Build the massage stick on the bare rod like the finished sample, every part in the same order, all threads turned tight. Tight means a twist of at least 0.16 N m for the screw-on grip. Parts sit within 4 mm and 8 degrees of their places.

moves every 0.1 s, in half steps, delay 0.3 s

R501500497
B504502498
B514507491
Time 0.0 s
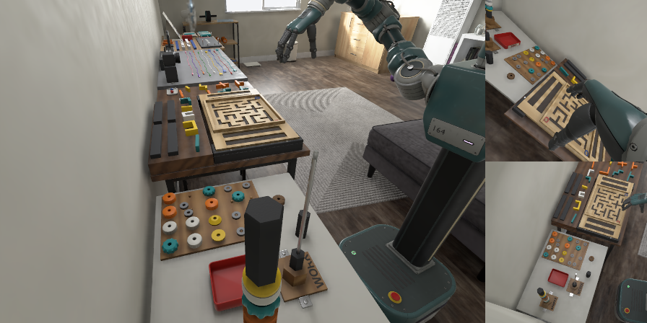C535 R545548465500600500408500460096t515488623i521606624m504606625r487607622l472604602e631525520

B528513482
B541519475
B549523470
B553524467
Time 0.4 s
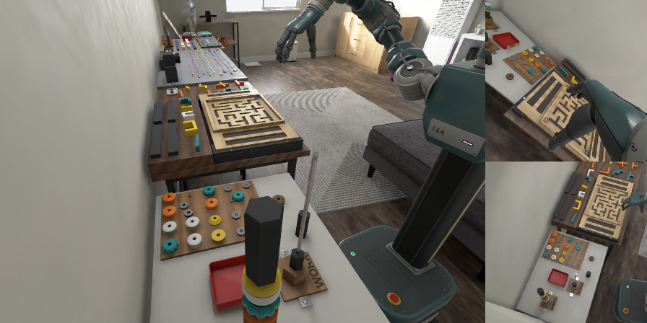C535 R544547465500600499408500462096t515488623i521606624m504606625r487607622l472604602e630526519

B552524467
B547521470
R503498501 B539518476
B527512483
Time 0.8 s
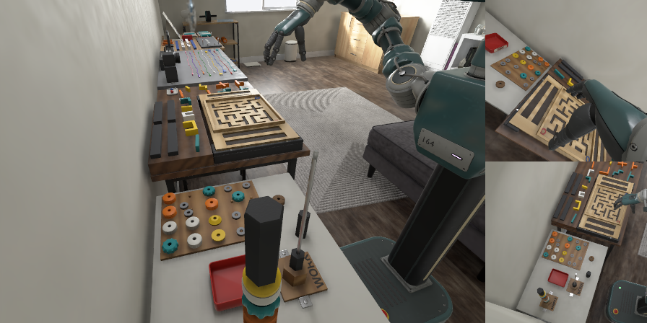C535 R533548458500600500404500471096t515488623i521606624m504606625r487607622l472604602e625525505

B514506491
hold
hold
hold
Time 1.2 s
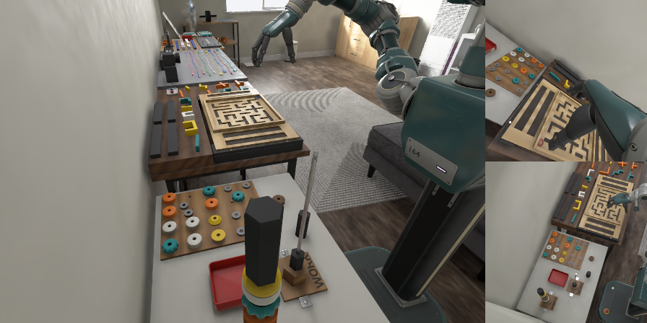C535 R524548454501600500403501477096t515488623i521606624m504606625r487607622l472604602e619526494

hold
hold
hold
hold
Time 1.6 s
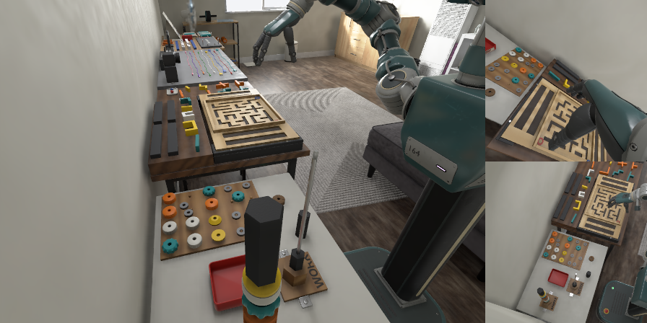C535 R525547455500600499403500477096t515488623i521606624m504606625r487607622l472604602e619526493

hold
R499500498
R497504499498500501500
R490510502494500500500
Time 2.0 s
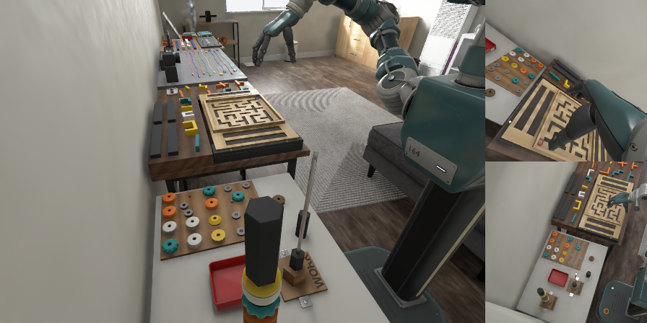C535 R525548454500600500403500477096t515488623i521606624m504606625r487607622l472604602e619526493

R482518503489498500500e483532516
R473526502485498500500e471544520
R466534501482498499500e466550522
R459542495480496499500e459556521
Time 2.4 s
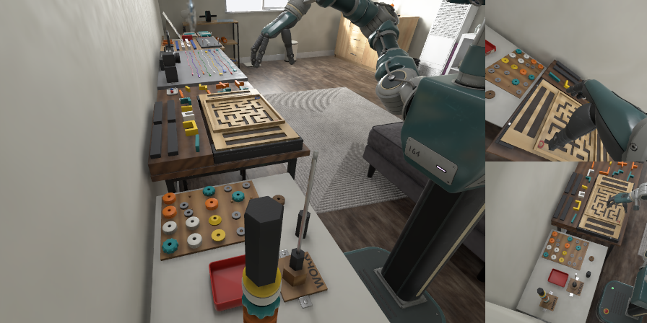C535 R523549455500600496403499477096t515488623i521606624m504606625r487607622l472604602e618527494

R452550487478494498500e450564520
R444558477475492497500e439568516
R438564463477492496500e428570509
R434568449479490496500e421568502
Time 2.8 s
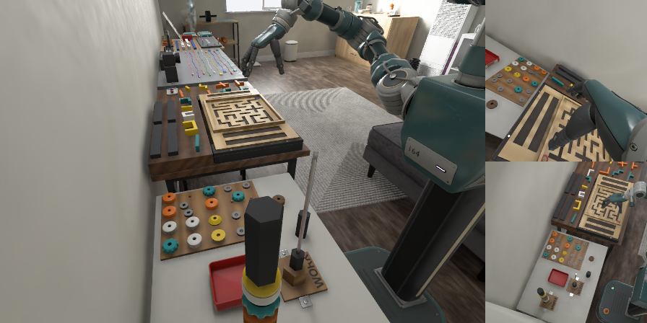C535 R515557454501598482403497475096t515488623i521606624m504606625r487607622l472604602e610537498

R431570431480486497500e414564496
R432572415483484496500
R436568399487482494500e401554473
R441566386490480496500e402544464
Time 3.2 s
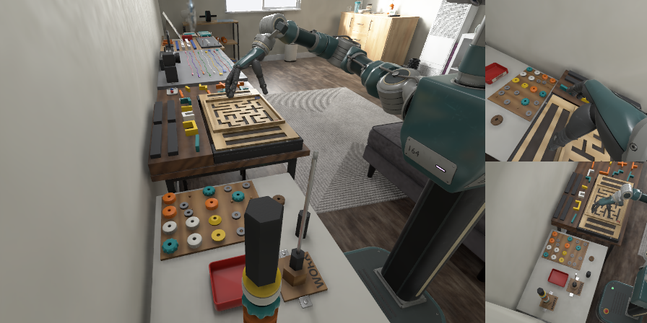C535 R501572445507593465405495468096t515488623i521606624m504606625r487607622l472604602e594552500

R450558376495480498500e405528456
R459550370497478499500e406518447
R467546369502478499500e409516440
R476542372505478502500e413506434
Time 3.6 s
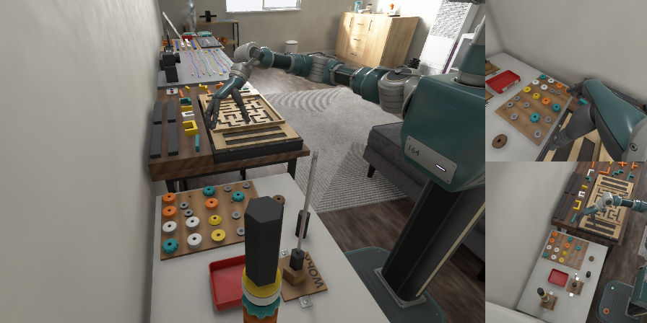C535 R487587421516589458411495455096t515488623i521606624m504606625r487607622l472604602e572565494

R485536377509480505500e424498434
R489530388509480507500e433490434
R494526399511482506500e442484437
R498520415511484506500e453486443
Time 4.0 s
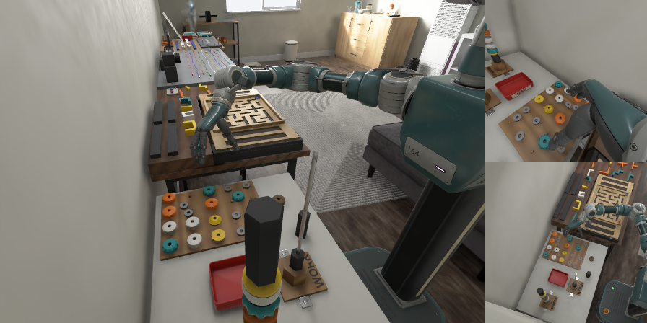C535 R480597393523590464420497440096t515488623i521606624m504606625r487607622l472604602e552568481

R503516428509486507500e463486450
R503514443509490507500e470484458
R502508456507492506500e478484466
R503504471503494503500
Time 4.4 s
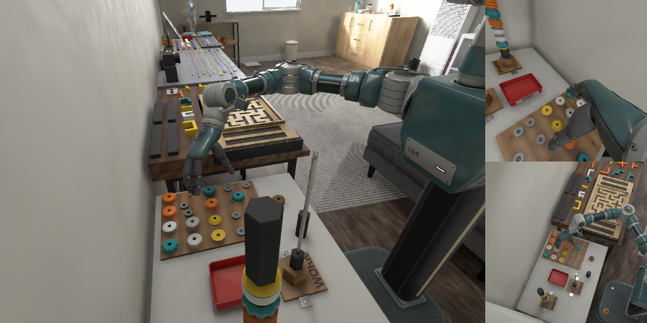C535 R479603373524594474429499430096t515488623i521606624m504606625r487607622l472604602e539565467

R503502486503498501500
hold
hold
R504498499
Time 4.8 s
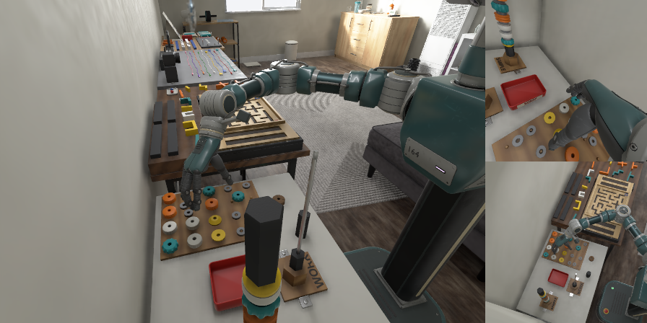C535 R479605365522595480433500426096t515488623i521606624m504606625r487607622l472604602e534561459

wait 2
Ri499500500m500490500r500497501
Ri497500500m500466493r500476499l501488505
Ri495500500m501445471r501442481l505457504
Ri495500500m502449457r502439455l507437481
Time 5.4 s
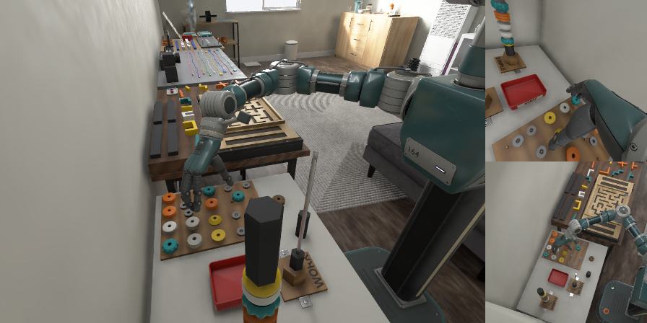C535 R479605365522596480433500426096t515488623i521606624m504606625r487607622l472604602e533561459

Rm502471460r503460449l506449455
Rm501491478l502476457
Rm501498492r501499487
Rm500500495l501500494
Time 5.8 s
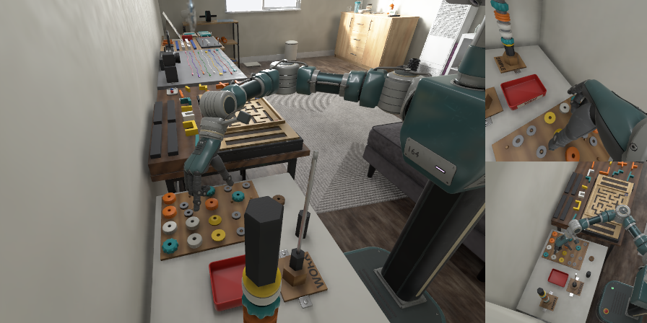C535 R479605365522596480433500426073t515488623i516605624m505548592r489544593l477550598e533561459

R502504495t500503501i500491502m500500496r500500496l501500496
R503524486t500509502i500486502
R504548477t500511501i500484501
R505570474501498502500t500512501i500488500
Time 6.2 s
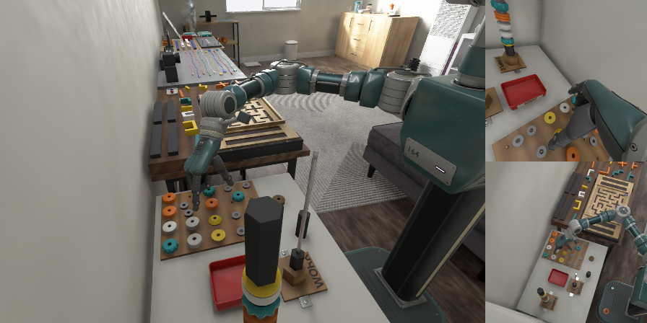C535 R479605365522596480433500426072t515488623i515605624m506544576r490540570l479538563e533561459

R504578479t500510500i500489500
R504572488t500510500i500489500e498530490
R504554494t500510500i500495500e500520496
R505528496t500510500i500496500e498510494
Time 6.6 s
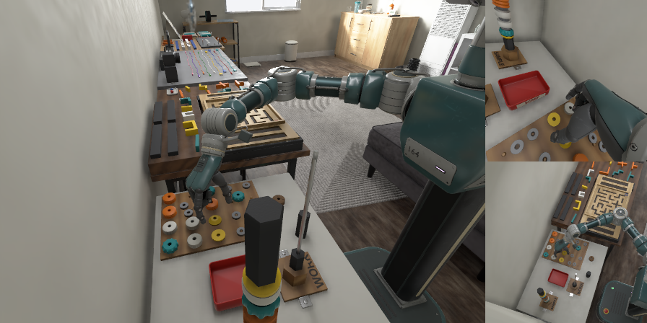C535 R479617361522596481434500425050t515500625i515587625m506544575r490540566l479539560e532566456

Rt500502500i500495500l500500499
Rt501515499i502480497m500500497r500501498l500500498
R502498499t500501500i500499500m500500499r500501500l500500499
Rt499503499i499505500
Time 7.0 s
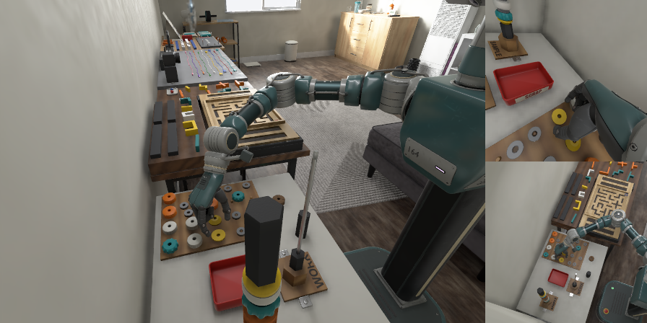C535 R480627359522596481433500425035t515512625i515579626m506544575r490540566l479539560e532570454

Rt499497500m500500502r500500501l500500501
R504498499m500500501
Ri500501500
R504498499
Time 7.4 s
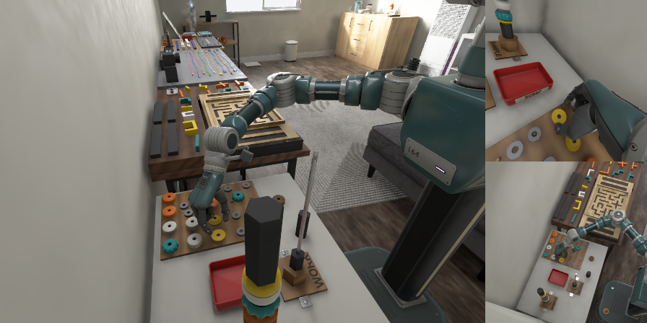C535 R480626359522596481433500425029t515516624i515576625m506544573r490541566l479539559e532570454

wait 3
R502504499
R501508497
R501510497
R501508497
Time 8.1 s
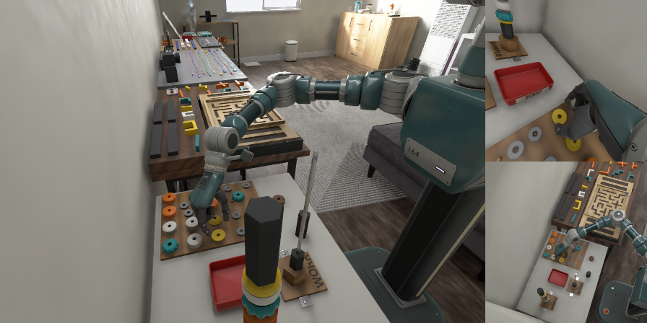C535 R480626359522596481433500425030t515516625i515578625m506544574r490541566l479539560e532570455

R502508499
R502510499
R502510499
R502510499
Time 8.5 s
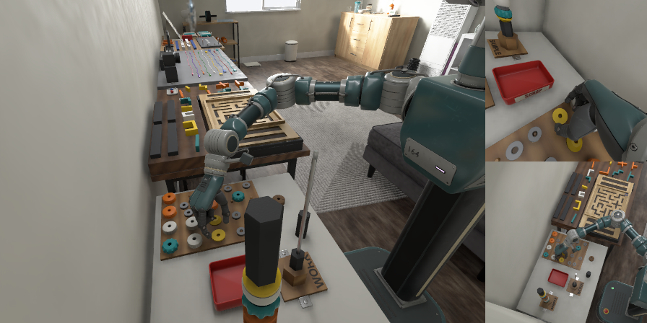C535 R480629359522596481433500425030t515516625i515578625m506544574r490541566l479539560e532571454

R502510499
R502510499
R503508497
R503508497
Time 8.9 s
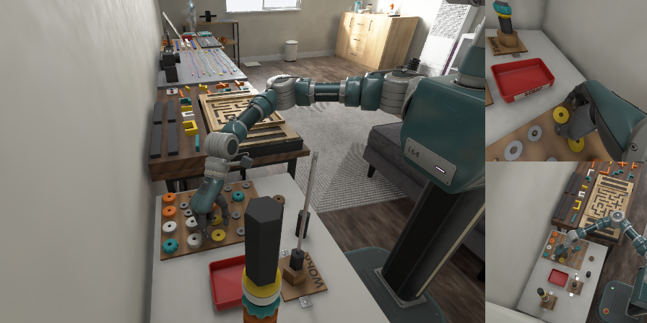C535 R480631359522596481433500425030t515516625i515578625m506544574r490541566l479539560e532572454

R502508499
R502510499
R504510499
R504510499
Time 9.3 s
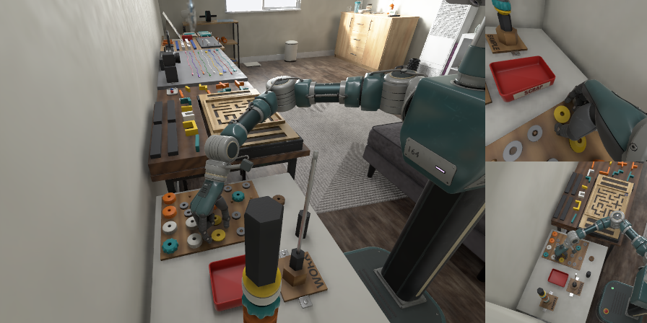C535 R480633359522596481433500425030t515516625i515578625m506544574r490541566l479539560e532573453

R502508499
R502508499
R502508499
R504498499
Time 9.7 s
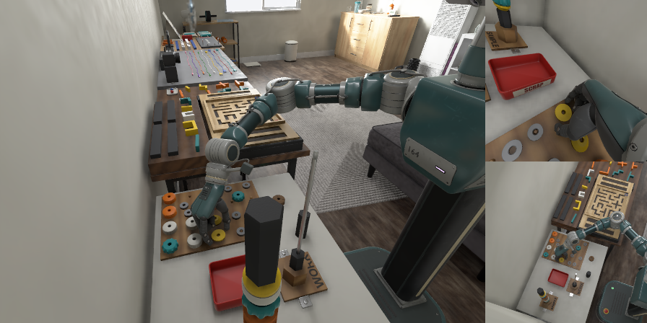C535 R480636359522596481433500425030t515516625i515578625m506544574r490541566l479539560e532575453

R504498499
hold
hold
hold
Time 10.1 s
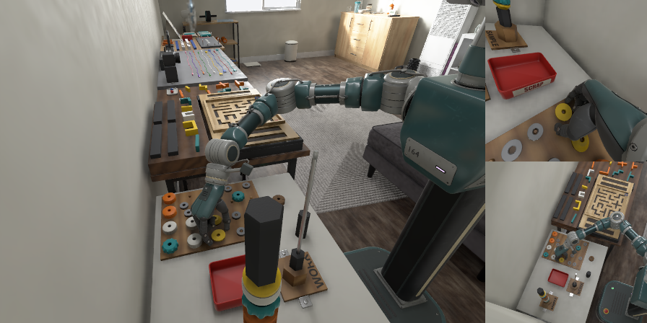C535 R480636359522596481433500425030t515516625i515578625m506544574r490541566l479539560e532575453

hold
Rt500505500i500495500
hold
Rt500505500i500495500
R502500499t500505500i500495500
Rt500505500i500495500
Ri500495500
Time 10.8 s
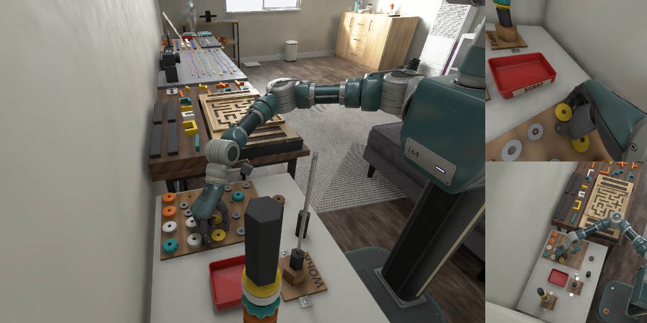C535 R480636359522596481433500425026t515519625i515575625m506544574r490541566l479539560e532575453

Rt500502499i500498499
Rt500506499i501494499m500500499r500500499l500500499
Rt500511498i501490498m500500497r500500497l501500497
Rt500512498i501489498
R504496499t500513497i501488497m500500497r500500497
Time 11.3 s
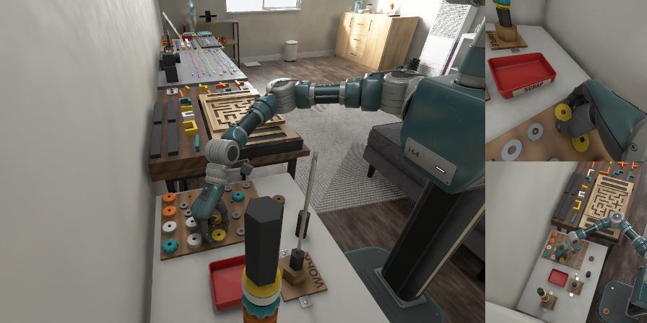C535 R480636359522596481433500425021t515521625i515571626m506544574r490541566l479539560e532575453

R504488499m500500497r500500497l501501497
R504472499t501509498i501492498m500500497
R504454499t501505499i501495499m500500497r500500497
R509438494500502500500m500500497r500500497l500501498
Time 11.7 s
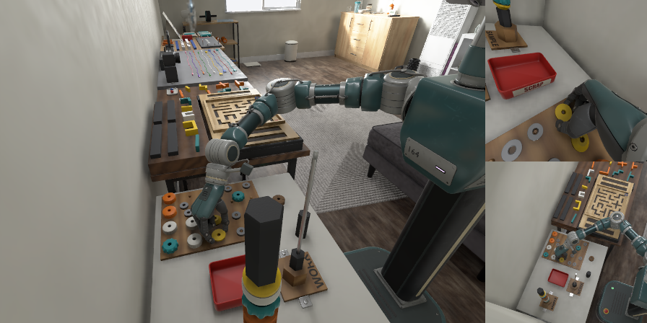C535 R480636359522596481433500425019t515523624i515570625m506544571r490541563l479539557e532575453

R521422487r499501498l499501499
R536410481500504500500e503454512
R544408476500506500500e502450510
R550408474500506500500t500506499i500493499e500454506
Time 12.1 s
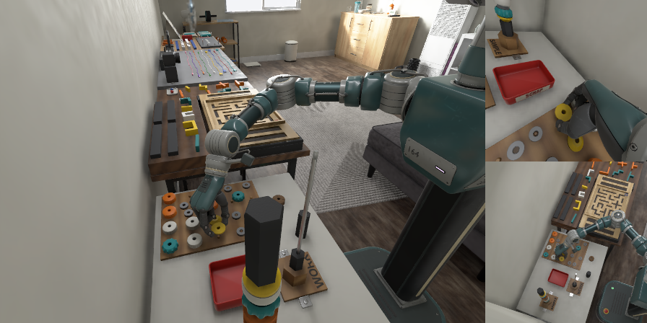C535 R480627359522596480433500426020t515522624i515571625m506544567r491541560l479540554e532571455

R552410473500506500500t500508499i500492499e500460500
R552408473500506500500t501509499i501491499m500501499r500501499l501500499e502452499
R552410473500504500500t501510498i502490498m500501498r500501498
R552408473500504500500t501511498i502489498m500501498l500501498
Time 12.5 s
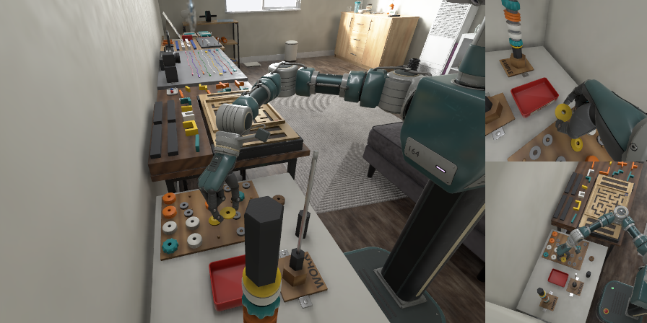C535 R489608354521596480430500428020t515522624i515571625m506544566r490541559l478541553e532561456

R551408471499506498500t501512497i502488497m500500498r500501498
R551410471499506498500i501488497
R552408473500506500500m500500499e501446480
R552408473502506499500e502444478
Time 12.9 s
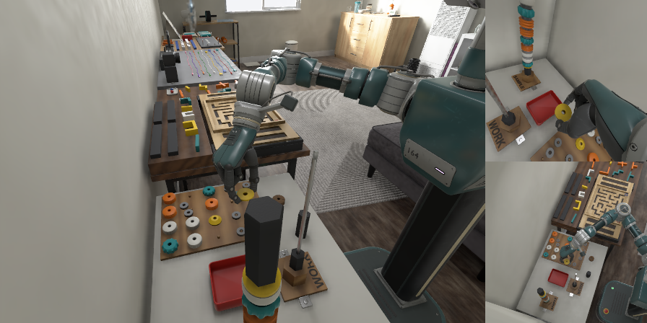C535 R500587349519596479427499431020t515523624i516570626m506545565r490542558l479541552e532551455

R552408473500506500500t501509499i501492499e505444474
R550414474500504500500t501510498i501491498e507448474
R547416477500504500500t501509498i501492498e508448473
R539428480500504500500t500505499i500494499
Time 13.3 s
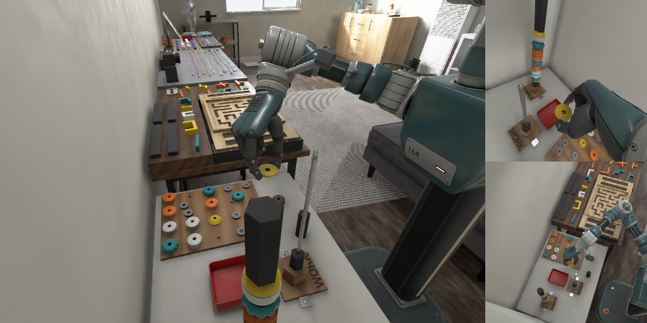C535 R511567343519596478424500435020t515523624i515570625m506545563r490543557l478542551e532539450

R530448484500504500500m500500502r500500501l501499501
R519470488r500499502l501499502
R509488494i501494499m500499503
hold
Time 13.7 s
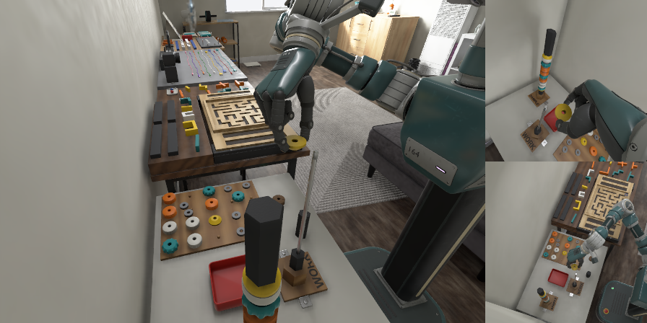C535 R520550338518596477422500438020t515522624i515570625m506545563r490543557l478542551e534528445

hold
hold
hold
hold
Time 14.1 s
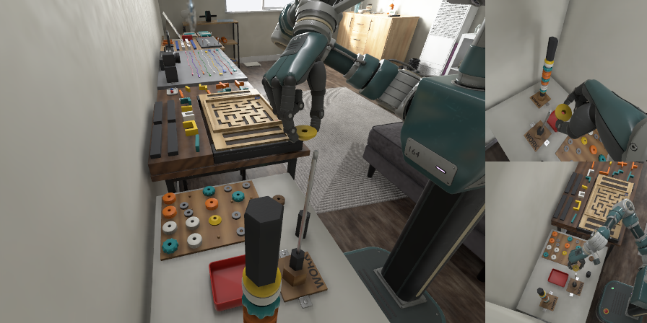C535 R522546337518596477421500439020t515522624i515571626m506544566r490542559l479541553e535526443

R503500497
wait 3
R509500490
R517500483
R521502477
R520502479
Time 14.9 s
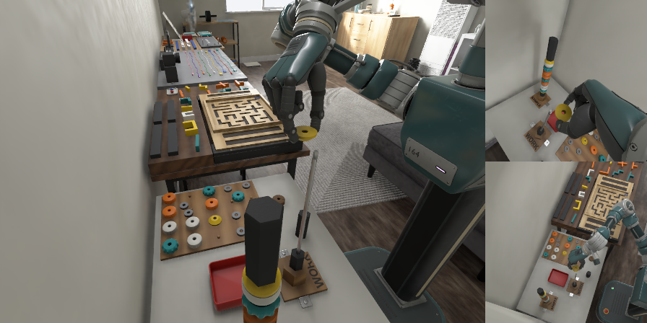C535 R522546337518596477421500439020t515522624i515570626m506544566r490542559l479541553e535526443

R513504484
R509504490
R506508493
R505510496
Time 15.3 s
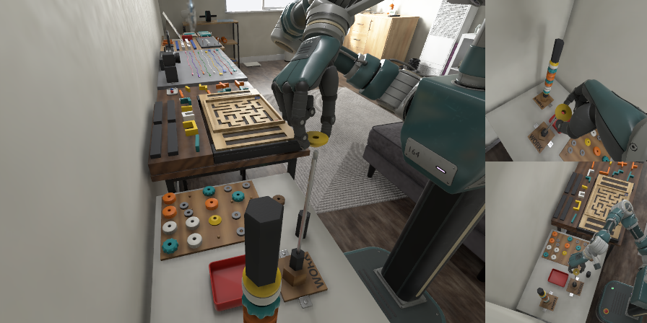C535 R526547333518596477421500439020t515522624i515570626m506544566r490542559l479541553e534524439

R504510499
R502512499
R502516499
R502522499
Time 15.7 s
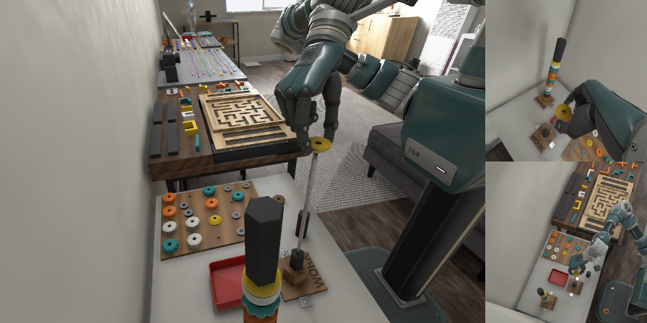C535 R527549331518596477421500439020t515522624i515570626m506544566r490542559l479541553e534525438

R502538499e497514508
R502556499e494520507
R502576499e489532509
R501592497e486540508
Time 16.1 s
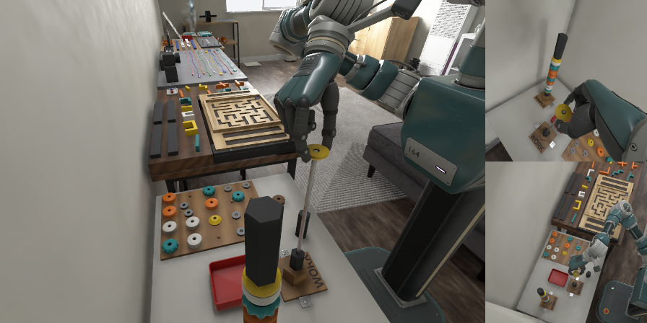C535 R526553332518596477421500439020t515522624i515570626m506544566r490542559l479541553e533526439

R501602497e485546506
R504606499e486548503
R504606499
R504606499
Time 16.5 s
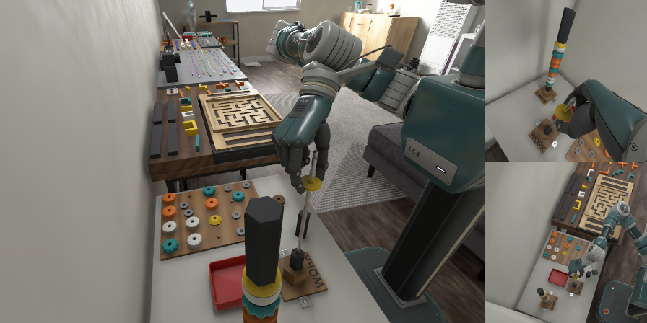C535 R526571332518596477421500439020t515522624i515570626m506544566r490542559l479541553e531532441

R502606499
R502604499e490556496
R502590499e493544499
R504572499e495538498
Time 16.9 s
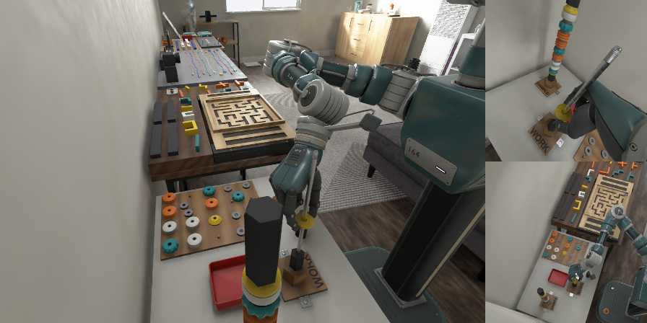C535 R527594332518596477421500439020t515522624i515570626m506544566r490542559l479541553e528544441

R502546499e497532499
R501526497
R501510497
hold
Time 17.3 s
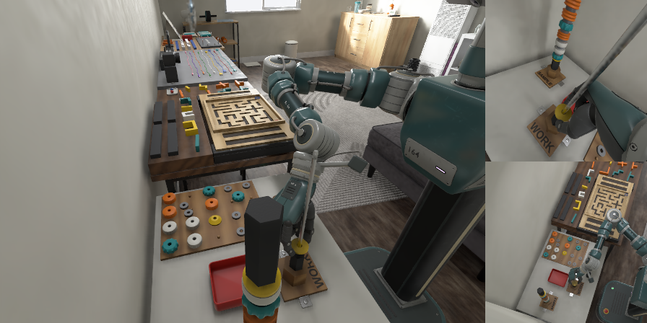C535 R527612332518595477421500438020t515522624i515570626m506544566r490542559l479541553e526554440

hold
hold
hold
hold
R502498499
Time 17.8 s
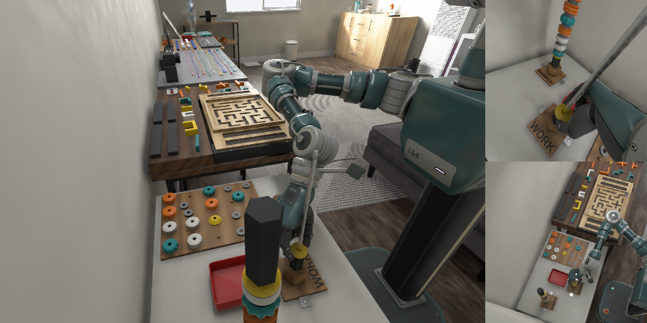C535 R526615332518596477421500439020t515522624i515570626m506544566r490542559l479541553e526557440

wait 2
R502500499
hold
Rt500503500i501497500
Rt501500500i500499500
Rt500499500i500501500
Rt500498500i500502500
R495498509t500498500i500503500
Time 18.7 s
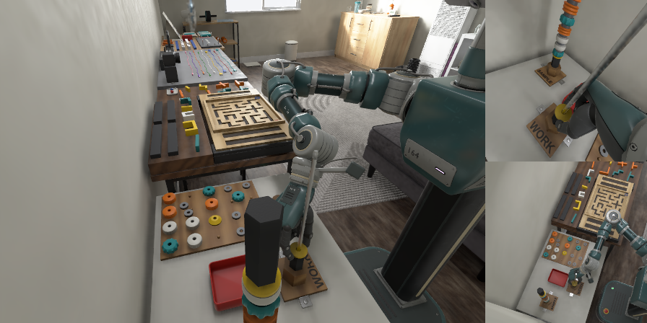C535 R526614332518596477421500439021t515522624i515571626m506544566r490542559l479541553e526557440

R484494524t500497500i500503500
R470492544500504500500t500493500i500508500m500500503r500500502l500500502
R458490562500512500500t500495500i500506500m500500505r500498503
R457492571500520500500m500500506r500497504e528494564
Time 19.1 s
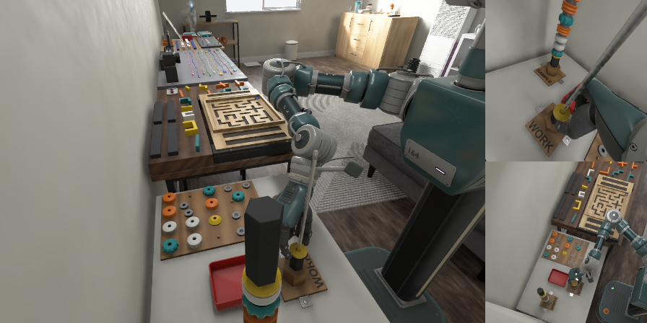C535 R525614333518596477421500439024t515520624i515573626m506544566r490542559l479541553e526557441

R467498567500528500500t500499500m500500505r500498504l500500502e526494554
R474502560503534501500r500500502
R476504559503536501500r500500502
R476504559500536500500r500500502l500500502
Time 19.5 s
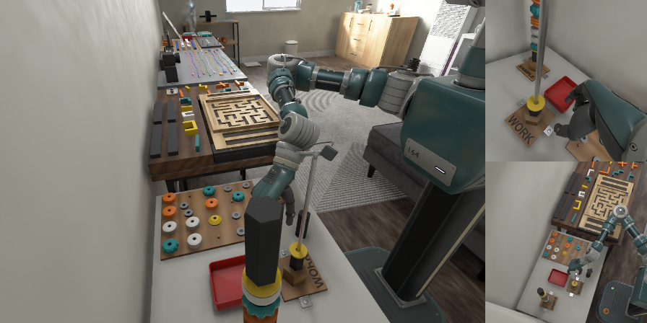C535 R516612347516595474415500448032t515515624i515580626m506544572r490539562l478541555e531556453

R476504559500536500500r500500502
R477502556500536500500r500501501
R477502556500536500500r500501501l501498502e520500529
R476502557502536499500
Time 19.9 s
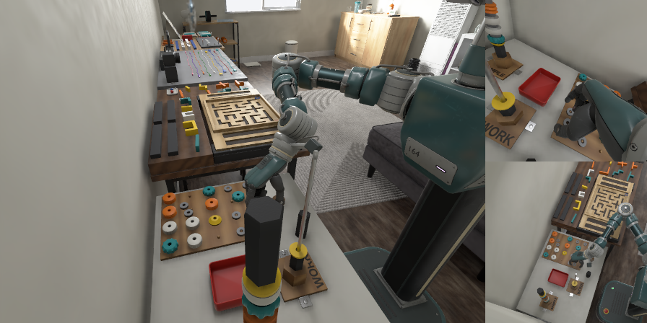C535 R510613360508595471404500473033t515514625i515580626m506544574r490539565l478541557e536557462

R476502557503536501500
R477504556501536502500
R477506556500536500500
R476516559500534500500
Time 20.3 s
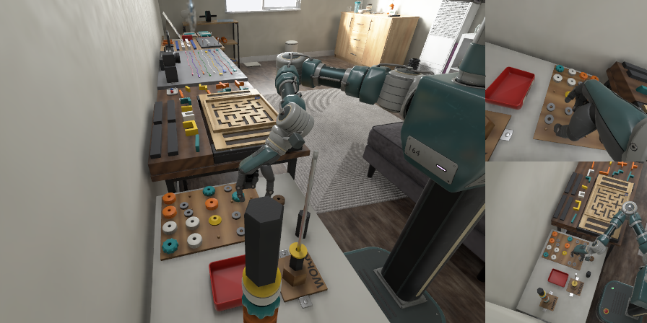C535 R504614373501596471400500500033t515514625i515580626m506544574r490540566l479539559e540558469

R473528561501530502500
R476542557502526499500e517512521
R480552551502518499500e515510516
R485550538501510502500
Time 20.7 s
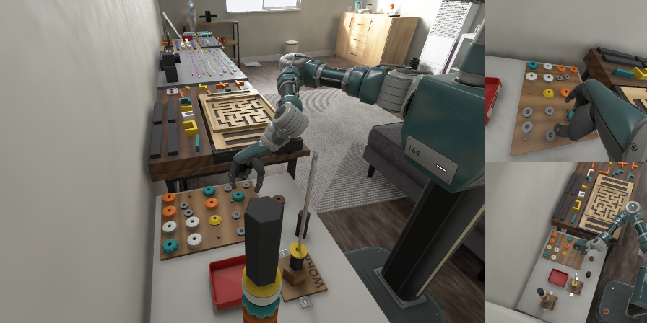C535 R498617386492595471403500526033t515514625i515580626m506544574r490540566l479539560e544560473

R489540526
R496526512
R499512503
hold
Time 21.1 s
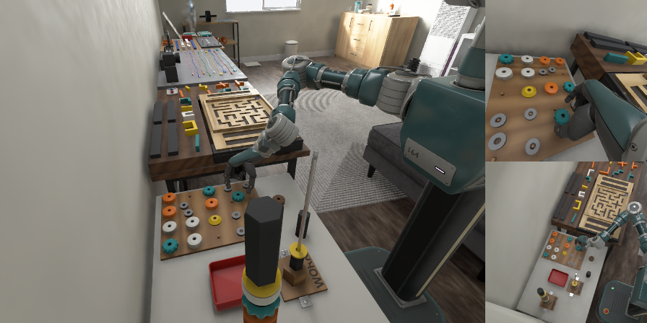C535 R494627396489596473407500537033t515514625i515580626m506544574r490540566l479539560e547563477

hold
hold
R504510499
R506520498
R504524499
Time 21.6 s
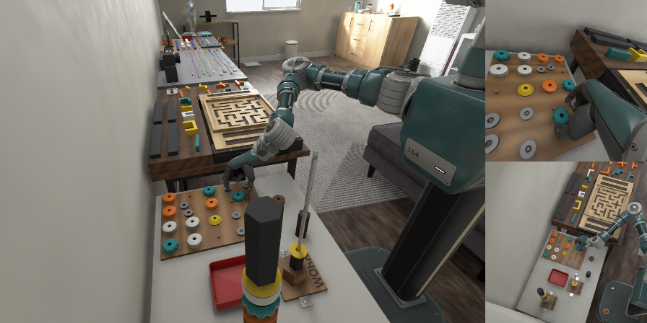C535 R493630397489596473407500537033t515514625i515580626m506544574r490540566l479539560e548564478

R502520499t500503500i500497500
R502514499t500505500i500495500
Ri500495500
Rt500505500i500493500
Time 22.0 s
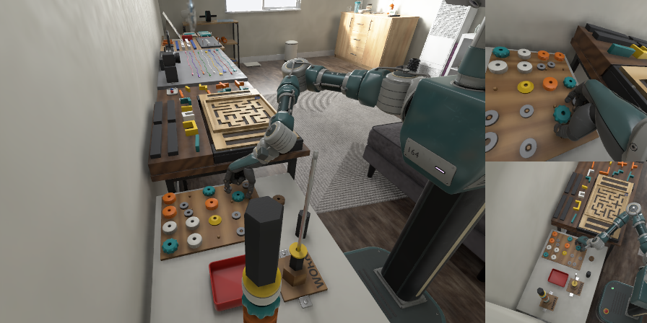C535 R493634397489596473407500537033t515514625i515580626m506544574r490540566l479539560e548566477

R502500499t500504500i500493500
Rt500504500i500493500
R502498499i501495499
R502490499t500508499i501492498m500500498r500500497l500501498
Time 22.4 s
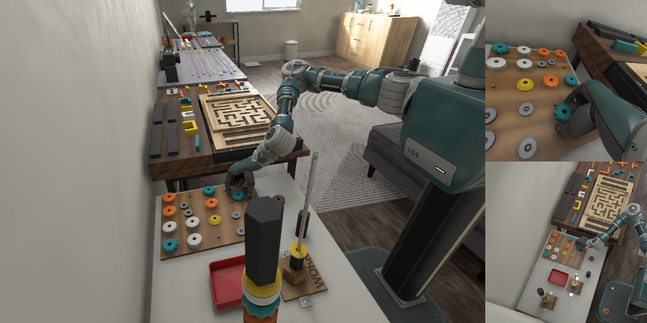C535 R493636397489596473407500537025t515519625i515574626m506544574r490540566l479539560e548567477

R503480497t500513498i501488497m500500497l501500497
R503462497t501513497i501489497r500500497
R504446494500498500500t501514497i501488497m500500497r500500497l501500497
R511430480500492500500m500500497r500500497e501470504
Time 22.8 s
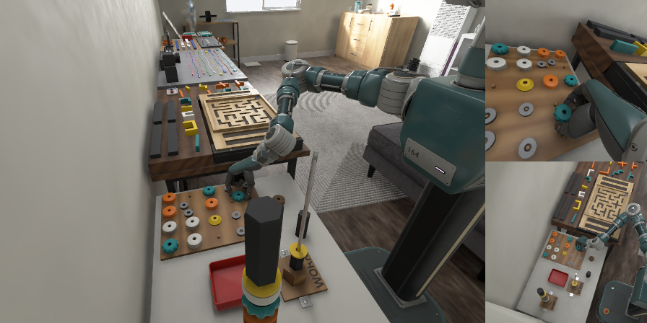C535 R493635397489596473407500537024t515519625i515572626m506544573r490540566l479539559e548567477

R517420463500482500500m500500497r500500497l500500498
R524416447502474499500i502487498m500500497r500500497l500500498
R528418441502472499500
R531418438500470500500m500500497r500501497l500501498e488466486
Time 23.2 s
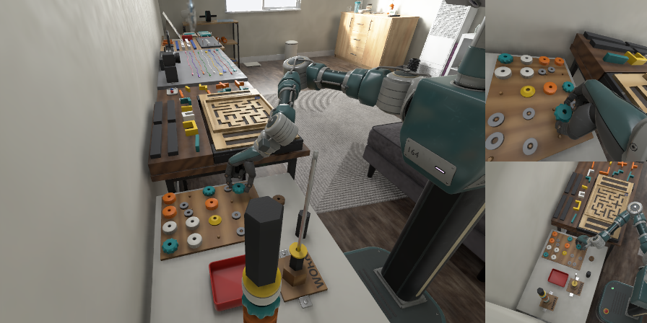C535 R494624395490596472406500535023t515520624i515571625m507544569r490540562l479539555e548562478

R530420436499468498500e486462482
R530420436499468498500m500500497l500501498e485464480
R530418436500470500500e485462478
R531418438500470500500m500501498r499501499l500501499e485460474
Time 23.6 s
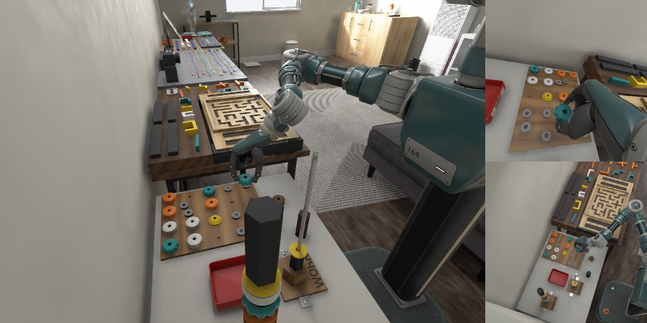C535 R500606383496596471401500515023t515520624i515572626m507544566r491540559l479540553e546555475

R531418438500470500500
R528420437498470501500
R530420436498470501500r500501499
R531420438500468500500
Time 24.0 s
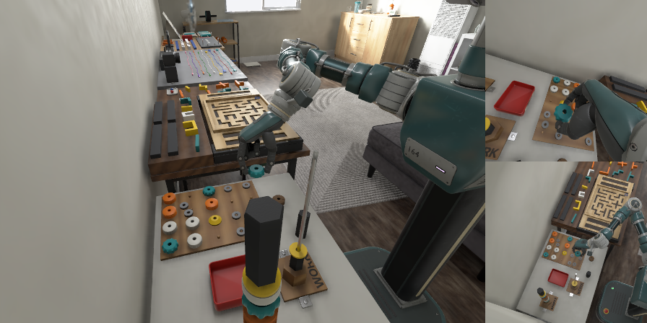C535 R507589370503596471400500491023t515520624i515572626m507544563r490541557l479541552e542546469

R531420438500468500500e487460458
R530420436500470500500
R530420436500470500500
R530424441499472498500
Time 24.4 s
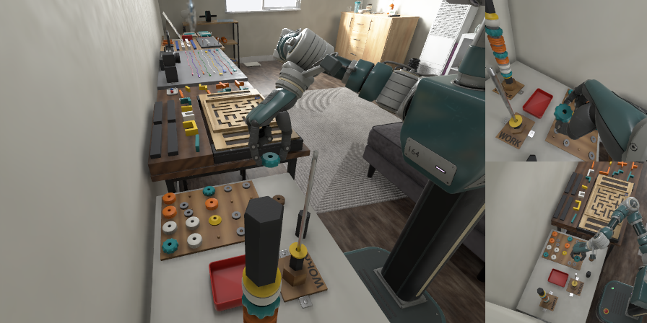C535 R513571357509596473405500468023t515520624i515572626m507545563r490542556l478541551e538538460

R526430446497474499500
R520448459498480501500
R515466472500486500500
R509484486
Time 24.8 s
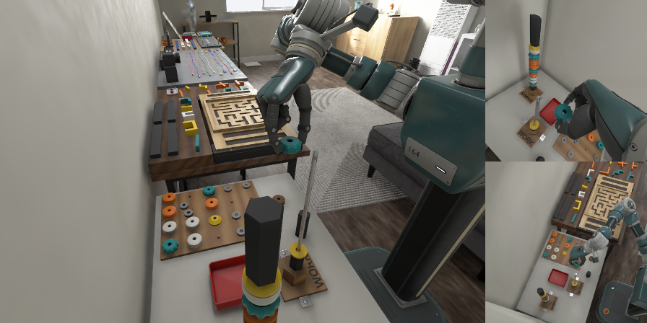C535 R519554343516596476415500448023t515520624i515572626m507545563r490542556l478541551e535530449

hold
R502500499
hold
R503500497
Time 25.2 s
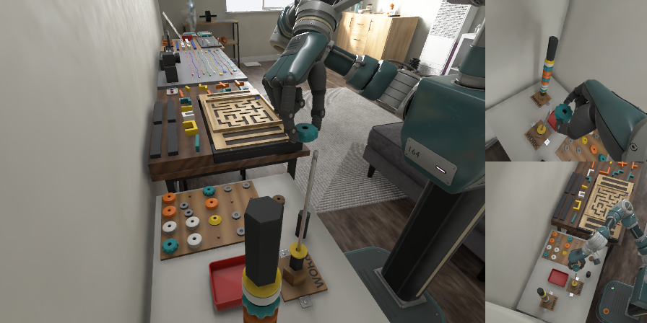C535 R522546337518596477421501439023t515520624i515572626m507545563r490542556l478541551e534527442

R509500490
R514500481
R518500475e500488485
R517502478
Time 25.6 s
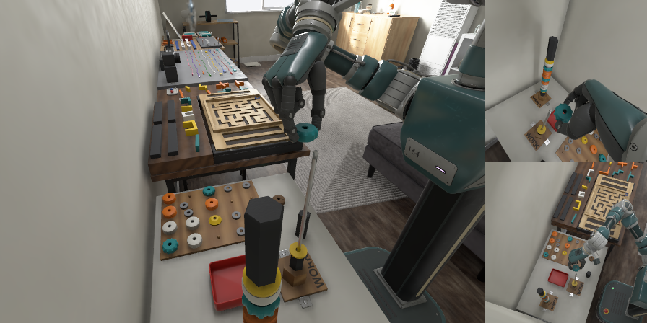C535 R522546337518596477421500439023t515520624i515572626m507545563r490542556l478541551e534527442

R515504483
R509506490
R504508494
R503508497t502512498i501487497r500501499
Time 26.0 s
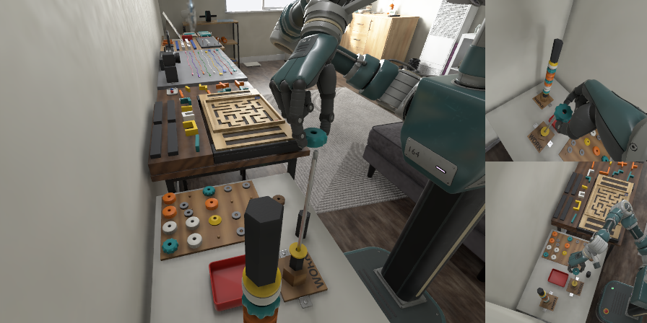C535 R525546333518596477421500439023t515520624i515572626m507545563r490542556l478541551e534525439

R504510499
R502512499
R502516499
R503522497
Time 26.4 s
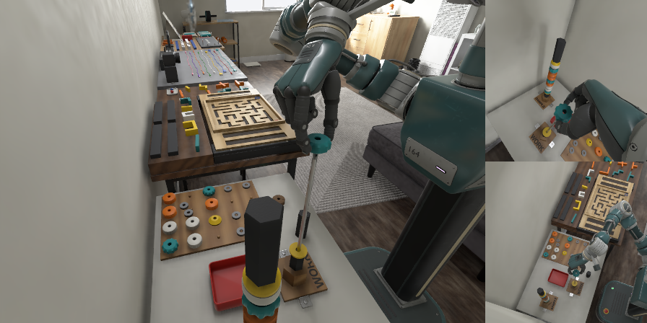C535 R526548332518596477421500439023t515520624i515572626m507545563r490542556l478541551e533525438

R503534497
R502550499
R502572499
R501588497e489536511
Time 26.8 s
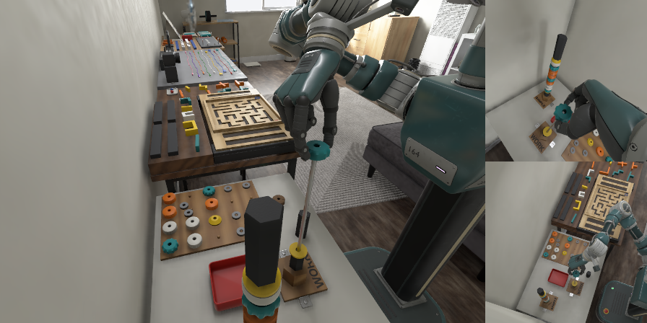C535 R526552332518596477421500439023t516520624i515571626m507545563r490543556l478541551e532527438

R501598497e489540511
R504602499e489546509
R504604499e487550505
R502602499501500502500t500512498l500501500e488550503
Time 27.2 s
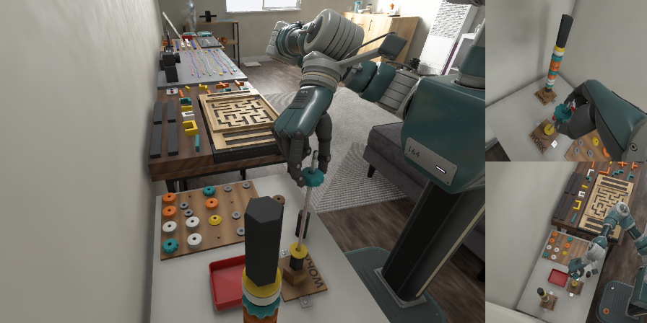C535 R526567331519596477421501439023t516520624i515571626m507545563r490543556l478541551e530534440

R502602499
R502600499
R501584497
R502566499
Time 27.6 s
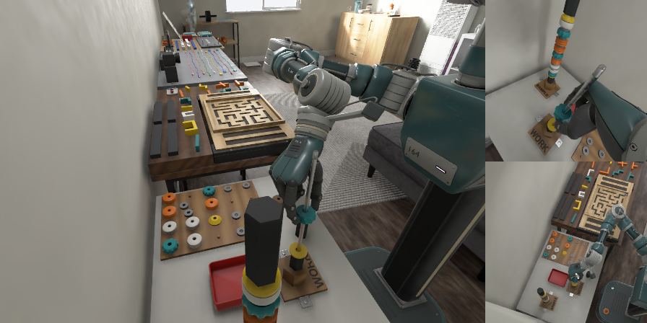C535 R526589332518596477421500439023t516520624i515571626m507545563r490543556l478541551e528544441

R504544499
R502526499t499513498e499510498
hold
R502500499
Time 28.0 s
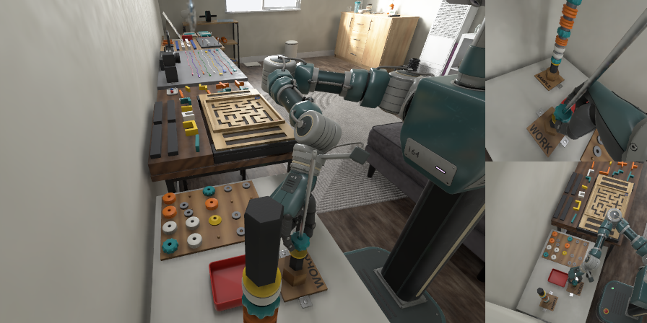C535 R526608331518596477421500439023t516520624i515571626m507545563r490543556l478542551e526555440

hold
hold
hold
Rt500508499i501494499
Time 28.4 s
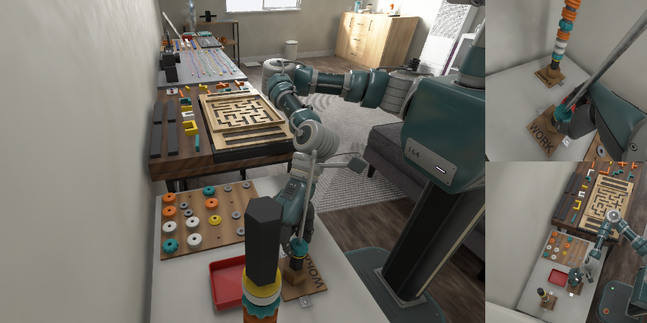C535 R526611332518596477421500439023t515520625i515571626m507545563r490543556l478542551e526556440

Rt500495502i500507502m500499503r500500502l500499500
Rt500483502i499524501m500499506r500499504l501498502
Rt500473499i500529499r500498507l501499503
Rt501476498i501523497m500500506r500498508l501499504
Rt500483496i501514496m500500506l500499506
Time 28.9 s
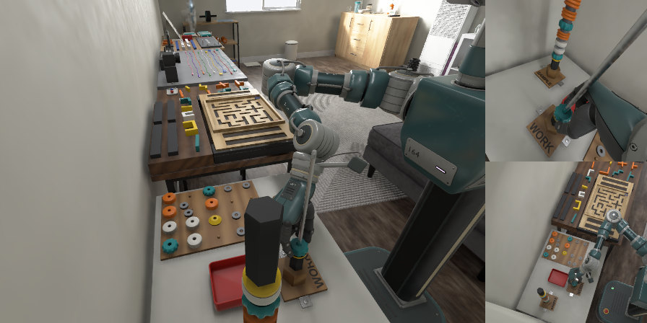C535 R526611332518596477421500439027t515518626i515575627m507544564r490543556l478542551e526556440

Rt500491498i501506498m500500505r500499503
Rr500500502l500499504
R502500499t500506501i500499500
R492498512t500513501i500493500
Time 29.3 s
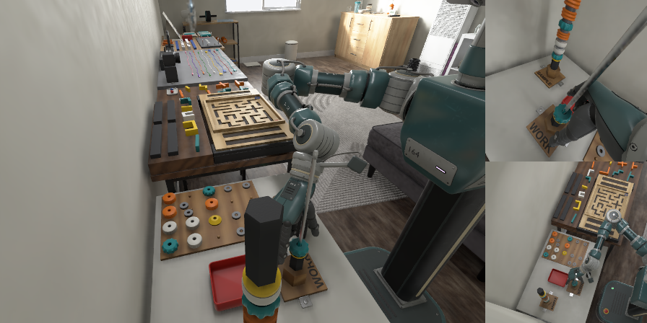C535 R526611332518596477421500439066t515491624i515600625m507544572r490540565l479540557e526556440

R479494528t500515500i499489500
R463494547500496500500t500512495i500492499
R452500558500490500500t500511489i500491491
R447514560500480500500t501512484i501489484
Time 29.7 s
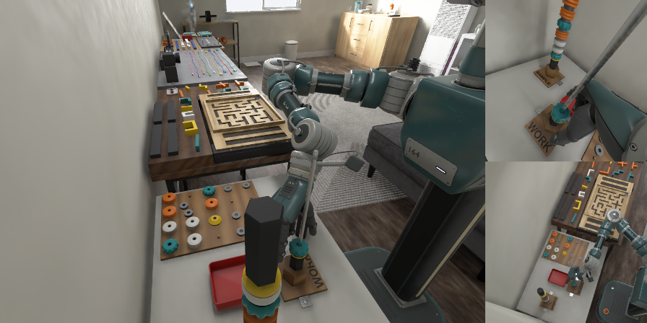C535 R525611333518596477421500439058t515497624i515596626m507544574r490540566l478539559e526556441

R445528557499470498500t501510486i501489483
R445534550499466498500t501508492i501490490
R446538548500466500500t500504497i500497496
R451546545500470500500t500505499i500497499e508530514
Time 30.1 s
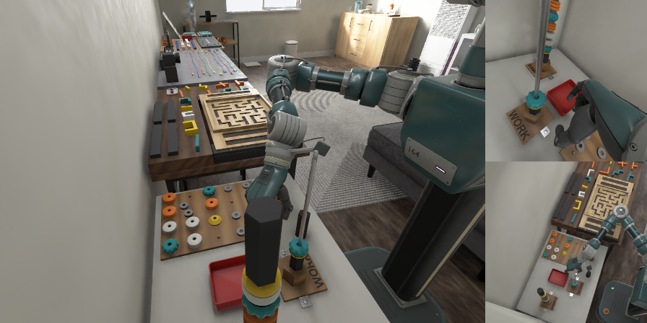C535 R514612346521595479428500430034t516513612i516581614m507544574r490540566l478539559e531557454

R457556543500474500500t499502499i500498499e506534509
R465562536498478501500t500504499i501496499m500500498r500500498l500500498
R472564526498484501500t500501500i500498500m500500501r500499500l501500500
R483556517501492502500i500498500m499500500r500500499
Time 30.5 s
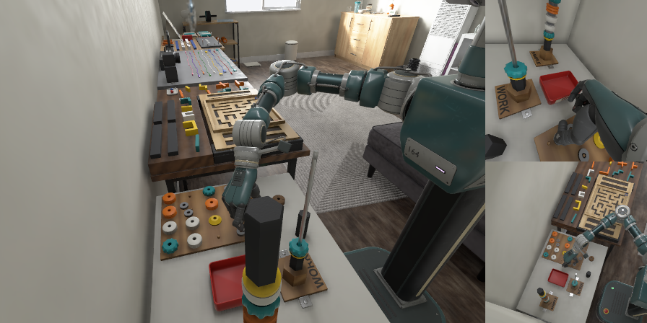C535 R502622357527595484446501416025t516520606i516575607m507544574r490540566l478539559e534562460

R491544510t500499501i500500501m500500501r500500501l500500501
R497524503i500499500
R500508500t501500500i500501500
hold
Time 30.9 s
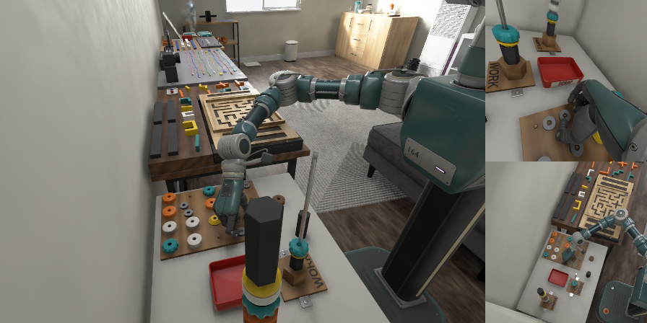C535 R497635362528595486455500411021t516521606i517572607m506544574r490540565l479539559e535571460

hold
R502500499
R502506499
R501508497
R501508497
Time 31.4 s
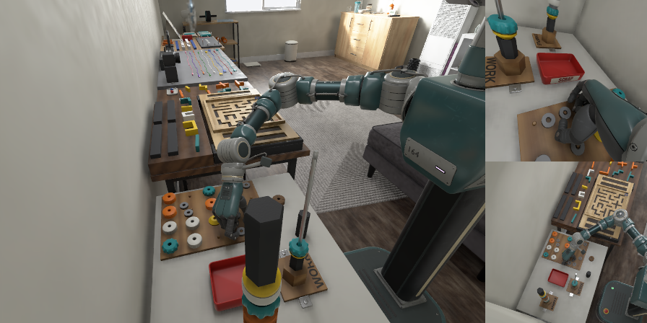C535 R496637363527595486454500411022t517521606i517573607m507544574r490540566l478539559e535573459

R501510497
R504510499
R504510499
R502508499
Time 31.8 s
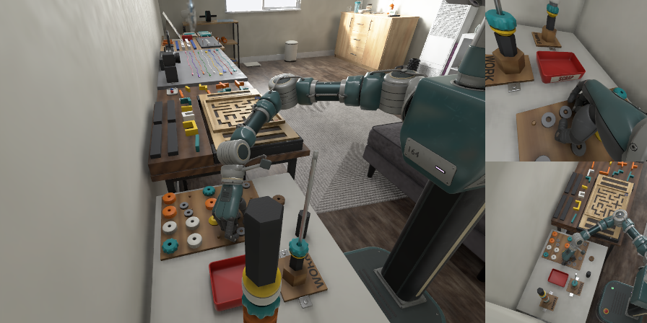C535 R496639362527595486454500411022t517521606i517573607m507544574r490540566l478539559e534573459

R502506499
R502498499t499500500
hold
hold
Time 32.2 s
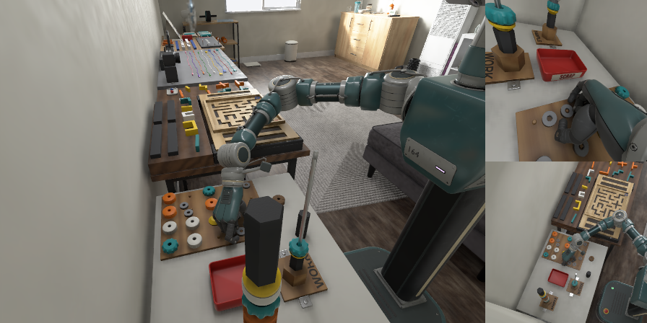C535 R496641362527595486454500411022t518521606i517573607m507544574r490540566l478539559e534575459

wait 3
Rt500503500i500497500
R502500499t500505500i500495500
Rt501505500
Ri501496500
Ri500496500
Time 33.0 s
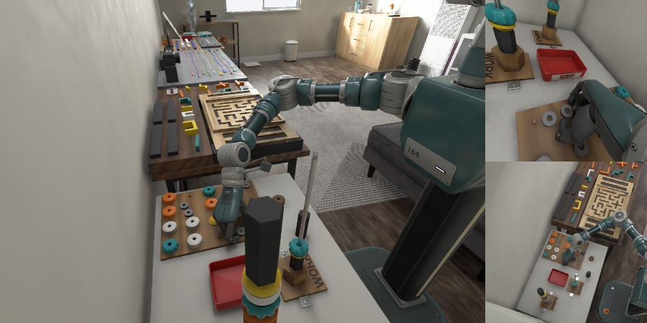C535 R496641362527595486454500411020t517522606i517571607m507544574r490540566l478539559e534575459

Rt500501500i500496500
Rt500502500i500496500
Rt499500500i500499500r500500499
R502498499m500500497r500500497l501500498
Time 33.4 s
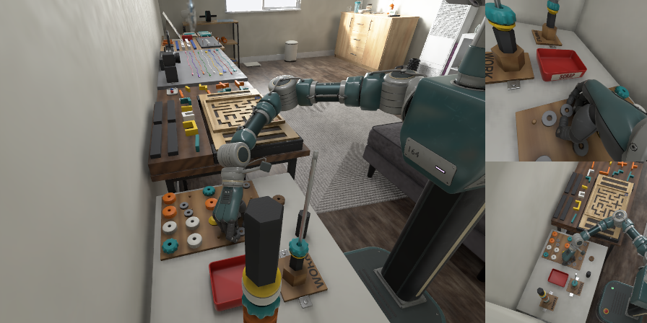C535 R496641362527595486454500411014t517526606i517566607m507544574r490540566l478539559e535575459

R502492499t500502499i500497499
R502480499m500500497r500500497l501500497
R503462497m500500497r500501498
R505446496r500501498l500501498
R513428488500504500500
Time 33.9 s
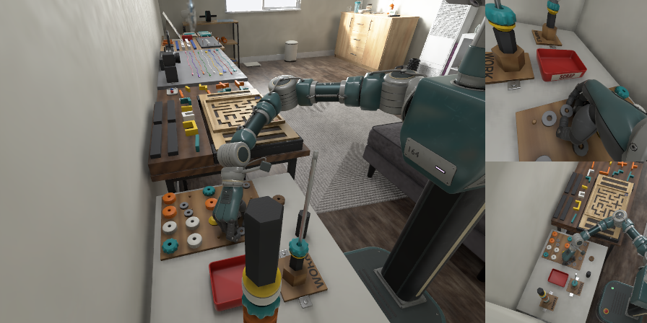C535 R496640362527595486454500411013t517526606i517565608m507544572r490540564l479539558e535574459

R520414481500508500500m500500499l500501499e498452505
R528408474500512500500
R533406469500514500500
R534406467500514500500
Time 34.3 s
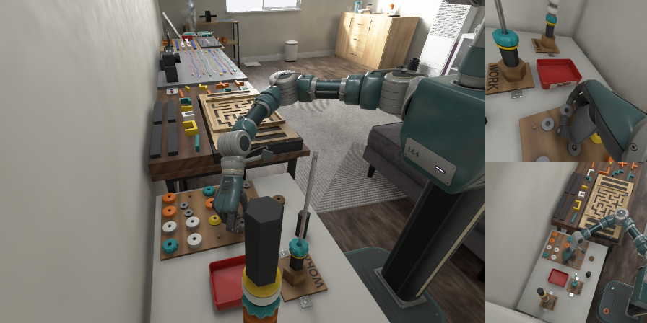C535 R497629362527595485453500412012t517527606i517565608m507544569r490541562l479540556e535570460

R536408466500514500500
R536408466500514500500
R536408466499514498500e498442486
R536408466499516498500e499440481
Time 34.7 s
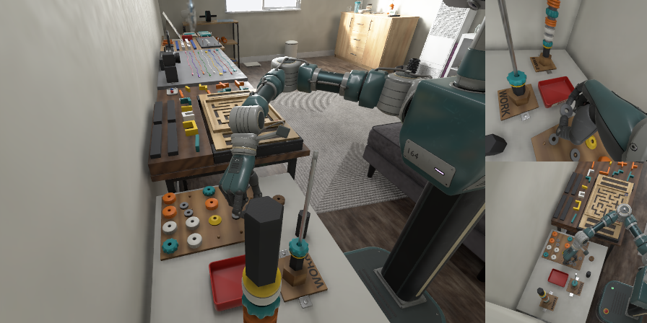C535 R503609355525595483445500417012t518527606i517565608m507544568r490541561l479540555e535558461

R534408467500516500500
R536408466500514500500
R536406466500514500500
R536406466500514500500
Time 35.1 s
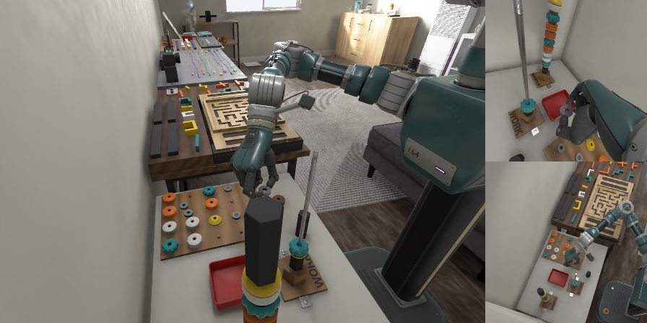C535 R510589348524595480436500423012t518527606i517565608m507544568r490541561l479540555e534546457

R535408469500514500500e509438468
R533414469500514500500e511438470
R532424472500512500500e510450470
R523444478500508500500e508464477
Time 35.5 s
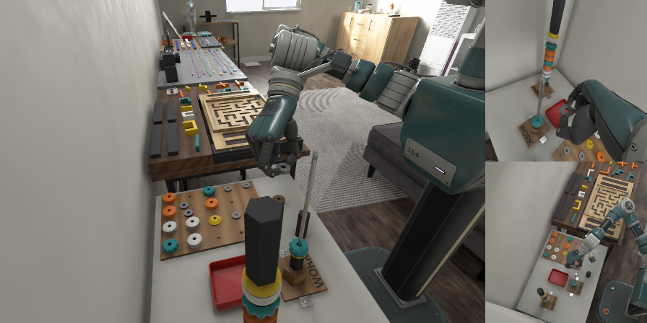C535 R518569341521595477428500431012t518527606i517565608m507544568r490541561l479540555e535534451

R514464486500506500500
R509482494
hold
hold
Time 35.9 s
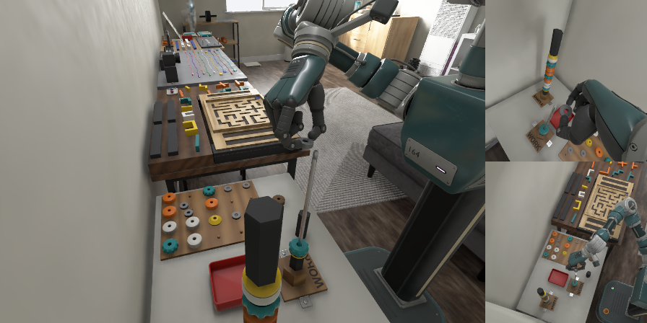C535 R523553336519595476422500438012t518527606i517565608m507544568r490541561l479540555e537523445

hold
hold
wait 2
R503502497
hold
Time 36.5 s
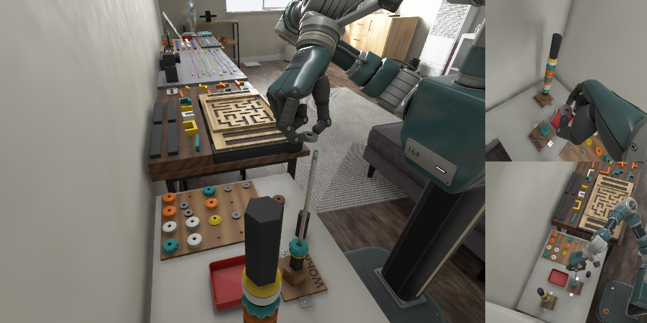C535 R524550335519595475421500439012t518527606i517565608m507544568r490541561l479540555e537521444

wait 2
R506500493
R510500487
R511500485
R511502485
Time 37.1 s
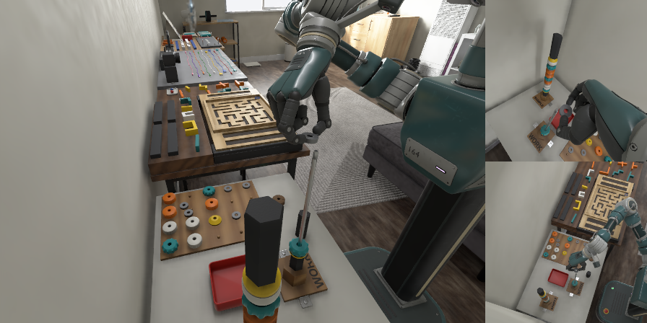C535 R524551335519595475421500439012t518527606i517565608m507544568r490541561l479540555e537521444

R510504487
R508506493
R505508496
R503510497
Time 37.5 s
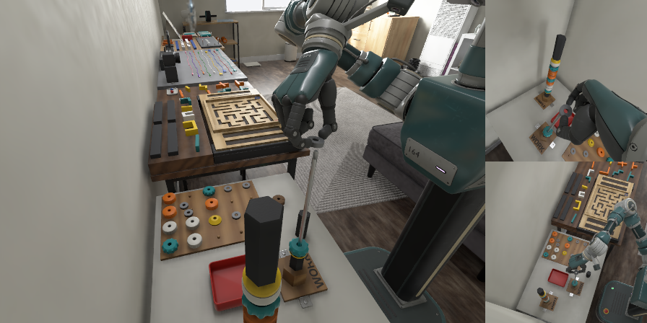C535 R526551332519595475421500439012t518527606i517565608m507544568r490541561l479540555e537520442

R502512499
R502512499
R502514499
R504518499
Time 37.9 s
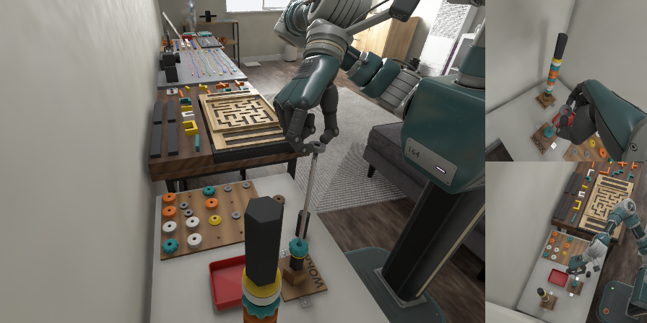C535 R526553331519595475421500439012t518527606i517565608m507544568r490541561l479540555e536521441

R504530499
R501546497
R501566497e491522504
R502580499e489526504
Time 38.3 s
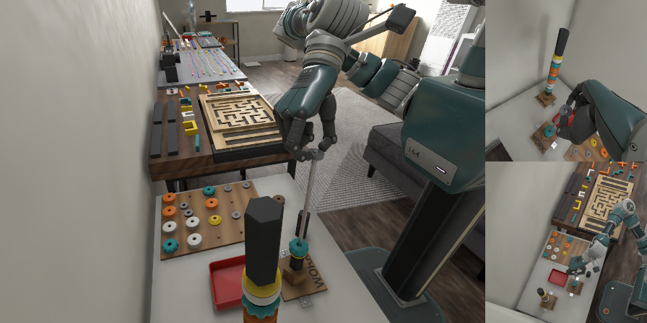C535 R527557331519595475421500439012t518527606i517565608m507544568r490541561l479540555e536522441

R502590499e484536504
R501596497e482542499
R501598497e482544499
R504598499e483546494
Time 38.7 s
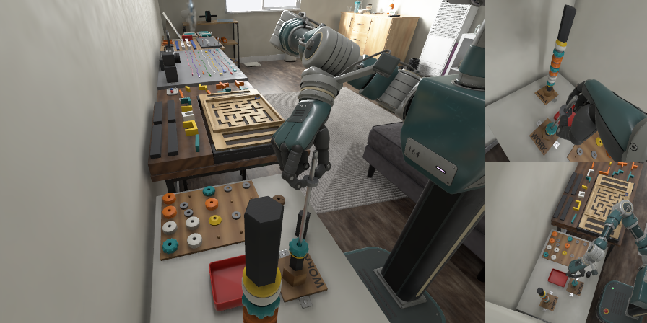C535 R526572331519595475421500439012t518527606i517565608m507544568r490541561l479540555e534527442

R504596499e483550494
R502592499e484552491
R502578499e487546494
R504560499e490538497
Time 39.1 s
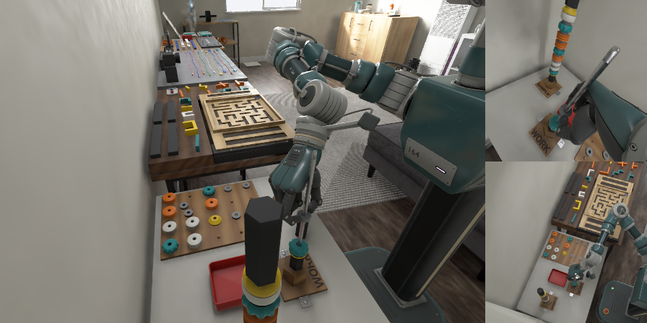C535 R526594331519595475421500439012t518527606i517565608m507544568r490541561l479540555e530536441

R502538499e494528496
R502522499e497512499
R502510499e499506498
hold
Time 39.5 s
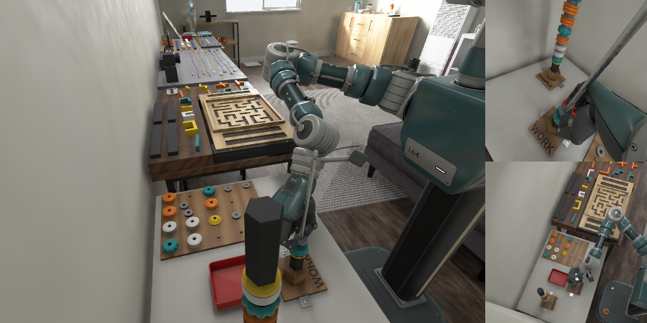C535 R527609331519595475421500439012t518527606i517565608m507544568r490541561l479540555e527546440

hold
hold
Rt500500502i500498501r499500499
Rt501497508i498506510m500500501
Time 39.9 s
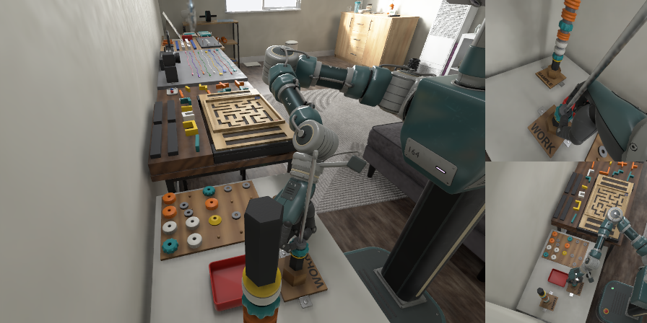C535 R527611331519595475421500439012t518527606i517565608m507544568r490541561l479540555e526548439

Rt498482516i497523517m500500503r500500501
Rt494468516i497534514m500500505r500499503l500500502
Rt492465510i500530506m500500505r500498503l501498503
R503508497t499475503r500499503
Rt502489499r500500502l500499503
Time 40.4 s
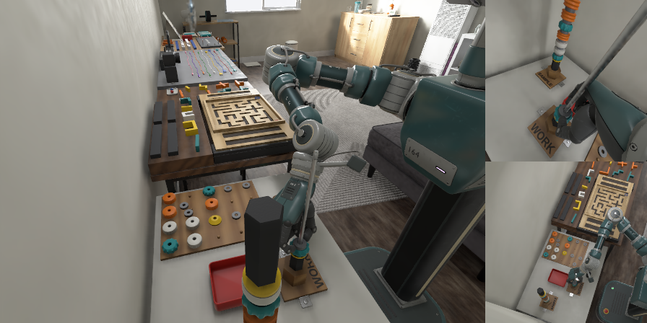C535 R526611331519595475421500439018t519525613i515573618m507544569r490541561l479540555e527547439

Ri500504499
Rt500497499r500501501
R496498506t500508501i500491501
R484494524t500514501i500485501r500500501
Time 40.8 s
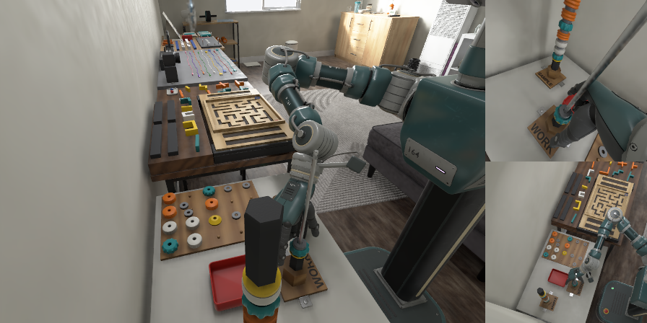C535 R526611331519595475421500439067t515491624i515602625m507544574r490540565l479538558e526548439

R464492540t500515501i500484501
R443492551500496500500t500512500i500488500
R423498550502492499500t500511500i500488500
R408506539503488501500t500506500i500495500e512500530
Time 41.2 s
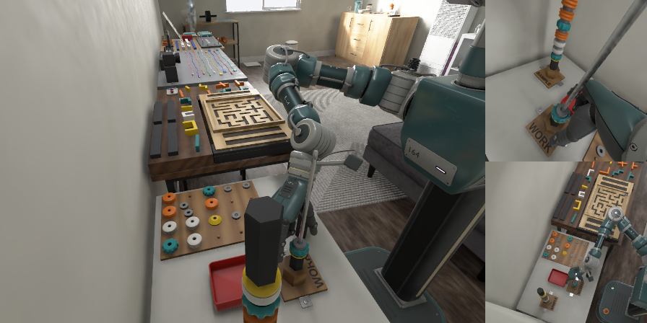C535 R525611334519595475421500439059t515496624i515595625m507544574r490540566l478539560e527548442

R400510530501484502500t500505500i500495500e503506507
R395512527501482502500t500504500
R396514527501482502500
R399514528501482502500t500503500
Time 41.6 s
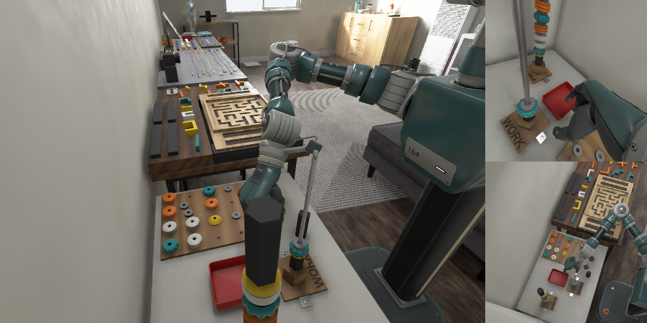C535 R509610344520595477424500434037t515510625i515581625m507544574r490540566l478539560e531547451

R405522525501484502500t500503500i500495500m500500499r500500499l501500499
R414534522501488502500t500501500i500499500m499500500r500501500l501500500
R428546518501490502500i500501500r500501500
R443556514501494502500m500500501r500500501e490544465
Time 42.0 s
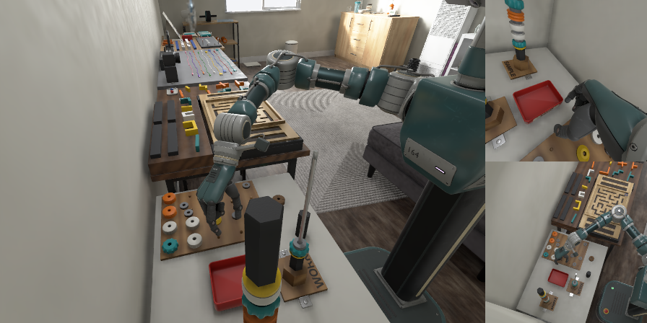C535 R485613350523595480434500425033t515514625i515579625m507544574r490540566l478539560e529554450

R459556510501496502500
R474544506
R487528505
R496512501
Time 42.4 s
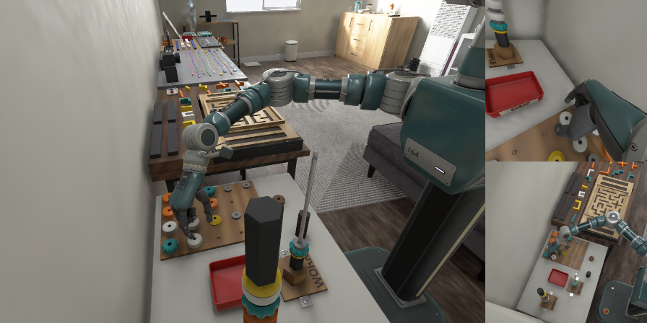C535 R468623354524595482439500420031t515515625i515578625m506544574r490541566l479539560e526565442

hold
hold
hold
hold
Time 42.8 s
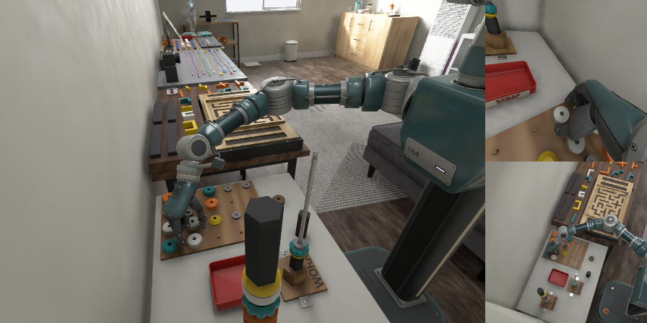C535 R464630356524595482440500420032t515515625i515579625m506544575r490540567l479539560e526570439

R502496499
hold
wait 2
R502510499
R499522498
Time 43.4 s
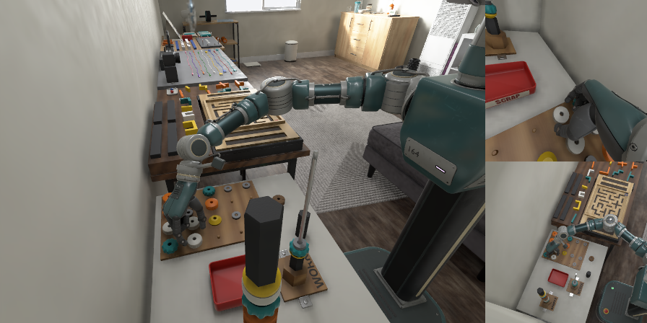C535 R464630356524596482440500420032t515515625i515579625m506544575r490540567l479539560e526570439

R499524498
R501520497t500503500i500497500
R504512499t500505500i500495500
R504506499t500505500
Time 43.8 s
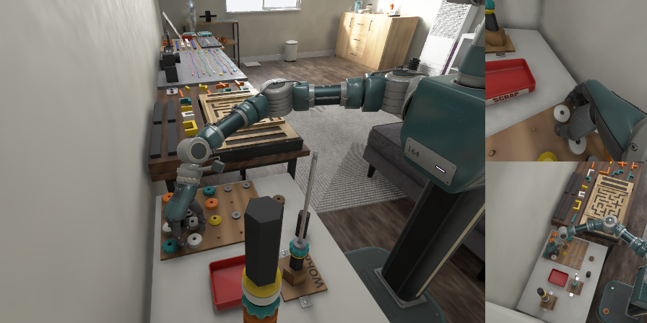C535 R464633356524596482440500420032t515515625i515579625m506544575r490540567l479539560e526571438

Rt500505500i500495500
R502500499t500504500i500495500
Rt500504500i500495500
R502496499t500501500i500498500
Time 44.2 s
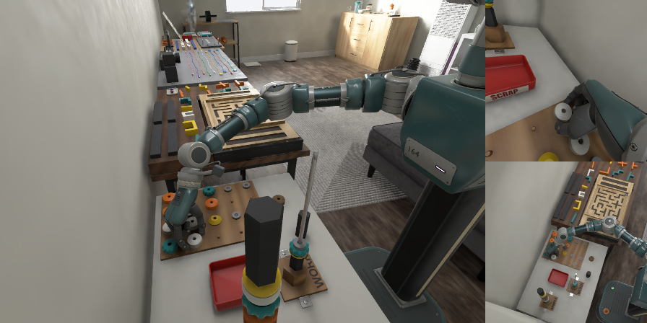C535 R464636355524596482440500420025t515519625i515575625m506544575r490540567l479539560e526573438

R504488499t500506499i500495499m500500498r500500498l500500499
R504478499t500510498i501491498m500500497r500500497l500500497
R504458499t500512497i501489497m500500497e497472503
R509438496t501513497i502488497m500500497r500500497l501500497e500462511
R527420491500504500500m500500497r500500497l501501497e503456523
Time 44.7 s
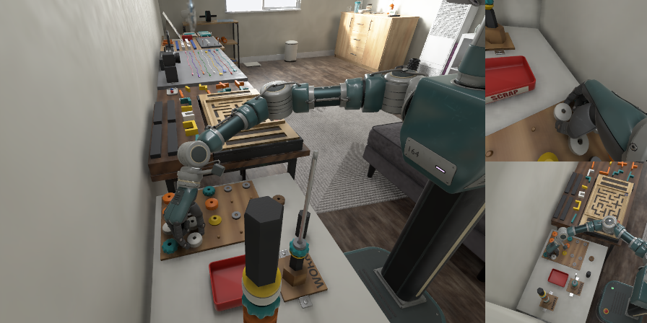C535 R464634355524596482440500420022t515521625i515572626m506544574r490540566l479539559e526573438

R546412486500506500500i501488498m500500497e507446534
R559408481500508500500m500500497r500500497l500500498e510436530
R566410478500508500500m500500497r500500497l500500498
R569412479500508500500
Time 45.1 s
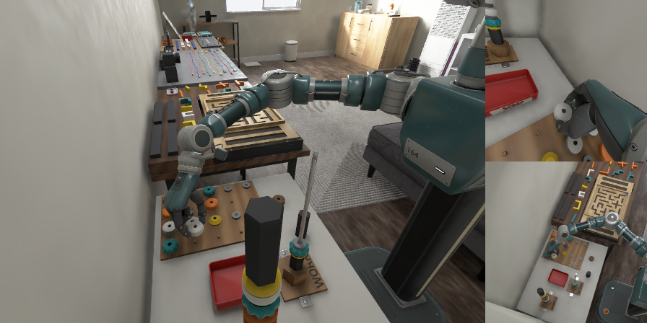C535 R467620354523596482439500421021t515522624i516571625m506544570r490540562l479539555e526565441

R568410477500508500500m500500497r500501497l500501498
R568410477502508499500e514440509
R568412477502508499500e519436510
R567412479500510500500m500501498r499501499l500501499
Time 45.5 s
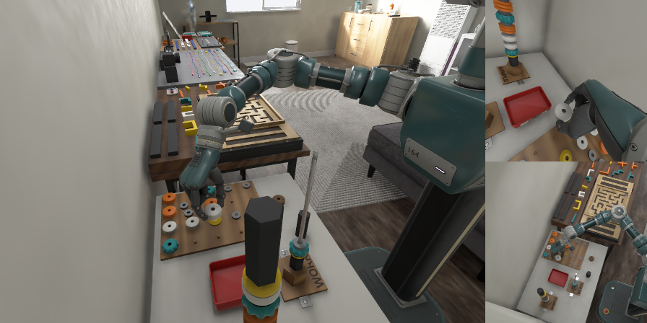C535 R481601350521596480434499425020t515522624i515572625m507544567r491540559l479540553e529551448

R567412479499510498500
R568410477499508498500
R568410477500508500500r500501499l500501499e521444494
R568410477500508500500e524440490
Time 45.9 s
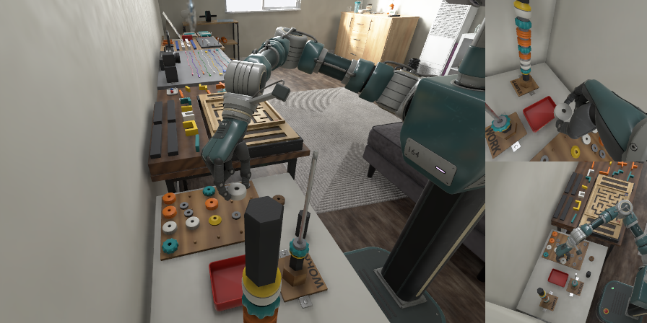C535 R496582346520596479429500430021t515522624i515572625m507544564r490541557l479541552e533537450

R570412476500508500500e523444487
R566416478500508500500e522448485
R561422480500506500500e522454485
R546440486501504497500e518466486
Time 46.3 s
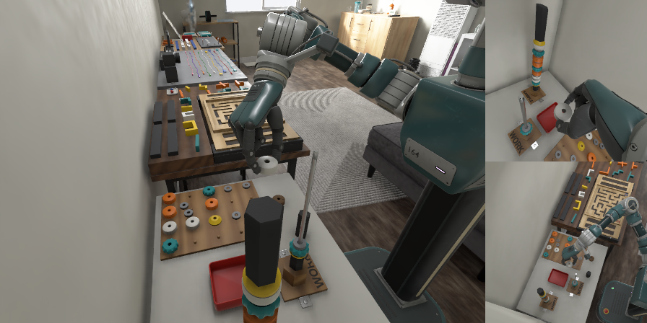C535 R510562341519596478424500435021t515522624i515572625m507545563r490542556l478542551e538525449

R530460490501504497500
R515482494500502500500
R507494497
hold
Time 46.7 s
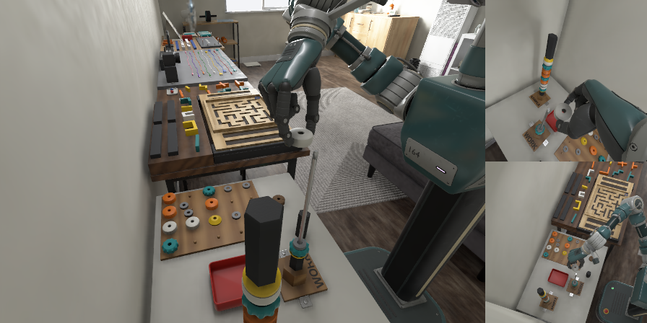C535 R521547338518596477421500438021t515522624i515572625m507545563r490542556l478542551e543514446

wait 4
R503502497
hold
hold
R502498499
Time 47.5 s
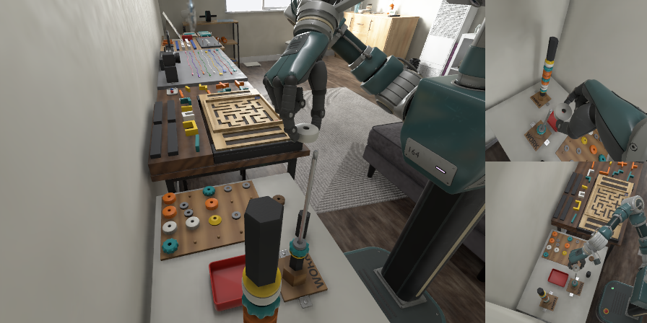C535 R523546337518596477421500439021t515522624i515572625m507545563r490542556l478542551e544513445

hold
R507498495
R512500487
R516500481
R517502478
R514504481
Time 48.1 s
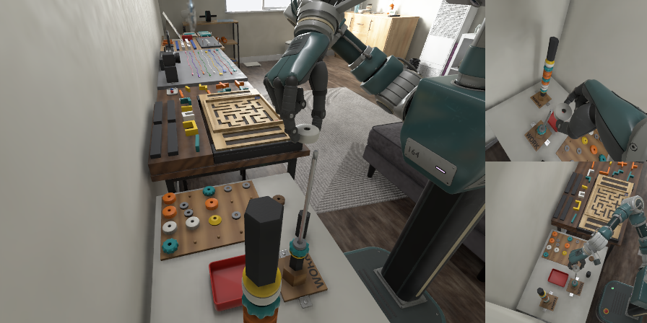C535 R523546337518596477421500439021t515522624i515572625m507545563r490542556l478542551e544513445

R510504487
R508506493
R505508496
R502510499
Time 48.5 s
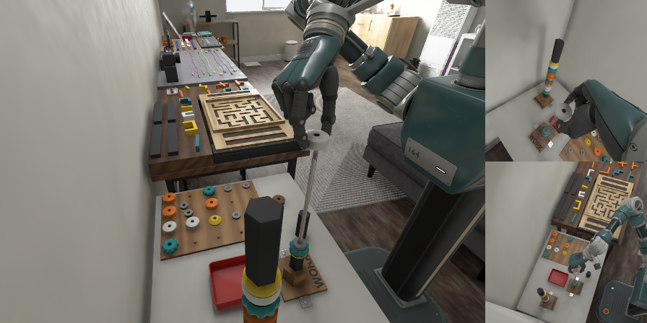C535 R526547333518596477421500439021t515522624i515572625m507545563r490542556l478542551e543511442

R502512499
R504514499
R504518499
R502530499e497506503
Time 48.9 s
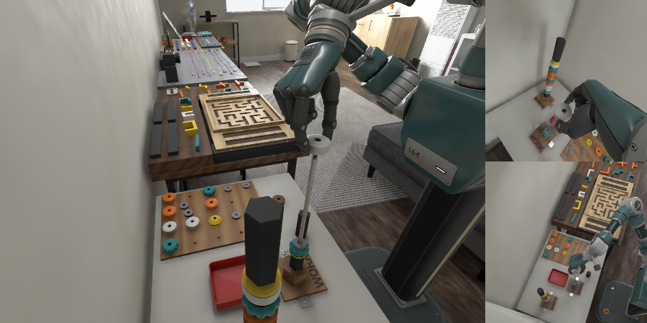C535 R526549332518596477421500439021t515522624i515572625m507545563r490542556l478542551e543512441

R502548499t500511498i502487497r500501500e495510504
R501570497e488518503
R501590497e481526501
R501602497e478530498
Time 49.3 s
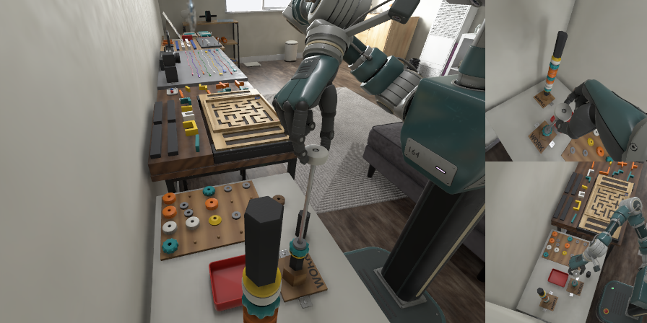C535 R526555332518596477421500439021t515522624i515572625m507545563r490542556l478542551e542513442

R502606499e476534494
R504608499e475538491
R504610499e472544485
R501602497e472546485
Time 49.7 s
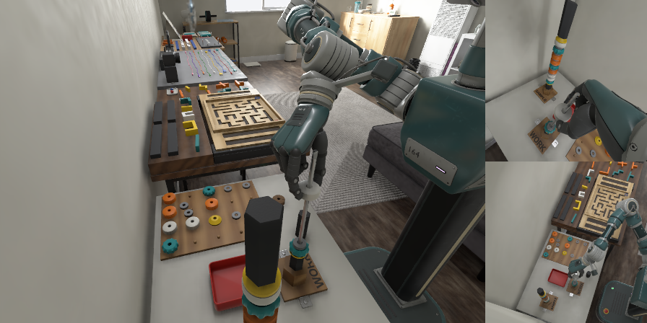C535 R526575332518596477421500439021t515522624i515571625m507545563r490543556l478542551e539518442

R502584499e476544488
R502562499e482536492
R502538499
R502518499
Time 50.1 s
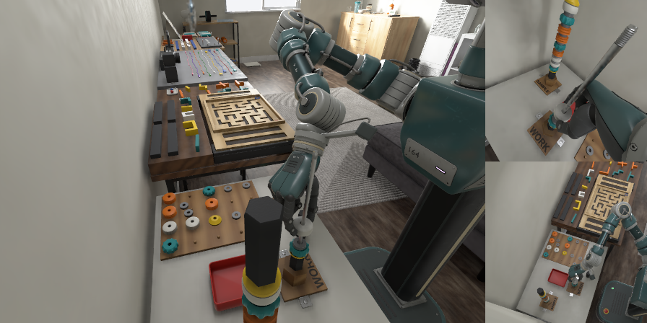C535 R526597332518596477421500439021t515522624i515571625m507545563r490543556l478542551e533526439

hold
hold
R502500499
hold
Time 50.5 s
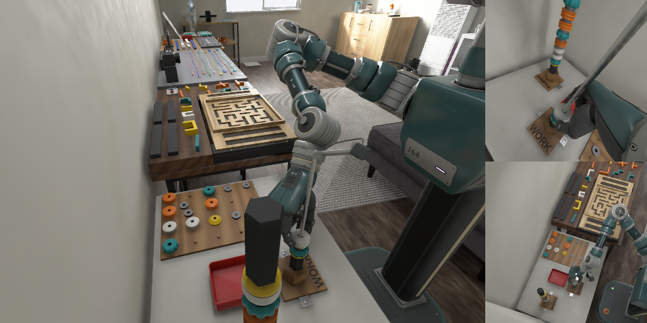C535 R526605332518596477421500439021t515522624i515571625m507545563r490543556l478542551e530532437

Rt501511498i501490498
Rt501502501i500501502m500500501
Rt501490502i500514502m500499505r500499502l500499501
Rt500475501i499529500m500500506r500499504l500500503
Rt500472499i500531497m500500506r500499506l501497507
Rt500475497m500500506r500499504l500499505
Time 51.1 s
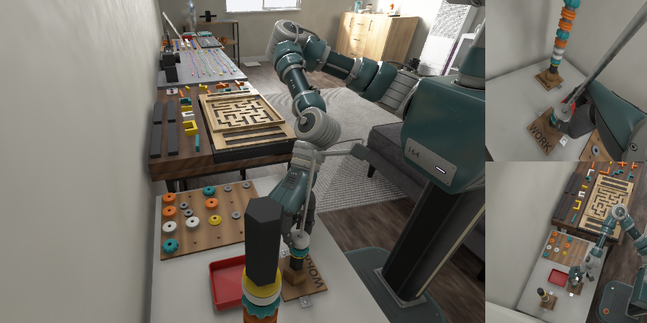C535 R526605332518596477421500439022t515522625i515573626m507545564r490543556l478542551e530532437

Rt500486497m500499505l500499503
Rr500500502l500500502
Rr500500502
R498498505t500505501i500495501r500499504l501499503
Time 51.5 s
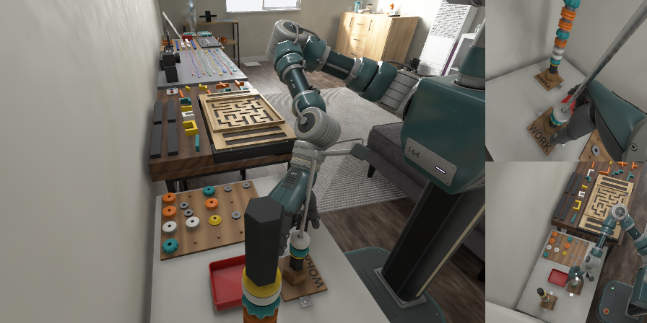C535 R526605332518596477421500439067t515492624i515603625m507544572r490541562l478540557e530532437

R488496518t500511501i500489501
R474494536t500512501i500488501
R464496555t500511499
R463508569500502500500t500510494i500492491e523508568
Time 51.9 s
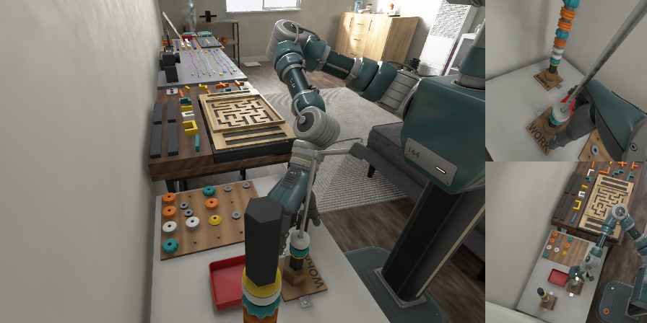C535 R525605333518596477421500439066t515491624i515600625m507543574r490541565l479539559e530532438

R469526577500504500500t500512487i500490486e526518569
R475538581500504500500t501511484i501489483e527530573
R477546582500506500500t501509487i502490489e529536572
R479548582500506500500i501497495e532534565
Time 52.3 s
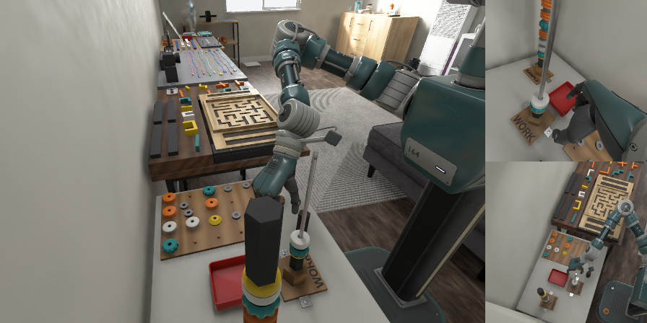C535 R518606346518595476420500440043t515506622i515586622m507543574r490540566l479539560e534533450

R481550577500506500500t500503498i501497499e534544562
R483552571t500505499i500497499e533556560
R484556562500504500500t500503499l500500499
R486560551t500501500i500498500l500500499
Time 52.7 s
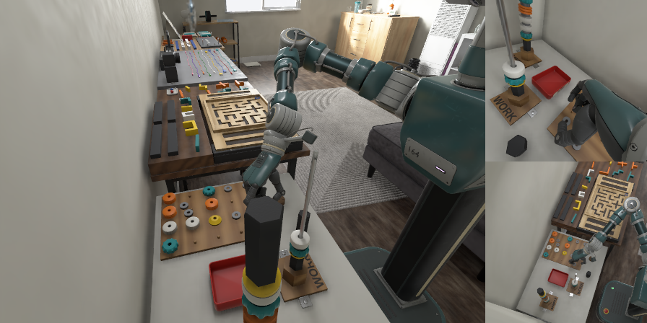C535 R512616364517595475418500443028t516517607i516576608m507543574r490540566l479539560e541540465

R490562539i500499500e515548522
R493558531t500502500i500497499m500500499r500500499
R497546520500502500500t500501500i500499500m500500501r499500500l500500501
R500530511t500502500i500498500m499500500l501500500
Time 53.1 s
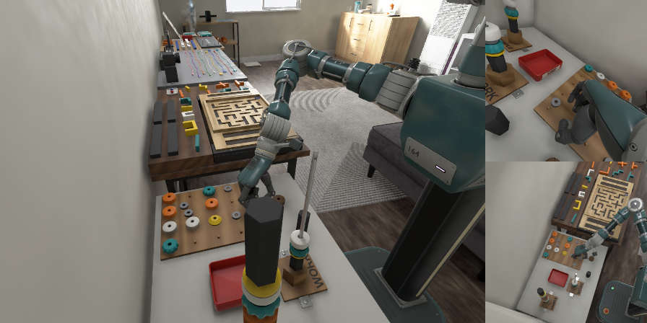C535 R509628377517595474417500445023t516520606i517573607m507543574r490540566l479539559e546551475

R501512502i500502501m500500501r500500501l500500501
Ri500501500
hold
hold
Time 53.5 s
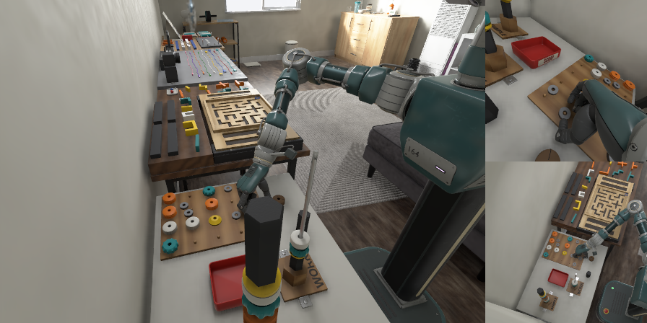C535 R508637381517595474416500445021t516521606i517571607m506543574r490540566l479539559e548558478

R502500499
hold
R504504499
R504506499
R504508499
R504510499
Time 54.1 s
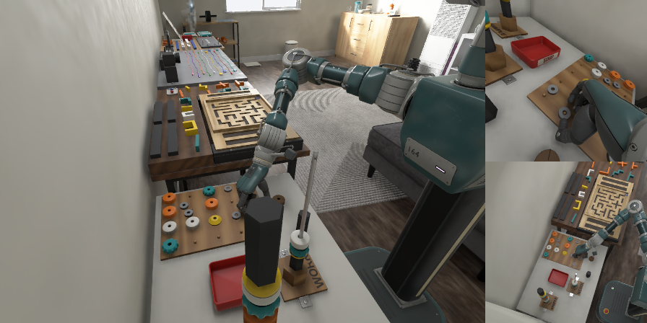C535 R507637381517595474416500445021t516522607i517572607m507543574r490540566l478539560e548558478

R504510499
R502508499
R502508499
R502510499
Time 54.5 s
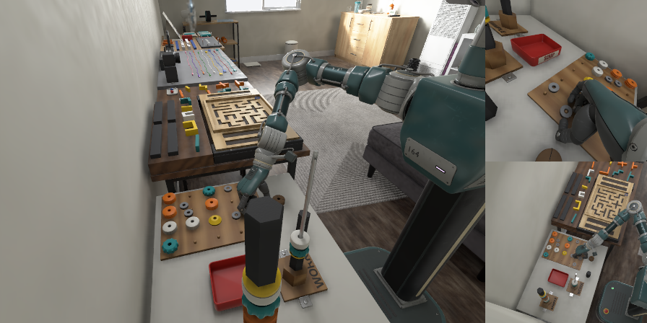C535 R508639381517595474416500446021t516522607i517572607m507543574r490540566l478539560e548559477

R502500499
Rt500499500
Rt500499500
hold
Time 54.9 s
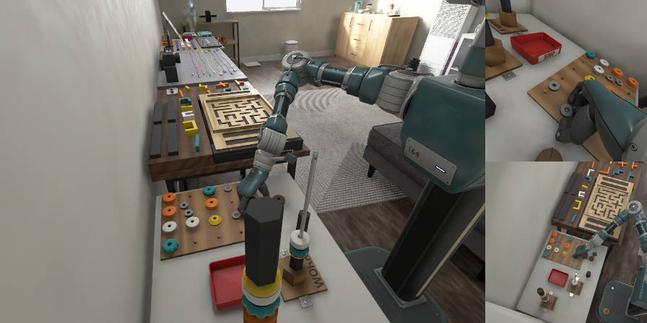C535 R508641381517595474416500446021t517522606i517572607m507543574r490540566l478539560e548560477

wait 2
Rt500500501
Rt501504500i501495500
Ri500495500
Rt500505500
Rt500503500i500495500
hold
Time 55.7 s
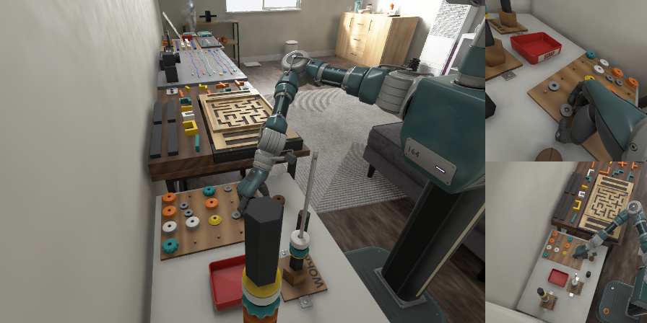C535 R508641381517595474416500445021t517522606i517571607m507543574r490540566l478539560e548560477

Rt500502500i500495500
Rt500499500i500499500r500500499l501500499
Rt500500499i500499499m500500497r500500497l501501498
R503494497t500502499i501497499l501500497
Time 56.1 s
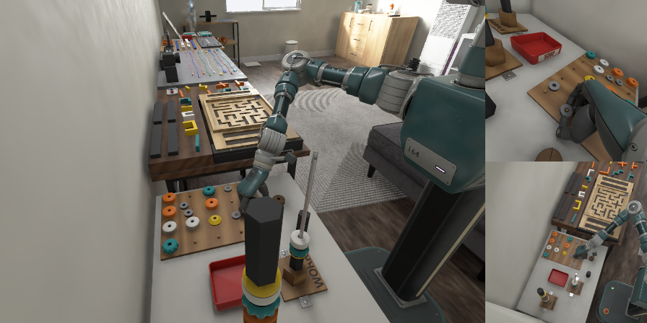C535 R508641381517595474416500445013t517526606i517566608m507543574r490540566l478539560e548560477

R503486497m500500497r500500497
R503470497m500500497r500500497l500500498
R503452497m500500497r500501498l500501498
R506434487r500501498
R511418474500498500500i500497499
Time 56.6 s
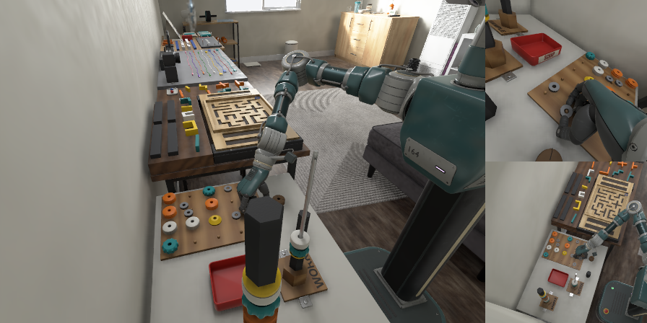C535 R508639381517595474416500445012t517527606i518565608m507543571r490540563l479539557e548559477

R516410459e492456486
R518408449500496500500
R521408444
R521408444500498500500
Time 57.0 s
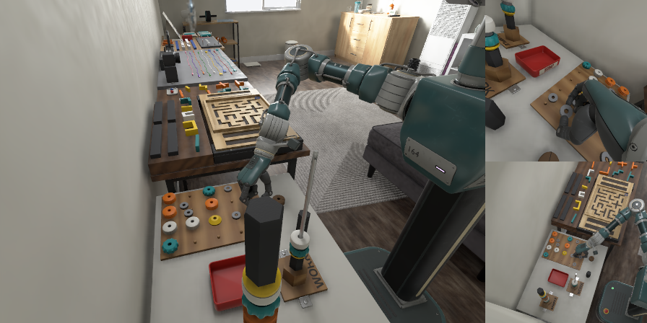C535 R509626379517595474416500445012t517527606i518565608m507543569r490541561l479540555e549554478

R521408444500498500500e485452467
R523410444500496500500e487446462
R521410444e489448461
R521408446500498500500e491450461
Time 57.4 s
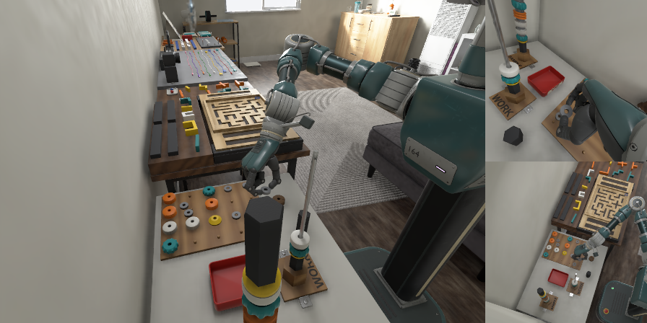C535 R512606367517595474417500444012t517527606i518565608m507543569r490541561l479540555e546544473

R521408446500496500500e493450460
R521410444e494452457
R521410444500498500500e495454455
R521408446499498498500e499456455
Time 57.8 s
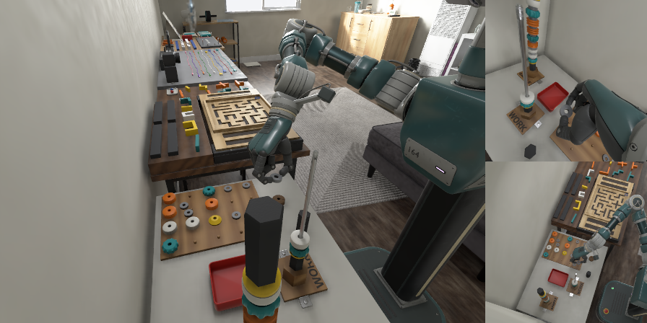C535 R517586356518595475419500442012t517527606i518565608m507543569r490541561l479540555e543532464

R520412449499496498500e501458454
R519418451
R518432458
R513452469498498501500
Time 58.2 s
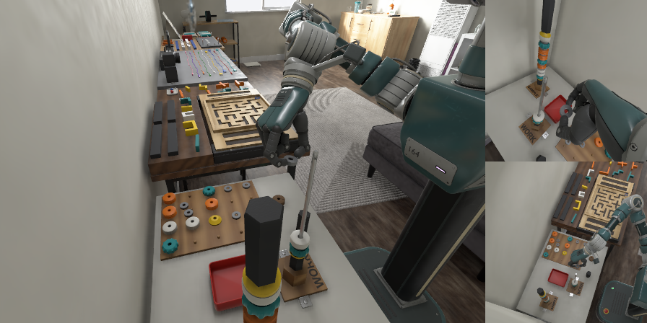C535 R521566344519595475420500440012t517527606i518565608m507543569r490541561l479540555e542521454

R509474484
hold
R501498497
R501500497
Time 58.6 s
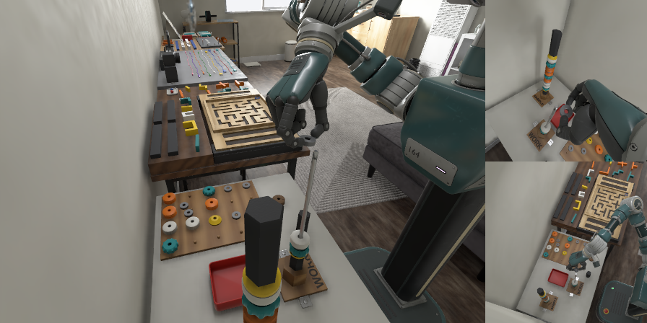C535 R524552335519595475421500439012t517527606i518565608m507543569r490541561l479540555e542514445

hold
R505500496
R509500490
R511502485
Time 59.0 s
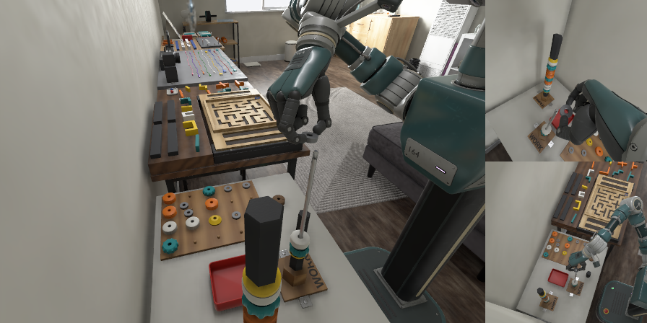C535 R524550335519595475421500439012t517527606i518565608m507543569r490541561l479540555e542514445

R512502482
R509504486
R506504489501500502500
R504506494
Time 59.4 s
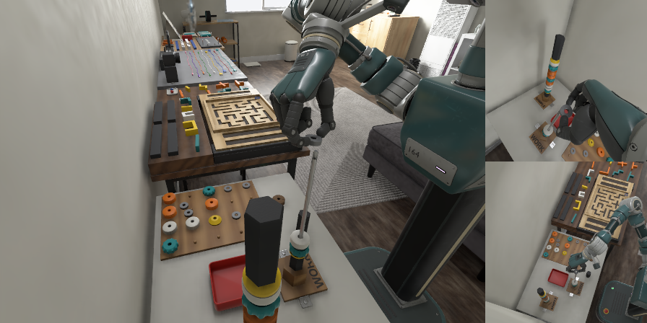C535 R526551333519595475421500439012t517527606i518565608m507543569r490541561l479540555e542513443

R503508497
R502512499
R502514499
R504516499e501500502
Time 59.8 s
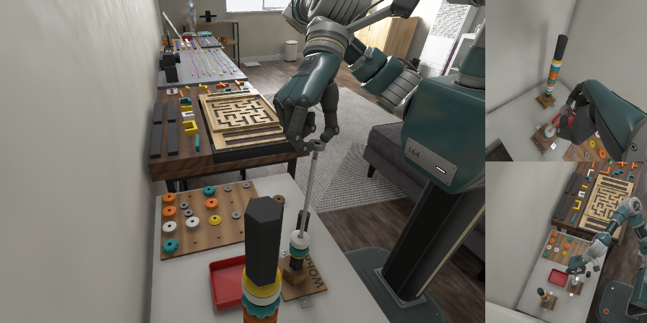C535 R526552331519595475421500439012t517527606i518565608m507543569r490541561l479540555e542513441

R504518499
R503526497
R501544497
R502566499
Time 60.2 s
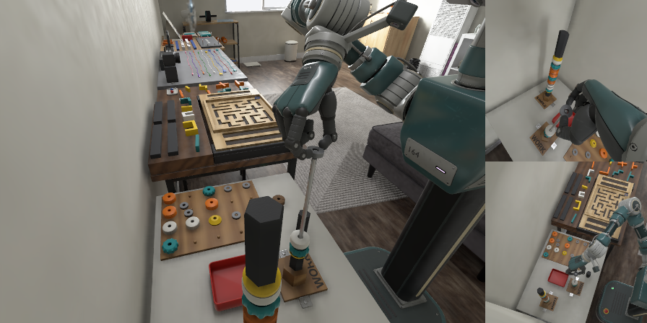C535 R526555331519595475421500438012t517527606i518565608m507543569r490541561l479540555e542513441

R502582499e485522500
R502594499e483524494
R503600497e477532492
R503604497e475538486
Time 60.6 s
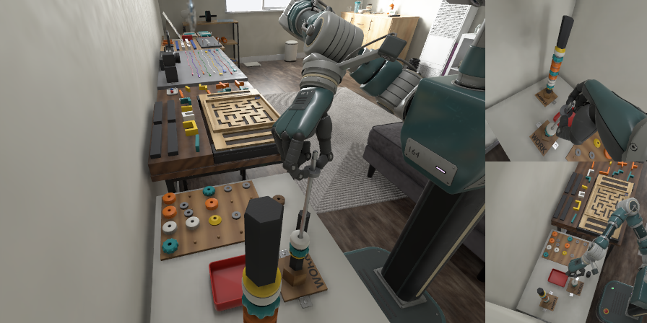C535 R526567331519595475421500439012t517527606i518565608m507543569r490541561l479540555e540516441

R502602499
R502590499
R502576499
R502554499
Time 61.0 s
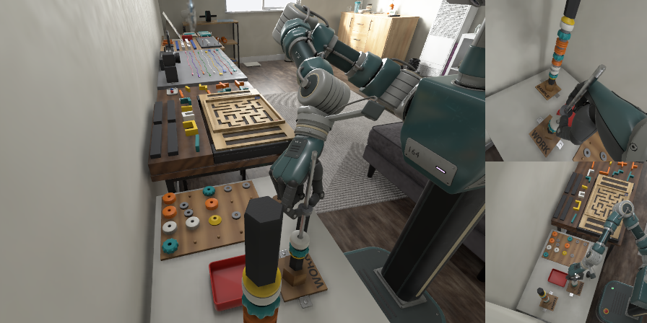C535 R526589331519595476421500438012t517527606i518565608m507543569r490541561l479540555e535523439

R502532499e493514494
R504514499e498504494
hold
hold
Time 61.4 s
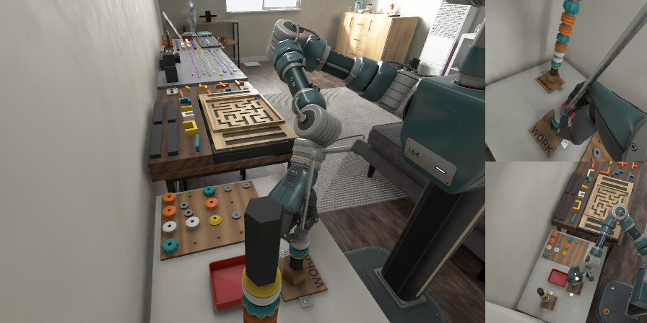C535 R526604331519595475421500438012t517527606i518565608m507543569r490541561l479540555e530532437

Rt500501500i500497498
Rt501500501i500499501
Rt502495509i498508511m500500501
Rt500481516i496525517m500500503r500500501
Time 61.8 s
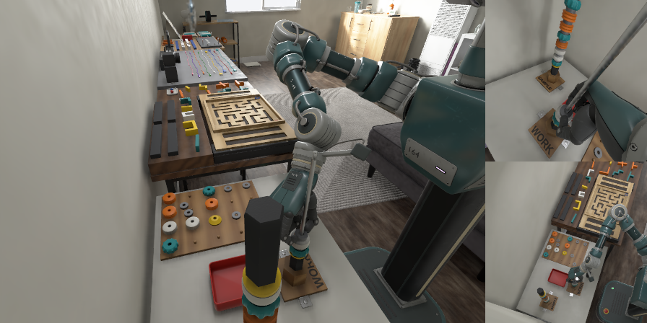C535 R527605331519595475421500438012t517527606i518565608m507543569r490541561l479540555e530532437

Rt496471516i498536514m500500505r500500502l500500502
Rt499471509i500531505m500500505r500498503l500499503
Rt499478502r500499503l500498503
Rt499488499i501506499l500499503
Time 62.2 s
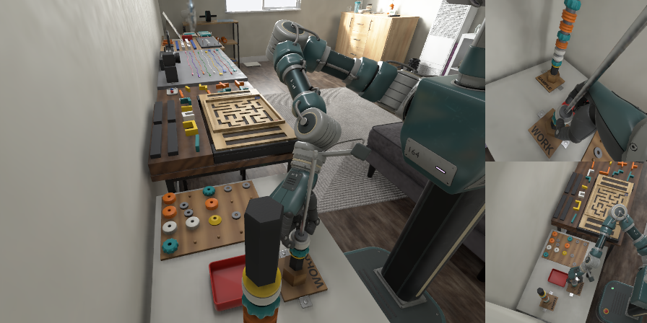C535 R526605331519595475421500438031t519516619i514581623m507543570r490541561l479540555e530532437

Rr500500502
Rt499501500i500499500r500501502
R493498509t500509501i500495501
R480494525t500515501i500490501
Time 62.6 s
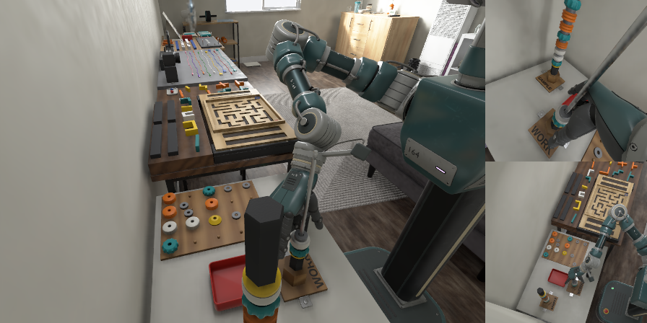C535 R526605331519595475421500438070t516489624i515605624m507543574r490540565l479539559e530532437

R461492544t500514500i500490500
R445494557500498500500t500511500
R429504559502496499500t500511500i500492499e518504551
R416514553503492501500t499508500i499489500
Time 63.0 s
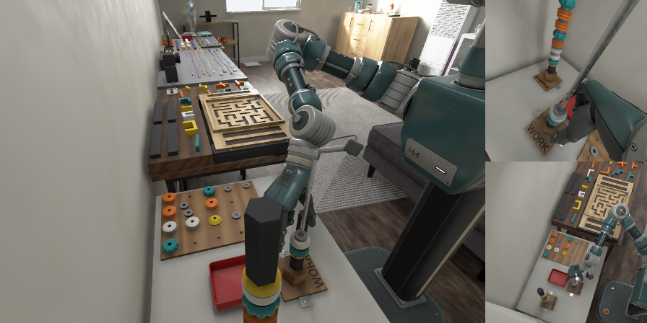C535 R523604335519595475421500438054t516500625i515595627m507543574r491540566l479539560e531532440

R409520547501490502500t499506500i499490500
R407524548501490502500t500504500i500495500
R407522548501490502500t500501500
R409522547501490502500t501504500i501496500m500500498r500500498l500500498
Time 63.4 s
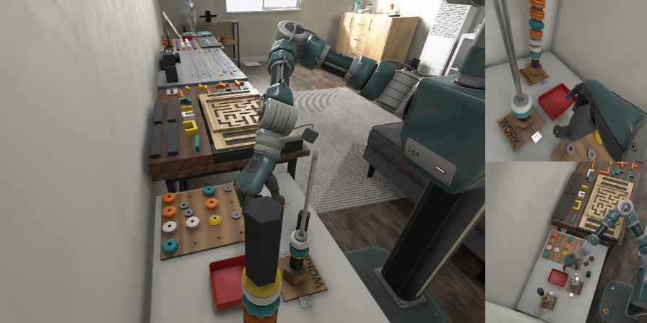C535 R506605347520595477424500435036t515512624i515583626m507543574r491540566l479539560e534534450

R411524547503490501500t500501500i500499500m499500500r499500500l501500500
R413526546503490501500t500502500i500496500m500500499r500500499
R419534541501492502500t500499500i500501500m500500501r500500501l500500501
R429544537501494502500e485548480
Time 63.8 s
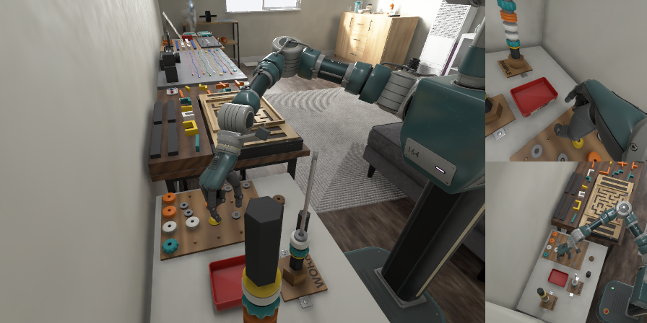C535 R486611358521595478429500430031t515515624i515579626m507543574r491540566l478539559e533544455

R441552530501496502500t500499500e486542476
R453554523
R466552518501498502500
R478540511
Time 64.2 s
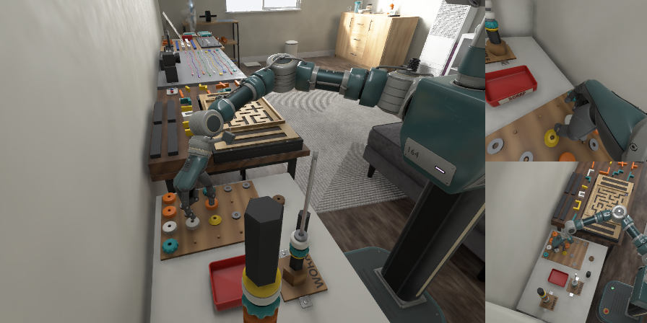C535 R468619367523595480432501426031t515515624i515578626m506543574r490540566l479539560e530556452

R490524506
R498508501
hold
hold
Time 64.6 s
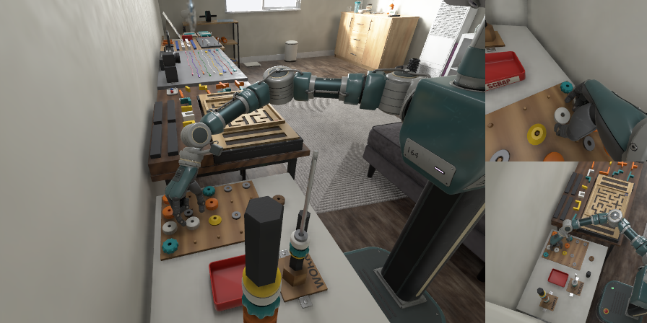C535 R461630370522595481433500425031t515515624i515579626m506543574r490540566l478539560e528564448

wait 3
R502496499
hold
hold
R502500499
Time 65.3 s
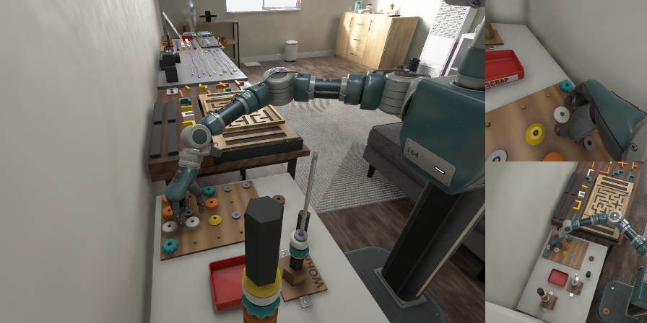C535 R461630370522596481433500425031t515515624i515579626m506543574r490540566l478539560e528565448

R501510497
R499522498
R499524498
R502520499t500503500i500497500
R504512499t500505500i500495500
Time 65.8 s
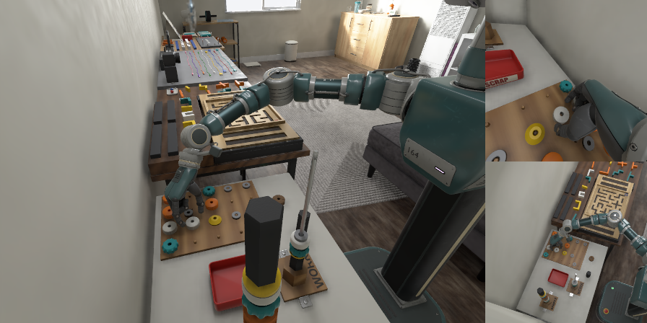C535 R461631370522596480433500425031t515515624i515579626m506543574r490540566l478539560e528566448

R502504499t500505500
R502500499t500505500i500495500
R502500499t500504500i500495500
Rt500504500i500495500
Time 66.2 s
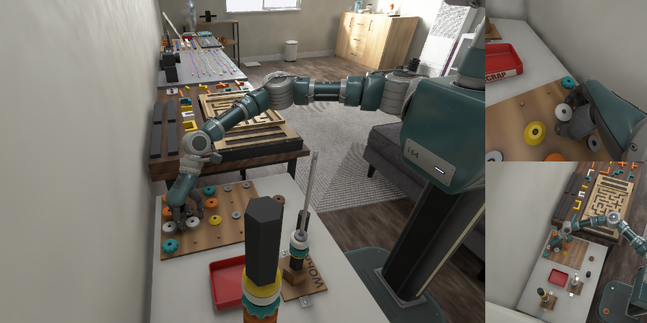C535 R460635370522596481433500425028t515517624i515577626m506543574r490540566l478539560e528569447

R502496499t500501500i500498500
R504490499t500506499i500494499m500500499r500500499l501500499
R504478499t501510498i501490498m500500497r500500497l501500497
R504462499t500512497i501488497
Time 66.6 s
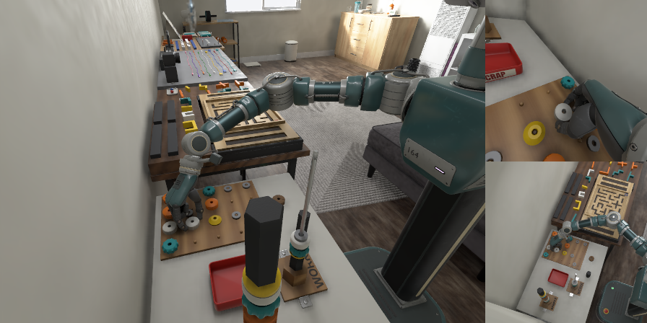C535 R460636370522596480433500425022t515521625i515572626m506543574r490540566l478539560e528569446

R507444495t501513497i502487497m500500497r500500497e500468504
R523428487500502500500i501487497m500500497r500500497l501500497e504452516
R540418477500504500500m500500497e508446520
R555416471500504500500t501512498m500500497r500500497e514442524
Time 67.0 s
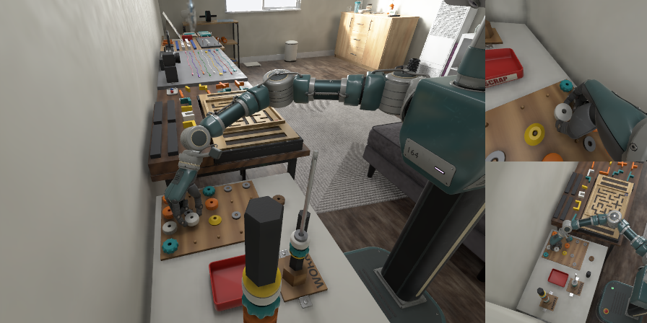C535 R460630370522596481433500425021t515522624i515571625m506543572r490540564l479539557e528567447

R562418466500504500500m500500497r500500497l500500498e514440518
R566418465500506500500
R566420465500506500500t501513498m500500497r499501497l500501498
R566420465500504500500
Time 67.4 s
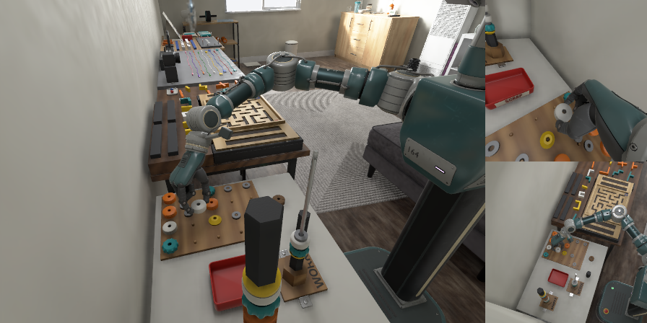C535 R469613365521596480431500427021t515522624i515571625m507543568r491540561l480539555e530554452

R566420465500504500500
R565418463500506500500m500501498r500501499l500501499e516444496
R565418463e519440493
R566420465499504498500
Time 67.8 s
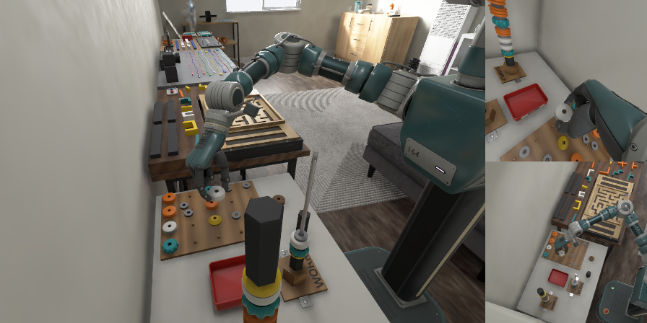C535 R483595358520596479429499430021t515522625i514571625m507544565r490541558l479540552e534542455

R566420465501506497500t500512497m500501499r500501499l500501499
R566420465502506499500
R565420463500504500500e521448483
R565420463500504500500e523446482
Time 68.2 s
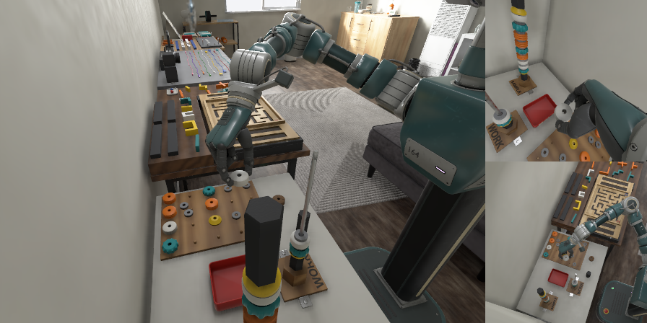C535 R497578351520596478426500433021t515522625i514571625m507545563r490541557l479541552e538529454

R566420465500504500500e524450480
R564424466500504500500e524454480
R556432469500504500500e522460478
R542446477499504498500e517470483
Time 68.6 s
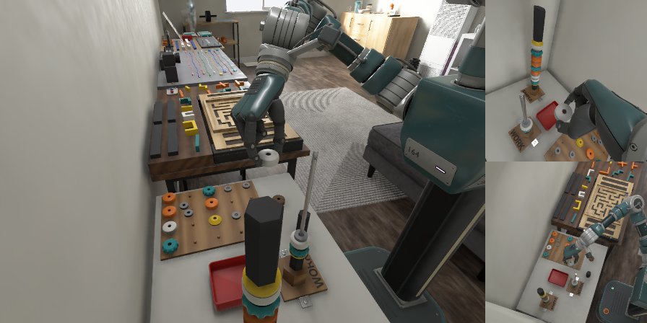C535 R511560343518596478423500436021t515522624i514571625m507545563r490542556l478542551e543517450

R528466484
R516482491
hold
hold
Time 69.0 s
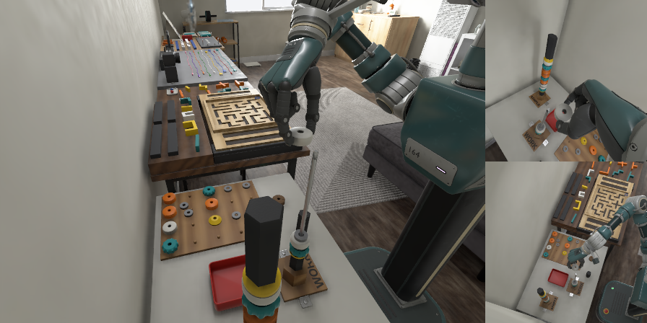C535 R521547337518596477421500439021t515522624i514571625m507545563r490542556l478542551e548508446

hold
hold
hold
R502502499
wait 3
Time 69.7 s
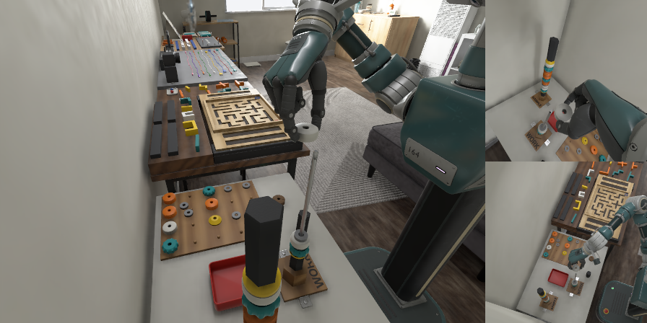C535 R522546337519595477421500438021t515522624i514571625m507545563r490542556l478542551e549507445

R509500490
R514500481
R517500478501500502500
R517500478
R515504483
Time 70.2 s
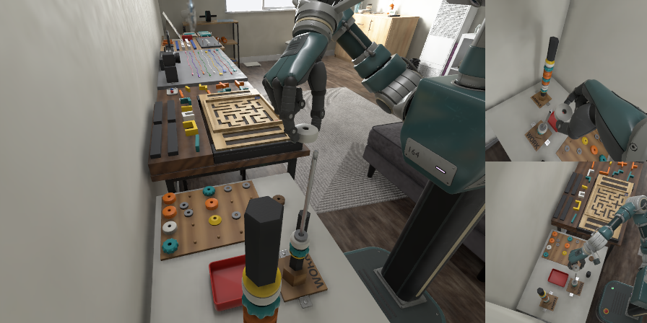C535 R523546336519595477421500438021t515522624i514571625m507545563r490542556l478542551e549507445

R509506490
R504508494
R503508497
R503510497
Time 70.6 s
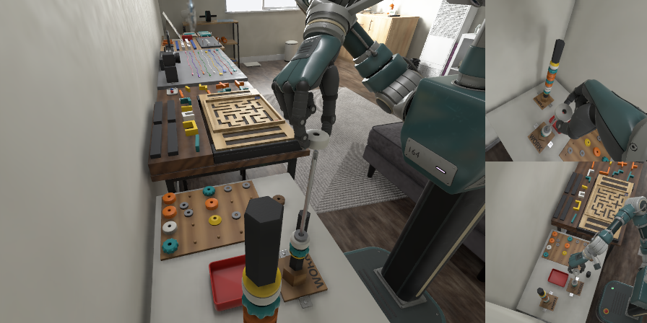C535 R526547332518596477421500438021t515522624i514571625m507545563r490542556l478542551e549505441

R502512499
R502516499
R504520499
R504534499e498502501
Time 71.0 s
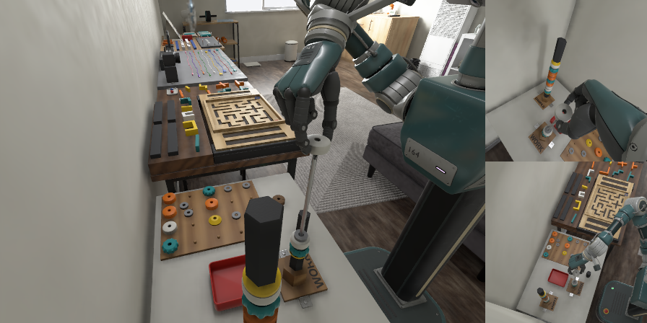C535 R526549332518596477421500438021t515522624i514571625m507545563r490542556l478542551e548505441

R501548497
R501568497
R501586497
R504596499e483516490
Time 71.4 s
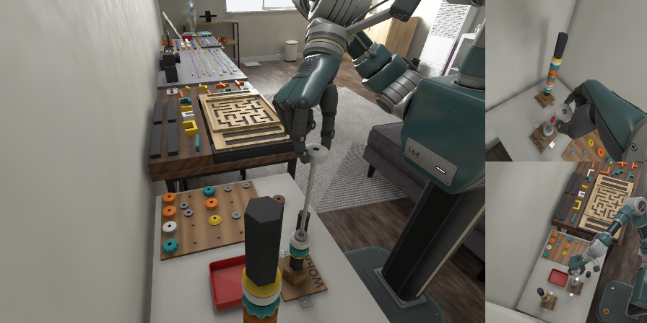C535 R526554332518596477421500438021t515522624i515571625m507545563r490542556l478542551e548506441

R504600499e483514483
R504598499
R502596499
R502582499
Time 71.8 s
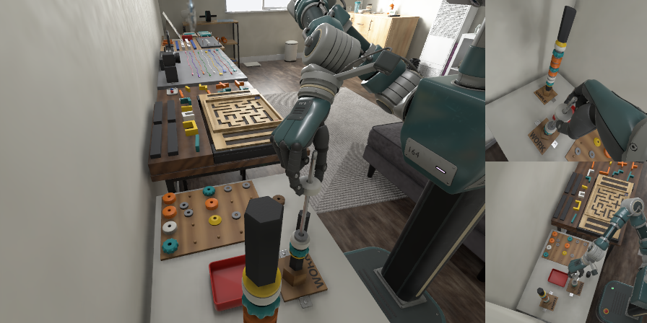C535 R526572332518596477421500438021t515522624i515571625m507545563r490542556l478542551e544509439

R502564499e479526485
R502540499e487516488
R502524499
hold
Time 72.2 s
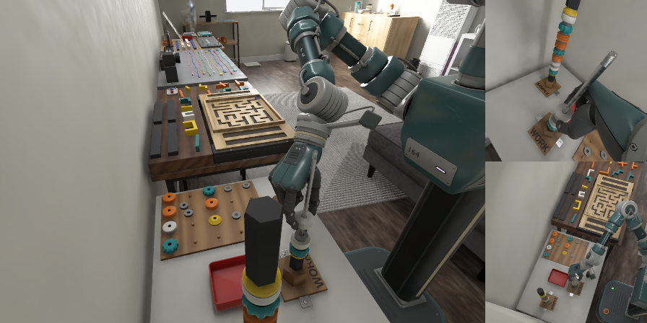C535 R526592332519596477421501438021t515522624i515571625m507545563r490542556l478542551e539515435

hold
hold
hold
Rr499501499
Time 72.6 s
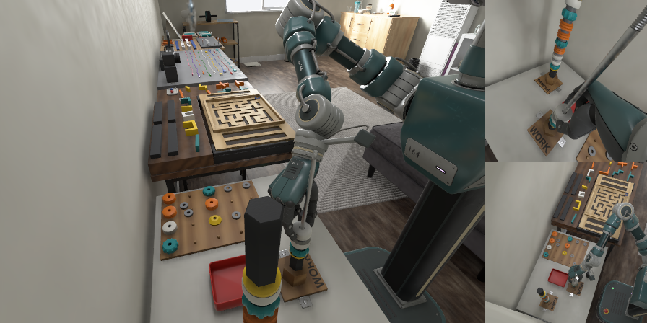C535 R526598332518596477421500438021t515522624i515571625m507545563r490542556l478542551e536517434

Rt500508500i501494500m500500501
Rt500496502i500509502m500499503r500500501
Rt500481502i499526501m500499506r500500503l501499502
Rt500473500i500531498m500498508r500498507l501498505
Rt501471497i501523497m500499508r500498508l500499505
Ri502512497l500499504
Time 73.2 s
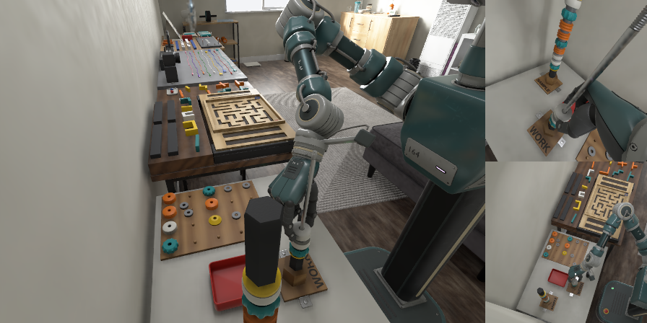C535 R526598332518596477421500438025t514520625i515575627m507545564r490542556l478542551e536517434

Rm500500503r500499504
Ri500503499r500500502l500500502
R500500500t500505501i500498501l501499503
R490498513t500512501i500492501
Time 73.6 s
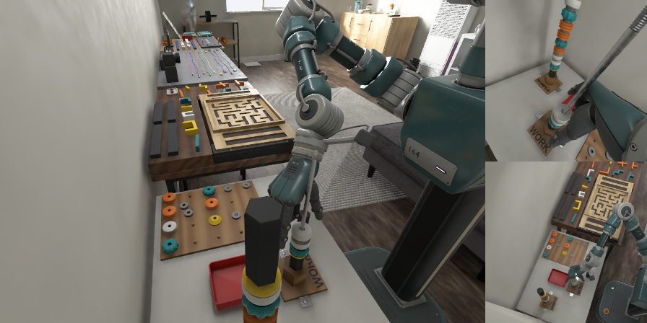C535 R526598332518596477421500438069t515490624i515604624m507543573r490540564l478540556e536517434

R476494531500502500500t500515500i500489501
R463498552500508500500t500512496i500488500
R454506564500516500500t500511490i500487492e513510555
R457518560500526500500t500512483i500486485
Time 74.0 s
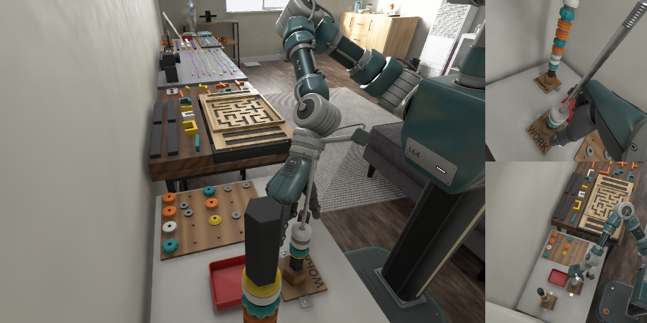C535 R524598334518596477421500438060t515497625i515600625m507543574r490540566l479539559e537517435

R466528548500534500500t500510486i500488483e495534536
R471534542500538500500t501511491i501490489e487550533
R471536542500538500500t500504497i500497496
R471534542501536502500t500504499i500497499
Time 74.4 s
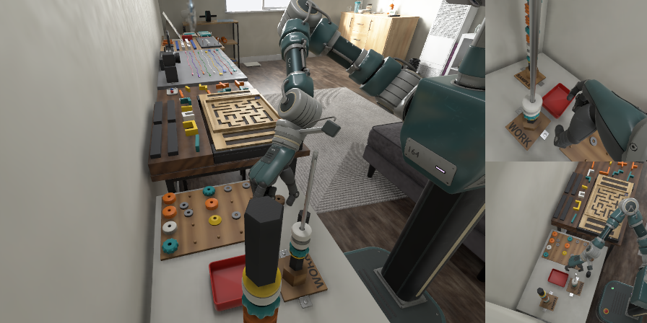C535 R515600347515595474413500451034t516513612i516581615m507543574r490540566l479539559e539520446

R471534542501536502500t500501499
R471534542500538500500t500503499i500496499m500500498r500500498l500501498
R471534542498538501500t500501500i500498500m500500501r500500501l500501500
R471536542498536501500i500498500m500501500r500500499
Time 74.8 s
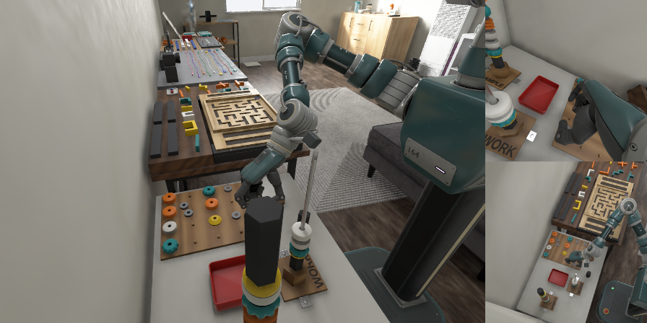C535 R508608356507595471403500477025t516520607i516575607m507543574r490540566l479539559e537529451

R471540542500536500500t500499501i500500501m500500501r500500501l500500501e490544513
R471548542500534500500t500499500i500499500e489552511
R471556542501532502500t501500500i500500501e490548508
R473564539501524502500e492542501
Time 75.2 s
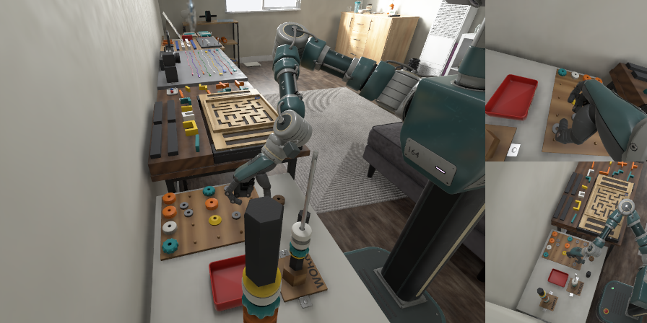C535 R501616365499595469400500505022t516521606i517572607m507544574r490540566l479540559e536536454

R477566533500516500500t500501500i500501500e494546507
R484558524500510500500e497556510
R491544514e499546507
R497524508e500522506
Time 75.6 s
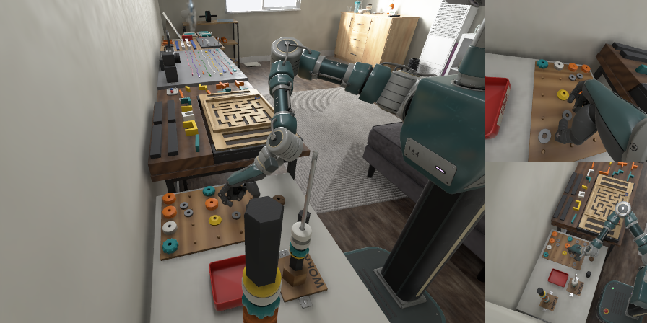C535 R494629374492595470403500526022t517521606i517572608m507543574r490540566l479539559e533546456

R501506502e500504500
Re501500502
hold
hold
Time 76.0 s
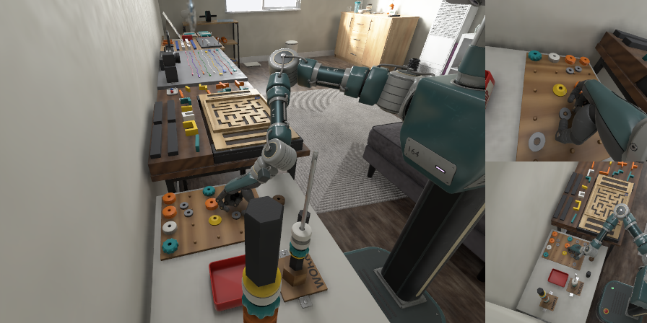C535 R491637377491595470404500529022t516521606i517573608m507543574r490540566l479539559e533554457

hold
R502500499
R504504499
R504508499
R504510499
R502508499
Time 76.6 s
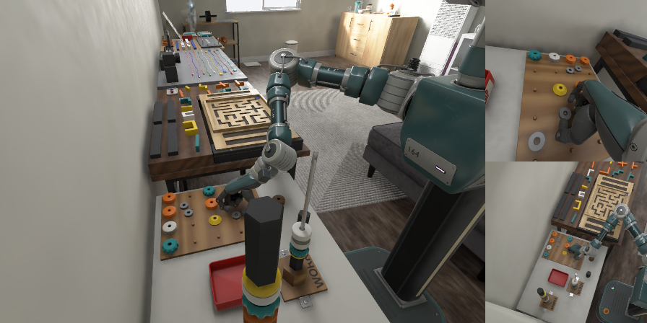C535 R492637377491595470404500529022t516521606i517573608m507543574r490540566l479539559e533554457

R501508497
R501510497
R502510499
R502506499
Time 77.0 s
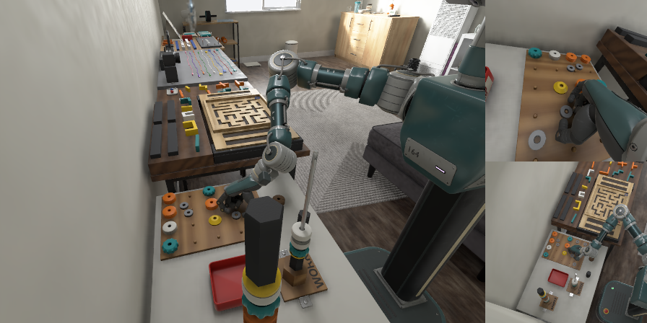C535 R492639377491595470404500529022t516521606i517573608m507543574r490540566l479539559e533555457

R502498499
R502498499
hold
hold
hold
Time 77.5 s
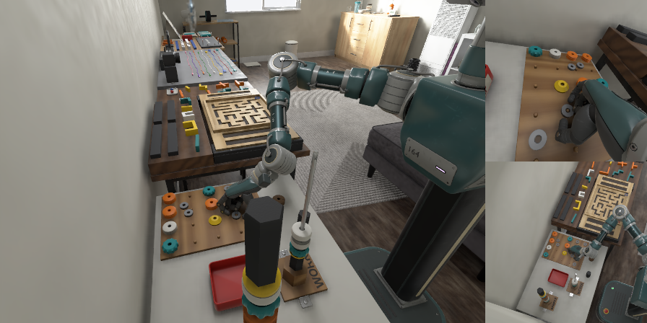C535 R492641377491595470404500529022t517522606i517573608m507543574r490540566l479539559e532557457

hold
Rt500502500i500498500
Rt501505500i501495500
R502500499
Ri501495500
Ri500495500
Rt500501500i500495500
Rt500502500i500498500
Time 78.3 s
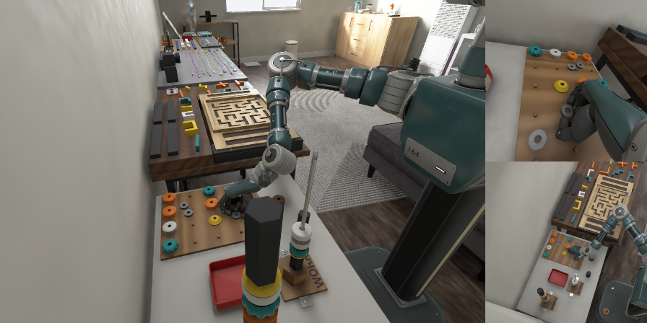C535 R492641377491595470404500529016t517525606i517569608m507543574r490540566l479539559e532557457

Rt499500499i500499499r500500499
R502498499i500499499m500500497r500500497l500500498
R502492499t500502499i501497499
R504480499m500500497r500500497l500500497
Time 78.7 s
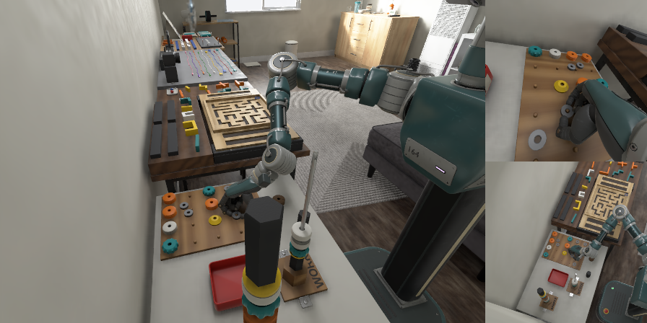C535 R492641377491595470404500529013t517526607i517565608m507543574r490540566l479539559e532557457

R503462497m500500497r500501498
R504446494500498500500i500497499r500501498l501501498
R513428484502490499500r500501498e510458509
R523414471502482499500e511448506
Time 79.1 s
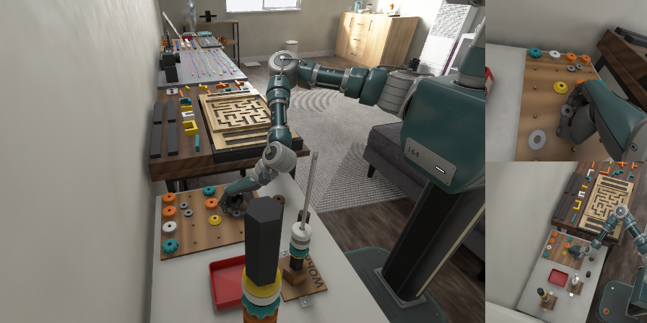C535 R492638377491595470404500529012t517527606i518565608m507543571r490540563l478539557e533556457

R530408458500474500500e512448504
R534408452500470500500e513450501
R538408450500470500500e513452499
R538408450500468500500e514452497
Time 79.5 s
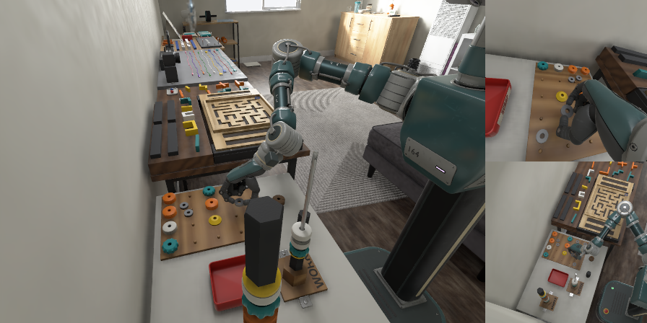C535 R495622373494595470402500519012t517527606i517565608m507543569r490541561l479540555e535547459

R538410450500468500500e514454497
R538410450500468500500e514456492
R537410448500468500500e513456488
R536410449500470500500
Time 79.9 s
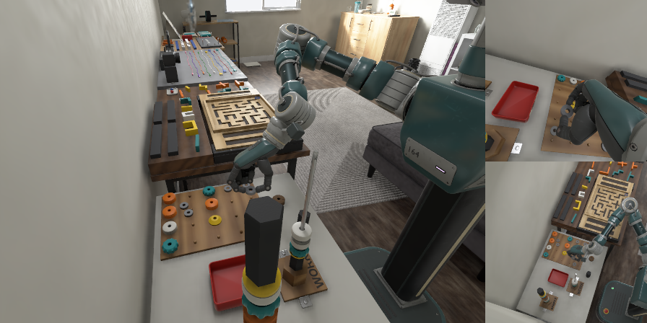C535 R503602362501595469400500496012t517527606i517565608m507543569r490541561l479540555e538536458

R536410451499470498500
R538410450499468498500
R538408450500468500500e506468478
R538410450500468500500e505470474
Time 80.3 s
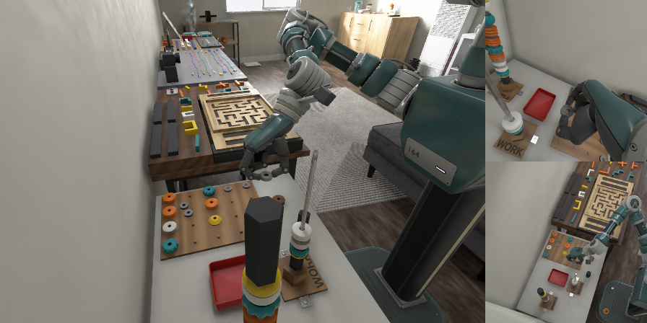C535 R511582352508595471404500473012t517527606i517565608m507543569r490541561l479540555e540526455

R536414451500470500500e501476471
R532422457500472500500e497482471
R527440465500478500500e497488477
R519460477500486500500e498492484
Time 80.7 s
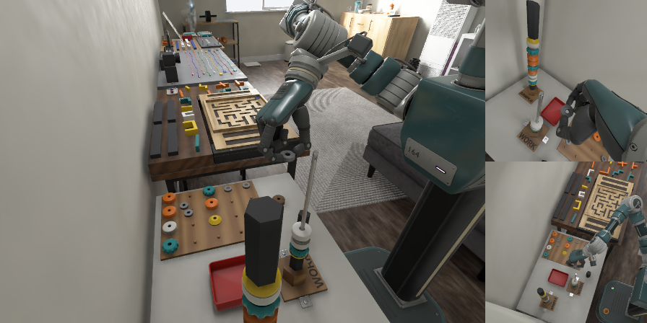C535 R519563341515595473413500451012t518527606i517565608m507543569r490541561l479540555e542519450

R510478487
R505492496497498499500
hold
R502500499500500500500
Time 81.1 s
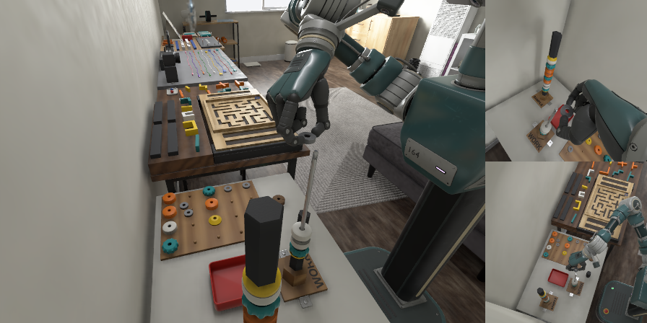C535 R524551335519595476421500439012t518527606i517565608m507543569r490541561l479540555e541516445

hold
R503500497
R506500493
R510502487
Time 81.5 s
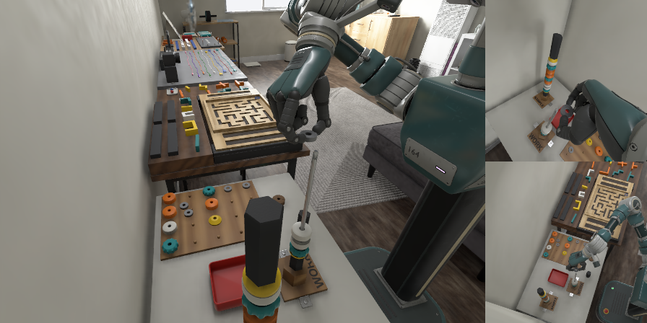C535 R524550335519595475421500439012t518527606i517565608m507543569r490541561l479540555e541516445

R512502482
R514502481
R512502487
R510504492
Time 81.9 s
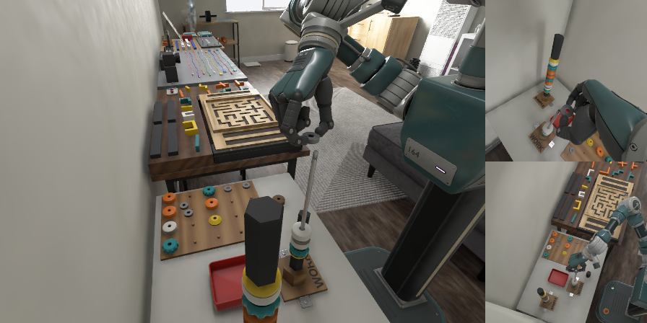C535 R525551333519595475421500439012t518527606i517565608m507543569r490541561l479540555e541515443

R505508496
R503510497
R501512497
R504514499
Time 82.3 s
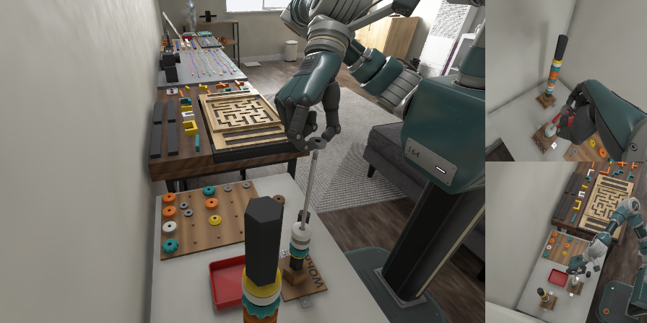C535 R527552331519595475421500439012t518527606i517565608m507543569r490541561l479540555e541514441

R504518499
R502522499
R502538499
R502558499e493514503
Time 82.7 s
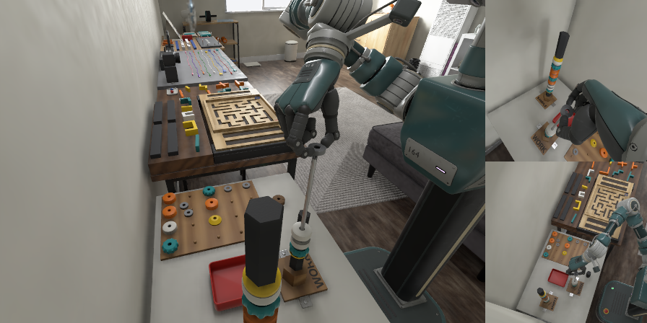C535 R527554331519595475421500439012t518527606i517565608m507543569r490541561l479540555e540515441

R501580497e487520501
R501596497e481530497
R502606499e476538494
R502608499e475542493
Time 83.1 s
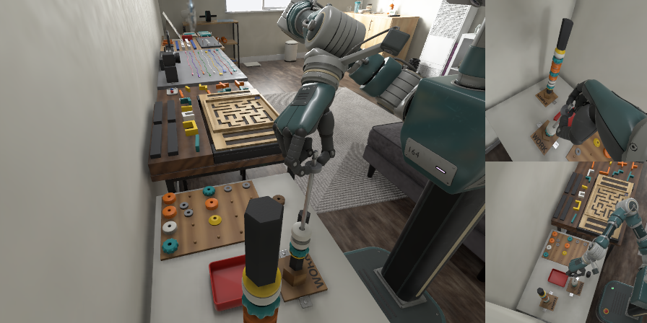C535 R527565331519595476421500439012t518527606i517565608m507543569r490541561l479540555e539518441

R504596499e477540490
R504580499e480538489
R504554499
R502532499
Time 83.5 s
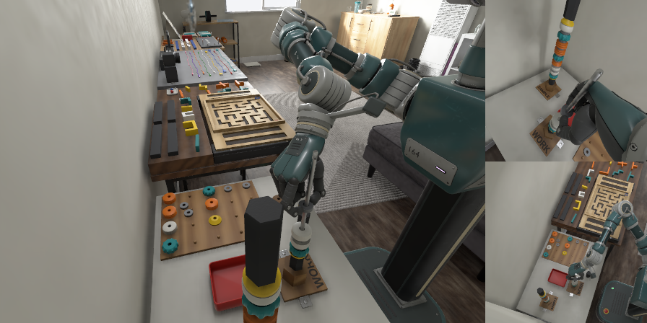C535 R527588331520595476421500439012t518527606i517565608m507543569r490541561l479540555e534525440

R502512499
hold
hold
Rt499500500i500498501m500501499
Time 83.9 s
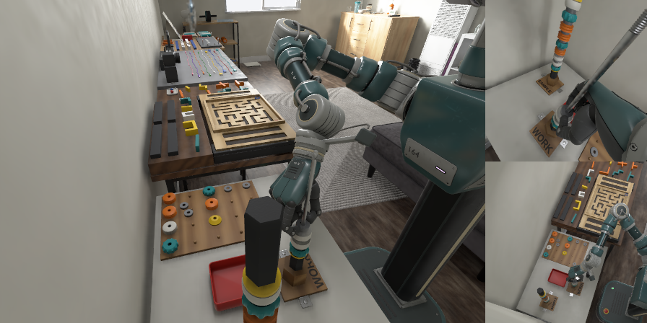C535 R527598331520595475421500439012t518527606i517565608m507543569r490541561l479540555e531531439

Rt501496507i499505510m500501500
Rt500484516i497521517m500500502r500500501
Rt498470517i496531515m500500505r500499503l500500502
Rt499470511i498538508m500500505r500499505l500498503
Rt499476502
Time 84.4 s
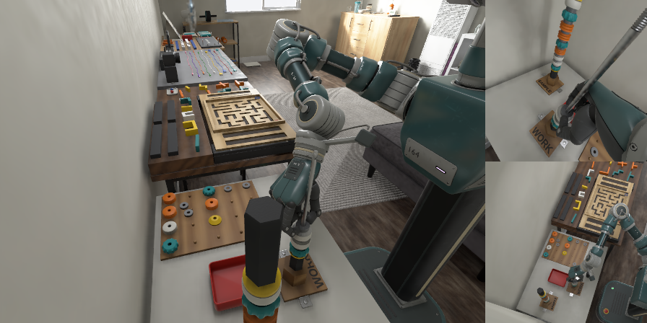C535 R527598331519595475421500439014t517526608i517566611m507544568r490541561l479540555e531532439

Rt499488498i502510498l500499503
Rt499494498
Rt499497499
R497498503t499508501i500490502
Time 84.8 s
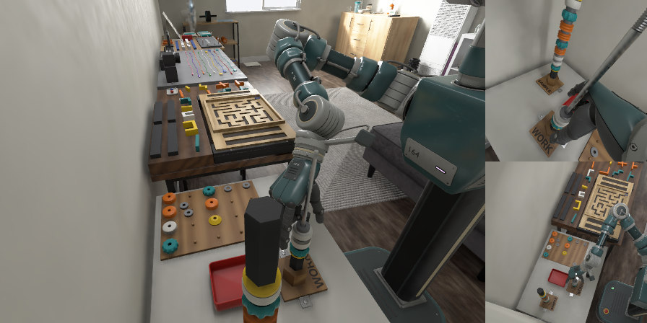C535 R527598331519595475421500439064t516494625i514602624m507544573r490540565l479539558e531532438

R486496519t500515502i500484502
R474494536t500517501i500484501
R461494552t500513500i500489500
R447502562t500511500i500490500e521512563
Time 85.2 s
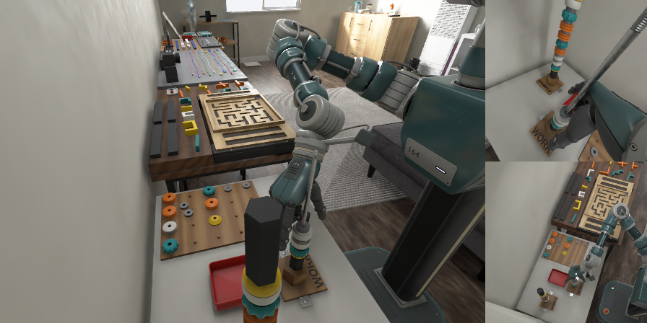C535 R527598331519595475421500439070t515489623i515604624m507544574r490540566l479539560e531532439

R441514567501500502500t500503500i500498500e521516558
R437524568t500506500i500495500m500500498r500500498l500500498
R437530568503500501500m500500501r500500501l501500500
R435532569i500496500r500500501
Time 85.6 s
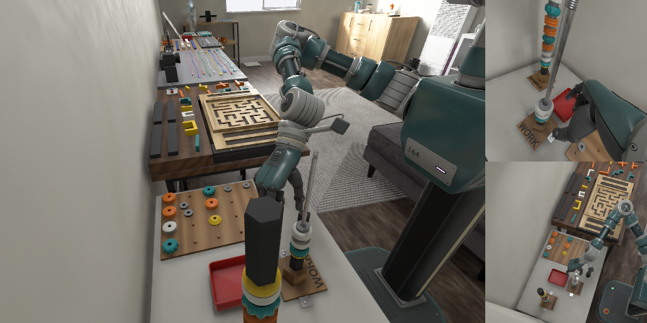C535 R518598342519595475421500439042t515508624i515586626m507544574r490540566l479539560e534534450

R435530569t500499500i500499500r500500501l500500501
R435530569t500503500i500495500m500500499r500500499l500500499e515528533
R436530567t500502500i500498500m500499500r499500500l499500500
R438530566t500504500i500496500m500500499r500500499l500500499
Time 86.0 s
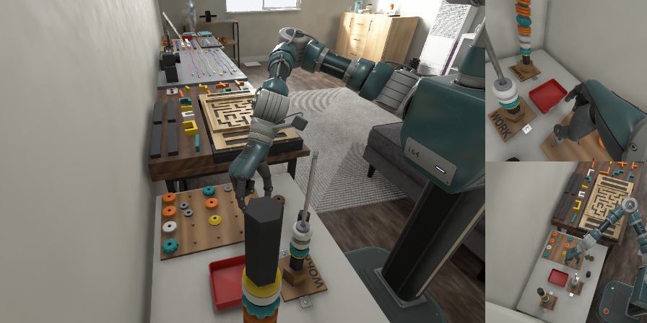C535 R503604357519595476421500439034t515513624i515581626m507544574r490540566l479539559e538540461

R440534565503498501500t500501500i500501500m500500501r500500501l500500501
R444540559
R452546552t500499500
R460552544
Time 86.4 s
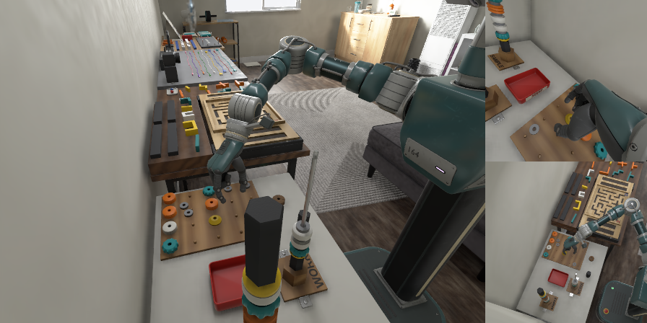C535 R489610372519595476421500439031t515515624i515578626m507543574r490540566l478539559e541547468

R467554537e495530498
R474550528e493524494
R481540518
R489528511
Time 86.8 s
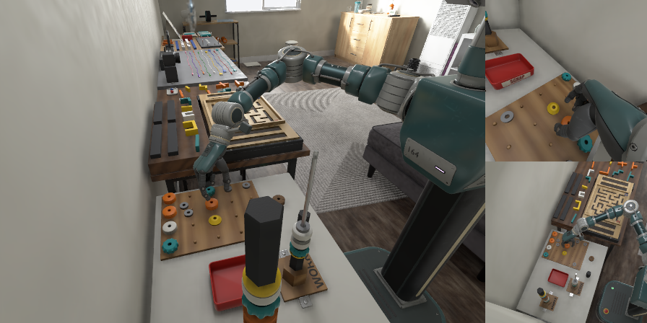C535 R477620384519595477422500438031t515515624i515579626m507544575r490540566l478539560e541555470

R497512503
hold
hold
hold
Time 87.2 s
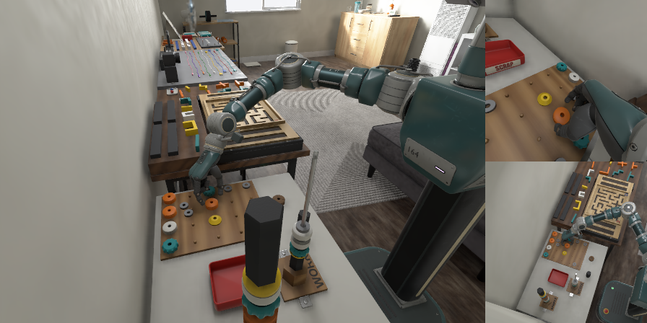C535 R472630389519595477422500438031t515515624i515579626m507544575r490540567l478539560e540559469

hold
R502510499
R500522500
R499526498
R501520497t500503500i500497500
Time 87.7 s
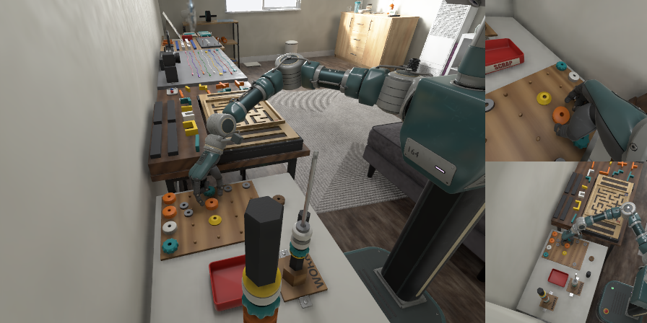C535 R472630389518596477422500438031t515515624i515579626m507544575r490540567l478539560e540559469

R504512499t500505500i500495500
Rt500505500i500495500
R502500499t500505500i500494500
Rt500504500i500494500
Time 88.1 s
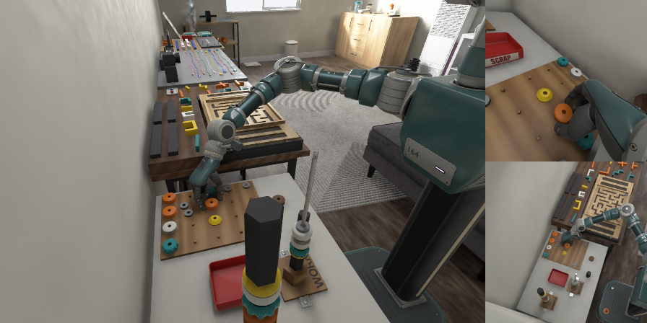C535 R472636389519596477422500438030t515516624i515578626m507544575r490540567l478539560e539562468

Rt500504500i500494500
R502496499t500503499i500497499m500500499r500500499
R502490499t500507498i500493498m500500497r500500497l501501498
R502478499t500512497i501489497
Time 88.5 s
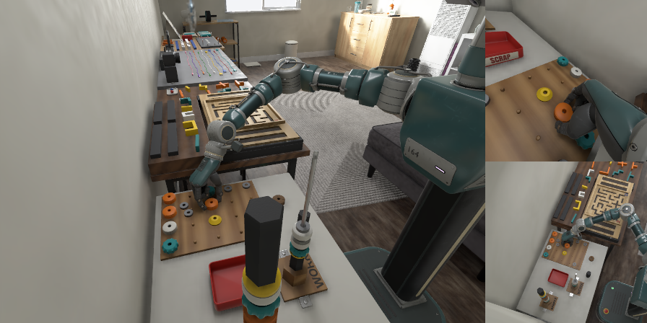C535 R472636389518596477422500438023t515520625i515572626m507544575r490540567l478539560e539562468

R503460497m500500497r500500497l501500497
R508444493i502489498m500500497r500500497l501500497e504474505
R522428480m500500497r500500497e507460506
R535418464m500500497r500500497l500500498
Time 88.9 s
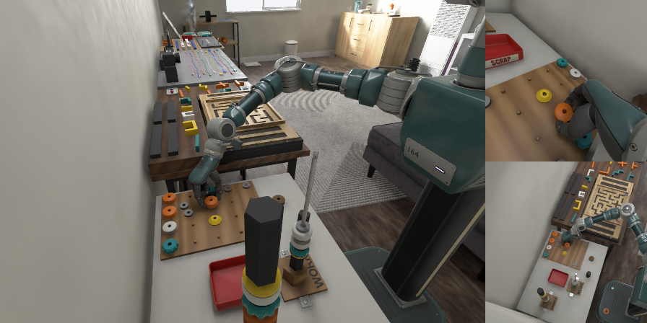C535 R472633389518596477421500438021t515521624i515571625m507544572r490540564l479540558e540562468

R544416454m500500497r500500497l500500498
R550416448
R554420446t501511499m500500497r500501497l500501498
R553420444500500500500e503454490
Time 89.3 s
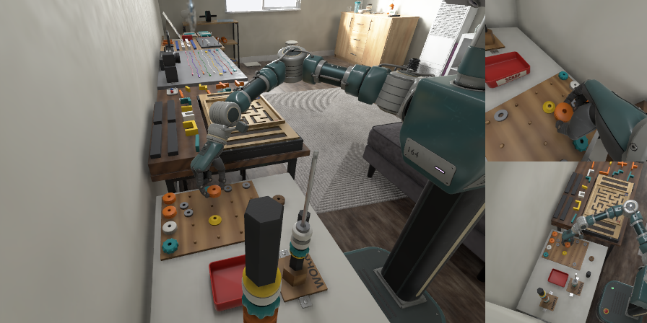C535 R477617384518596477421500438021t515521624i516571625m507544568r490540561l479540555e541554470

R551420445m500500497l500501498e500452485
R553420444e500456483
R554420446m500501498r499501499l500501498e501456480
R554420446
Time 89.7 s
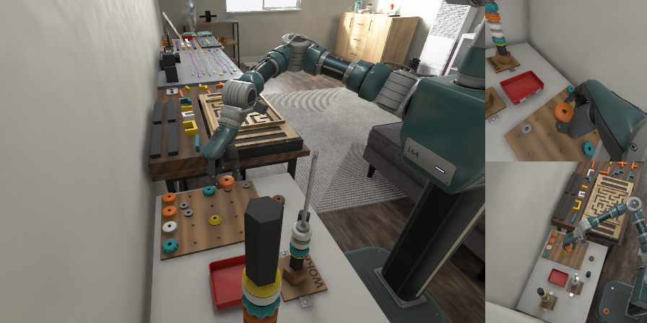C535 R488599373518596477421500438021t515521624i516571625m507544565r490541558l479540553e542544469

R554420446
R553420444t502511498r500501499
R553420444e502450467
R553420444e506446465
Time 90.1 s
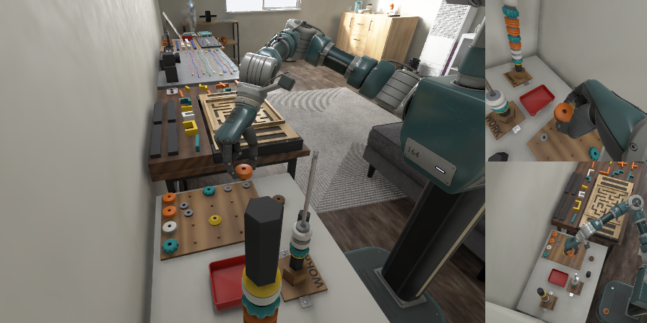C535 R499582361518596477421500438022t515521625i516571625m507545563r490542557l478541551e543534464

R554420446
R552420447
R551424449
R548432453
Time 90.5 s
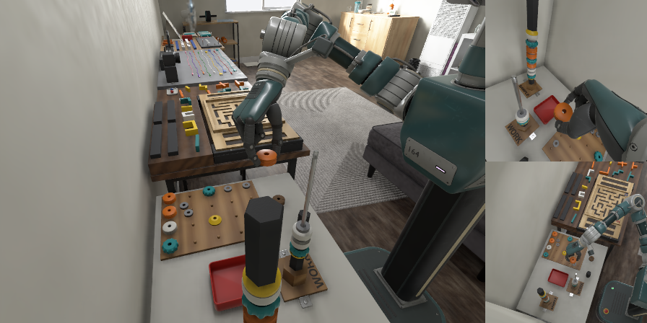C535 R510565349518596477421500438022t516521625i516571625m507545563r490542556l478542551e543523457

R535448464e511466470
R523464476
R512482487
hold
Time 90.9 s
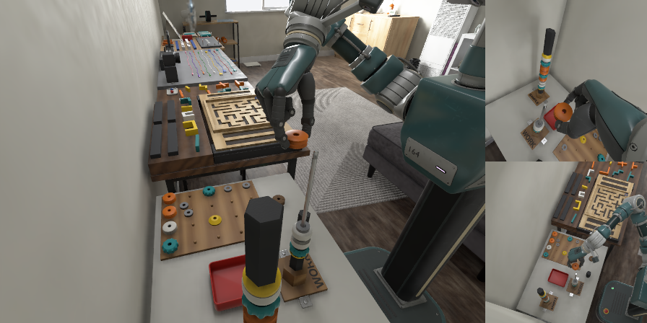C535 R521549339518596477421500438022t516521625i516571625m507545563r490542556l478542551e545513448

hold
R510500492498502501500
R517500483
R520500479500500500500
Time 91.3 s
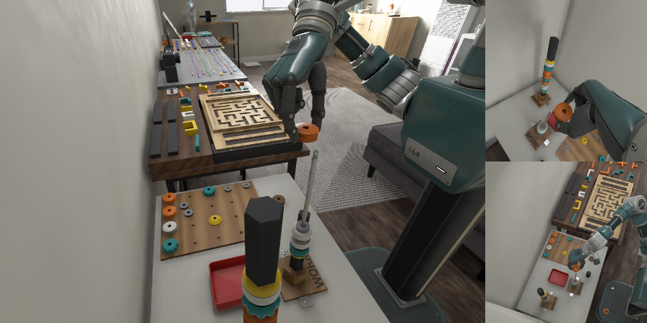C535 R522546337518596477421500438022t516521625i516571625m507545563r490542556l478542551e546510445

R518502480
R513504484t500511498r500501500
R509506490
R505508496
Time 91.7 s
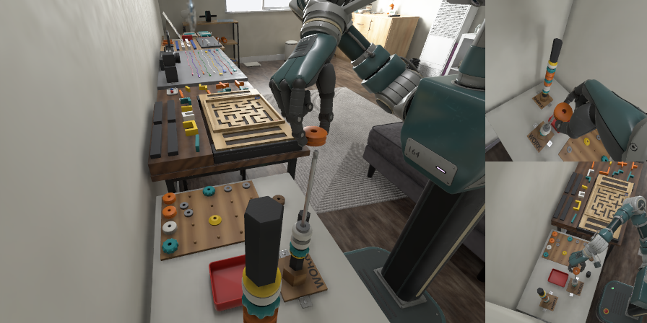C535 R525546334518596477421500439022t516521625i516571625m507545563r490542556l478542551e546508443

R503508497
R501510497
R502514499
R502516499
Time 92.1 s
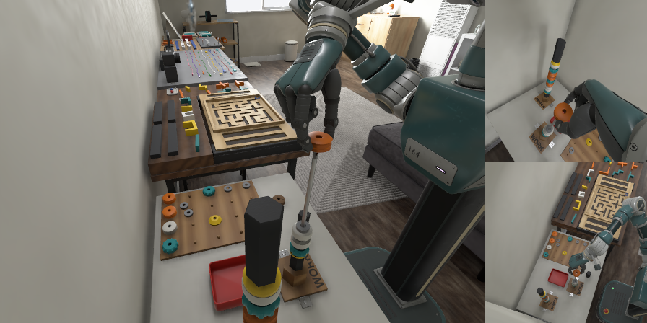C535 R526548332518596477421500439022t516521625i516571625m507545563r490543556l478542551e546508441

R504522499
R504538499e496506501
R502558499e494508500
R501578497
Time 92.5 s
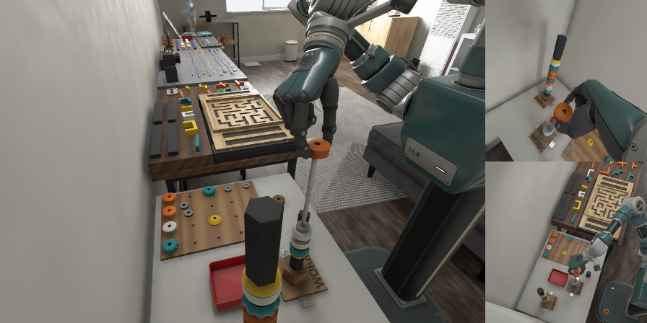C535 R526551332518595477421500439022t516521625i516571625m507545563r490543556l478542551e545509442

R501594497
R504604499
R504604499e478526487
R504592499501500502500e481522484
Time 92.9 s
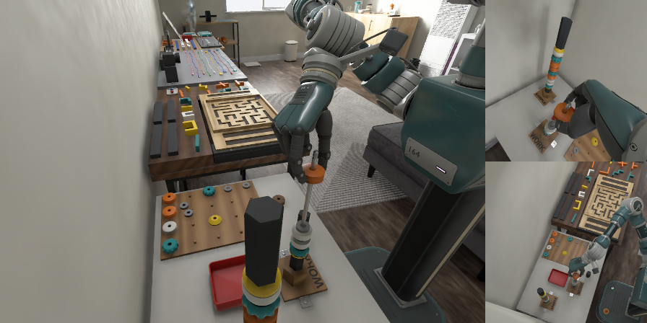C535 R526565332518595477421500439022t516521625i516571625m507545563r490543556l478542551e543511442

R504572499e481522486
R502548499e486520491
R502526499
R502510499
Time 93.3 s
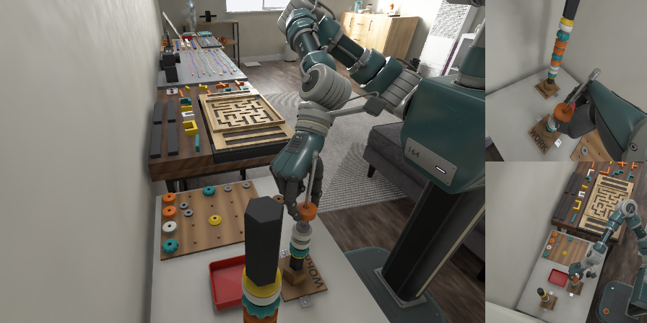C535 R526587332518596477421500439022t516521625i516571625m507545563r490543556l478542551e538517439

hold
hold
hold
Rt500507499i500495500
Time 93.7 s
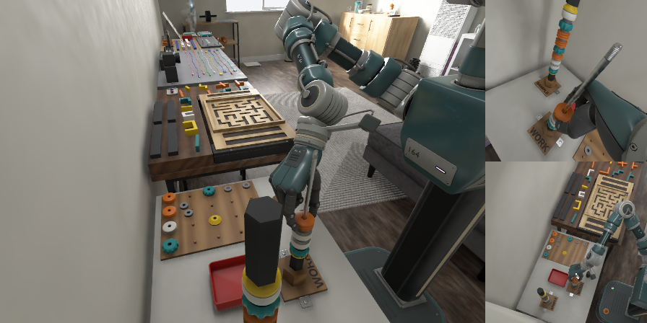C535 R526592332518596477421500439022t516521625i516571625m507545563r490543556l478542551e536519438

Rt499494501i499509502m500499503r500499501l500500501
Rt499482502i499526501m500500506r500498504l500500502
Rt500471500i500531498m500497508r500497505l500499503
Ri501522497m500499508r500499505l500498504
Rt500482496i500512497l501498506
Rm499501503r500500502
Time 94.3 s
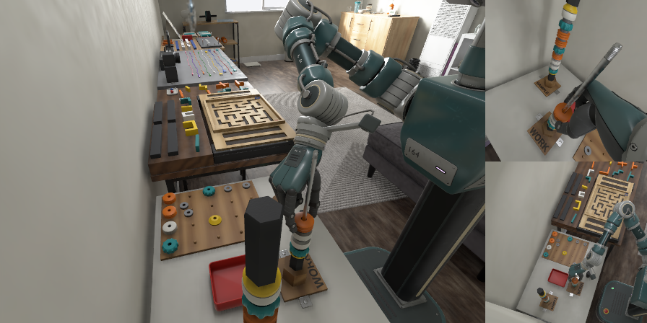C535 R526592332518596477421500439032t515516626i515581628m507544566r490542557l478542552e536519438

Ri500503499r500500502l501499504
R502500499t500505501i500493502r500499504
R491498514t500512502i500487502r500500503l500500501
R477496533t500515501i500484498
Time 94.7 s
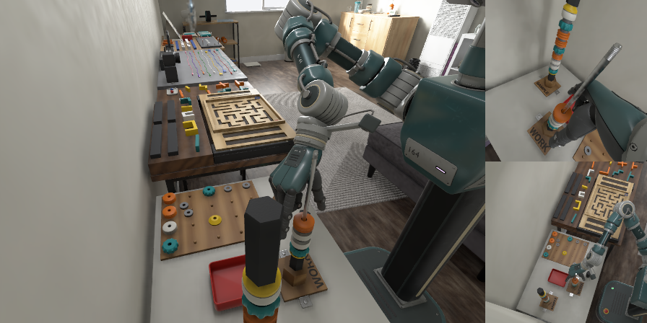C535 R526592332518596477421500439069t515490623i515605624m506543573r490541562l479539558e536519438

R463504552500496500500t500513496i500488495
R454522564500490500500t500510492i500490489e509532565
R455552565499482498500t501511484i501489484
R464576560499476498500t501510486i501489488
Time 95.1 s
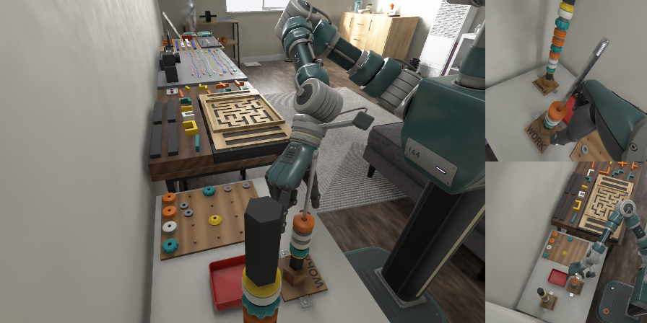C535 R524591336518596477421500439055t515498625i515592626m506543574r490540566l479539559e537521442

R469588556500472500500t501511490i501491493
R470588553500472500500t499502498i500500499
R473588550500476500500t499499499i500498499e497570529
R476586542500480500500t500503499
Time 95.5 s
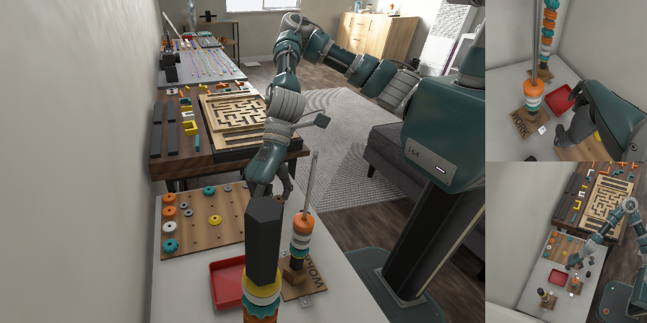C535 R514601350522595478429500429032t516513611i516577609m506543574r490540566l479539559e538531455

R481582533501486502500t500502498
R487578527501490502500t500500499
R490566519t501502499i500499500
R494554513500498500500i500498500
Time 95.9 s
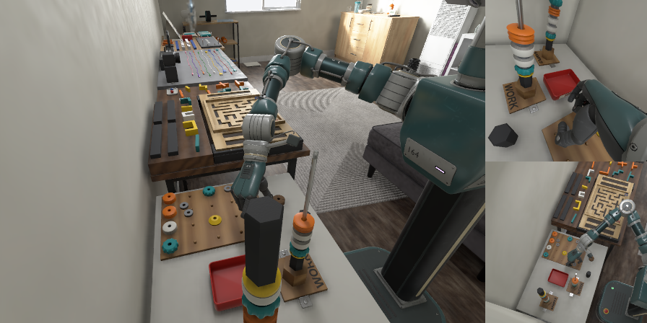C535 R508621361526595482443500418027t516516608i516574608m506543574r490540566l479539559e536547461

R498530505t500501500i500499500
Ri500499500
Rt500502500i500497499m501500499r500500499l500500499
R504498499t500499500i500501500m501500500r499500500l501500500
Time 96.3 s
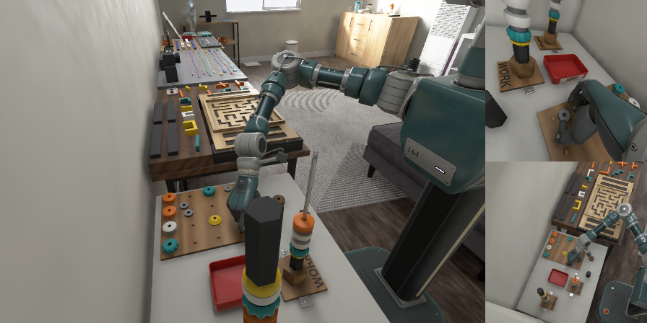C535 R505636365527595483447500415023t516520606i517572607m506543574r490540566l479539559e536558463

Rt501502500r500500501
Rm500500501r500500501l500500501
R502502499t500501500e499494498
R502506499e499496498
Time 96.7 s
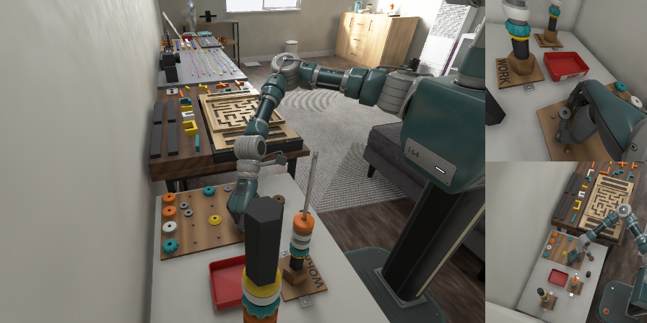C535 R505637366527595483447500415022t516520606i517571607m507543574r490540565l479539559e536558463

R504508499e497506499
R504508499
R502510499
R504512499
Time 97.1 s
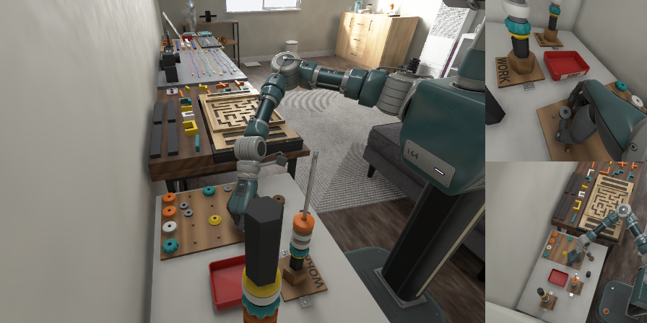C535 R505638366526595483447500415022t517521606i517573607m506543574r490540566l478539560e536558462

R501508497
R502508499
R502506499
R502498499
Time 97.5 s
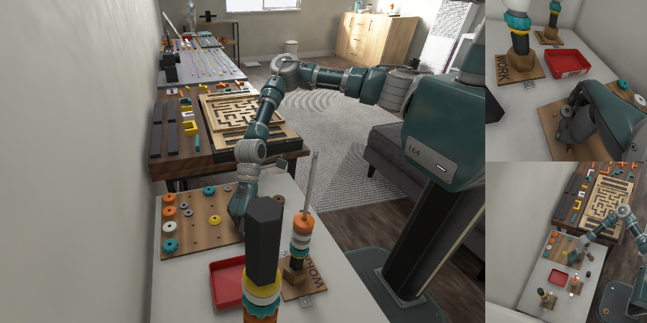C535 R505640366527595483447500415022t516521606i517573607m506543574r490540566l478539560e535559462

hold
hold
hold
hold
hold
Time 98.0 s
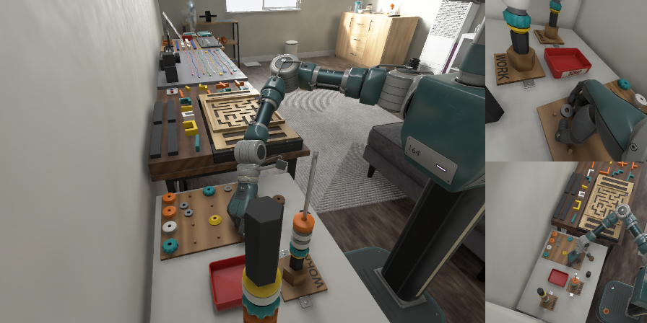C535 R505641366527595484447500415022t517521606i517573607m506543574r490540566l478539560e535559462

Rt500503500i500497500
Rt501505500i501495500
R504500499
Ri500495500
Rt500502500i500495500
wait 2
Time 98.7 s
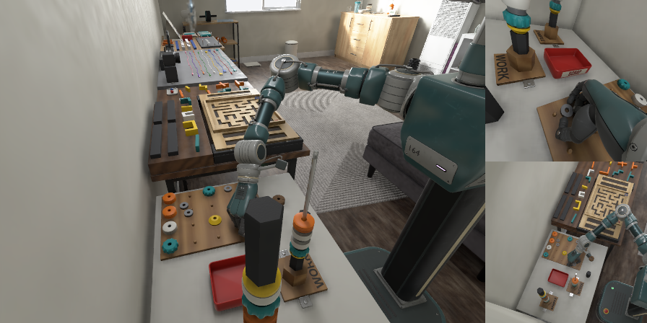C535 R505641366527595483447500415016t517525606i517569607m506543574r490540566l478539560e535559462

Ri500499499m500500499r500500499l501500499
R502498499t500500499m500500497r500500497l501500497
R502490499t500502499i500497499
R502476499m500500497r500500497
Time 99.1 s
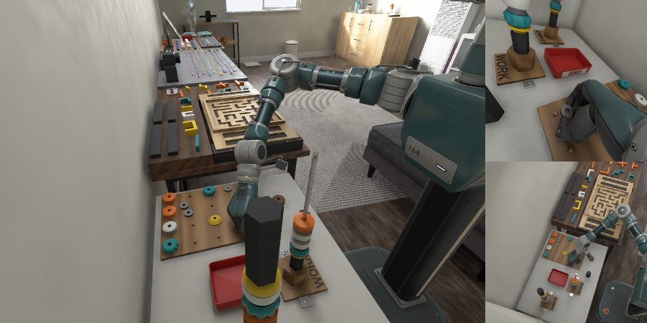C535 R505641366527595483447500415013t517526606i517565608m506543574r490540566l478539560e535559462

R503456497m500500497r500500497l500501498
R506438493r500501498
R512418482500504500500m500500498r500501498e505454502
R519404473500508500500l500500499e505438496
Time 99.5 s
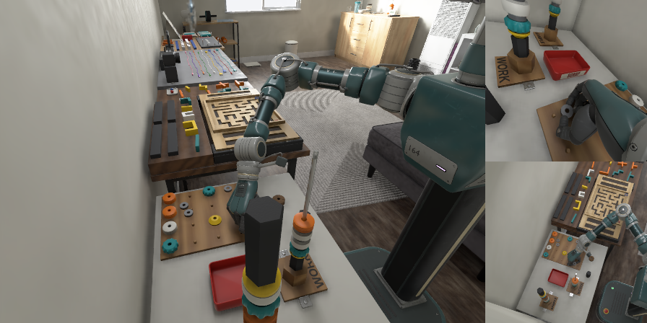C535 R505637366527595483447500415012t517527606i517565608m506544571r490540563l479539557e536558462

R524398462500512500500
R527398459500514500500
R527398459500514500500
R527398461500512500500e510436481
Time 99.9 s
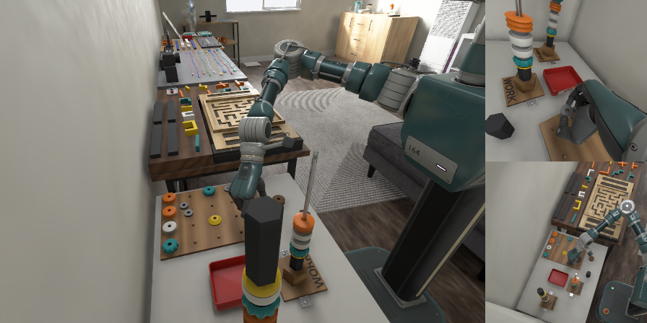C535 R508619362526595482443500418012t518527606i517565608m507544569r490541561l479540555e537548463

R529398458500512500500
R529398458500514500500
R529398458502512499500
R527398459500512500500e516440470
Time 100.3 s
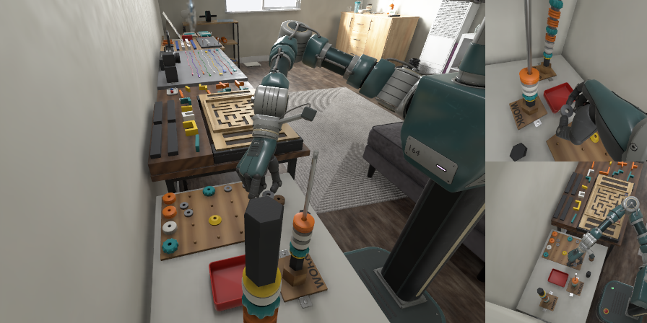C535 R513597353523595480435500424012t518527606i517565608m507544569r490541561l479540555e539534460

R527398459500512500500e520438468
R527398461500512500500e521442468
R526402462500512500500
R524412464500512500500
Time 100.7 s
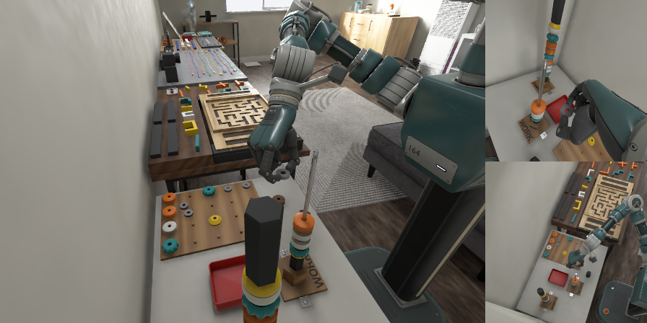C535 R518574344521595478428500431012t518527606i517565608m507544569r490541561l479540555e542521454

R519434473500508500500
R514458481500506500500
R507480491
R503494497
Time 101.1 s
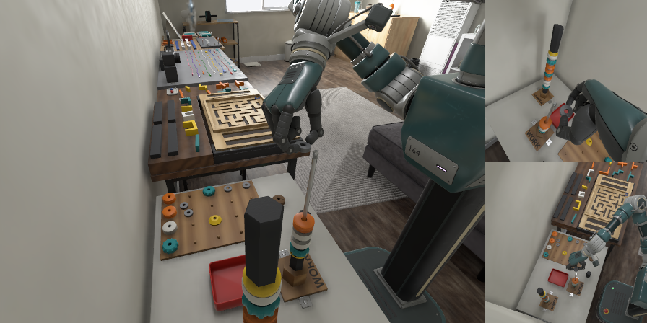C535 R523554336519595476422500437012t518527606i517565608m507544569r490541561l479540555e546509446

hold
hold
R506500493
R510502487
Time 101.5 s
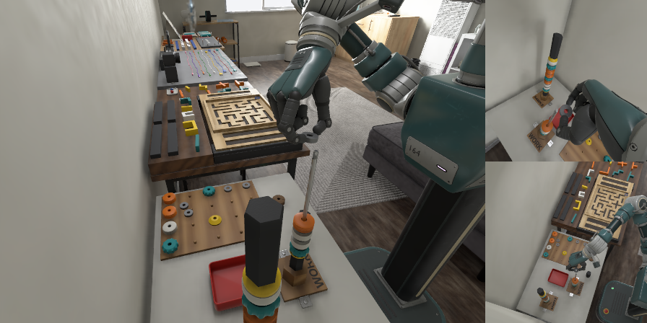C535 R524551335519595476421500439012t518527606i517565608m507544569r490541561l479540555e548506444

R512502482e502492488
R512502482e504490488
R510504487
R506506493
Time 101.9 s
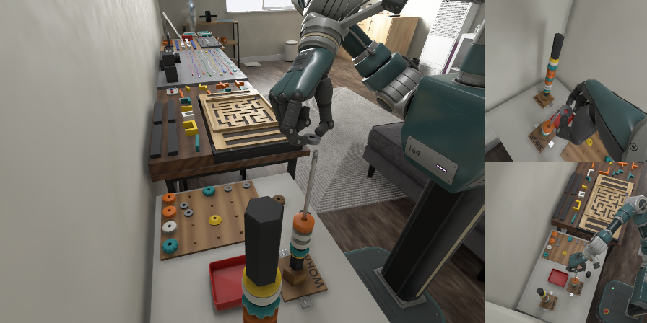C535 R525551333519595476421500439012t518527606i517565608m507544569r490541561l479540555e547506443

R503508497
R504508499
R504510499
R504514499
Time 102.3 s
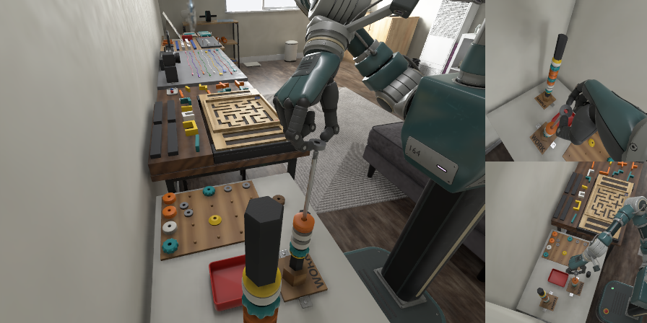C535 R526552331519595476421500439012t518527606i517565608m507544569r490541561l479540555e548504441

R502516499
R501520497
R501534497
R504550499e493508499
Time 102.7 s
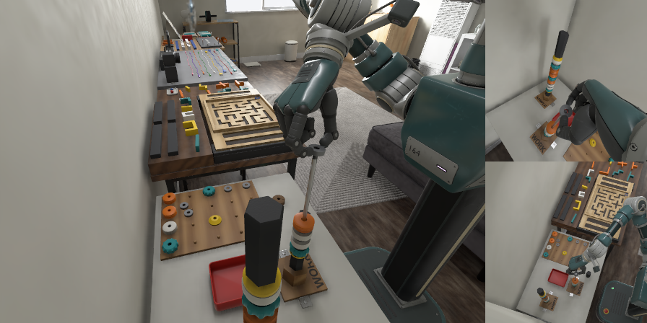C535 R527555331519595476421500439012t518527606i517565608m507544569r490541561l479540555e547505441

R502568499e490510496
R502584499e484514491
R501594497e479518485
R503594497e477520481
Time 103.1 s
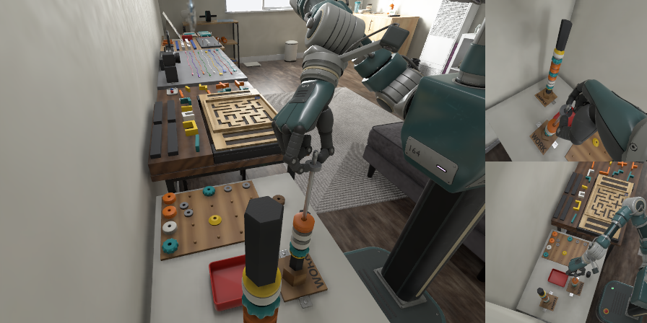C535 R526563331519595476421500439012t518527606i517565608m507544569r490541561l479540555e546506441

R504582499e478522483
R502564499e480522487
R502542499e486516491
R502524499
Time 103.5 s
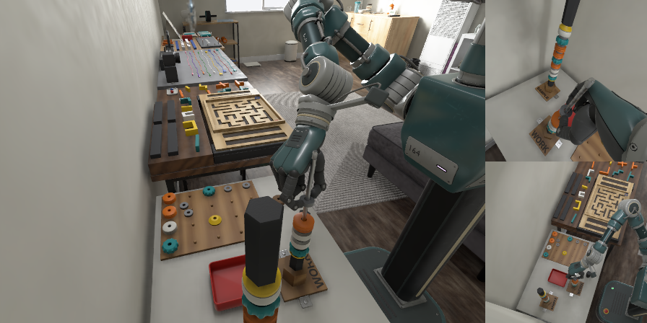C535 R526584331519595476421501439012t518527606i517565608m507544569r490541561l479540555e542510437

hold
hold
hold
hold
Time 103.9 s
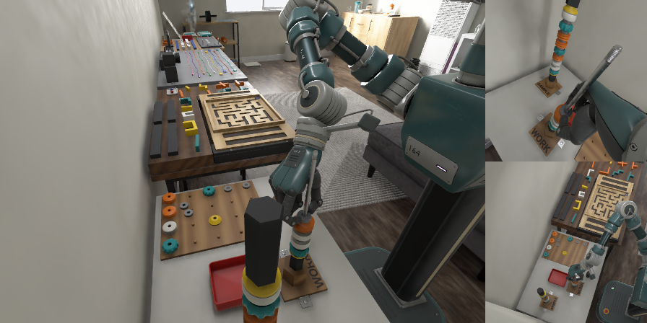C535 R526592331519595476421500439012t518527606i517565608m507544569r490541561l479540555e539513435

hold
Rt500498504i499501505
Rt502492512i498514515m500500501r500500501
Rt496475518i496531517m500500504r500500502l500500501
Rt499466514i497537510m500500505r500500503l501499502
Rt495469508i500526502m500500505r500501503l500499504
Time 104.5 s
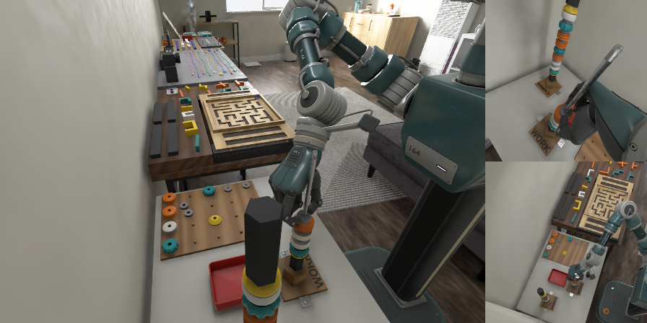C535 R526592331519595476421500439012t517527607i517565609m507544569r490541561l479540555e539513435

Rt499482499r500500502
R504500499t499493498i502503499r500500502l500500502
hold
R502498499t500503501i500493502r500499502
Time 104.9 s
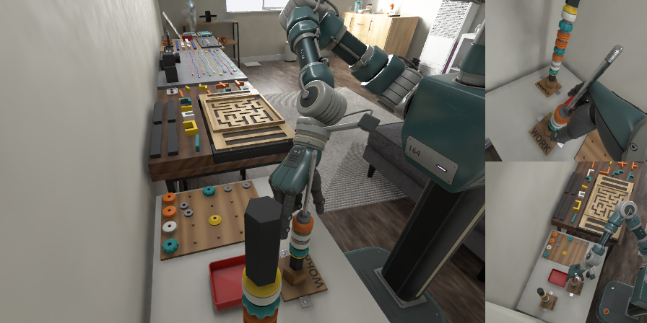C535 R526592331519595476421501439063t516495625i514602625m507543573r490541563l479539557e539513435

R490496513t500509501i500489502
R475494529t500515501i500488501
R458496545500504500500i500488500
R440502550500510500500t500510500i500489500e506514543
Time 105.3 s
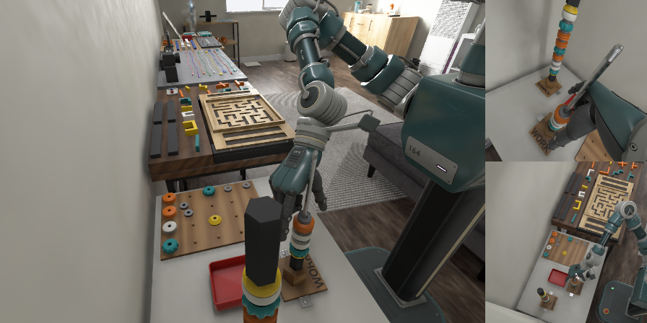C535 R526592331519595476421500439070t515489623i515604624m506543575r490541565l479539559e539513435

R423518539500520500500t500511500i500488500
R412530522501530502500t500504500i500497500m500500499r500500499e479540506
R409538515501536502500t500505500i500497500m500500497r500500497l500500498e472546494
R406538514501536502500t500501500i500498500m499500500r499500500l500500501e474536484
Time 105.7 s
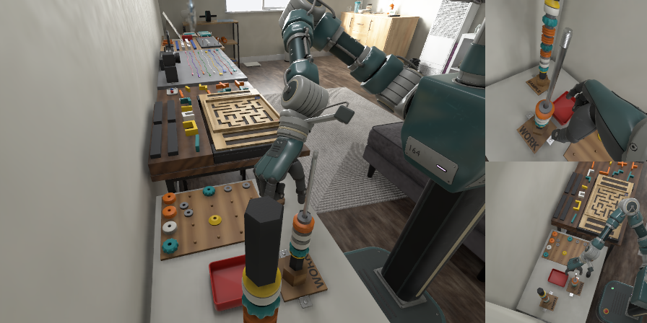C535 R517591340519595475419500442047t515504625i515588625m506543575r490540566l479539559e540516443

R409538515501536502500t500503500m500500501e477528475
R409540515503536501500t500503500e473538476
R408540513501536502500i500496500m500500499r500500499l501500500e471550477
R408540513501536502500t499500500i500499500m499500500r501500500e474548472
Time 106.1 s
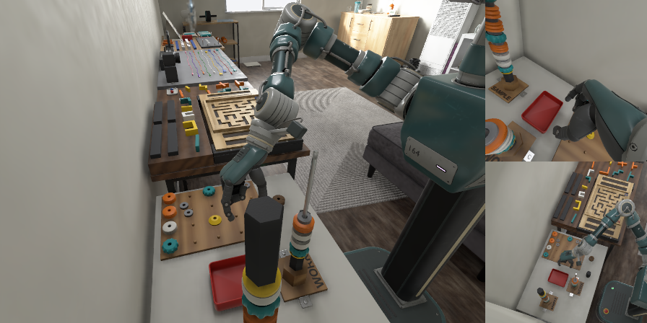C535 R496599345512595472407500463037t515510625i515582625m506543573r490540565l479539558e535524443

R411540514500534500500t500502500i500497500m500500499e477542464
R416542512501530502500t500501500i500502500m500500501e479536459
R425548511501526502500
R435552509501520502500
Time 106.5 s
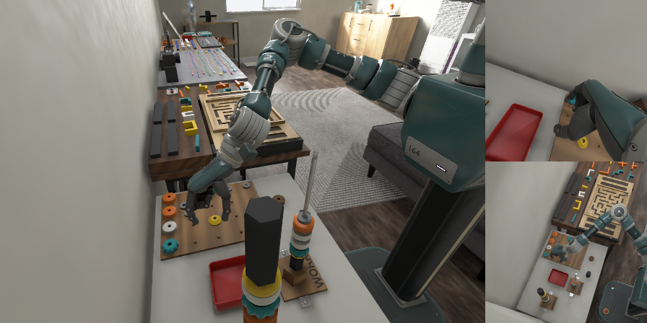C535 R475608348504595470401500489033t515513625i515578625m506543574r490540566l479539559e529533437

R445558509501512502500
R455556505501506502500
R469548504500504500500e489556483
R481534501e492548490
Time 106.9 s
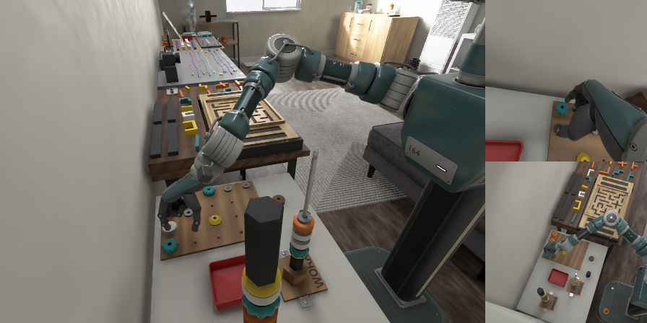C535 R458619351498596471400501509033t515514625i515580625m506543574r491540566l479539559e525541429

R490518502e499524496
hold
R504500499501500502500
hold
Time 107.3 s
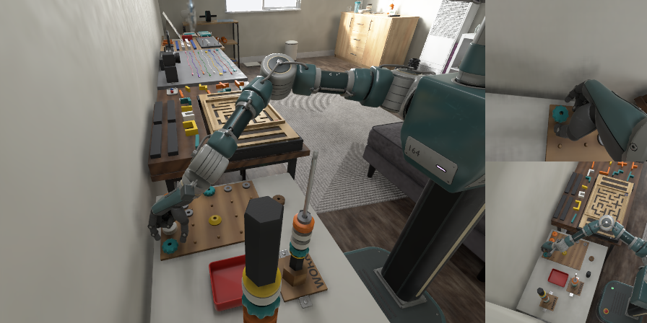C535 R450629352497596471401501512033t515514625i515580625m506543574r491540566l479539559e523552425

hold
R501510497
R501522497
R501524497
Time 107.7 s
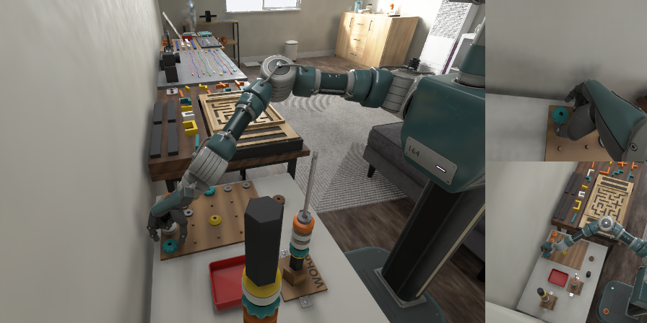C535 R449630352497596471401500512033t515514625i515580625m506543574r491540566l479539559e523553425

R500518500t500503500i500497500
R502512499t500505500i500495500
R504506499
Rt500505500i500495500
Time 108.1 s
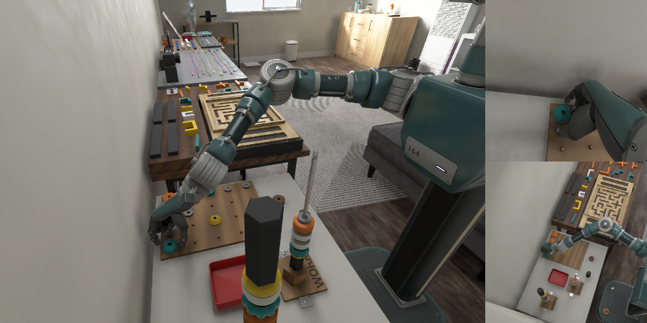C535 R449634352497596471401500512033t515514625i515580625m506543574r491540566l479539559e523555424

R502500499t500504500i500495500
Rt500504500i500495500
R502496499t500502499i500498499
R502488499t500506499i500494499m500500498r499500499l500500499
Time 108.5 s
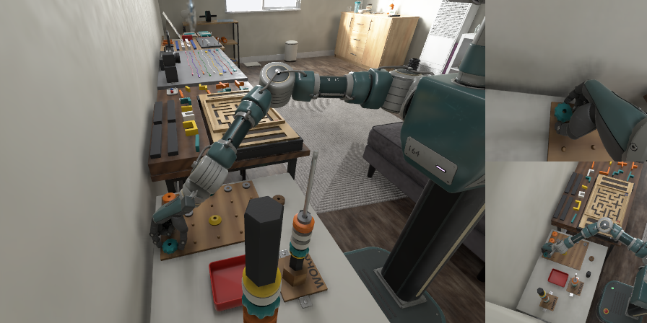C535 R449636352497596471401500512026t515519625i515575625m506543574r491540566l479539559e523556424

R502478499t501511498i501490498m500500497r499500497l500500497
R506460498t501512498i501489498
R510444498500498500500t501512498i501488498m500500497r500500497e504466509
R527426493500492500500m500500497r500500497l501501497e507450519
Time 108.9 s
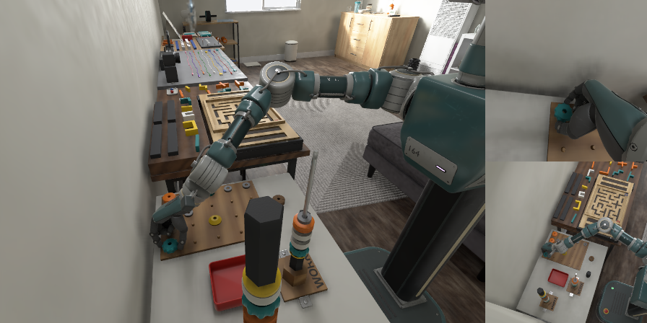C535 R449635352497596471401500512024t515520624i515573625m506543574r490540566l479539559e523556424

R549418489500486500500m500500497
R566416487500480500500t500512498m500500497r500500497
R572418486500478500500m500500497r500501497l500500498
R573420484502478499500e520452535
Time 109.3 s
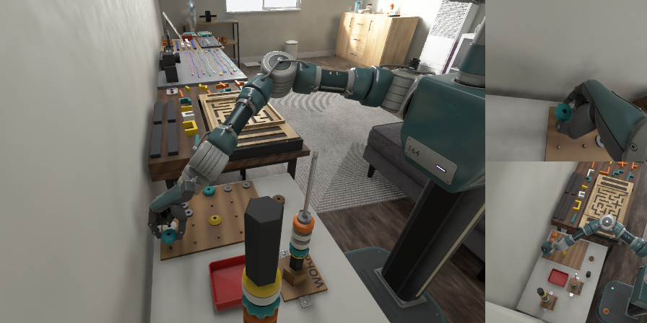C535 R452624351497596471400500509022t515521624i515572625m506544570r490540562l479539556e524548427

R575422483502476499500m500500497r500501497l500500498e521454530
R575420483499476498500e523456530
R575420483499476498500
R575420483500476500500m500501498r500501499l500501499
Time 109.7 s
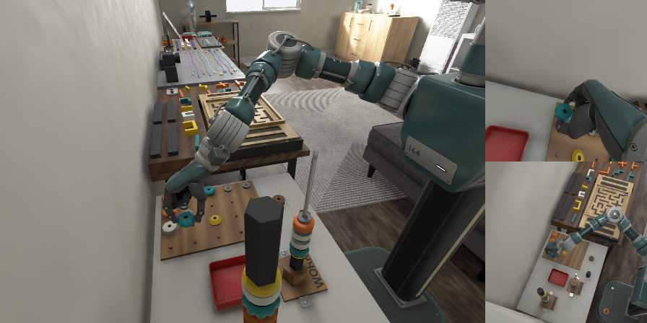C535 R466606348501596471400499494022t515521624i515572625m506544567r490540559l479540553e528537436

R575420483500478500500
R576420485499478498500e523466519
R576422485501476497500r499501499l500501499e521466515
R573420484502476499500e520470511
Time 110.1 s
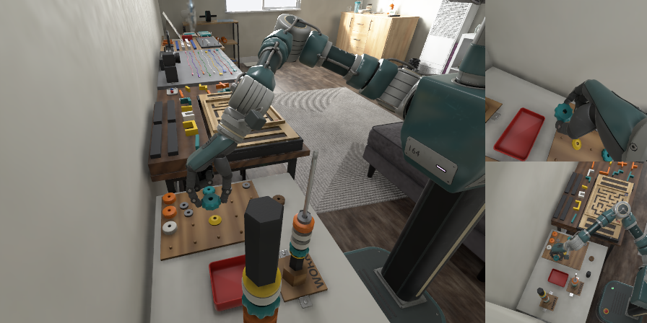C535 R483589345506596472403499476022t515521624i515572625m506544564r490541557l479540552e533528442

R573420484500478500500e519474510
R575420483500478500500e518476508
R575422483500478500500e517476504
R573426484499478498500e515478500
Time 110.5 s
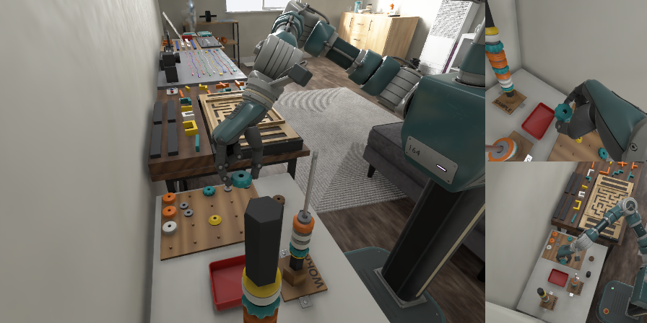C535 R499571342512596473408500460023t515521624i515572625m506545563r490542556l478542551e538520445

R567432484499480498500
R549446489500484500500
R533464491502490499500
R517482495500494500500
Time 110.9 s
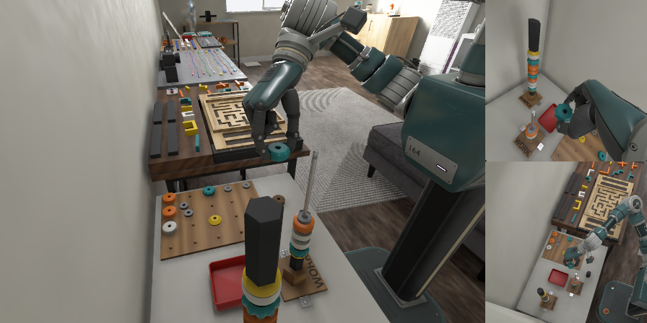C535 R515554339516596475416500446023t515521624i515572625m506545563r489542556l478542551e542515446

R507496497500498500500
R502500499
hold
R503500497
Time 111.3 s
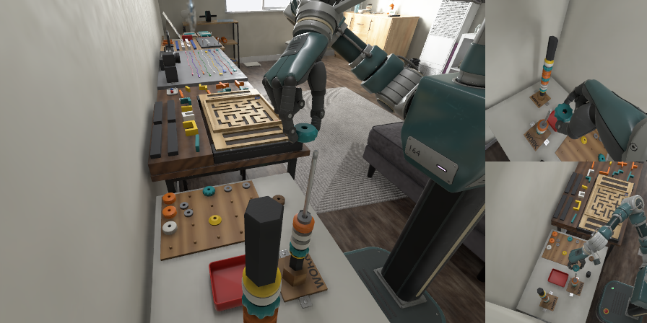C535 R522546337518596477421500439023t515521624i515572625m506545563r489542556l478542551e543512446

R509500490
R514500481
R519500477
R519502477
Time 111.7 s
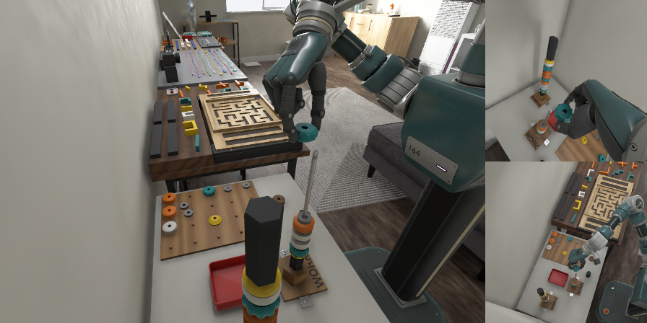C535 R522546337518596477421500439023t515521624i515572625m506545563r489542556l478542551e543512445

R515502483
R510504487
R506508493
R503510497e501500502
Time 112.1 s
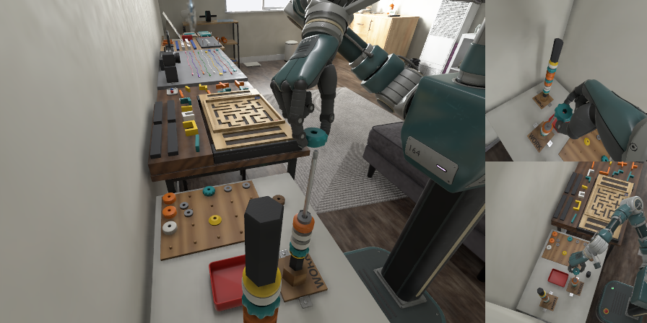C535 R525547333518596477421500439023t515521624i515572625m506545563r489542556l478542551e543511442

R502512499e501500504
R504512499
R502516499
R502520499
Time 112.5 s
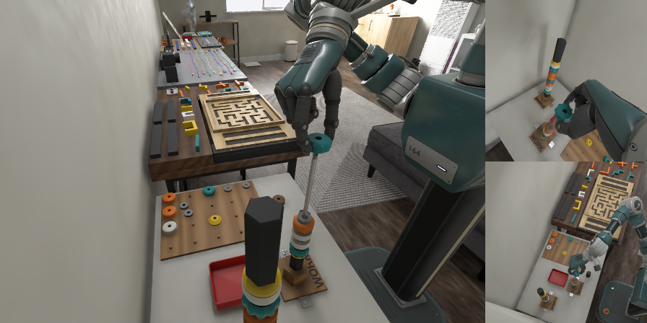C535 R526548332518596477421500439023t515521624i515572625m506545563r489542556l478542551e543510441

R502532499
R504546499
R503564497e488518503
R501580497e485520500
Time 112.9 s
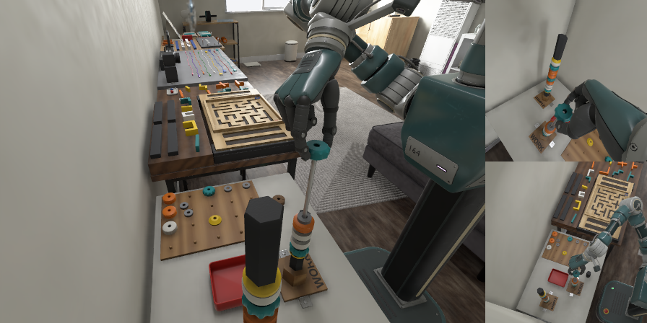C535 R526552332518596477421500439023t515521624i515572625m506545563r489542556l478542551e542511441

R501590497e482526499
R504592499e481530495
R504578499e483526494
R504560499e485522495
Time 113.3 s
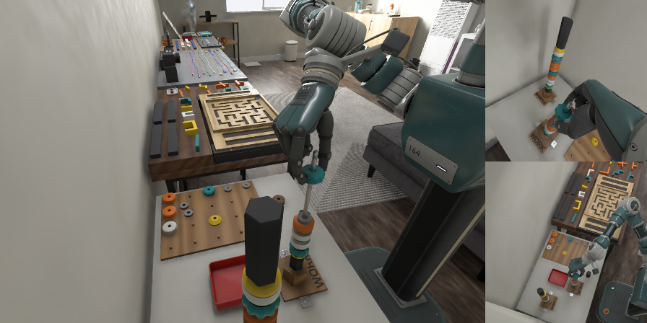C535 R526565332518596477421500439023t515521624i515572625m506545563r489542556l478542551e540515441

R504540499e490516496
R502522499
R502508499
hold
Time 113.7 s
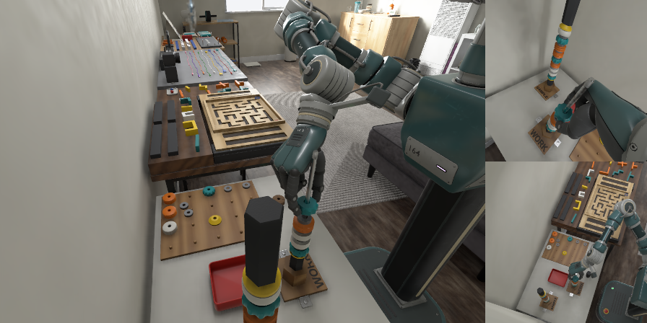C535 R527582332518596477421500439023t515521624i515572625m506545563r489542556l478542551e536520440

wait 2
Rr500501500
Rt501507499i501495500
Rt500495502i500509502m500500503r500500501l500500501
Rt501483502i500524501m500499507r500499502l500500502
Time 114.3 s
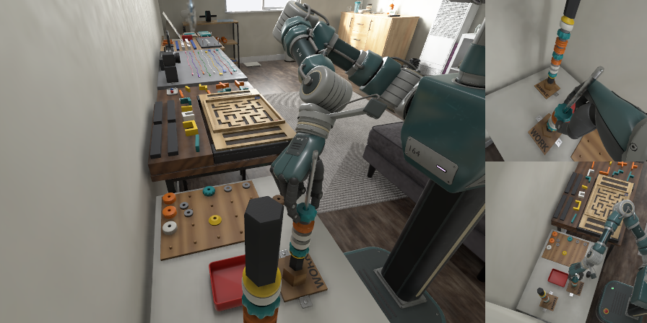C535 R527585332518596477421500439023t515521624i515572625m506545563r489542556l478542551e535521440

Rt500474500i500529498m500499509r500499505l501499503
Rt500473497i500521497m500499508r500498508l501498507
Rt500482497i501511497m500500505l501498504
Rt500490498i500506498r500500504
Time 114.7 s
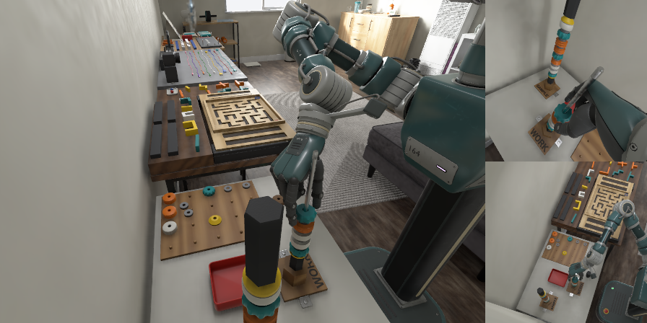C535 R527585332518596477421500439040t515511627i515588628m506544568r490542557l478542552e535521440

Rr500500502l500500502
R500500500t500505501i500497501r500500502l500499503
R490498513t500512501i500491501
R478494530t500512501i500488501
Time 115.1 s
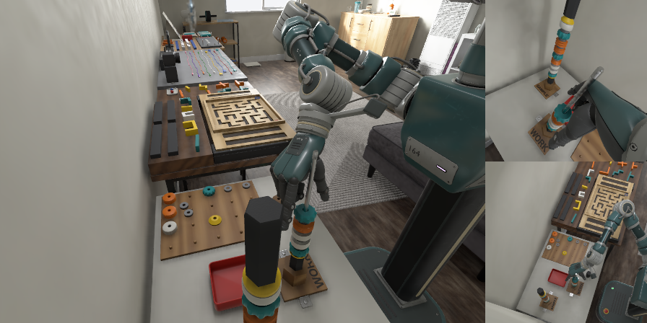C535 R527585332518596477421500439070t515488623i515603624m506543574r490541564l478540557e535521440

R468496549500492500500t500511499i500489498
R464502562500482500500t500509493i500490491
R471512557500474500500t500511486i500489484e510540563
R482520546500468500500t501511484i501489484e506542547
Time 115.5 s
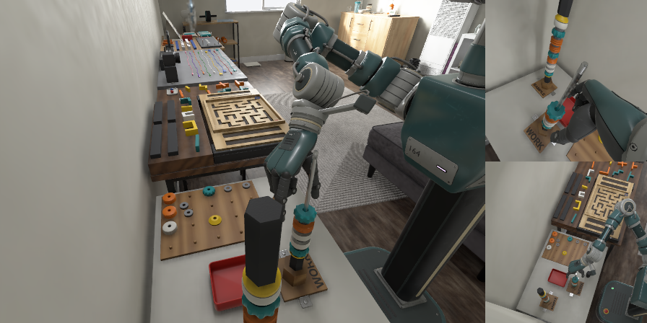C535 R523585336518596477421500438053t515500625i515593626m506543574r490540566l478539560e536523443

R489524537500464500500t500510488i501490490e502546538
R491524536500462500500t500506494i500497496
R492524538501462502500i501497499
R492524538501464502500t500504499i500498500
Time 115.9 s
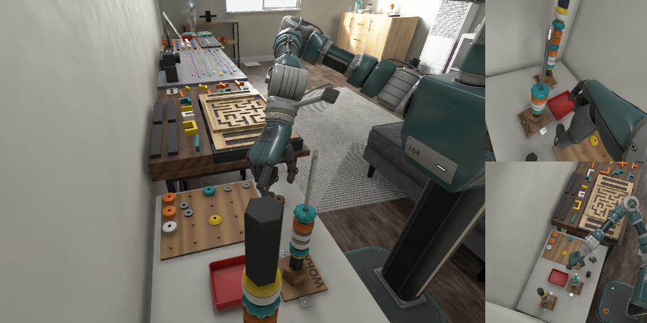C535 R517588348523595481436500423032t516514611i516578609m506543574r490540566l478539560e538531456

R493524535502464499500t500502499i500497499r500500499
R493524535502462499500t500501500i500499500r501500500
R493524535500462500500i500499500r500500499
R491524536500464500500t500502500i500497500m500500499r500500499l501501499
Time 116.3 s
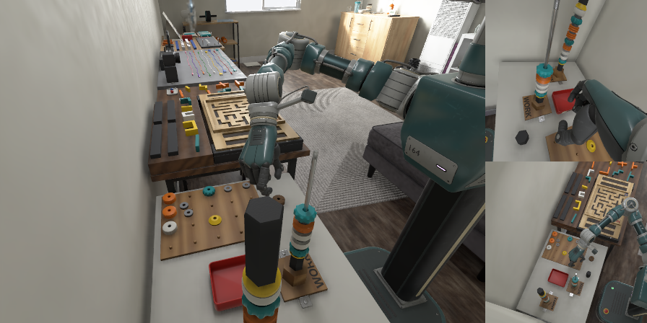C535 R515593357527595488459500409024t516519607i517574607m506543574r490540566l478539560e538541462

R491524536500464500500t500499500i500500501m500500501r499500500l501501500
R493522535500464500500t500502499i500498499m500500499e493522494
R493522537500462500500t501501500i500501500m500500501r500500501e493518492
R493522535500462500500t501501500i500501500e491514489
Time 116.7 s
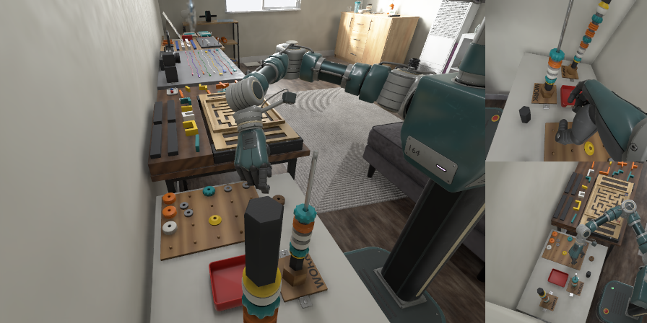C535 R513598365530595496486500401022t516521607i517571607m506544574r490540565l479539559e537550464

R493524535500464500500
R493524535501464502500
R493524535502464499500
R493524535502464499500
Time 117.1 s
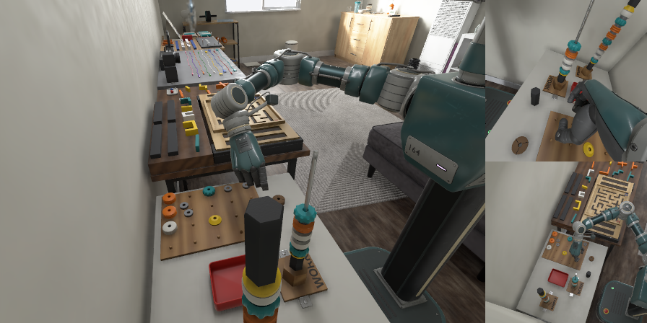C535 R511603374530595503514499401021t517522606i517572607m506543575r490540566l479539559e536554463

R493524535500464500500
R493522535500464500500
R493522535503464501500
R491522536503464501500e488506481
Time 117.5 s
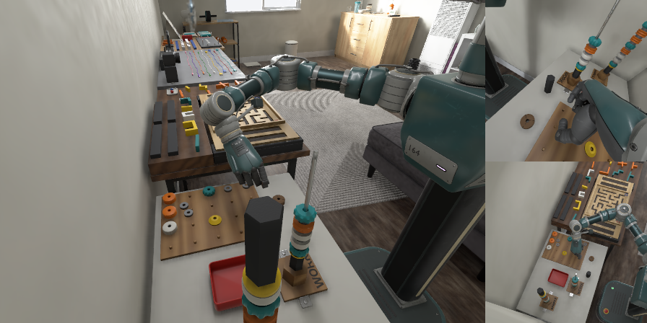C535 R508609382528595512540499408022t517521606i517572608m506543575r490540566l479539560e534558460

R493524537502464499500e491504482
R493526537502464499500
R492528538500466500500
R492532540500468500500
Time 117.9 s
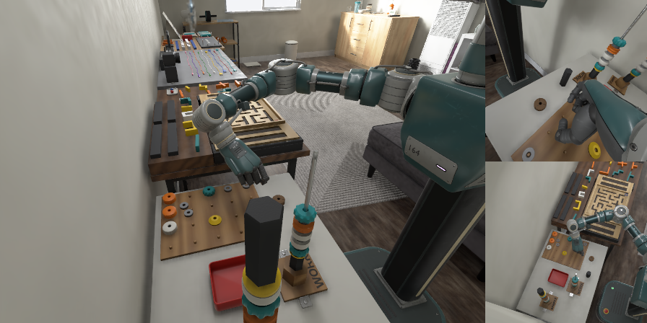C535 R506614391524595519563500422022t517521606i517572608m506543575r490540566l479539560e532560456

R491542542503468501500
R490550545503470501500
R490554545500478500500
R491556542500484500500e501518497
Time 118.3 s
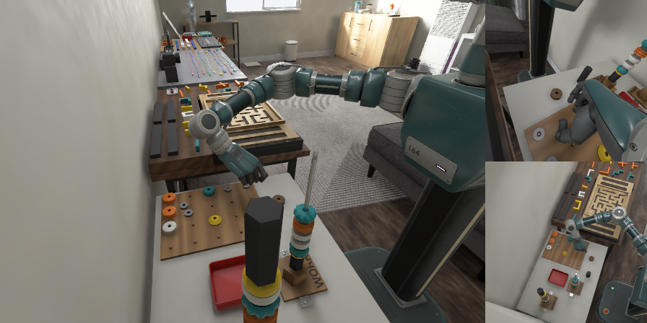C535 R504621400519595524581499441022t517521606i517572608m506543575r490540566l479539560e531562454

R494550533
R496536521
R498520512
hold
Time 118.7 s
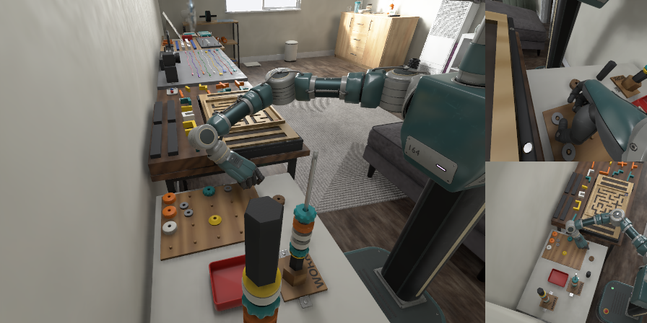C535 R501633410515595527589499454022t517521606i517572608m506543575r490540566l479539560e531567453

hold
hold
hold
hold
R502496499500498500500
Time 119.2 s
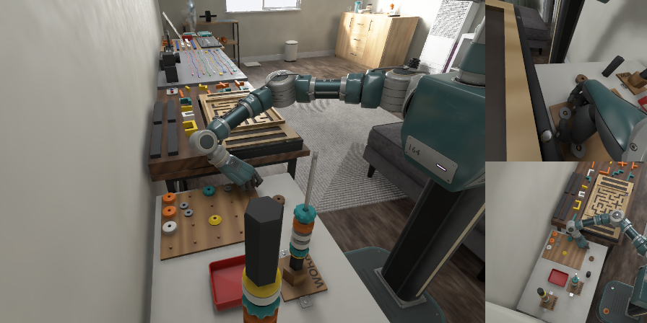C535 R500637412514595527589500454022t517521606i517572608m506543575r490540566l479539560e531569453

hold
R503498497
hold
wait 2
R502502499
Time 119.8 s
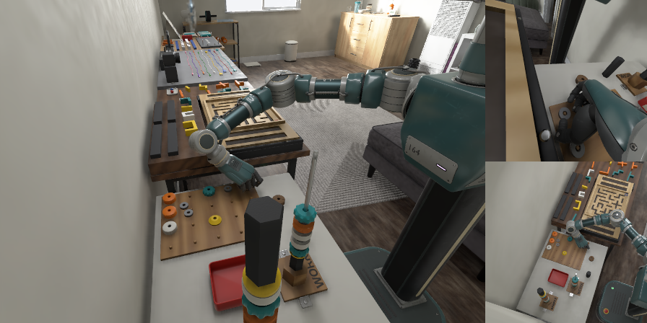C535 R500637412514595527589500455022t517521606i517572608m506543575r490540566l479539560e531569453

R500506500
R501510502
R501510502
R500508500
R501508497
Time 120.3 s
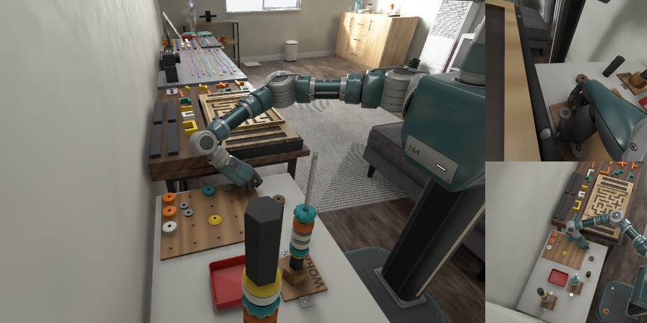C535 R500638412514595527589499455022t517521606i517572608m506543575r490540566l479539560e531569452

R502508499
R502508499
R502506499
R502498499
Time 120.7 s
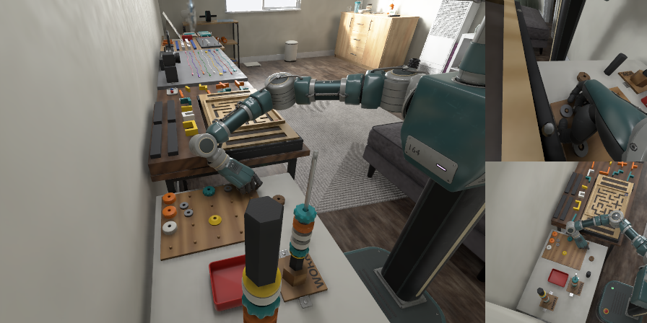C535 R500640412514595527589499455022t517521606i517572608m506543575r490540566l479539560e531571452

hold
hold
hold
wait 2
Rt500503500i500497500
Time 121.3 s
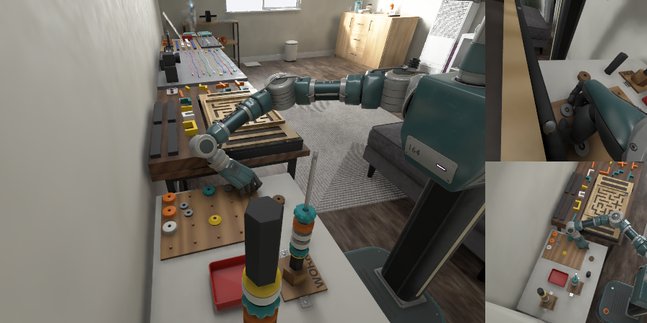C535 R500641412514595527589500455022t517521606i517572608m506543575r490540566l479539560e531571452

Rt500505500i500495500
R504500499
Ri500495500
Rt500502500i500495500
Ri500495500
Rt500499500i500499500
Rt500500499i500498499m500500498r500500499l500500499
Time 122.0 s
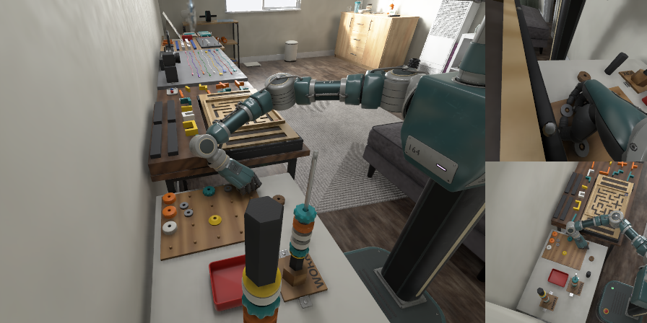C535 R500641412514595527589500455014t517526606i517567608m506543575r490540566l479539560e531571452

R502498499m500500497r500500497l500500498
R502490499t500502500i500497499m500500497l500500497
R502478499m500500497r500500497
R501460497501502502500m500500497r500500497l500500498
R503444492500506500500t500502499m500500497
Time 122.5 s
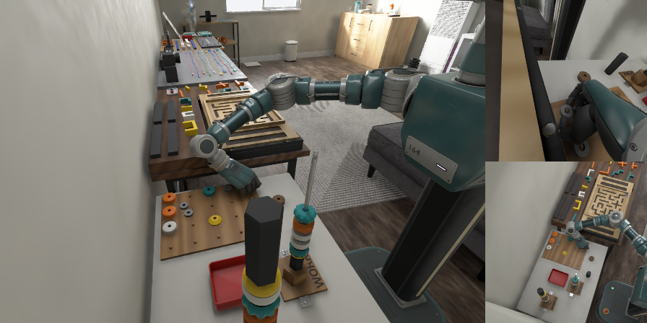C535 R500641412514595527589500455014t517526606i517565608m506543573r490540565l479539559e531571452

R509430475500516500500r500501498l500501499
R515426457500526500500e501470508
R518430448500532500500
R518438443500536500500
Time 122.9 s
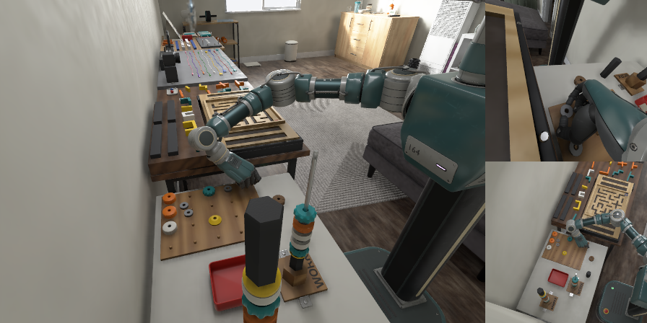C535 R500633412514595527588500453012t517527607i517565608m506544569r490540562l478540556e531568454

R519440441500536500500
R519440441500536500500
R519440441500538500500
R518440443500538500500e505472507
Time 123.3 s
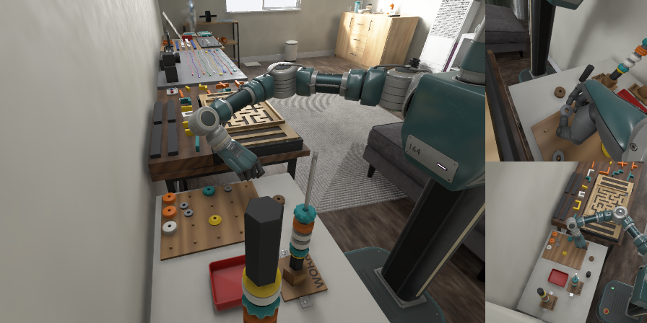C535 R503618401520595524576500435012t517527606i517565608m506543568r490541561l478540555e532562456

R518440443498538501500e506470509
R519440441498538501500e505476507
R519440441500536500500e503478503
R519440441500536500500e502476499
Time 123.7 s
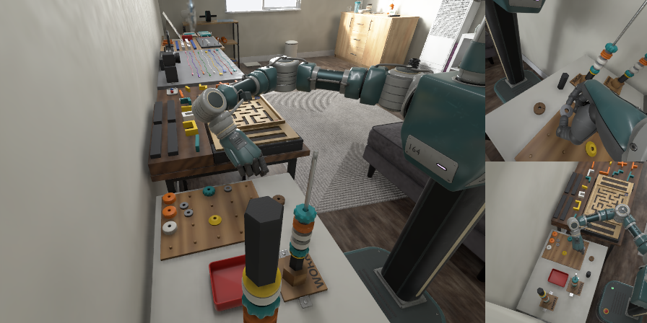C535 R507605388526595517555501416012t517527606i517565608m506543568r490541561l478540555e533557458

R520440442498538501500e506470504
R520440442498538501500e504468500
R520440442499536498500e501468493
R519440441499536498500e503462490
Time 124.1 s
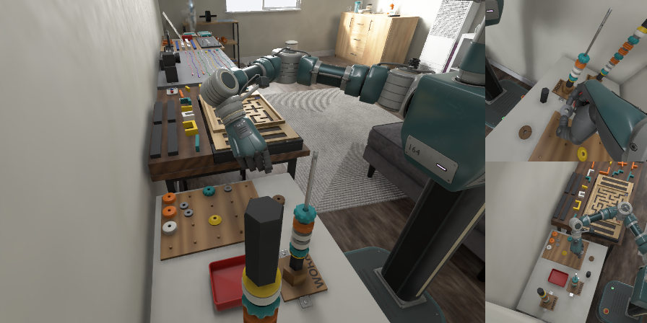C535 R511592375529595510530501404012t517527606i517565608m506543568r490541561l478540555e534551458

R519440441500538500500
R520440442499538503500
R520440442498536501500
R520440442500536500500
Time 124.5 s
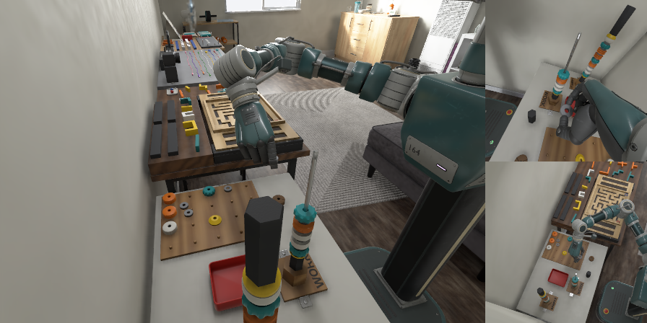C535 R515579362531595501502500400012t517527606i517565608m506543568r490541561l478540555e535543457

R519440441500538500500e508440473
R519440441500538500500e514434471
R521442444500534500500e515438468
R518448449498532501500e517444467
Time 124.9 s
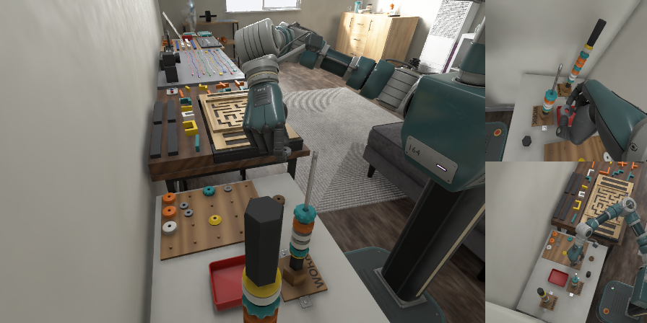C535 R519566350530595492474500403012t517527606i517565608m506543568r490541561l478540555e535533453

R513460462498524501500
R512474476500516500500
R506488487500508500500
hold
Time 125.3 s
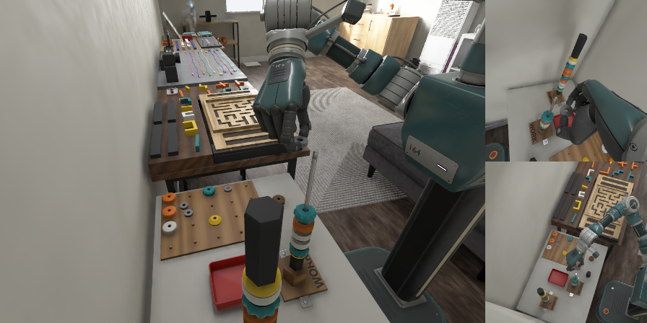C535 R522554337527595485450500413012t517527606i517565608m506543568r490541561l478540555e539519446

hold
hold
hold
hold
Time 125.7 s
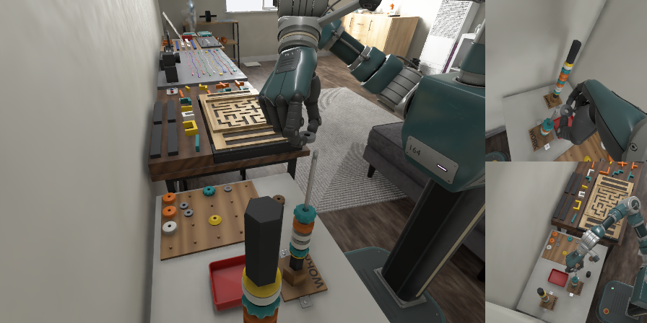C535 R523550334526595482444500417012t517527606i517565608m506543568r490541561l478540555e540515444

R504500499
R504502499
hold
R504500499
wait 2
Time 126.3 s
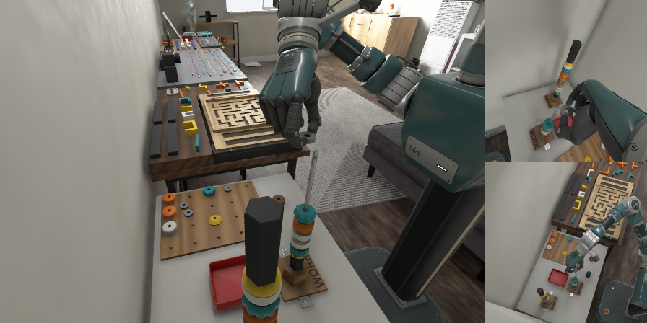C535 R523551334526595482444500417012t517527606i517565608m506543568r490541561l478540555e540515444

R509500494
R513500490
R516502487
R516502487
R513504490
R509504494
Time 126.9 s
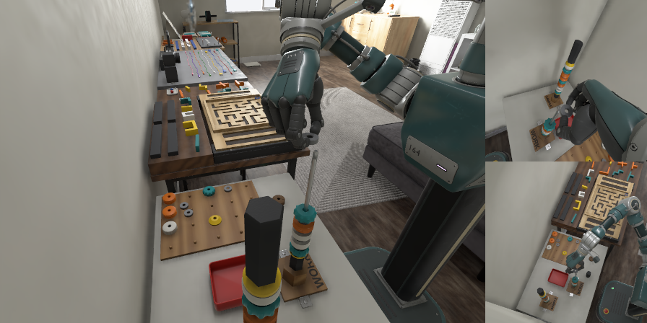C535 R525551333526595482444500417012t517527606i517565608m506543568r490541561l478540555e540515443

R505508496
R503510497
R504512499
R502512499
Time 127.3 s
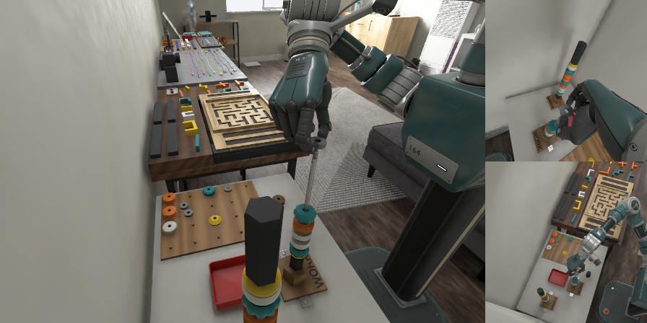C535 R527551331526595482444500417012t517527606i517565608m506543568r490541561l478540555e540514442

R502516499i501496499
R502522499
R504540499e496506501
R503558497
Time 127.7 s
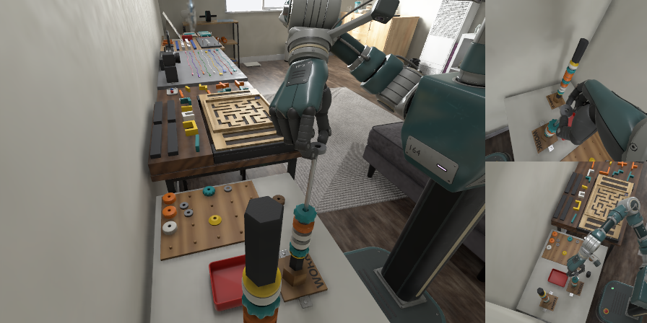C535 R527554331526595483444500417012t517527606i517565608m506543568r490541561l478540555e540515442

R501580497
R502594499
R502590499e486522497
R504574499
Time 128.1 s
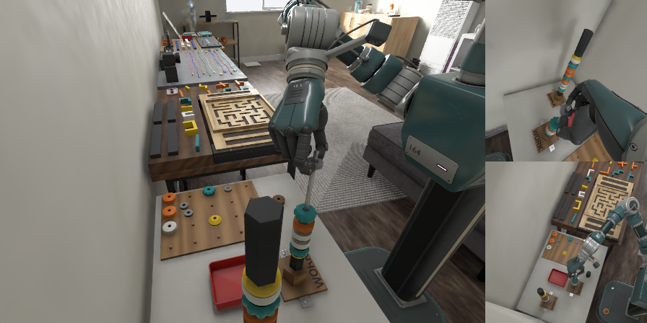C535 R527563331526595482444500417012t517527606i518565608m506543568r490541561l478540555e539516442

R504550499
R502528499
R502510499
hold
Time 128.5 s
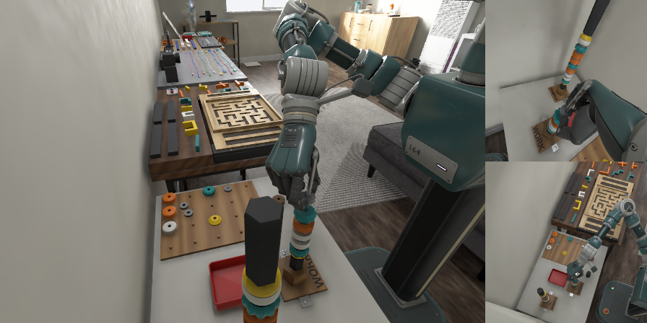C535 R527581331526595482444500417012t517527606i518565608m506543568r490541561l478540555e535522442

hold
Rt499500500i500497499
Rt500498504i499502506
Rt500487515i497517516m500500502r500500501
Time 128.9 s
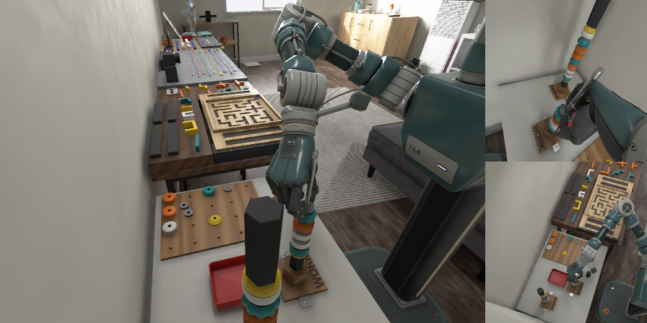C535 R527585331526595482444500417012t517527606i518565608m506543568r490541561l478540555e535523441

Rt496473518i496534516m500500504r500500502l501500501
Rt497468512i497538509m500500505r500499505l501499503
Rt501476504i501523500m500500504
Rt501485499i502509498l500499503
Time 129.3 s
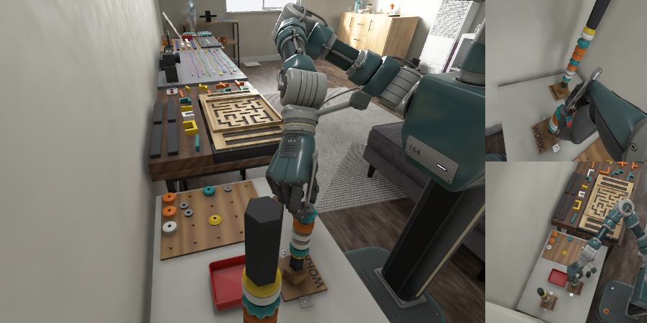C535 R527585331526595482444500417023t518520616i516573620m506543569r490541561l478540555e535523441

Rt500493499
hold
R496500501t499506501i500496501
R481496512t500512501i500491501
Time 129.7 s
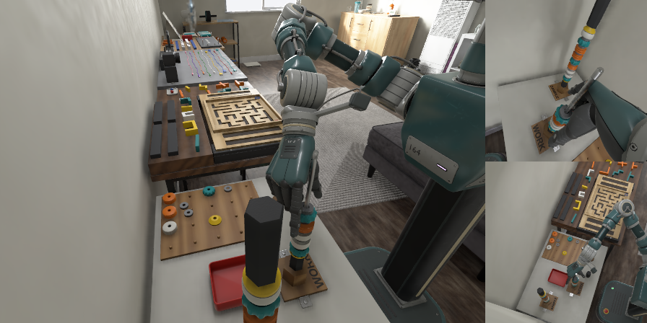C535 R527585331526595482444500417069t516490624i515605624m506543574r490540566l479539559e535523441

R461494526500502500500t500512501i500489501
R441498541500508500500t500512500i500487500
R431506547500516500500t500511500i500487500e507516534
R430518545503526501500t500511500i500487500
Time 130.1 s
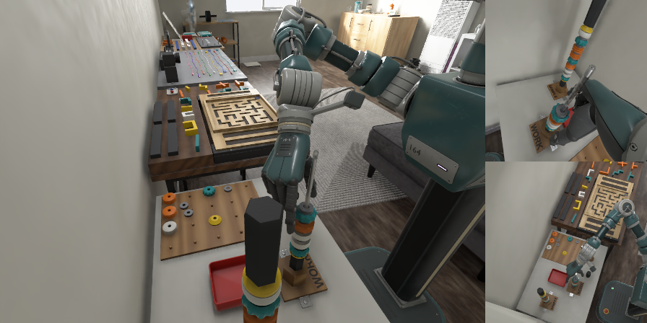C535 R524585333526595482444500417059t515497625i515598625m506543574r490540566l479539559e535524442

R434524539501534502500t500503500i500497500
R438530538500538500500t500505500i500496500m500500498r500500498l500500498
R438532538501538502500t500501500i500497500m500500501r500500501l501500500
R438530538501536502500t500503500m500500501r500500501l500500501e503496503
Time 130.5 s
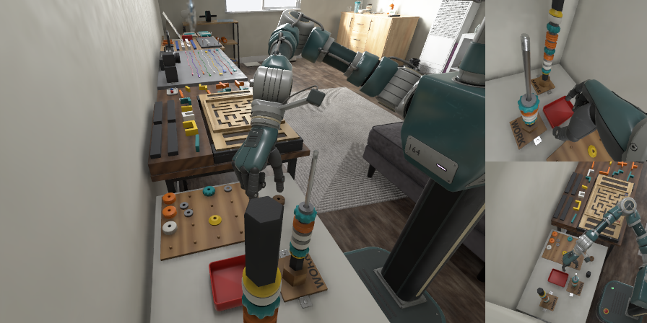C535 R509587343523595479432500427038t515510625i515583625m506543574r490540566l479539559e536527449

R438530538501536502500t500503500m500500501r500500501
R440530537501538502500t500503500i500496500m500500499r500500499l500500499
R440532537503538501500t500499500i499500500m500501500r500500499l501500500e491526504
R438530538503536501500t500501500i500499500m500501500e489532504
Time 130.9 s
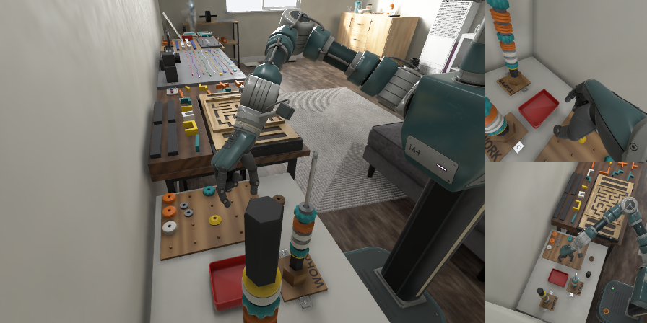C535 R494594352516595473414500448034t515512625i516580625m506543575r490540566l479539559e537527452

R438532538500536500500i500501500m500500501r500500501l500500501
R440530537500538500500
R440530537501538502500
R439530535501536502500
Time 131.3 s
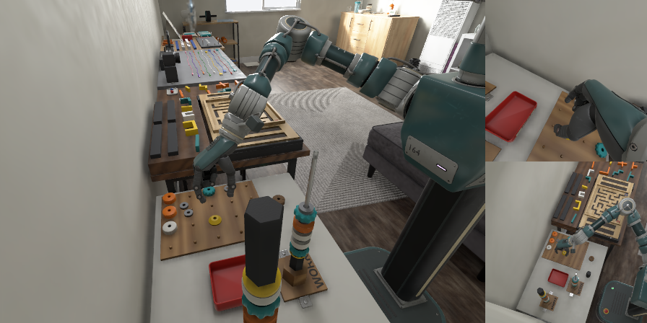C535 R480601360508595471403500474033t515514625i515578625m506544574r490540565l479539559e536531452

R437532536501536502500e483532485
R436536539503536501500e481540484
R438542538502532499500
R441548536500528500500
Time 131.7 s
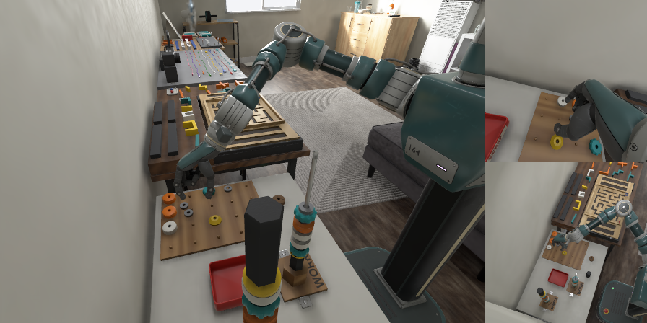C535 R465608368500595470400500502032t515515625i515579625m506544575r490540566l478539560e533535450

R446552532501522502500
R453556528501512502500
R460554523501506502500
R471544518501504502500e490528480
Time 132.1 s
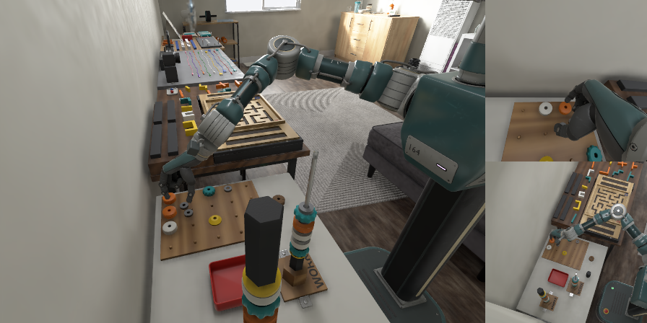C535 R451618377493596471403501524032t515515625i515579625m506544575r490540566l478539560e529543446

R482528509
R495512504
hold
R502498499
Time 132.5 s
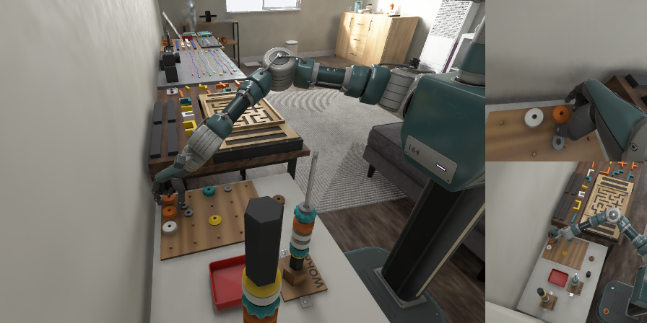C535 R443629382492596472404500529032t515515625i515579625m506544575r490540566l478539560e527551442

hold
hold
hold
hold
hold
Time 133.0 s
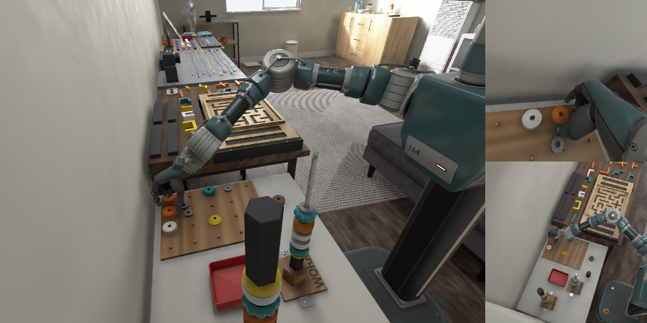C535 R442630382491596472404500529032t515515625i515579625m506544575r490540566l478539560e526552441

R504496499
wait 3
R499510498
R499522498
R501526497
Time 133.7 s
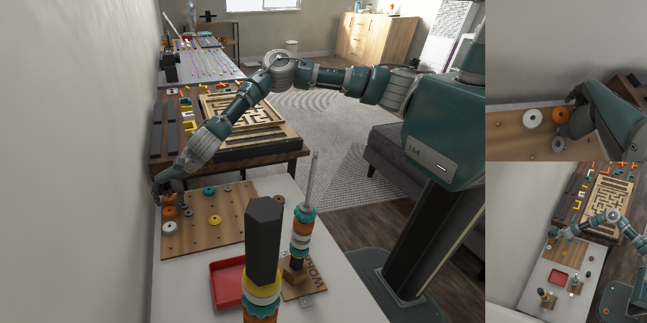C535 R442630382491596472404500529032t515515625i515579625m506544575r490540566l478539560e526552442

R502520499t500503500i500497500
R502512499t500505500i500495500
hold
R504502499t500505500i500495500
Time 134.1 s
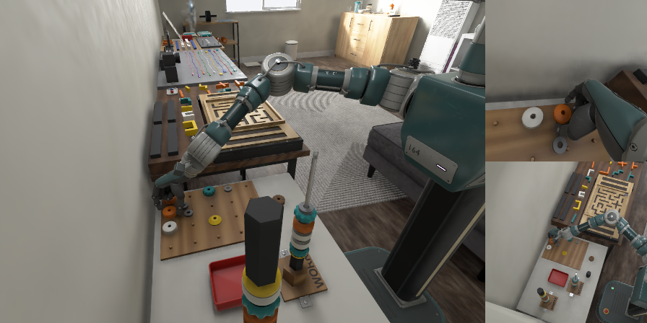C535 R442634382491596472404500529031t515515625i515579625m506544575r490540566l478539560e526554441

Rt500504500i500496500
Rt500504500i500496500
R502496499t500501500i500499500
R502488499t500506499i500495499m500500498r500500499l500500499
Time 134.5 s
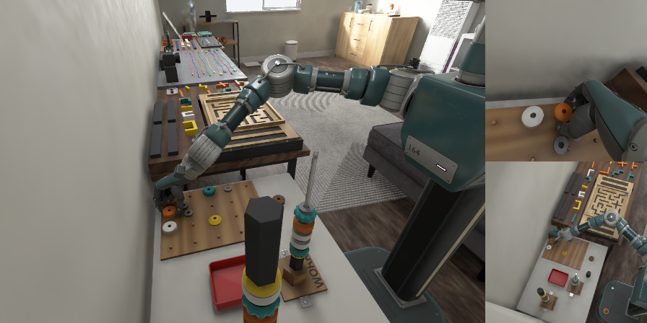C535 R442636382491596472404500529023t515520625i515573625m506543575r490540566l478539560e526555440

R502478499t500510498i501490498m500500497r500500497l501500497
R506460498t500511498i501489498m500500497
R510442494500498500500t501512498i501488498m500500497r500500497e505466507
R528426484500490500500m500500497r500500497l501500497e511454517
R550422474500484500500m500500497r500500497e515456526
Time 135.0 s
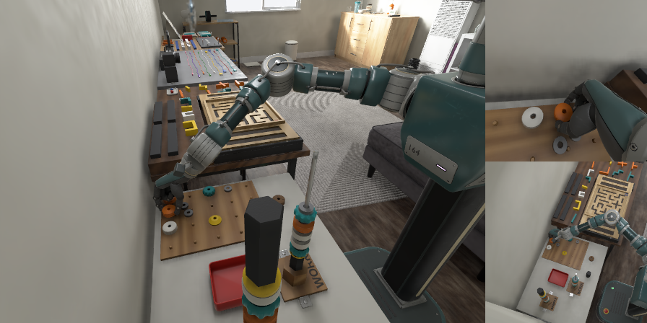C535 R442634382491596472404500529021t515522625i515572625m506544573r490540565l478539559e526554441

R566422465500478500500t501512497m500500497r500500497e519458531
R572426458500476500500m500500497r500500497l500500498e519458527
R573428458499474498500e520460524
R573428458499474498500m500500497r500501497l500500498
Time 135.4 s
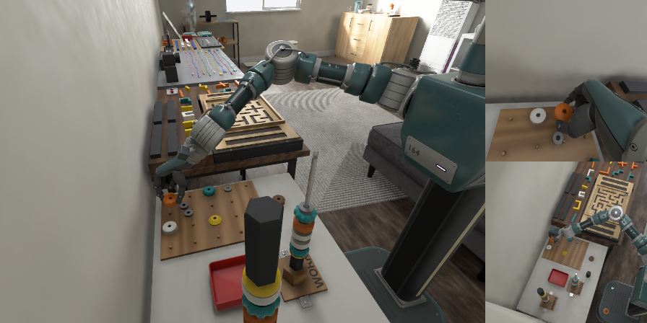C535 R447619379493596471403500523021t515522625i515571625m506544569r490540561l479539555e529545445

R573428458502474499500
R573430458502476499500
R573428458500476500500i502488497m500501498r499501499l500501499
R573428458499474498500e518466508
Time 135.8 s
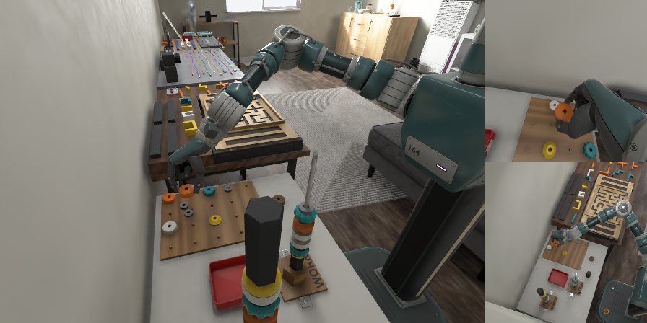C535 R463603370499595470400500504020t515522624i515572625m506544566r491540559l479539553e533536451

R574428459499474498500e517466504
R575428457500474500500t501512498m500501499r500501499l500501499e516470502
R573430458500476500500e513474499
R573430458499476498500e511474496
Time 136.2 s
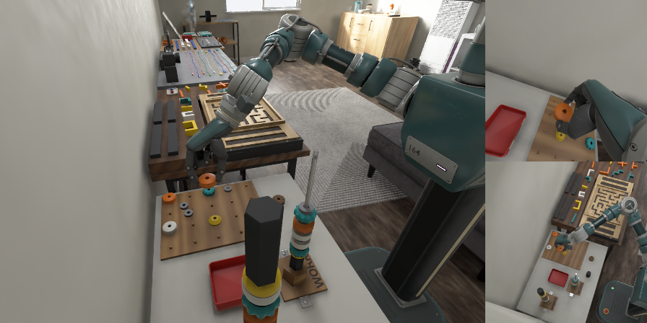C535 R479588361504596471401500485021t515522624i515571625m506544564r490541557l479540552e537529453

R573428458499474498500e512472493
R575428457500474500500
R575428457500474500500
R573430458500476500500
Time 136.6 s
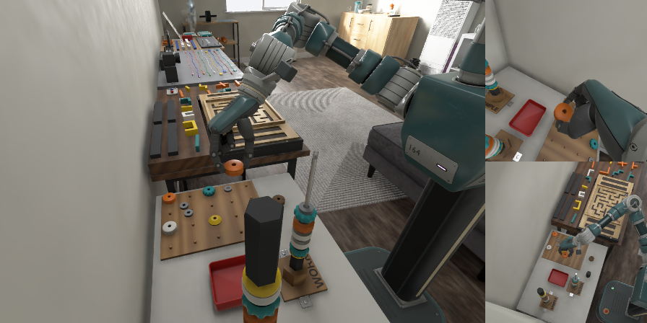C535 R495572352509596472405500467021t515522624i516571625m506545563r490542556l478541551e540522453

R570432459500476500500
R565438463500478500500
R551452471499484498500e506480483
R533468480499488498500
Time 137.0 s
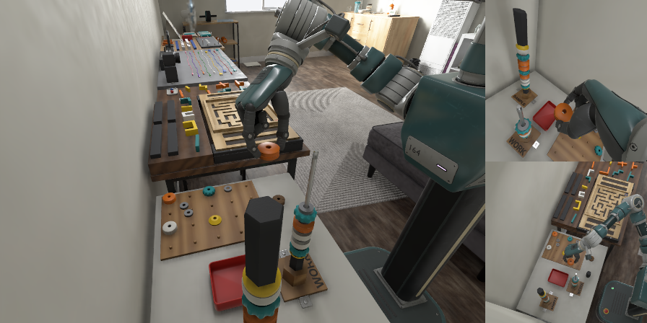C535 R511557343514596475413500450021t515522624i516571625m506545563r490542556l478541551e543516450

R518484491
hold
R502500499
hold
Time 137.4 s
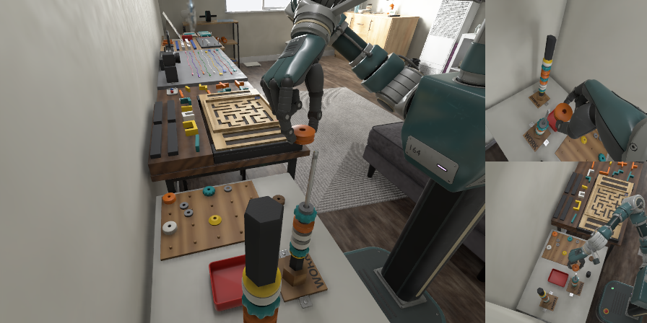C535 R522546337518596477421500439021t515522624i516571625m506545563r490542556l478541551e544511446

hold
hold
hold
R501502497
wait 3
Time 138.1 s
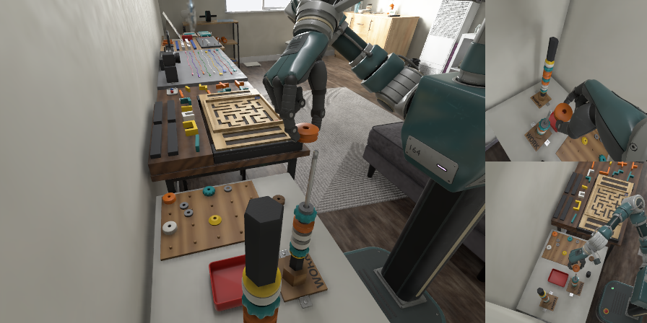C535 R523546337518595477421500439021t515522624i516571625m506545563r490542556l478541551e544511446

R510498492
R515498483
R519500477
R519504477t502512498r500501500l500501500
R515504483
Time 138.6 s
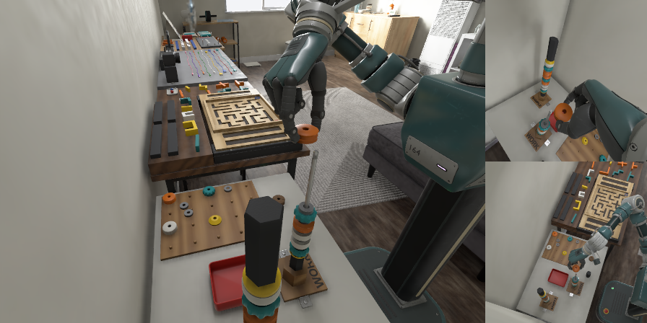C535 R523546337518595476421500439021t515522624i516571625m506545563r490542556l478541551e544511445

R509504490
R505506496
R503510497
R504512499
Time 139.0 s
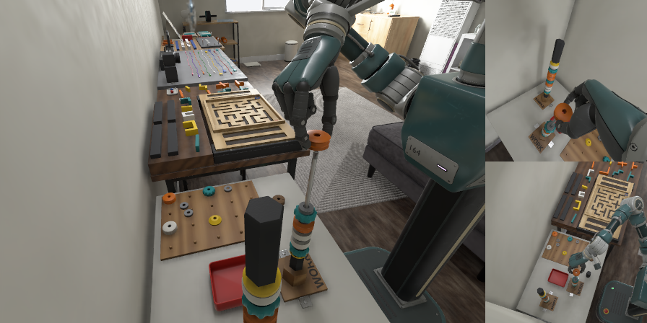C535 R526547332518595477421500439021t516522624i516571625m506545563r490543556l478542551e543510442

R504514499
R502516499
R501522497
R501536497e496504501
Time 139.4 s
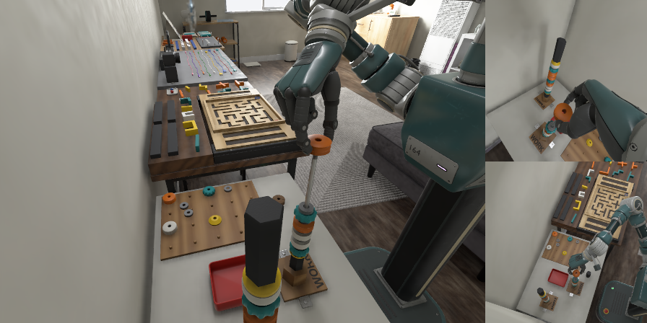C535 R526549332518595477421500439021t516522624i516571625m506545563r490543556l478542551e543510441

R504554499
R504574499501500502500
R502590499
R501584497e483524496
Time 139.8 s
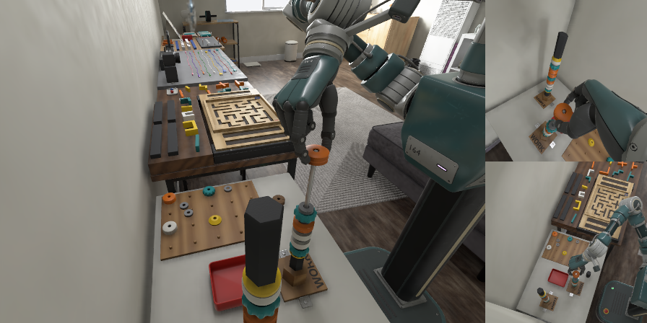C535 R526554332518595477421500439021t516522624i516571625m506545563r490543556l478542551e542511442

R501570497e487518494
R504546499
R504526499
R504510499
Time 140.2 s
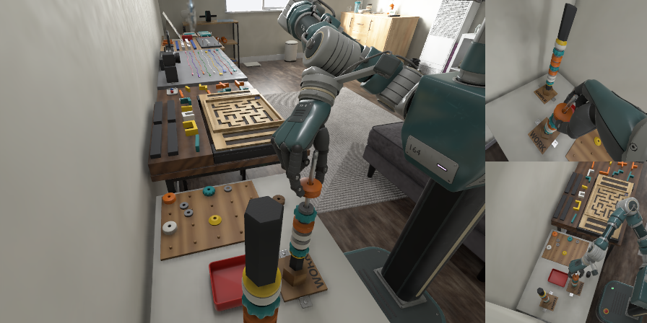C535 R526572332518596477421500439021t516522624i516571625m506545563r490543556l478542551e539516441

hold
hold
hold
Rt501511498i500491499
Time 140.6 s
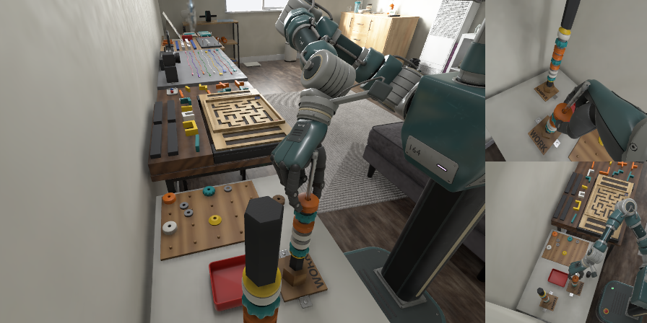C535 R526579332518596477421500439021t516522624i516571625m506545563r490543556l478542551e537518440

Rt500502501i499502502m500499502
Rt500489502i499516502m500499505r500499502l501499501
Rt500476501i500530499m500499508r500498506l501498503
Rt500470499m500501507r500498508l501498506
Ri501517497m500500506l501497505
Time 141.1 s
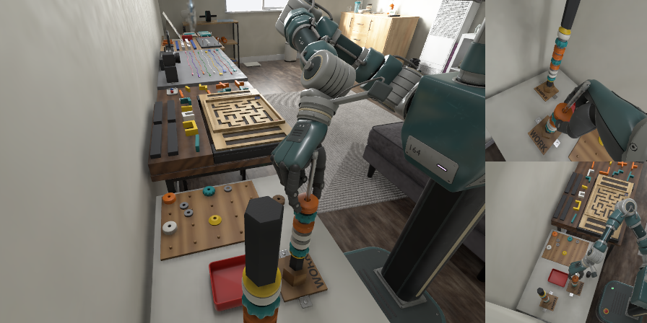C535 R526579332518596477421500439022t516522625i515574627m506545564r490543556l478542551e537518440

R502500499t499486497i501508498m500499504r500500504l500499505
Rt499493498l500500503
Rr500500502l500500502
R496498506t500508501i500493501l500500501
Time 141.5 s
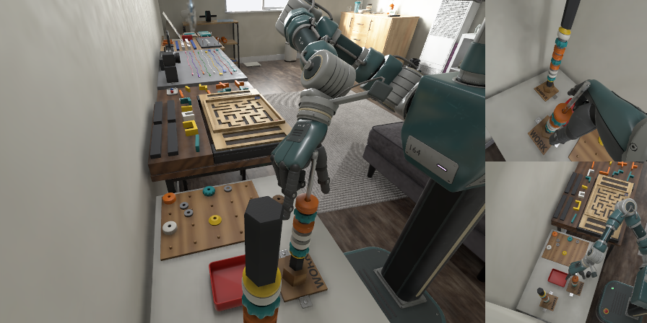C535 R526579332518596477421500439065t516493625i515602625m506545572r490540564l479539557e537518440

R485496521t500511501i500487501
R468496539t500512501i500484498
R451502554500502500500t500509498i500487492
R440518559500506500500t500510492i500487484e508530553
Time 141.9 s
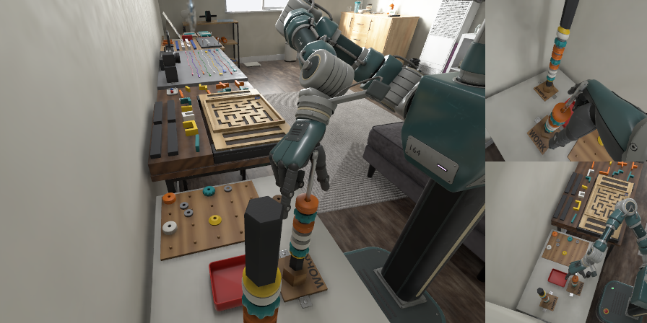C535 R525579333518596477421500438065t515492624i515601625m506543574r490540566l479539559e537518441

R434540555500508500500t500513484i500489485e504534542
R429554548500508500500t501511484i501489490e497540531
R427562544500510500500t501510489i501496497
R427562544500510500500t500505495i500496499
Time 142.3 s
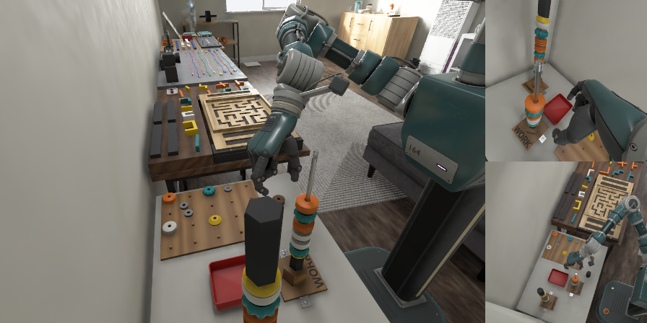C535 R514581345517596476419500441040t515507621i516581614m506543574r490540566l478539559e539523451

R428560546500510500500i500498500
R428560546500510500500i500499500
R428560546501512502500t500503499i500497499m500500499r500500499l500500499e496532510
R428560546501510502500t501503500i500499500m500500501r499500500l501500500
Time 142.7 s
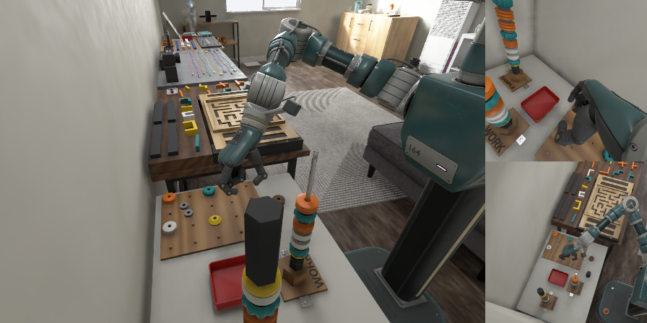C535 R497595355517595475416500446025t516518607i516574607m506543574r490540566l478539559e538532457

R429558544498510501500t500501500i500498500m500501500r500500499
R429560544498510501500i500501501m500500501r500500501l500500501
R432562545500510500500i500499500r501500500
R438562540500508500500t501501500i500501500r500500501
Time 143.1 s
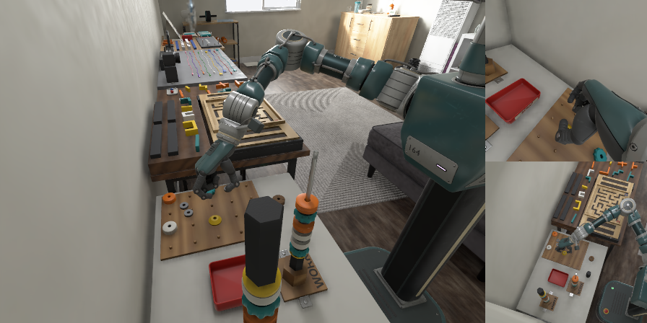C535 R481608365515595473412500453022t516521606i517572607m506543574r490540566l479539559e536540459

R447562534501506502500t501501500e485538484
R454562529501504502500e487538484
R460560525501504502500e486542482
R467554520
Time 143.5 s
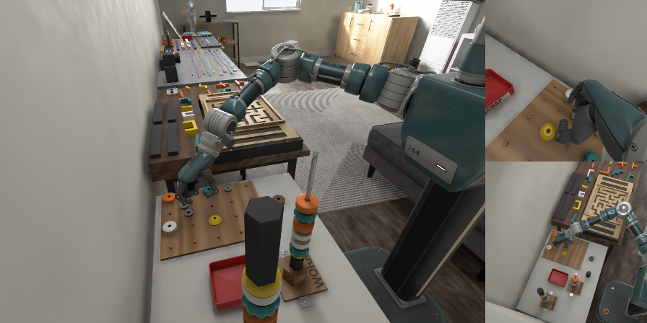C535 R466622375513595472409501459022t516521606i517572607m506543575r490540566l478539560e534550459

R477542513
R488528507
R496510501
R502500499
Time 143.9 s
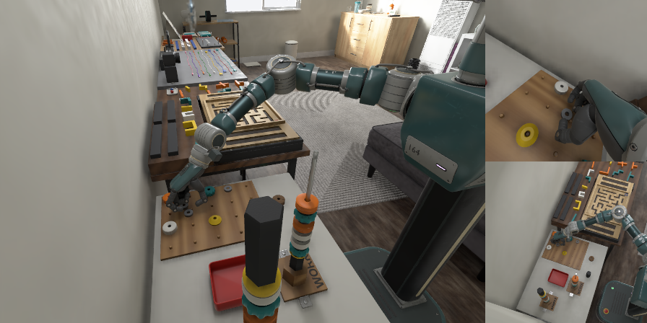C535 R457634380512595472408500461021t517521606i517572607m506543575r490540567l478539560e532558455

R504498500500500500500
hold
hold
hold
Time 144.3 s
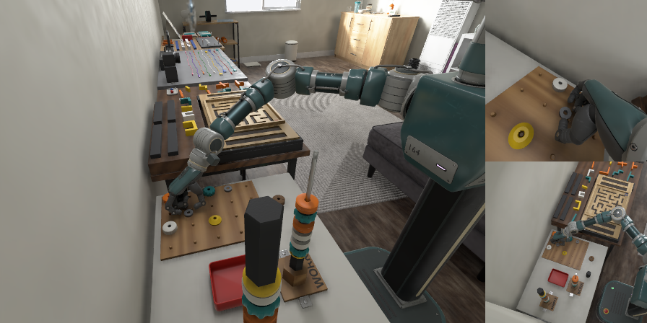C535 R456637380512595472408500461021t517521606i517572607m506543575r490540567l478539560e531561454

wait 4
R501502497
R501506497
R503510497
R504510499
R502508499
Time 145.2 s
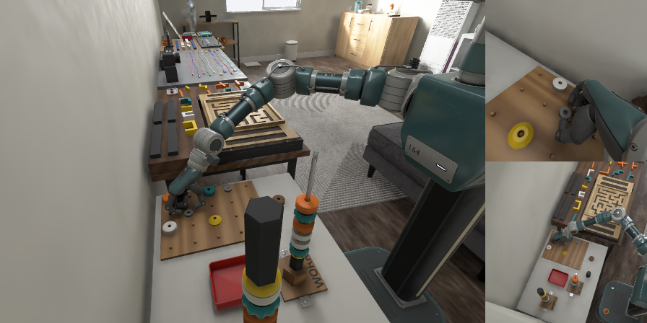C535 R456638381512595472408500461021t517521606i517572607m506543575r490540567l478539560e531562454

R502508499
R504508499
R504506499
hold
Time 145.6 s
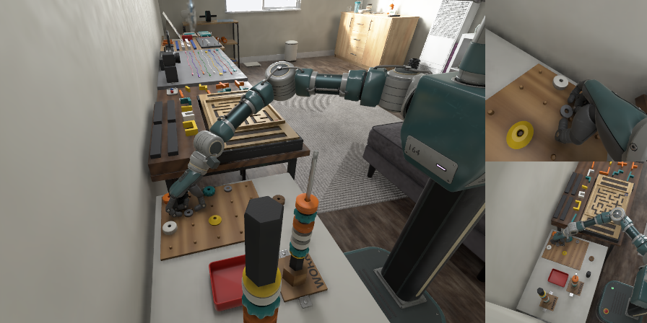C535 R456640381512595472408500461021t517521606i517572607m506543575r490540567l478539560e531563454

R504498499
hold
hold
hold
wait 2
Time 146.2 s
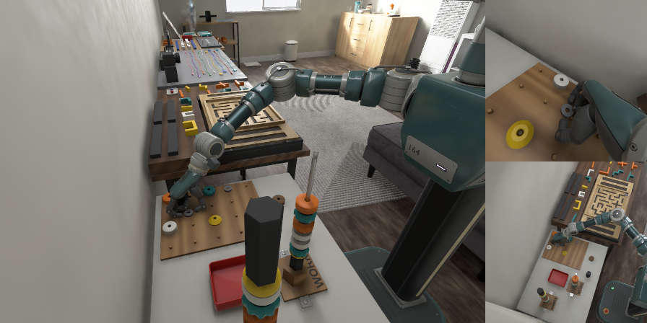C535 R456641381512595472408500461022t517521606i517572607m506543575r490540567l478539560e531564454

Rt500505500i500495500
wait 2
R501500497i500495500
Rt500501500
Rt500502500i500495500
Rt500499500i500499500r500500499
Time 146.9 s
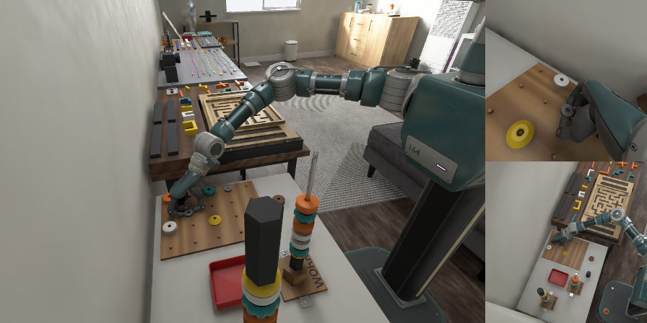C535 R456641381512595472408500461015t517526606i517568607m506543575r490540567l478539560e531564454

Rt500500499i500499499m500500498r500500497l501501498
R504494499m500500497
R504486499t500503500i500497499m500500497r500500497l501500497
R504470499m500500497r500500497l500500498
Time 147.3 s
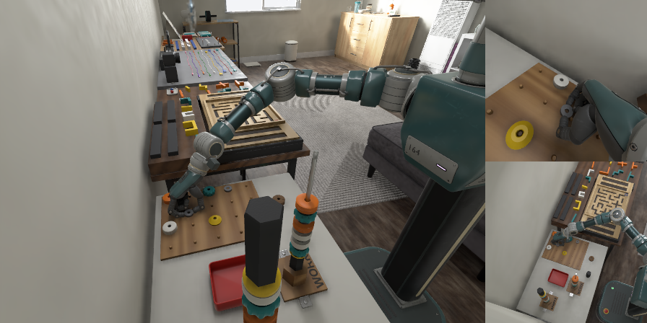C535 R456641380512595472408500461013t517526606i517565608m506543574r490540566l478539560e531564453

R504454499m500500497l500500498
R511438491r500501498l500501498
R530426479500496500500m500500498
R547420468500494500500e510448513
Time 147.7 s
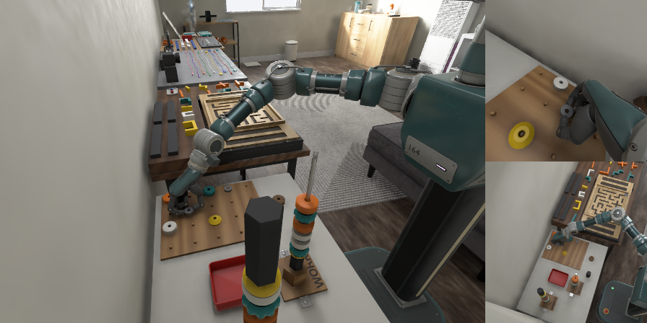C535 R456637380512595472408500461012t517527606i517565608m506543571r490540562l479539557e531562454

R558422462500494500500
R563426458500494500500
R565428457500492500500
R564426455500492500500
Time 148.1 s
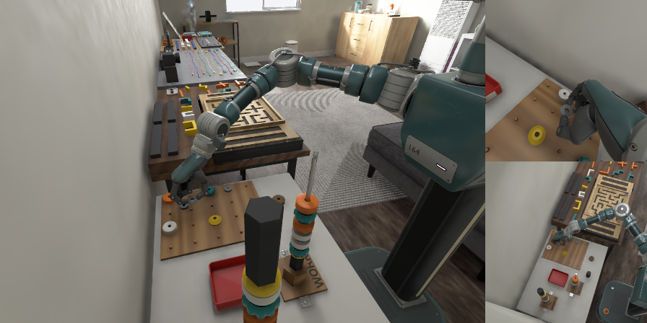C535 R463621376513595472409500458012t517527607i517565608m506543568r490541561l479540555e533553458

R564426455500494500500
R566426454499494498500e509458496
R566428456499492498500e507458491
R565428457502492499500e507462491
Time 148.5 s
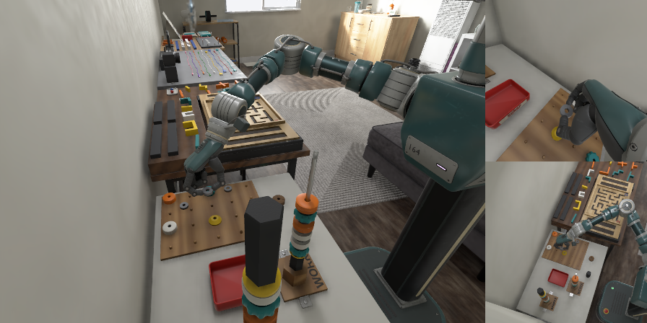C535 R477605366514595472411499454012t517527607i517565608m506543568r490541561l479540555e536544460

R565426457500492500500e506464489
R565426457500492500500e507462486
R565426457500494500500e508460482
R564428455500494500500e507462480
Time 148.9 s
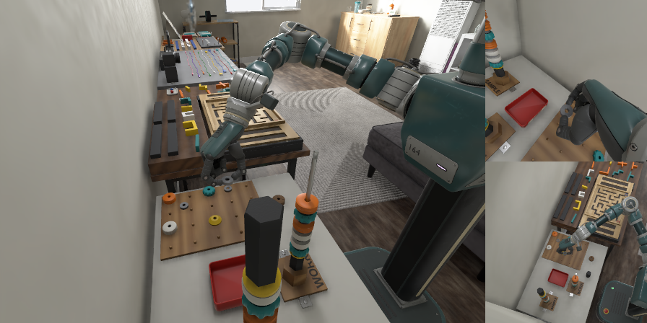C535 R491589357515595474414500449012t517527607i517565608m506543568r490541561l479540555e538535459

R564426455499492498500e506462478
R565426457499492498500e507460475
R565426457500492500500
R565430457500492500500
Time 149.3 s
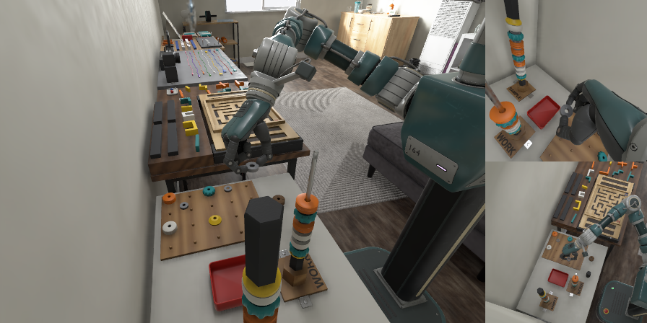C535 R504573348517595474416500445012t517527607i517565608m506543568r490541561l479540555e540526455

R559434459500494500500
R549444467500496500500
R536460477500496500500
R522478485
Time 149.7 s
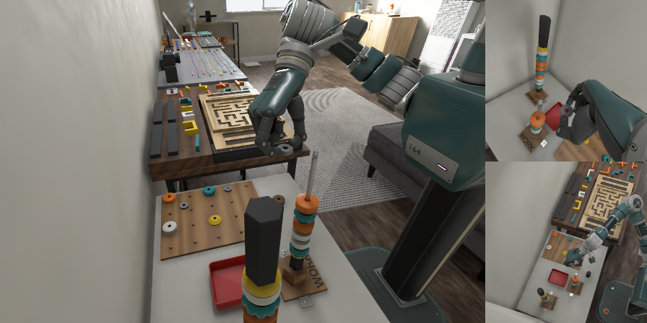C535 R518558339518595475420500440012t517527607i517565608m506543568r490541561l479540555e541517449

hold
hold
R502500499
hold
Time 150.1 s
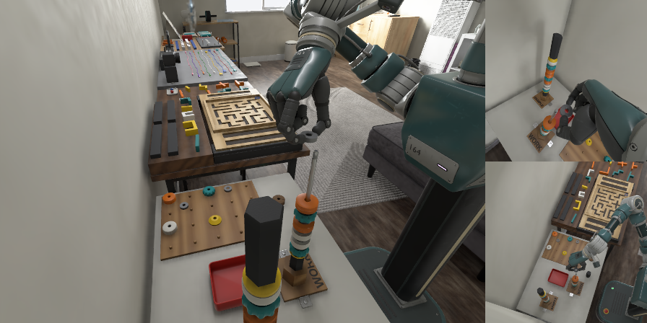C535 R524550335519595476421500439012t517527607i517565608m506543568r490541561l479540555e543512445

R505500496
R509500490e503492492
R513500484
R514502481
R511504485
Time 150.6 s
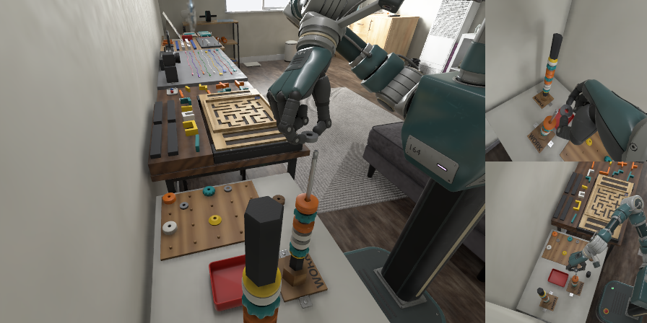C535 R524551334519595475421500439012t517527607i517565608m506543568r490541561l479540555e543512444

R507504491
R507506495
R506508498
R504510499
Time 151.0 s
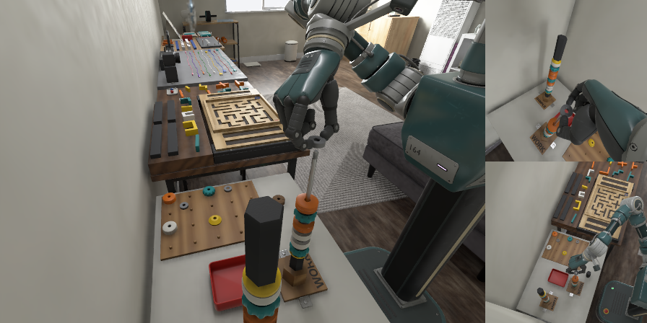C535 R526551331519595476421500439012t517527607i517565608m506543568r490541561l479540555e543510442

R501512497
R501514497
R502516499
R502524499
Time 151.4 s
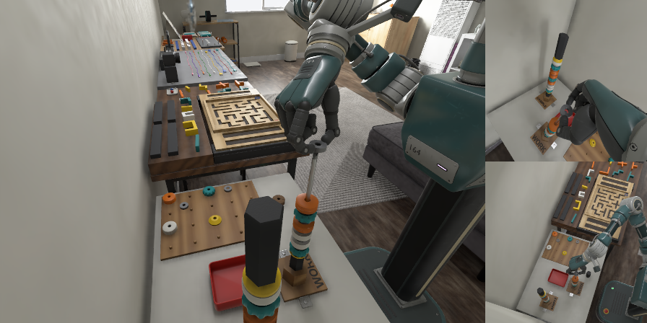C535 R527553331519595476421500439012t517527607i517565608m506543568r490541561l479540555e543510441

R504538499
R504556499e491512499
R501572497e488516498
R501574497e485520495
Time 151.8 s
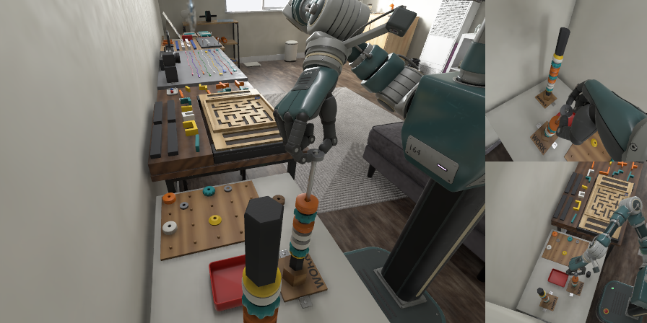C535 R527558331519595475421500439012t517527607i517565608m506543568r490541561l479540555e542511442

R502564499e485520495
R504548499e490516496
R504530499e492510497
R504516499
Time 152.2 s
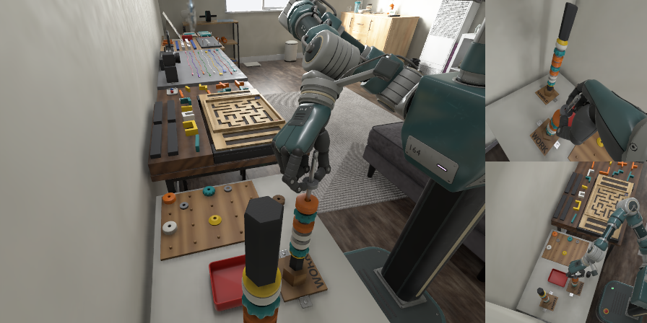C535 R527573331519595476421500439012t517527607i517565608m506543568r490541561l479540555e539515441

R502504499
hold
hold
hold
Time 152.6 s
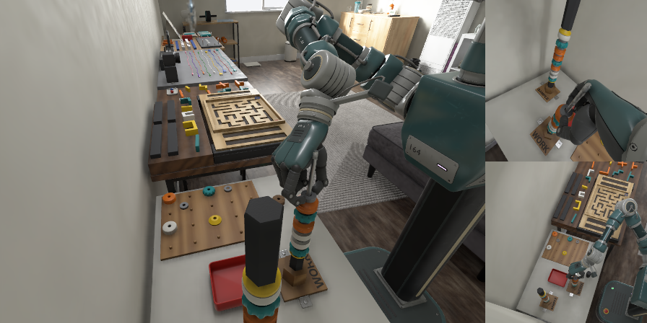C535 R527579331519595476421500439012t517527607i517565608m506543568r490541561l479540555e538517440

hold
Rt500499503i499501505
Rt501490512i498514515m500500502
Rt497475517i496531516m500500504r500500502l500499501
Rt496469514i497537510m500500505l500499503
Rt499473506i500526502m500500504r499501503l500498503
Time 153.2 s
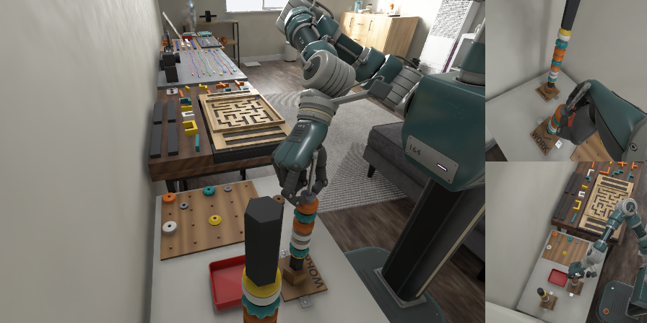C535 R527579331519595475421500439012t517527607i517565609m506543568r490541561l479540555e538517440

Rt501484500r500500502
Rt501493498i502503499r500500502l500500502
Rt500496499
R500498500t499504501i500498501r500499502e501512504
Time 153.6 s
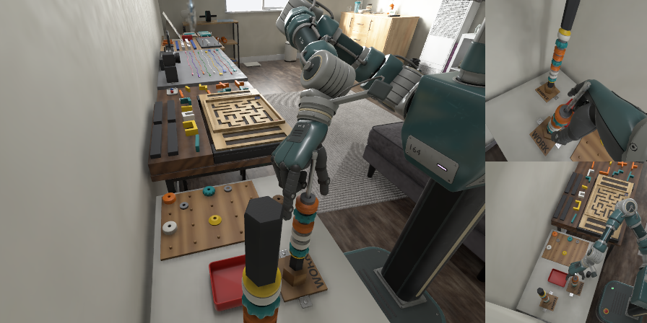C535 R527579331519595475421500439061t514497625i514603624m506543573r490541563l479539558e538517440

R490496513t499510501i499493501e505516517
R478494530t500515501i500489500e507514534
R463496547500506500500i500489500
R451502556500514500500t500510499i500491499
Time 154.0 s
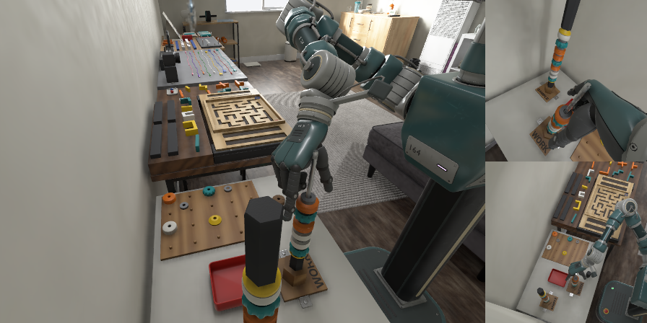C535 R527579331519595476421500439068t515489624i515601625m506543574r490541565l478539559e538518440

R447510551500524500500t500511500i500489500
R452518541502532499500t500503500i500497500
R457524532503534501500t500505500i500495500m500500498r500500498l501500498
R458524530501536502500i500497500m500500501r499500500l501500500e504498505
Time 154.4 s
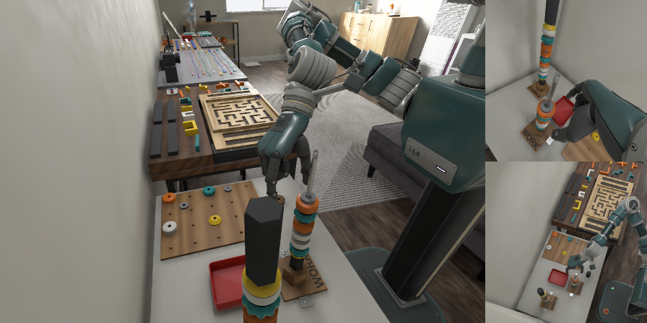C535 R518578341518595474418500443046t515505625i515589625m506543574r490540566l478539559e540521449

R458524530501536502500i500495500m500500501r500500501e503498501
R459524532501536502500t500499500i500499500r500500501l500500501e499502498
R458524530500536500500t500504500i500495500m500500499r500500499l500500499
R458524530500536500500t500501500i500499500m500501500r500500499l500500501
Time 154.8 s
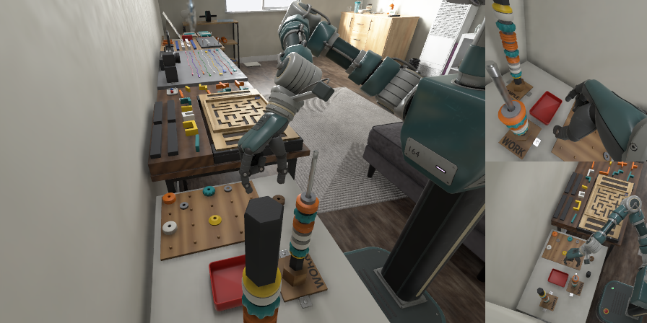C535 R508583349511595471406500465036t515512624i515582625m506543573r490540565l479539558e541522452

R458524530503536501500t500502500i500497500l501500500
R460524529503536501500i500501500m500500501r500500501l500500501
R460524529500536500500
R458524530500534500500e490504487
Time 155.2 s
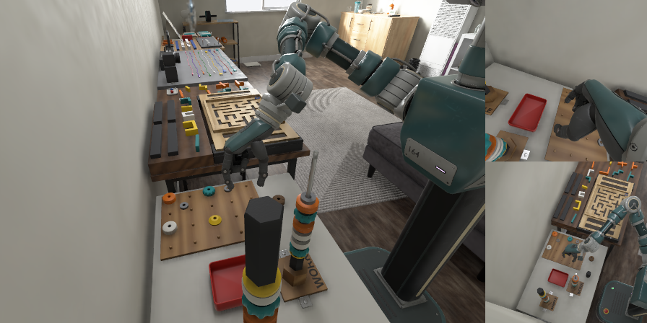C535 R498588356503595469400500492031t515514624i515577626m506543574r490540565l479539559e540523452

R458522530501534502500
R460522529501536502500
R460524529502536499500
R458524530502536499500
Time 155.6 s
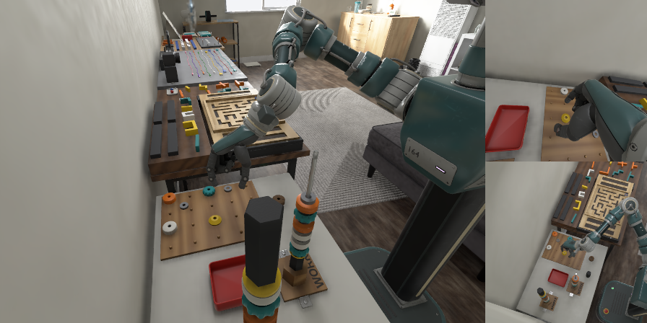C535 R488594363495595470402501518032t515514624i515578625m506544575r490540566l478539560e538524449

R458524530500536500500
R459524527501536502500e485512474
R459522527501536502500e486510471
R457522528500534500500
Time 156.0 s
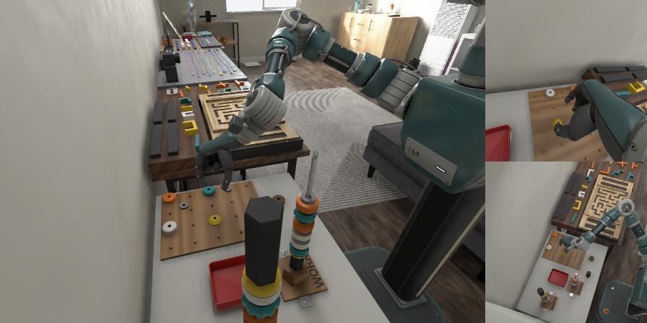C535 R478599370487595473410501544032t515514624i515578625m506544575r490540566l478539560e535527445

R458522530500534500500e480536482
R458524530502536499500e477544481
R458526530502536499500
R457526528500534500500
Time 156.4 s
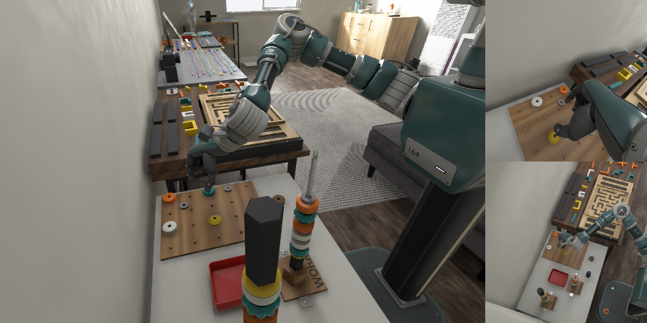C535 R468604376480595477425500566032t515514624i515578625m506544575r490540566l478539560e532530440

R455530529501534502500
R453534532501532502500
R451542533500528500500
R451548535500524500500
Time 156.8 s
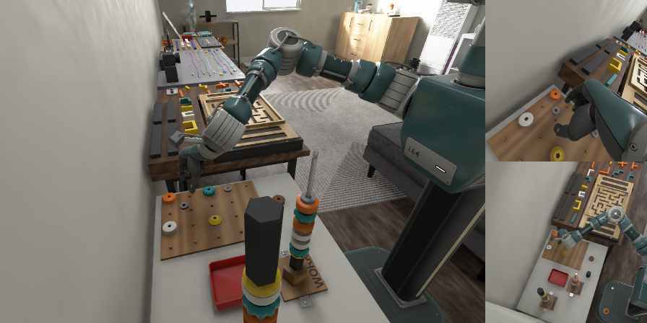C535 R457610383476596484445501584032t515514624i515578625m506544575r490540566l478539560e528538435

R456552531501516502500
R462552528501508502500e491542471
R470542523
R480530515
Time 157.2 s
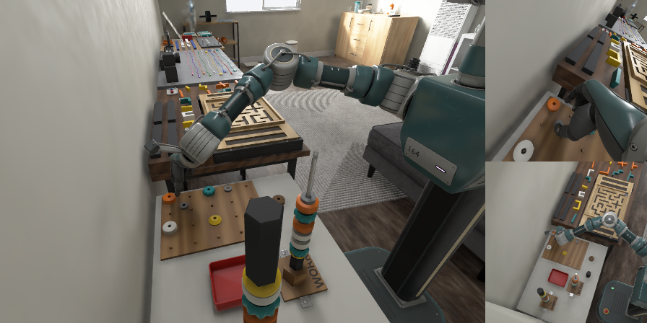C535 R446620391473596489465501594032t515514624i515578625m506544575r490540566l478539560e524547428

R490516506
hold
hold
hold
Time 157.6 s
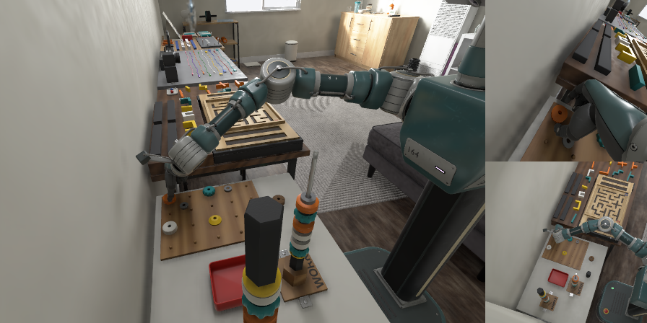C535 R439629396472596490468500595032t515514624i515578625m506544575r490540566l478539560e523554424

R502510499
R500520500
R500524500
R502520499t500503500i500497500
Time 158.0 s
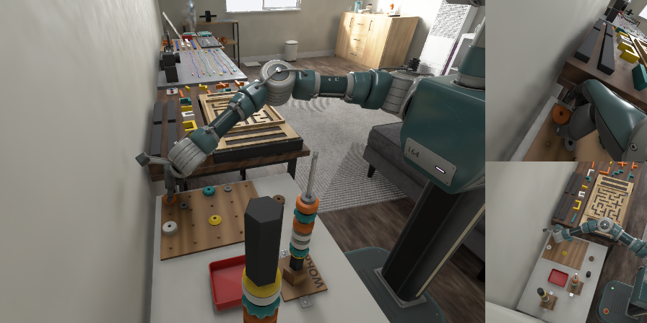C535 R438630396472596490468500595032t515514624i515578625m506544575r490540566l478539560e523555424

R502512499t500505500i500495500
R502504499i500495500
R504500499t500505500i500495500
R504500499t500504500i500495500
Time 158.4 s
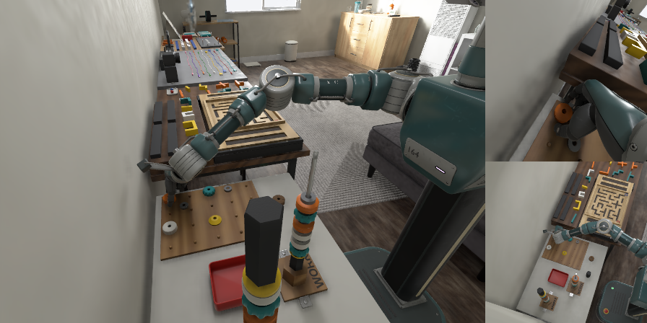C535 R438635396472596490468500595030t515515624i515577626m506544575r490540566l478539560e522558423

Rt500504500i500499500
R502496499t499500500i500498500
R501488497t500504499i501494499m500500499r500500499l501500499
R504476499t500508498i501489498m500500497r500500497l501500497
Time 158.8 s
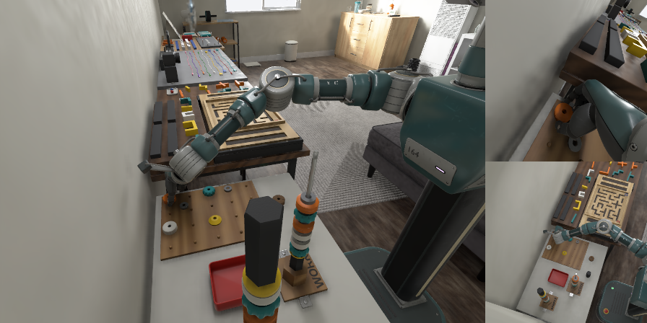C535 R438636396472596490468500595023t515520625i515572626m506543575r490540566l478539560e522559422

R506458498t501512498i501487497
R510440494500496500500m500500497r500500497
R529428480500486500500t501512498m500500497r500500497l501500497e509444527
R551424466500474500500m500500497
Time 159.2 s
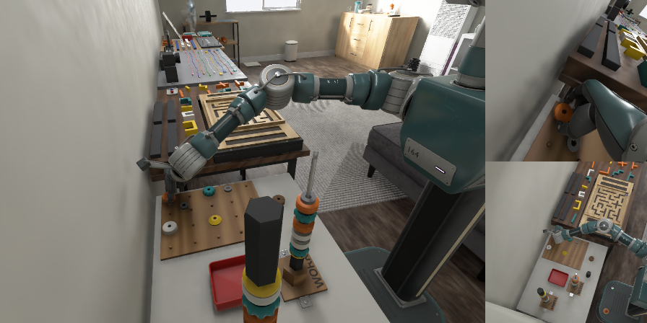C535 R438633396472596491468500595022t515521624i515571625m507543573r490540564l479539558e523558423

R565428459500466500500m500500497r500500497
R570434455502464499500m500500497r500500497l500500498
R571436452502462499500
R571434452500462500500m500500497r500501497l500501498e523454536
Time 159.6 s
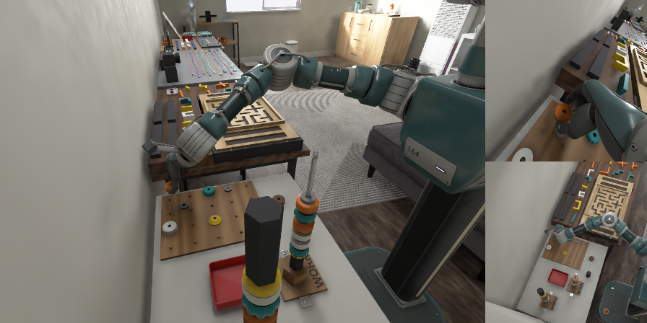C535 R446617391474596487456500590021t515521624i515570625m507544569r490540561l479539555e525546430

R571434452499462498500e525454531
R571434452499462498500m500500497l500501498e524460527
R571436452500462500500e523464525
R569436453500464500500m500501498r499501499l500501499e522468522
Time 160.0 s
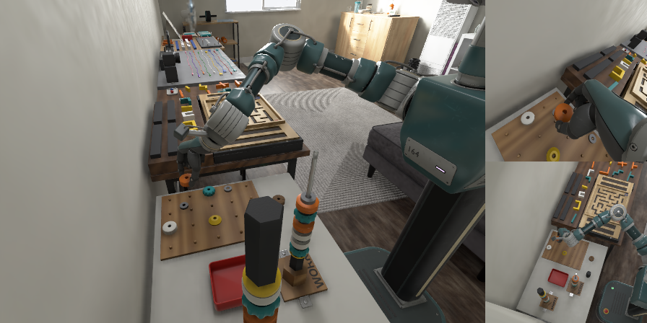C535 R461603381478596480432500574021t515521624i515570625m507544566r490540558l479540553e530535439

R570436450499464498500e523470519
R571436452499462498500e522472517
R571434452500462500500r500502499l500501500e521474515
R569434451500462500500e520474511
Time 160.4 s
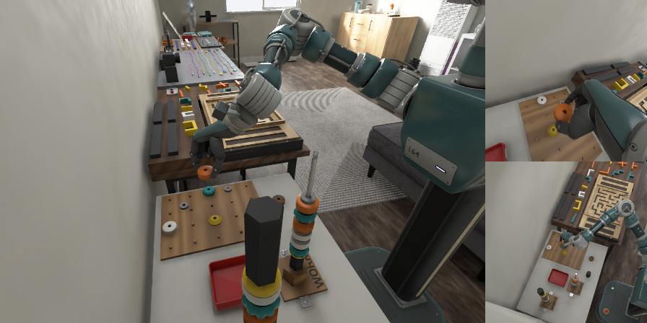C535 R477589370485596475414500552021t515521624i515570625m507544563r490541557l479541551e535526444

R570436450500462500500
R571436452500462500500
R571436452499462498500
R570436450499462498500
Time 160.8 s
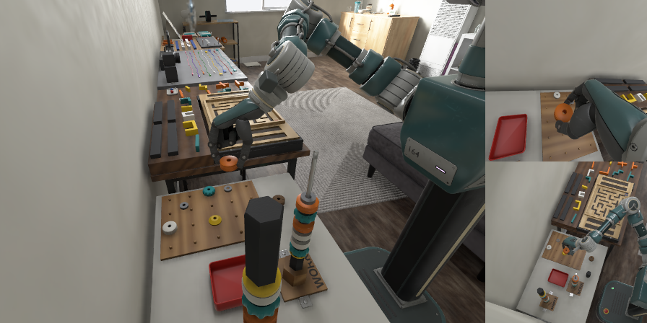C535 R492575360492596472403500525022t515521624i515570625m507545563r490543556l478542551e540520447

R570436450500462500500
R569436451500462500500e511478489
R568438453500464500500e512478487
R562442456500468500500e507484484
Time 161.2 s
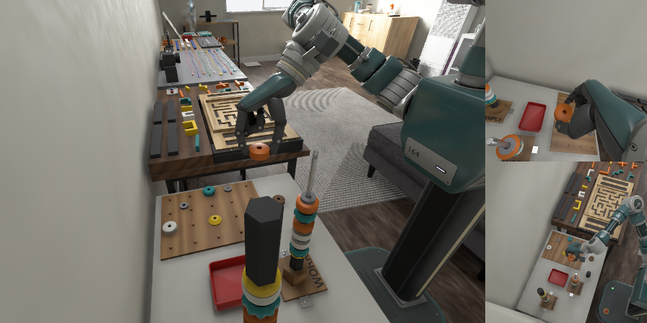C535 R508561349501596471400500497022t515521624i515570625m507545563r490543556l478542551e543515447

R549456465499476498500e501490487
R532472477499484498500
R517486489500490500500
hold
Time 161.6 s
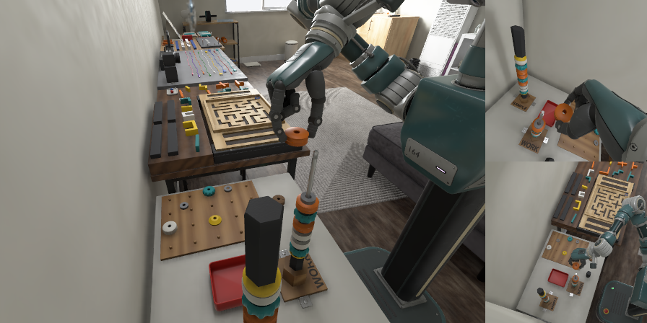C535 R521548340508596472404500471022t515521624i515570625m507545563r490543556l478542551e545510444

hold
hold
hold
R506500489
R509500479
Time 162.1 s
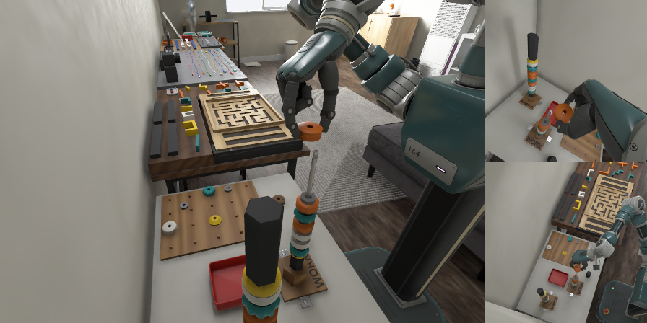C535 R524546338510596473406500466022t515521624i515570625m507545563r490543556l478542551e545509443

R510502472
R510502472
R509504479
R506504489
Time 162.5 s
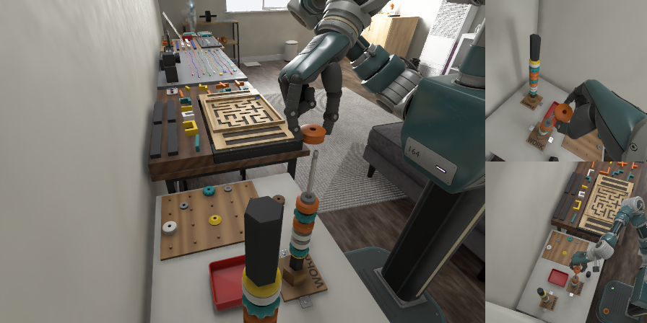C535 R525546335510596473406500466022t515521624i515570625m507545563r490543556l478542551e545509441

R504506494
R503510497
R502512499
R502512499
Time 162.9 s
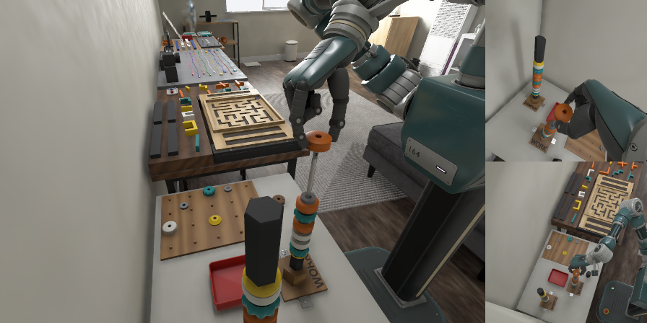C535 R526547332510596473406500466022t515521624i515570625m507545563r490543556l478542551e544508437

R504514499
R503518497
R501528497e496504501
R502542499e494508502
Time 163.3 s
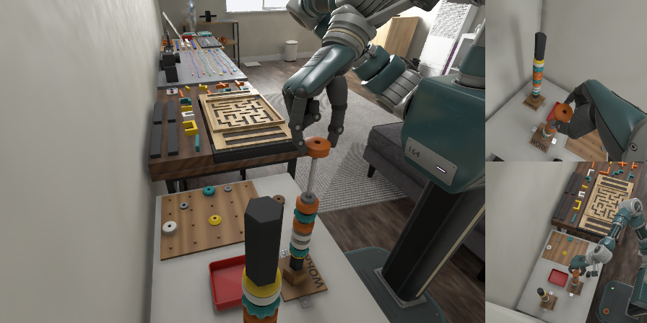C535 R526550332510596473406500466022t515521624i515570625m507545563r490543556l478542551e543509437

R504558499e487516501
R504570499e484522498
R501566497e484522498
R502554499e486518497
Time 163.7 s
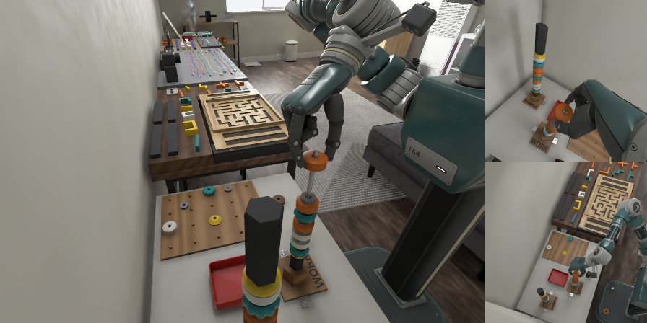C535 R526557332510596473406500466022t515521624i515570625m507545563r490543556l478542551e542510437

R504534499
R504520499
hold
R501502497
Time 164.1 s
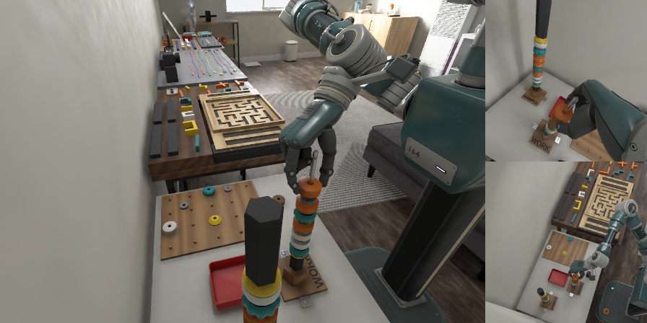C535 R526570332510596473406500466022t515521624i515570625m507545563r490543556l478542551e539514436

hold
hold
hold
Rt500510498i501493499
Rt500499501i500505502m500500502r500500501
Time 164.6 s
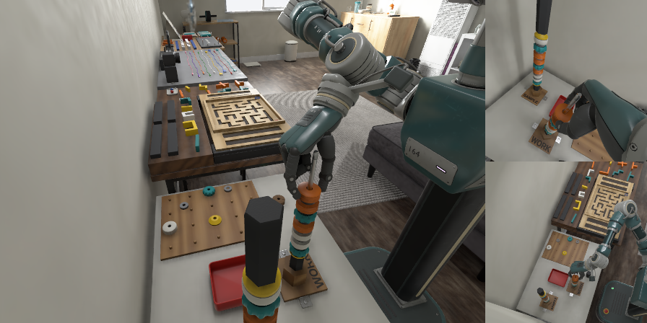C535 R526572331510596473406500466022t515521624i515570625m507545563r490543556l478542551e538515436

Rt500484502i500522502m500499506r500500503l500499501
Rt500471500i500528499r500499503l500500503
Rt501474499i501528496m500500506r500498505l501497505
Rt501482497m500500506r500498507l500499505
Rt500490498m500500505l500499503
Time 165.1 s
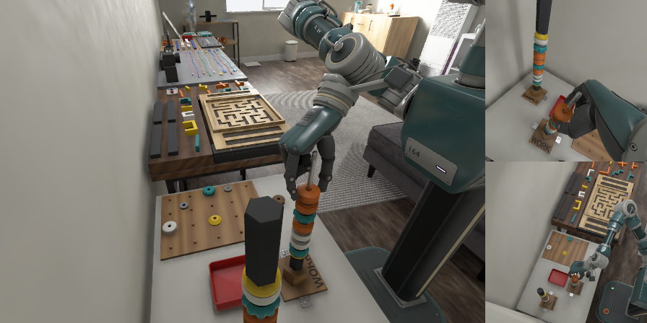C535 R526572331510596473406500466028t515518625i514577627m507544565r490543557l478542551e538515436

Rr500499504l500500502
Rt499500500i500499501l501499503
R498498512t500511501i500488502
R491494532t500515502
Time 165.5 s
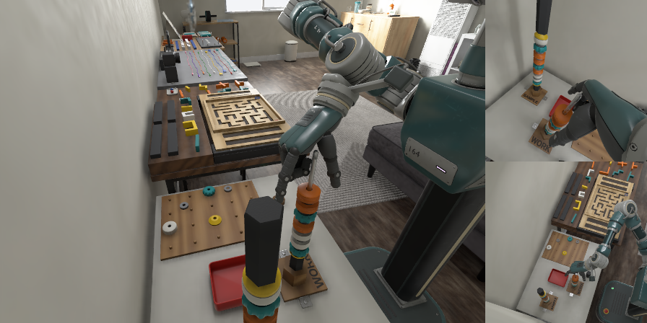C535 R526572331510596473406500466069t516491624i515605624m507544573r490541564l478540557e538515436

R478496552500502500500t500512500i500485497
R464504566t500509496i500489491
R449524566500506500500t500509489i500488484e509534565
R436546556500508500500t501512483i501489486e502538549
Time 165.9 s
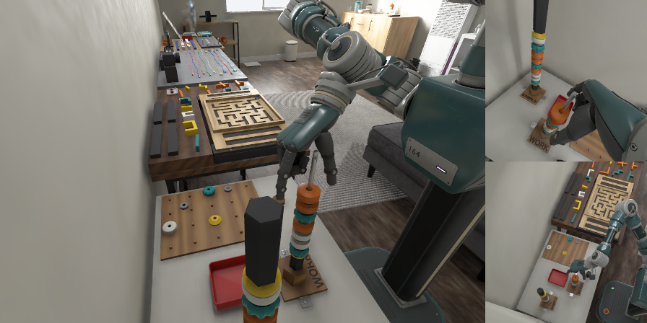C535 R525572335510596473406500466057t515498625i515595626m507544574r490540566l479539560e539516439

R431558547500510500500i501490491e496544538
R428562546500510500500t501510491i501497497e496542532
R428562546500510500500t500504497i500497499
R428560546501510502500t500503499i500498500
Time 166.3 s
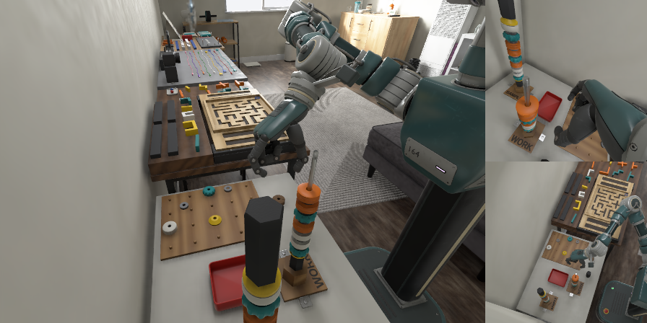C535 R514577348509595472405500469035t516511615i516579611m507544574r490540566l479539560e540523452

R428560546501510502500t500500499i500498499
R428560546500512500500t500503499i501496499m500500499r500500499l500500499
R428560546498512501500t500499500i500499500m499500500r500500501l500501500
R428562546499510503500t500502500i500497500m500500499r500500499l500500499e495534509
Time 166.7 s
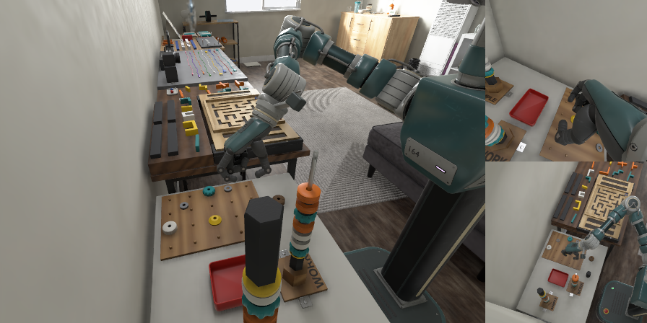C535 R498590359507595471403500476025t516519607i516574608m507544574r490540566l479539560e539532458

R428560546500510500500t500501500i500501500m500500501r500500501l500500501
R430560545500510500500i500501500
R432560545501510502500
R434560544501510502500
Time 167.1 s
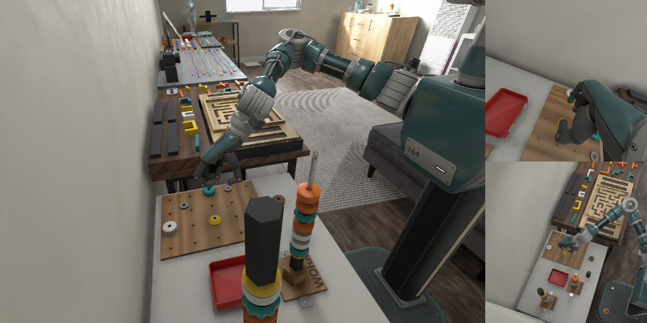C535 R481604369505595470401500484023t516520606i517571608m506544573r490540566l479539559e538540461

R440560539500508500500e486530486
R447562534498506501500e484530483
R454560529
R461558526501502502500
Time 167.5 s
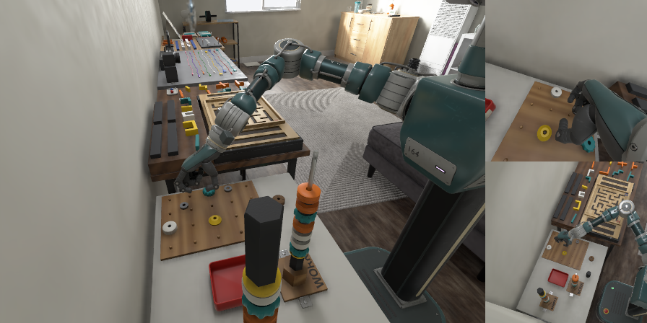C535 R465617379503595470400501491021t516522606i517572607m506544574r490540566l478539560e536548461

R469550519
R477538513
R489522509
R497508503
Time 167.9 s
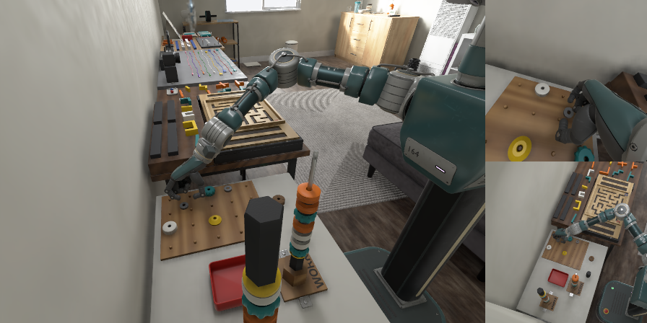C535 R454631386502595469400501494021t516522606i517572607m506544574r490540566l478539560e533555457

hold
hold
hold
R503500497
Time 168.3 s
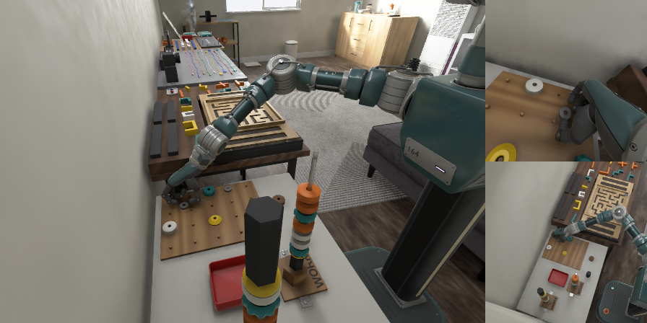C535 R451637388502595469400500494021t516522606i517572607m506544574r490540566l478539560e532558456

R503506497
R504508499
R502508499
R502508499
R504510499
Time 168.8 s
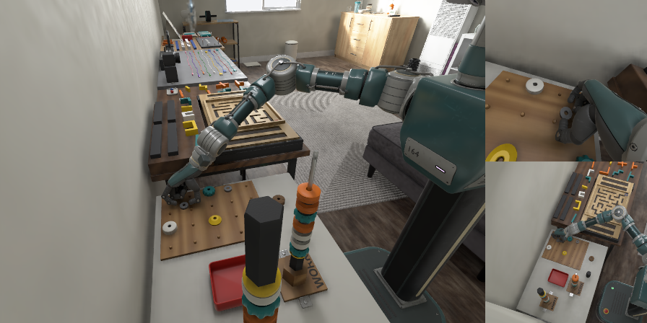C535 R451638388502595469400500494021t516522606i517572607m506544574r490540566l478539560e532559455

R504510500
R502508499
R502504499
R504498499
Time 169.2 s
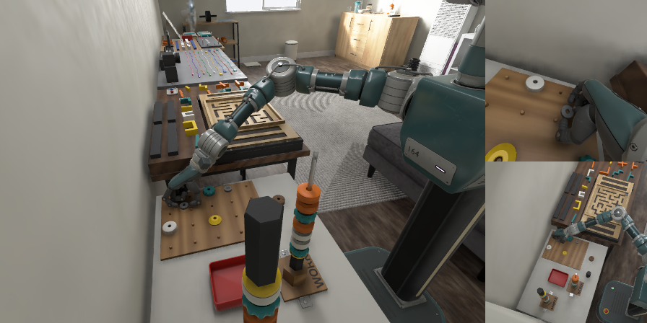C535 R451640388502595469400500494021t516522606i517572607m506544574r490540566l478539560e531560455

hold
hold
R502498499
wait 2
Rt500503500i500497500
Rt501505500i501495500
R502500499
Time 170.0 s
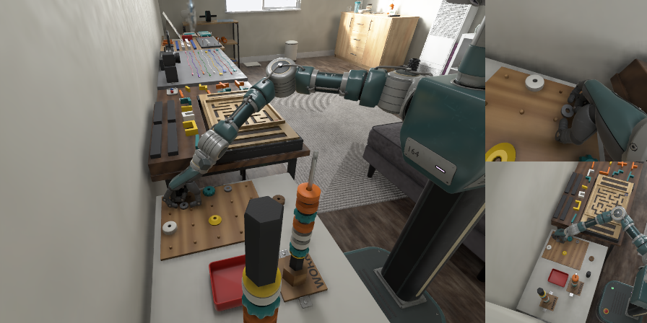C535 R451641388502595469400500494021t516522606i517572607m506544574r490540566l478539560e531561455

Ri501495500
Ri500495500
Rt500501500i500495500
Rt500498500i500499500
Rt499500500i500499499m500500498r500501498l501500498
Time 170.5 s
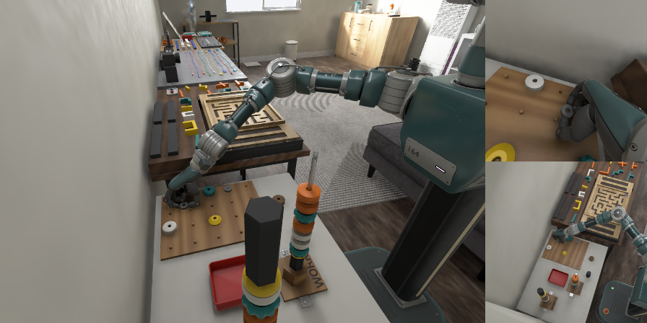C535 R451641388502595469400500494014t517526606i518567607m506544574r490540566l478539560e531561455

R504496499m500500497r500500497l501500497
R504490499t500503499i500497499
R504478499m500500497r500500497l500500498
R503458497m500500497l500501498
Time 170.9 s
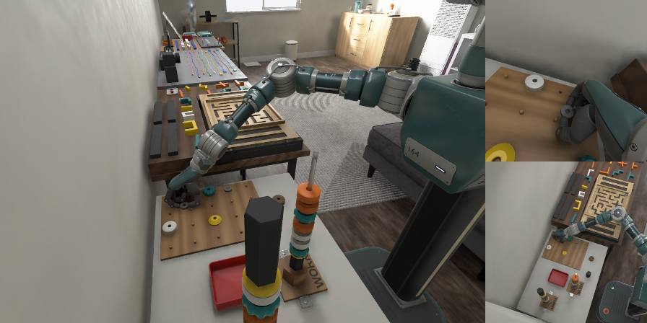C535 R451641388502595469400500494014t517525606i518565607m506544573r490540565l479539559e531561455

R510440492500498500500t500501500r500501498
R529428480500494500500m500500498r500501498
R547420466500490500500l500500499e514460518
R560422456500486500500e515454516
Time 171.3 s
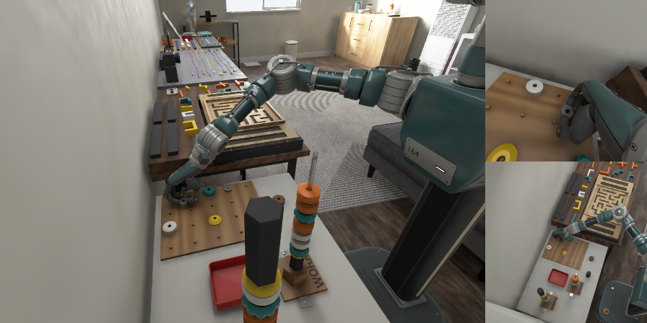C535 R451635388502595469400500494012t517527606i518565608m506544570r490540562l479540556e532559456

R567426452500484500500
R569428451500484500500
R568426449500484500500
R568428449499484498500
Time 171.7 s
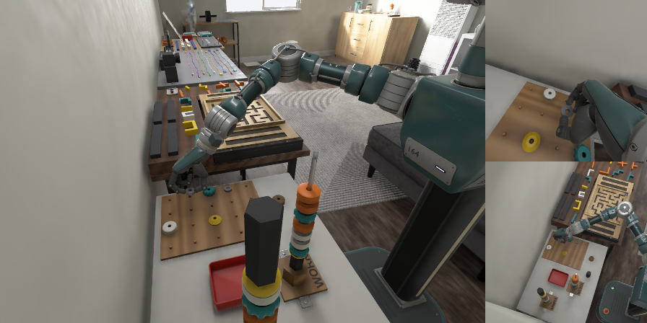C535 R461618381504595469401500486012t517527607i518565608m507544568r490541561l479540555e535550460

R568428449501484497500
R568428449502484499500e506464493
R568428449500484500500e507460491
R568428449500484500500e506462489
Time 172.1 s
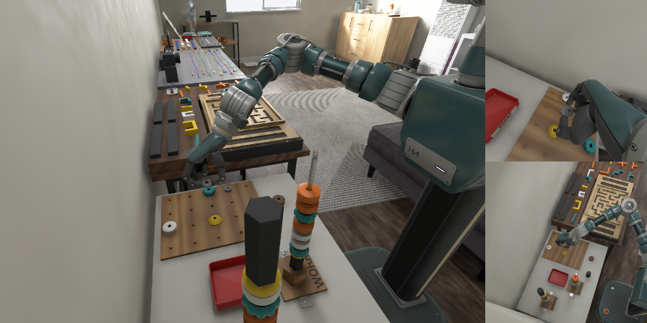C535 R476602370508595470403500475012t517527607i518565608m507544568r490541561l479540555e538543462

R568428449500484500500e506464487
R569428451499484498500
R569426451499482498500
R566426450500484500500
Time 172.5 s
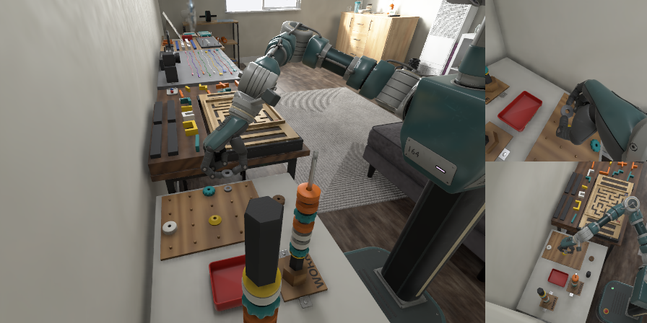C535 R491587359511595472407500463012t517527607i518565608m507544568r490541561l479540555e539535460

R568428449500484500500
R568428449500484500500e506460472
R569430451500484500500e507460469
R565432452500484500500e504466468
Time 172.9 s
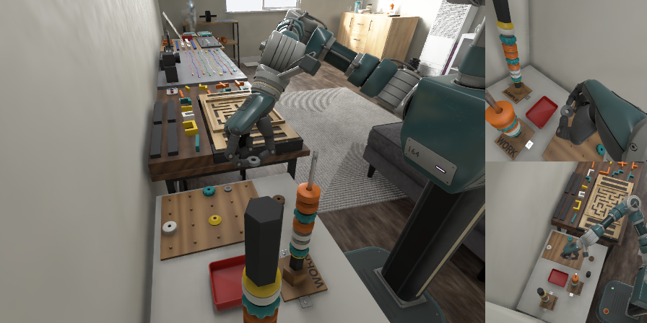C535 R505571349514595473412500452012t517527607i518565608m507544568r490541561l479540555e540527456

R558438457499486498500e503472469
R543452468499490498500e504478477
R530470479500494500500
R515486490500496500500
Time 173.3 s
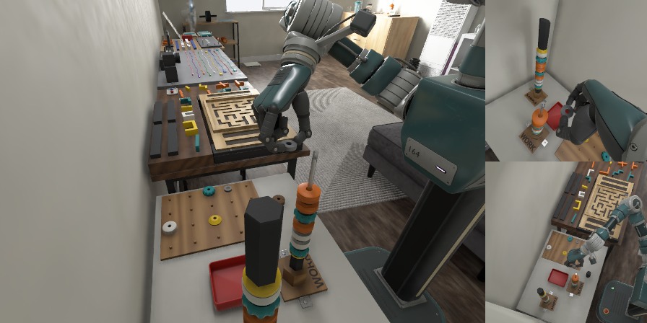C535 R519556339518595475418500442012t517527607i518565608m507544568r490541561l479540555e541518448

hold
hold
hold
hold
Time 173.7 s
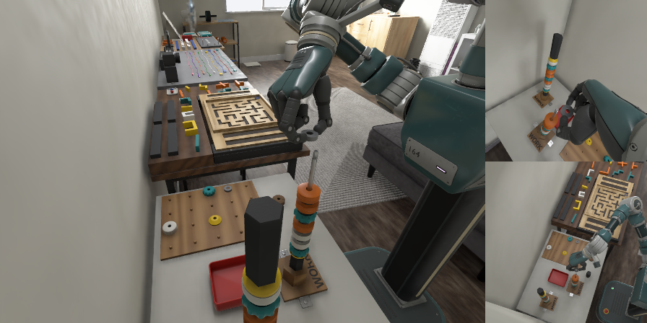C535 R524550335519595476421500439012t517527607i518565608m507544568r490541561l479540555e542514445

R503500497
R508500493
R512500487
R514502481
R514504481
R510504487
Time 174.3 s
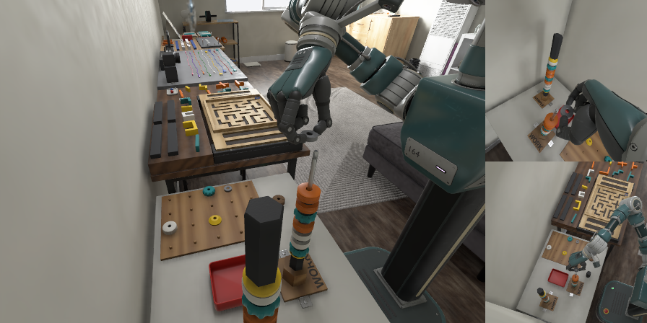C535 R525550335519595476421500439012t517527607i518565608m507544568r490541561l479540555e542514444

R508504493
R505508496
R503510497
R501512497
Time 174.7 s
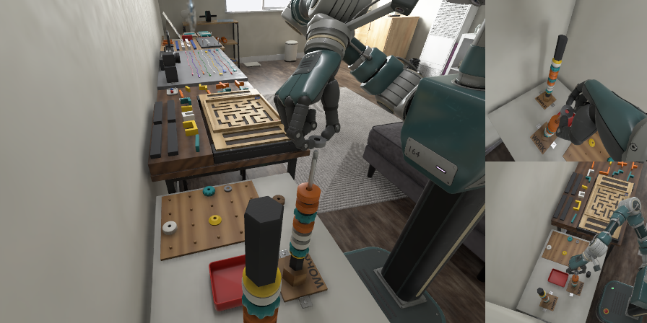C535 R527551331519595476421500439012t517527607i518565608m507544568r490541561l479540555e541513441

R504512499
R504516499
R502520499
R501536497
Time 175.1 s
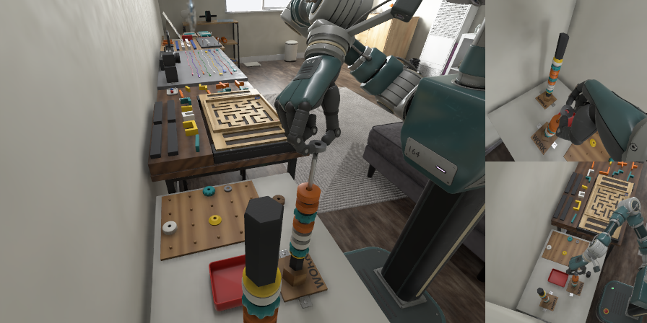C535 R527553331519595476421500439012t517527607i518565608m507544568r490541561l479540555e541514441

R501552497e492512501
R502562499e492514501
R504560499
R504544499
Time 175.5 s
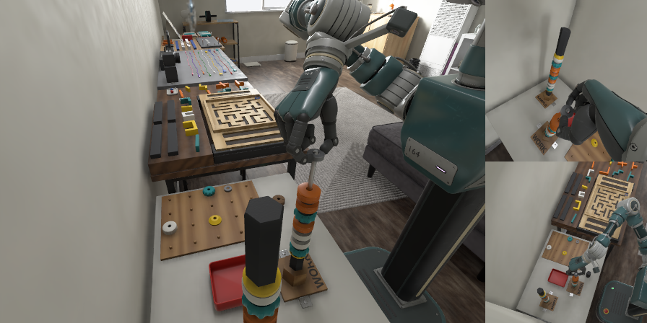C535 R527558331519595476421500439012t517527607i518565608m507544568r490541561l479540555e540516441

R502526499
R502510499
R504504499
hold
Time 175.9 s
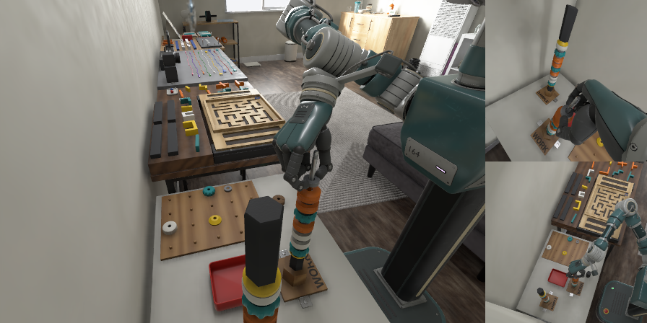C535 R527571331519595476421500438012t517527607i518565608m507544568r490541561l479540555e538519441

hold
hold
hold
Rt500501500i500499502
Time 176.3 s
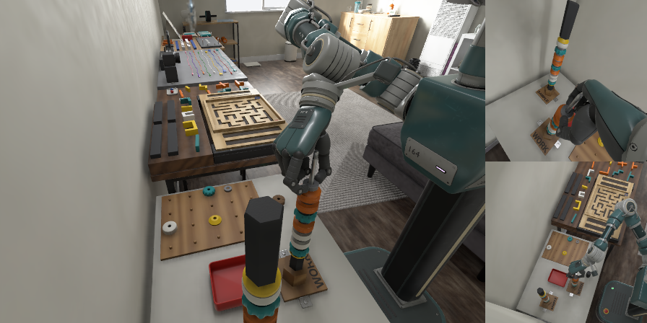C535 R527572331519595476421500439012t517527607i518565608m507544568r490541561l479540555e537519441

Rt501496508i498507511m500500501
Rt498483516i496524517m500500503r500500502l500500501
Rt498468516i497534513m500500505l500500502
Rt498467509i498533507m500500505r499501503l500500503
R501502497t500479502i502517500r500500502
Rt500491499i502505500r500500502l500500502
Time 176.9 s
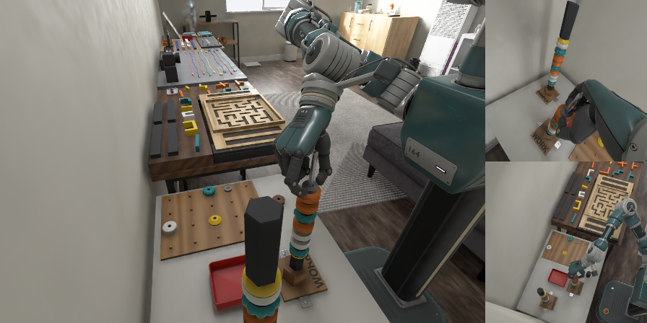C535 R527571331519595475421499438020t518522614i516570617m507544569r490541561l478540555e537519441

Rt499496499i501504499r500500502
Rr500500502
R496498506t499508501i499492501r500499502l501499501
R484494524t500515501i500488501r500499501
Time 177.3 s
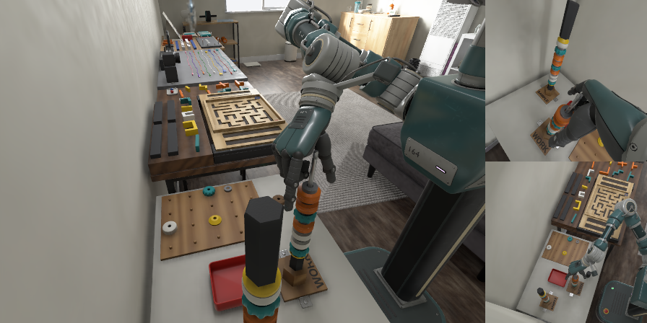C535 R527572331519595476421500439068t516491624i515603625m506544574r490541564l478540558e537519441

R470494542500506500500t500515501i500489500
R458500558500514500500t500512500e516512550
R457510558501522502500t500512500i500494499e518506545
R466518548501532502500t500507500i500489500
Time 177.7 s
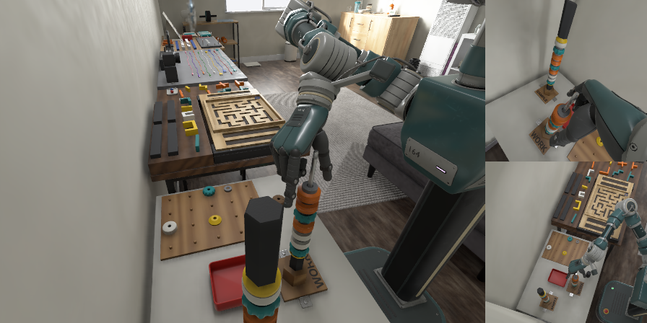C535 R525572333519595476421500439059t515496624i515596627m506544574r490541566l479539559e538520444

R473526539500536500500t500505500i500494500
R475528534500538500500t500503500i500495500
R477528533503538501500t500502500i500498500
R477526533503538501500t500503500i500496500m500500498r500500498l500501498
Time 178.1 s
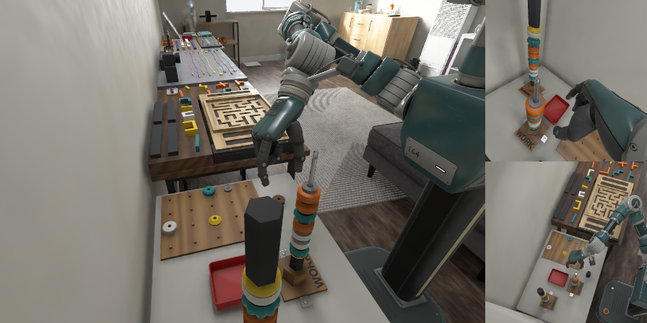C535 R516574345515595473412500452039t515511625i515586625m506544574r490540566l479539559e541522453

R477526533500538500500t500498500i500499500m499500500r500499500l500501500
R477528533500538500500t500503500i500495500m500500499r500500499l500500499e500498500
R477528533501536502500t500499500i500501500m500500501r500500501l500500501
R479526532503536501500t500501500i500501500
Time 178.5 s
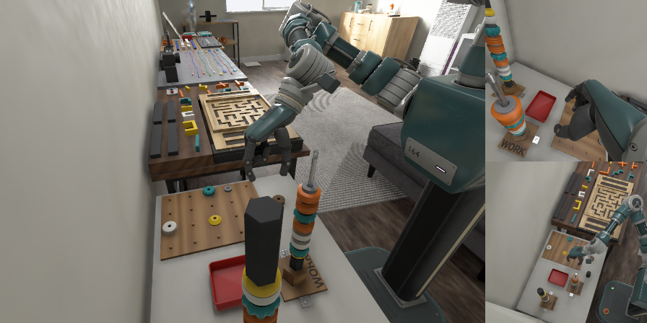C535 R510580353507595470402500479033t515514624i515580625m506544574r490540566l479539559e542522455

R477528533502538499500t500499500i500502500m500500501
R476526531500538500500
R477526533500538500500e494502490
R477526533501538502500
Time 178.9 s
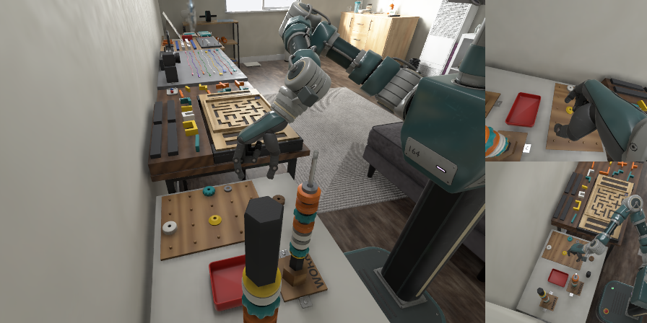C535 R504586361498595470400500507032t515514625i515579625m506544574r490540566l479539559e541523454

R477526533503538501500
R476528531502538499500
R476528531500536500500
R476526531500536500500
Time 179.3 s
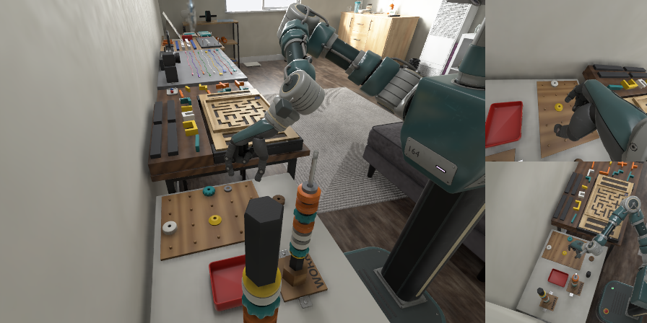C535 R498592368489595471406500535033t515514625i515580625m506544574r490540566l479539559e540524452

R479526532502538499500e488508481
R477526533502538499500e487508479
R476528531500538500500e486512482
R476528531500538500500
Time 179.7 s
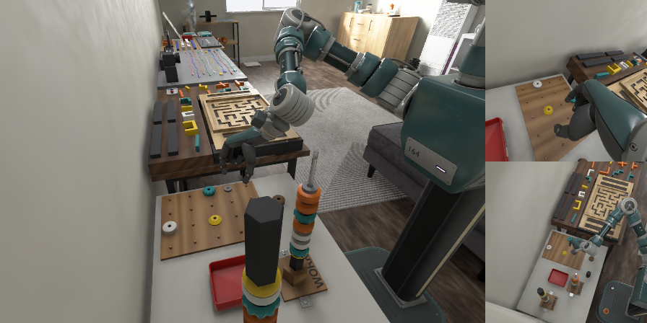C535 R492598376482595475420501560033t515514625i515580625m506544574r490540566l479539559e537526449

R476526531501536502500e484528487
R476528531503536501500e482540492
R475530534502536499500e483542494
R475534534500536500500e486534491
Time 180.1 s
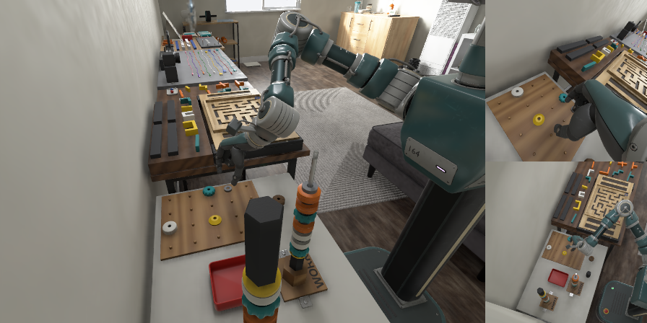C535 R486604383476595482441501581033t515514625i515580625m506544574r490540566l479539559e534529445

R474538536500534500500
R468548539500532500500
R467554541500526500500
R471560540500518500500
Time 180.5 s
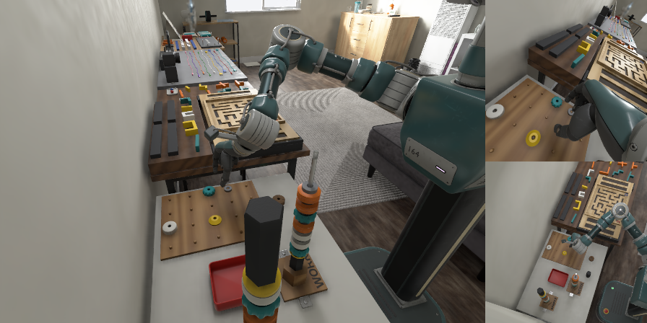C535 R480611391473596490465500594033t515514625i515580625m506544574r490540566l479539559e530536443

R475554534501512502500e491548506
R482544525e495544509
R489528515
hold
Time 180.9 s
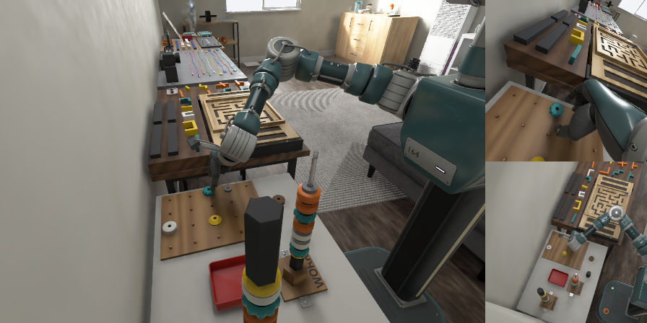C535 R472623400472596495484500599033t515514625i515580625m506544574r490540566l479539559e528545442

R502500499
hold
hold
R502510499
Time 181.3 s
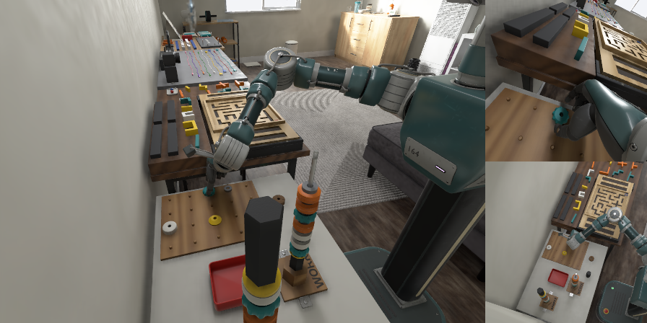C535 R469630404471596496486500599033t515514625i515580625m506544574r490540566l479539559e527551444

R502520499
R502524499
R502520499t500503500i500497500
R502512499t500505500i500495500
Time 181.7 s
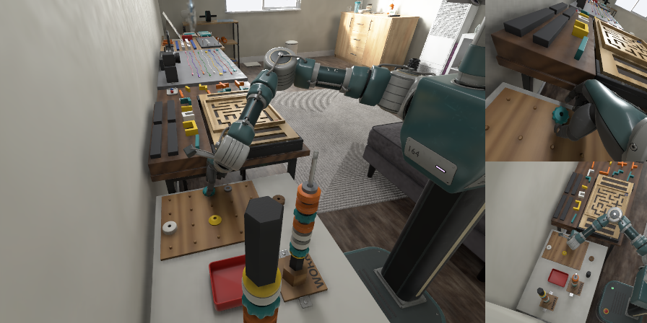C535 R469631404471596496486500599033t515514625i515580625m506544574r490540566l479539559e527551444

R502504499t500505500i500495500e498516501
R502502499t500505500i500495500e500520504
Rt500504500i500495500e502514506
Rt500504500i500495500
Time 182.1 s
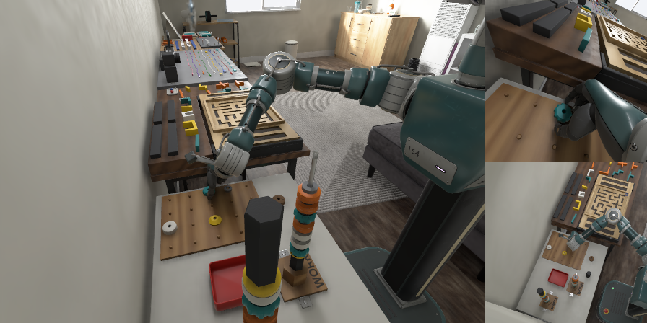C535 R469635404471596496486500599030t515516625i515577625m506544574r490540566l479539559e527554443

R502494499t500501500i500498500
R502488499t500506499i500494499m500500499r500500499l500500499
R504480499t501510498i501490498m500500497r500500497l500500497
R504462499t501512498i501489498l501500497
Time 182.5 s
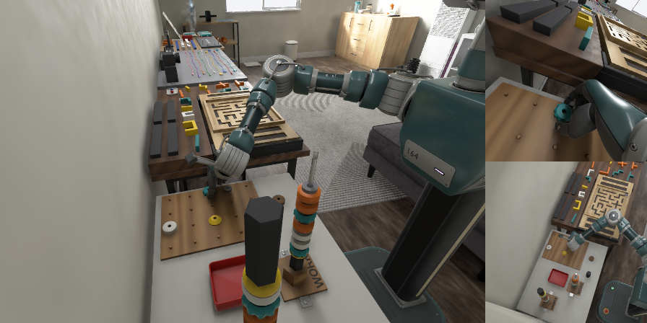C535 R469636404471596496486500599024t515519625i515573626m506544574r490540566l479539559e527556444

R507446495500496500500t501513498i502487498m500500497r500500497
R516434481500486500500m500500497r500500497l501501498
R528430467500476500500m500500497l501501498
R536434460500468500500i501488497m500500497r500500497l500500498
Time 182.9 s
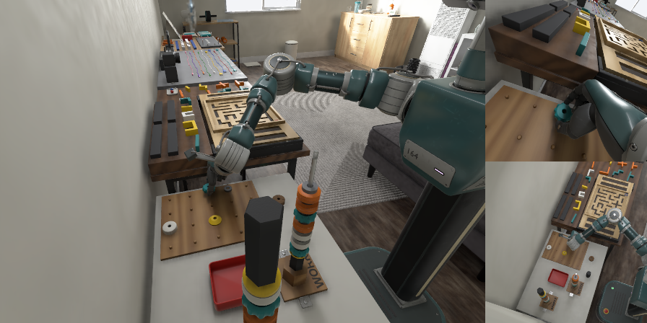C535 R469631404471596496486500599022t515521624i515572625m506544572r490540564l478540557e527554445

R539440456500466500500m500500497r500500497l500500498e510464515
R540444454500464500500e510462509
R539444452500464500500m500500497r500501497l500501498
R540446454502464499500
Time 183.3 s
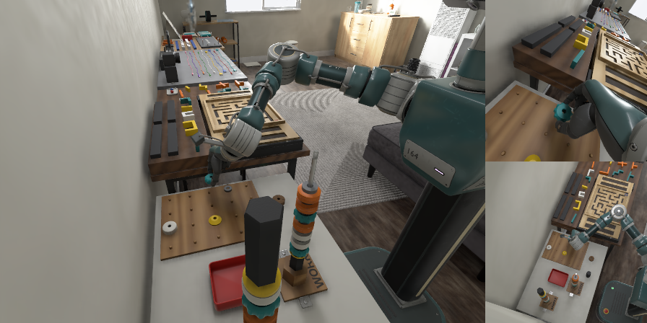C535 R474617398472596491470500595022t515521625i516572626m506544568r490540561l479540555e530547449

R540444454500464500500
R540444454500464500500m500501498r499501499l500501499
R540444454500466500500
R540446454500466500500e512470504
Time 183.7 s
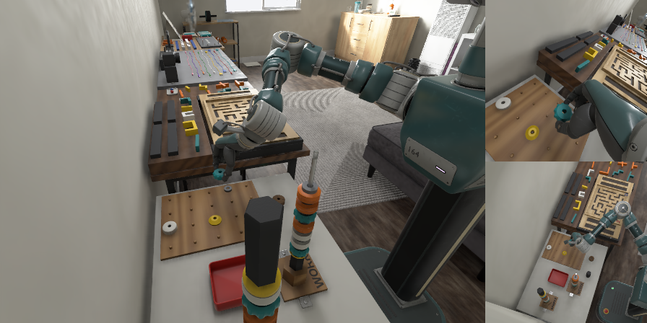C535 R483605388475596484445500584022t515521625i515572625m506544565r490541557l479541552e532539451

R540444454500464500500r500502499
R540444454499464498500
R538444455499464498500
R537444453500464500500
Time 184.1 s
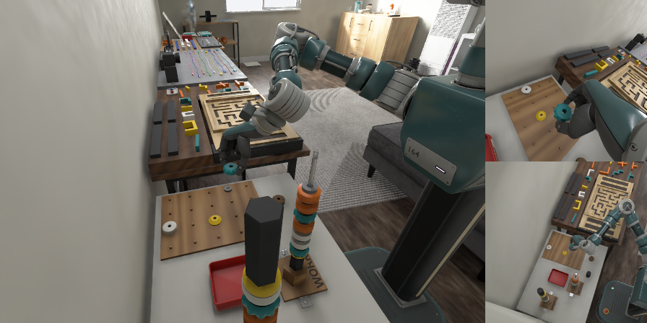C535 R491593378480596478425500566023t515521625i515572625m506545563r490542557l478542551e535533452

R539444452500464500500
R541446451500464500500e510476498
R540444454500464500500e509476496
R540444454500464500500e507482495
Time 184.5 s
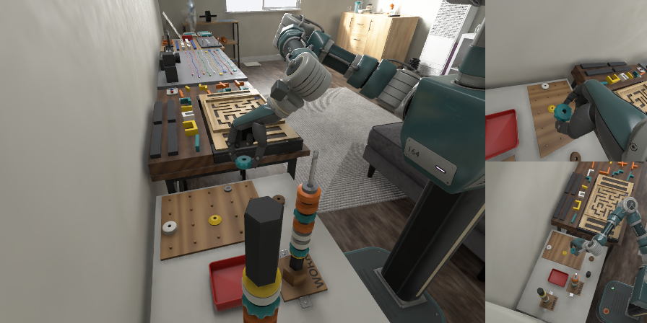C535 R500581368487596474410500544023t515521625i515572625m506545563r490543556l478542551e537528452

R537444453498464501500e506484493
R537446453500466500500
R539444452500466500500
R539444452500464500500
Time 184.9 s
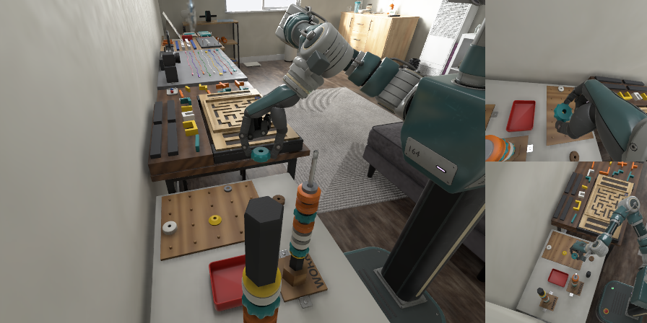C535 R508569358495596472402500518023t515521625i515572625m506545563r490543556l478542551e539523450

R540446454500464500500
R536448455499466498500
R533454459497470499500
R527466470498478501500
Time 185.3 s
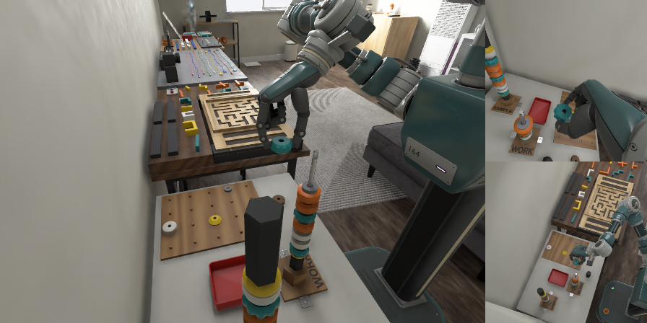C535 R517557348502596471400500491023t515521625i515572625m506545563r490543556l478542551e539519447

R518478480500486500500
R509488490500492500500
Re503496503
hold
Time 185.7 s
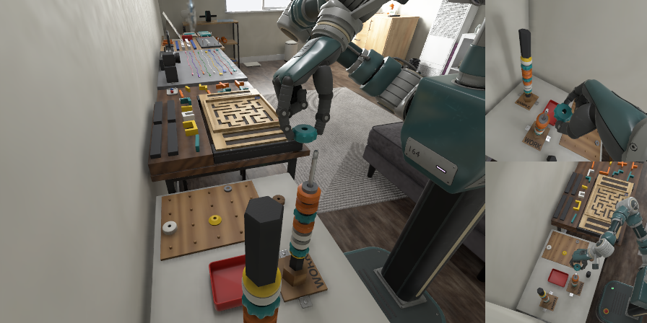C535 R523547339509596472405500469023t515521625i515572625m506545563r490543556l478542551e539518443

R504500499
hold
hold
hold
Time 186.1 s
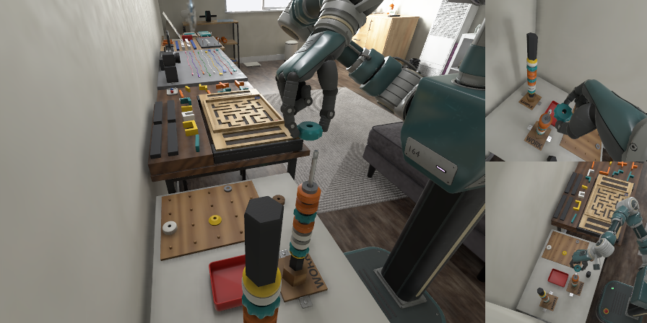C535 R524546338510596472406500466023t515521625i515572625m506545563r490543556l478542551e539516442

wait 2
R506500489
R509502479
R510502472
R510502472
R509502479
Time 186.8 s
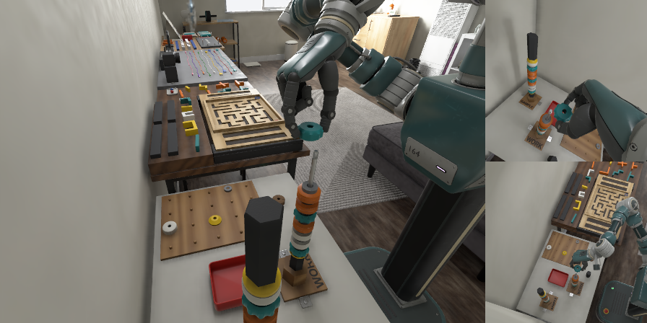C535 R525546338510596472406500466023t515521625i515572625m506545563r490543556l478542551e539516441

R506504489
R504508494
R503510497
R502510499
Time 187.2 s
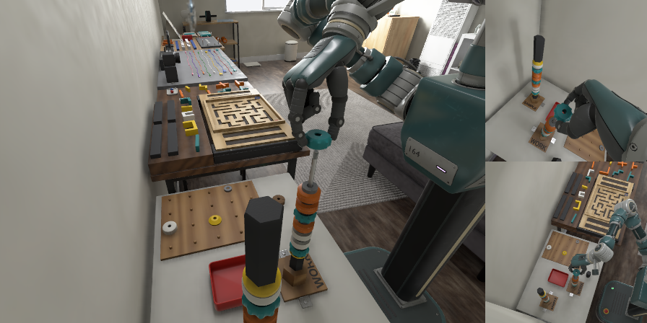C535 R526547332510596473406500466023t515521625i515572625m506545563r490543556l478542551e538515436

R502512499
R504516499
R504520499
R502532499
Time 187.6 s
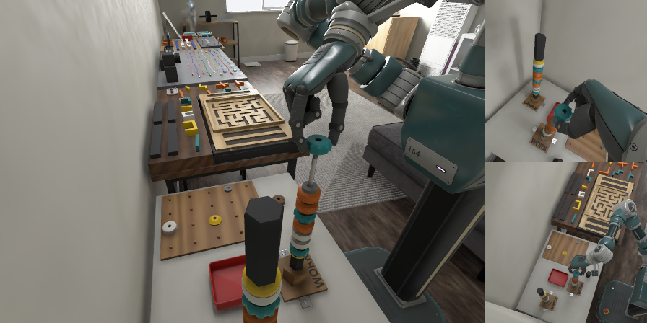C535 R526549332510596472406500466023t515521625i515572625m506545563r490543556l478542551e538516436

R502546499
R501556497e493516503
R501554497
R504540499
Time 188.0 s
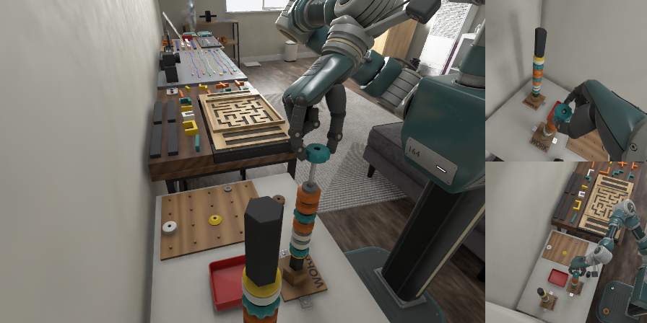C535 R526554332510596472406500466023t515521625i515572625m506545563r490543556l478542551e537518436

R504524499
hold
R502502499
hold
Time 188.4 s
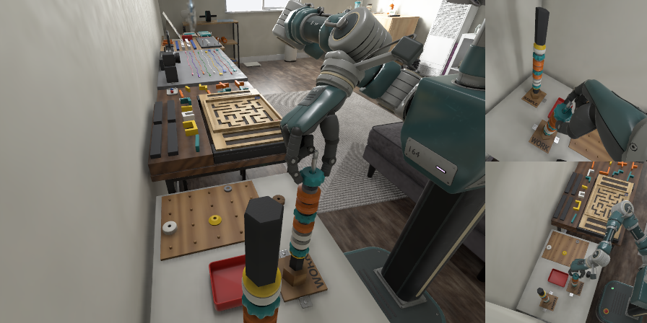C535 R526565332510596472406500466023t515521625i515572625m506545563r490543556l478542551e535521437

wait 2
Rt501508499i500495500
Rt500495502i499508502m500499503r500499501
Rt500483502i499525501m500499507r500500503l501499502
Rt500472499i500530498m500498508r500498504l500499503
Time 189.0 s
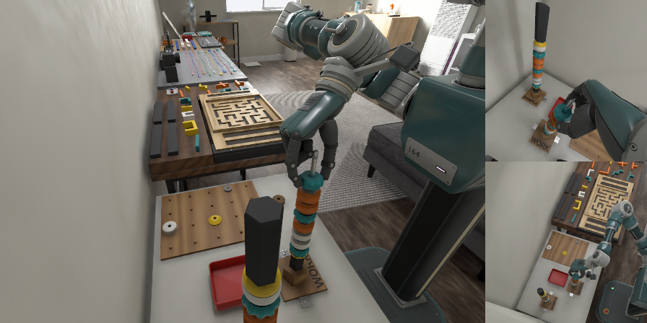C535 R526566332510596472406500466023t515521625i515572625m506545563r490543556l478542551e534522437

Rt500474497i501522497m500499508r500498508l500499505
Rt500482496i501512497m500500505l500499503
Rl500499502
Rt500496499r500500502l500500502
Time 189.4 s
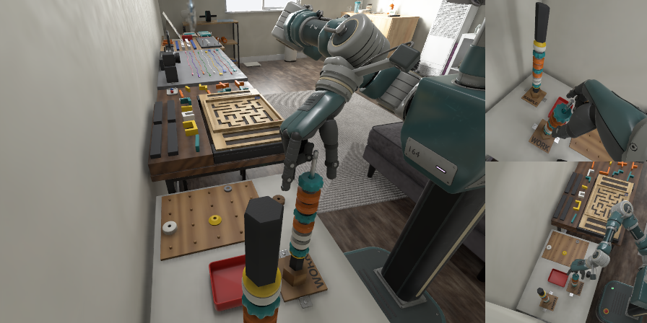C535 R526566332510596472406500466054t515501626i514598626m506543570r490542559l478541554e534522437

R502498499t500506501i500498501r500500502l501499504
R496496517t500512502i500492502l501499503
R489494537t500515500i500488501
R480500558500492500500t500513495i500488501
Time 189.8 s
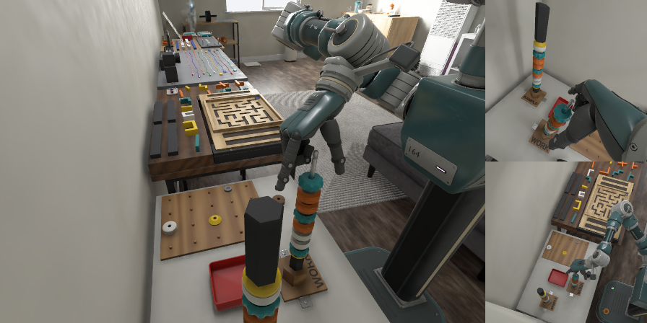C535 R526566332510596472406500466071t515488623i515605624m506543574r490540565l478540557e534522437

R475506566500482500500t500511489i500489494
R474518558500472500500t501512484i500489487
R480528541500466500500t501510487i501488483e510546558
R482532531502464499500t501508492i501490487
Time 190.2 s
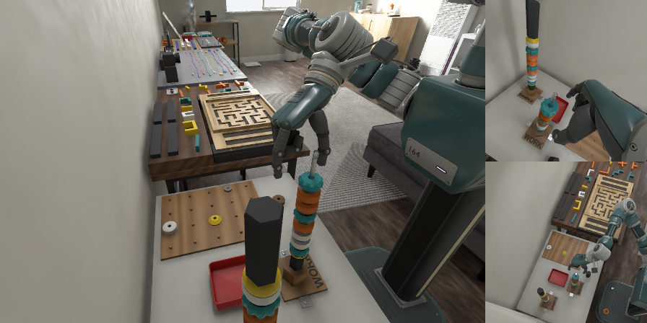C535 R523566341511596473407500462047t515506622i515592626m506543574r490540566l479539559e536525445

R483530528502464499500t500504497i501492494
R483532528500464500500t500504499i500497498
R483532528498464501500t500501499
R483530528499462503500t500503499i500498499m500500499r500500499l500500499
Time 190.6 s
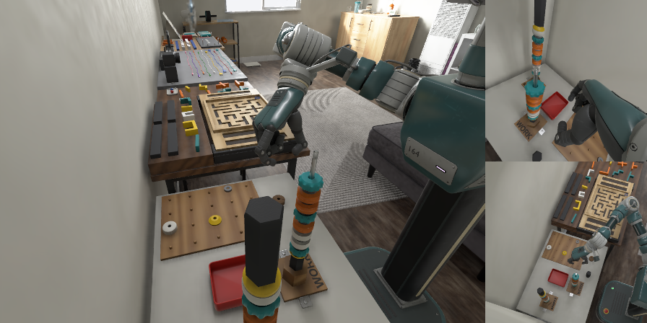C535 R518571351518596477420501440027t516518607i516576608m506543574r490540566l479539559e538535458

R484530530501462502500t500502500i500498500m500500501l500500501
R484532530502464499500t500501500m500501500l500500499
R483532528502464499500t500499500m500500501l500500501
R483532528500462500500t500499500i500499500
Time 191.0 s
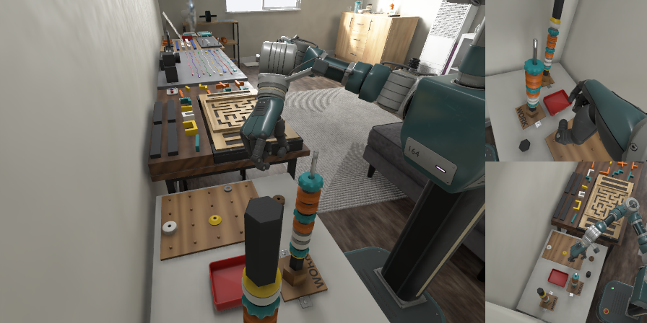C535 R514578358523595482440500420023t516520606i516573607m506543574r490540566l479539559e539545464

R483532528500462500500t501500500i500501500
R483532528500462500500t500501500i500501500e493524494
R485530528500462500500e492520490
R485530528500464500500e491518489
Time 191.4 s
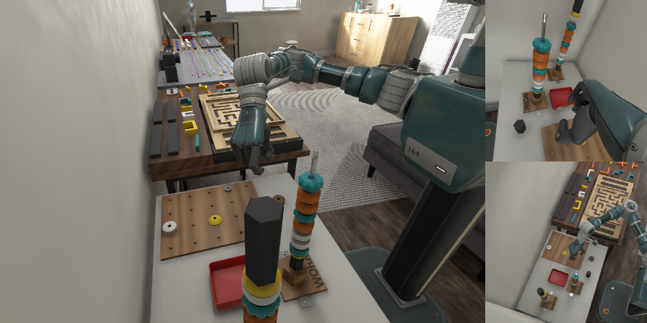C535 R510585365528595489464500407022t516520606i517572607m506543575r490540566l479539560e539552466

R485530528500464500500i500499500
R485532528500462500500
R483532528501462502500
R484532530501462502500
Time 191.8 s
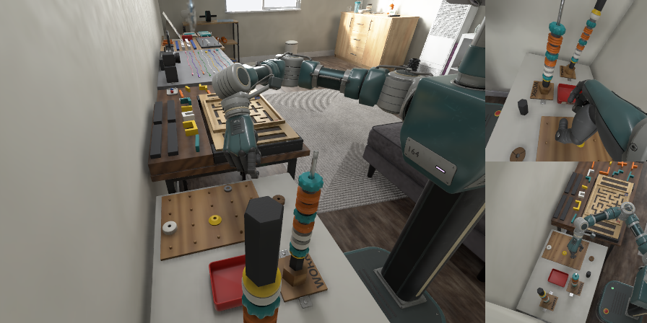C535 R506592371531595497491500400022t516522606i517573608m506543575r490540566l479539560e537557464

R486530529500464500500
R485530528500464500500
R485532528502464499500
R483530528503462501500
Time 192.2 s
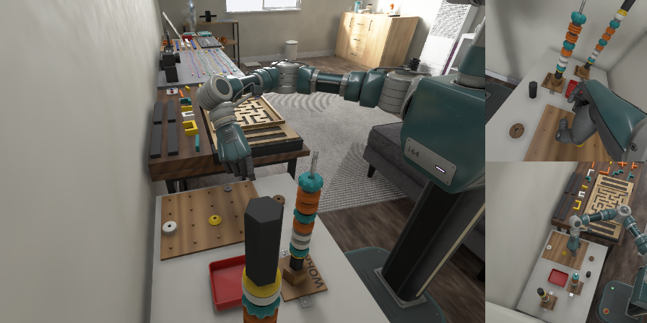C535 R502599378530595505519499402021t516522606i517572608m506543575r490540566l479539560e534562460

R483530528501462502500
R485530528500464500500e485504467
R485530528502464499500
R486530529502464499500
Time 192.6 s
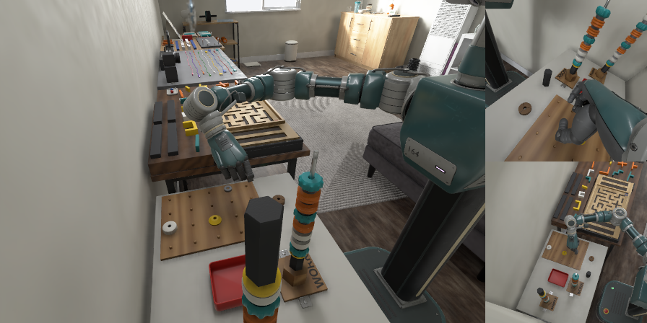C535 R498606385527595514546500411021t516522606i517572608m506543575r490540566l479539560e531565454

R486534529500464500500
R484536530501464502500
R483540533501466502500
R482546535503468501500
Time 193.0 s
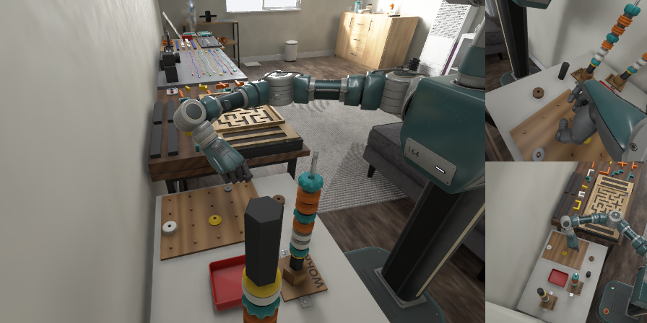C535 R494613392523595520568499426021t516522606i517572608m506543575r490540566l479539560e528567447

R479554539502470499500
R479560539500476500500
R480562536501484502500
R485550528501492502500e497516475
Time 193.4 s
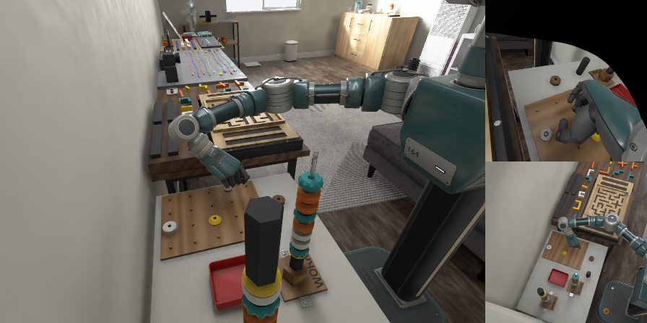C535 R489623400517595526584500446021t516522606i517572608m506543575r490540566l479539560e526570441

R492536518e497512482
R497518510e498506490
R501506502
hold
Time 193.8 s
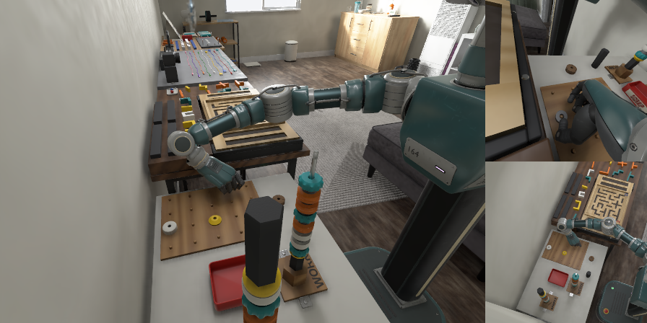C535 R485635407515595527589499455021t516522606i517572608m506543575r490540566l479539560e526575436

hold
hold
hold
hold
R503496501
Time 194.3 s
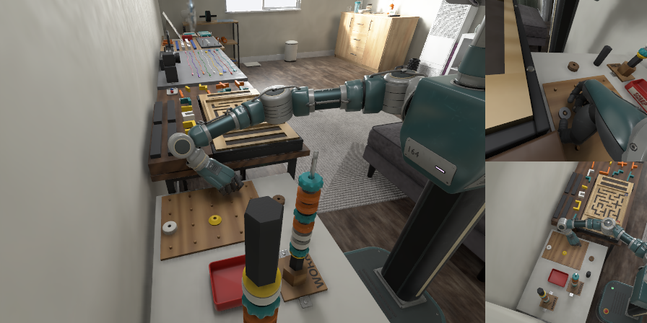C535 R484637408514595527589500455021t516522606i517572608m506543575r490540566l479539560e525575435

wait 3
R504500499
R502504499
R502508499
R502510499
R503510501
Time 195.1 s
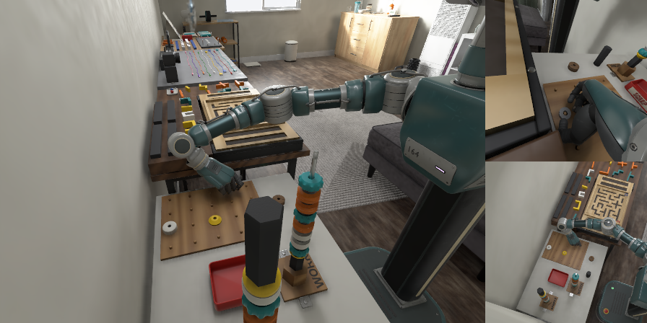C535 R484637408514595527589500455021t516522606i517572608m506543575r490540566l479539560e525575435

R503508501
R502508499
R502508499
R504506499
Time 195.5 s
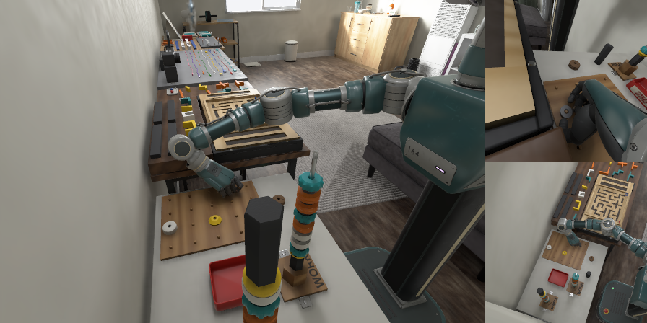C535 R484639409514595527589500455021t516522606i517572608m506543575r490540566l479539560e525576434

R504498499
Ri500501500
hold
hold
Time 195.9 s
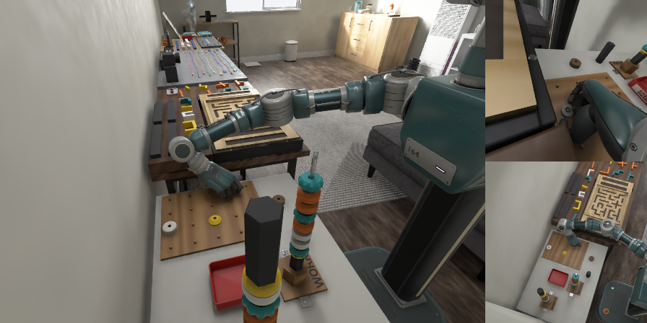C535 R484641409514595527589500455021t516521606i517572607m506543575r490540566l479539560e525577433

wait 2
Rt501501500i500499500
Rt501505500i501495500
hold
Ri500495500
Ri500495500
Rt500501500i500495500
Rt500502500i501495500
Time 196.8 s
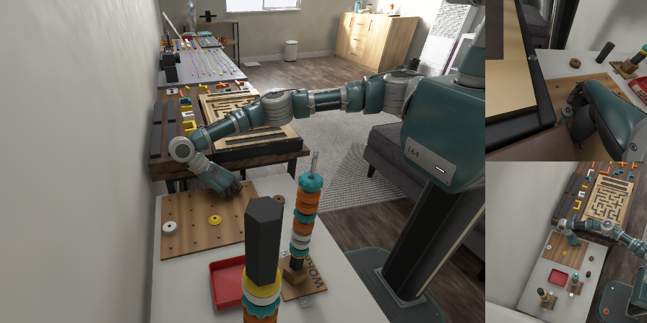C535 R484641409514595527589500455016t517525606i517569607m506543575r490540566l479539560e525577434

Rt499499499i500499499m500500499l500500499
Rt500500499m500500497r500500498l500500497
R502492499r500500497l501500497
R502482499t500502500i500497499m500500497
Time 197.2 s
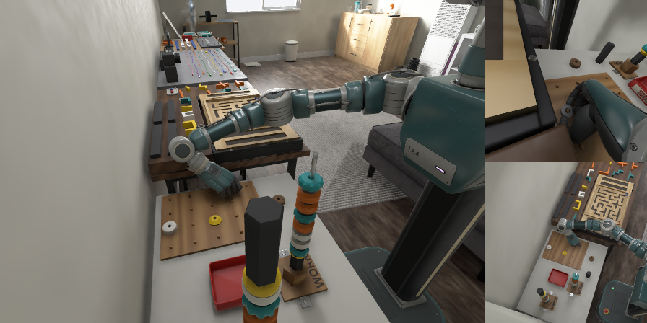C535 R484641409514595527589500455013t517526606i517565608m506543574r490540566l479539560e525577434

R503464497m500500497r500500497l501501498
R507446495500502500500r500501498
R513432480500512500500m500500498
R522426463500524500500r500501499l500500499
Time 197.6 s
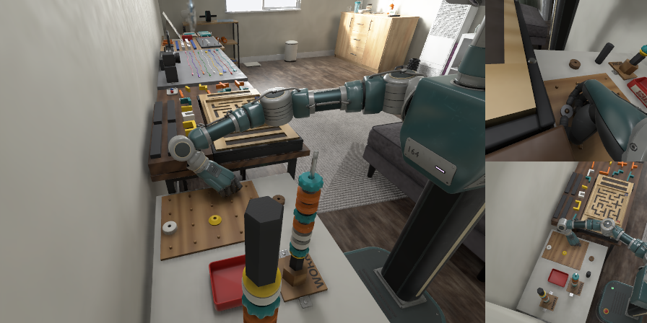C535 R484639409514595527589500455013t517526606i518565607m506543571r490540563l479539557e525576434

R527430450500532500500t500502499i500497500e504476526
R530436445500536500500e507478527
R531440444500538500500e507482527
R531440444499538498500e509480527
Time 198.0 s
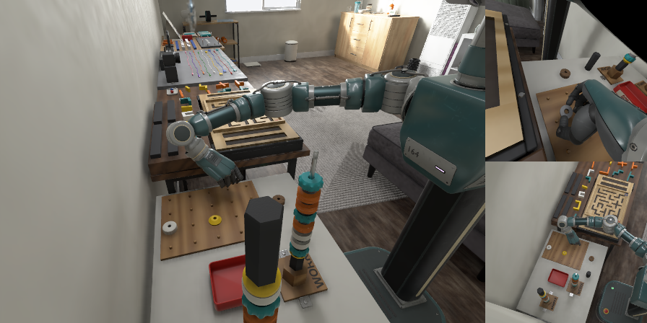C535 R486626404516595526585500447012t517527606i518565607m506543569r490541561l479540556e526571439

R530440445499538498500e506484521
R530440445500538500500e506482521
R531440444500538500500
R531440444500536500500
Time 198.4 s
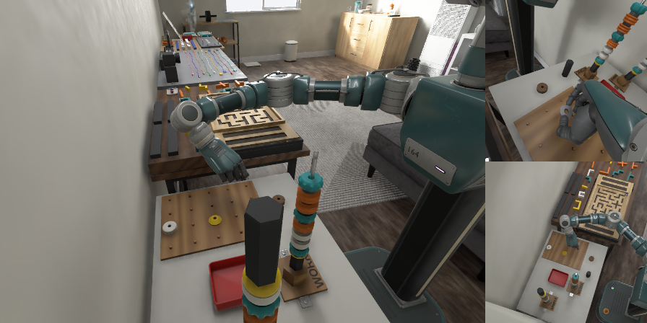C535 R493612392523595521567500426012t517528606i517565608m506543569r490541561l479540555e528566446

R531440444500536500500
R531440444498538501500
R531440444498538501500
R530440445500538500500
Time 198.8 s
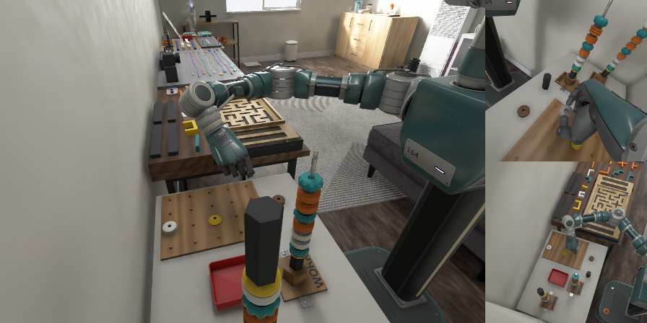C535 R499599380528595514544500410012t517528606i517565608m506543569r490541561l479540555e529562450

R531440442499536498500e503468503
R531440444500536500500e506460504
R531440444500538500500
R531440444500538500500
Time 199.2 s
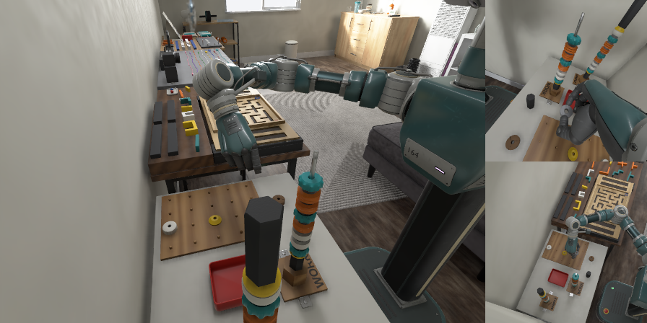C535 R506586368530595506517500401012t517528606i517565608m506543569r490541561l479540555e531557453

R531440444498536501500
R531440444498536501500
R531440444500538500500
R533440443500538500500e508438477
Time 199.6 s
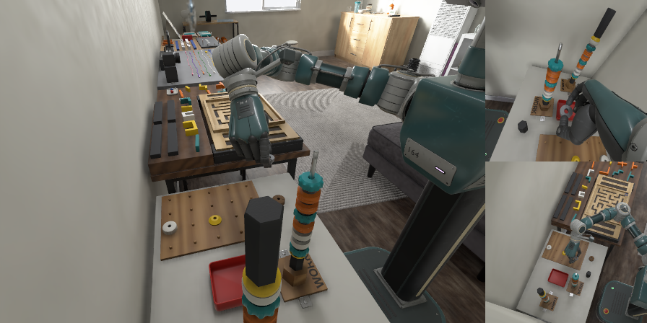C535 R512573355531595497489501401012t517528606i517565608m506543569r490541561l479540555e531548452

R532444446500536500500e509438475
R529446449500532500500e510442472
R521458461500526500500
R515470472498518501500
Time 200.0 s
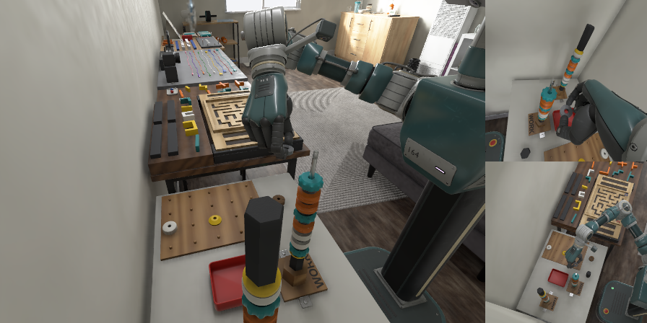C535 R519560343529595489462500407012t517528606i517565608m506543569r490541561l479540555e532536448

R509486486498510501500
hold
hold
hold
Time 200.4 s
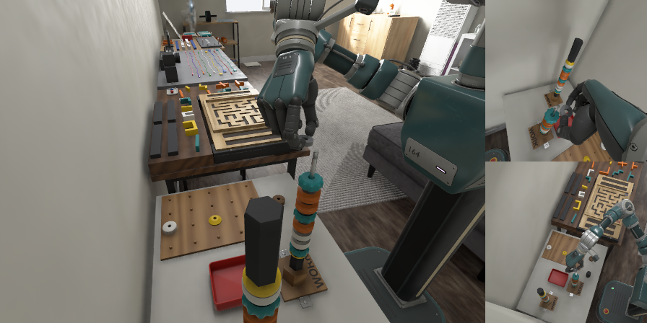C535 R523551334526595483445500416012t517528606i517565608m506543569r490541561l479540555e535526443

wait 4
R508502493
R513502488
R516502487
R516502487
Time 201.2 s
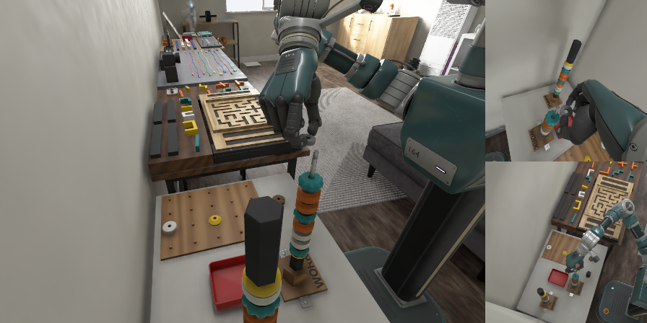C535 R523551334525595482444500417012t517528606i517565608m506543569r490541561l479540555e535525443

R513504490
R508504493
R505506496
R503510497
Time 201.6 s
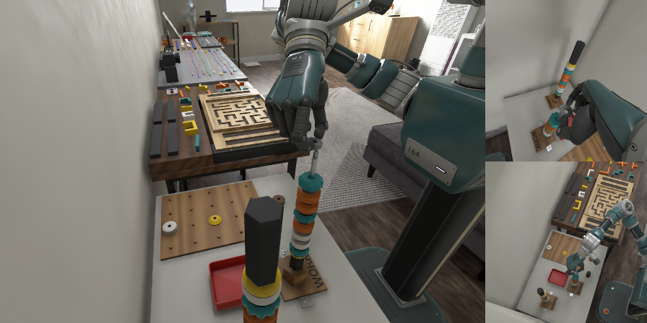C535 R526551332525595483444500417012t517528606i517565608m506543569r490541561l479540555e535524441

R502512499
R502512499
R502514499
R504516499
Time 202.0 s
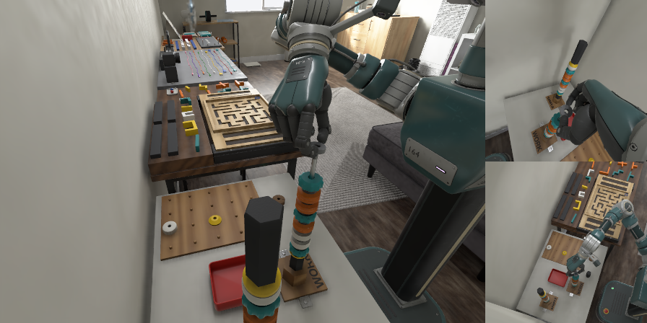C535 R527553331525595482444500417012t517528606i517565608m506543569r490541561l479540555e534525440

R504522499
R501530497e498508505
R501538497
R504538499
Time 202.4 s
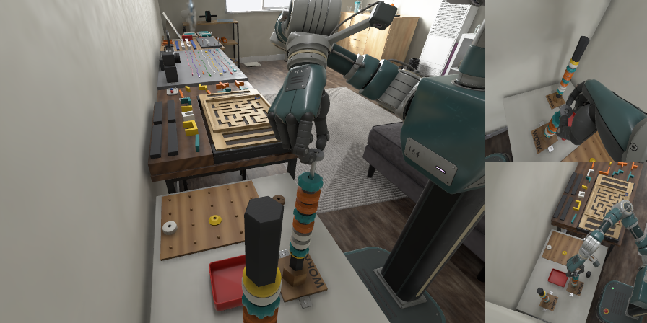C535 R527556331525595483444500417012t517528606i517565608m506543569r490541561l479540555e534526441

R502530499
R502516499
R504506499
R504502499
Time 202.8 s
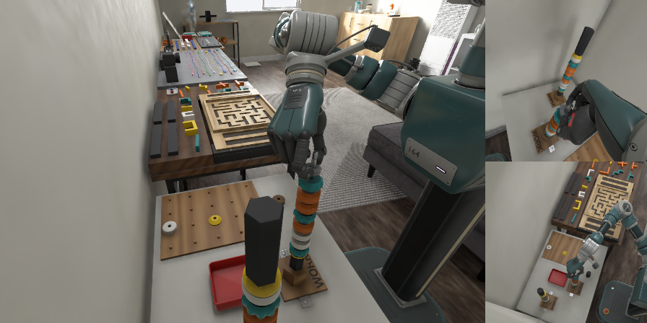C535 R527564331525595482444500417012t517528606i517565608m506543569r490541561l479540555e533529442

hold
hold
Rt499500500i500498500
Rt501497507i499506509
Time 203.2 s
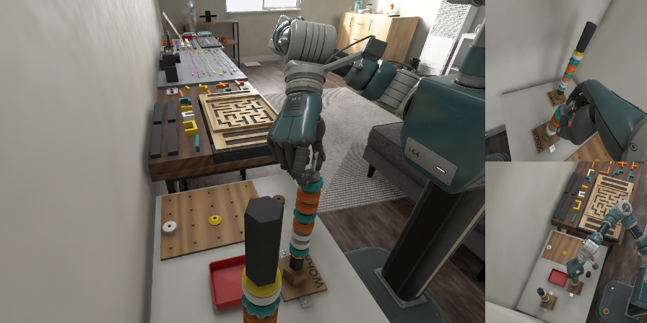C535 R527566331525595482444500417012t517528606i517565608m506543569r490541561l479540555e533529442

Rt500482517i497523517m500500502r500500501l500500501
Rt494468517i497534515m500500505r500499503l500500502
Rt496465511i499530506m500500505r500499505
Rt498476501r500499503l500500502
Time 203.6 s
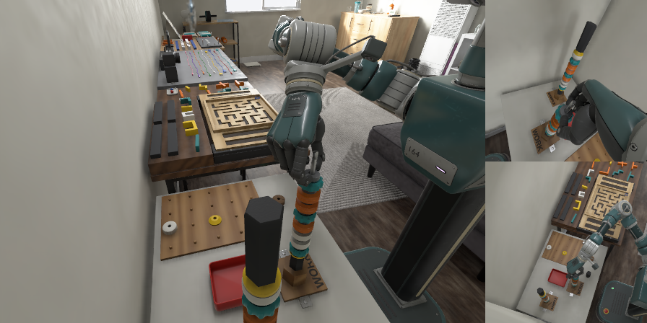C535 R527566331525595482444500417013t517527608i517565611m506543569r490541561l479540555e533530442

Rt501489498i501508498r500500502l500500502
R504498499500500500500t501495499
hold
R494498502t500509501i500490501l500499501
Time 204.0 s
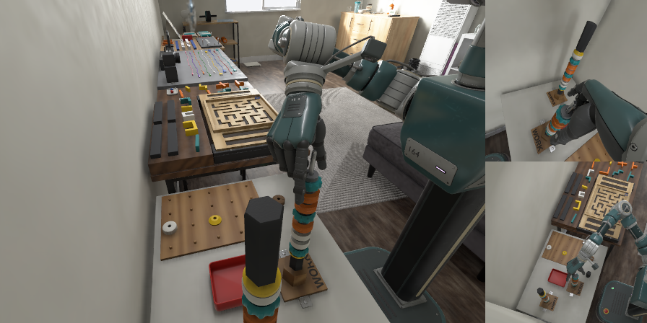C535 R527566331525595483444500417065t514492624i515601625m506543574r490540565l479540557e533530442

R478494515t500515501i500489501
R455496529500502500500t500515501i500489501
R437504541500508500500t500512500i500490500
R428520542500518500500t500512500i500486500e506516530
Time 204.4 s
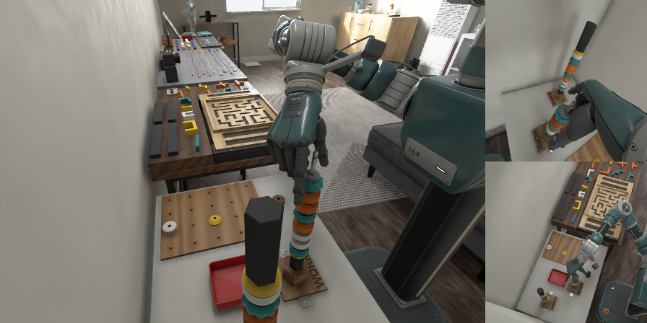C535 R526566331526595483444500417069t515489623i515603624m506543574r490540565l478540559e533530442

R428540535500528500500t500507500i500487500e506512526
R430552530501534502500t500506500i500495500
R432558529503536501500t500504500i500497500
R432558529501536502500i500498500
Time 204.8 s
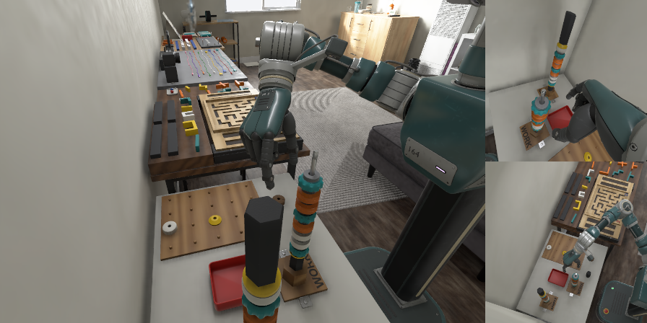C535 R513567339525595481438500421043t515507624i515587625m506543574r490540566l478539559e533534448

R432558529501536502500t500501500i500497500l501500500
R432558529501538502500t500502500i500495500m500500498r500500498l501501498
R431558528501538502500t500501500i500499500m500500501r500500501l501500500e494514496
R431560528501536502500i500501500m500500501e493514492
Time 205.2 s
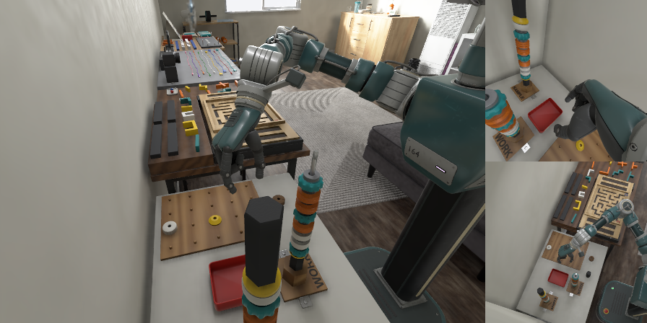C535 R497579346519595475420500440033t515514624i515580625m506543574r490540566l478539559e534537452

R431558528501536502500e491516489
R432558529503536501500l500500501
R434556529503536501500
R434558529501536502500
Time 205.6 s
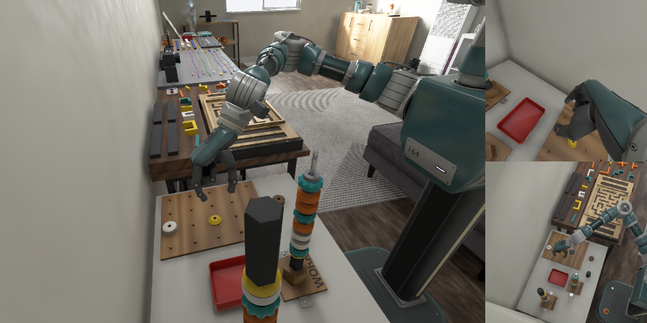C535 R481593352511595472407500464030t515515624i515577625m506543574r491540566l479539559e532540451

R433562527501534502500
R435562526500530500500
R442562523500524500500e487530473
R451564522501518502500
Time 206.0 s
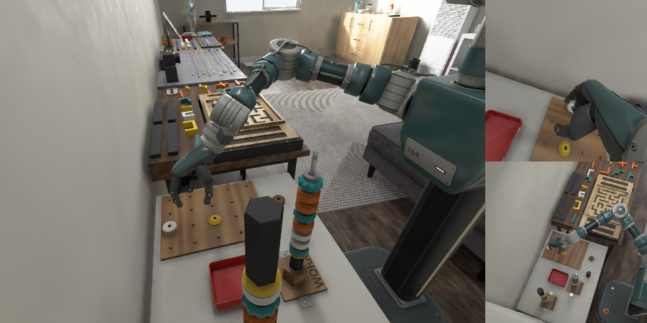C535 R466606359503596471400500491031t515515624i515579625m506543574r490540566l479539560e530546447

R457562517501510502500
R465556516501506502500
R474542510
R485528506
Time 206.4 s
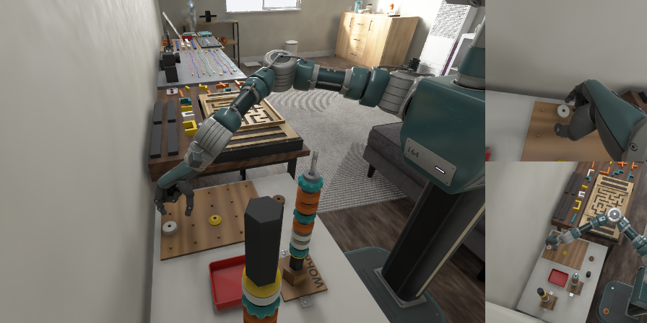C535 R452620364498596471400500509031t515515624i515579625m506543574r490540566l479539560e526553441

R494512502
hold
hold
hold
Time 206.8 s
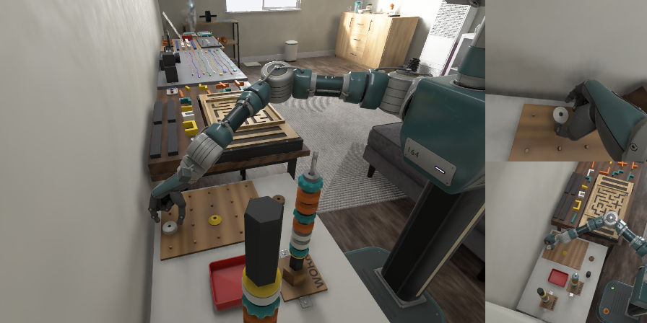C535 R445630367496596471401500512031t515515624i515579625m506543574r490540566l479539560e525559438

hold
hold
hold
R502496499
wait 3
R503510497
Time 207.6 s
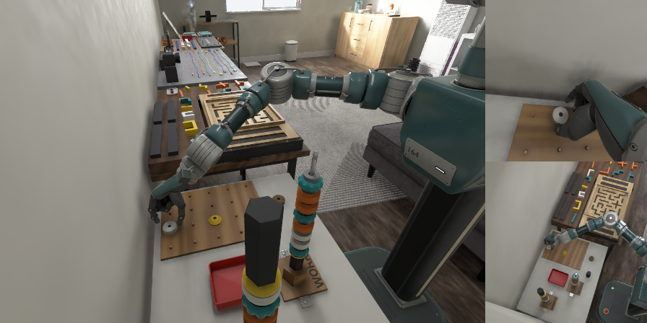C535 R445630367496596471401500512031t515515624i515579625m506543574r490540566l479539560e525560438

R503522497
R503526497e496510489
R503522497t500503500i500497500
R504512499t500505500i500495500
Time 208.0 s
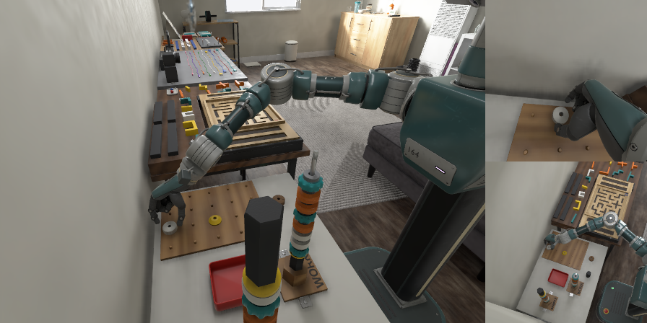C535 R445631367496596471401500512031t515515624i515579625m506543574r490540566l479539560e525560438

hold
R502500499t500505500i500495500
Rt500504500i500495500
Rt500504500
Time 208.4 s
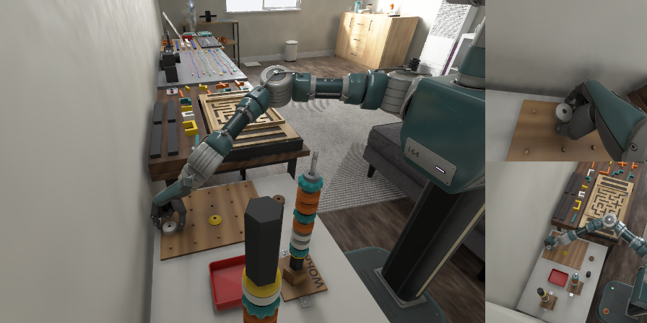C535 R445636366496596471401500512026t515518624i515575625m506543574r490540566l479539560e525562437

R502496499t500502500i500498500r500500499
R502488499t500506499i501494499m500500498r500500498l500500498
R502478499t500511498i501489498m500500497r500500497l500500497
R504462499m500500497r500500497l501500497
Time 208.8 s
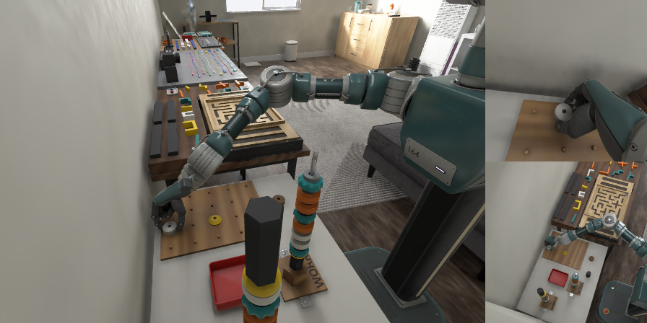C535 R445636366496596471401500512023t515521625i515573626m506543574r490540566l479539560e525562437

R509448496500498500500t501513497i501487497m500500497r500500497l501500497
R526434490500494500500m500500497r500500497
R543424483502488499500m500500497l500500498e508458520
R558422479502484499500m500500497r499500497l500500498e512452525
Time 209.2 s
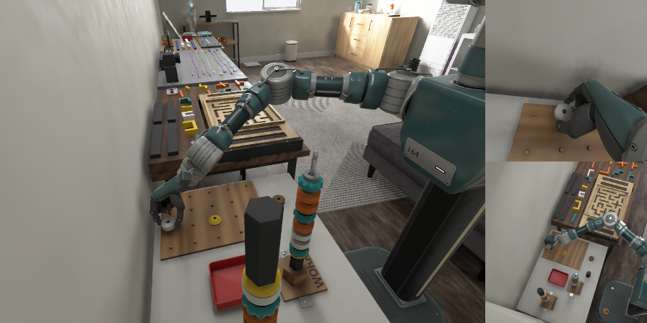C535 R445630366496596471401500512021t515522624i515572625m507543572r491540563l479539557e525560438

R569424472500480500500e516454530
R572426471499478498500t501512498m500500497r500500497l500501498
R572428471499478498500
R572428471500480500500i502488498m500500497r500501498l500501498
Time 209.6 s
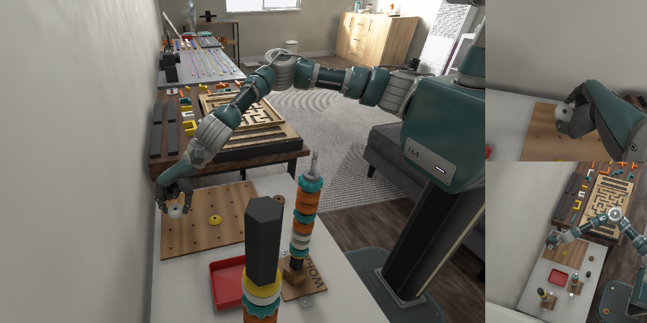C535 R455614363499596471400499502020t515522624i515571625m507543568r490540560l479539554e527551443

R572428471500480500500
R572426471499478498500e515462511
R572428471499478498500m500501498r500501499l500501499
R571428472502480499500
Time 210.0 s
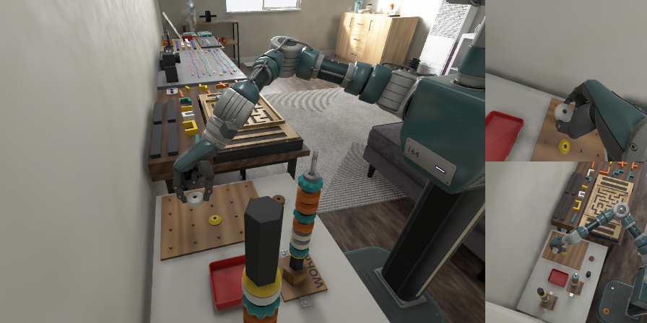C535 R471598357503596471401499487021t515522624i515571625m507544565r490540558l479540552e531543448

R571428472502480499500
R572426469500478500500m500501500r499501499
R572428471500478500500
R572428471499480498500e511468496
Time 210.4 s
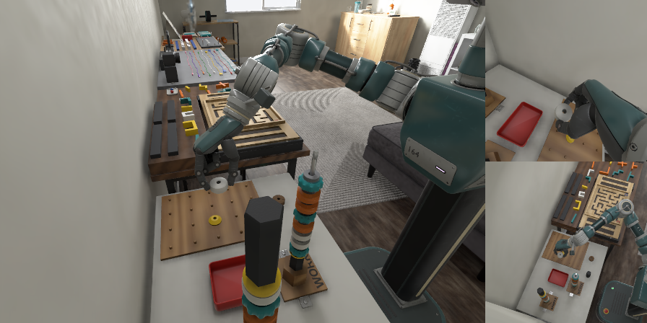C535 R487582351508596472404500471021t515522624i515571625m507544563r490541557l478541551e534535450

R572428471499480498500e511466491
R572426469500478500500e511468489
R572428469500478500500e509470486
R569432472500480500500
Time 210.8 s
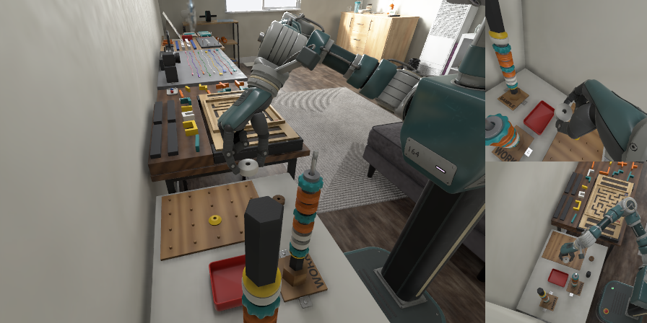C535 R502567345513596474410500457021t515522624i515571625m507545563r490542556l478541551e536528450

R563438475500482500500
R548452481499486498500
R532470487499492498500
R514486492500496500500
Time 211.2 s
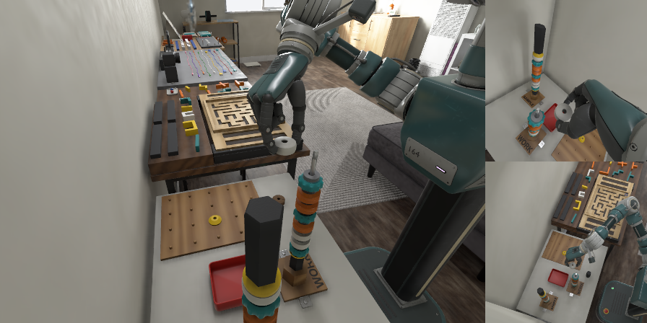C535 R517552339516596476418500443021t515522624i515571625m507545563r490542556l478541551e539521447

hold
hold
R504500499
hold
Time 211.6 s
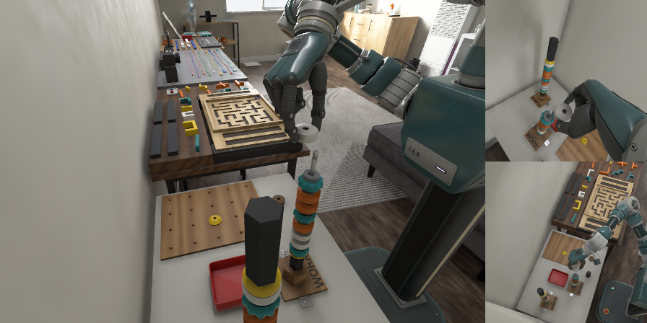C535 R523546337518596477421500439021t515522624i515571625m507545563r490542556l478541551e539518445

R509498490
R514498481
R517502478
R517504478
R513504484
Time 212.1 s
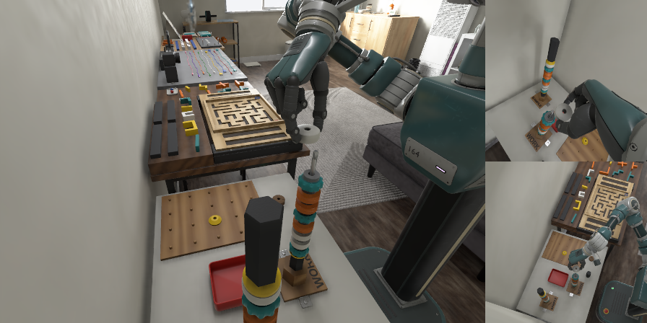C535 R523546336518596477421500439021t515522624i515571625m507545563r490542556l478541551e539518444

R509504490
R506506493
R503510497
R502512499
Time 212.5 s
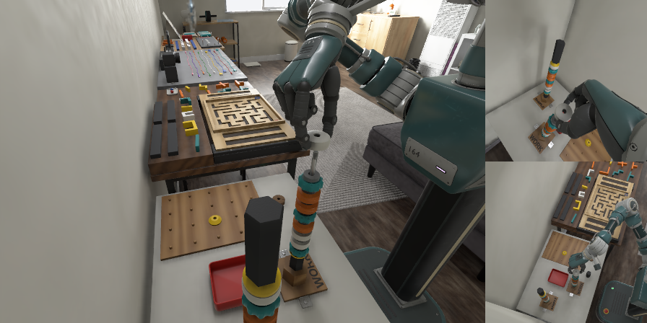C535 R526547332518596477421500439021t515522624i515571625m507545563r490542556l478541551e539517441

R502512499e501500504
R504516499
R504520499
R501532497
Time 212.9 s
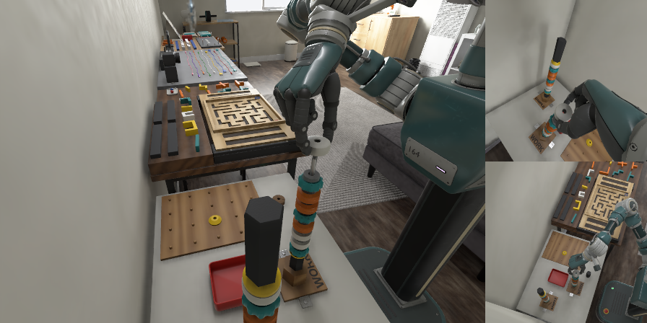C535 R526549332518596477421500439021t515522624i515571625m507545563r490542556l478541551e538517440

R501540497
R504536499
R504524499
hold
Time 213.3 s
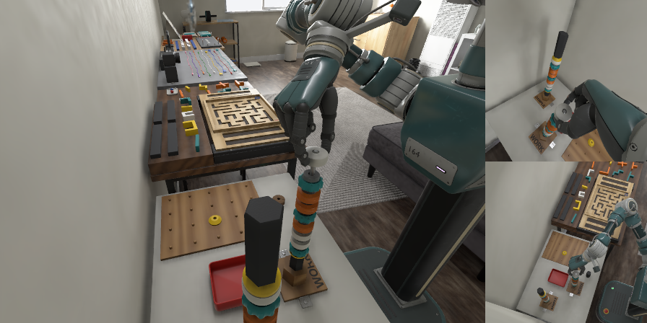C535 R526555332518596477421500439021t515522624i515571625m507545563r490542556l478541551e538518441

R502502499
hold
hold
Rt502512498r500501500
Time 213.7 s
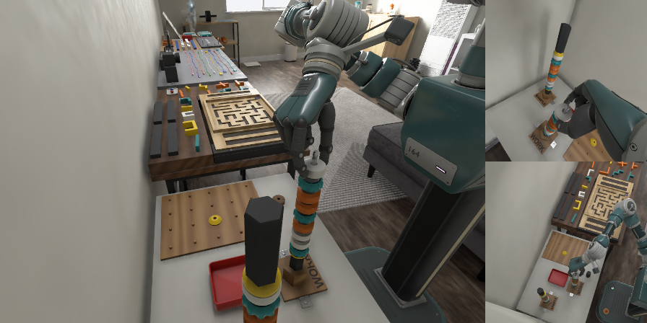C535 R526559332518596477421500439021t515522624i515571625m507545563r490542556l478541551e537520441

Rt501507499i500495499
Rt501495502i500507502m500499503r500500501
Rt500480502i500523501m500498507r500498503l500499501
Rt499468499i500529499m500499507r500498507l501498505
Rt499474498m500500506r500499505l501497505
Rt499483496i500514496m500500506l501499506
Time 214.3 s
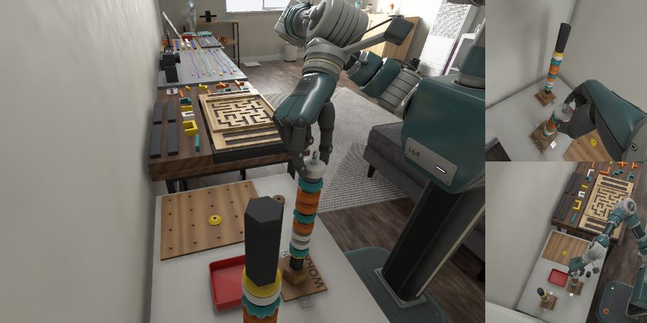C535 R526559332518596477421500439023t516521625i515573626m507545563r490543556l478541551e537521441

Rt500493498i500506498r500500502l500500504
Rr500500502
R500500500t500505501i500494501r500499504l500500502
R492498512t500511501i500489502
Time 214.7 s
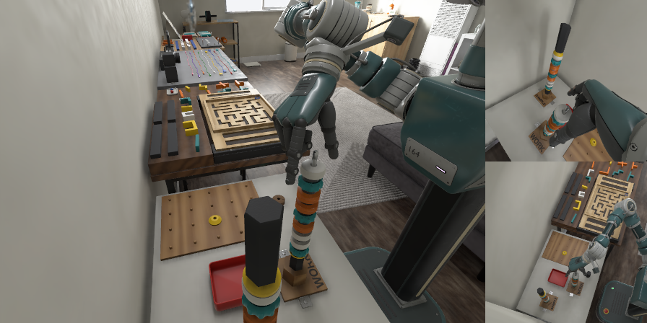C535 R526559332518596477421500439066t515491624i515602625m507544572r490541562l479539556e537520441

R479496528t500512501i500484498r500500502
R463502547t500511499i500486493e508518542
R451514556503500501500t500510494i500488487
R448540553503500503500t500512487i501490485
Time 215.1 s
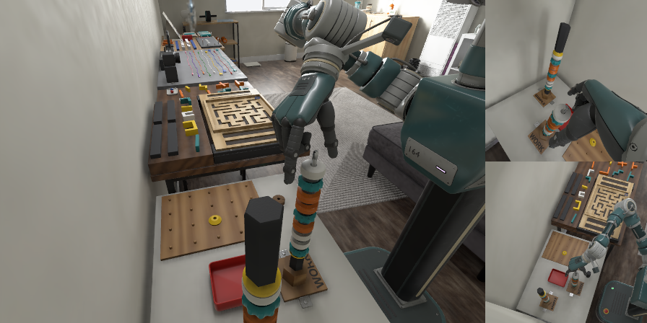C535 R525559333518596477421500439063t515493624i515599625m507543575r490540566l478539559e537521442

R451568544506500504500t501511484i501497493
R452582536506500504500t500506491i500499498
R451582535506500504500t500503499i501496498m500500499r500500499l500500499e497540525
R452582536506500504500t499499499i500499497m499500500r500500499l501500500e498538522
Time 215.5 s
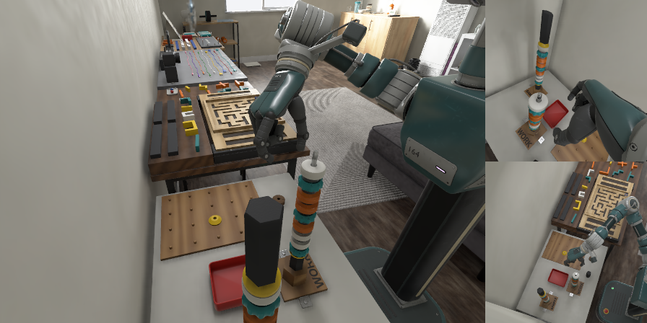C535 R515563344517596478421500439039t515508619i515581613m507543575r490540566l478539560e538527452

R453582538507500506500t500501499i500499500e497540520
R453582538507500506500t500504497i500498499m500500498r500500499l501500499e497542519
R452582536504500505500t500501497i500500499m501500500r500500501l500500501e498540516
R452582536504500505500l500500501
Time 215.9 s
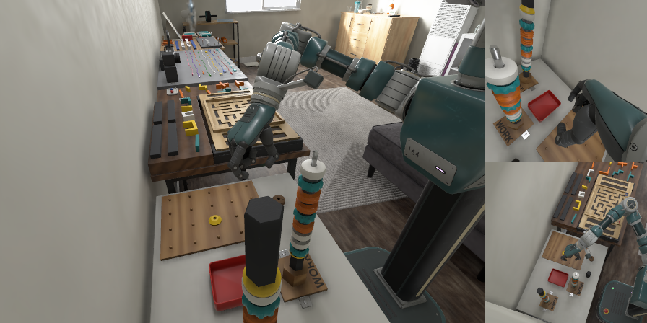C535 R504581352515597482421500438030t516515611i516577608m506543574r490540566l478539559e537536457

R452582536507500506500t500499499m500500501r500500501l500500501
R454580536507500506500
R457578532
R461576531503500503500e496530500
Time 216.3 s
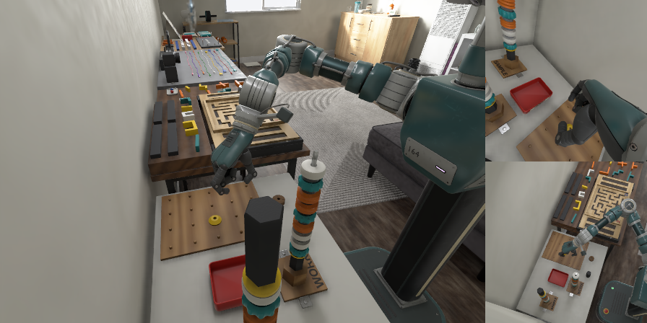C535 R493599361511598486421500438029t516516607i516577607m507543574r490540566l479539560e536545461

R466574527503500503500
R472570522
R476566520501502502500
R482552514
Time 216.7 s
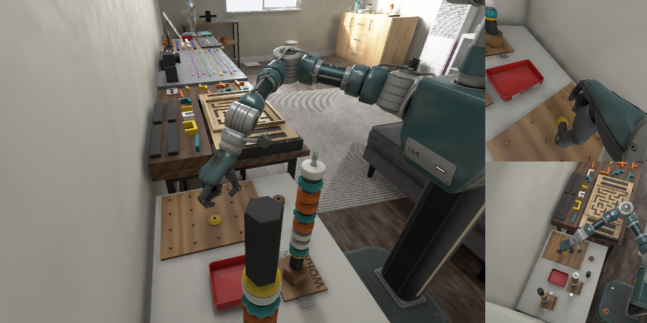C535 R483617369509599489422500438030t515516607i516578607m506543574r490540566l479539560e535552461

R489536509501500502500
R495518504
R500504500
hold
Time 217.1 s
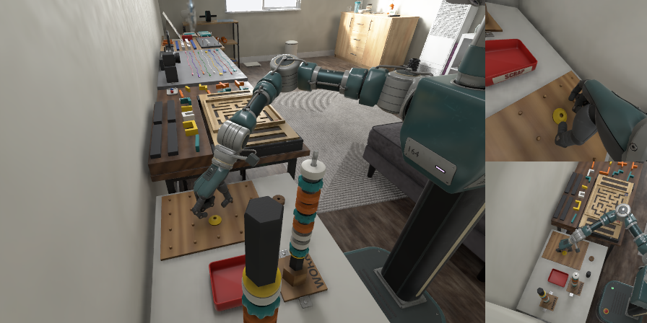C535 R477631373508599490421500438030t515516607i516578607m506543574r490540566l479539560e534559461

hold
R504500499
R503504497
R503508497
R504510499
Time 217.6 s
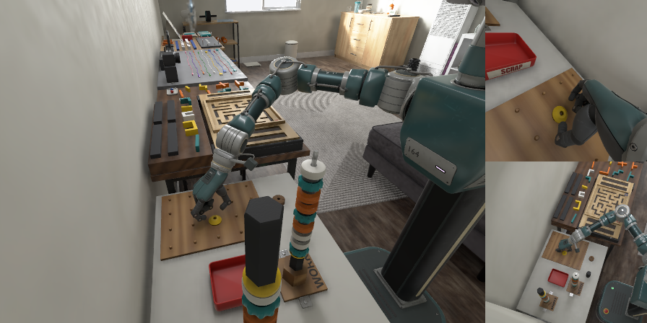C535 R476634374507599490421500438030t515516607i516578607m506543574r490540566l479539560e534560460

R504508499
R502508499
R502508499
R502508499e496498495
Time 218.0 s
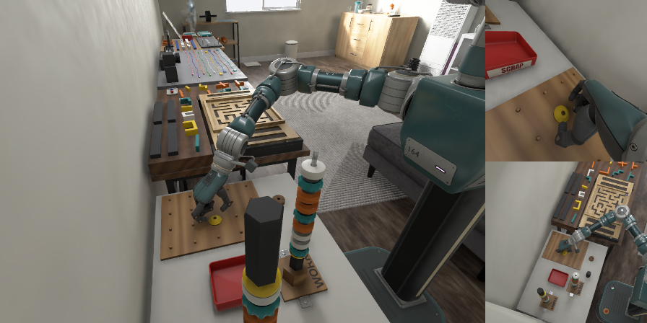C535 R476635374508599490421500438030t515516607i516578607m506543574r490540566l479539560e534561460

R502508499
R501508497
R504510499
R504510499
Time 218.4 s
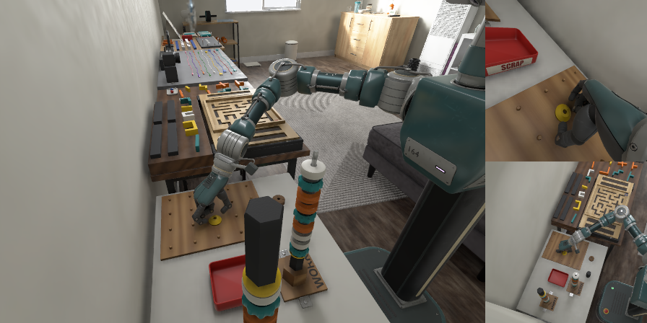C535 R476638374508599490421500438030t515516607i516578607m506543574r490540566l479539560e534562459

R502508499
R502508499
R502506499
R502498499
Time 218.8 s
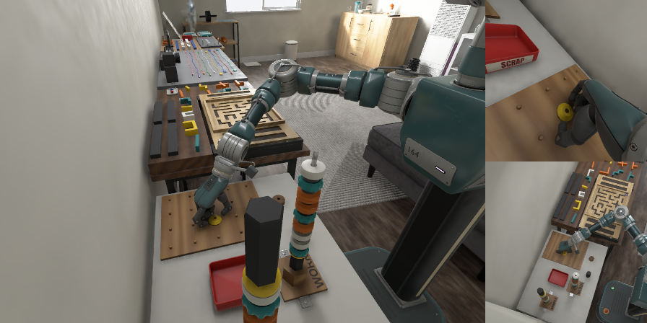C535 R476640374508599490421500438030t515516607i516578607m506543574r490540566l479539560e534562459

hold
hold
hold
hold
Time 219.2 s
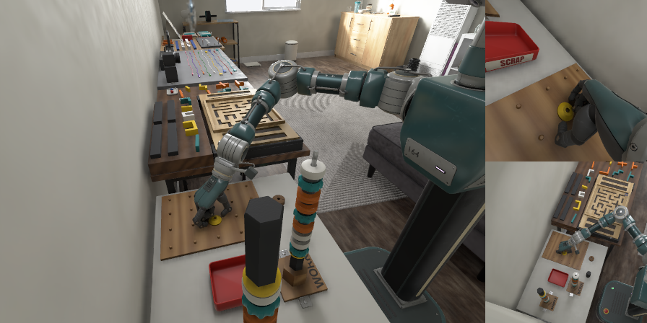C535 R476640374508599490421500438030t516516607i516578607m506543574r490540566l479539560e533563459

hold
R504500499i500498500
Rt501504499i501495500
hold
Rt501506499i500495500
Ri500495500
Ri500495500
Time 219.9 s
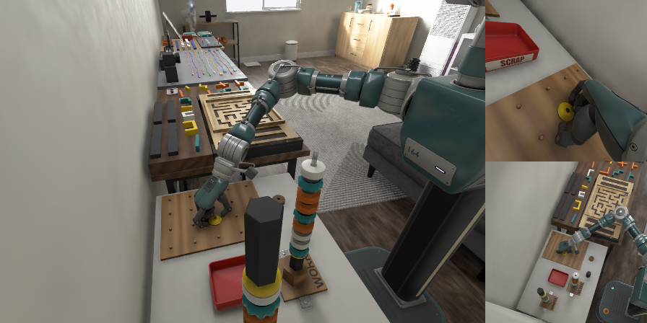C535 R476641374507599490421500438028t516517607i516576607m506543574r490540566l479539560e533563459

Ri500495500
Rt500498500i500499500l500500499
Rt500501500i500499499m500500498r500500497l500500498
R502502499m500500497l501500497
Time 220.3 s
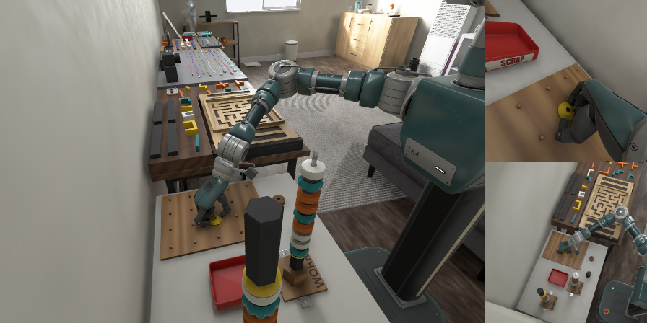C535 R476641374508599490421500438020t517522606i517570608m506543574r490540566l479539560e533563459

Rt500503499i500497499m500500497r500500497
Rm500500497r500500497l501500497
R504502499i501496500m500500497
Rm500500497r500501498l500501498
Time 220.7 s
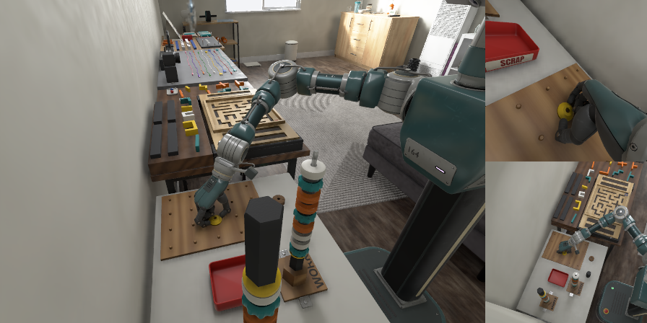C535 R476641374507599490421500438020t517522606i517570607m506543572r490540564l479539558e533563459

Rr500501498
hold
hold
R504492499
R504480499
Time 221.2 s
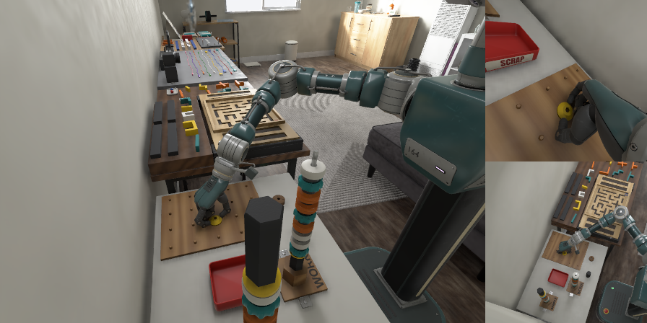C535 R476641374507599490421500438020t517522606i517570608m506543568r490541561l479540555e534563459

R503460497
R508440493
R521420483
R537410470e503458501
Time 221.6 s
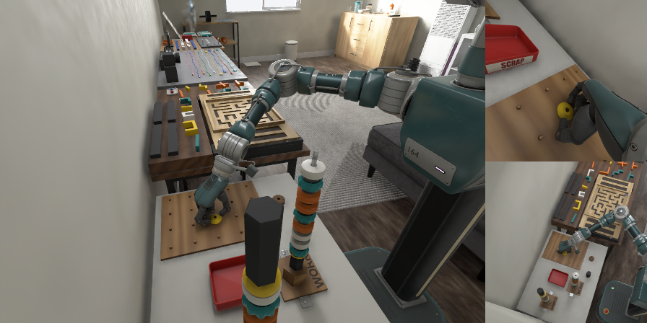C535 R476638374508599490421500438019t517522606i517570608m506543568r490541560l479540555e534562459

R547408462e504450500
R552410458
R556410456
R556408456
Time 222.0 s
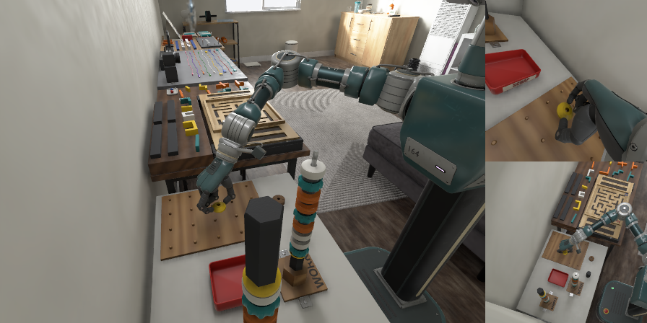C535 R482620369507599490421500438019t517522606i517570608m506543568r490541560l479540555e535555461

R556410456
R554410457e501452480
R553410455e501448476
R555410454e501448471
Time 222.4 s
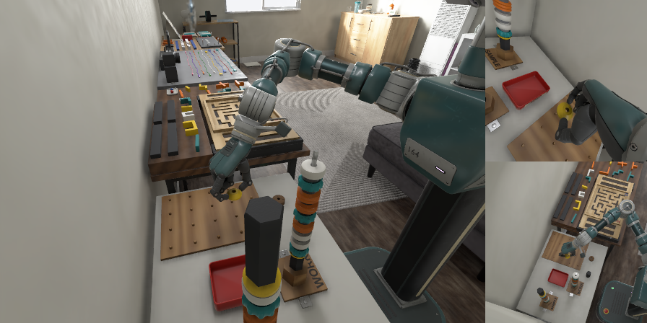C535 R493601360507599490421500438019t517522606i517570608m506543568r490541560l479540555e535546459

R556412456e503450471
R554410457e506448467
R554410457e507448465
R556410456e508450462
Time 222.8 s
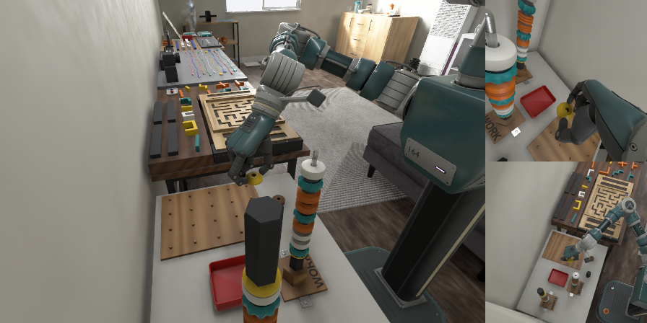C535 R505581351507599490421500438019t517522606i517570608m506543568r490541560l479540555e536535454

R552414458e511452463
R547422462e514456464
R537440470
R527460481
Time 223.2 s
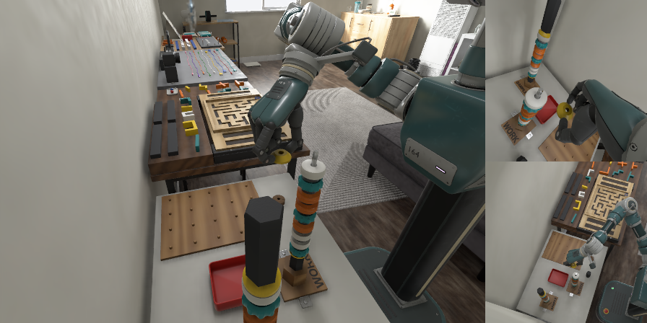C535 R516562342507599491421500438019t517522606i517570608m506543568r490541560l479540555e537523446

R513480490
hold
hold
hold
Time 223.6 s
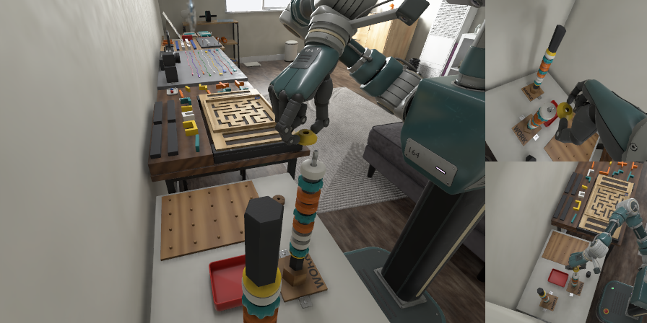C535 R523551337507599491421500438019t517522606i517570608m506543568r490541560l479540555e540515439

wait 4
R507502491
R513502484
R517502478
R516502481
R513504484
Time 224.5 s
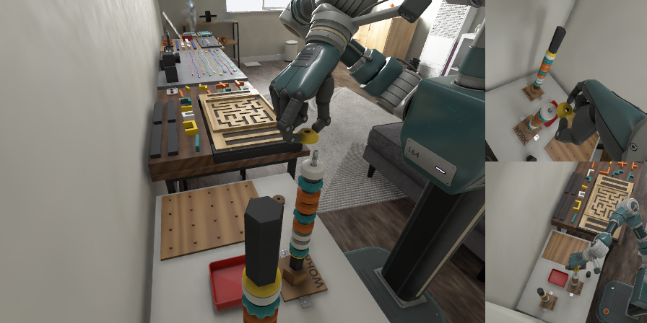C535 R523551336507599491421500438019t517522606i517570608m506543568r490541560l479540555e540515438

R509504490
R505506496
R504510499
R502512499
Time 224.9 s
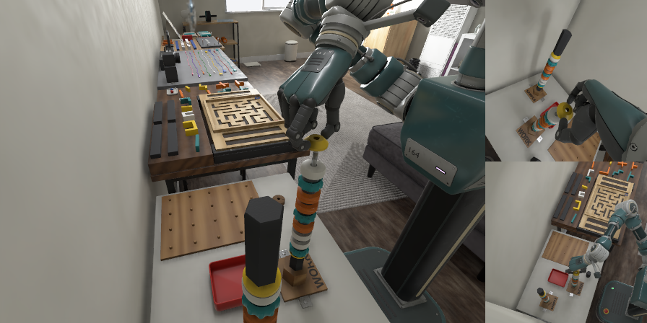C535 R526551332507599491421500438019t517522606i517570608m506543568r490541560l479540555e540513435

R501512497
R502514499
R504514499
R504516499
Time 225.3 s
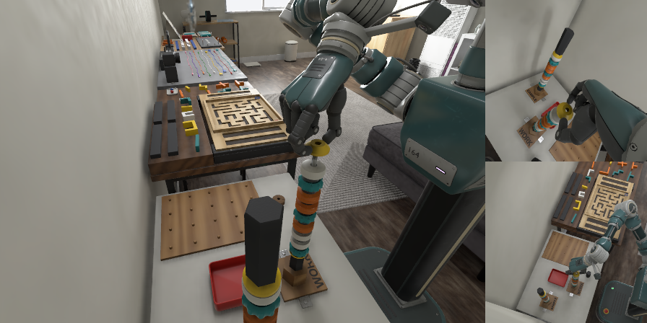C535 R526553332507599491421500438019t517522606i517570608m506543568r490541560l479540555e539514435

R504520499e499502503
R502518499
R501512497
hold
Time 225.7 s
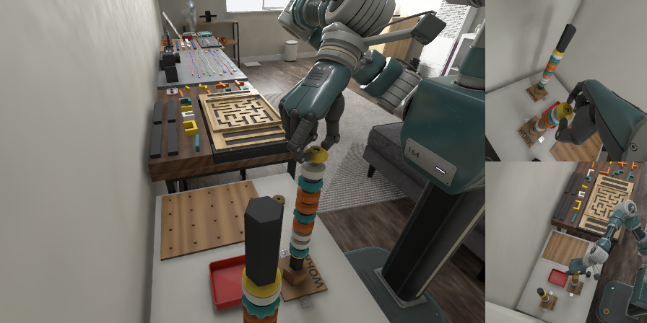C535 R526557332507599491421500438019t517522606i517570608m506543568r490541560l479540555e538515435

hold
R504500499
hold
Rt500501500
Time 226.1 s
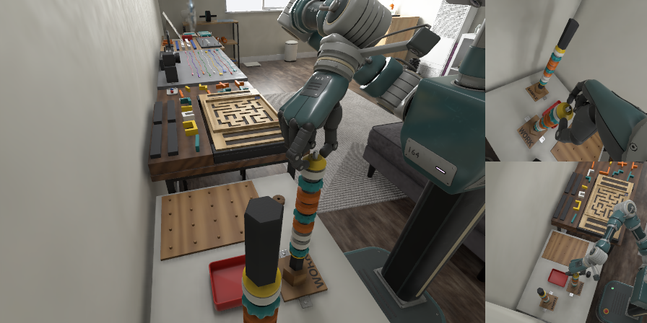C535 R526560332508599491421500438019t517522606i517570608m506543568r490541560l479540555e538516435

R502500499t500501500i500499499
Rt500499500i500501500
Rt500498499i500502500
R504496499t500497500i500503500
R504482499503500503500t499494501i499507500m500500502r500500502l500500502
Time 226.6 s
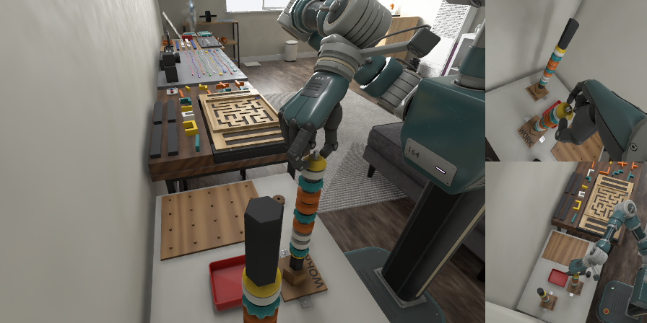C535 R526560332508599491421500438019t517522607i517570608m506543568r490541560l479540555e538516435

R503464497507500506500i499507500m500500504r500499504l500499502
R503452497509500507500t499497500i499505499m500500505r500499505l500499504
R504446499510500509500m500500504r500500502
R504454499509500507500r500500502
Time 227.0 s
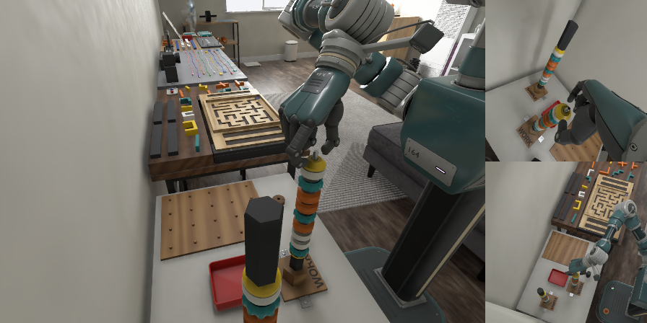C535 R526557332506600492421500438026t517518607i517575608m506543569r490541561l479540556e539515435

R504466499507500506500l500500501
R501482497m500500501
R502494499
hold
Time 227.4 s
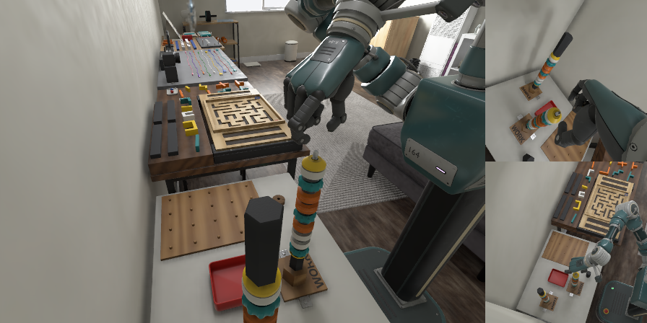C535 R526547332501600499421500438030t516516607i516578607m506543573r490540565l479539559e542509431

hold
hold
Rt501498504i500503506m500500504
Rt503491512i501512514m499505522
Rt500482516i502522516m498528544
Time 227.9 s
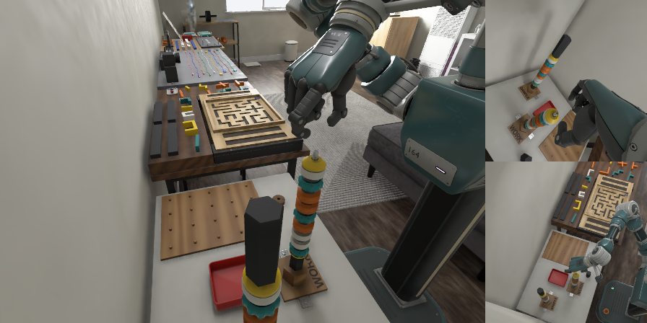C535 R526546332500600500421500438030t516516607i516578607m506543574r490540566l478539559e542508430

Rt497476512i504523510m499552545
Rt499481505i505512504m500553528
Rt500489500i506502501m502539508
Rt500495499i504502500m502519500
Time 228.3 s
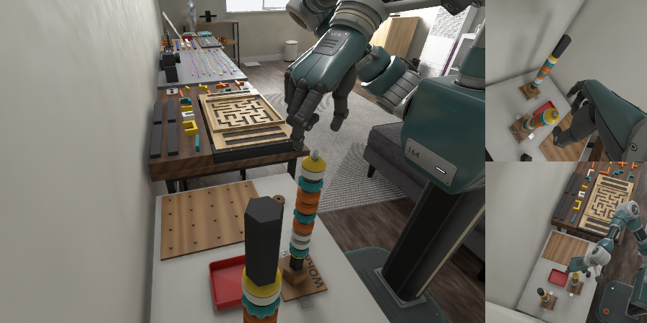C535 R526546332500600500421500438057t518504621i517596623m504555608r490540566l478539559e542508430

hold
Rt499499500
R501508502502498499500t499512501i500490501m500492500
R497524510502492499500t500518501i500488501m500487500e494512517
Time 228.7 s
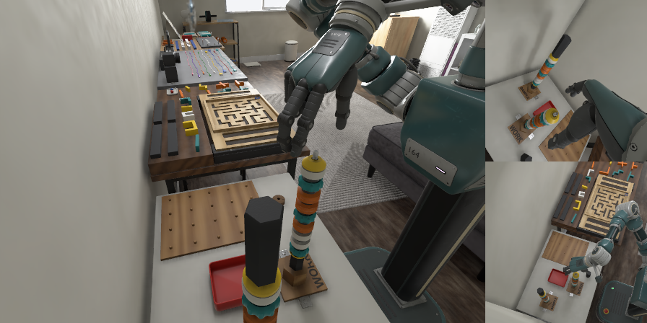C535 R526546332500600500421500438096t516488623i523605625m506605625r490540566l478539559e542508430

R493544520500482500500t500516501i500489500m500487500e486528536
R490562530500474500500t500512500i500490500m500487500
R486578536500470500500t500512500i500487500m500488500
R485584538500466500500t500513500i500487500m500488500
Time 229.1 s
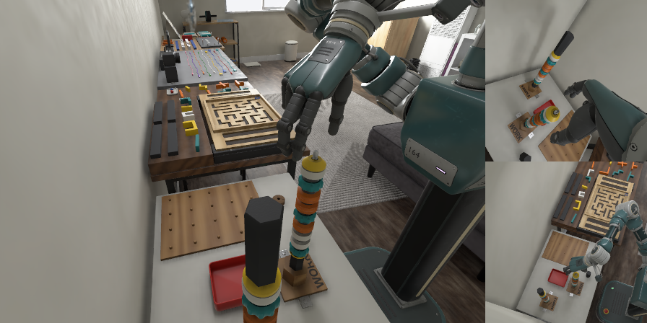C535 R525549334500600500424500435080t515501624i523595625m506596625r490540566l478539559e542510432

R485584538500466500500t500505500i500488500m500488500e484568558
R487584538500466500500t500503500i500495500m500495500
R487584538501466502500t500502500i500495500m500495500
R487584538501466502500
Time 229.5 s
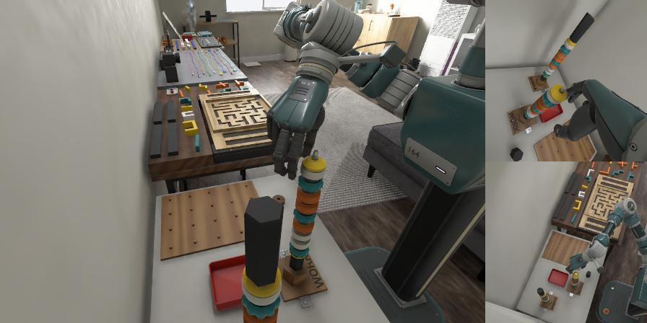C535 R522566342501600500442500419052t515515624i523581625m506582625r490540566l478539559e537522443

R493580537500466500500t500501500i500499500m500499500
R501574534500466500500t500504500i500497500m500498500r500501498l501501498e506556541
R515564531500466500500t500501500i500499500m500500501r500500501l501500500e509544533
R531554524500466500500t500504500i500497500m500498500r500500499l500500499
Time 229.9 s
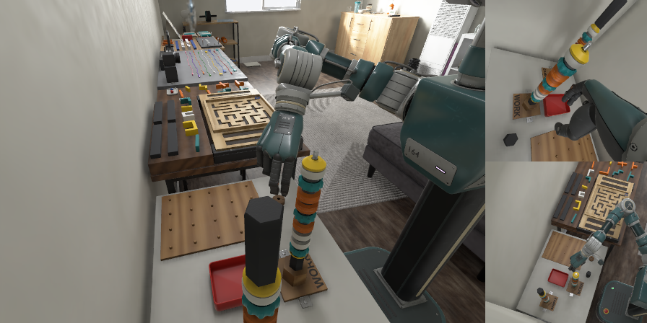C535 R519585350500600500465500407044t515517624i523576625m506576625r490540566l478539559e535537454

R551546518500466500500t500499500i500501500m500501500r500500501l500500501
R566538514500468500500l500500501
R566544514502476499500m500501500
R549558515502486499500
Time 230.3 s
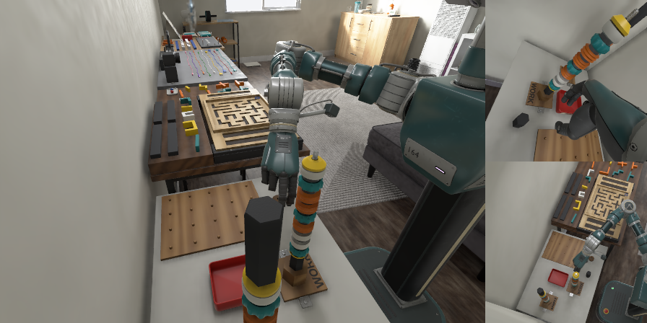C535 R523598357500600500489500401040t515519624i523574625m506575625r490540565l479539559e536548461

R529560514500492500500e508522514
R515550511
R507534506
R505516502
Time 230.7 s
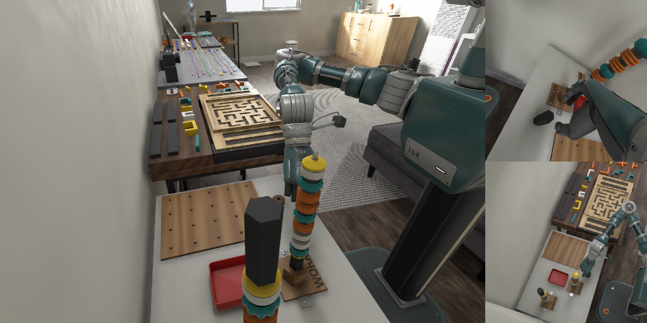C535 R535609360500600500505500400042t515518624i523575625m506576625r490540566l479539560e538554465

R502502499
hold
hold
hold
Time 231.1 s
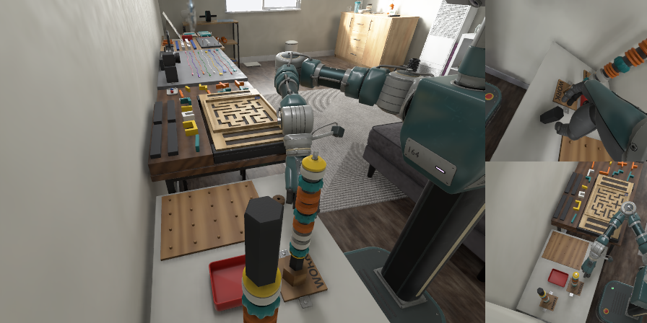C535 R536615362500600500506500400042t515518624i523575625m506576625r490540566l479539560e539557467

R506508498500498500500
R506518500500496500500
R506524500
R504524499
R504522499
R502518499
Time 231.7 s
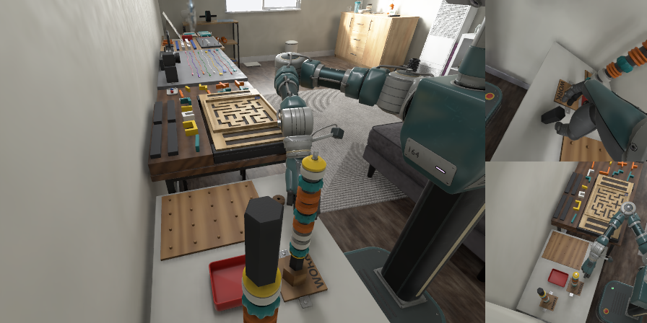C535 R537617362500600500508500400042t515518624i523575625m506576625r490540566l479539560e538558467

R502510499
hold
hold
Rt500503500i500498500m500497500
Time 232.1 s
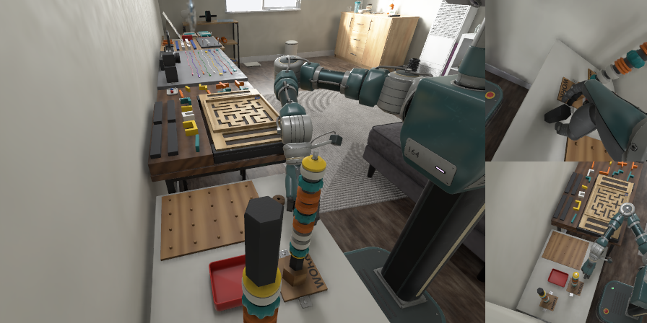C535 R537622362500600500508500400042t515518624i523575625m506576625r490540566l479539560e538560466

R502500499t500505500i500495500m500495500
R502502499t500505500
Rt500504500i500495500m500495500
Rt500504500i500495500m500495500
Rt500504500i500495500m500495500
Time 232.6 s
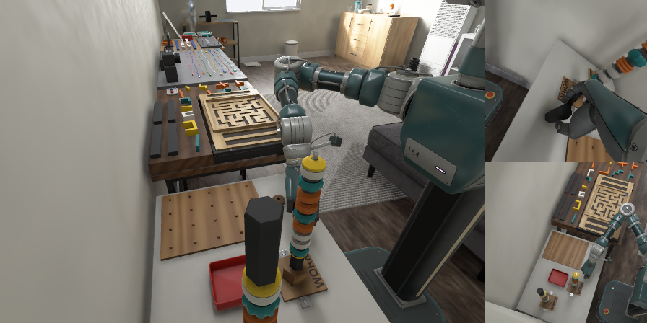C535 R537622362500600500508500400036t515521624i523572625m506572625r490540566l479539560e538560466

Rt500504500i500495500m500495500
Rt500504500i500495500m500495500
Rt500501500i500499500m500499500
Rt500507498i500498499m500498499r500500499l500500499
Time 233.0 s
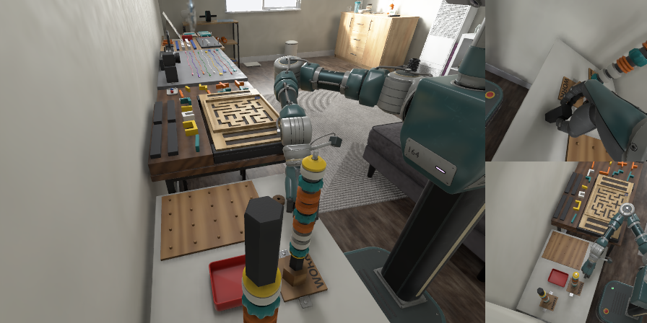C535 R537623362500600500508500400027t515525624i524567625m506567625r490540566l479539560e538561466

Rt501513497i499496499m500496498r500500497l500500497
Rt501515496i499494498m500494497l501500497
Ri499493498r500500497
Rt501514496i499491497m499492497r500500497l501501498
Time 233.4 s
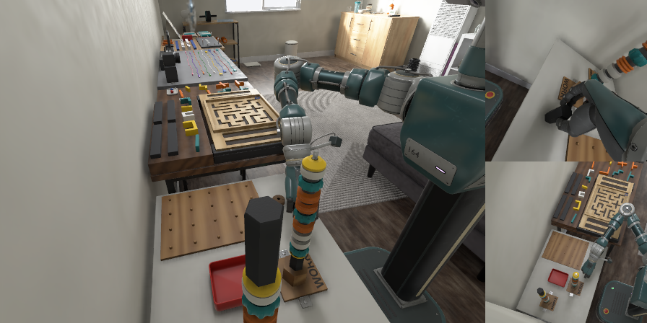C535 R537623362500600500508500400025t515526624i524566625m506566626r490540565l479539559e538561466

Ri499492498l500500498
Rr500500497l500500498
R501498497r500500497l500500498
R501490497
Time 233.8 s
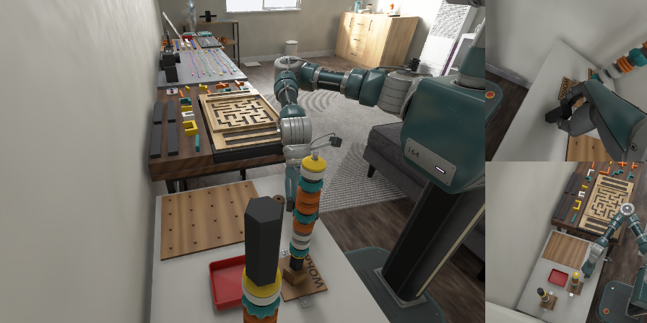C535 R537623362500600500508500400023t515527624i524565625m506565625r490540561l479540556e538561466

R504478499r499501497l500501498
R504460499
R501442497500498500500
R500422496500494500500r500501499l500501499e503462497
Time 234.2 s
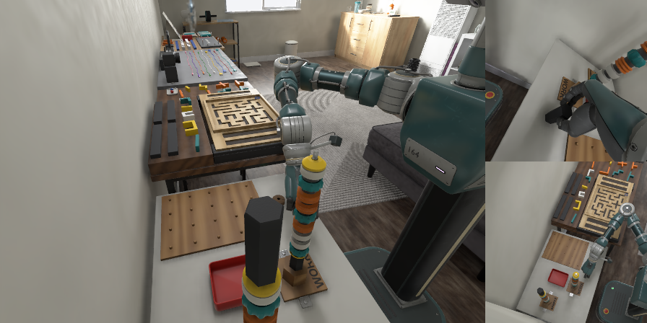C535 R537621362500600500508500400023t515527624i524565625m506565625r491540559l479540553e538560466

R501408491500492500500
R500398483500486500500
R498396479502480499500r500502499l500501499
R496394478502478499500e485460469
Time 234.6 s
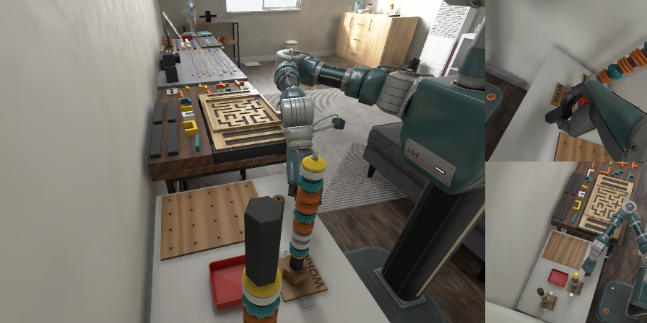C535 R537608362500600500511499401023t515527624i524565625m506565625r490541557l478541552e539555467

R496394478500478500500e487460467
R497392477500478500500e487460462
R497394477500478500500e487462456
R497394475500478500500e487462451
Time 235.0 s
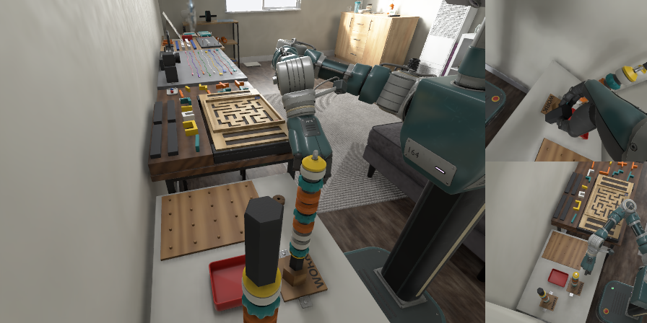C535 R535584357500600500525500403023t515527624i524565625m506565625r490543556l478542551e537546461

R496394478500478500500e489458446
R496394478500478500500
R496396474500478500500
R493402462502476499500
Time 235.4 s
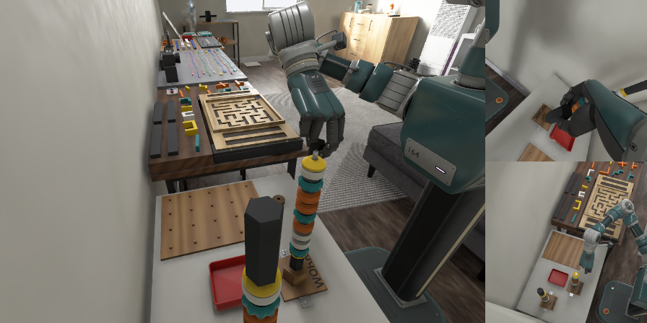C535 R534561353500600500541500409023t515527624i524565625m506565625r490543556l478542551e534537452

R487410447502474499500e495454403
R482430428501472502500e500460388
R479452416501474502500e503472378
R479476422500480500500e506484392
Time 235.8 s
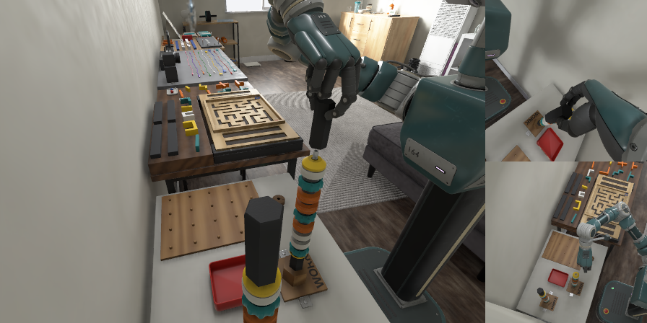C535 R532539346501600500557500418023t515527624i524565625m506565625r490543556l478542551e532528437

R484492439500486500500
R492498469
hold
R503498501498500501500
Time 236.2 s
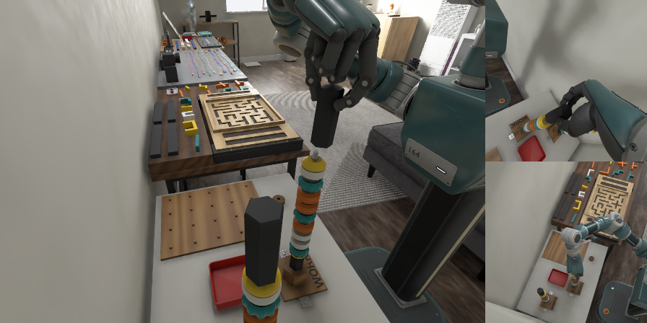C535 R527530329501600500570500429023t515527624i524565625m506565625r490543556l478542551e532521412

hold
R502500499
R501506504
R502510510
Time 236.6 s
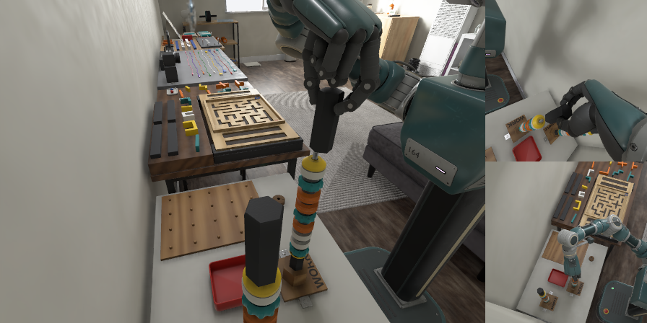C535 R527530327500600500572499430023t515527624i524565625m506565625r490543556l478542551e533521407

R502510516
R504508516
R504506509
R504504505
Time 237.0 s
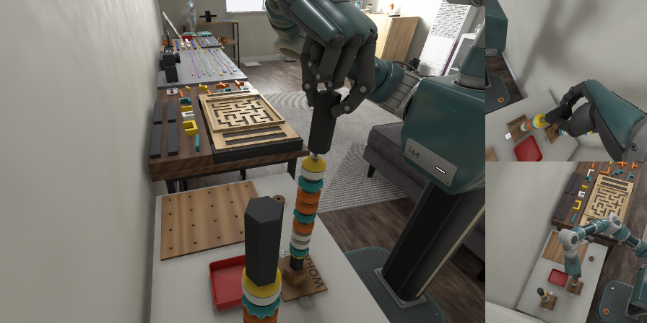C535 R526532329500600500572499430023t515527624i524565625m506565625r490543556l478542551e532522409

hold
hold
hold
R502502499
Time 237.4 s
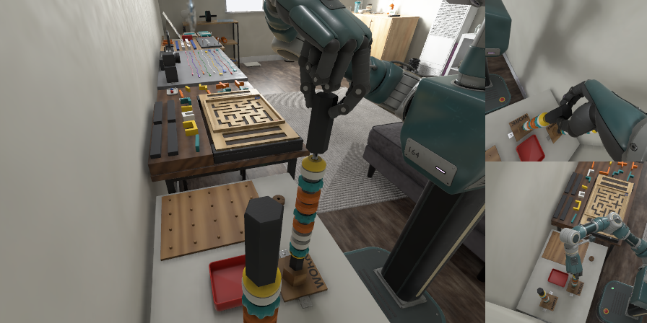C535 R527533331500600500572499430023t515527624i524565625m506565625r490543556l478542551e531523412

R502504499
R502506499
R504506499
R504508499
R503508497
R503508497
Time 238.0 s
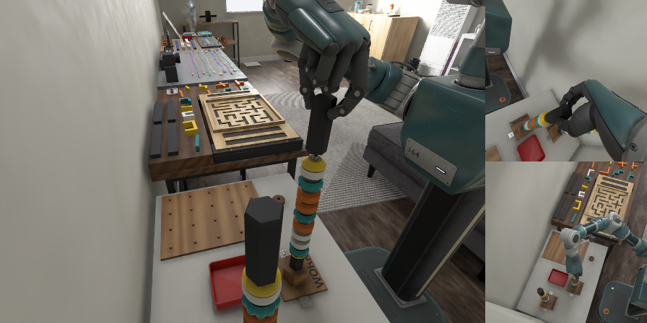C535 R526534331500600500572499430023t515527624i524565625m506565625r490543556l478542551e531524412

R504508499
R502506499
R502504499
R504506499
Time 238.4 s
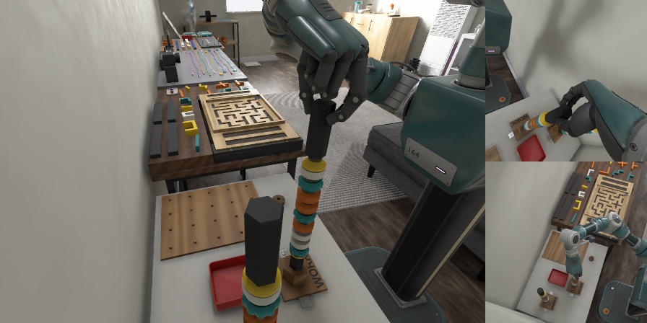C535 R526536331501600500572499430023t515527624i524565625m506565625r490543556l478542551e530525413

R502500499
R501498497
hold
R504500499
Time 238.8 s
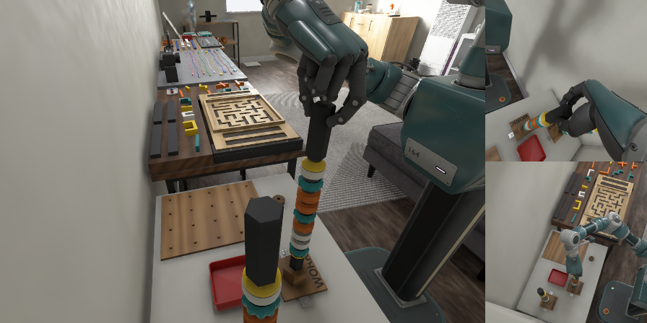C535 R527536331500600499572499430023t515527624i524565625m506565625r490543556l478542551e530526413

hold
hold
R501500497501506502500t502517496i499490497m500492497
R499500498501514502500t502521494i498488496m500490496
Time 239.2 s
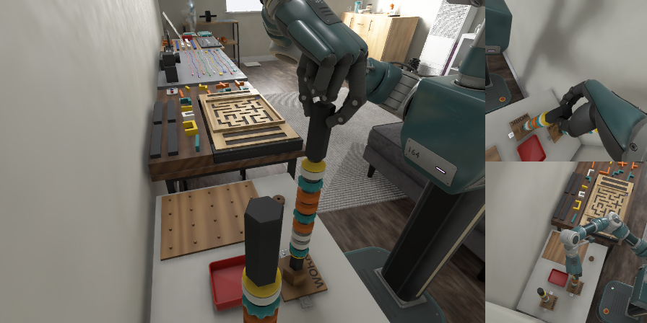C535 R526536331500600500572499430023t515527624i524565625m506565625r490543556l478542551e530526413

R500500500500528500500t503522493i498487496m500489496
R502500499500546500500i498488496
R502500499500574500500e515474565
R504500499500598500500
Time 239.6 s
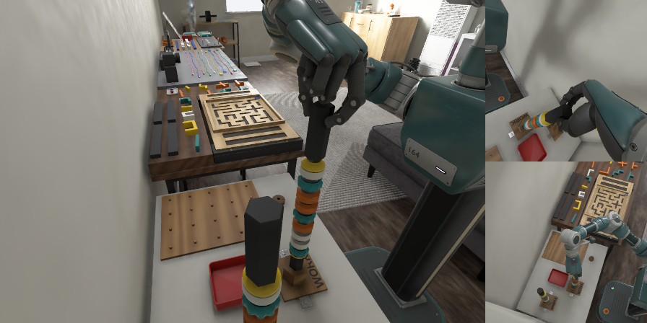C535 R526536331500600500568500427023t514527624i524564625m506565625r490543556l478542551e530525414

R504498499500608500500e543442569
R503498497498610501500
R505500496499610503500e566420525
R505498496500610500500
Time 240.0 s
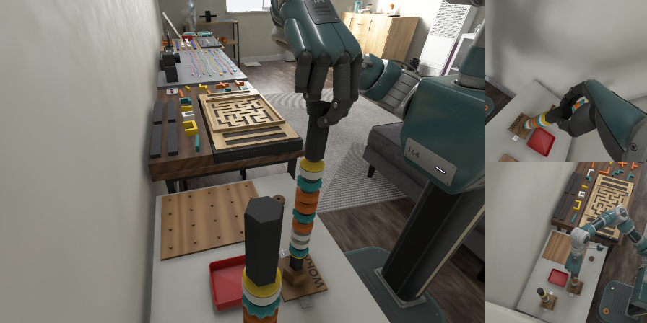C535 R526536331500600501522501402022t514527624i523564625m506565625r490543556l478542551e534520427

R503498497500608500500e579414471
R501500497500610500500
R504498499501610502500
R503498497501610502500e545462413
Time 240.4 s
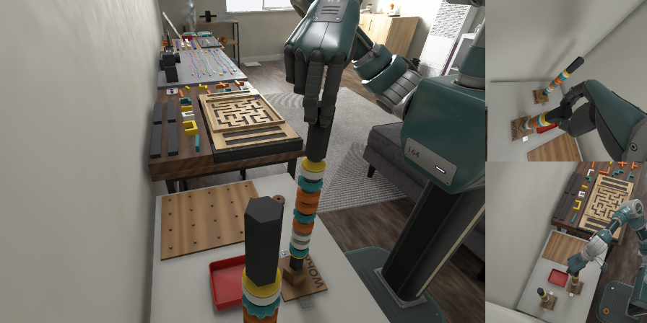C535 R526537331501600500444501417022t514527624i523564625m506565625r490543556l478542551e547503432

R503500497500610500500e520486404
R503500497500610500500
R503500497500610500500e516504394
R506500498502606499500e485530403
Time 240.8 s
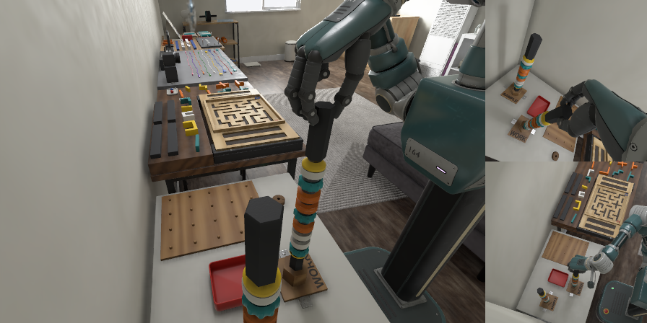C535 R526537331500600500401500485022t514527624i523564625m506565625r490543556l478542551e561490418

R504500499502586499500t505523493e471540423
R504500499501560497500t504517495i499491497m500492497e497520445
R506498500501532497500t501506499i500497499m500497499
R506498500500506500500t500499500i500501500m500501500
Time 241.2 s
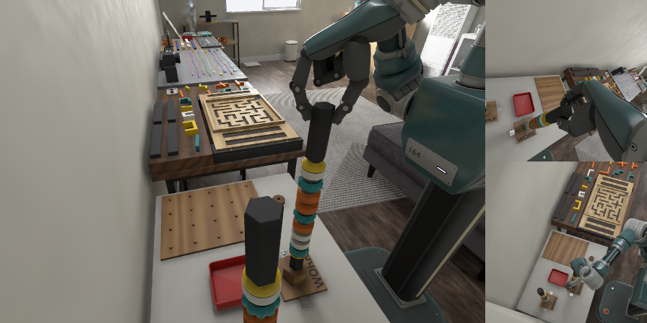C535 R526537331500600499421500561022t514527624i523564625m506565625r490543556l478542551e563491398

R504498499500480500500t499499500i500501500m500501500e489504515
R502498499500456500500t500498500i499502500m500502500e474508536
R501498502500428500500t499498500i500502500m500502500e484492562
R501500502500406500500t500495500i500505500m500506500r500499501l500499501e489486584
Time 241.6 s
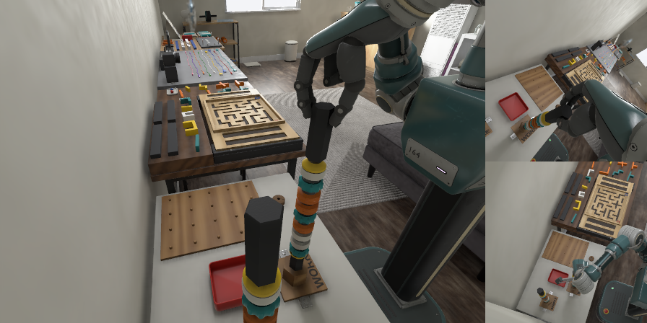C535 R526536331500600500441500581025t515526624i524565625m507566625r490543556l478542551e563494391

R504498500500396500500t500491500i500510500m500510500r500499502
R502498499500394500500i500509500r500498506l500499504
R500500500500394500500r500499504l501497505
R502500499500394500500r500498507l501498506
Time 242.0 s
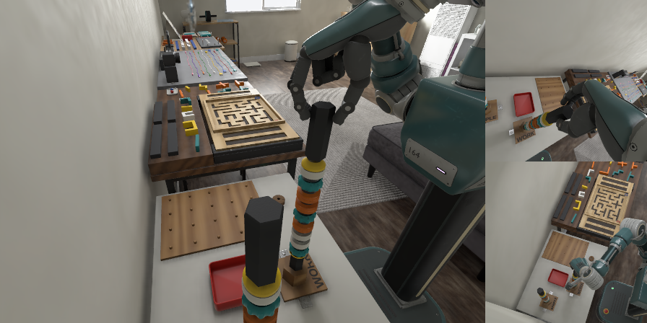C535 R526536331500600500409500542030t514523624i524568625m507569625r490543556l478542551e559492403

R504500499500394500500i500501500r500499505l501499504
R502500499500394500500l500501503
R502502499499394498500r500500502l501500502e447576539
R502502499499394498500
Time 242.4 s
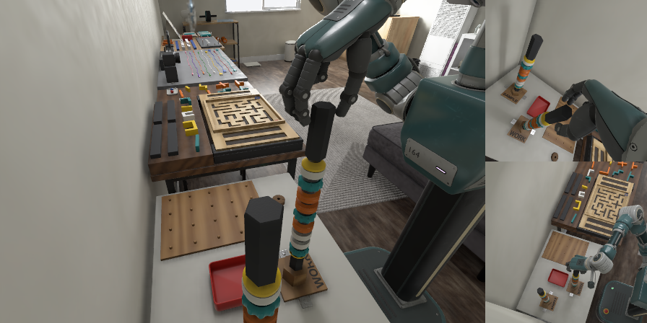C535 R526536331500600500407500464046t514516624i524577625m507577625r490541561l478539556e548501423

R504500499500394500500
R501502497500394500500
R501502497500394500500e466556447
R502502499500394500500
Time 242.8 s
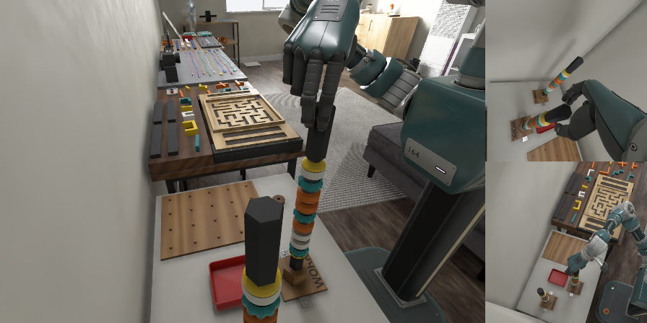C535 R526536331500600500461500408047t514515624i524578625m507577625r490540566l479539559e536517431

R504500499500394500500e486524417
R504500499501396502500
R506500498501416502500e506500418
R504502499502442499500
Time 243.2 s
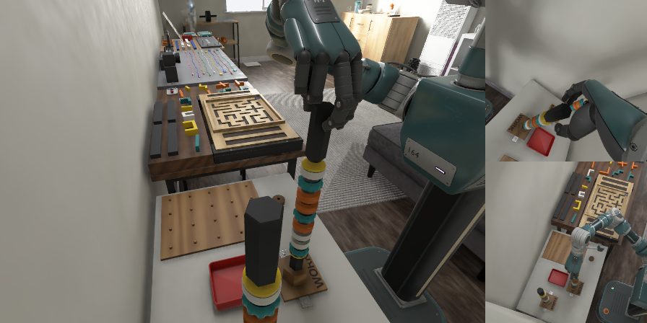C535 R526536331500600500539500408047t514515624i524578625m507577625r490540566l479539559e529529420

R503500501503470501500
R502500499501490502500
hold
R504500499
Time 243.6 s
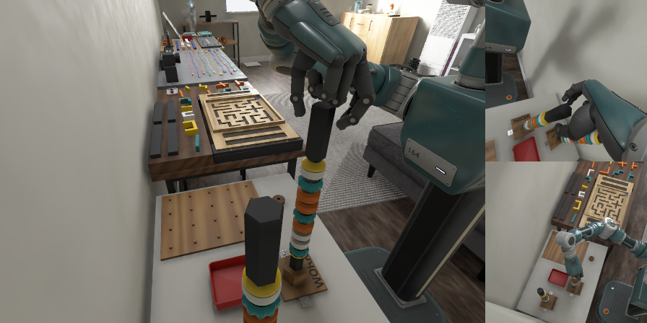C535 R526536331501600499585499448047t514515624i524578625m507577625r490540566l479539559e529530404

hold
Rt501503500i500497500m500497500
R504498499t501505500i500495500m500495500
R504496499m500495500
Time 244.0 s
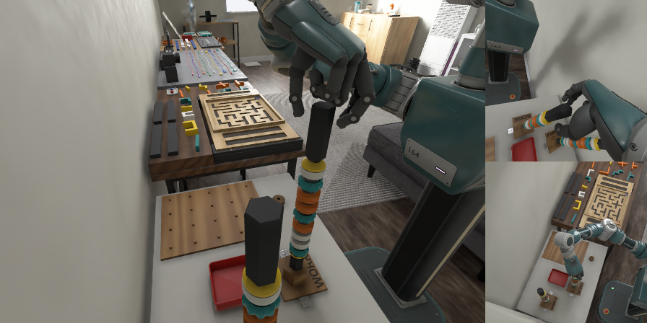C535 R526536331500600500588500452047t514515624i524578625m507577625r490540566l479539559e529530403

Rt500505500i500495500m500495500
R504500499t500504500i500495500m500495500
R504504499t500504500i500495500m500495500
R504504499500504500500t500504500i500495500m500495500
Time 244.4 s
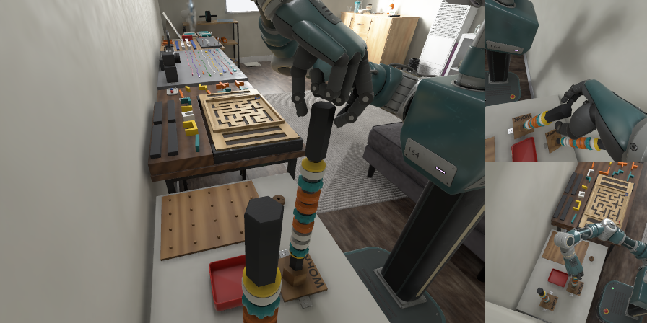C535 R526536331500600500587500451038t515520624i524573625m507573625r490540566l479539559e529530403

R502502499500522500500t500504500i500495500m500495500
R502500499500544500500t500504500i500495500m500495500
R503500501500572500500t500505500i500501500m500495500e495494573
R503500501500594500500t500505499i500498499m500498499
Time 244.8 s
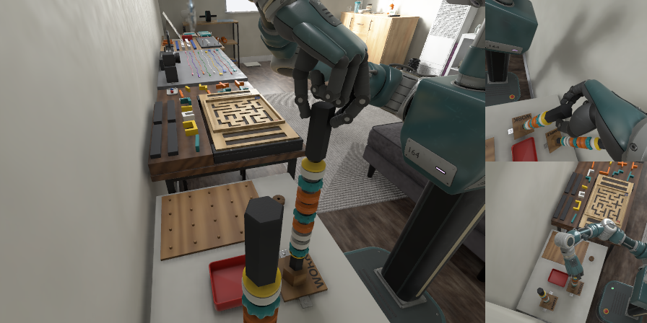C535 R526537331500600500586500449028t515524624i524567625m507567625r490540566l479539559e529531403

R503498501500604500500t501513496i499495498m499494497r500500498l500500498e513472592
R503498497500606500500t502521493i499489497m499490495r500500497
R503498497498606501500t503522493i498489497m499488495l501500497
R503498497499606503500t503522493r500500497l501500497e545434547
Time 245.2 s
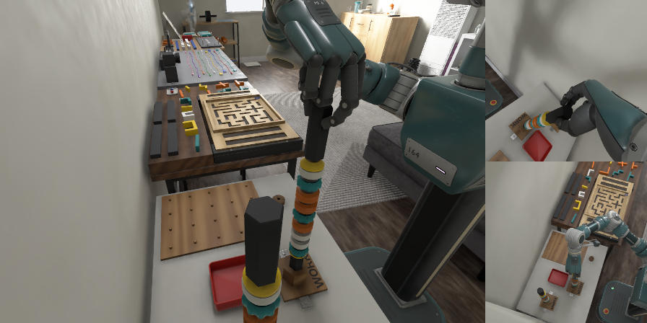C535 R526537332500600500544500410025t515526625i524566625m507565626r490540566l479539559e529529417

R504496499500608500500m500487495r500500497
R506496498500608500500t502515496i499494498m500491496l500500498
R503498497498606501500t502517495i499493498m500490496r500500497l500500498e559420474
R503496497498606501500t502520494i499492498m499489496l500500498
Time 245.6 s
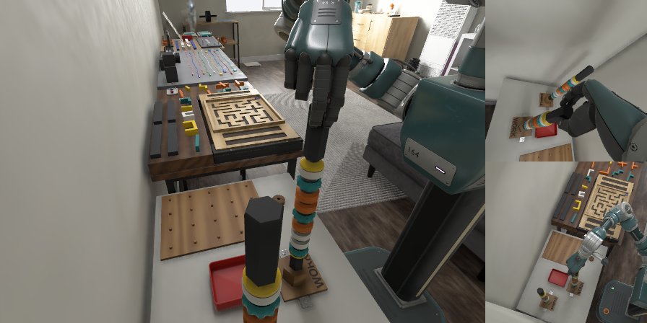C535 R526537331500600501466501406021t515528624i523564625m506564625r490540562l479539556e536518431

R503496497500608500500t502522493i499490497m499488495r500501497l500501498
R503498497500608500500l500501498e557444417
R503498497500606500500
R504498499502606499500i498491497r499501498l500501499
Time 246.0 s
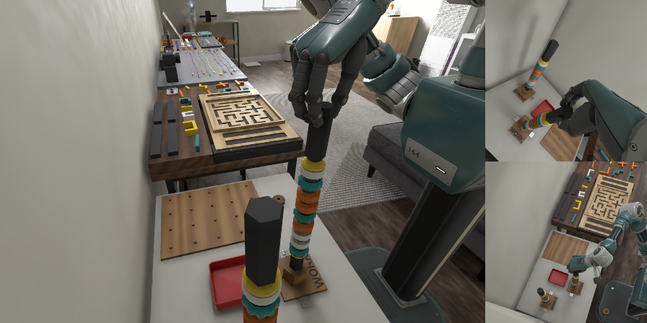C535 R526537331500600500409500459022t515528624i524564625m506564625r491540559l479539554e548501427

R504498499502608499500
R504498499500604500500e505516405
R506498498500582500500r500502499l500501499
R504498500502556499500t501516495i499493498m500491496r500501500e517506446
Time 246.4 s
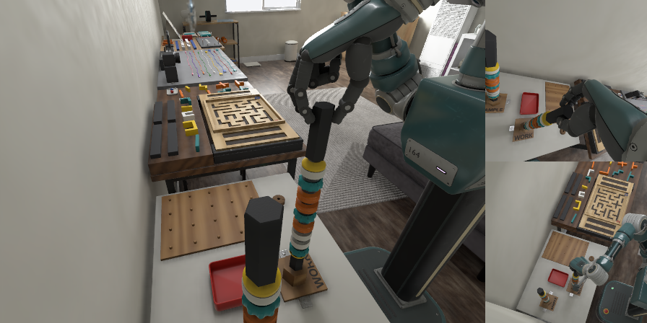C535 R526537331500600500407500537021t515528624i524563625m506564625r490541557l479540552e559492408

R504496500500530500500t500506499i500498500m500497499l501500500
R504494500500506500500t500499500i500501500m500501500r500499500l500499501
R503496501499480498500t500499500i500501500m500501500r500499500
R503496501500456500500t500498500i500502500m500502500e474504536
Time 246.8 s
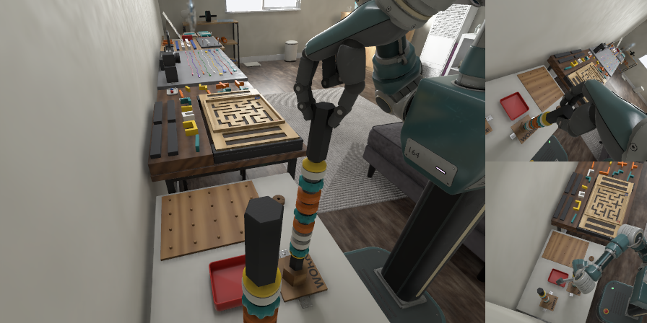C535 R526537331500600500440499580021t515528624i524563625m506564625r490543556l478542551e561494392

R503496501500428500500t500498500i500502500m500502500e482494561
R500500500500406500500t500494500i500506500m500506500r500500501l501500501e486490583
R503500501500396500500t500489500i500511500m500511500r500498503l500500503
R502500499500394500500t500492500i499510500r500499506l501499503
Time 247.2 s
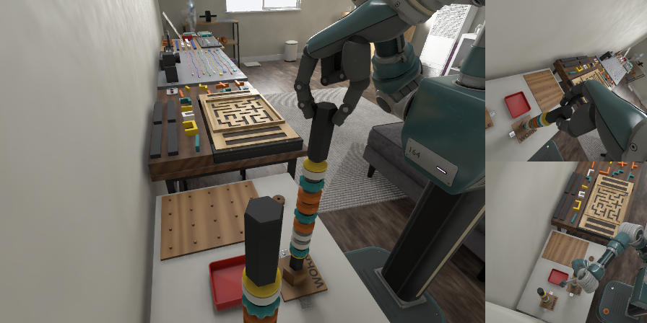C535 R526536331500600500424500565026t515525624i524565625m506567626r490541556l478541552e560494395

R500500500500394500500i499507500l501498504
R502500499500394500500r500500503l501499505
R502500499500396500500r500500502
R502500499499396498500i500501500r500500502e446572558
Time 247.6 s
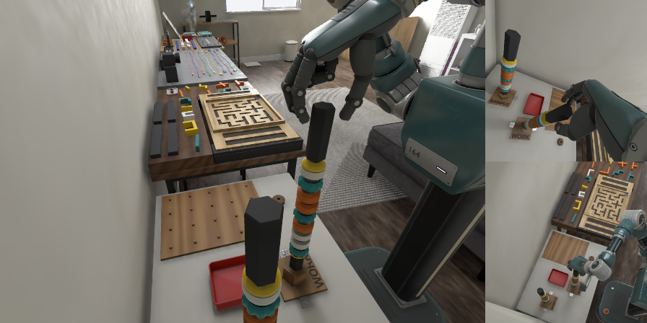C535 R526536331500600501400500493045t515516624i524576625m506577626r490540561l478540554e554495413

R502502499499394498500r500500502
R502502499500394500500r500500502l500500501
R501502497500394500500r500500502
R503502497500394500500e458566471
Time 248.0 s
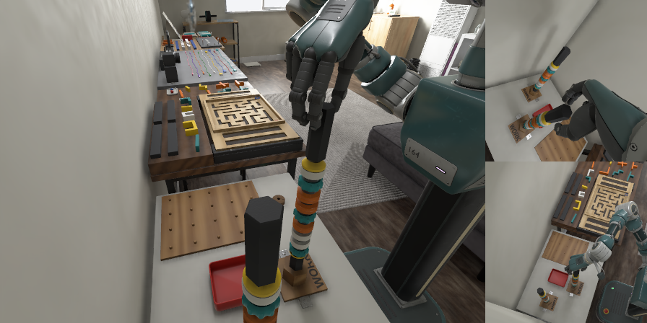C535 R526536331500600501435501424047t515516624i523577625m506578626r490540564l479539559e542508429

R504502499500394500500
R504500499500394500500
R502500499502394499500e488522416
R503502497502396499500
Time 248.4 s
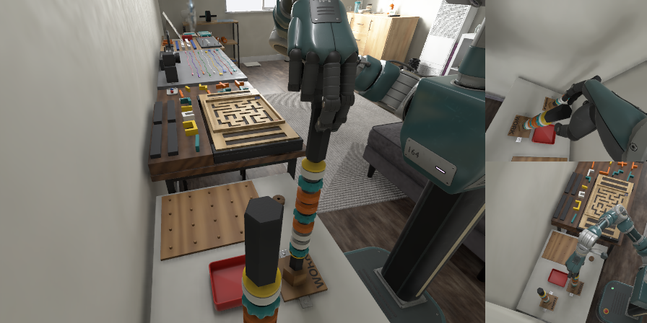C535 R526536331500600500509500400047t515516624i523578625m506578626r490540566l479539560e532524428

R506500498500416500500
R504500499500442500500e507498443
R503500501501470502500
hold
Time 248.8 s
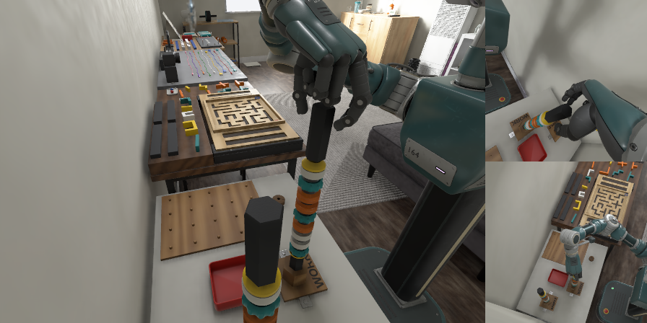C535 R526536331501600500576499435047t515516624i523578625m506578626r490540566l479539560e528531411

R502500499
hold
Rt500503500i500498500m500496499
R504498499t500505500i500495500m500494499
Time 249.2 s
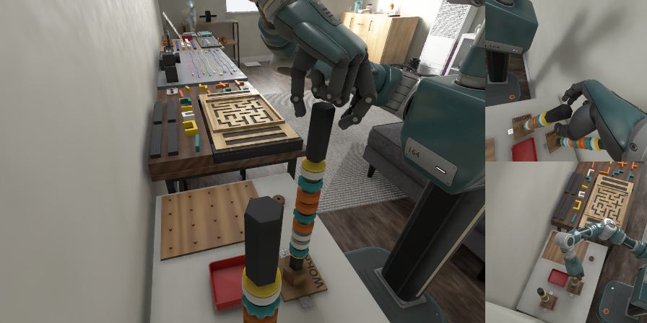C535 R526536331500600500587500451047t515516624i523578625m506578626r490540566l479539560e529530403

R504496499
R502498499t500504500i500495500m500495500
R501502497t500504500i500495500m500496500
Rt500504500m500496500
R504504499500502500500t500504500i500496500m500496500
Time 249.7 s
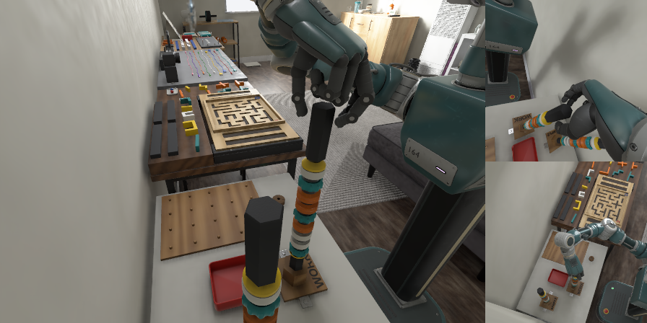C535 R526536331500600500587500450039t515519624i523574625m506573625r490540566l479539560e529530403

R504502499500520500500t500504500i500496500m500496500
R504500499500544500500t500504500i500496500m500496500
R503498501500572500500t500504500i500495500m500496500
R503500501500594500500t500499500i500501500m500496500e502486590
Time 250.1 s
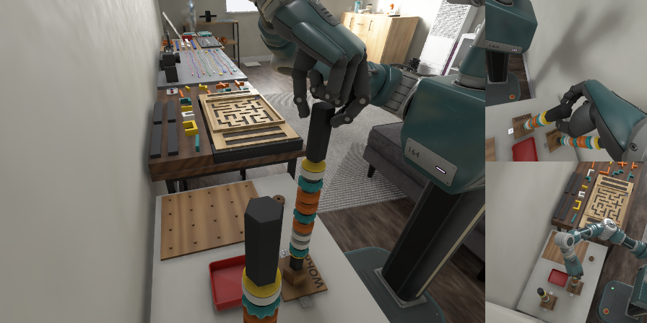C535 R526537331500600500587500450030t515524624i523569625m506569625r490540566l479539560e529530403

R502500499500604500500t500508498i500498499m500497499r500500499l500500499
R503498497499606503500t501516495i499495498m500493497r500500497l500500497e526458580
R503498497499606503500t503524493i499489497m500491496l501500497
R504498499498606501500m500490495r500500497e544434545
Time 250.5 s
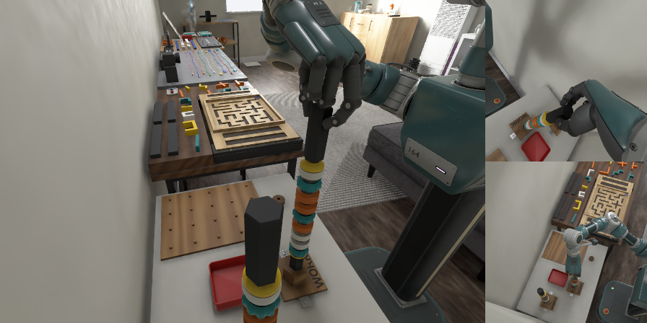C535 R526537331500600500552500414025t515526625i524565625m506565625r490540566l479539560e528529418

R503498497498606501500m499488495r500500497l501501498
R505496496500606500500i498490497l501501498
R505496496500608500500r500500497l500500498e558420472
R503496497498608501500r500500497l500500498
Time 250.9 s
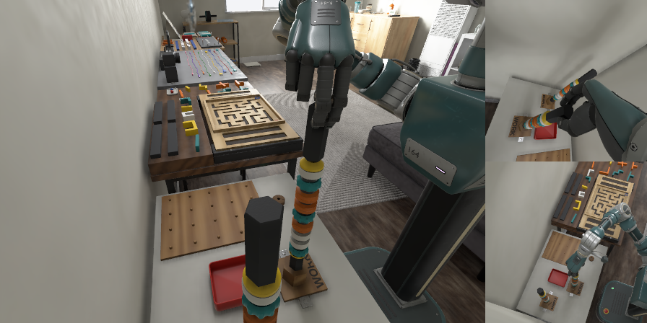C535 R526537331500600500475500403021t515528624i524564625m507565625r490540563l479539557e536518431

R504496499498606501500e560434435
R502498499500606500500t502521493r500501497l500501498
R504498499500606500500e553456407
R503498497500606500500
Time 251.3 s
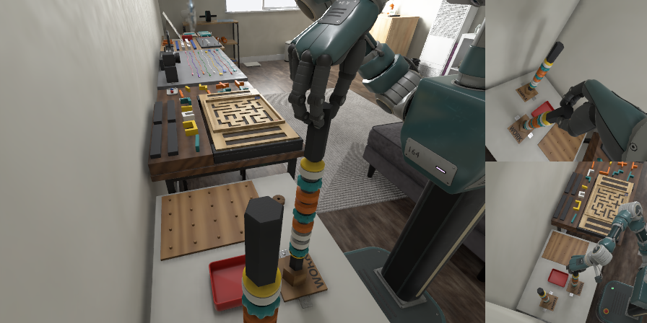C535 R526537331500600500413500451021t515528624i524563625m506565625r490540560l479540554e548501426

R503498497500606500500r499501499l500501498
R504496499500602500500e502520404
R504498499500584500500
R503498501501558497500t501516495i499493498m500491496r500501500e516506444
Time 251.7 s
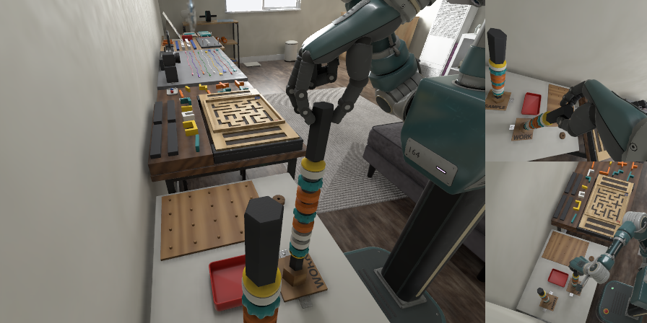C535 R526537331500600500404500528021t515529624i524564625m506565625r491541557l479541552e559492408

R504496500502530499500t500505499i500498500m500497499r501500500
R506494500500506500500t500499500i500501500m500501500l500500501
R503496501500480500500t500499500i500501500m500501500r500499500e487502516
R503496501500456500500t500498500i500502500m500501500e473506539
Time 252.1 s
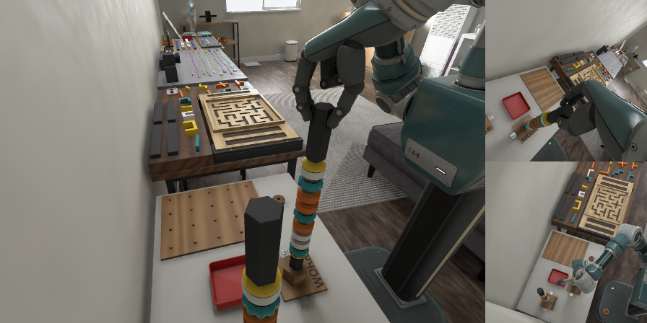C535 R526537331500600500438500579021t515529624i524564625m506565625r490542556l478542551e561494392

R503498501500428500500t500498500i500502500m500502500e484492562
R500500500500406500500t500494500i500506500m500506500r500500501l500499501e489488584
R503498501500396500500t500489500i500511500m500510500r500499502l500500503
R503500501500394500500t499490500r500500505l501498505
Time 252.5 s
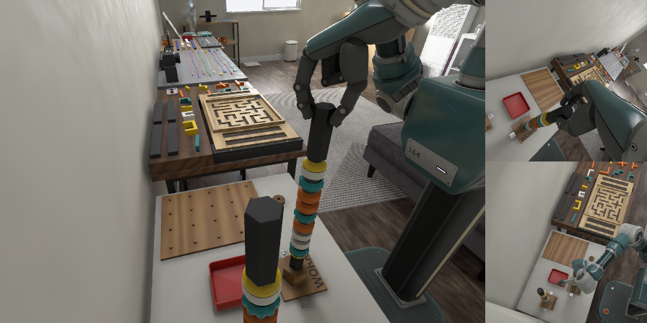C535 R526536331500600500429500571025t516527624i524566625m506567625r490541557l478542552e560494394

R500502500500394500500t499494500m501505500r500499504l501499503
R502500499499394498500
R502500499499396498500r500500502l500500502
R502500499498396501500r500500502
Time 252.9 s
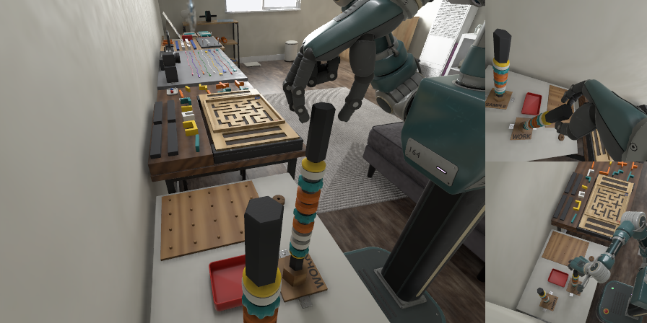C535 R526536331500600501400500504043t515517624i524575625m506576626r490540559l478541554e554495413

R503502497500394500500r500500502e447576539
R501502497500394500500r500500502l500500502
R501500497500394500500r500500502
R502500499500394500500e458568471
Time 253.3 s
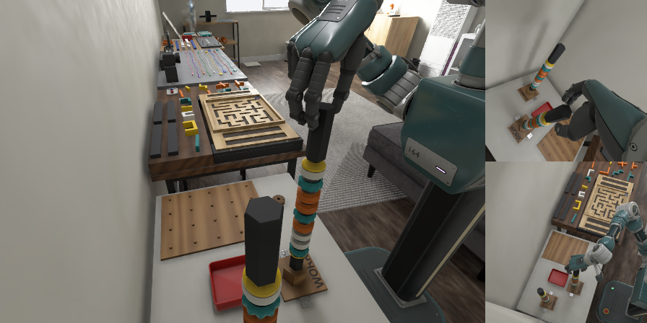C535 R526536331500600500427500431047t515515624i524577625m507578626r490540563l478540557e542509429

R504502499500394500500r500500502l501499501
R504502499500394500500
R504502499500394500500e487524419
R504500499500398500500
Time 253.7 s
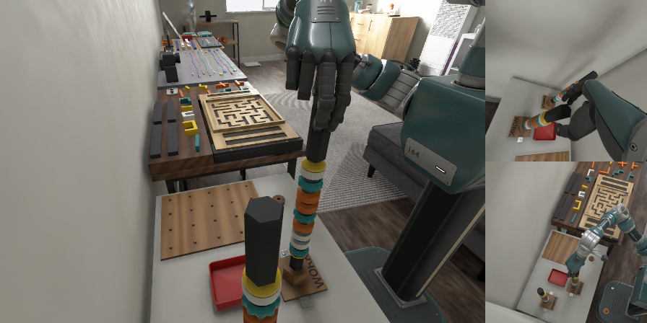C535 R526536331500600500498500400047t515515624i524577625m507578626r490540565l478540559e532524428

R504498499501418502500
R504502499501442502500e506496439
R502500499503468501500
hold
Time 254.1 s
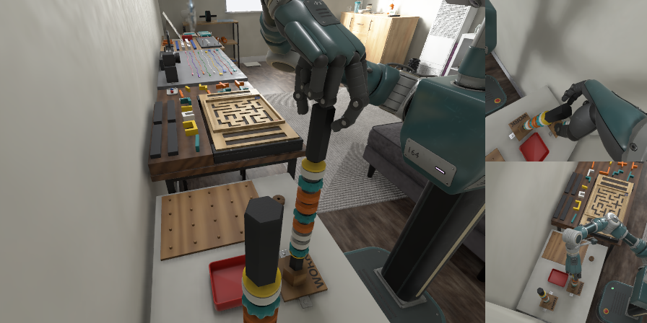C535 R526536331500600499570499428047t515515624i524577625m507578626r490540566l479539560e528531411

R504500499500500500500
hold
hold
R502498499t500503500i499497500m500497500
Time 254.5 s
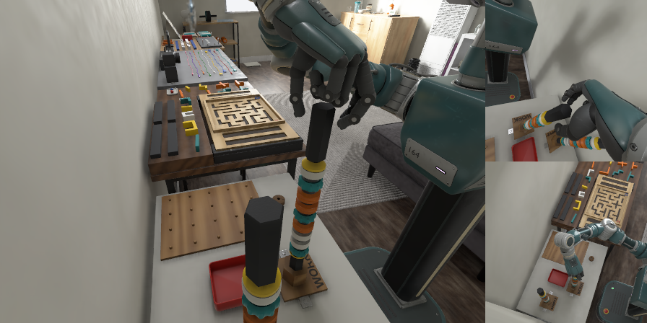C535 R526536331500600500587500450047t515515624i524577625m507578626r490540566l479539560e529530403

R502496499t500505500i499495500m500494500
R504498499
R504502499t500505500i500495500m500494500
R504504499t500504500i500496500m500494500
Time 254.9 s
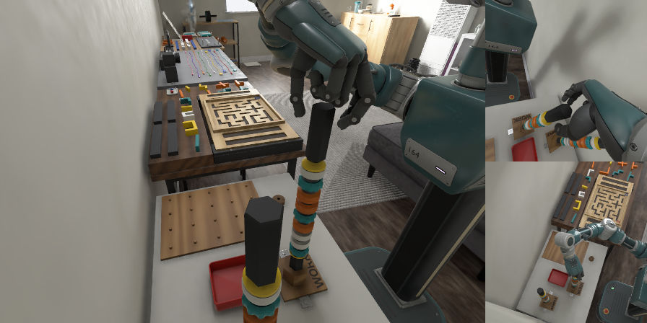C535 R526536331500600500586500450046t515516624i524577625m507577626r490540566l479539560e529530403

R502504499500504500500t500504500i500496500m500494500
R502502499500520500500t500504500i500496500m500494500
R504500499500542500500t500504500i500496500m500494500
R504498499501572502500t500504500i500496500m500494500e498490570
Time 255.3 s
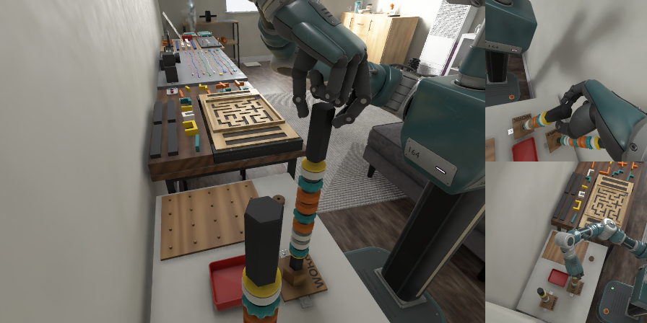C535 R526537331500600500586500450034t515521624i523571625m507570626r490540566l479539560e529531404

R502498499501594502500t500499500i500495500m500499499
R503498501500604500500t500499500i500495500
R502500499498606501500t501509498i500497499m499494497r500501499l500500499e524460581
R503498497498606501500t502519496i499494498m499489497r500500497l500500497
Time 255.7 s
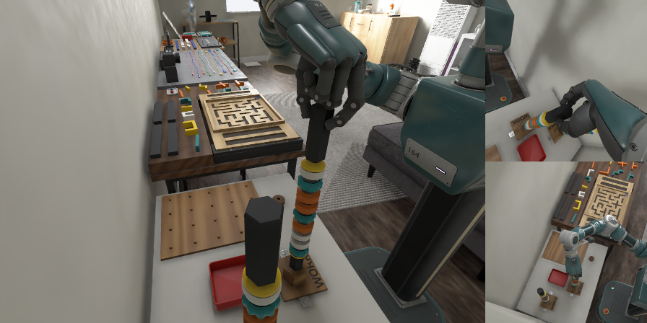C535 R526537331500600500566500425026t515524625i523566625m507564626r490540566l479539560e528530413

R503498497498606501500t503526493i499492497m499486495l501500497
R503498497498606501500t502524493r500500497e551426520
R503498497500606500500i498490497m499485494r500500497l501501497
R504498499500606500500
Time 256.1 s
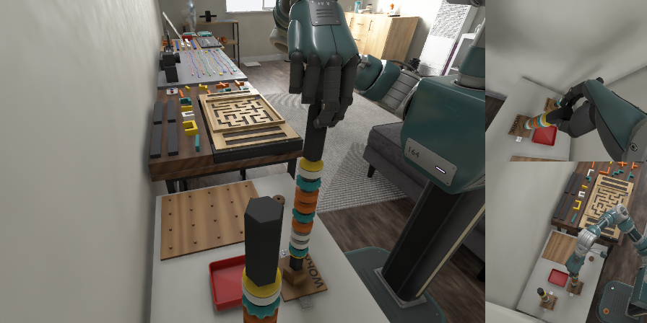C535 R526537331500600501494501400024t515525624i524563625m506564626r490540565l479539559e533522429

R503498497500606500500i498491497r500500497e559424453
R503498497500608500500t501523493r500500497l500500498
R503498497500608500500
R504498499500606500500r499501497l500500498e553458407
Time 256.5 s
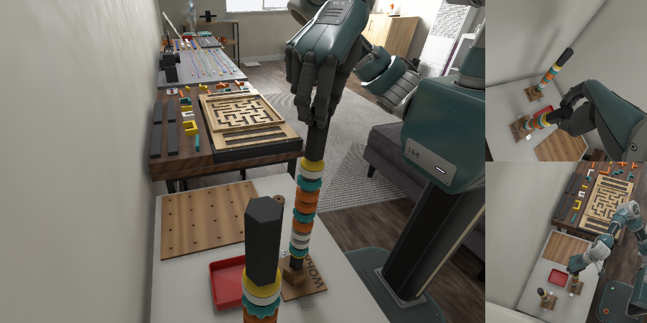C535 R526537331500600500425501434021t515527624i523562625m505564626r491540561l479540555e544506429

R504498499500606500500
R506498498500606500500
R506498498500602500500t500523492r500501499l500501499e501520405
R504498499502582499500
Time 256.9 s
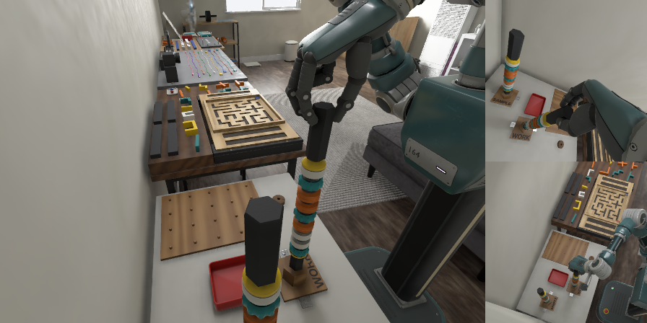C535 R526537331501600500400501508021t515527625i523562625m505563626r491540559l479540553e557493413

R502500499501558497500t500517495i499494498m500488495e516506444
R504498500500530500500t500506499i500498500m500496499
R506496500500506500500t500499500i500501500m500501500r500499500l500499501
R503496501500480500500t500499500i500501500m500501500e487504516
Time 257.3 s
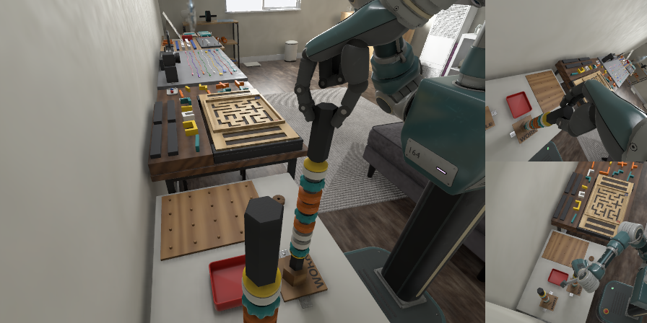C535 R526537331500600500431500572021t515527624i523562625m505564626r490541557l479541552e560495394

R502498499500456500500t500498500i500502500m500502500e472506537
R501498502500428500500t500498500i500502500m500502500e484492562
R501498502500406500500t500495500i500506500m500507499r500500502l501500501e489488584
R504498500500396500500t500491500i500512500m500511499r500500504l500500502
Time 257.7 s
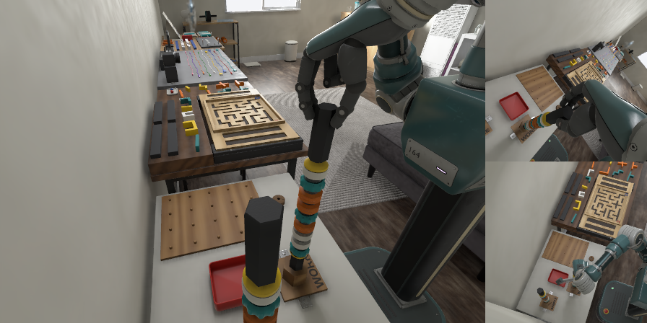C535 R526537331500600500437500577025t515525625i524563625m505565627r490540557l478540552e562494392

R502500499500394500500i500511500m501511499r500499504l501499505
R500500500500396500500t500495500m501507500r500501505l500499504
R500500500499396498500i500504500r500500504l500500504
R502500499499396498500r500501503l500500502
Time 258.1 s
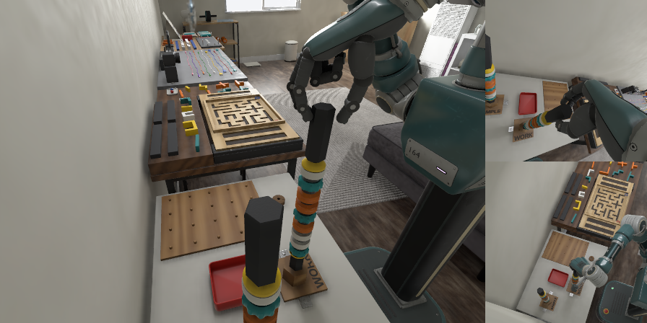C535 R527537331500600500403500523035t515520625i524569625m505571626r490540559l479540553e557493408

R502500499500394500500r500500502l500500502e446570558
R504502499500394500500r500500502
R504500499500396500500
R501502497500396500500
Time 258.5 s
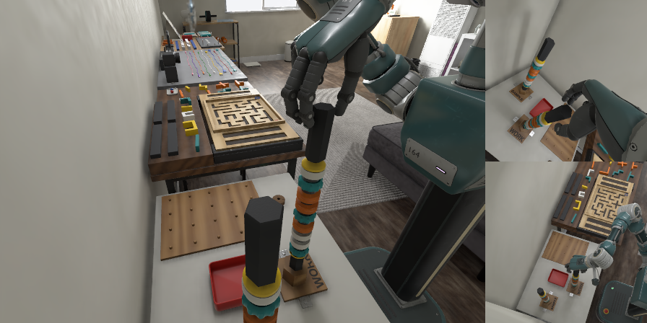C535 R526537331501600500415501447048t515515625i524577625m506578626r490540564l478539558e545505426

R501502497500394500500e458568471
R502502499500394500500
R504500499500394500500
R504502499500394500500e485526420
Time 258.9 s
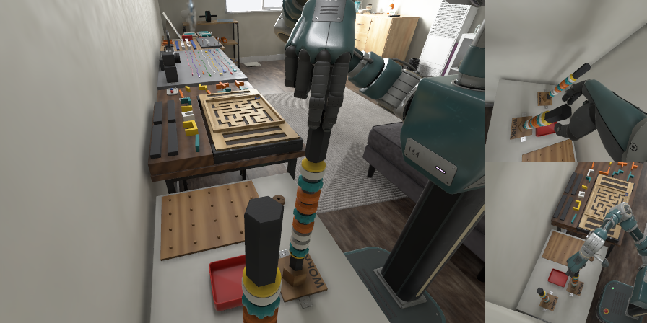C535 R526536331500600500478500403048t515515625i524578625m506578626r490540566l478539559e534521430

R504502499500398500500
R504500499500418500500e503502421
R504500499501442502500
R502498499501470502500
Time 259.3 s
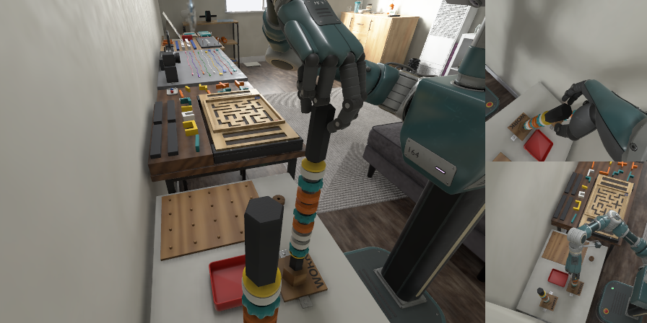C535 R526537331500600500554500416048t515515625i524578625m506578626r490540566l478539559e528530416

hold
hold
R504498499503500501500t500503500i500498501m500497500
Rt500506500i500495501m500494500
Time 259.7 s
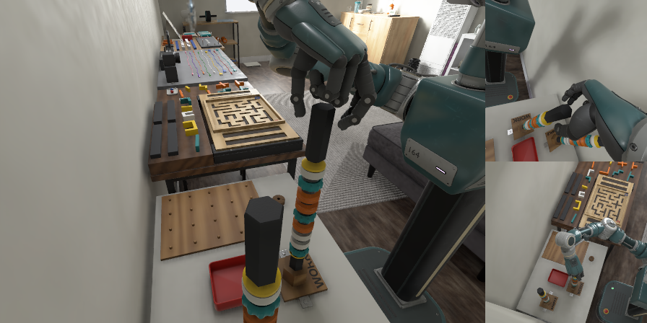C535 R526536331500600499586499448048t515515625i524578625m506578626r490540566l478539559e529531404

Ri500495500
R502502499t500505500i500493500m500494500
Rt500504500i500493500m500494500
R502504499500504500500t500504500i500494500m500494500
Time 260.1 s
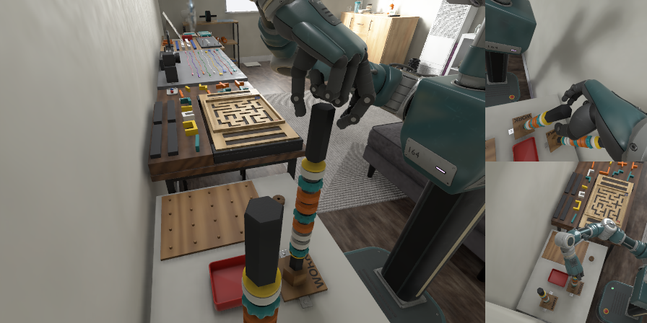C535 R526536331500600500586500449044t515517625i524576626m506576626r490540566l478539559e529530403

R504502499500520500500t500505500i500493500m500494500
R504500499500542500500t500505500i500493500m500494500
R502498499500572500500t500505500i500498500m500494500e497492572
R502500499498594501500t500502499i500497499m500498499
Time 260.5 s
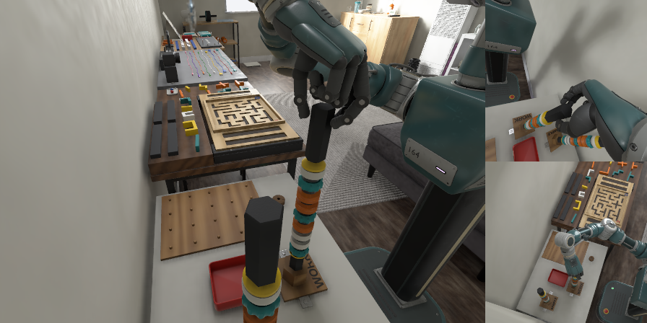C535 R526537331500600500585500448030t515523625i524568626m506568626r490540566l478539559e529531404

R502500499499604503500t501511497i499495498m500495497r500500499l501500499
R504498499500606500500t502519494i499491497m500491495r500500497l501500497e527456578
R505498496500606500500t503524492i498489496m500489495
R505498496498606501500t503523493r500500497
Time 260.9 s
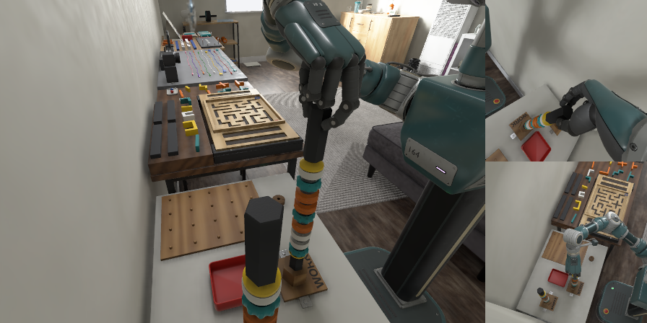C535 R526537331500600500550500414024t515525625i524564626m506564626r490540566l478539559e528529418

R503496497498606501500m499488495r500500497l501501497e549426521
R504496499498606501500
R504496499500606500500i498490497r500500497
R503496497500606500500r500500497l500500498e559426448
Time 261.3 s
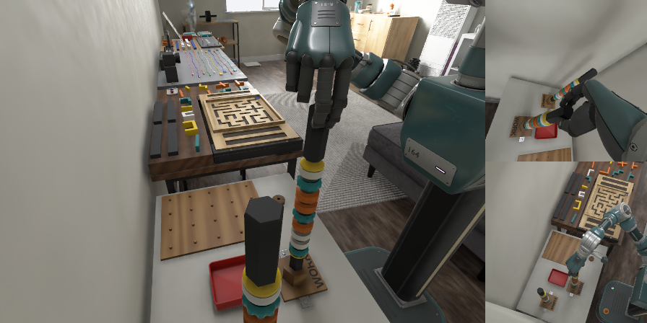C535 R526537331500600501474501404021t515527624i524562625m506564625r491540563l479539557e536518431

R503496497500606500500
R503496497501606502500
R503496497500606500500r499501498l500501498e553456407
R504498499500606500500
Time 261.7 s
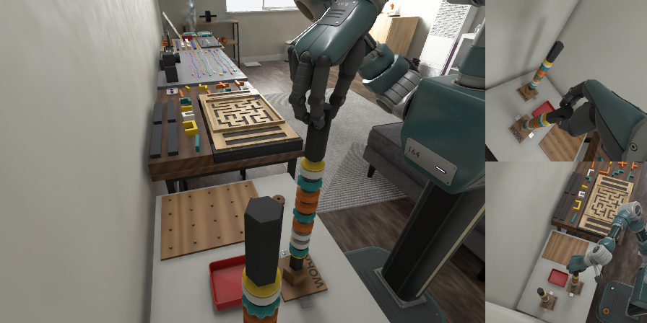C535 R526538331501600500413501451021t515528624i524562625m505564625r491540560l479540554e548501426

R504496499500606500500
R504496499500602500500e502520404
R504498499502582499500r500502499l500501499
R504498500502556499500t502517495i499492497m500491496r500501499l500501500e517508446
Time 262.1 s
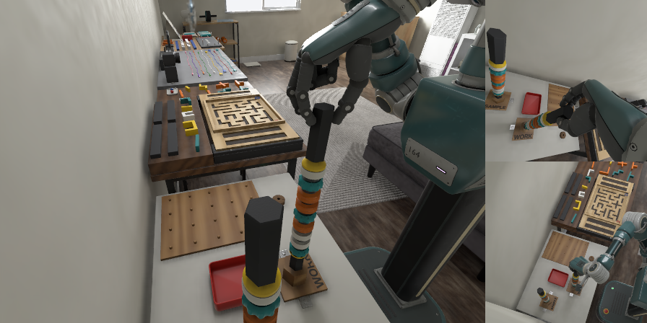C535 R526538331500600500404501528021t515528624i524562625m505564625r490541557l479541552e559492408

R504496500500530500500t501506499i500497499m500497499r500500499
R504494500500506500500t500499500i500501500m500501500r500499501l500499501
R503496501500480500500t500499500i500501500m500501500
R503496501500456500500t500498500i499502500m500502500e474504536
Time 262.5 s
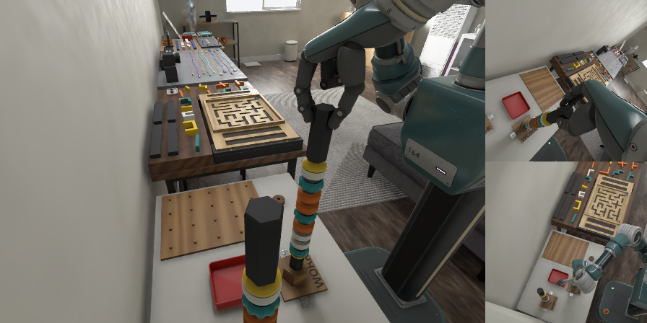C535 R526537331500600500438500578021t515528624i524562625m505564625r490542556l478542551e561494392

R503496501500430500500t500498500i500502500m500502500e480494562
R500500500500406500500t500495500i500507500m500505500r500500501l501500501e486488583
R503500501500396500500t500489500i500512500m500510500r500500502
R503500501500396500500i500511500m501510500r500499506l501499505
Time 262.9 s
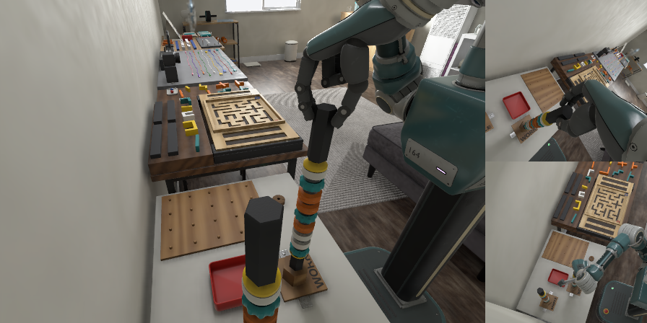C535 R526537331500600500429500571025t515525624i524564625m505566626r490541557l478541552e560494394

R500500500500396500500t500495500
R502500499500394500500i500503500r500500503l500499503
R502500499500394500500r500500502l500500502
R502500499500396500500r500500502l500500502
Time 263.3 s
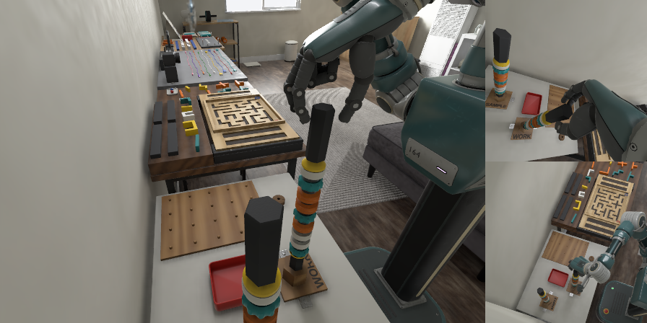C535 R526537331500600500400500504043t515517625i524575625m506575626r490541560l479540553e554495413

R502502499499396498500e448574538
R501502497499396498500r500500502l500500502
R503500497500394500500
R503502497500394500500
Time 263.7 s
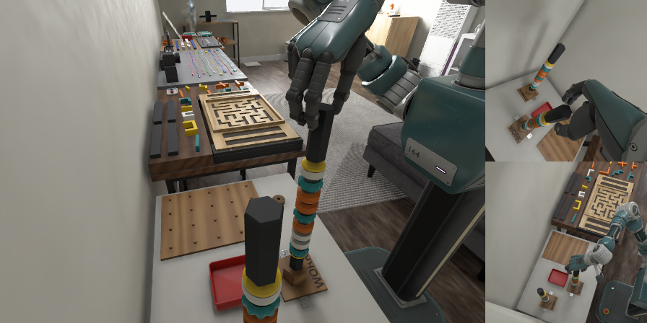C535 R526537331500600501427500432047t515516624i524577625m506578626r490540564l479539557e542509429

R502502499500394500500e465558451
R502502499500394500500
R504500499500394500500e485526420
R504500499500398500500
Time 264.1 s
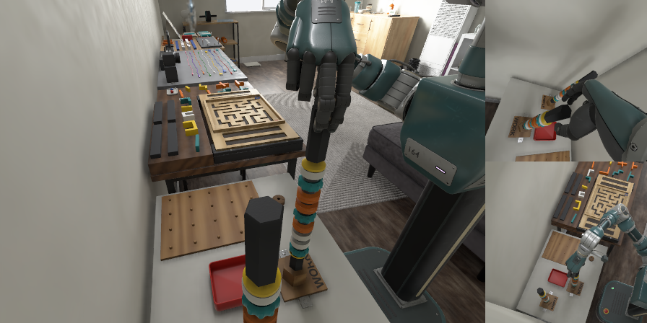C535 R526537331500600500497500400047t515516624i524577625m506578626r490540566l478539559e531524428

R504500499501418502500e504502423
R504502499501442502500
R504498500501470502500
hold
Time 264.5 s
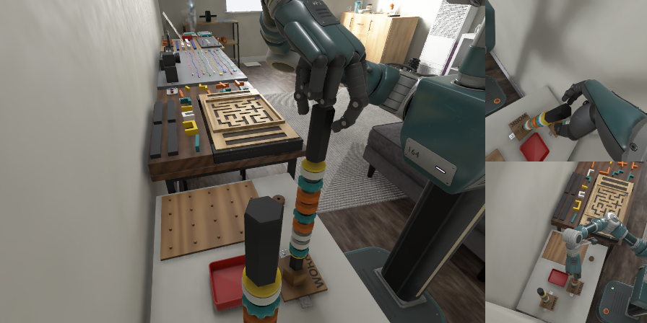C535 R526536331500600499569499427047t515516624i524577625m506578626r490540566l478539559e528531412

hold
hold
Rt500503500i500497500m500496500
R502498499t500505500i500495500m500494500
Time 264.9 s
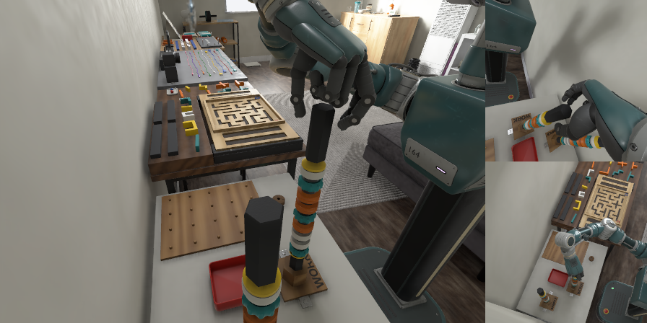C535 R526537331500600499586500449047t515516624i524577625m506578626r490540566l478539559e529531404

Rt500505500i500495500
R504500499t500505500i500495500m500494500
R504502499t500504500i500495500m500494500
R504504499502504499500t500504500i500495500m500494500
R502502499500520500500t500505500i500495500m500494500
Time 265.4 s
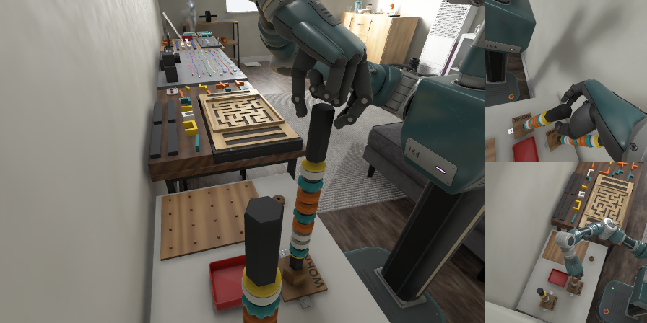C535 R526536331500600500586500448039t515520625i524573625m506573626r490540566l478539559e529531404

R502500499500542500500t500505500i500495500m500494500
R502500499500570500500t500505500i500495500m500494500e498492570
R504500499500594500500t500505499i500498499m500497498
R503498501500604500500t501513496i499496498m499494496r500501498l500500498
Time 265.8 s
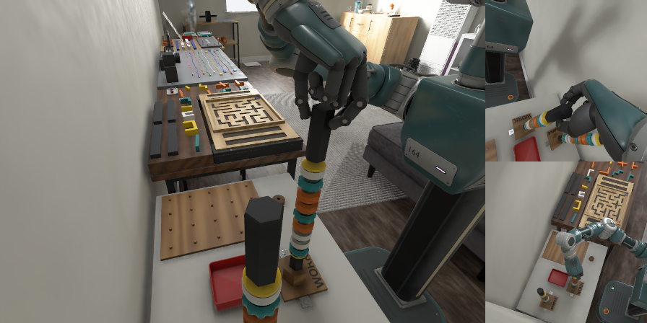C535 R526537331500600500582500443028t515524625i524568625m506566626r490540566l478539559e528531406

R502498499498606501500t503522493i499493497m499490495r500500497e525458578
R503498497499606503500t503523493i498491498m499488495l501500497
R505496496498606501500i498490497m500487495r500500497
R505496496498606501500r500500497l501501498e551426518
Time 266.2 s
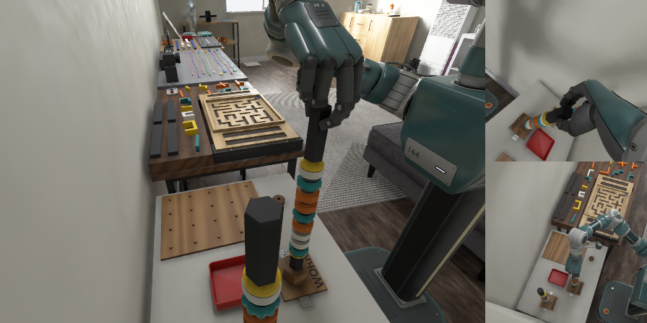C535 R526537332500600501532501405023t514526625i524564625m506565626r490540566l478539559e529528423

R504496499500606500500l501501498
R504496499500606500500t502514496i499494499m499490497r500500497l500500498e558420472
R503496497498606501500t502516495m499489496l500500498
R503496497500606500500t502518494i499493498r500501497l500500498e557434434
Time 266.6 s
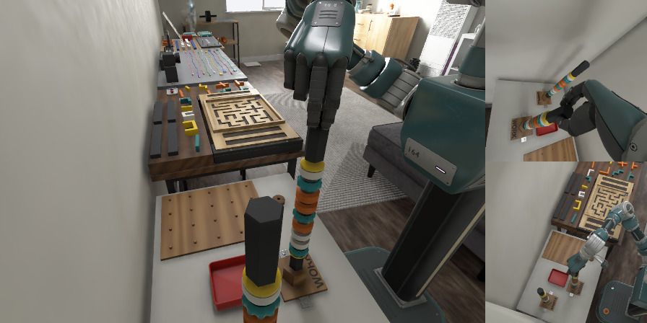C535 R526538331500600500455500411021t515528624i523564625m506565625r490540562l479540556e538514432

R503498497500606500500t502521494i499491497m500487495l500501498
R503498497500606500500t502522493m500487494r500501498l500501498e551458408
R504498499500606500500r499501498
R504498499500604500500l500501499
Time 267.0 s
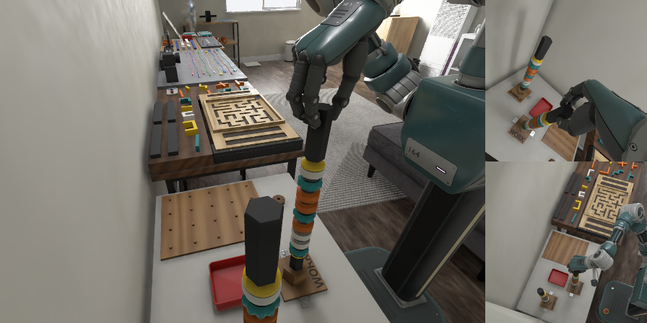C535 R526538331500600500405500470021t515528624i523564625m506565626r490540559l479540553e551498422

R504496499500600500500e501520407
R504498499502582499500r500502499
R504498499501558497500t501517495i499494498m499490496r500501500e517508446
R504496500500530500500t500506499i500498500m500497499
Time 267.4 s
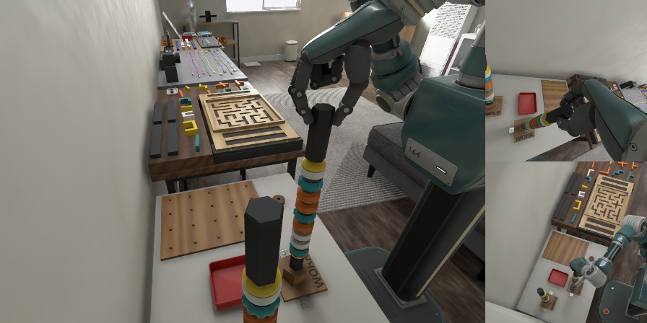C535 R526538331500600500412500547021t515528624i524563625m507564626r490542556l478541551e560492402

R504494500500506500500t500499500i500501500m500501500r500499500
R503494501500480500500t500499500i500501500m500501500r500499500
R503496501500456500500t500498500i500502500m500501500e474506536
R503498501500430500500t500498500i500502500m500502500e480494562
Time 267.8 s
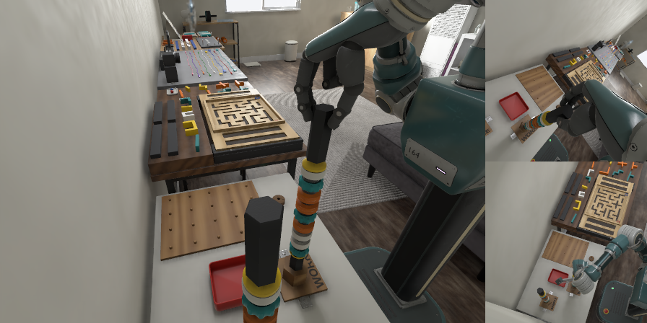C535 R526537331500600500441500581022t515528624i524564625m506565626r490543556l478542551e562494391

R500502500499408498500t500495500i500506500m500506500r500500502l500499501e486490583
R503498501500396500500t499489500i500511500m500513499l500498504
R503500501500394500500t500491500i500510500r500499506l501498505
R500500500500396500500t500494500m500506499r500499504l500499503
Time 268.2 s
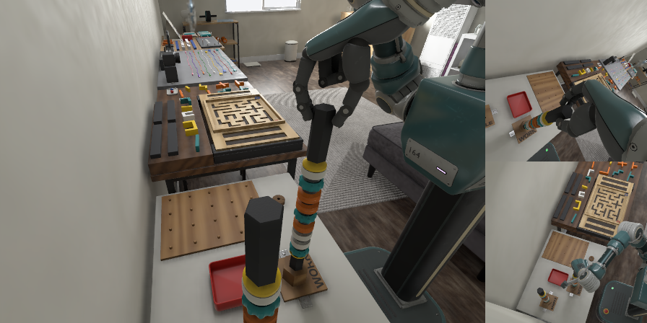C535 R526537331500600500419500559027t516525625i524566625m506567626r490542556l478542551e559494398

R502500499500396500500t500499500i499503500l500500502
R502500499500396500500r500500502l500500502
R502500499500396500500m500499500r500500502
R502502499499396498500r500500502e447576541
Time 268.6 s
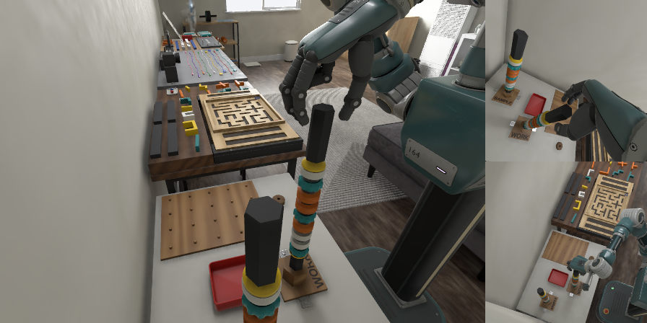C535 R526537331500600501401500485047t515515625i524576625m507579625r490541561l478540556e551498418

R501502497499396498500r500500502l501500502
R503500497500394500500r500500502
R503502497500394500500r500500502
R502502499500394500500l500499501e466554453
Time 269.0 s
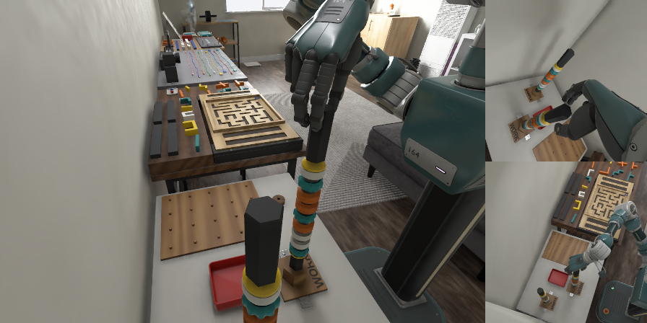C535 R526537332500600501441500419047t515516625i523578625m506578625r490541563l478540558e539513431

R502502499500394500500
R504500499500394500500e486526422
R504502499500398500500
R504500499501418502500
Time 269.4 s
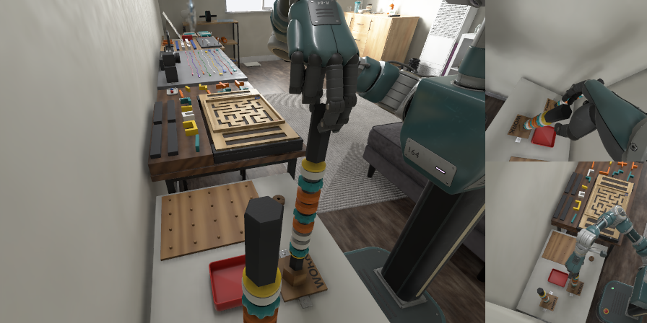C535 R526537331500600500516500401047t515516625i523578625m506578625r490541565l479539559e530527425

R504500499501444502500
R504498500503470501500e507494469
hold
hold
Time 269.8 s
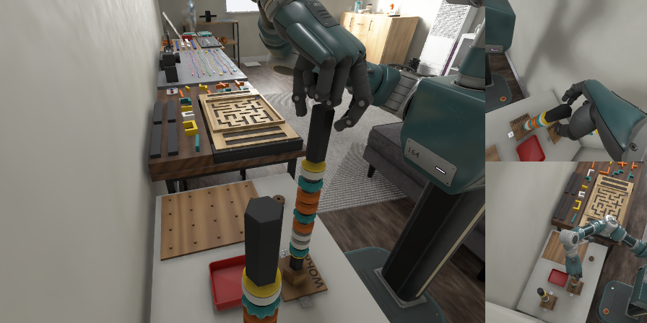C535 R526537331500600499578499437047t515516625i523578625m506578625r490540566l478539560e528532408

hold
Rt500503500i500497500m500498500
R503498497t500505500i500495500m500495500
Rt500505500
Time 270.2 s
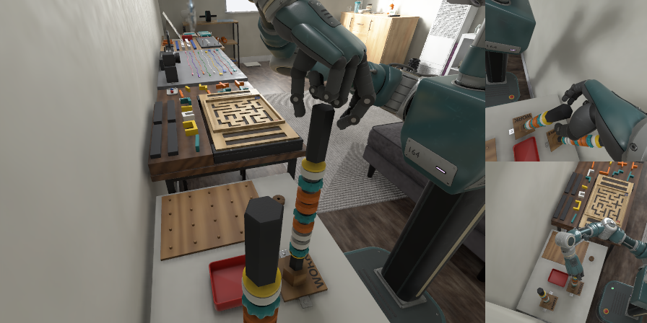C535 R526537332500600500585500448047t515516625i523578625m506578625r490540566l478539560e529531404

R504500499t500505500i500495500m500495500
R504502499t500505500i500495500m500495500
R502504499500504500500t500505500i500495500
R502502499500520500500t500505500i500495500m500495500
R502500499500542500500t500505500i500495500m500495500
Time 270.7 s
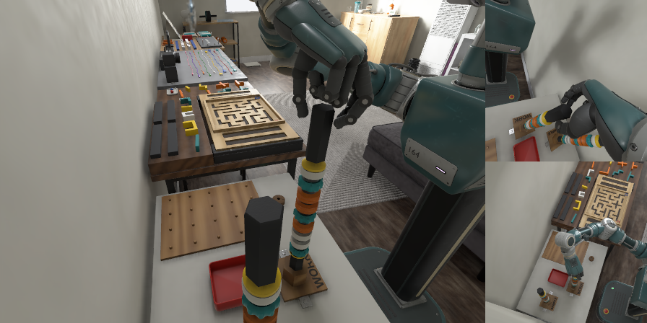C535 R526537331500600500585500448037t515521625i523573625m506573625r490540566l478539560e529530404

R502500499498572501500t500505500i500495500e497494572
R504500499498594501500t500500499i501500500m500498500
R504498500500602500500t501509498i500497499m500497499l500501499
R504498499500604500500t502517495i499494498m499492497r500500497l501500497e526456576
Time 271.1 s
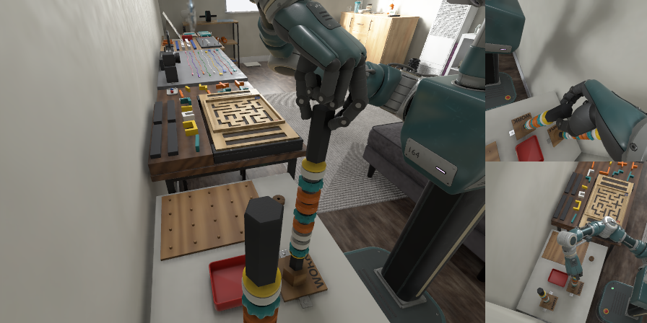C535 R526537331500600501576500435027t515525625i523567626m506567625r490540566l478539560e528531409

R503498497498606501500t503524493i498490497m499489496
R504498499498606501500m499488495r500500497l501501497
R503498497500606500500t501518495i499492498r500500497l501501497e550426517
R503498497500606500500t501519494i499491498m500487495
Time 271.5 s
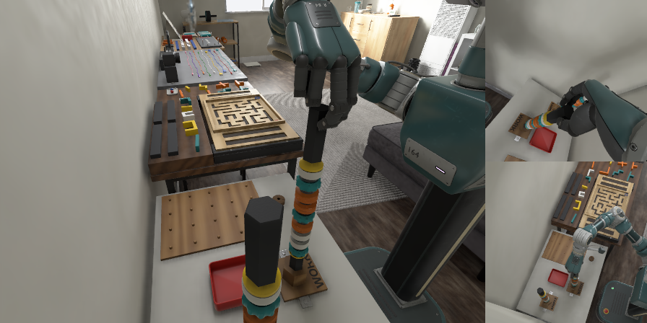C535 R526537332500600501512501401022t515528624i524564625m506567625r490541565l478539559e531525427

R503498497500606500500r500500497l500500498
R503498497500604500500t501521493i499492497r500500497l500500498e558426451
R503498497500604500500l500500498
R504498499500606500500r500501497l500501498
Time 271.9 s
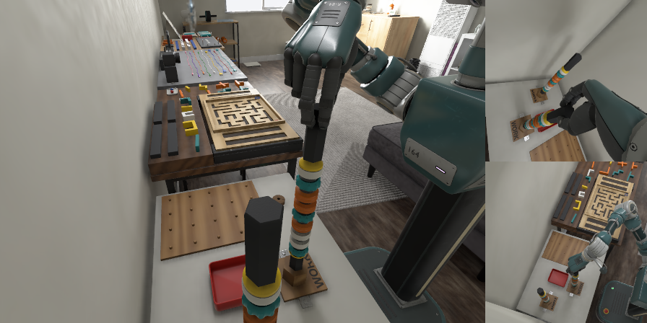C535 R526538331500600500438501422020t516530624i524562625m506567625r490540561l479540555e542509431

R504498499500606500500e552458410
R504498499501606502500
R504498499501606502500r499501499l500501499
R503498497500600500500e501520407
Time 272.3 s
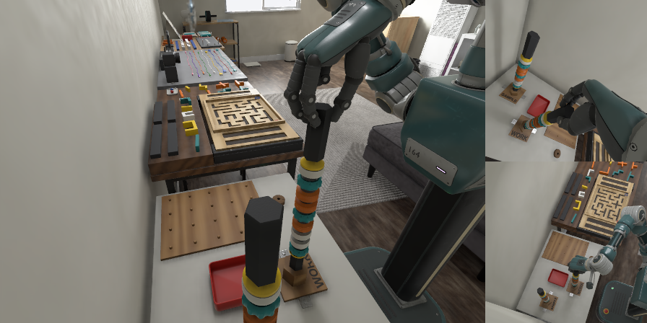C535 R526538331501600500401501489020t515530624i524562625m506567625r490540558l479540553e553496418

R504498499500580500500
R502498499502558499500t501516495i499495498m500490496r500501499e515508446
R504496500500530500500t500505499i500498500m500496499r501500500
R506496500500506500500t500499500i500501500m500501500
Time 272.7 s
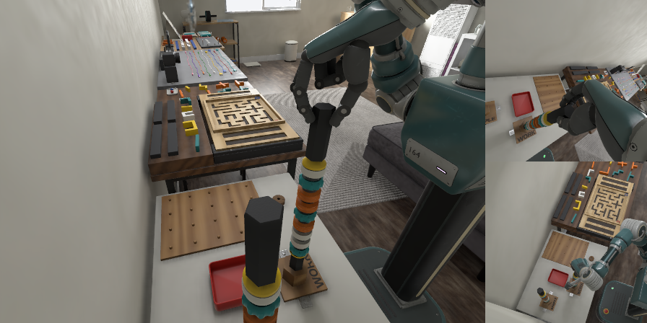C535 R526538331500600500422500562020t515530624i524561624m506567625r490542557l478541551e560493398

R501496504500480500500t500499500i500501500m500501500r500499500
R501496502500456500500t500499500i500502500m500502500e474506536
R501498502500430500500t500498500i500503500m500502500e482494561
R500500500499408498500t500494500i500506500m500505500r500500502l500499501e488488582
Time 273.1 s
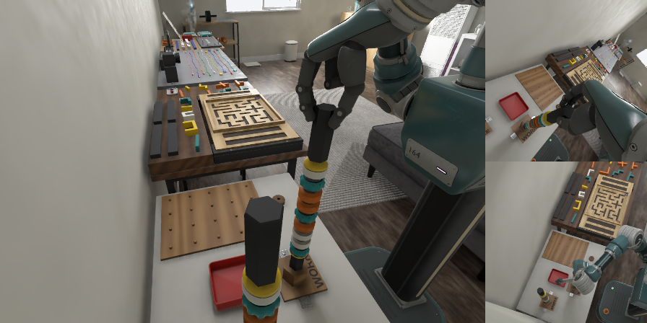C535 R526537331500600500441500581022t515528625i524562625m506567626r491542556l478542551e562494391

R504498500500396500500t500489500i500512501m500510500r500499504l501498503
R503500501500394500500t500490500i500511501m500508500r500499503l500498506
R500502500500396500500r500499506l500500504
R502500499498396501500i499504500l500500502
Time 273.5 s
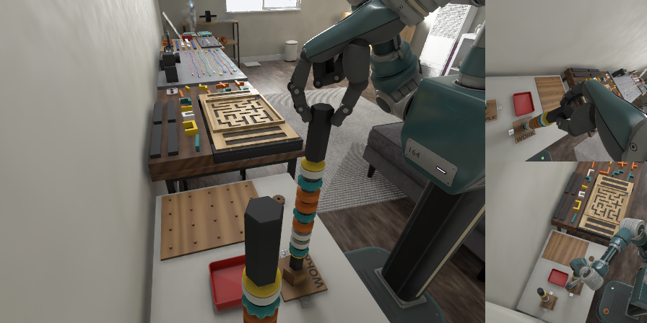C535 R526537331500600500410500543028t515526625i524566625m506570626r490541557l478541551e559493403

R502500499498396501500r500500504l500500502
R502500499500396500500r500500502
R501500497502396499500r500500502e448576538
R503500497500396500500l501500502
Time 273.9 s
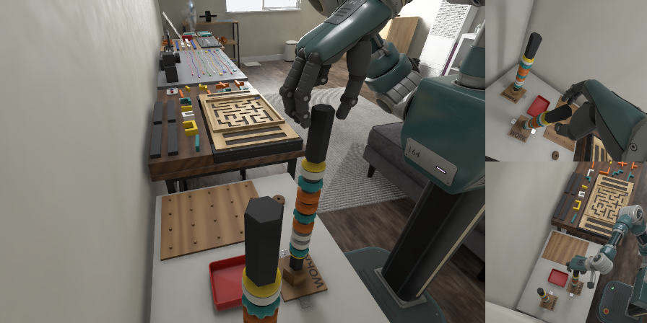C535 R526537331500600500406500466046t515516625i524577626m506578626r490540563l478540556e548501423

R504500499499396498500
R502502499500394500500e457568474
R501502497500394500500
R503500497500396500500l500499500
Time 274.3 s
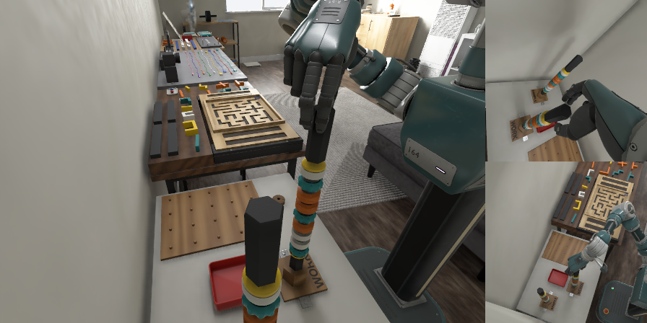C535 R526537331500600500458500409048t515516625i523578626m506578626r490540565l478540558e537517431

R504502499500394500500e484528422
R504502499500398500500
R504500499501418502500
R504502499501442502500e507496441
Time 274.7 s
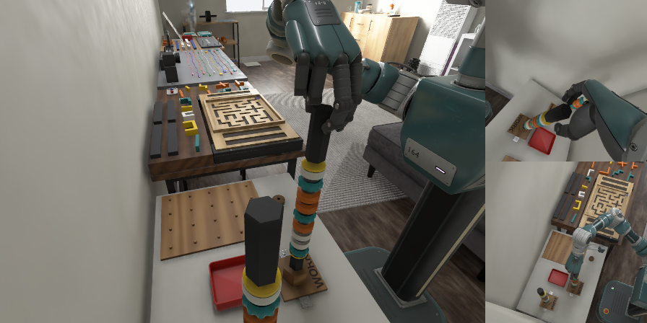C535 R526537331500600500534500406048t515516625i523578626m506578626r490540566l479539559e529530421

R504500500501470502500
R503498501
hold
hold
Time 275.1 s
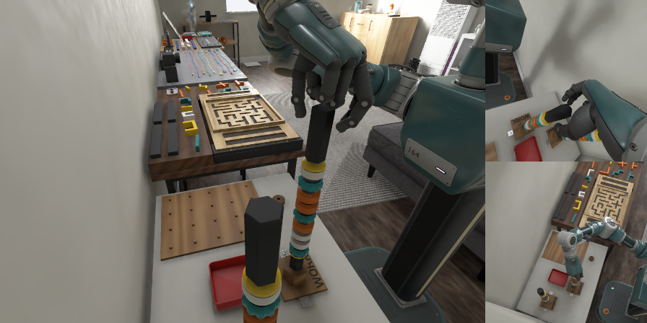C535 R526537331500600499583499444048t515516625i523578626m506578626r490540566l479539559e528531406

R503498497t500503500i500497500m500496500
Rt500505500i500495500m500494500
Rt500505500i500495500
R504502499t500505500i500494500m500494500
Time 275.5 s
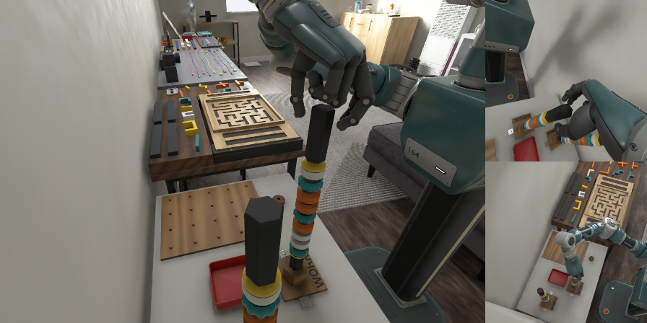C535 R526537332500600500585500447048t515516625i523578626m506578626r490540566l479539559e529531405

Rt500504500i500494500m500494500
R502504499500504500500t500504500i500494500m500494500
R502502499500520500500t500505500i500494500m500494500
R502500499500542500500t500505500i500494500m500494500
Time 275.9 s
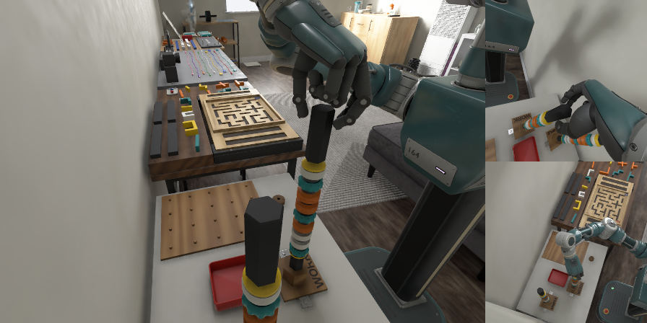C535 R526537331500600500585500447037t515520625i523572626m506572626r490540566l479539559e529531405

R502498499500570500500t500505500i500494500m500494500
R502500499500594500500t500504499i500498499m500497498e504482585
R502500499500604500500t501513496i499496498m500493496r500501498l500501499
R504498499500604500500t502522493i499492497m499490495r500500497l501500497
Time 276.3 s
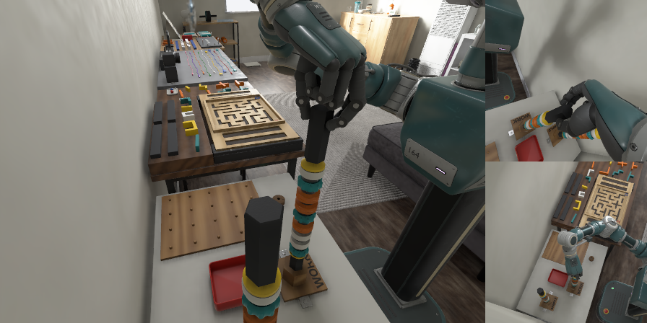C535 R526537331500600500575500434025t515525625i524565626m506565626r490540566l479539559e528531410

R503498497498604501500t503523492i499490497m499488495e536444559
R505496496498606501500t503522493i499490497m499487495r500500497l501501497
R504496499498606501500r500500497l501500497
R503496497500604500500e553422494
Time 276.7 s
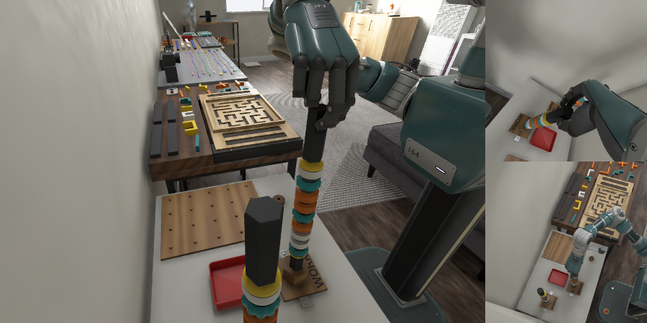C535 R526538332500600501511501401022t515527624i523563625m506564625r490540564l479539558e531525427

R503496497500604500500r500500497l500500498
R505496496500606500500
R504496499500606500500t502522493r499501497l500501498e557434432
R504496499500606500500
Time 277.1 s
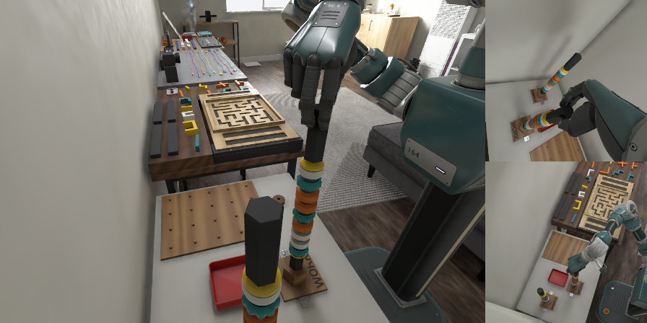C535 R526538331501600500438501422020t516528624i524562625m506564626r491540561l480539555e542509431

R504496499501606502500
R503498497501606502500r500501499l500501499e547472402
R503498497500604500500
R504496499499600498500e501520407
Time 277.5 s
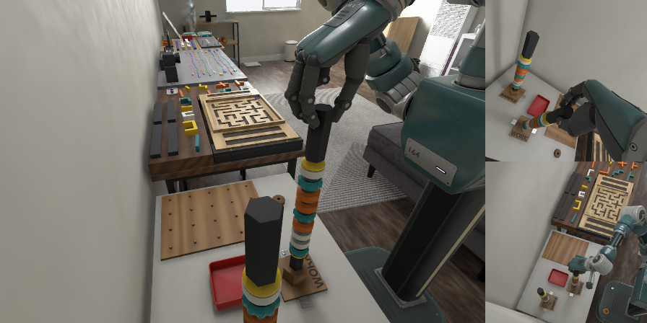C535 R526538331501600500401501489020t515528624i524562625m506564626r490540558l479540552e554495418

R504498500502582499500t506522493m500485493r500501499l500501499
R503500501500488500500t507516495i498494498m499488495e504494509
Rt504505499i499499500m499495499
R505498507t501500500i500501500m499501500r500499501l500499501
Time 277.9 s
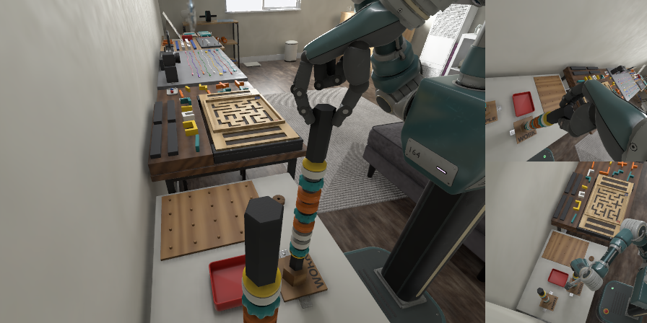C535 R526538331500600499422500562020t511528624i524561625m506566626r490541557l479541552e559494398

Rt498499500i500501500
Rt499499500i500502500m500502500
Rt502500500m500499499r500500502l501499502
R503500501500502500500t505514497i499495499m500492497r500500508l501498507
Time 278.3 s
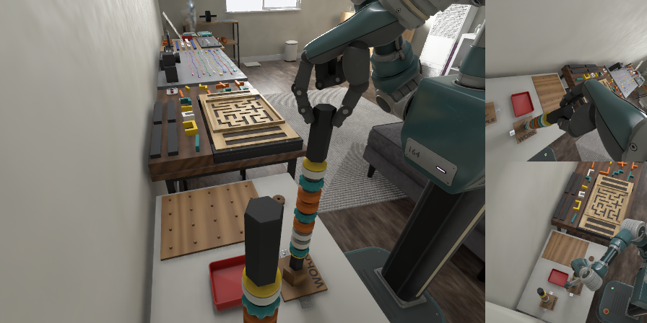C535 R526538331500600499419500558022t512526624i524562625m506566626r490542556l478542551e560493399

R502500499500508500500t505524493i498489497m500487495r500500505l501499504e492508490
R504500499502514499500r499501500l500501500e487514484
R504500499502518499500t503524492i498489496m499487495r500500497l501501498
R504498499500518500500t505526491i498489496m499486494r500500497l501501498
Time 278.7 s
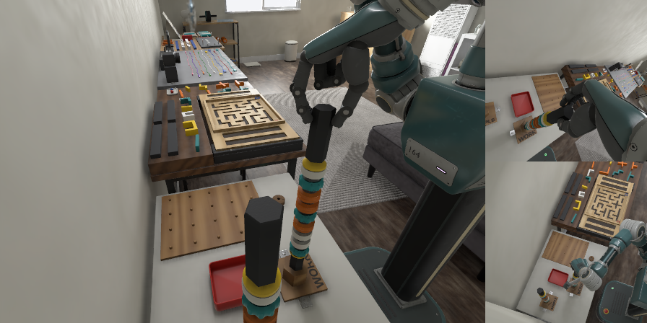C535 R526538331500600499419500559023t513526624i524563625m506566625r490541560l479540554e560493399

R504500499500518500500t506529489i498488495m499484493r500501497l500501498
R503500501500520500500t508530489i498488496m499483493r500501497l500500498
R503498501500520500500l500500498
R503498501500516500500r500501498l500501498
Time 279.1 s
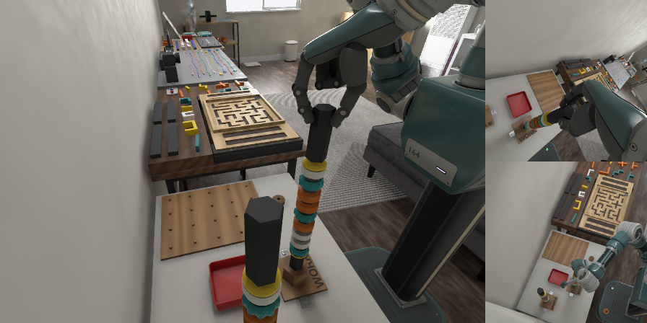C535 R526538331500600500426500568020t511529624i524561625m506566625r490541560l479540555e559495396

R504500500500510500500e509498490
R504500500500508500500t512531488e511496491
R504500500500508500500e507498491
R503500501500508500500e505498491
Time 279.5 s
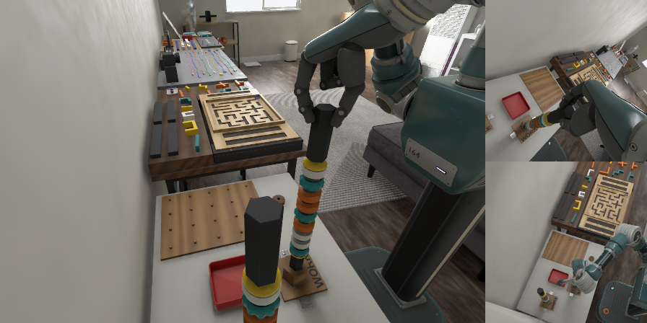C535 R526538331500600500436500577019t508529624i524559624m506567626r490542557l479541552e559495393

R502500499500498500500t514530488m499482492r499501499e497502499
R502500499500496500500
R503500501
hold
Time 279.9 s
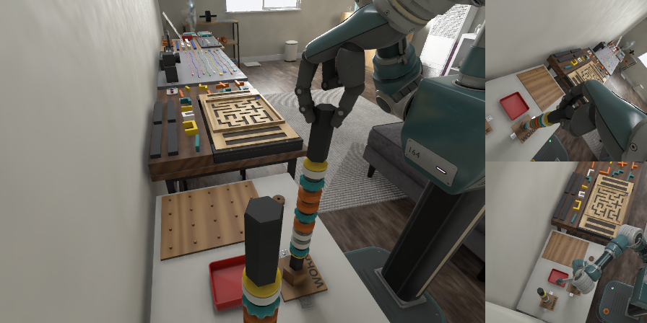C535 R526538331500600500439500580019t508529623i524559624m506567626r490543556l478542551e561494391

Rt514530488
Rt511523492i498492497m499486494
R503498501t504508498i499497499m500495498
R503496501t500499500i500501500m500501500
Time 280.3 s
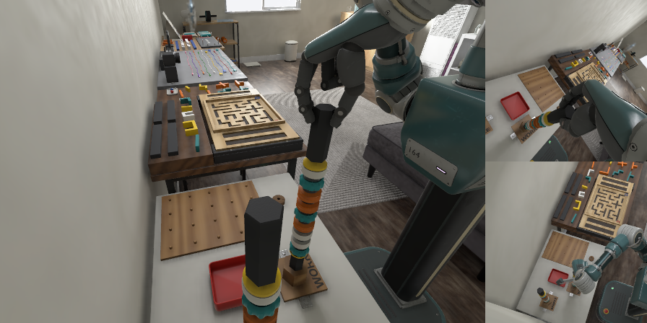C535 R526538331500600500437500578019t509529623i524559624m506567626r490543556l478542551e561495392

Rt500499500i500501500m500501500
R504494500500498500500t500499500i500502500m500502500
R504496500500480500500t501499500i500502500m500502500e485504517
R503498501500458500500t502495500i500508500m500505500r500499501l500499501
R499500503500430500500t504490500i500515500m500510499r500499502l500500503e484494562
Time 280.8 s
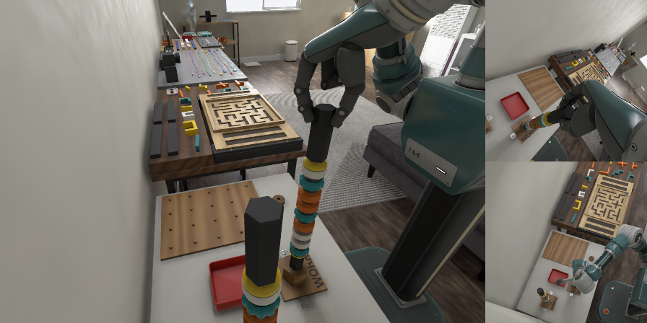C535 R526538331500600500438500578023t508527624i524561625m506568626r490543556l478542551e561495392

R500498500500410500500t504488500i499516500m500511499r500498506l500499504
R503498501498418501500t504492501m500506500r500499504l501498506
R502496499498442501500i499504500r500499507e481508555
R504484499500470500500r500499505l500499502
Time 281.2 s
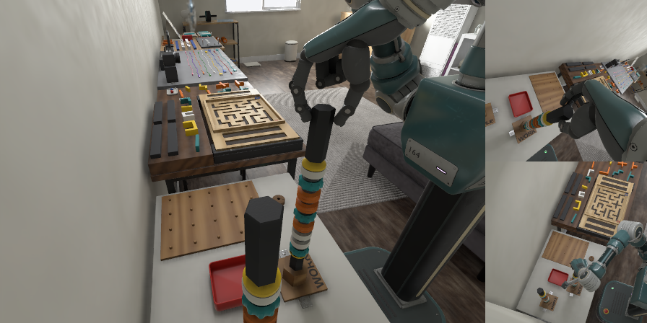C535 R526537331500600500417500555034t510522624i525569625m507574626r490542557l478542552e558494399

R506466498500490500500t501500500r500499503l500500502
R510456504500496500500r500500502
R516454519500494500500r500500501
R531466539500486500500
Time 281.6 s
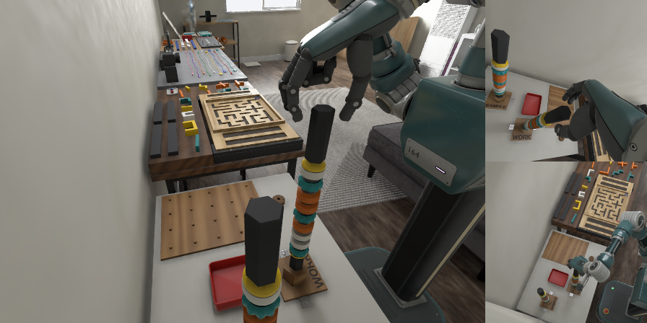C535 R526536331500600500401500513050t514514625i524579625m507580626r490541564l478540558e555495411

R544482556500480500500l501499501
R550492564500476500500e508500583
R551494563500474500500
R551492562500476500500
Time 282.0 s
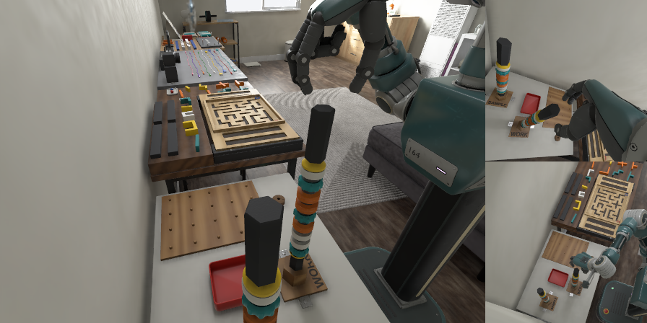C535 R529527336500600500400500506050t514514624i523579625m507580626r490540566l478540559e557493417

R547494557502478499500
R537496543502482499500
R526496528500488500500
R514498514500494500500
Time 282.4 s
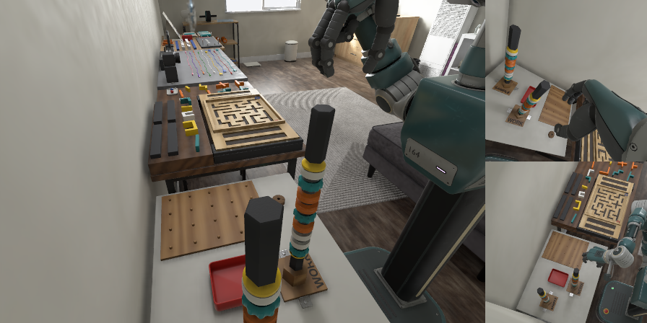C535 R540525350500600499401500488050t514514624i523579625m507580626r490540566l479539560e558494435

hold
R503500497
hold
hold
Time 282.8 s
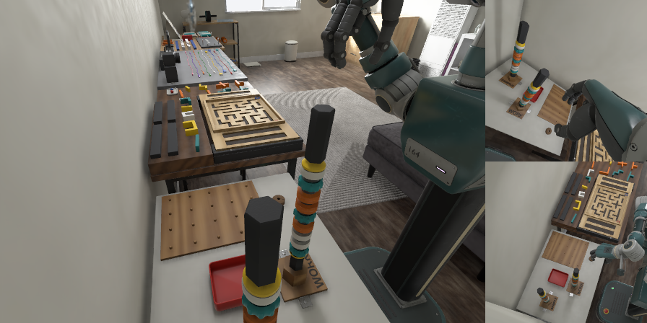C535 R545525357500600499402500478050t514514624i523579625m507580626r490540566l479539560e559497443

hold
hold
hold
hold
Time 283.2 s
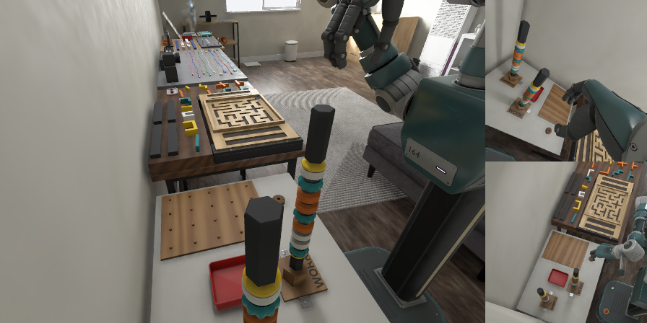C535 R545525357500600500402500478050t514514624i523579625m507580626r490540566l479539560e559497443

hold
hold
hold
hold
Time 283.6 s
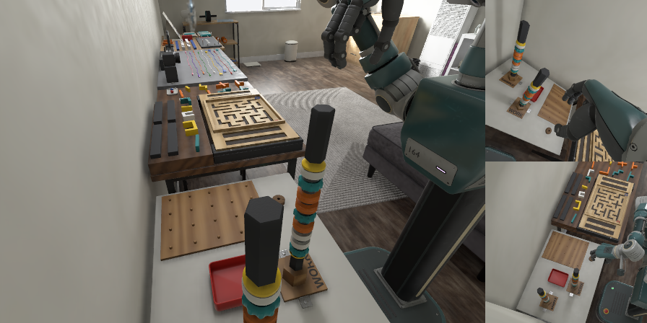C535 R545525357500600500402500478050t514514624i523579625m507580626r490540566l479539560e559497443

hold
hold
hold
hold
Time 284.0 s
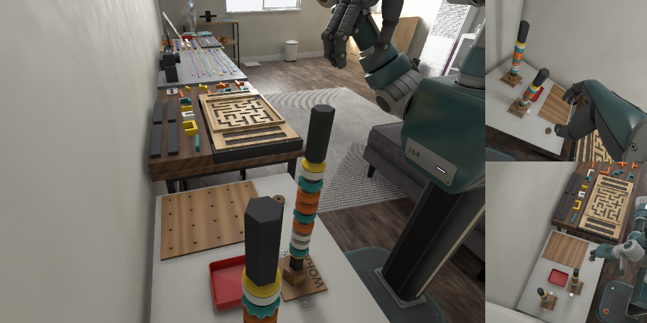C535 R545525357500600500402500478050t514514624i523579625m507580626r490540566l479539560e559497443

done
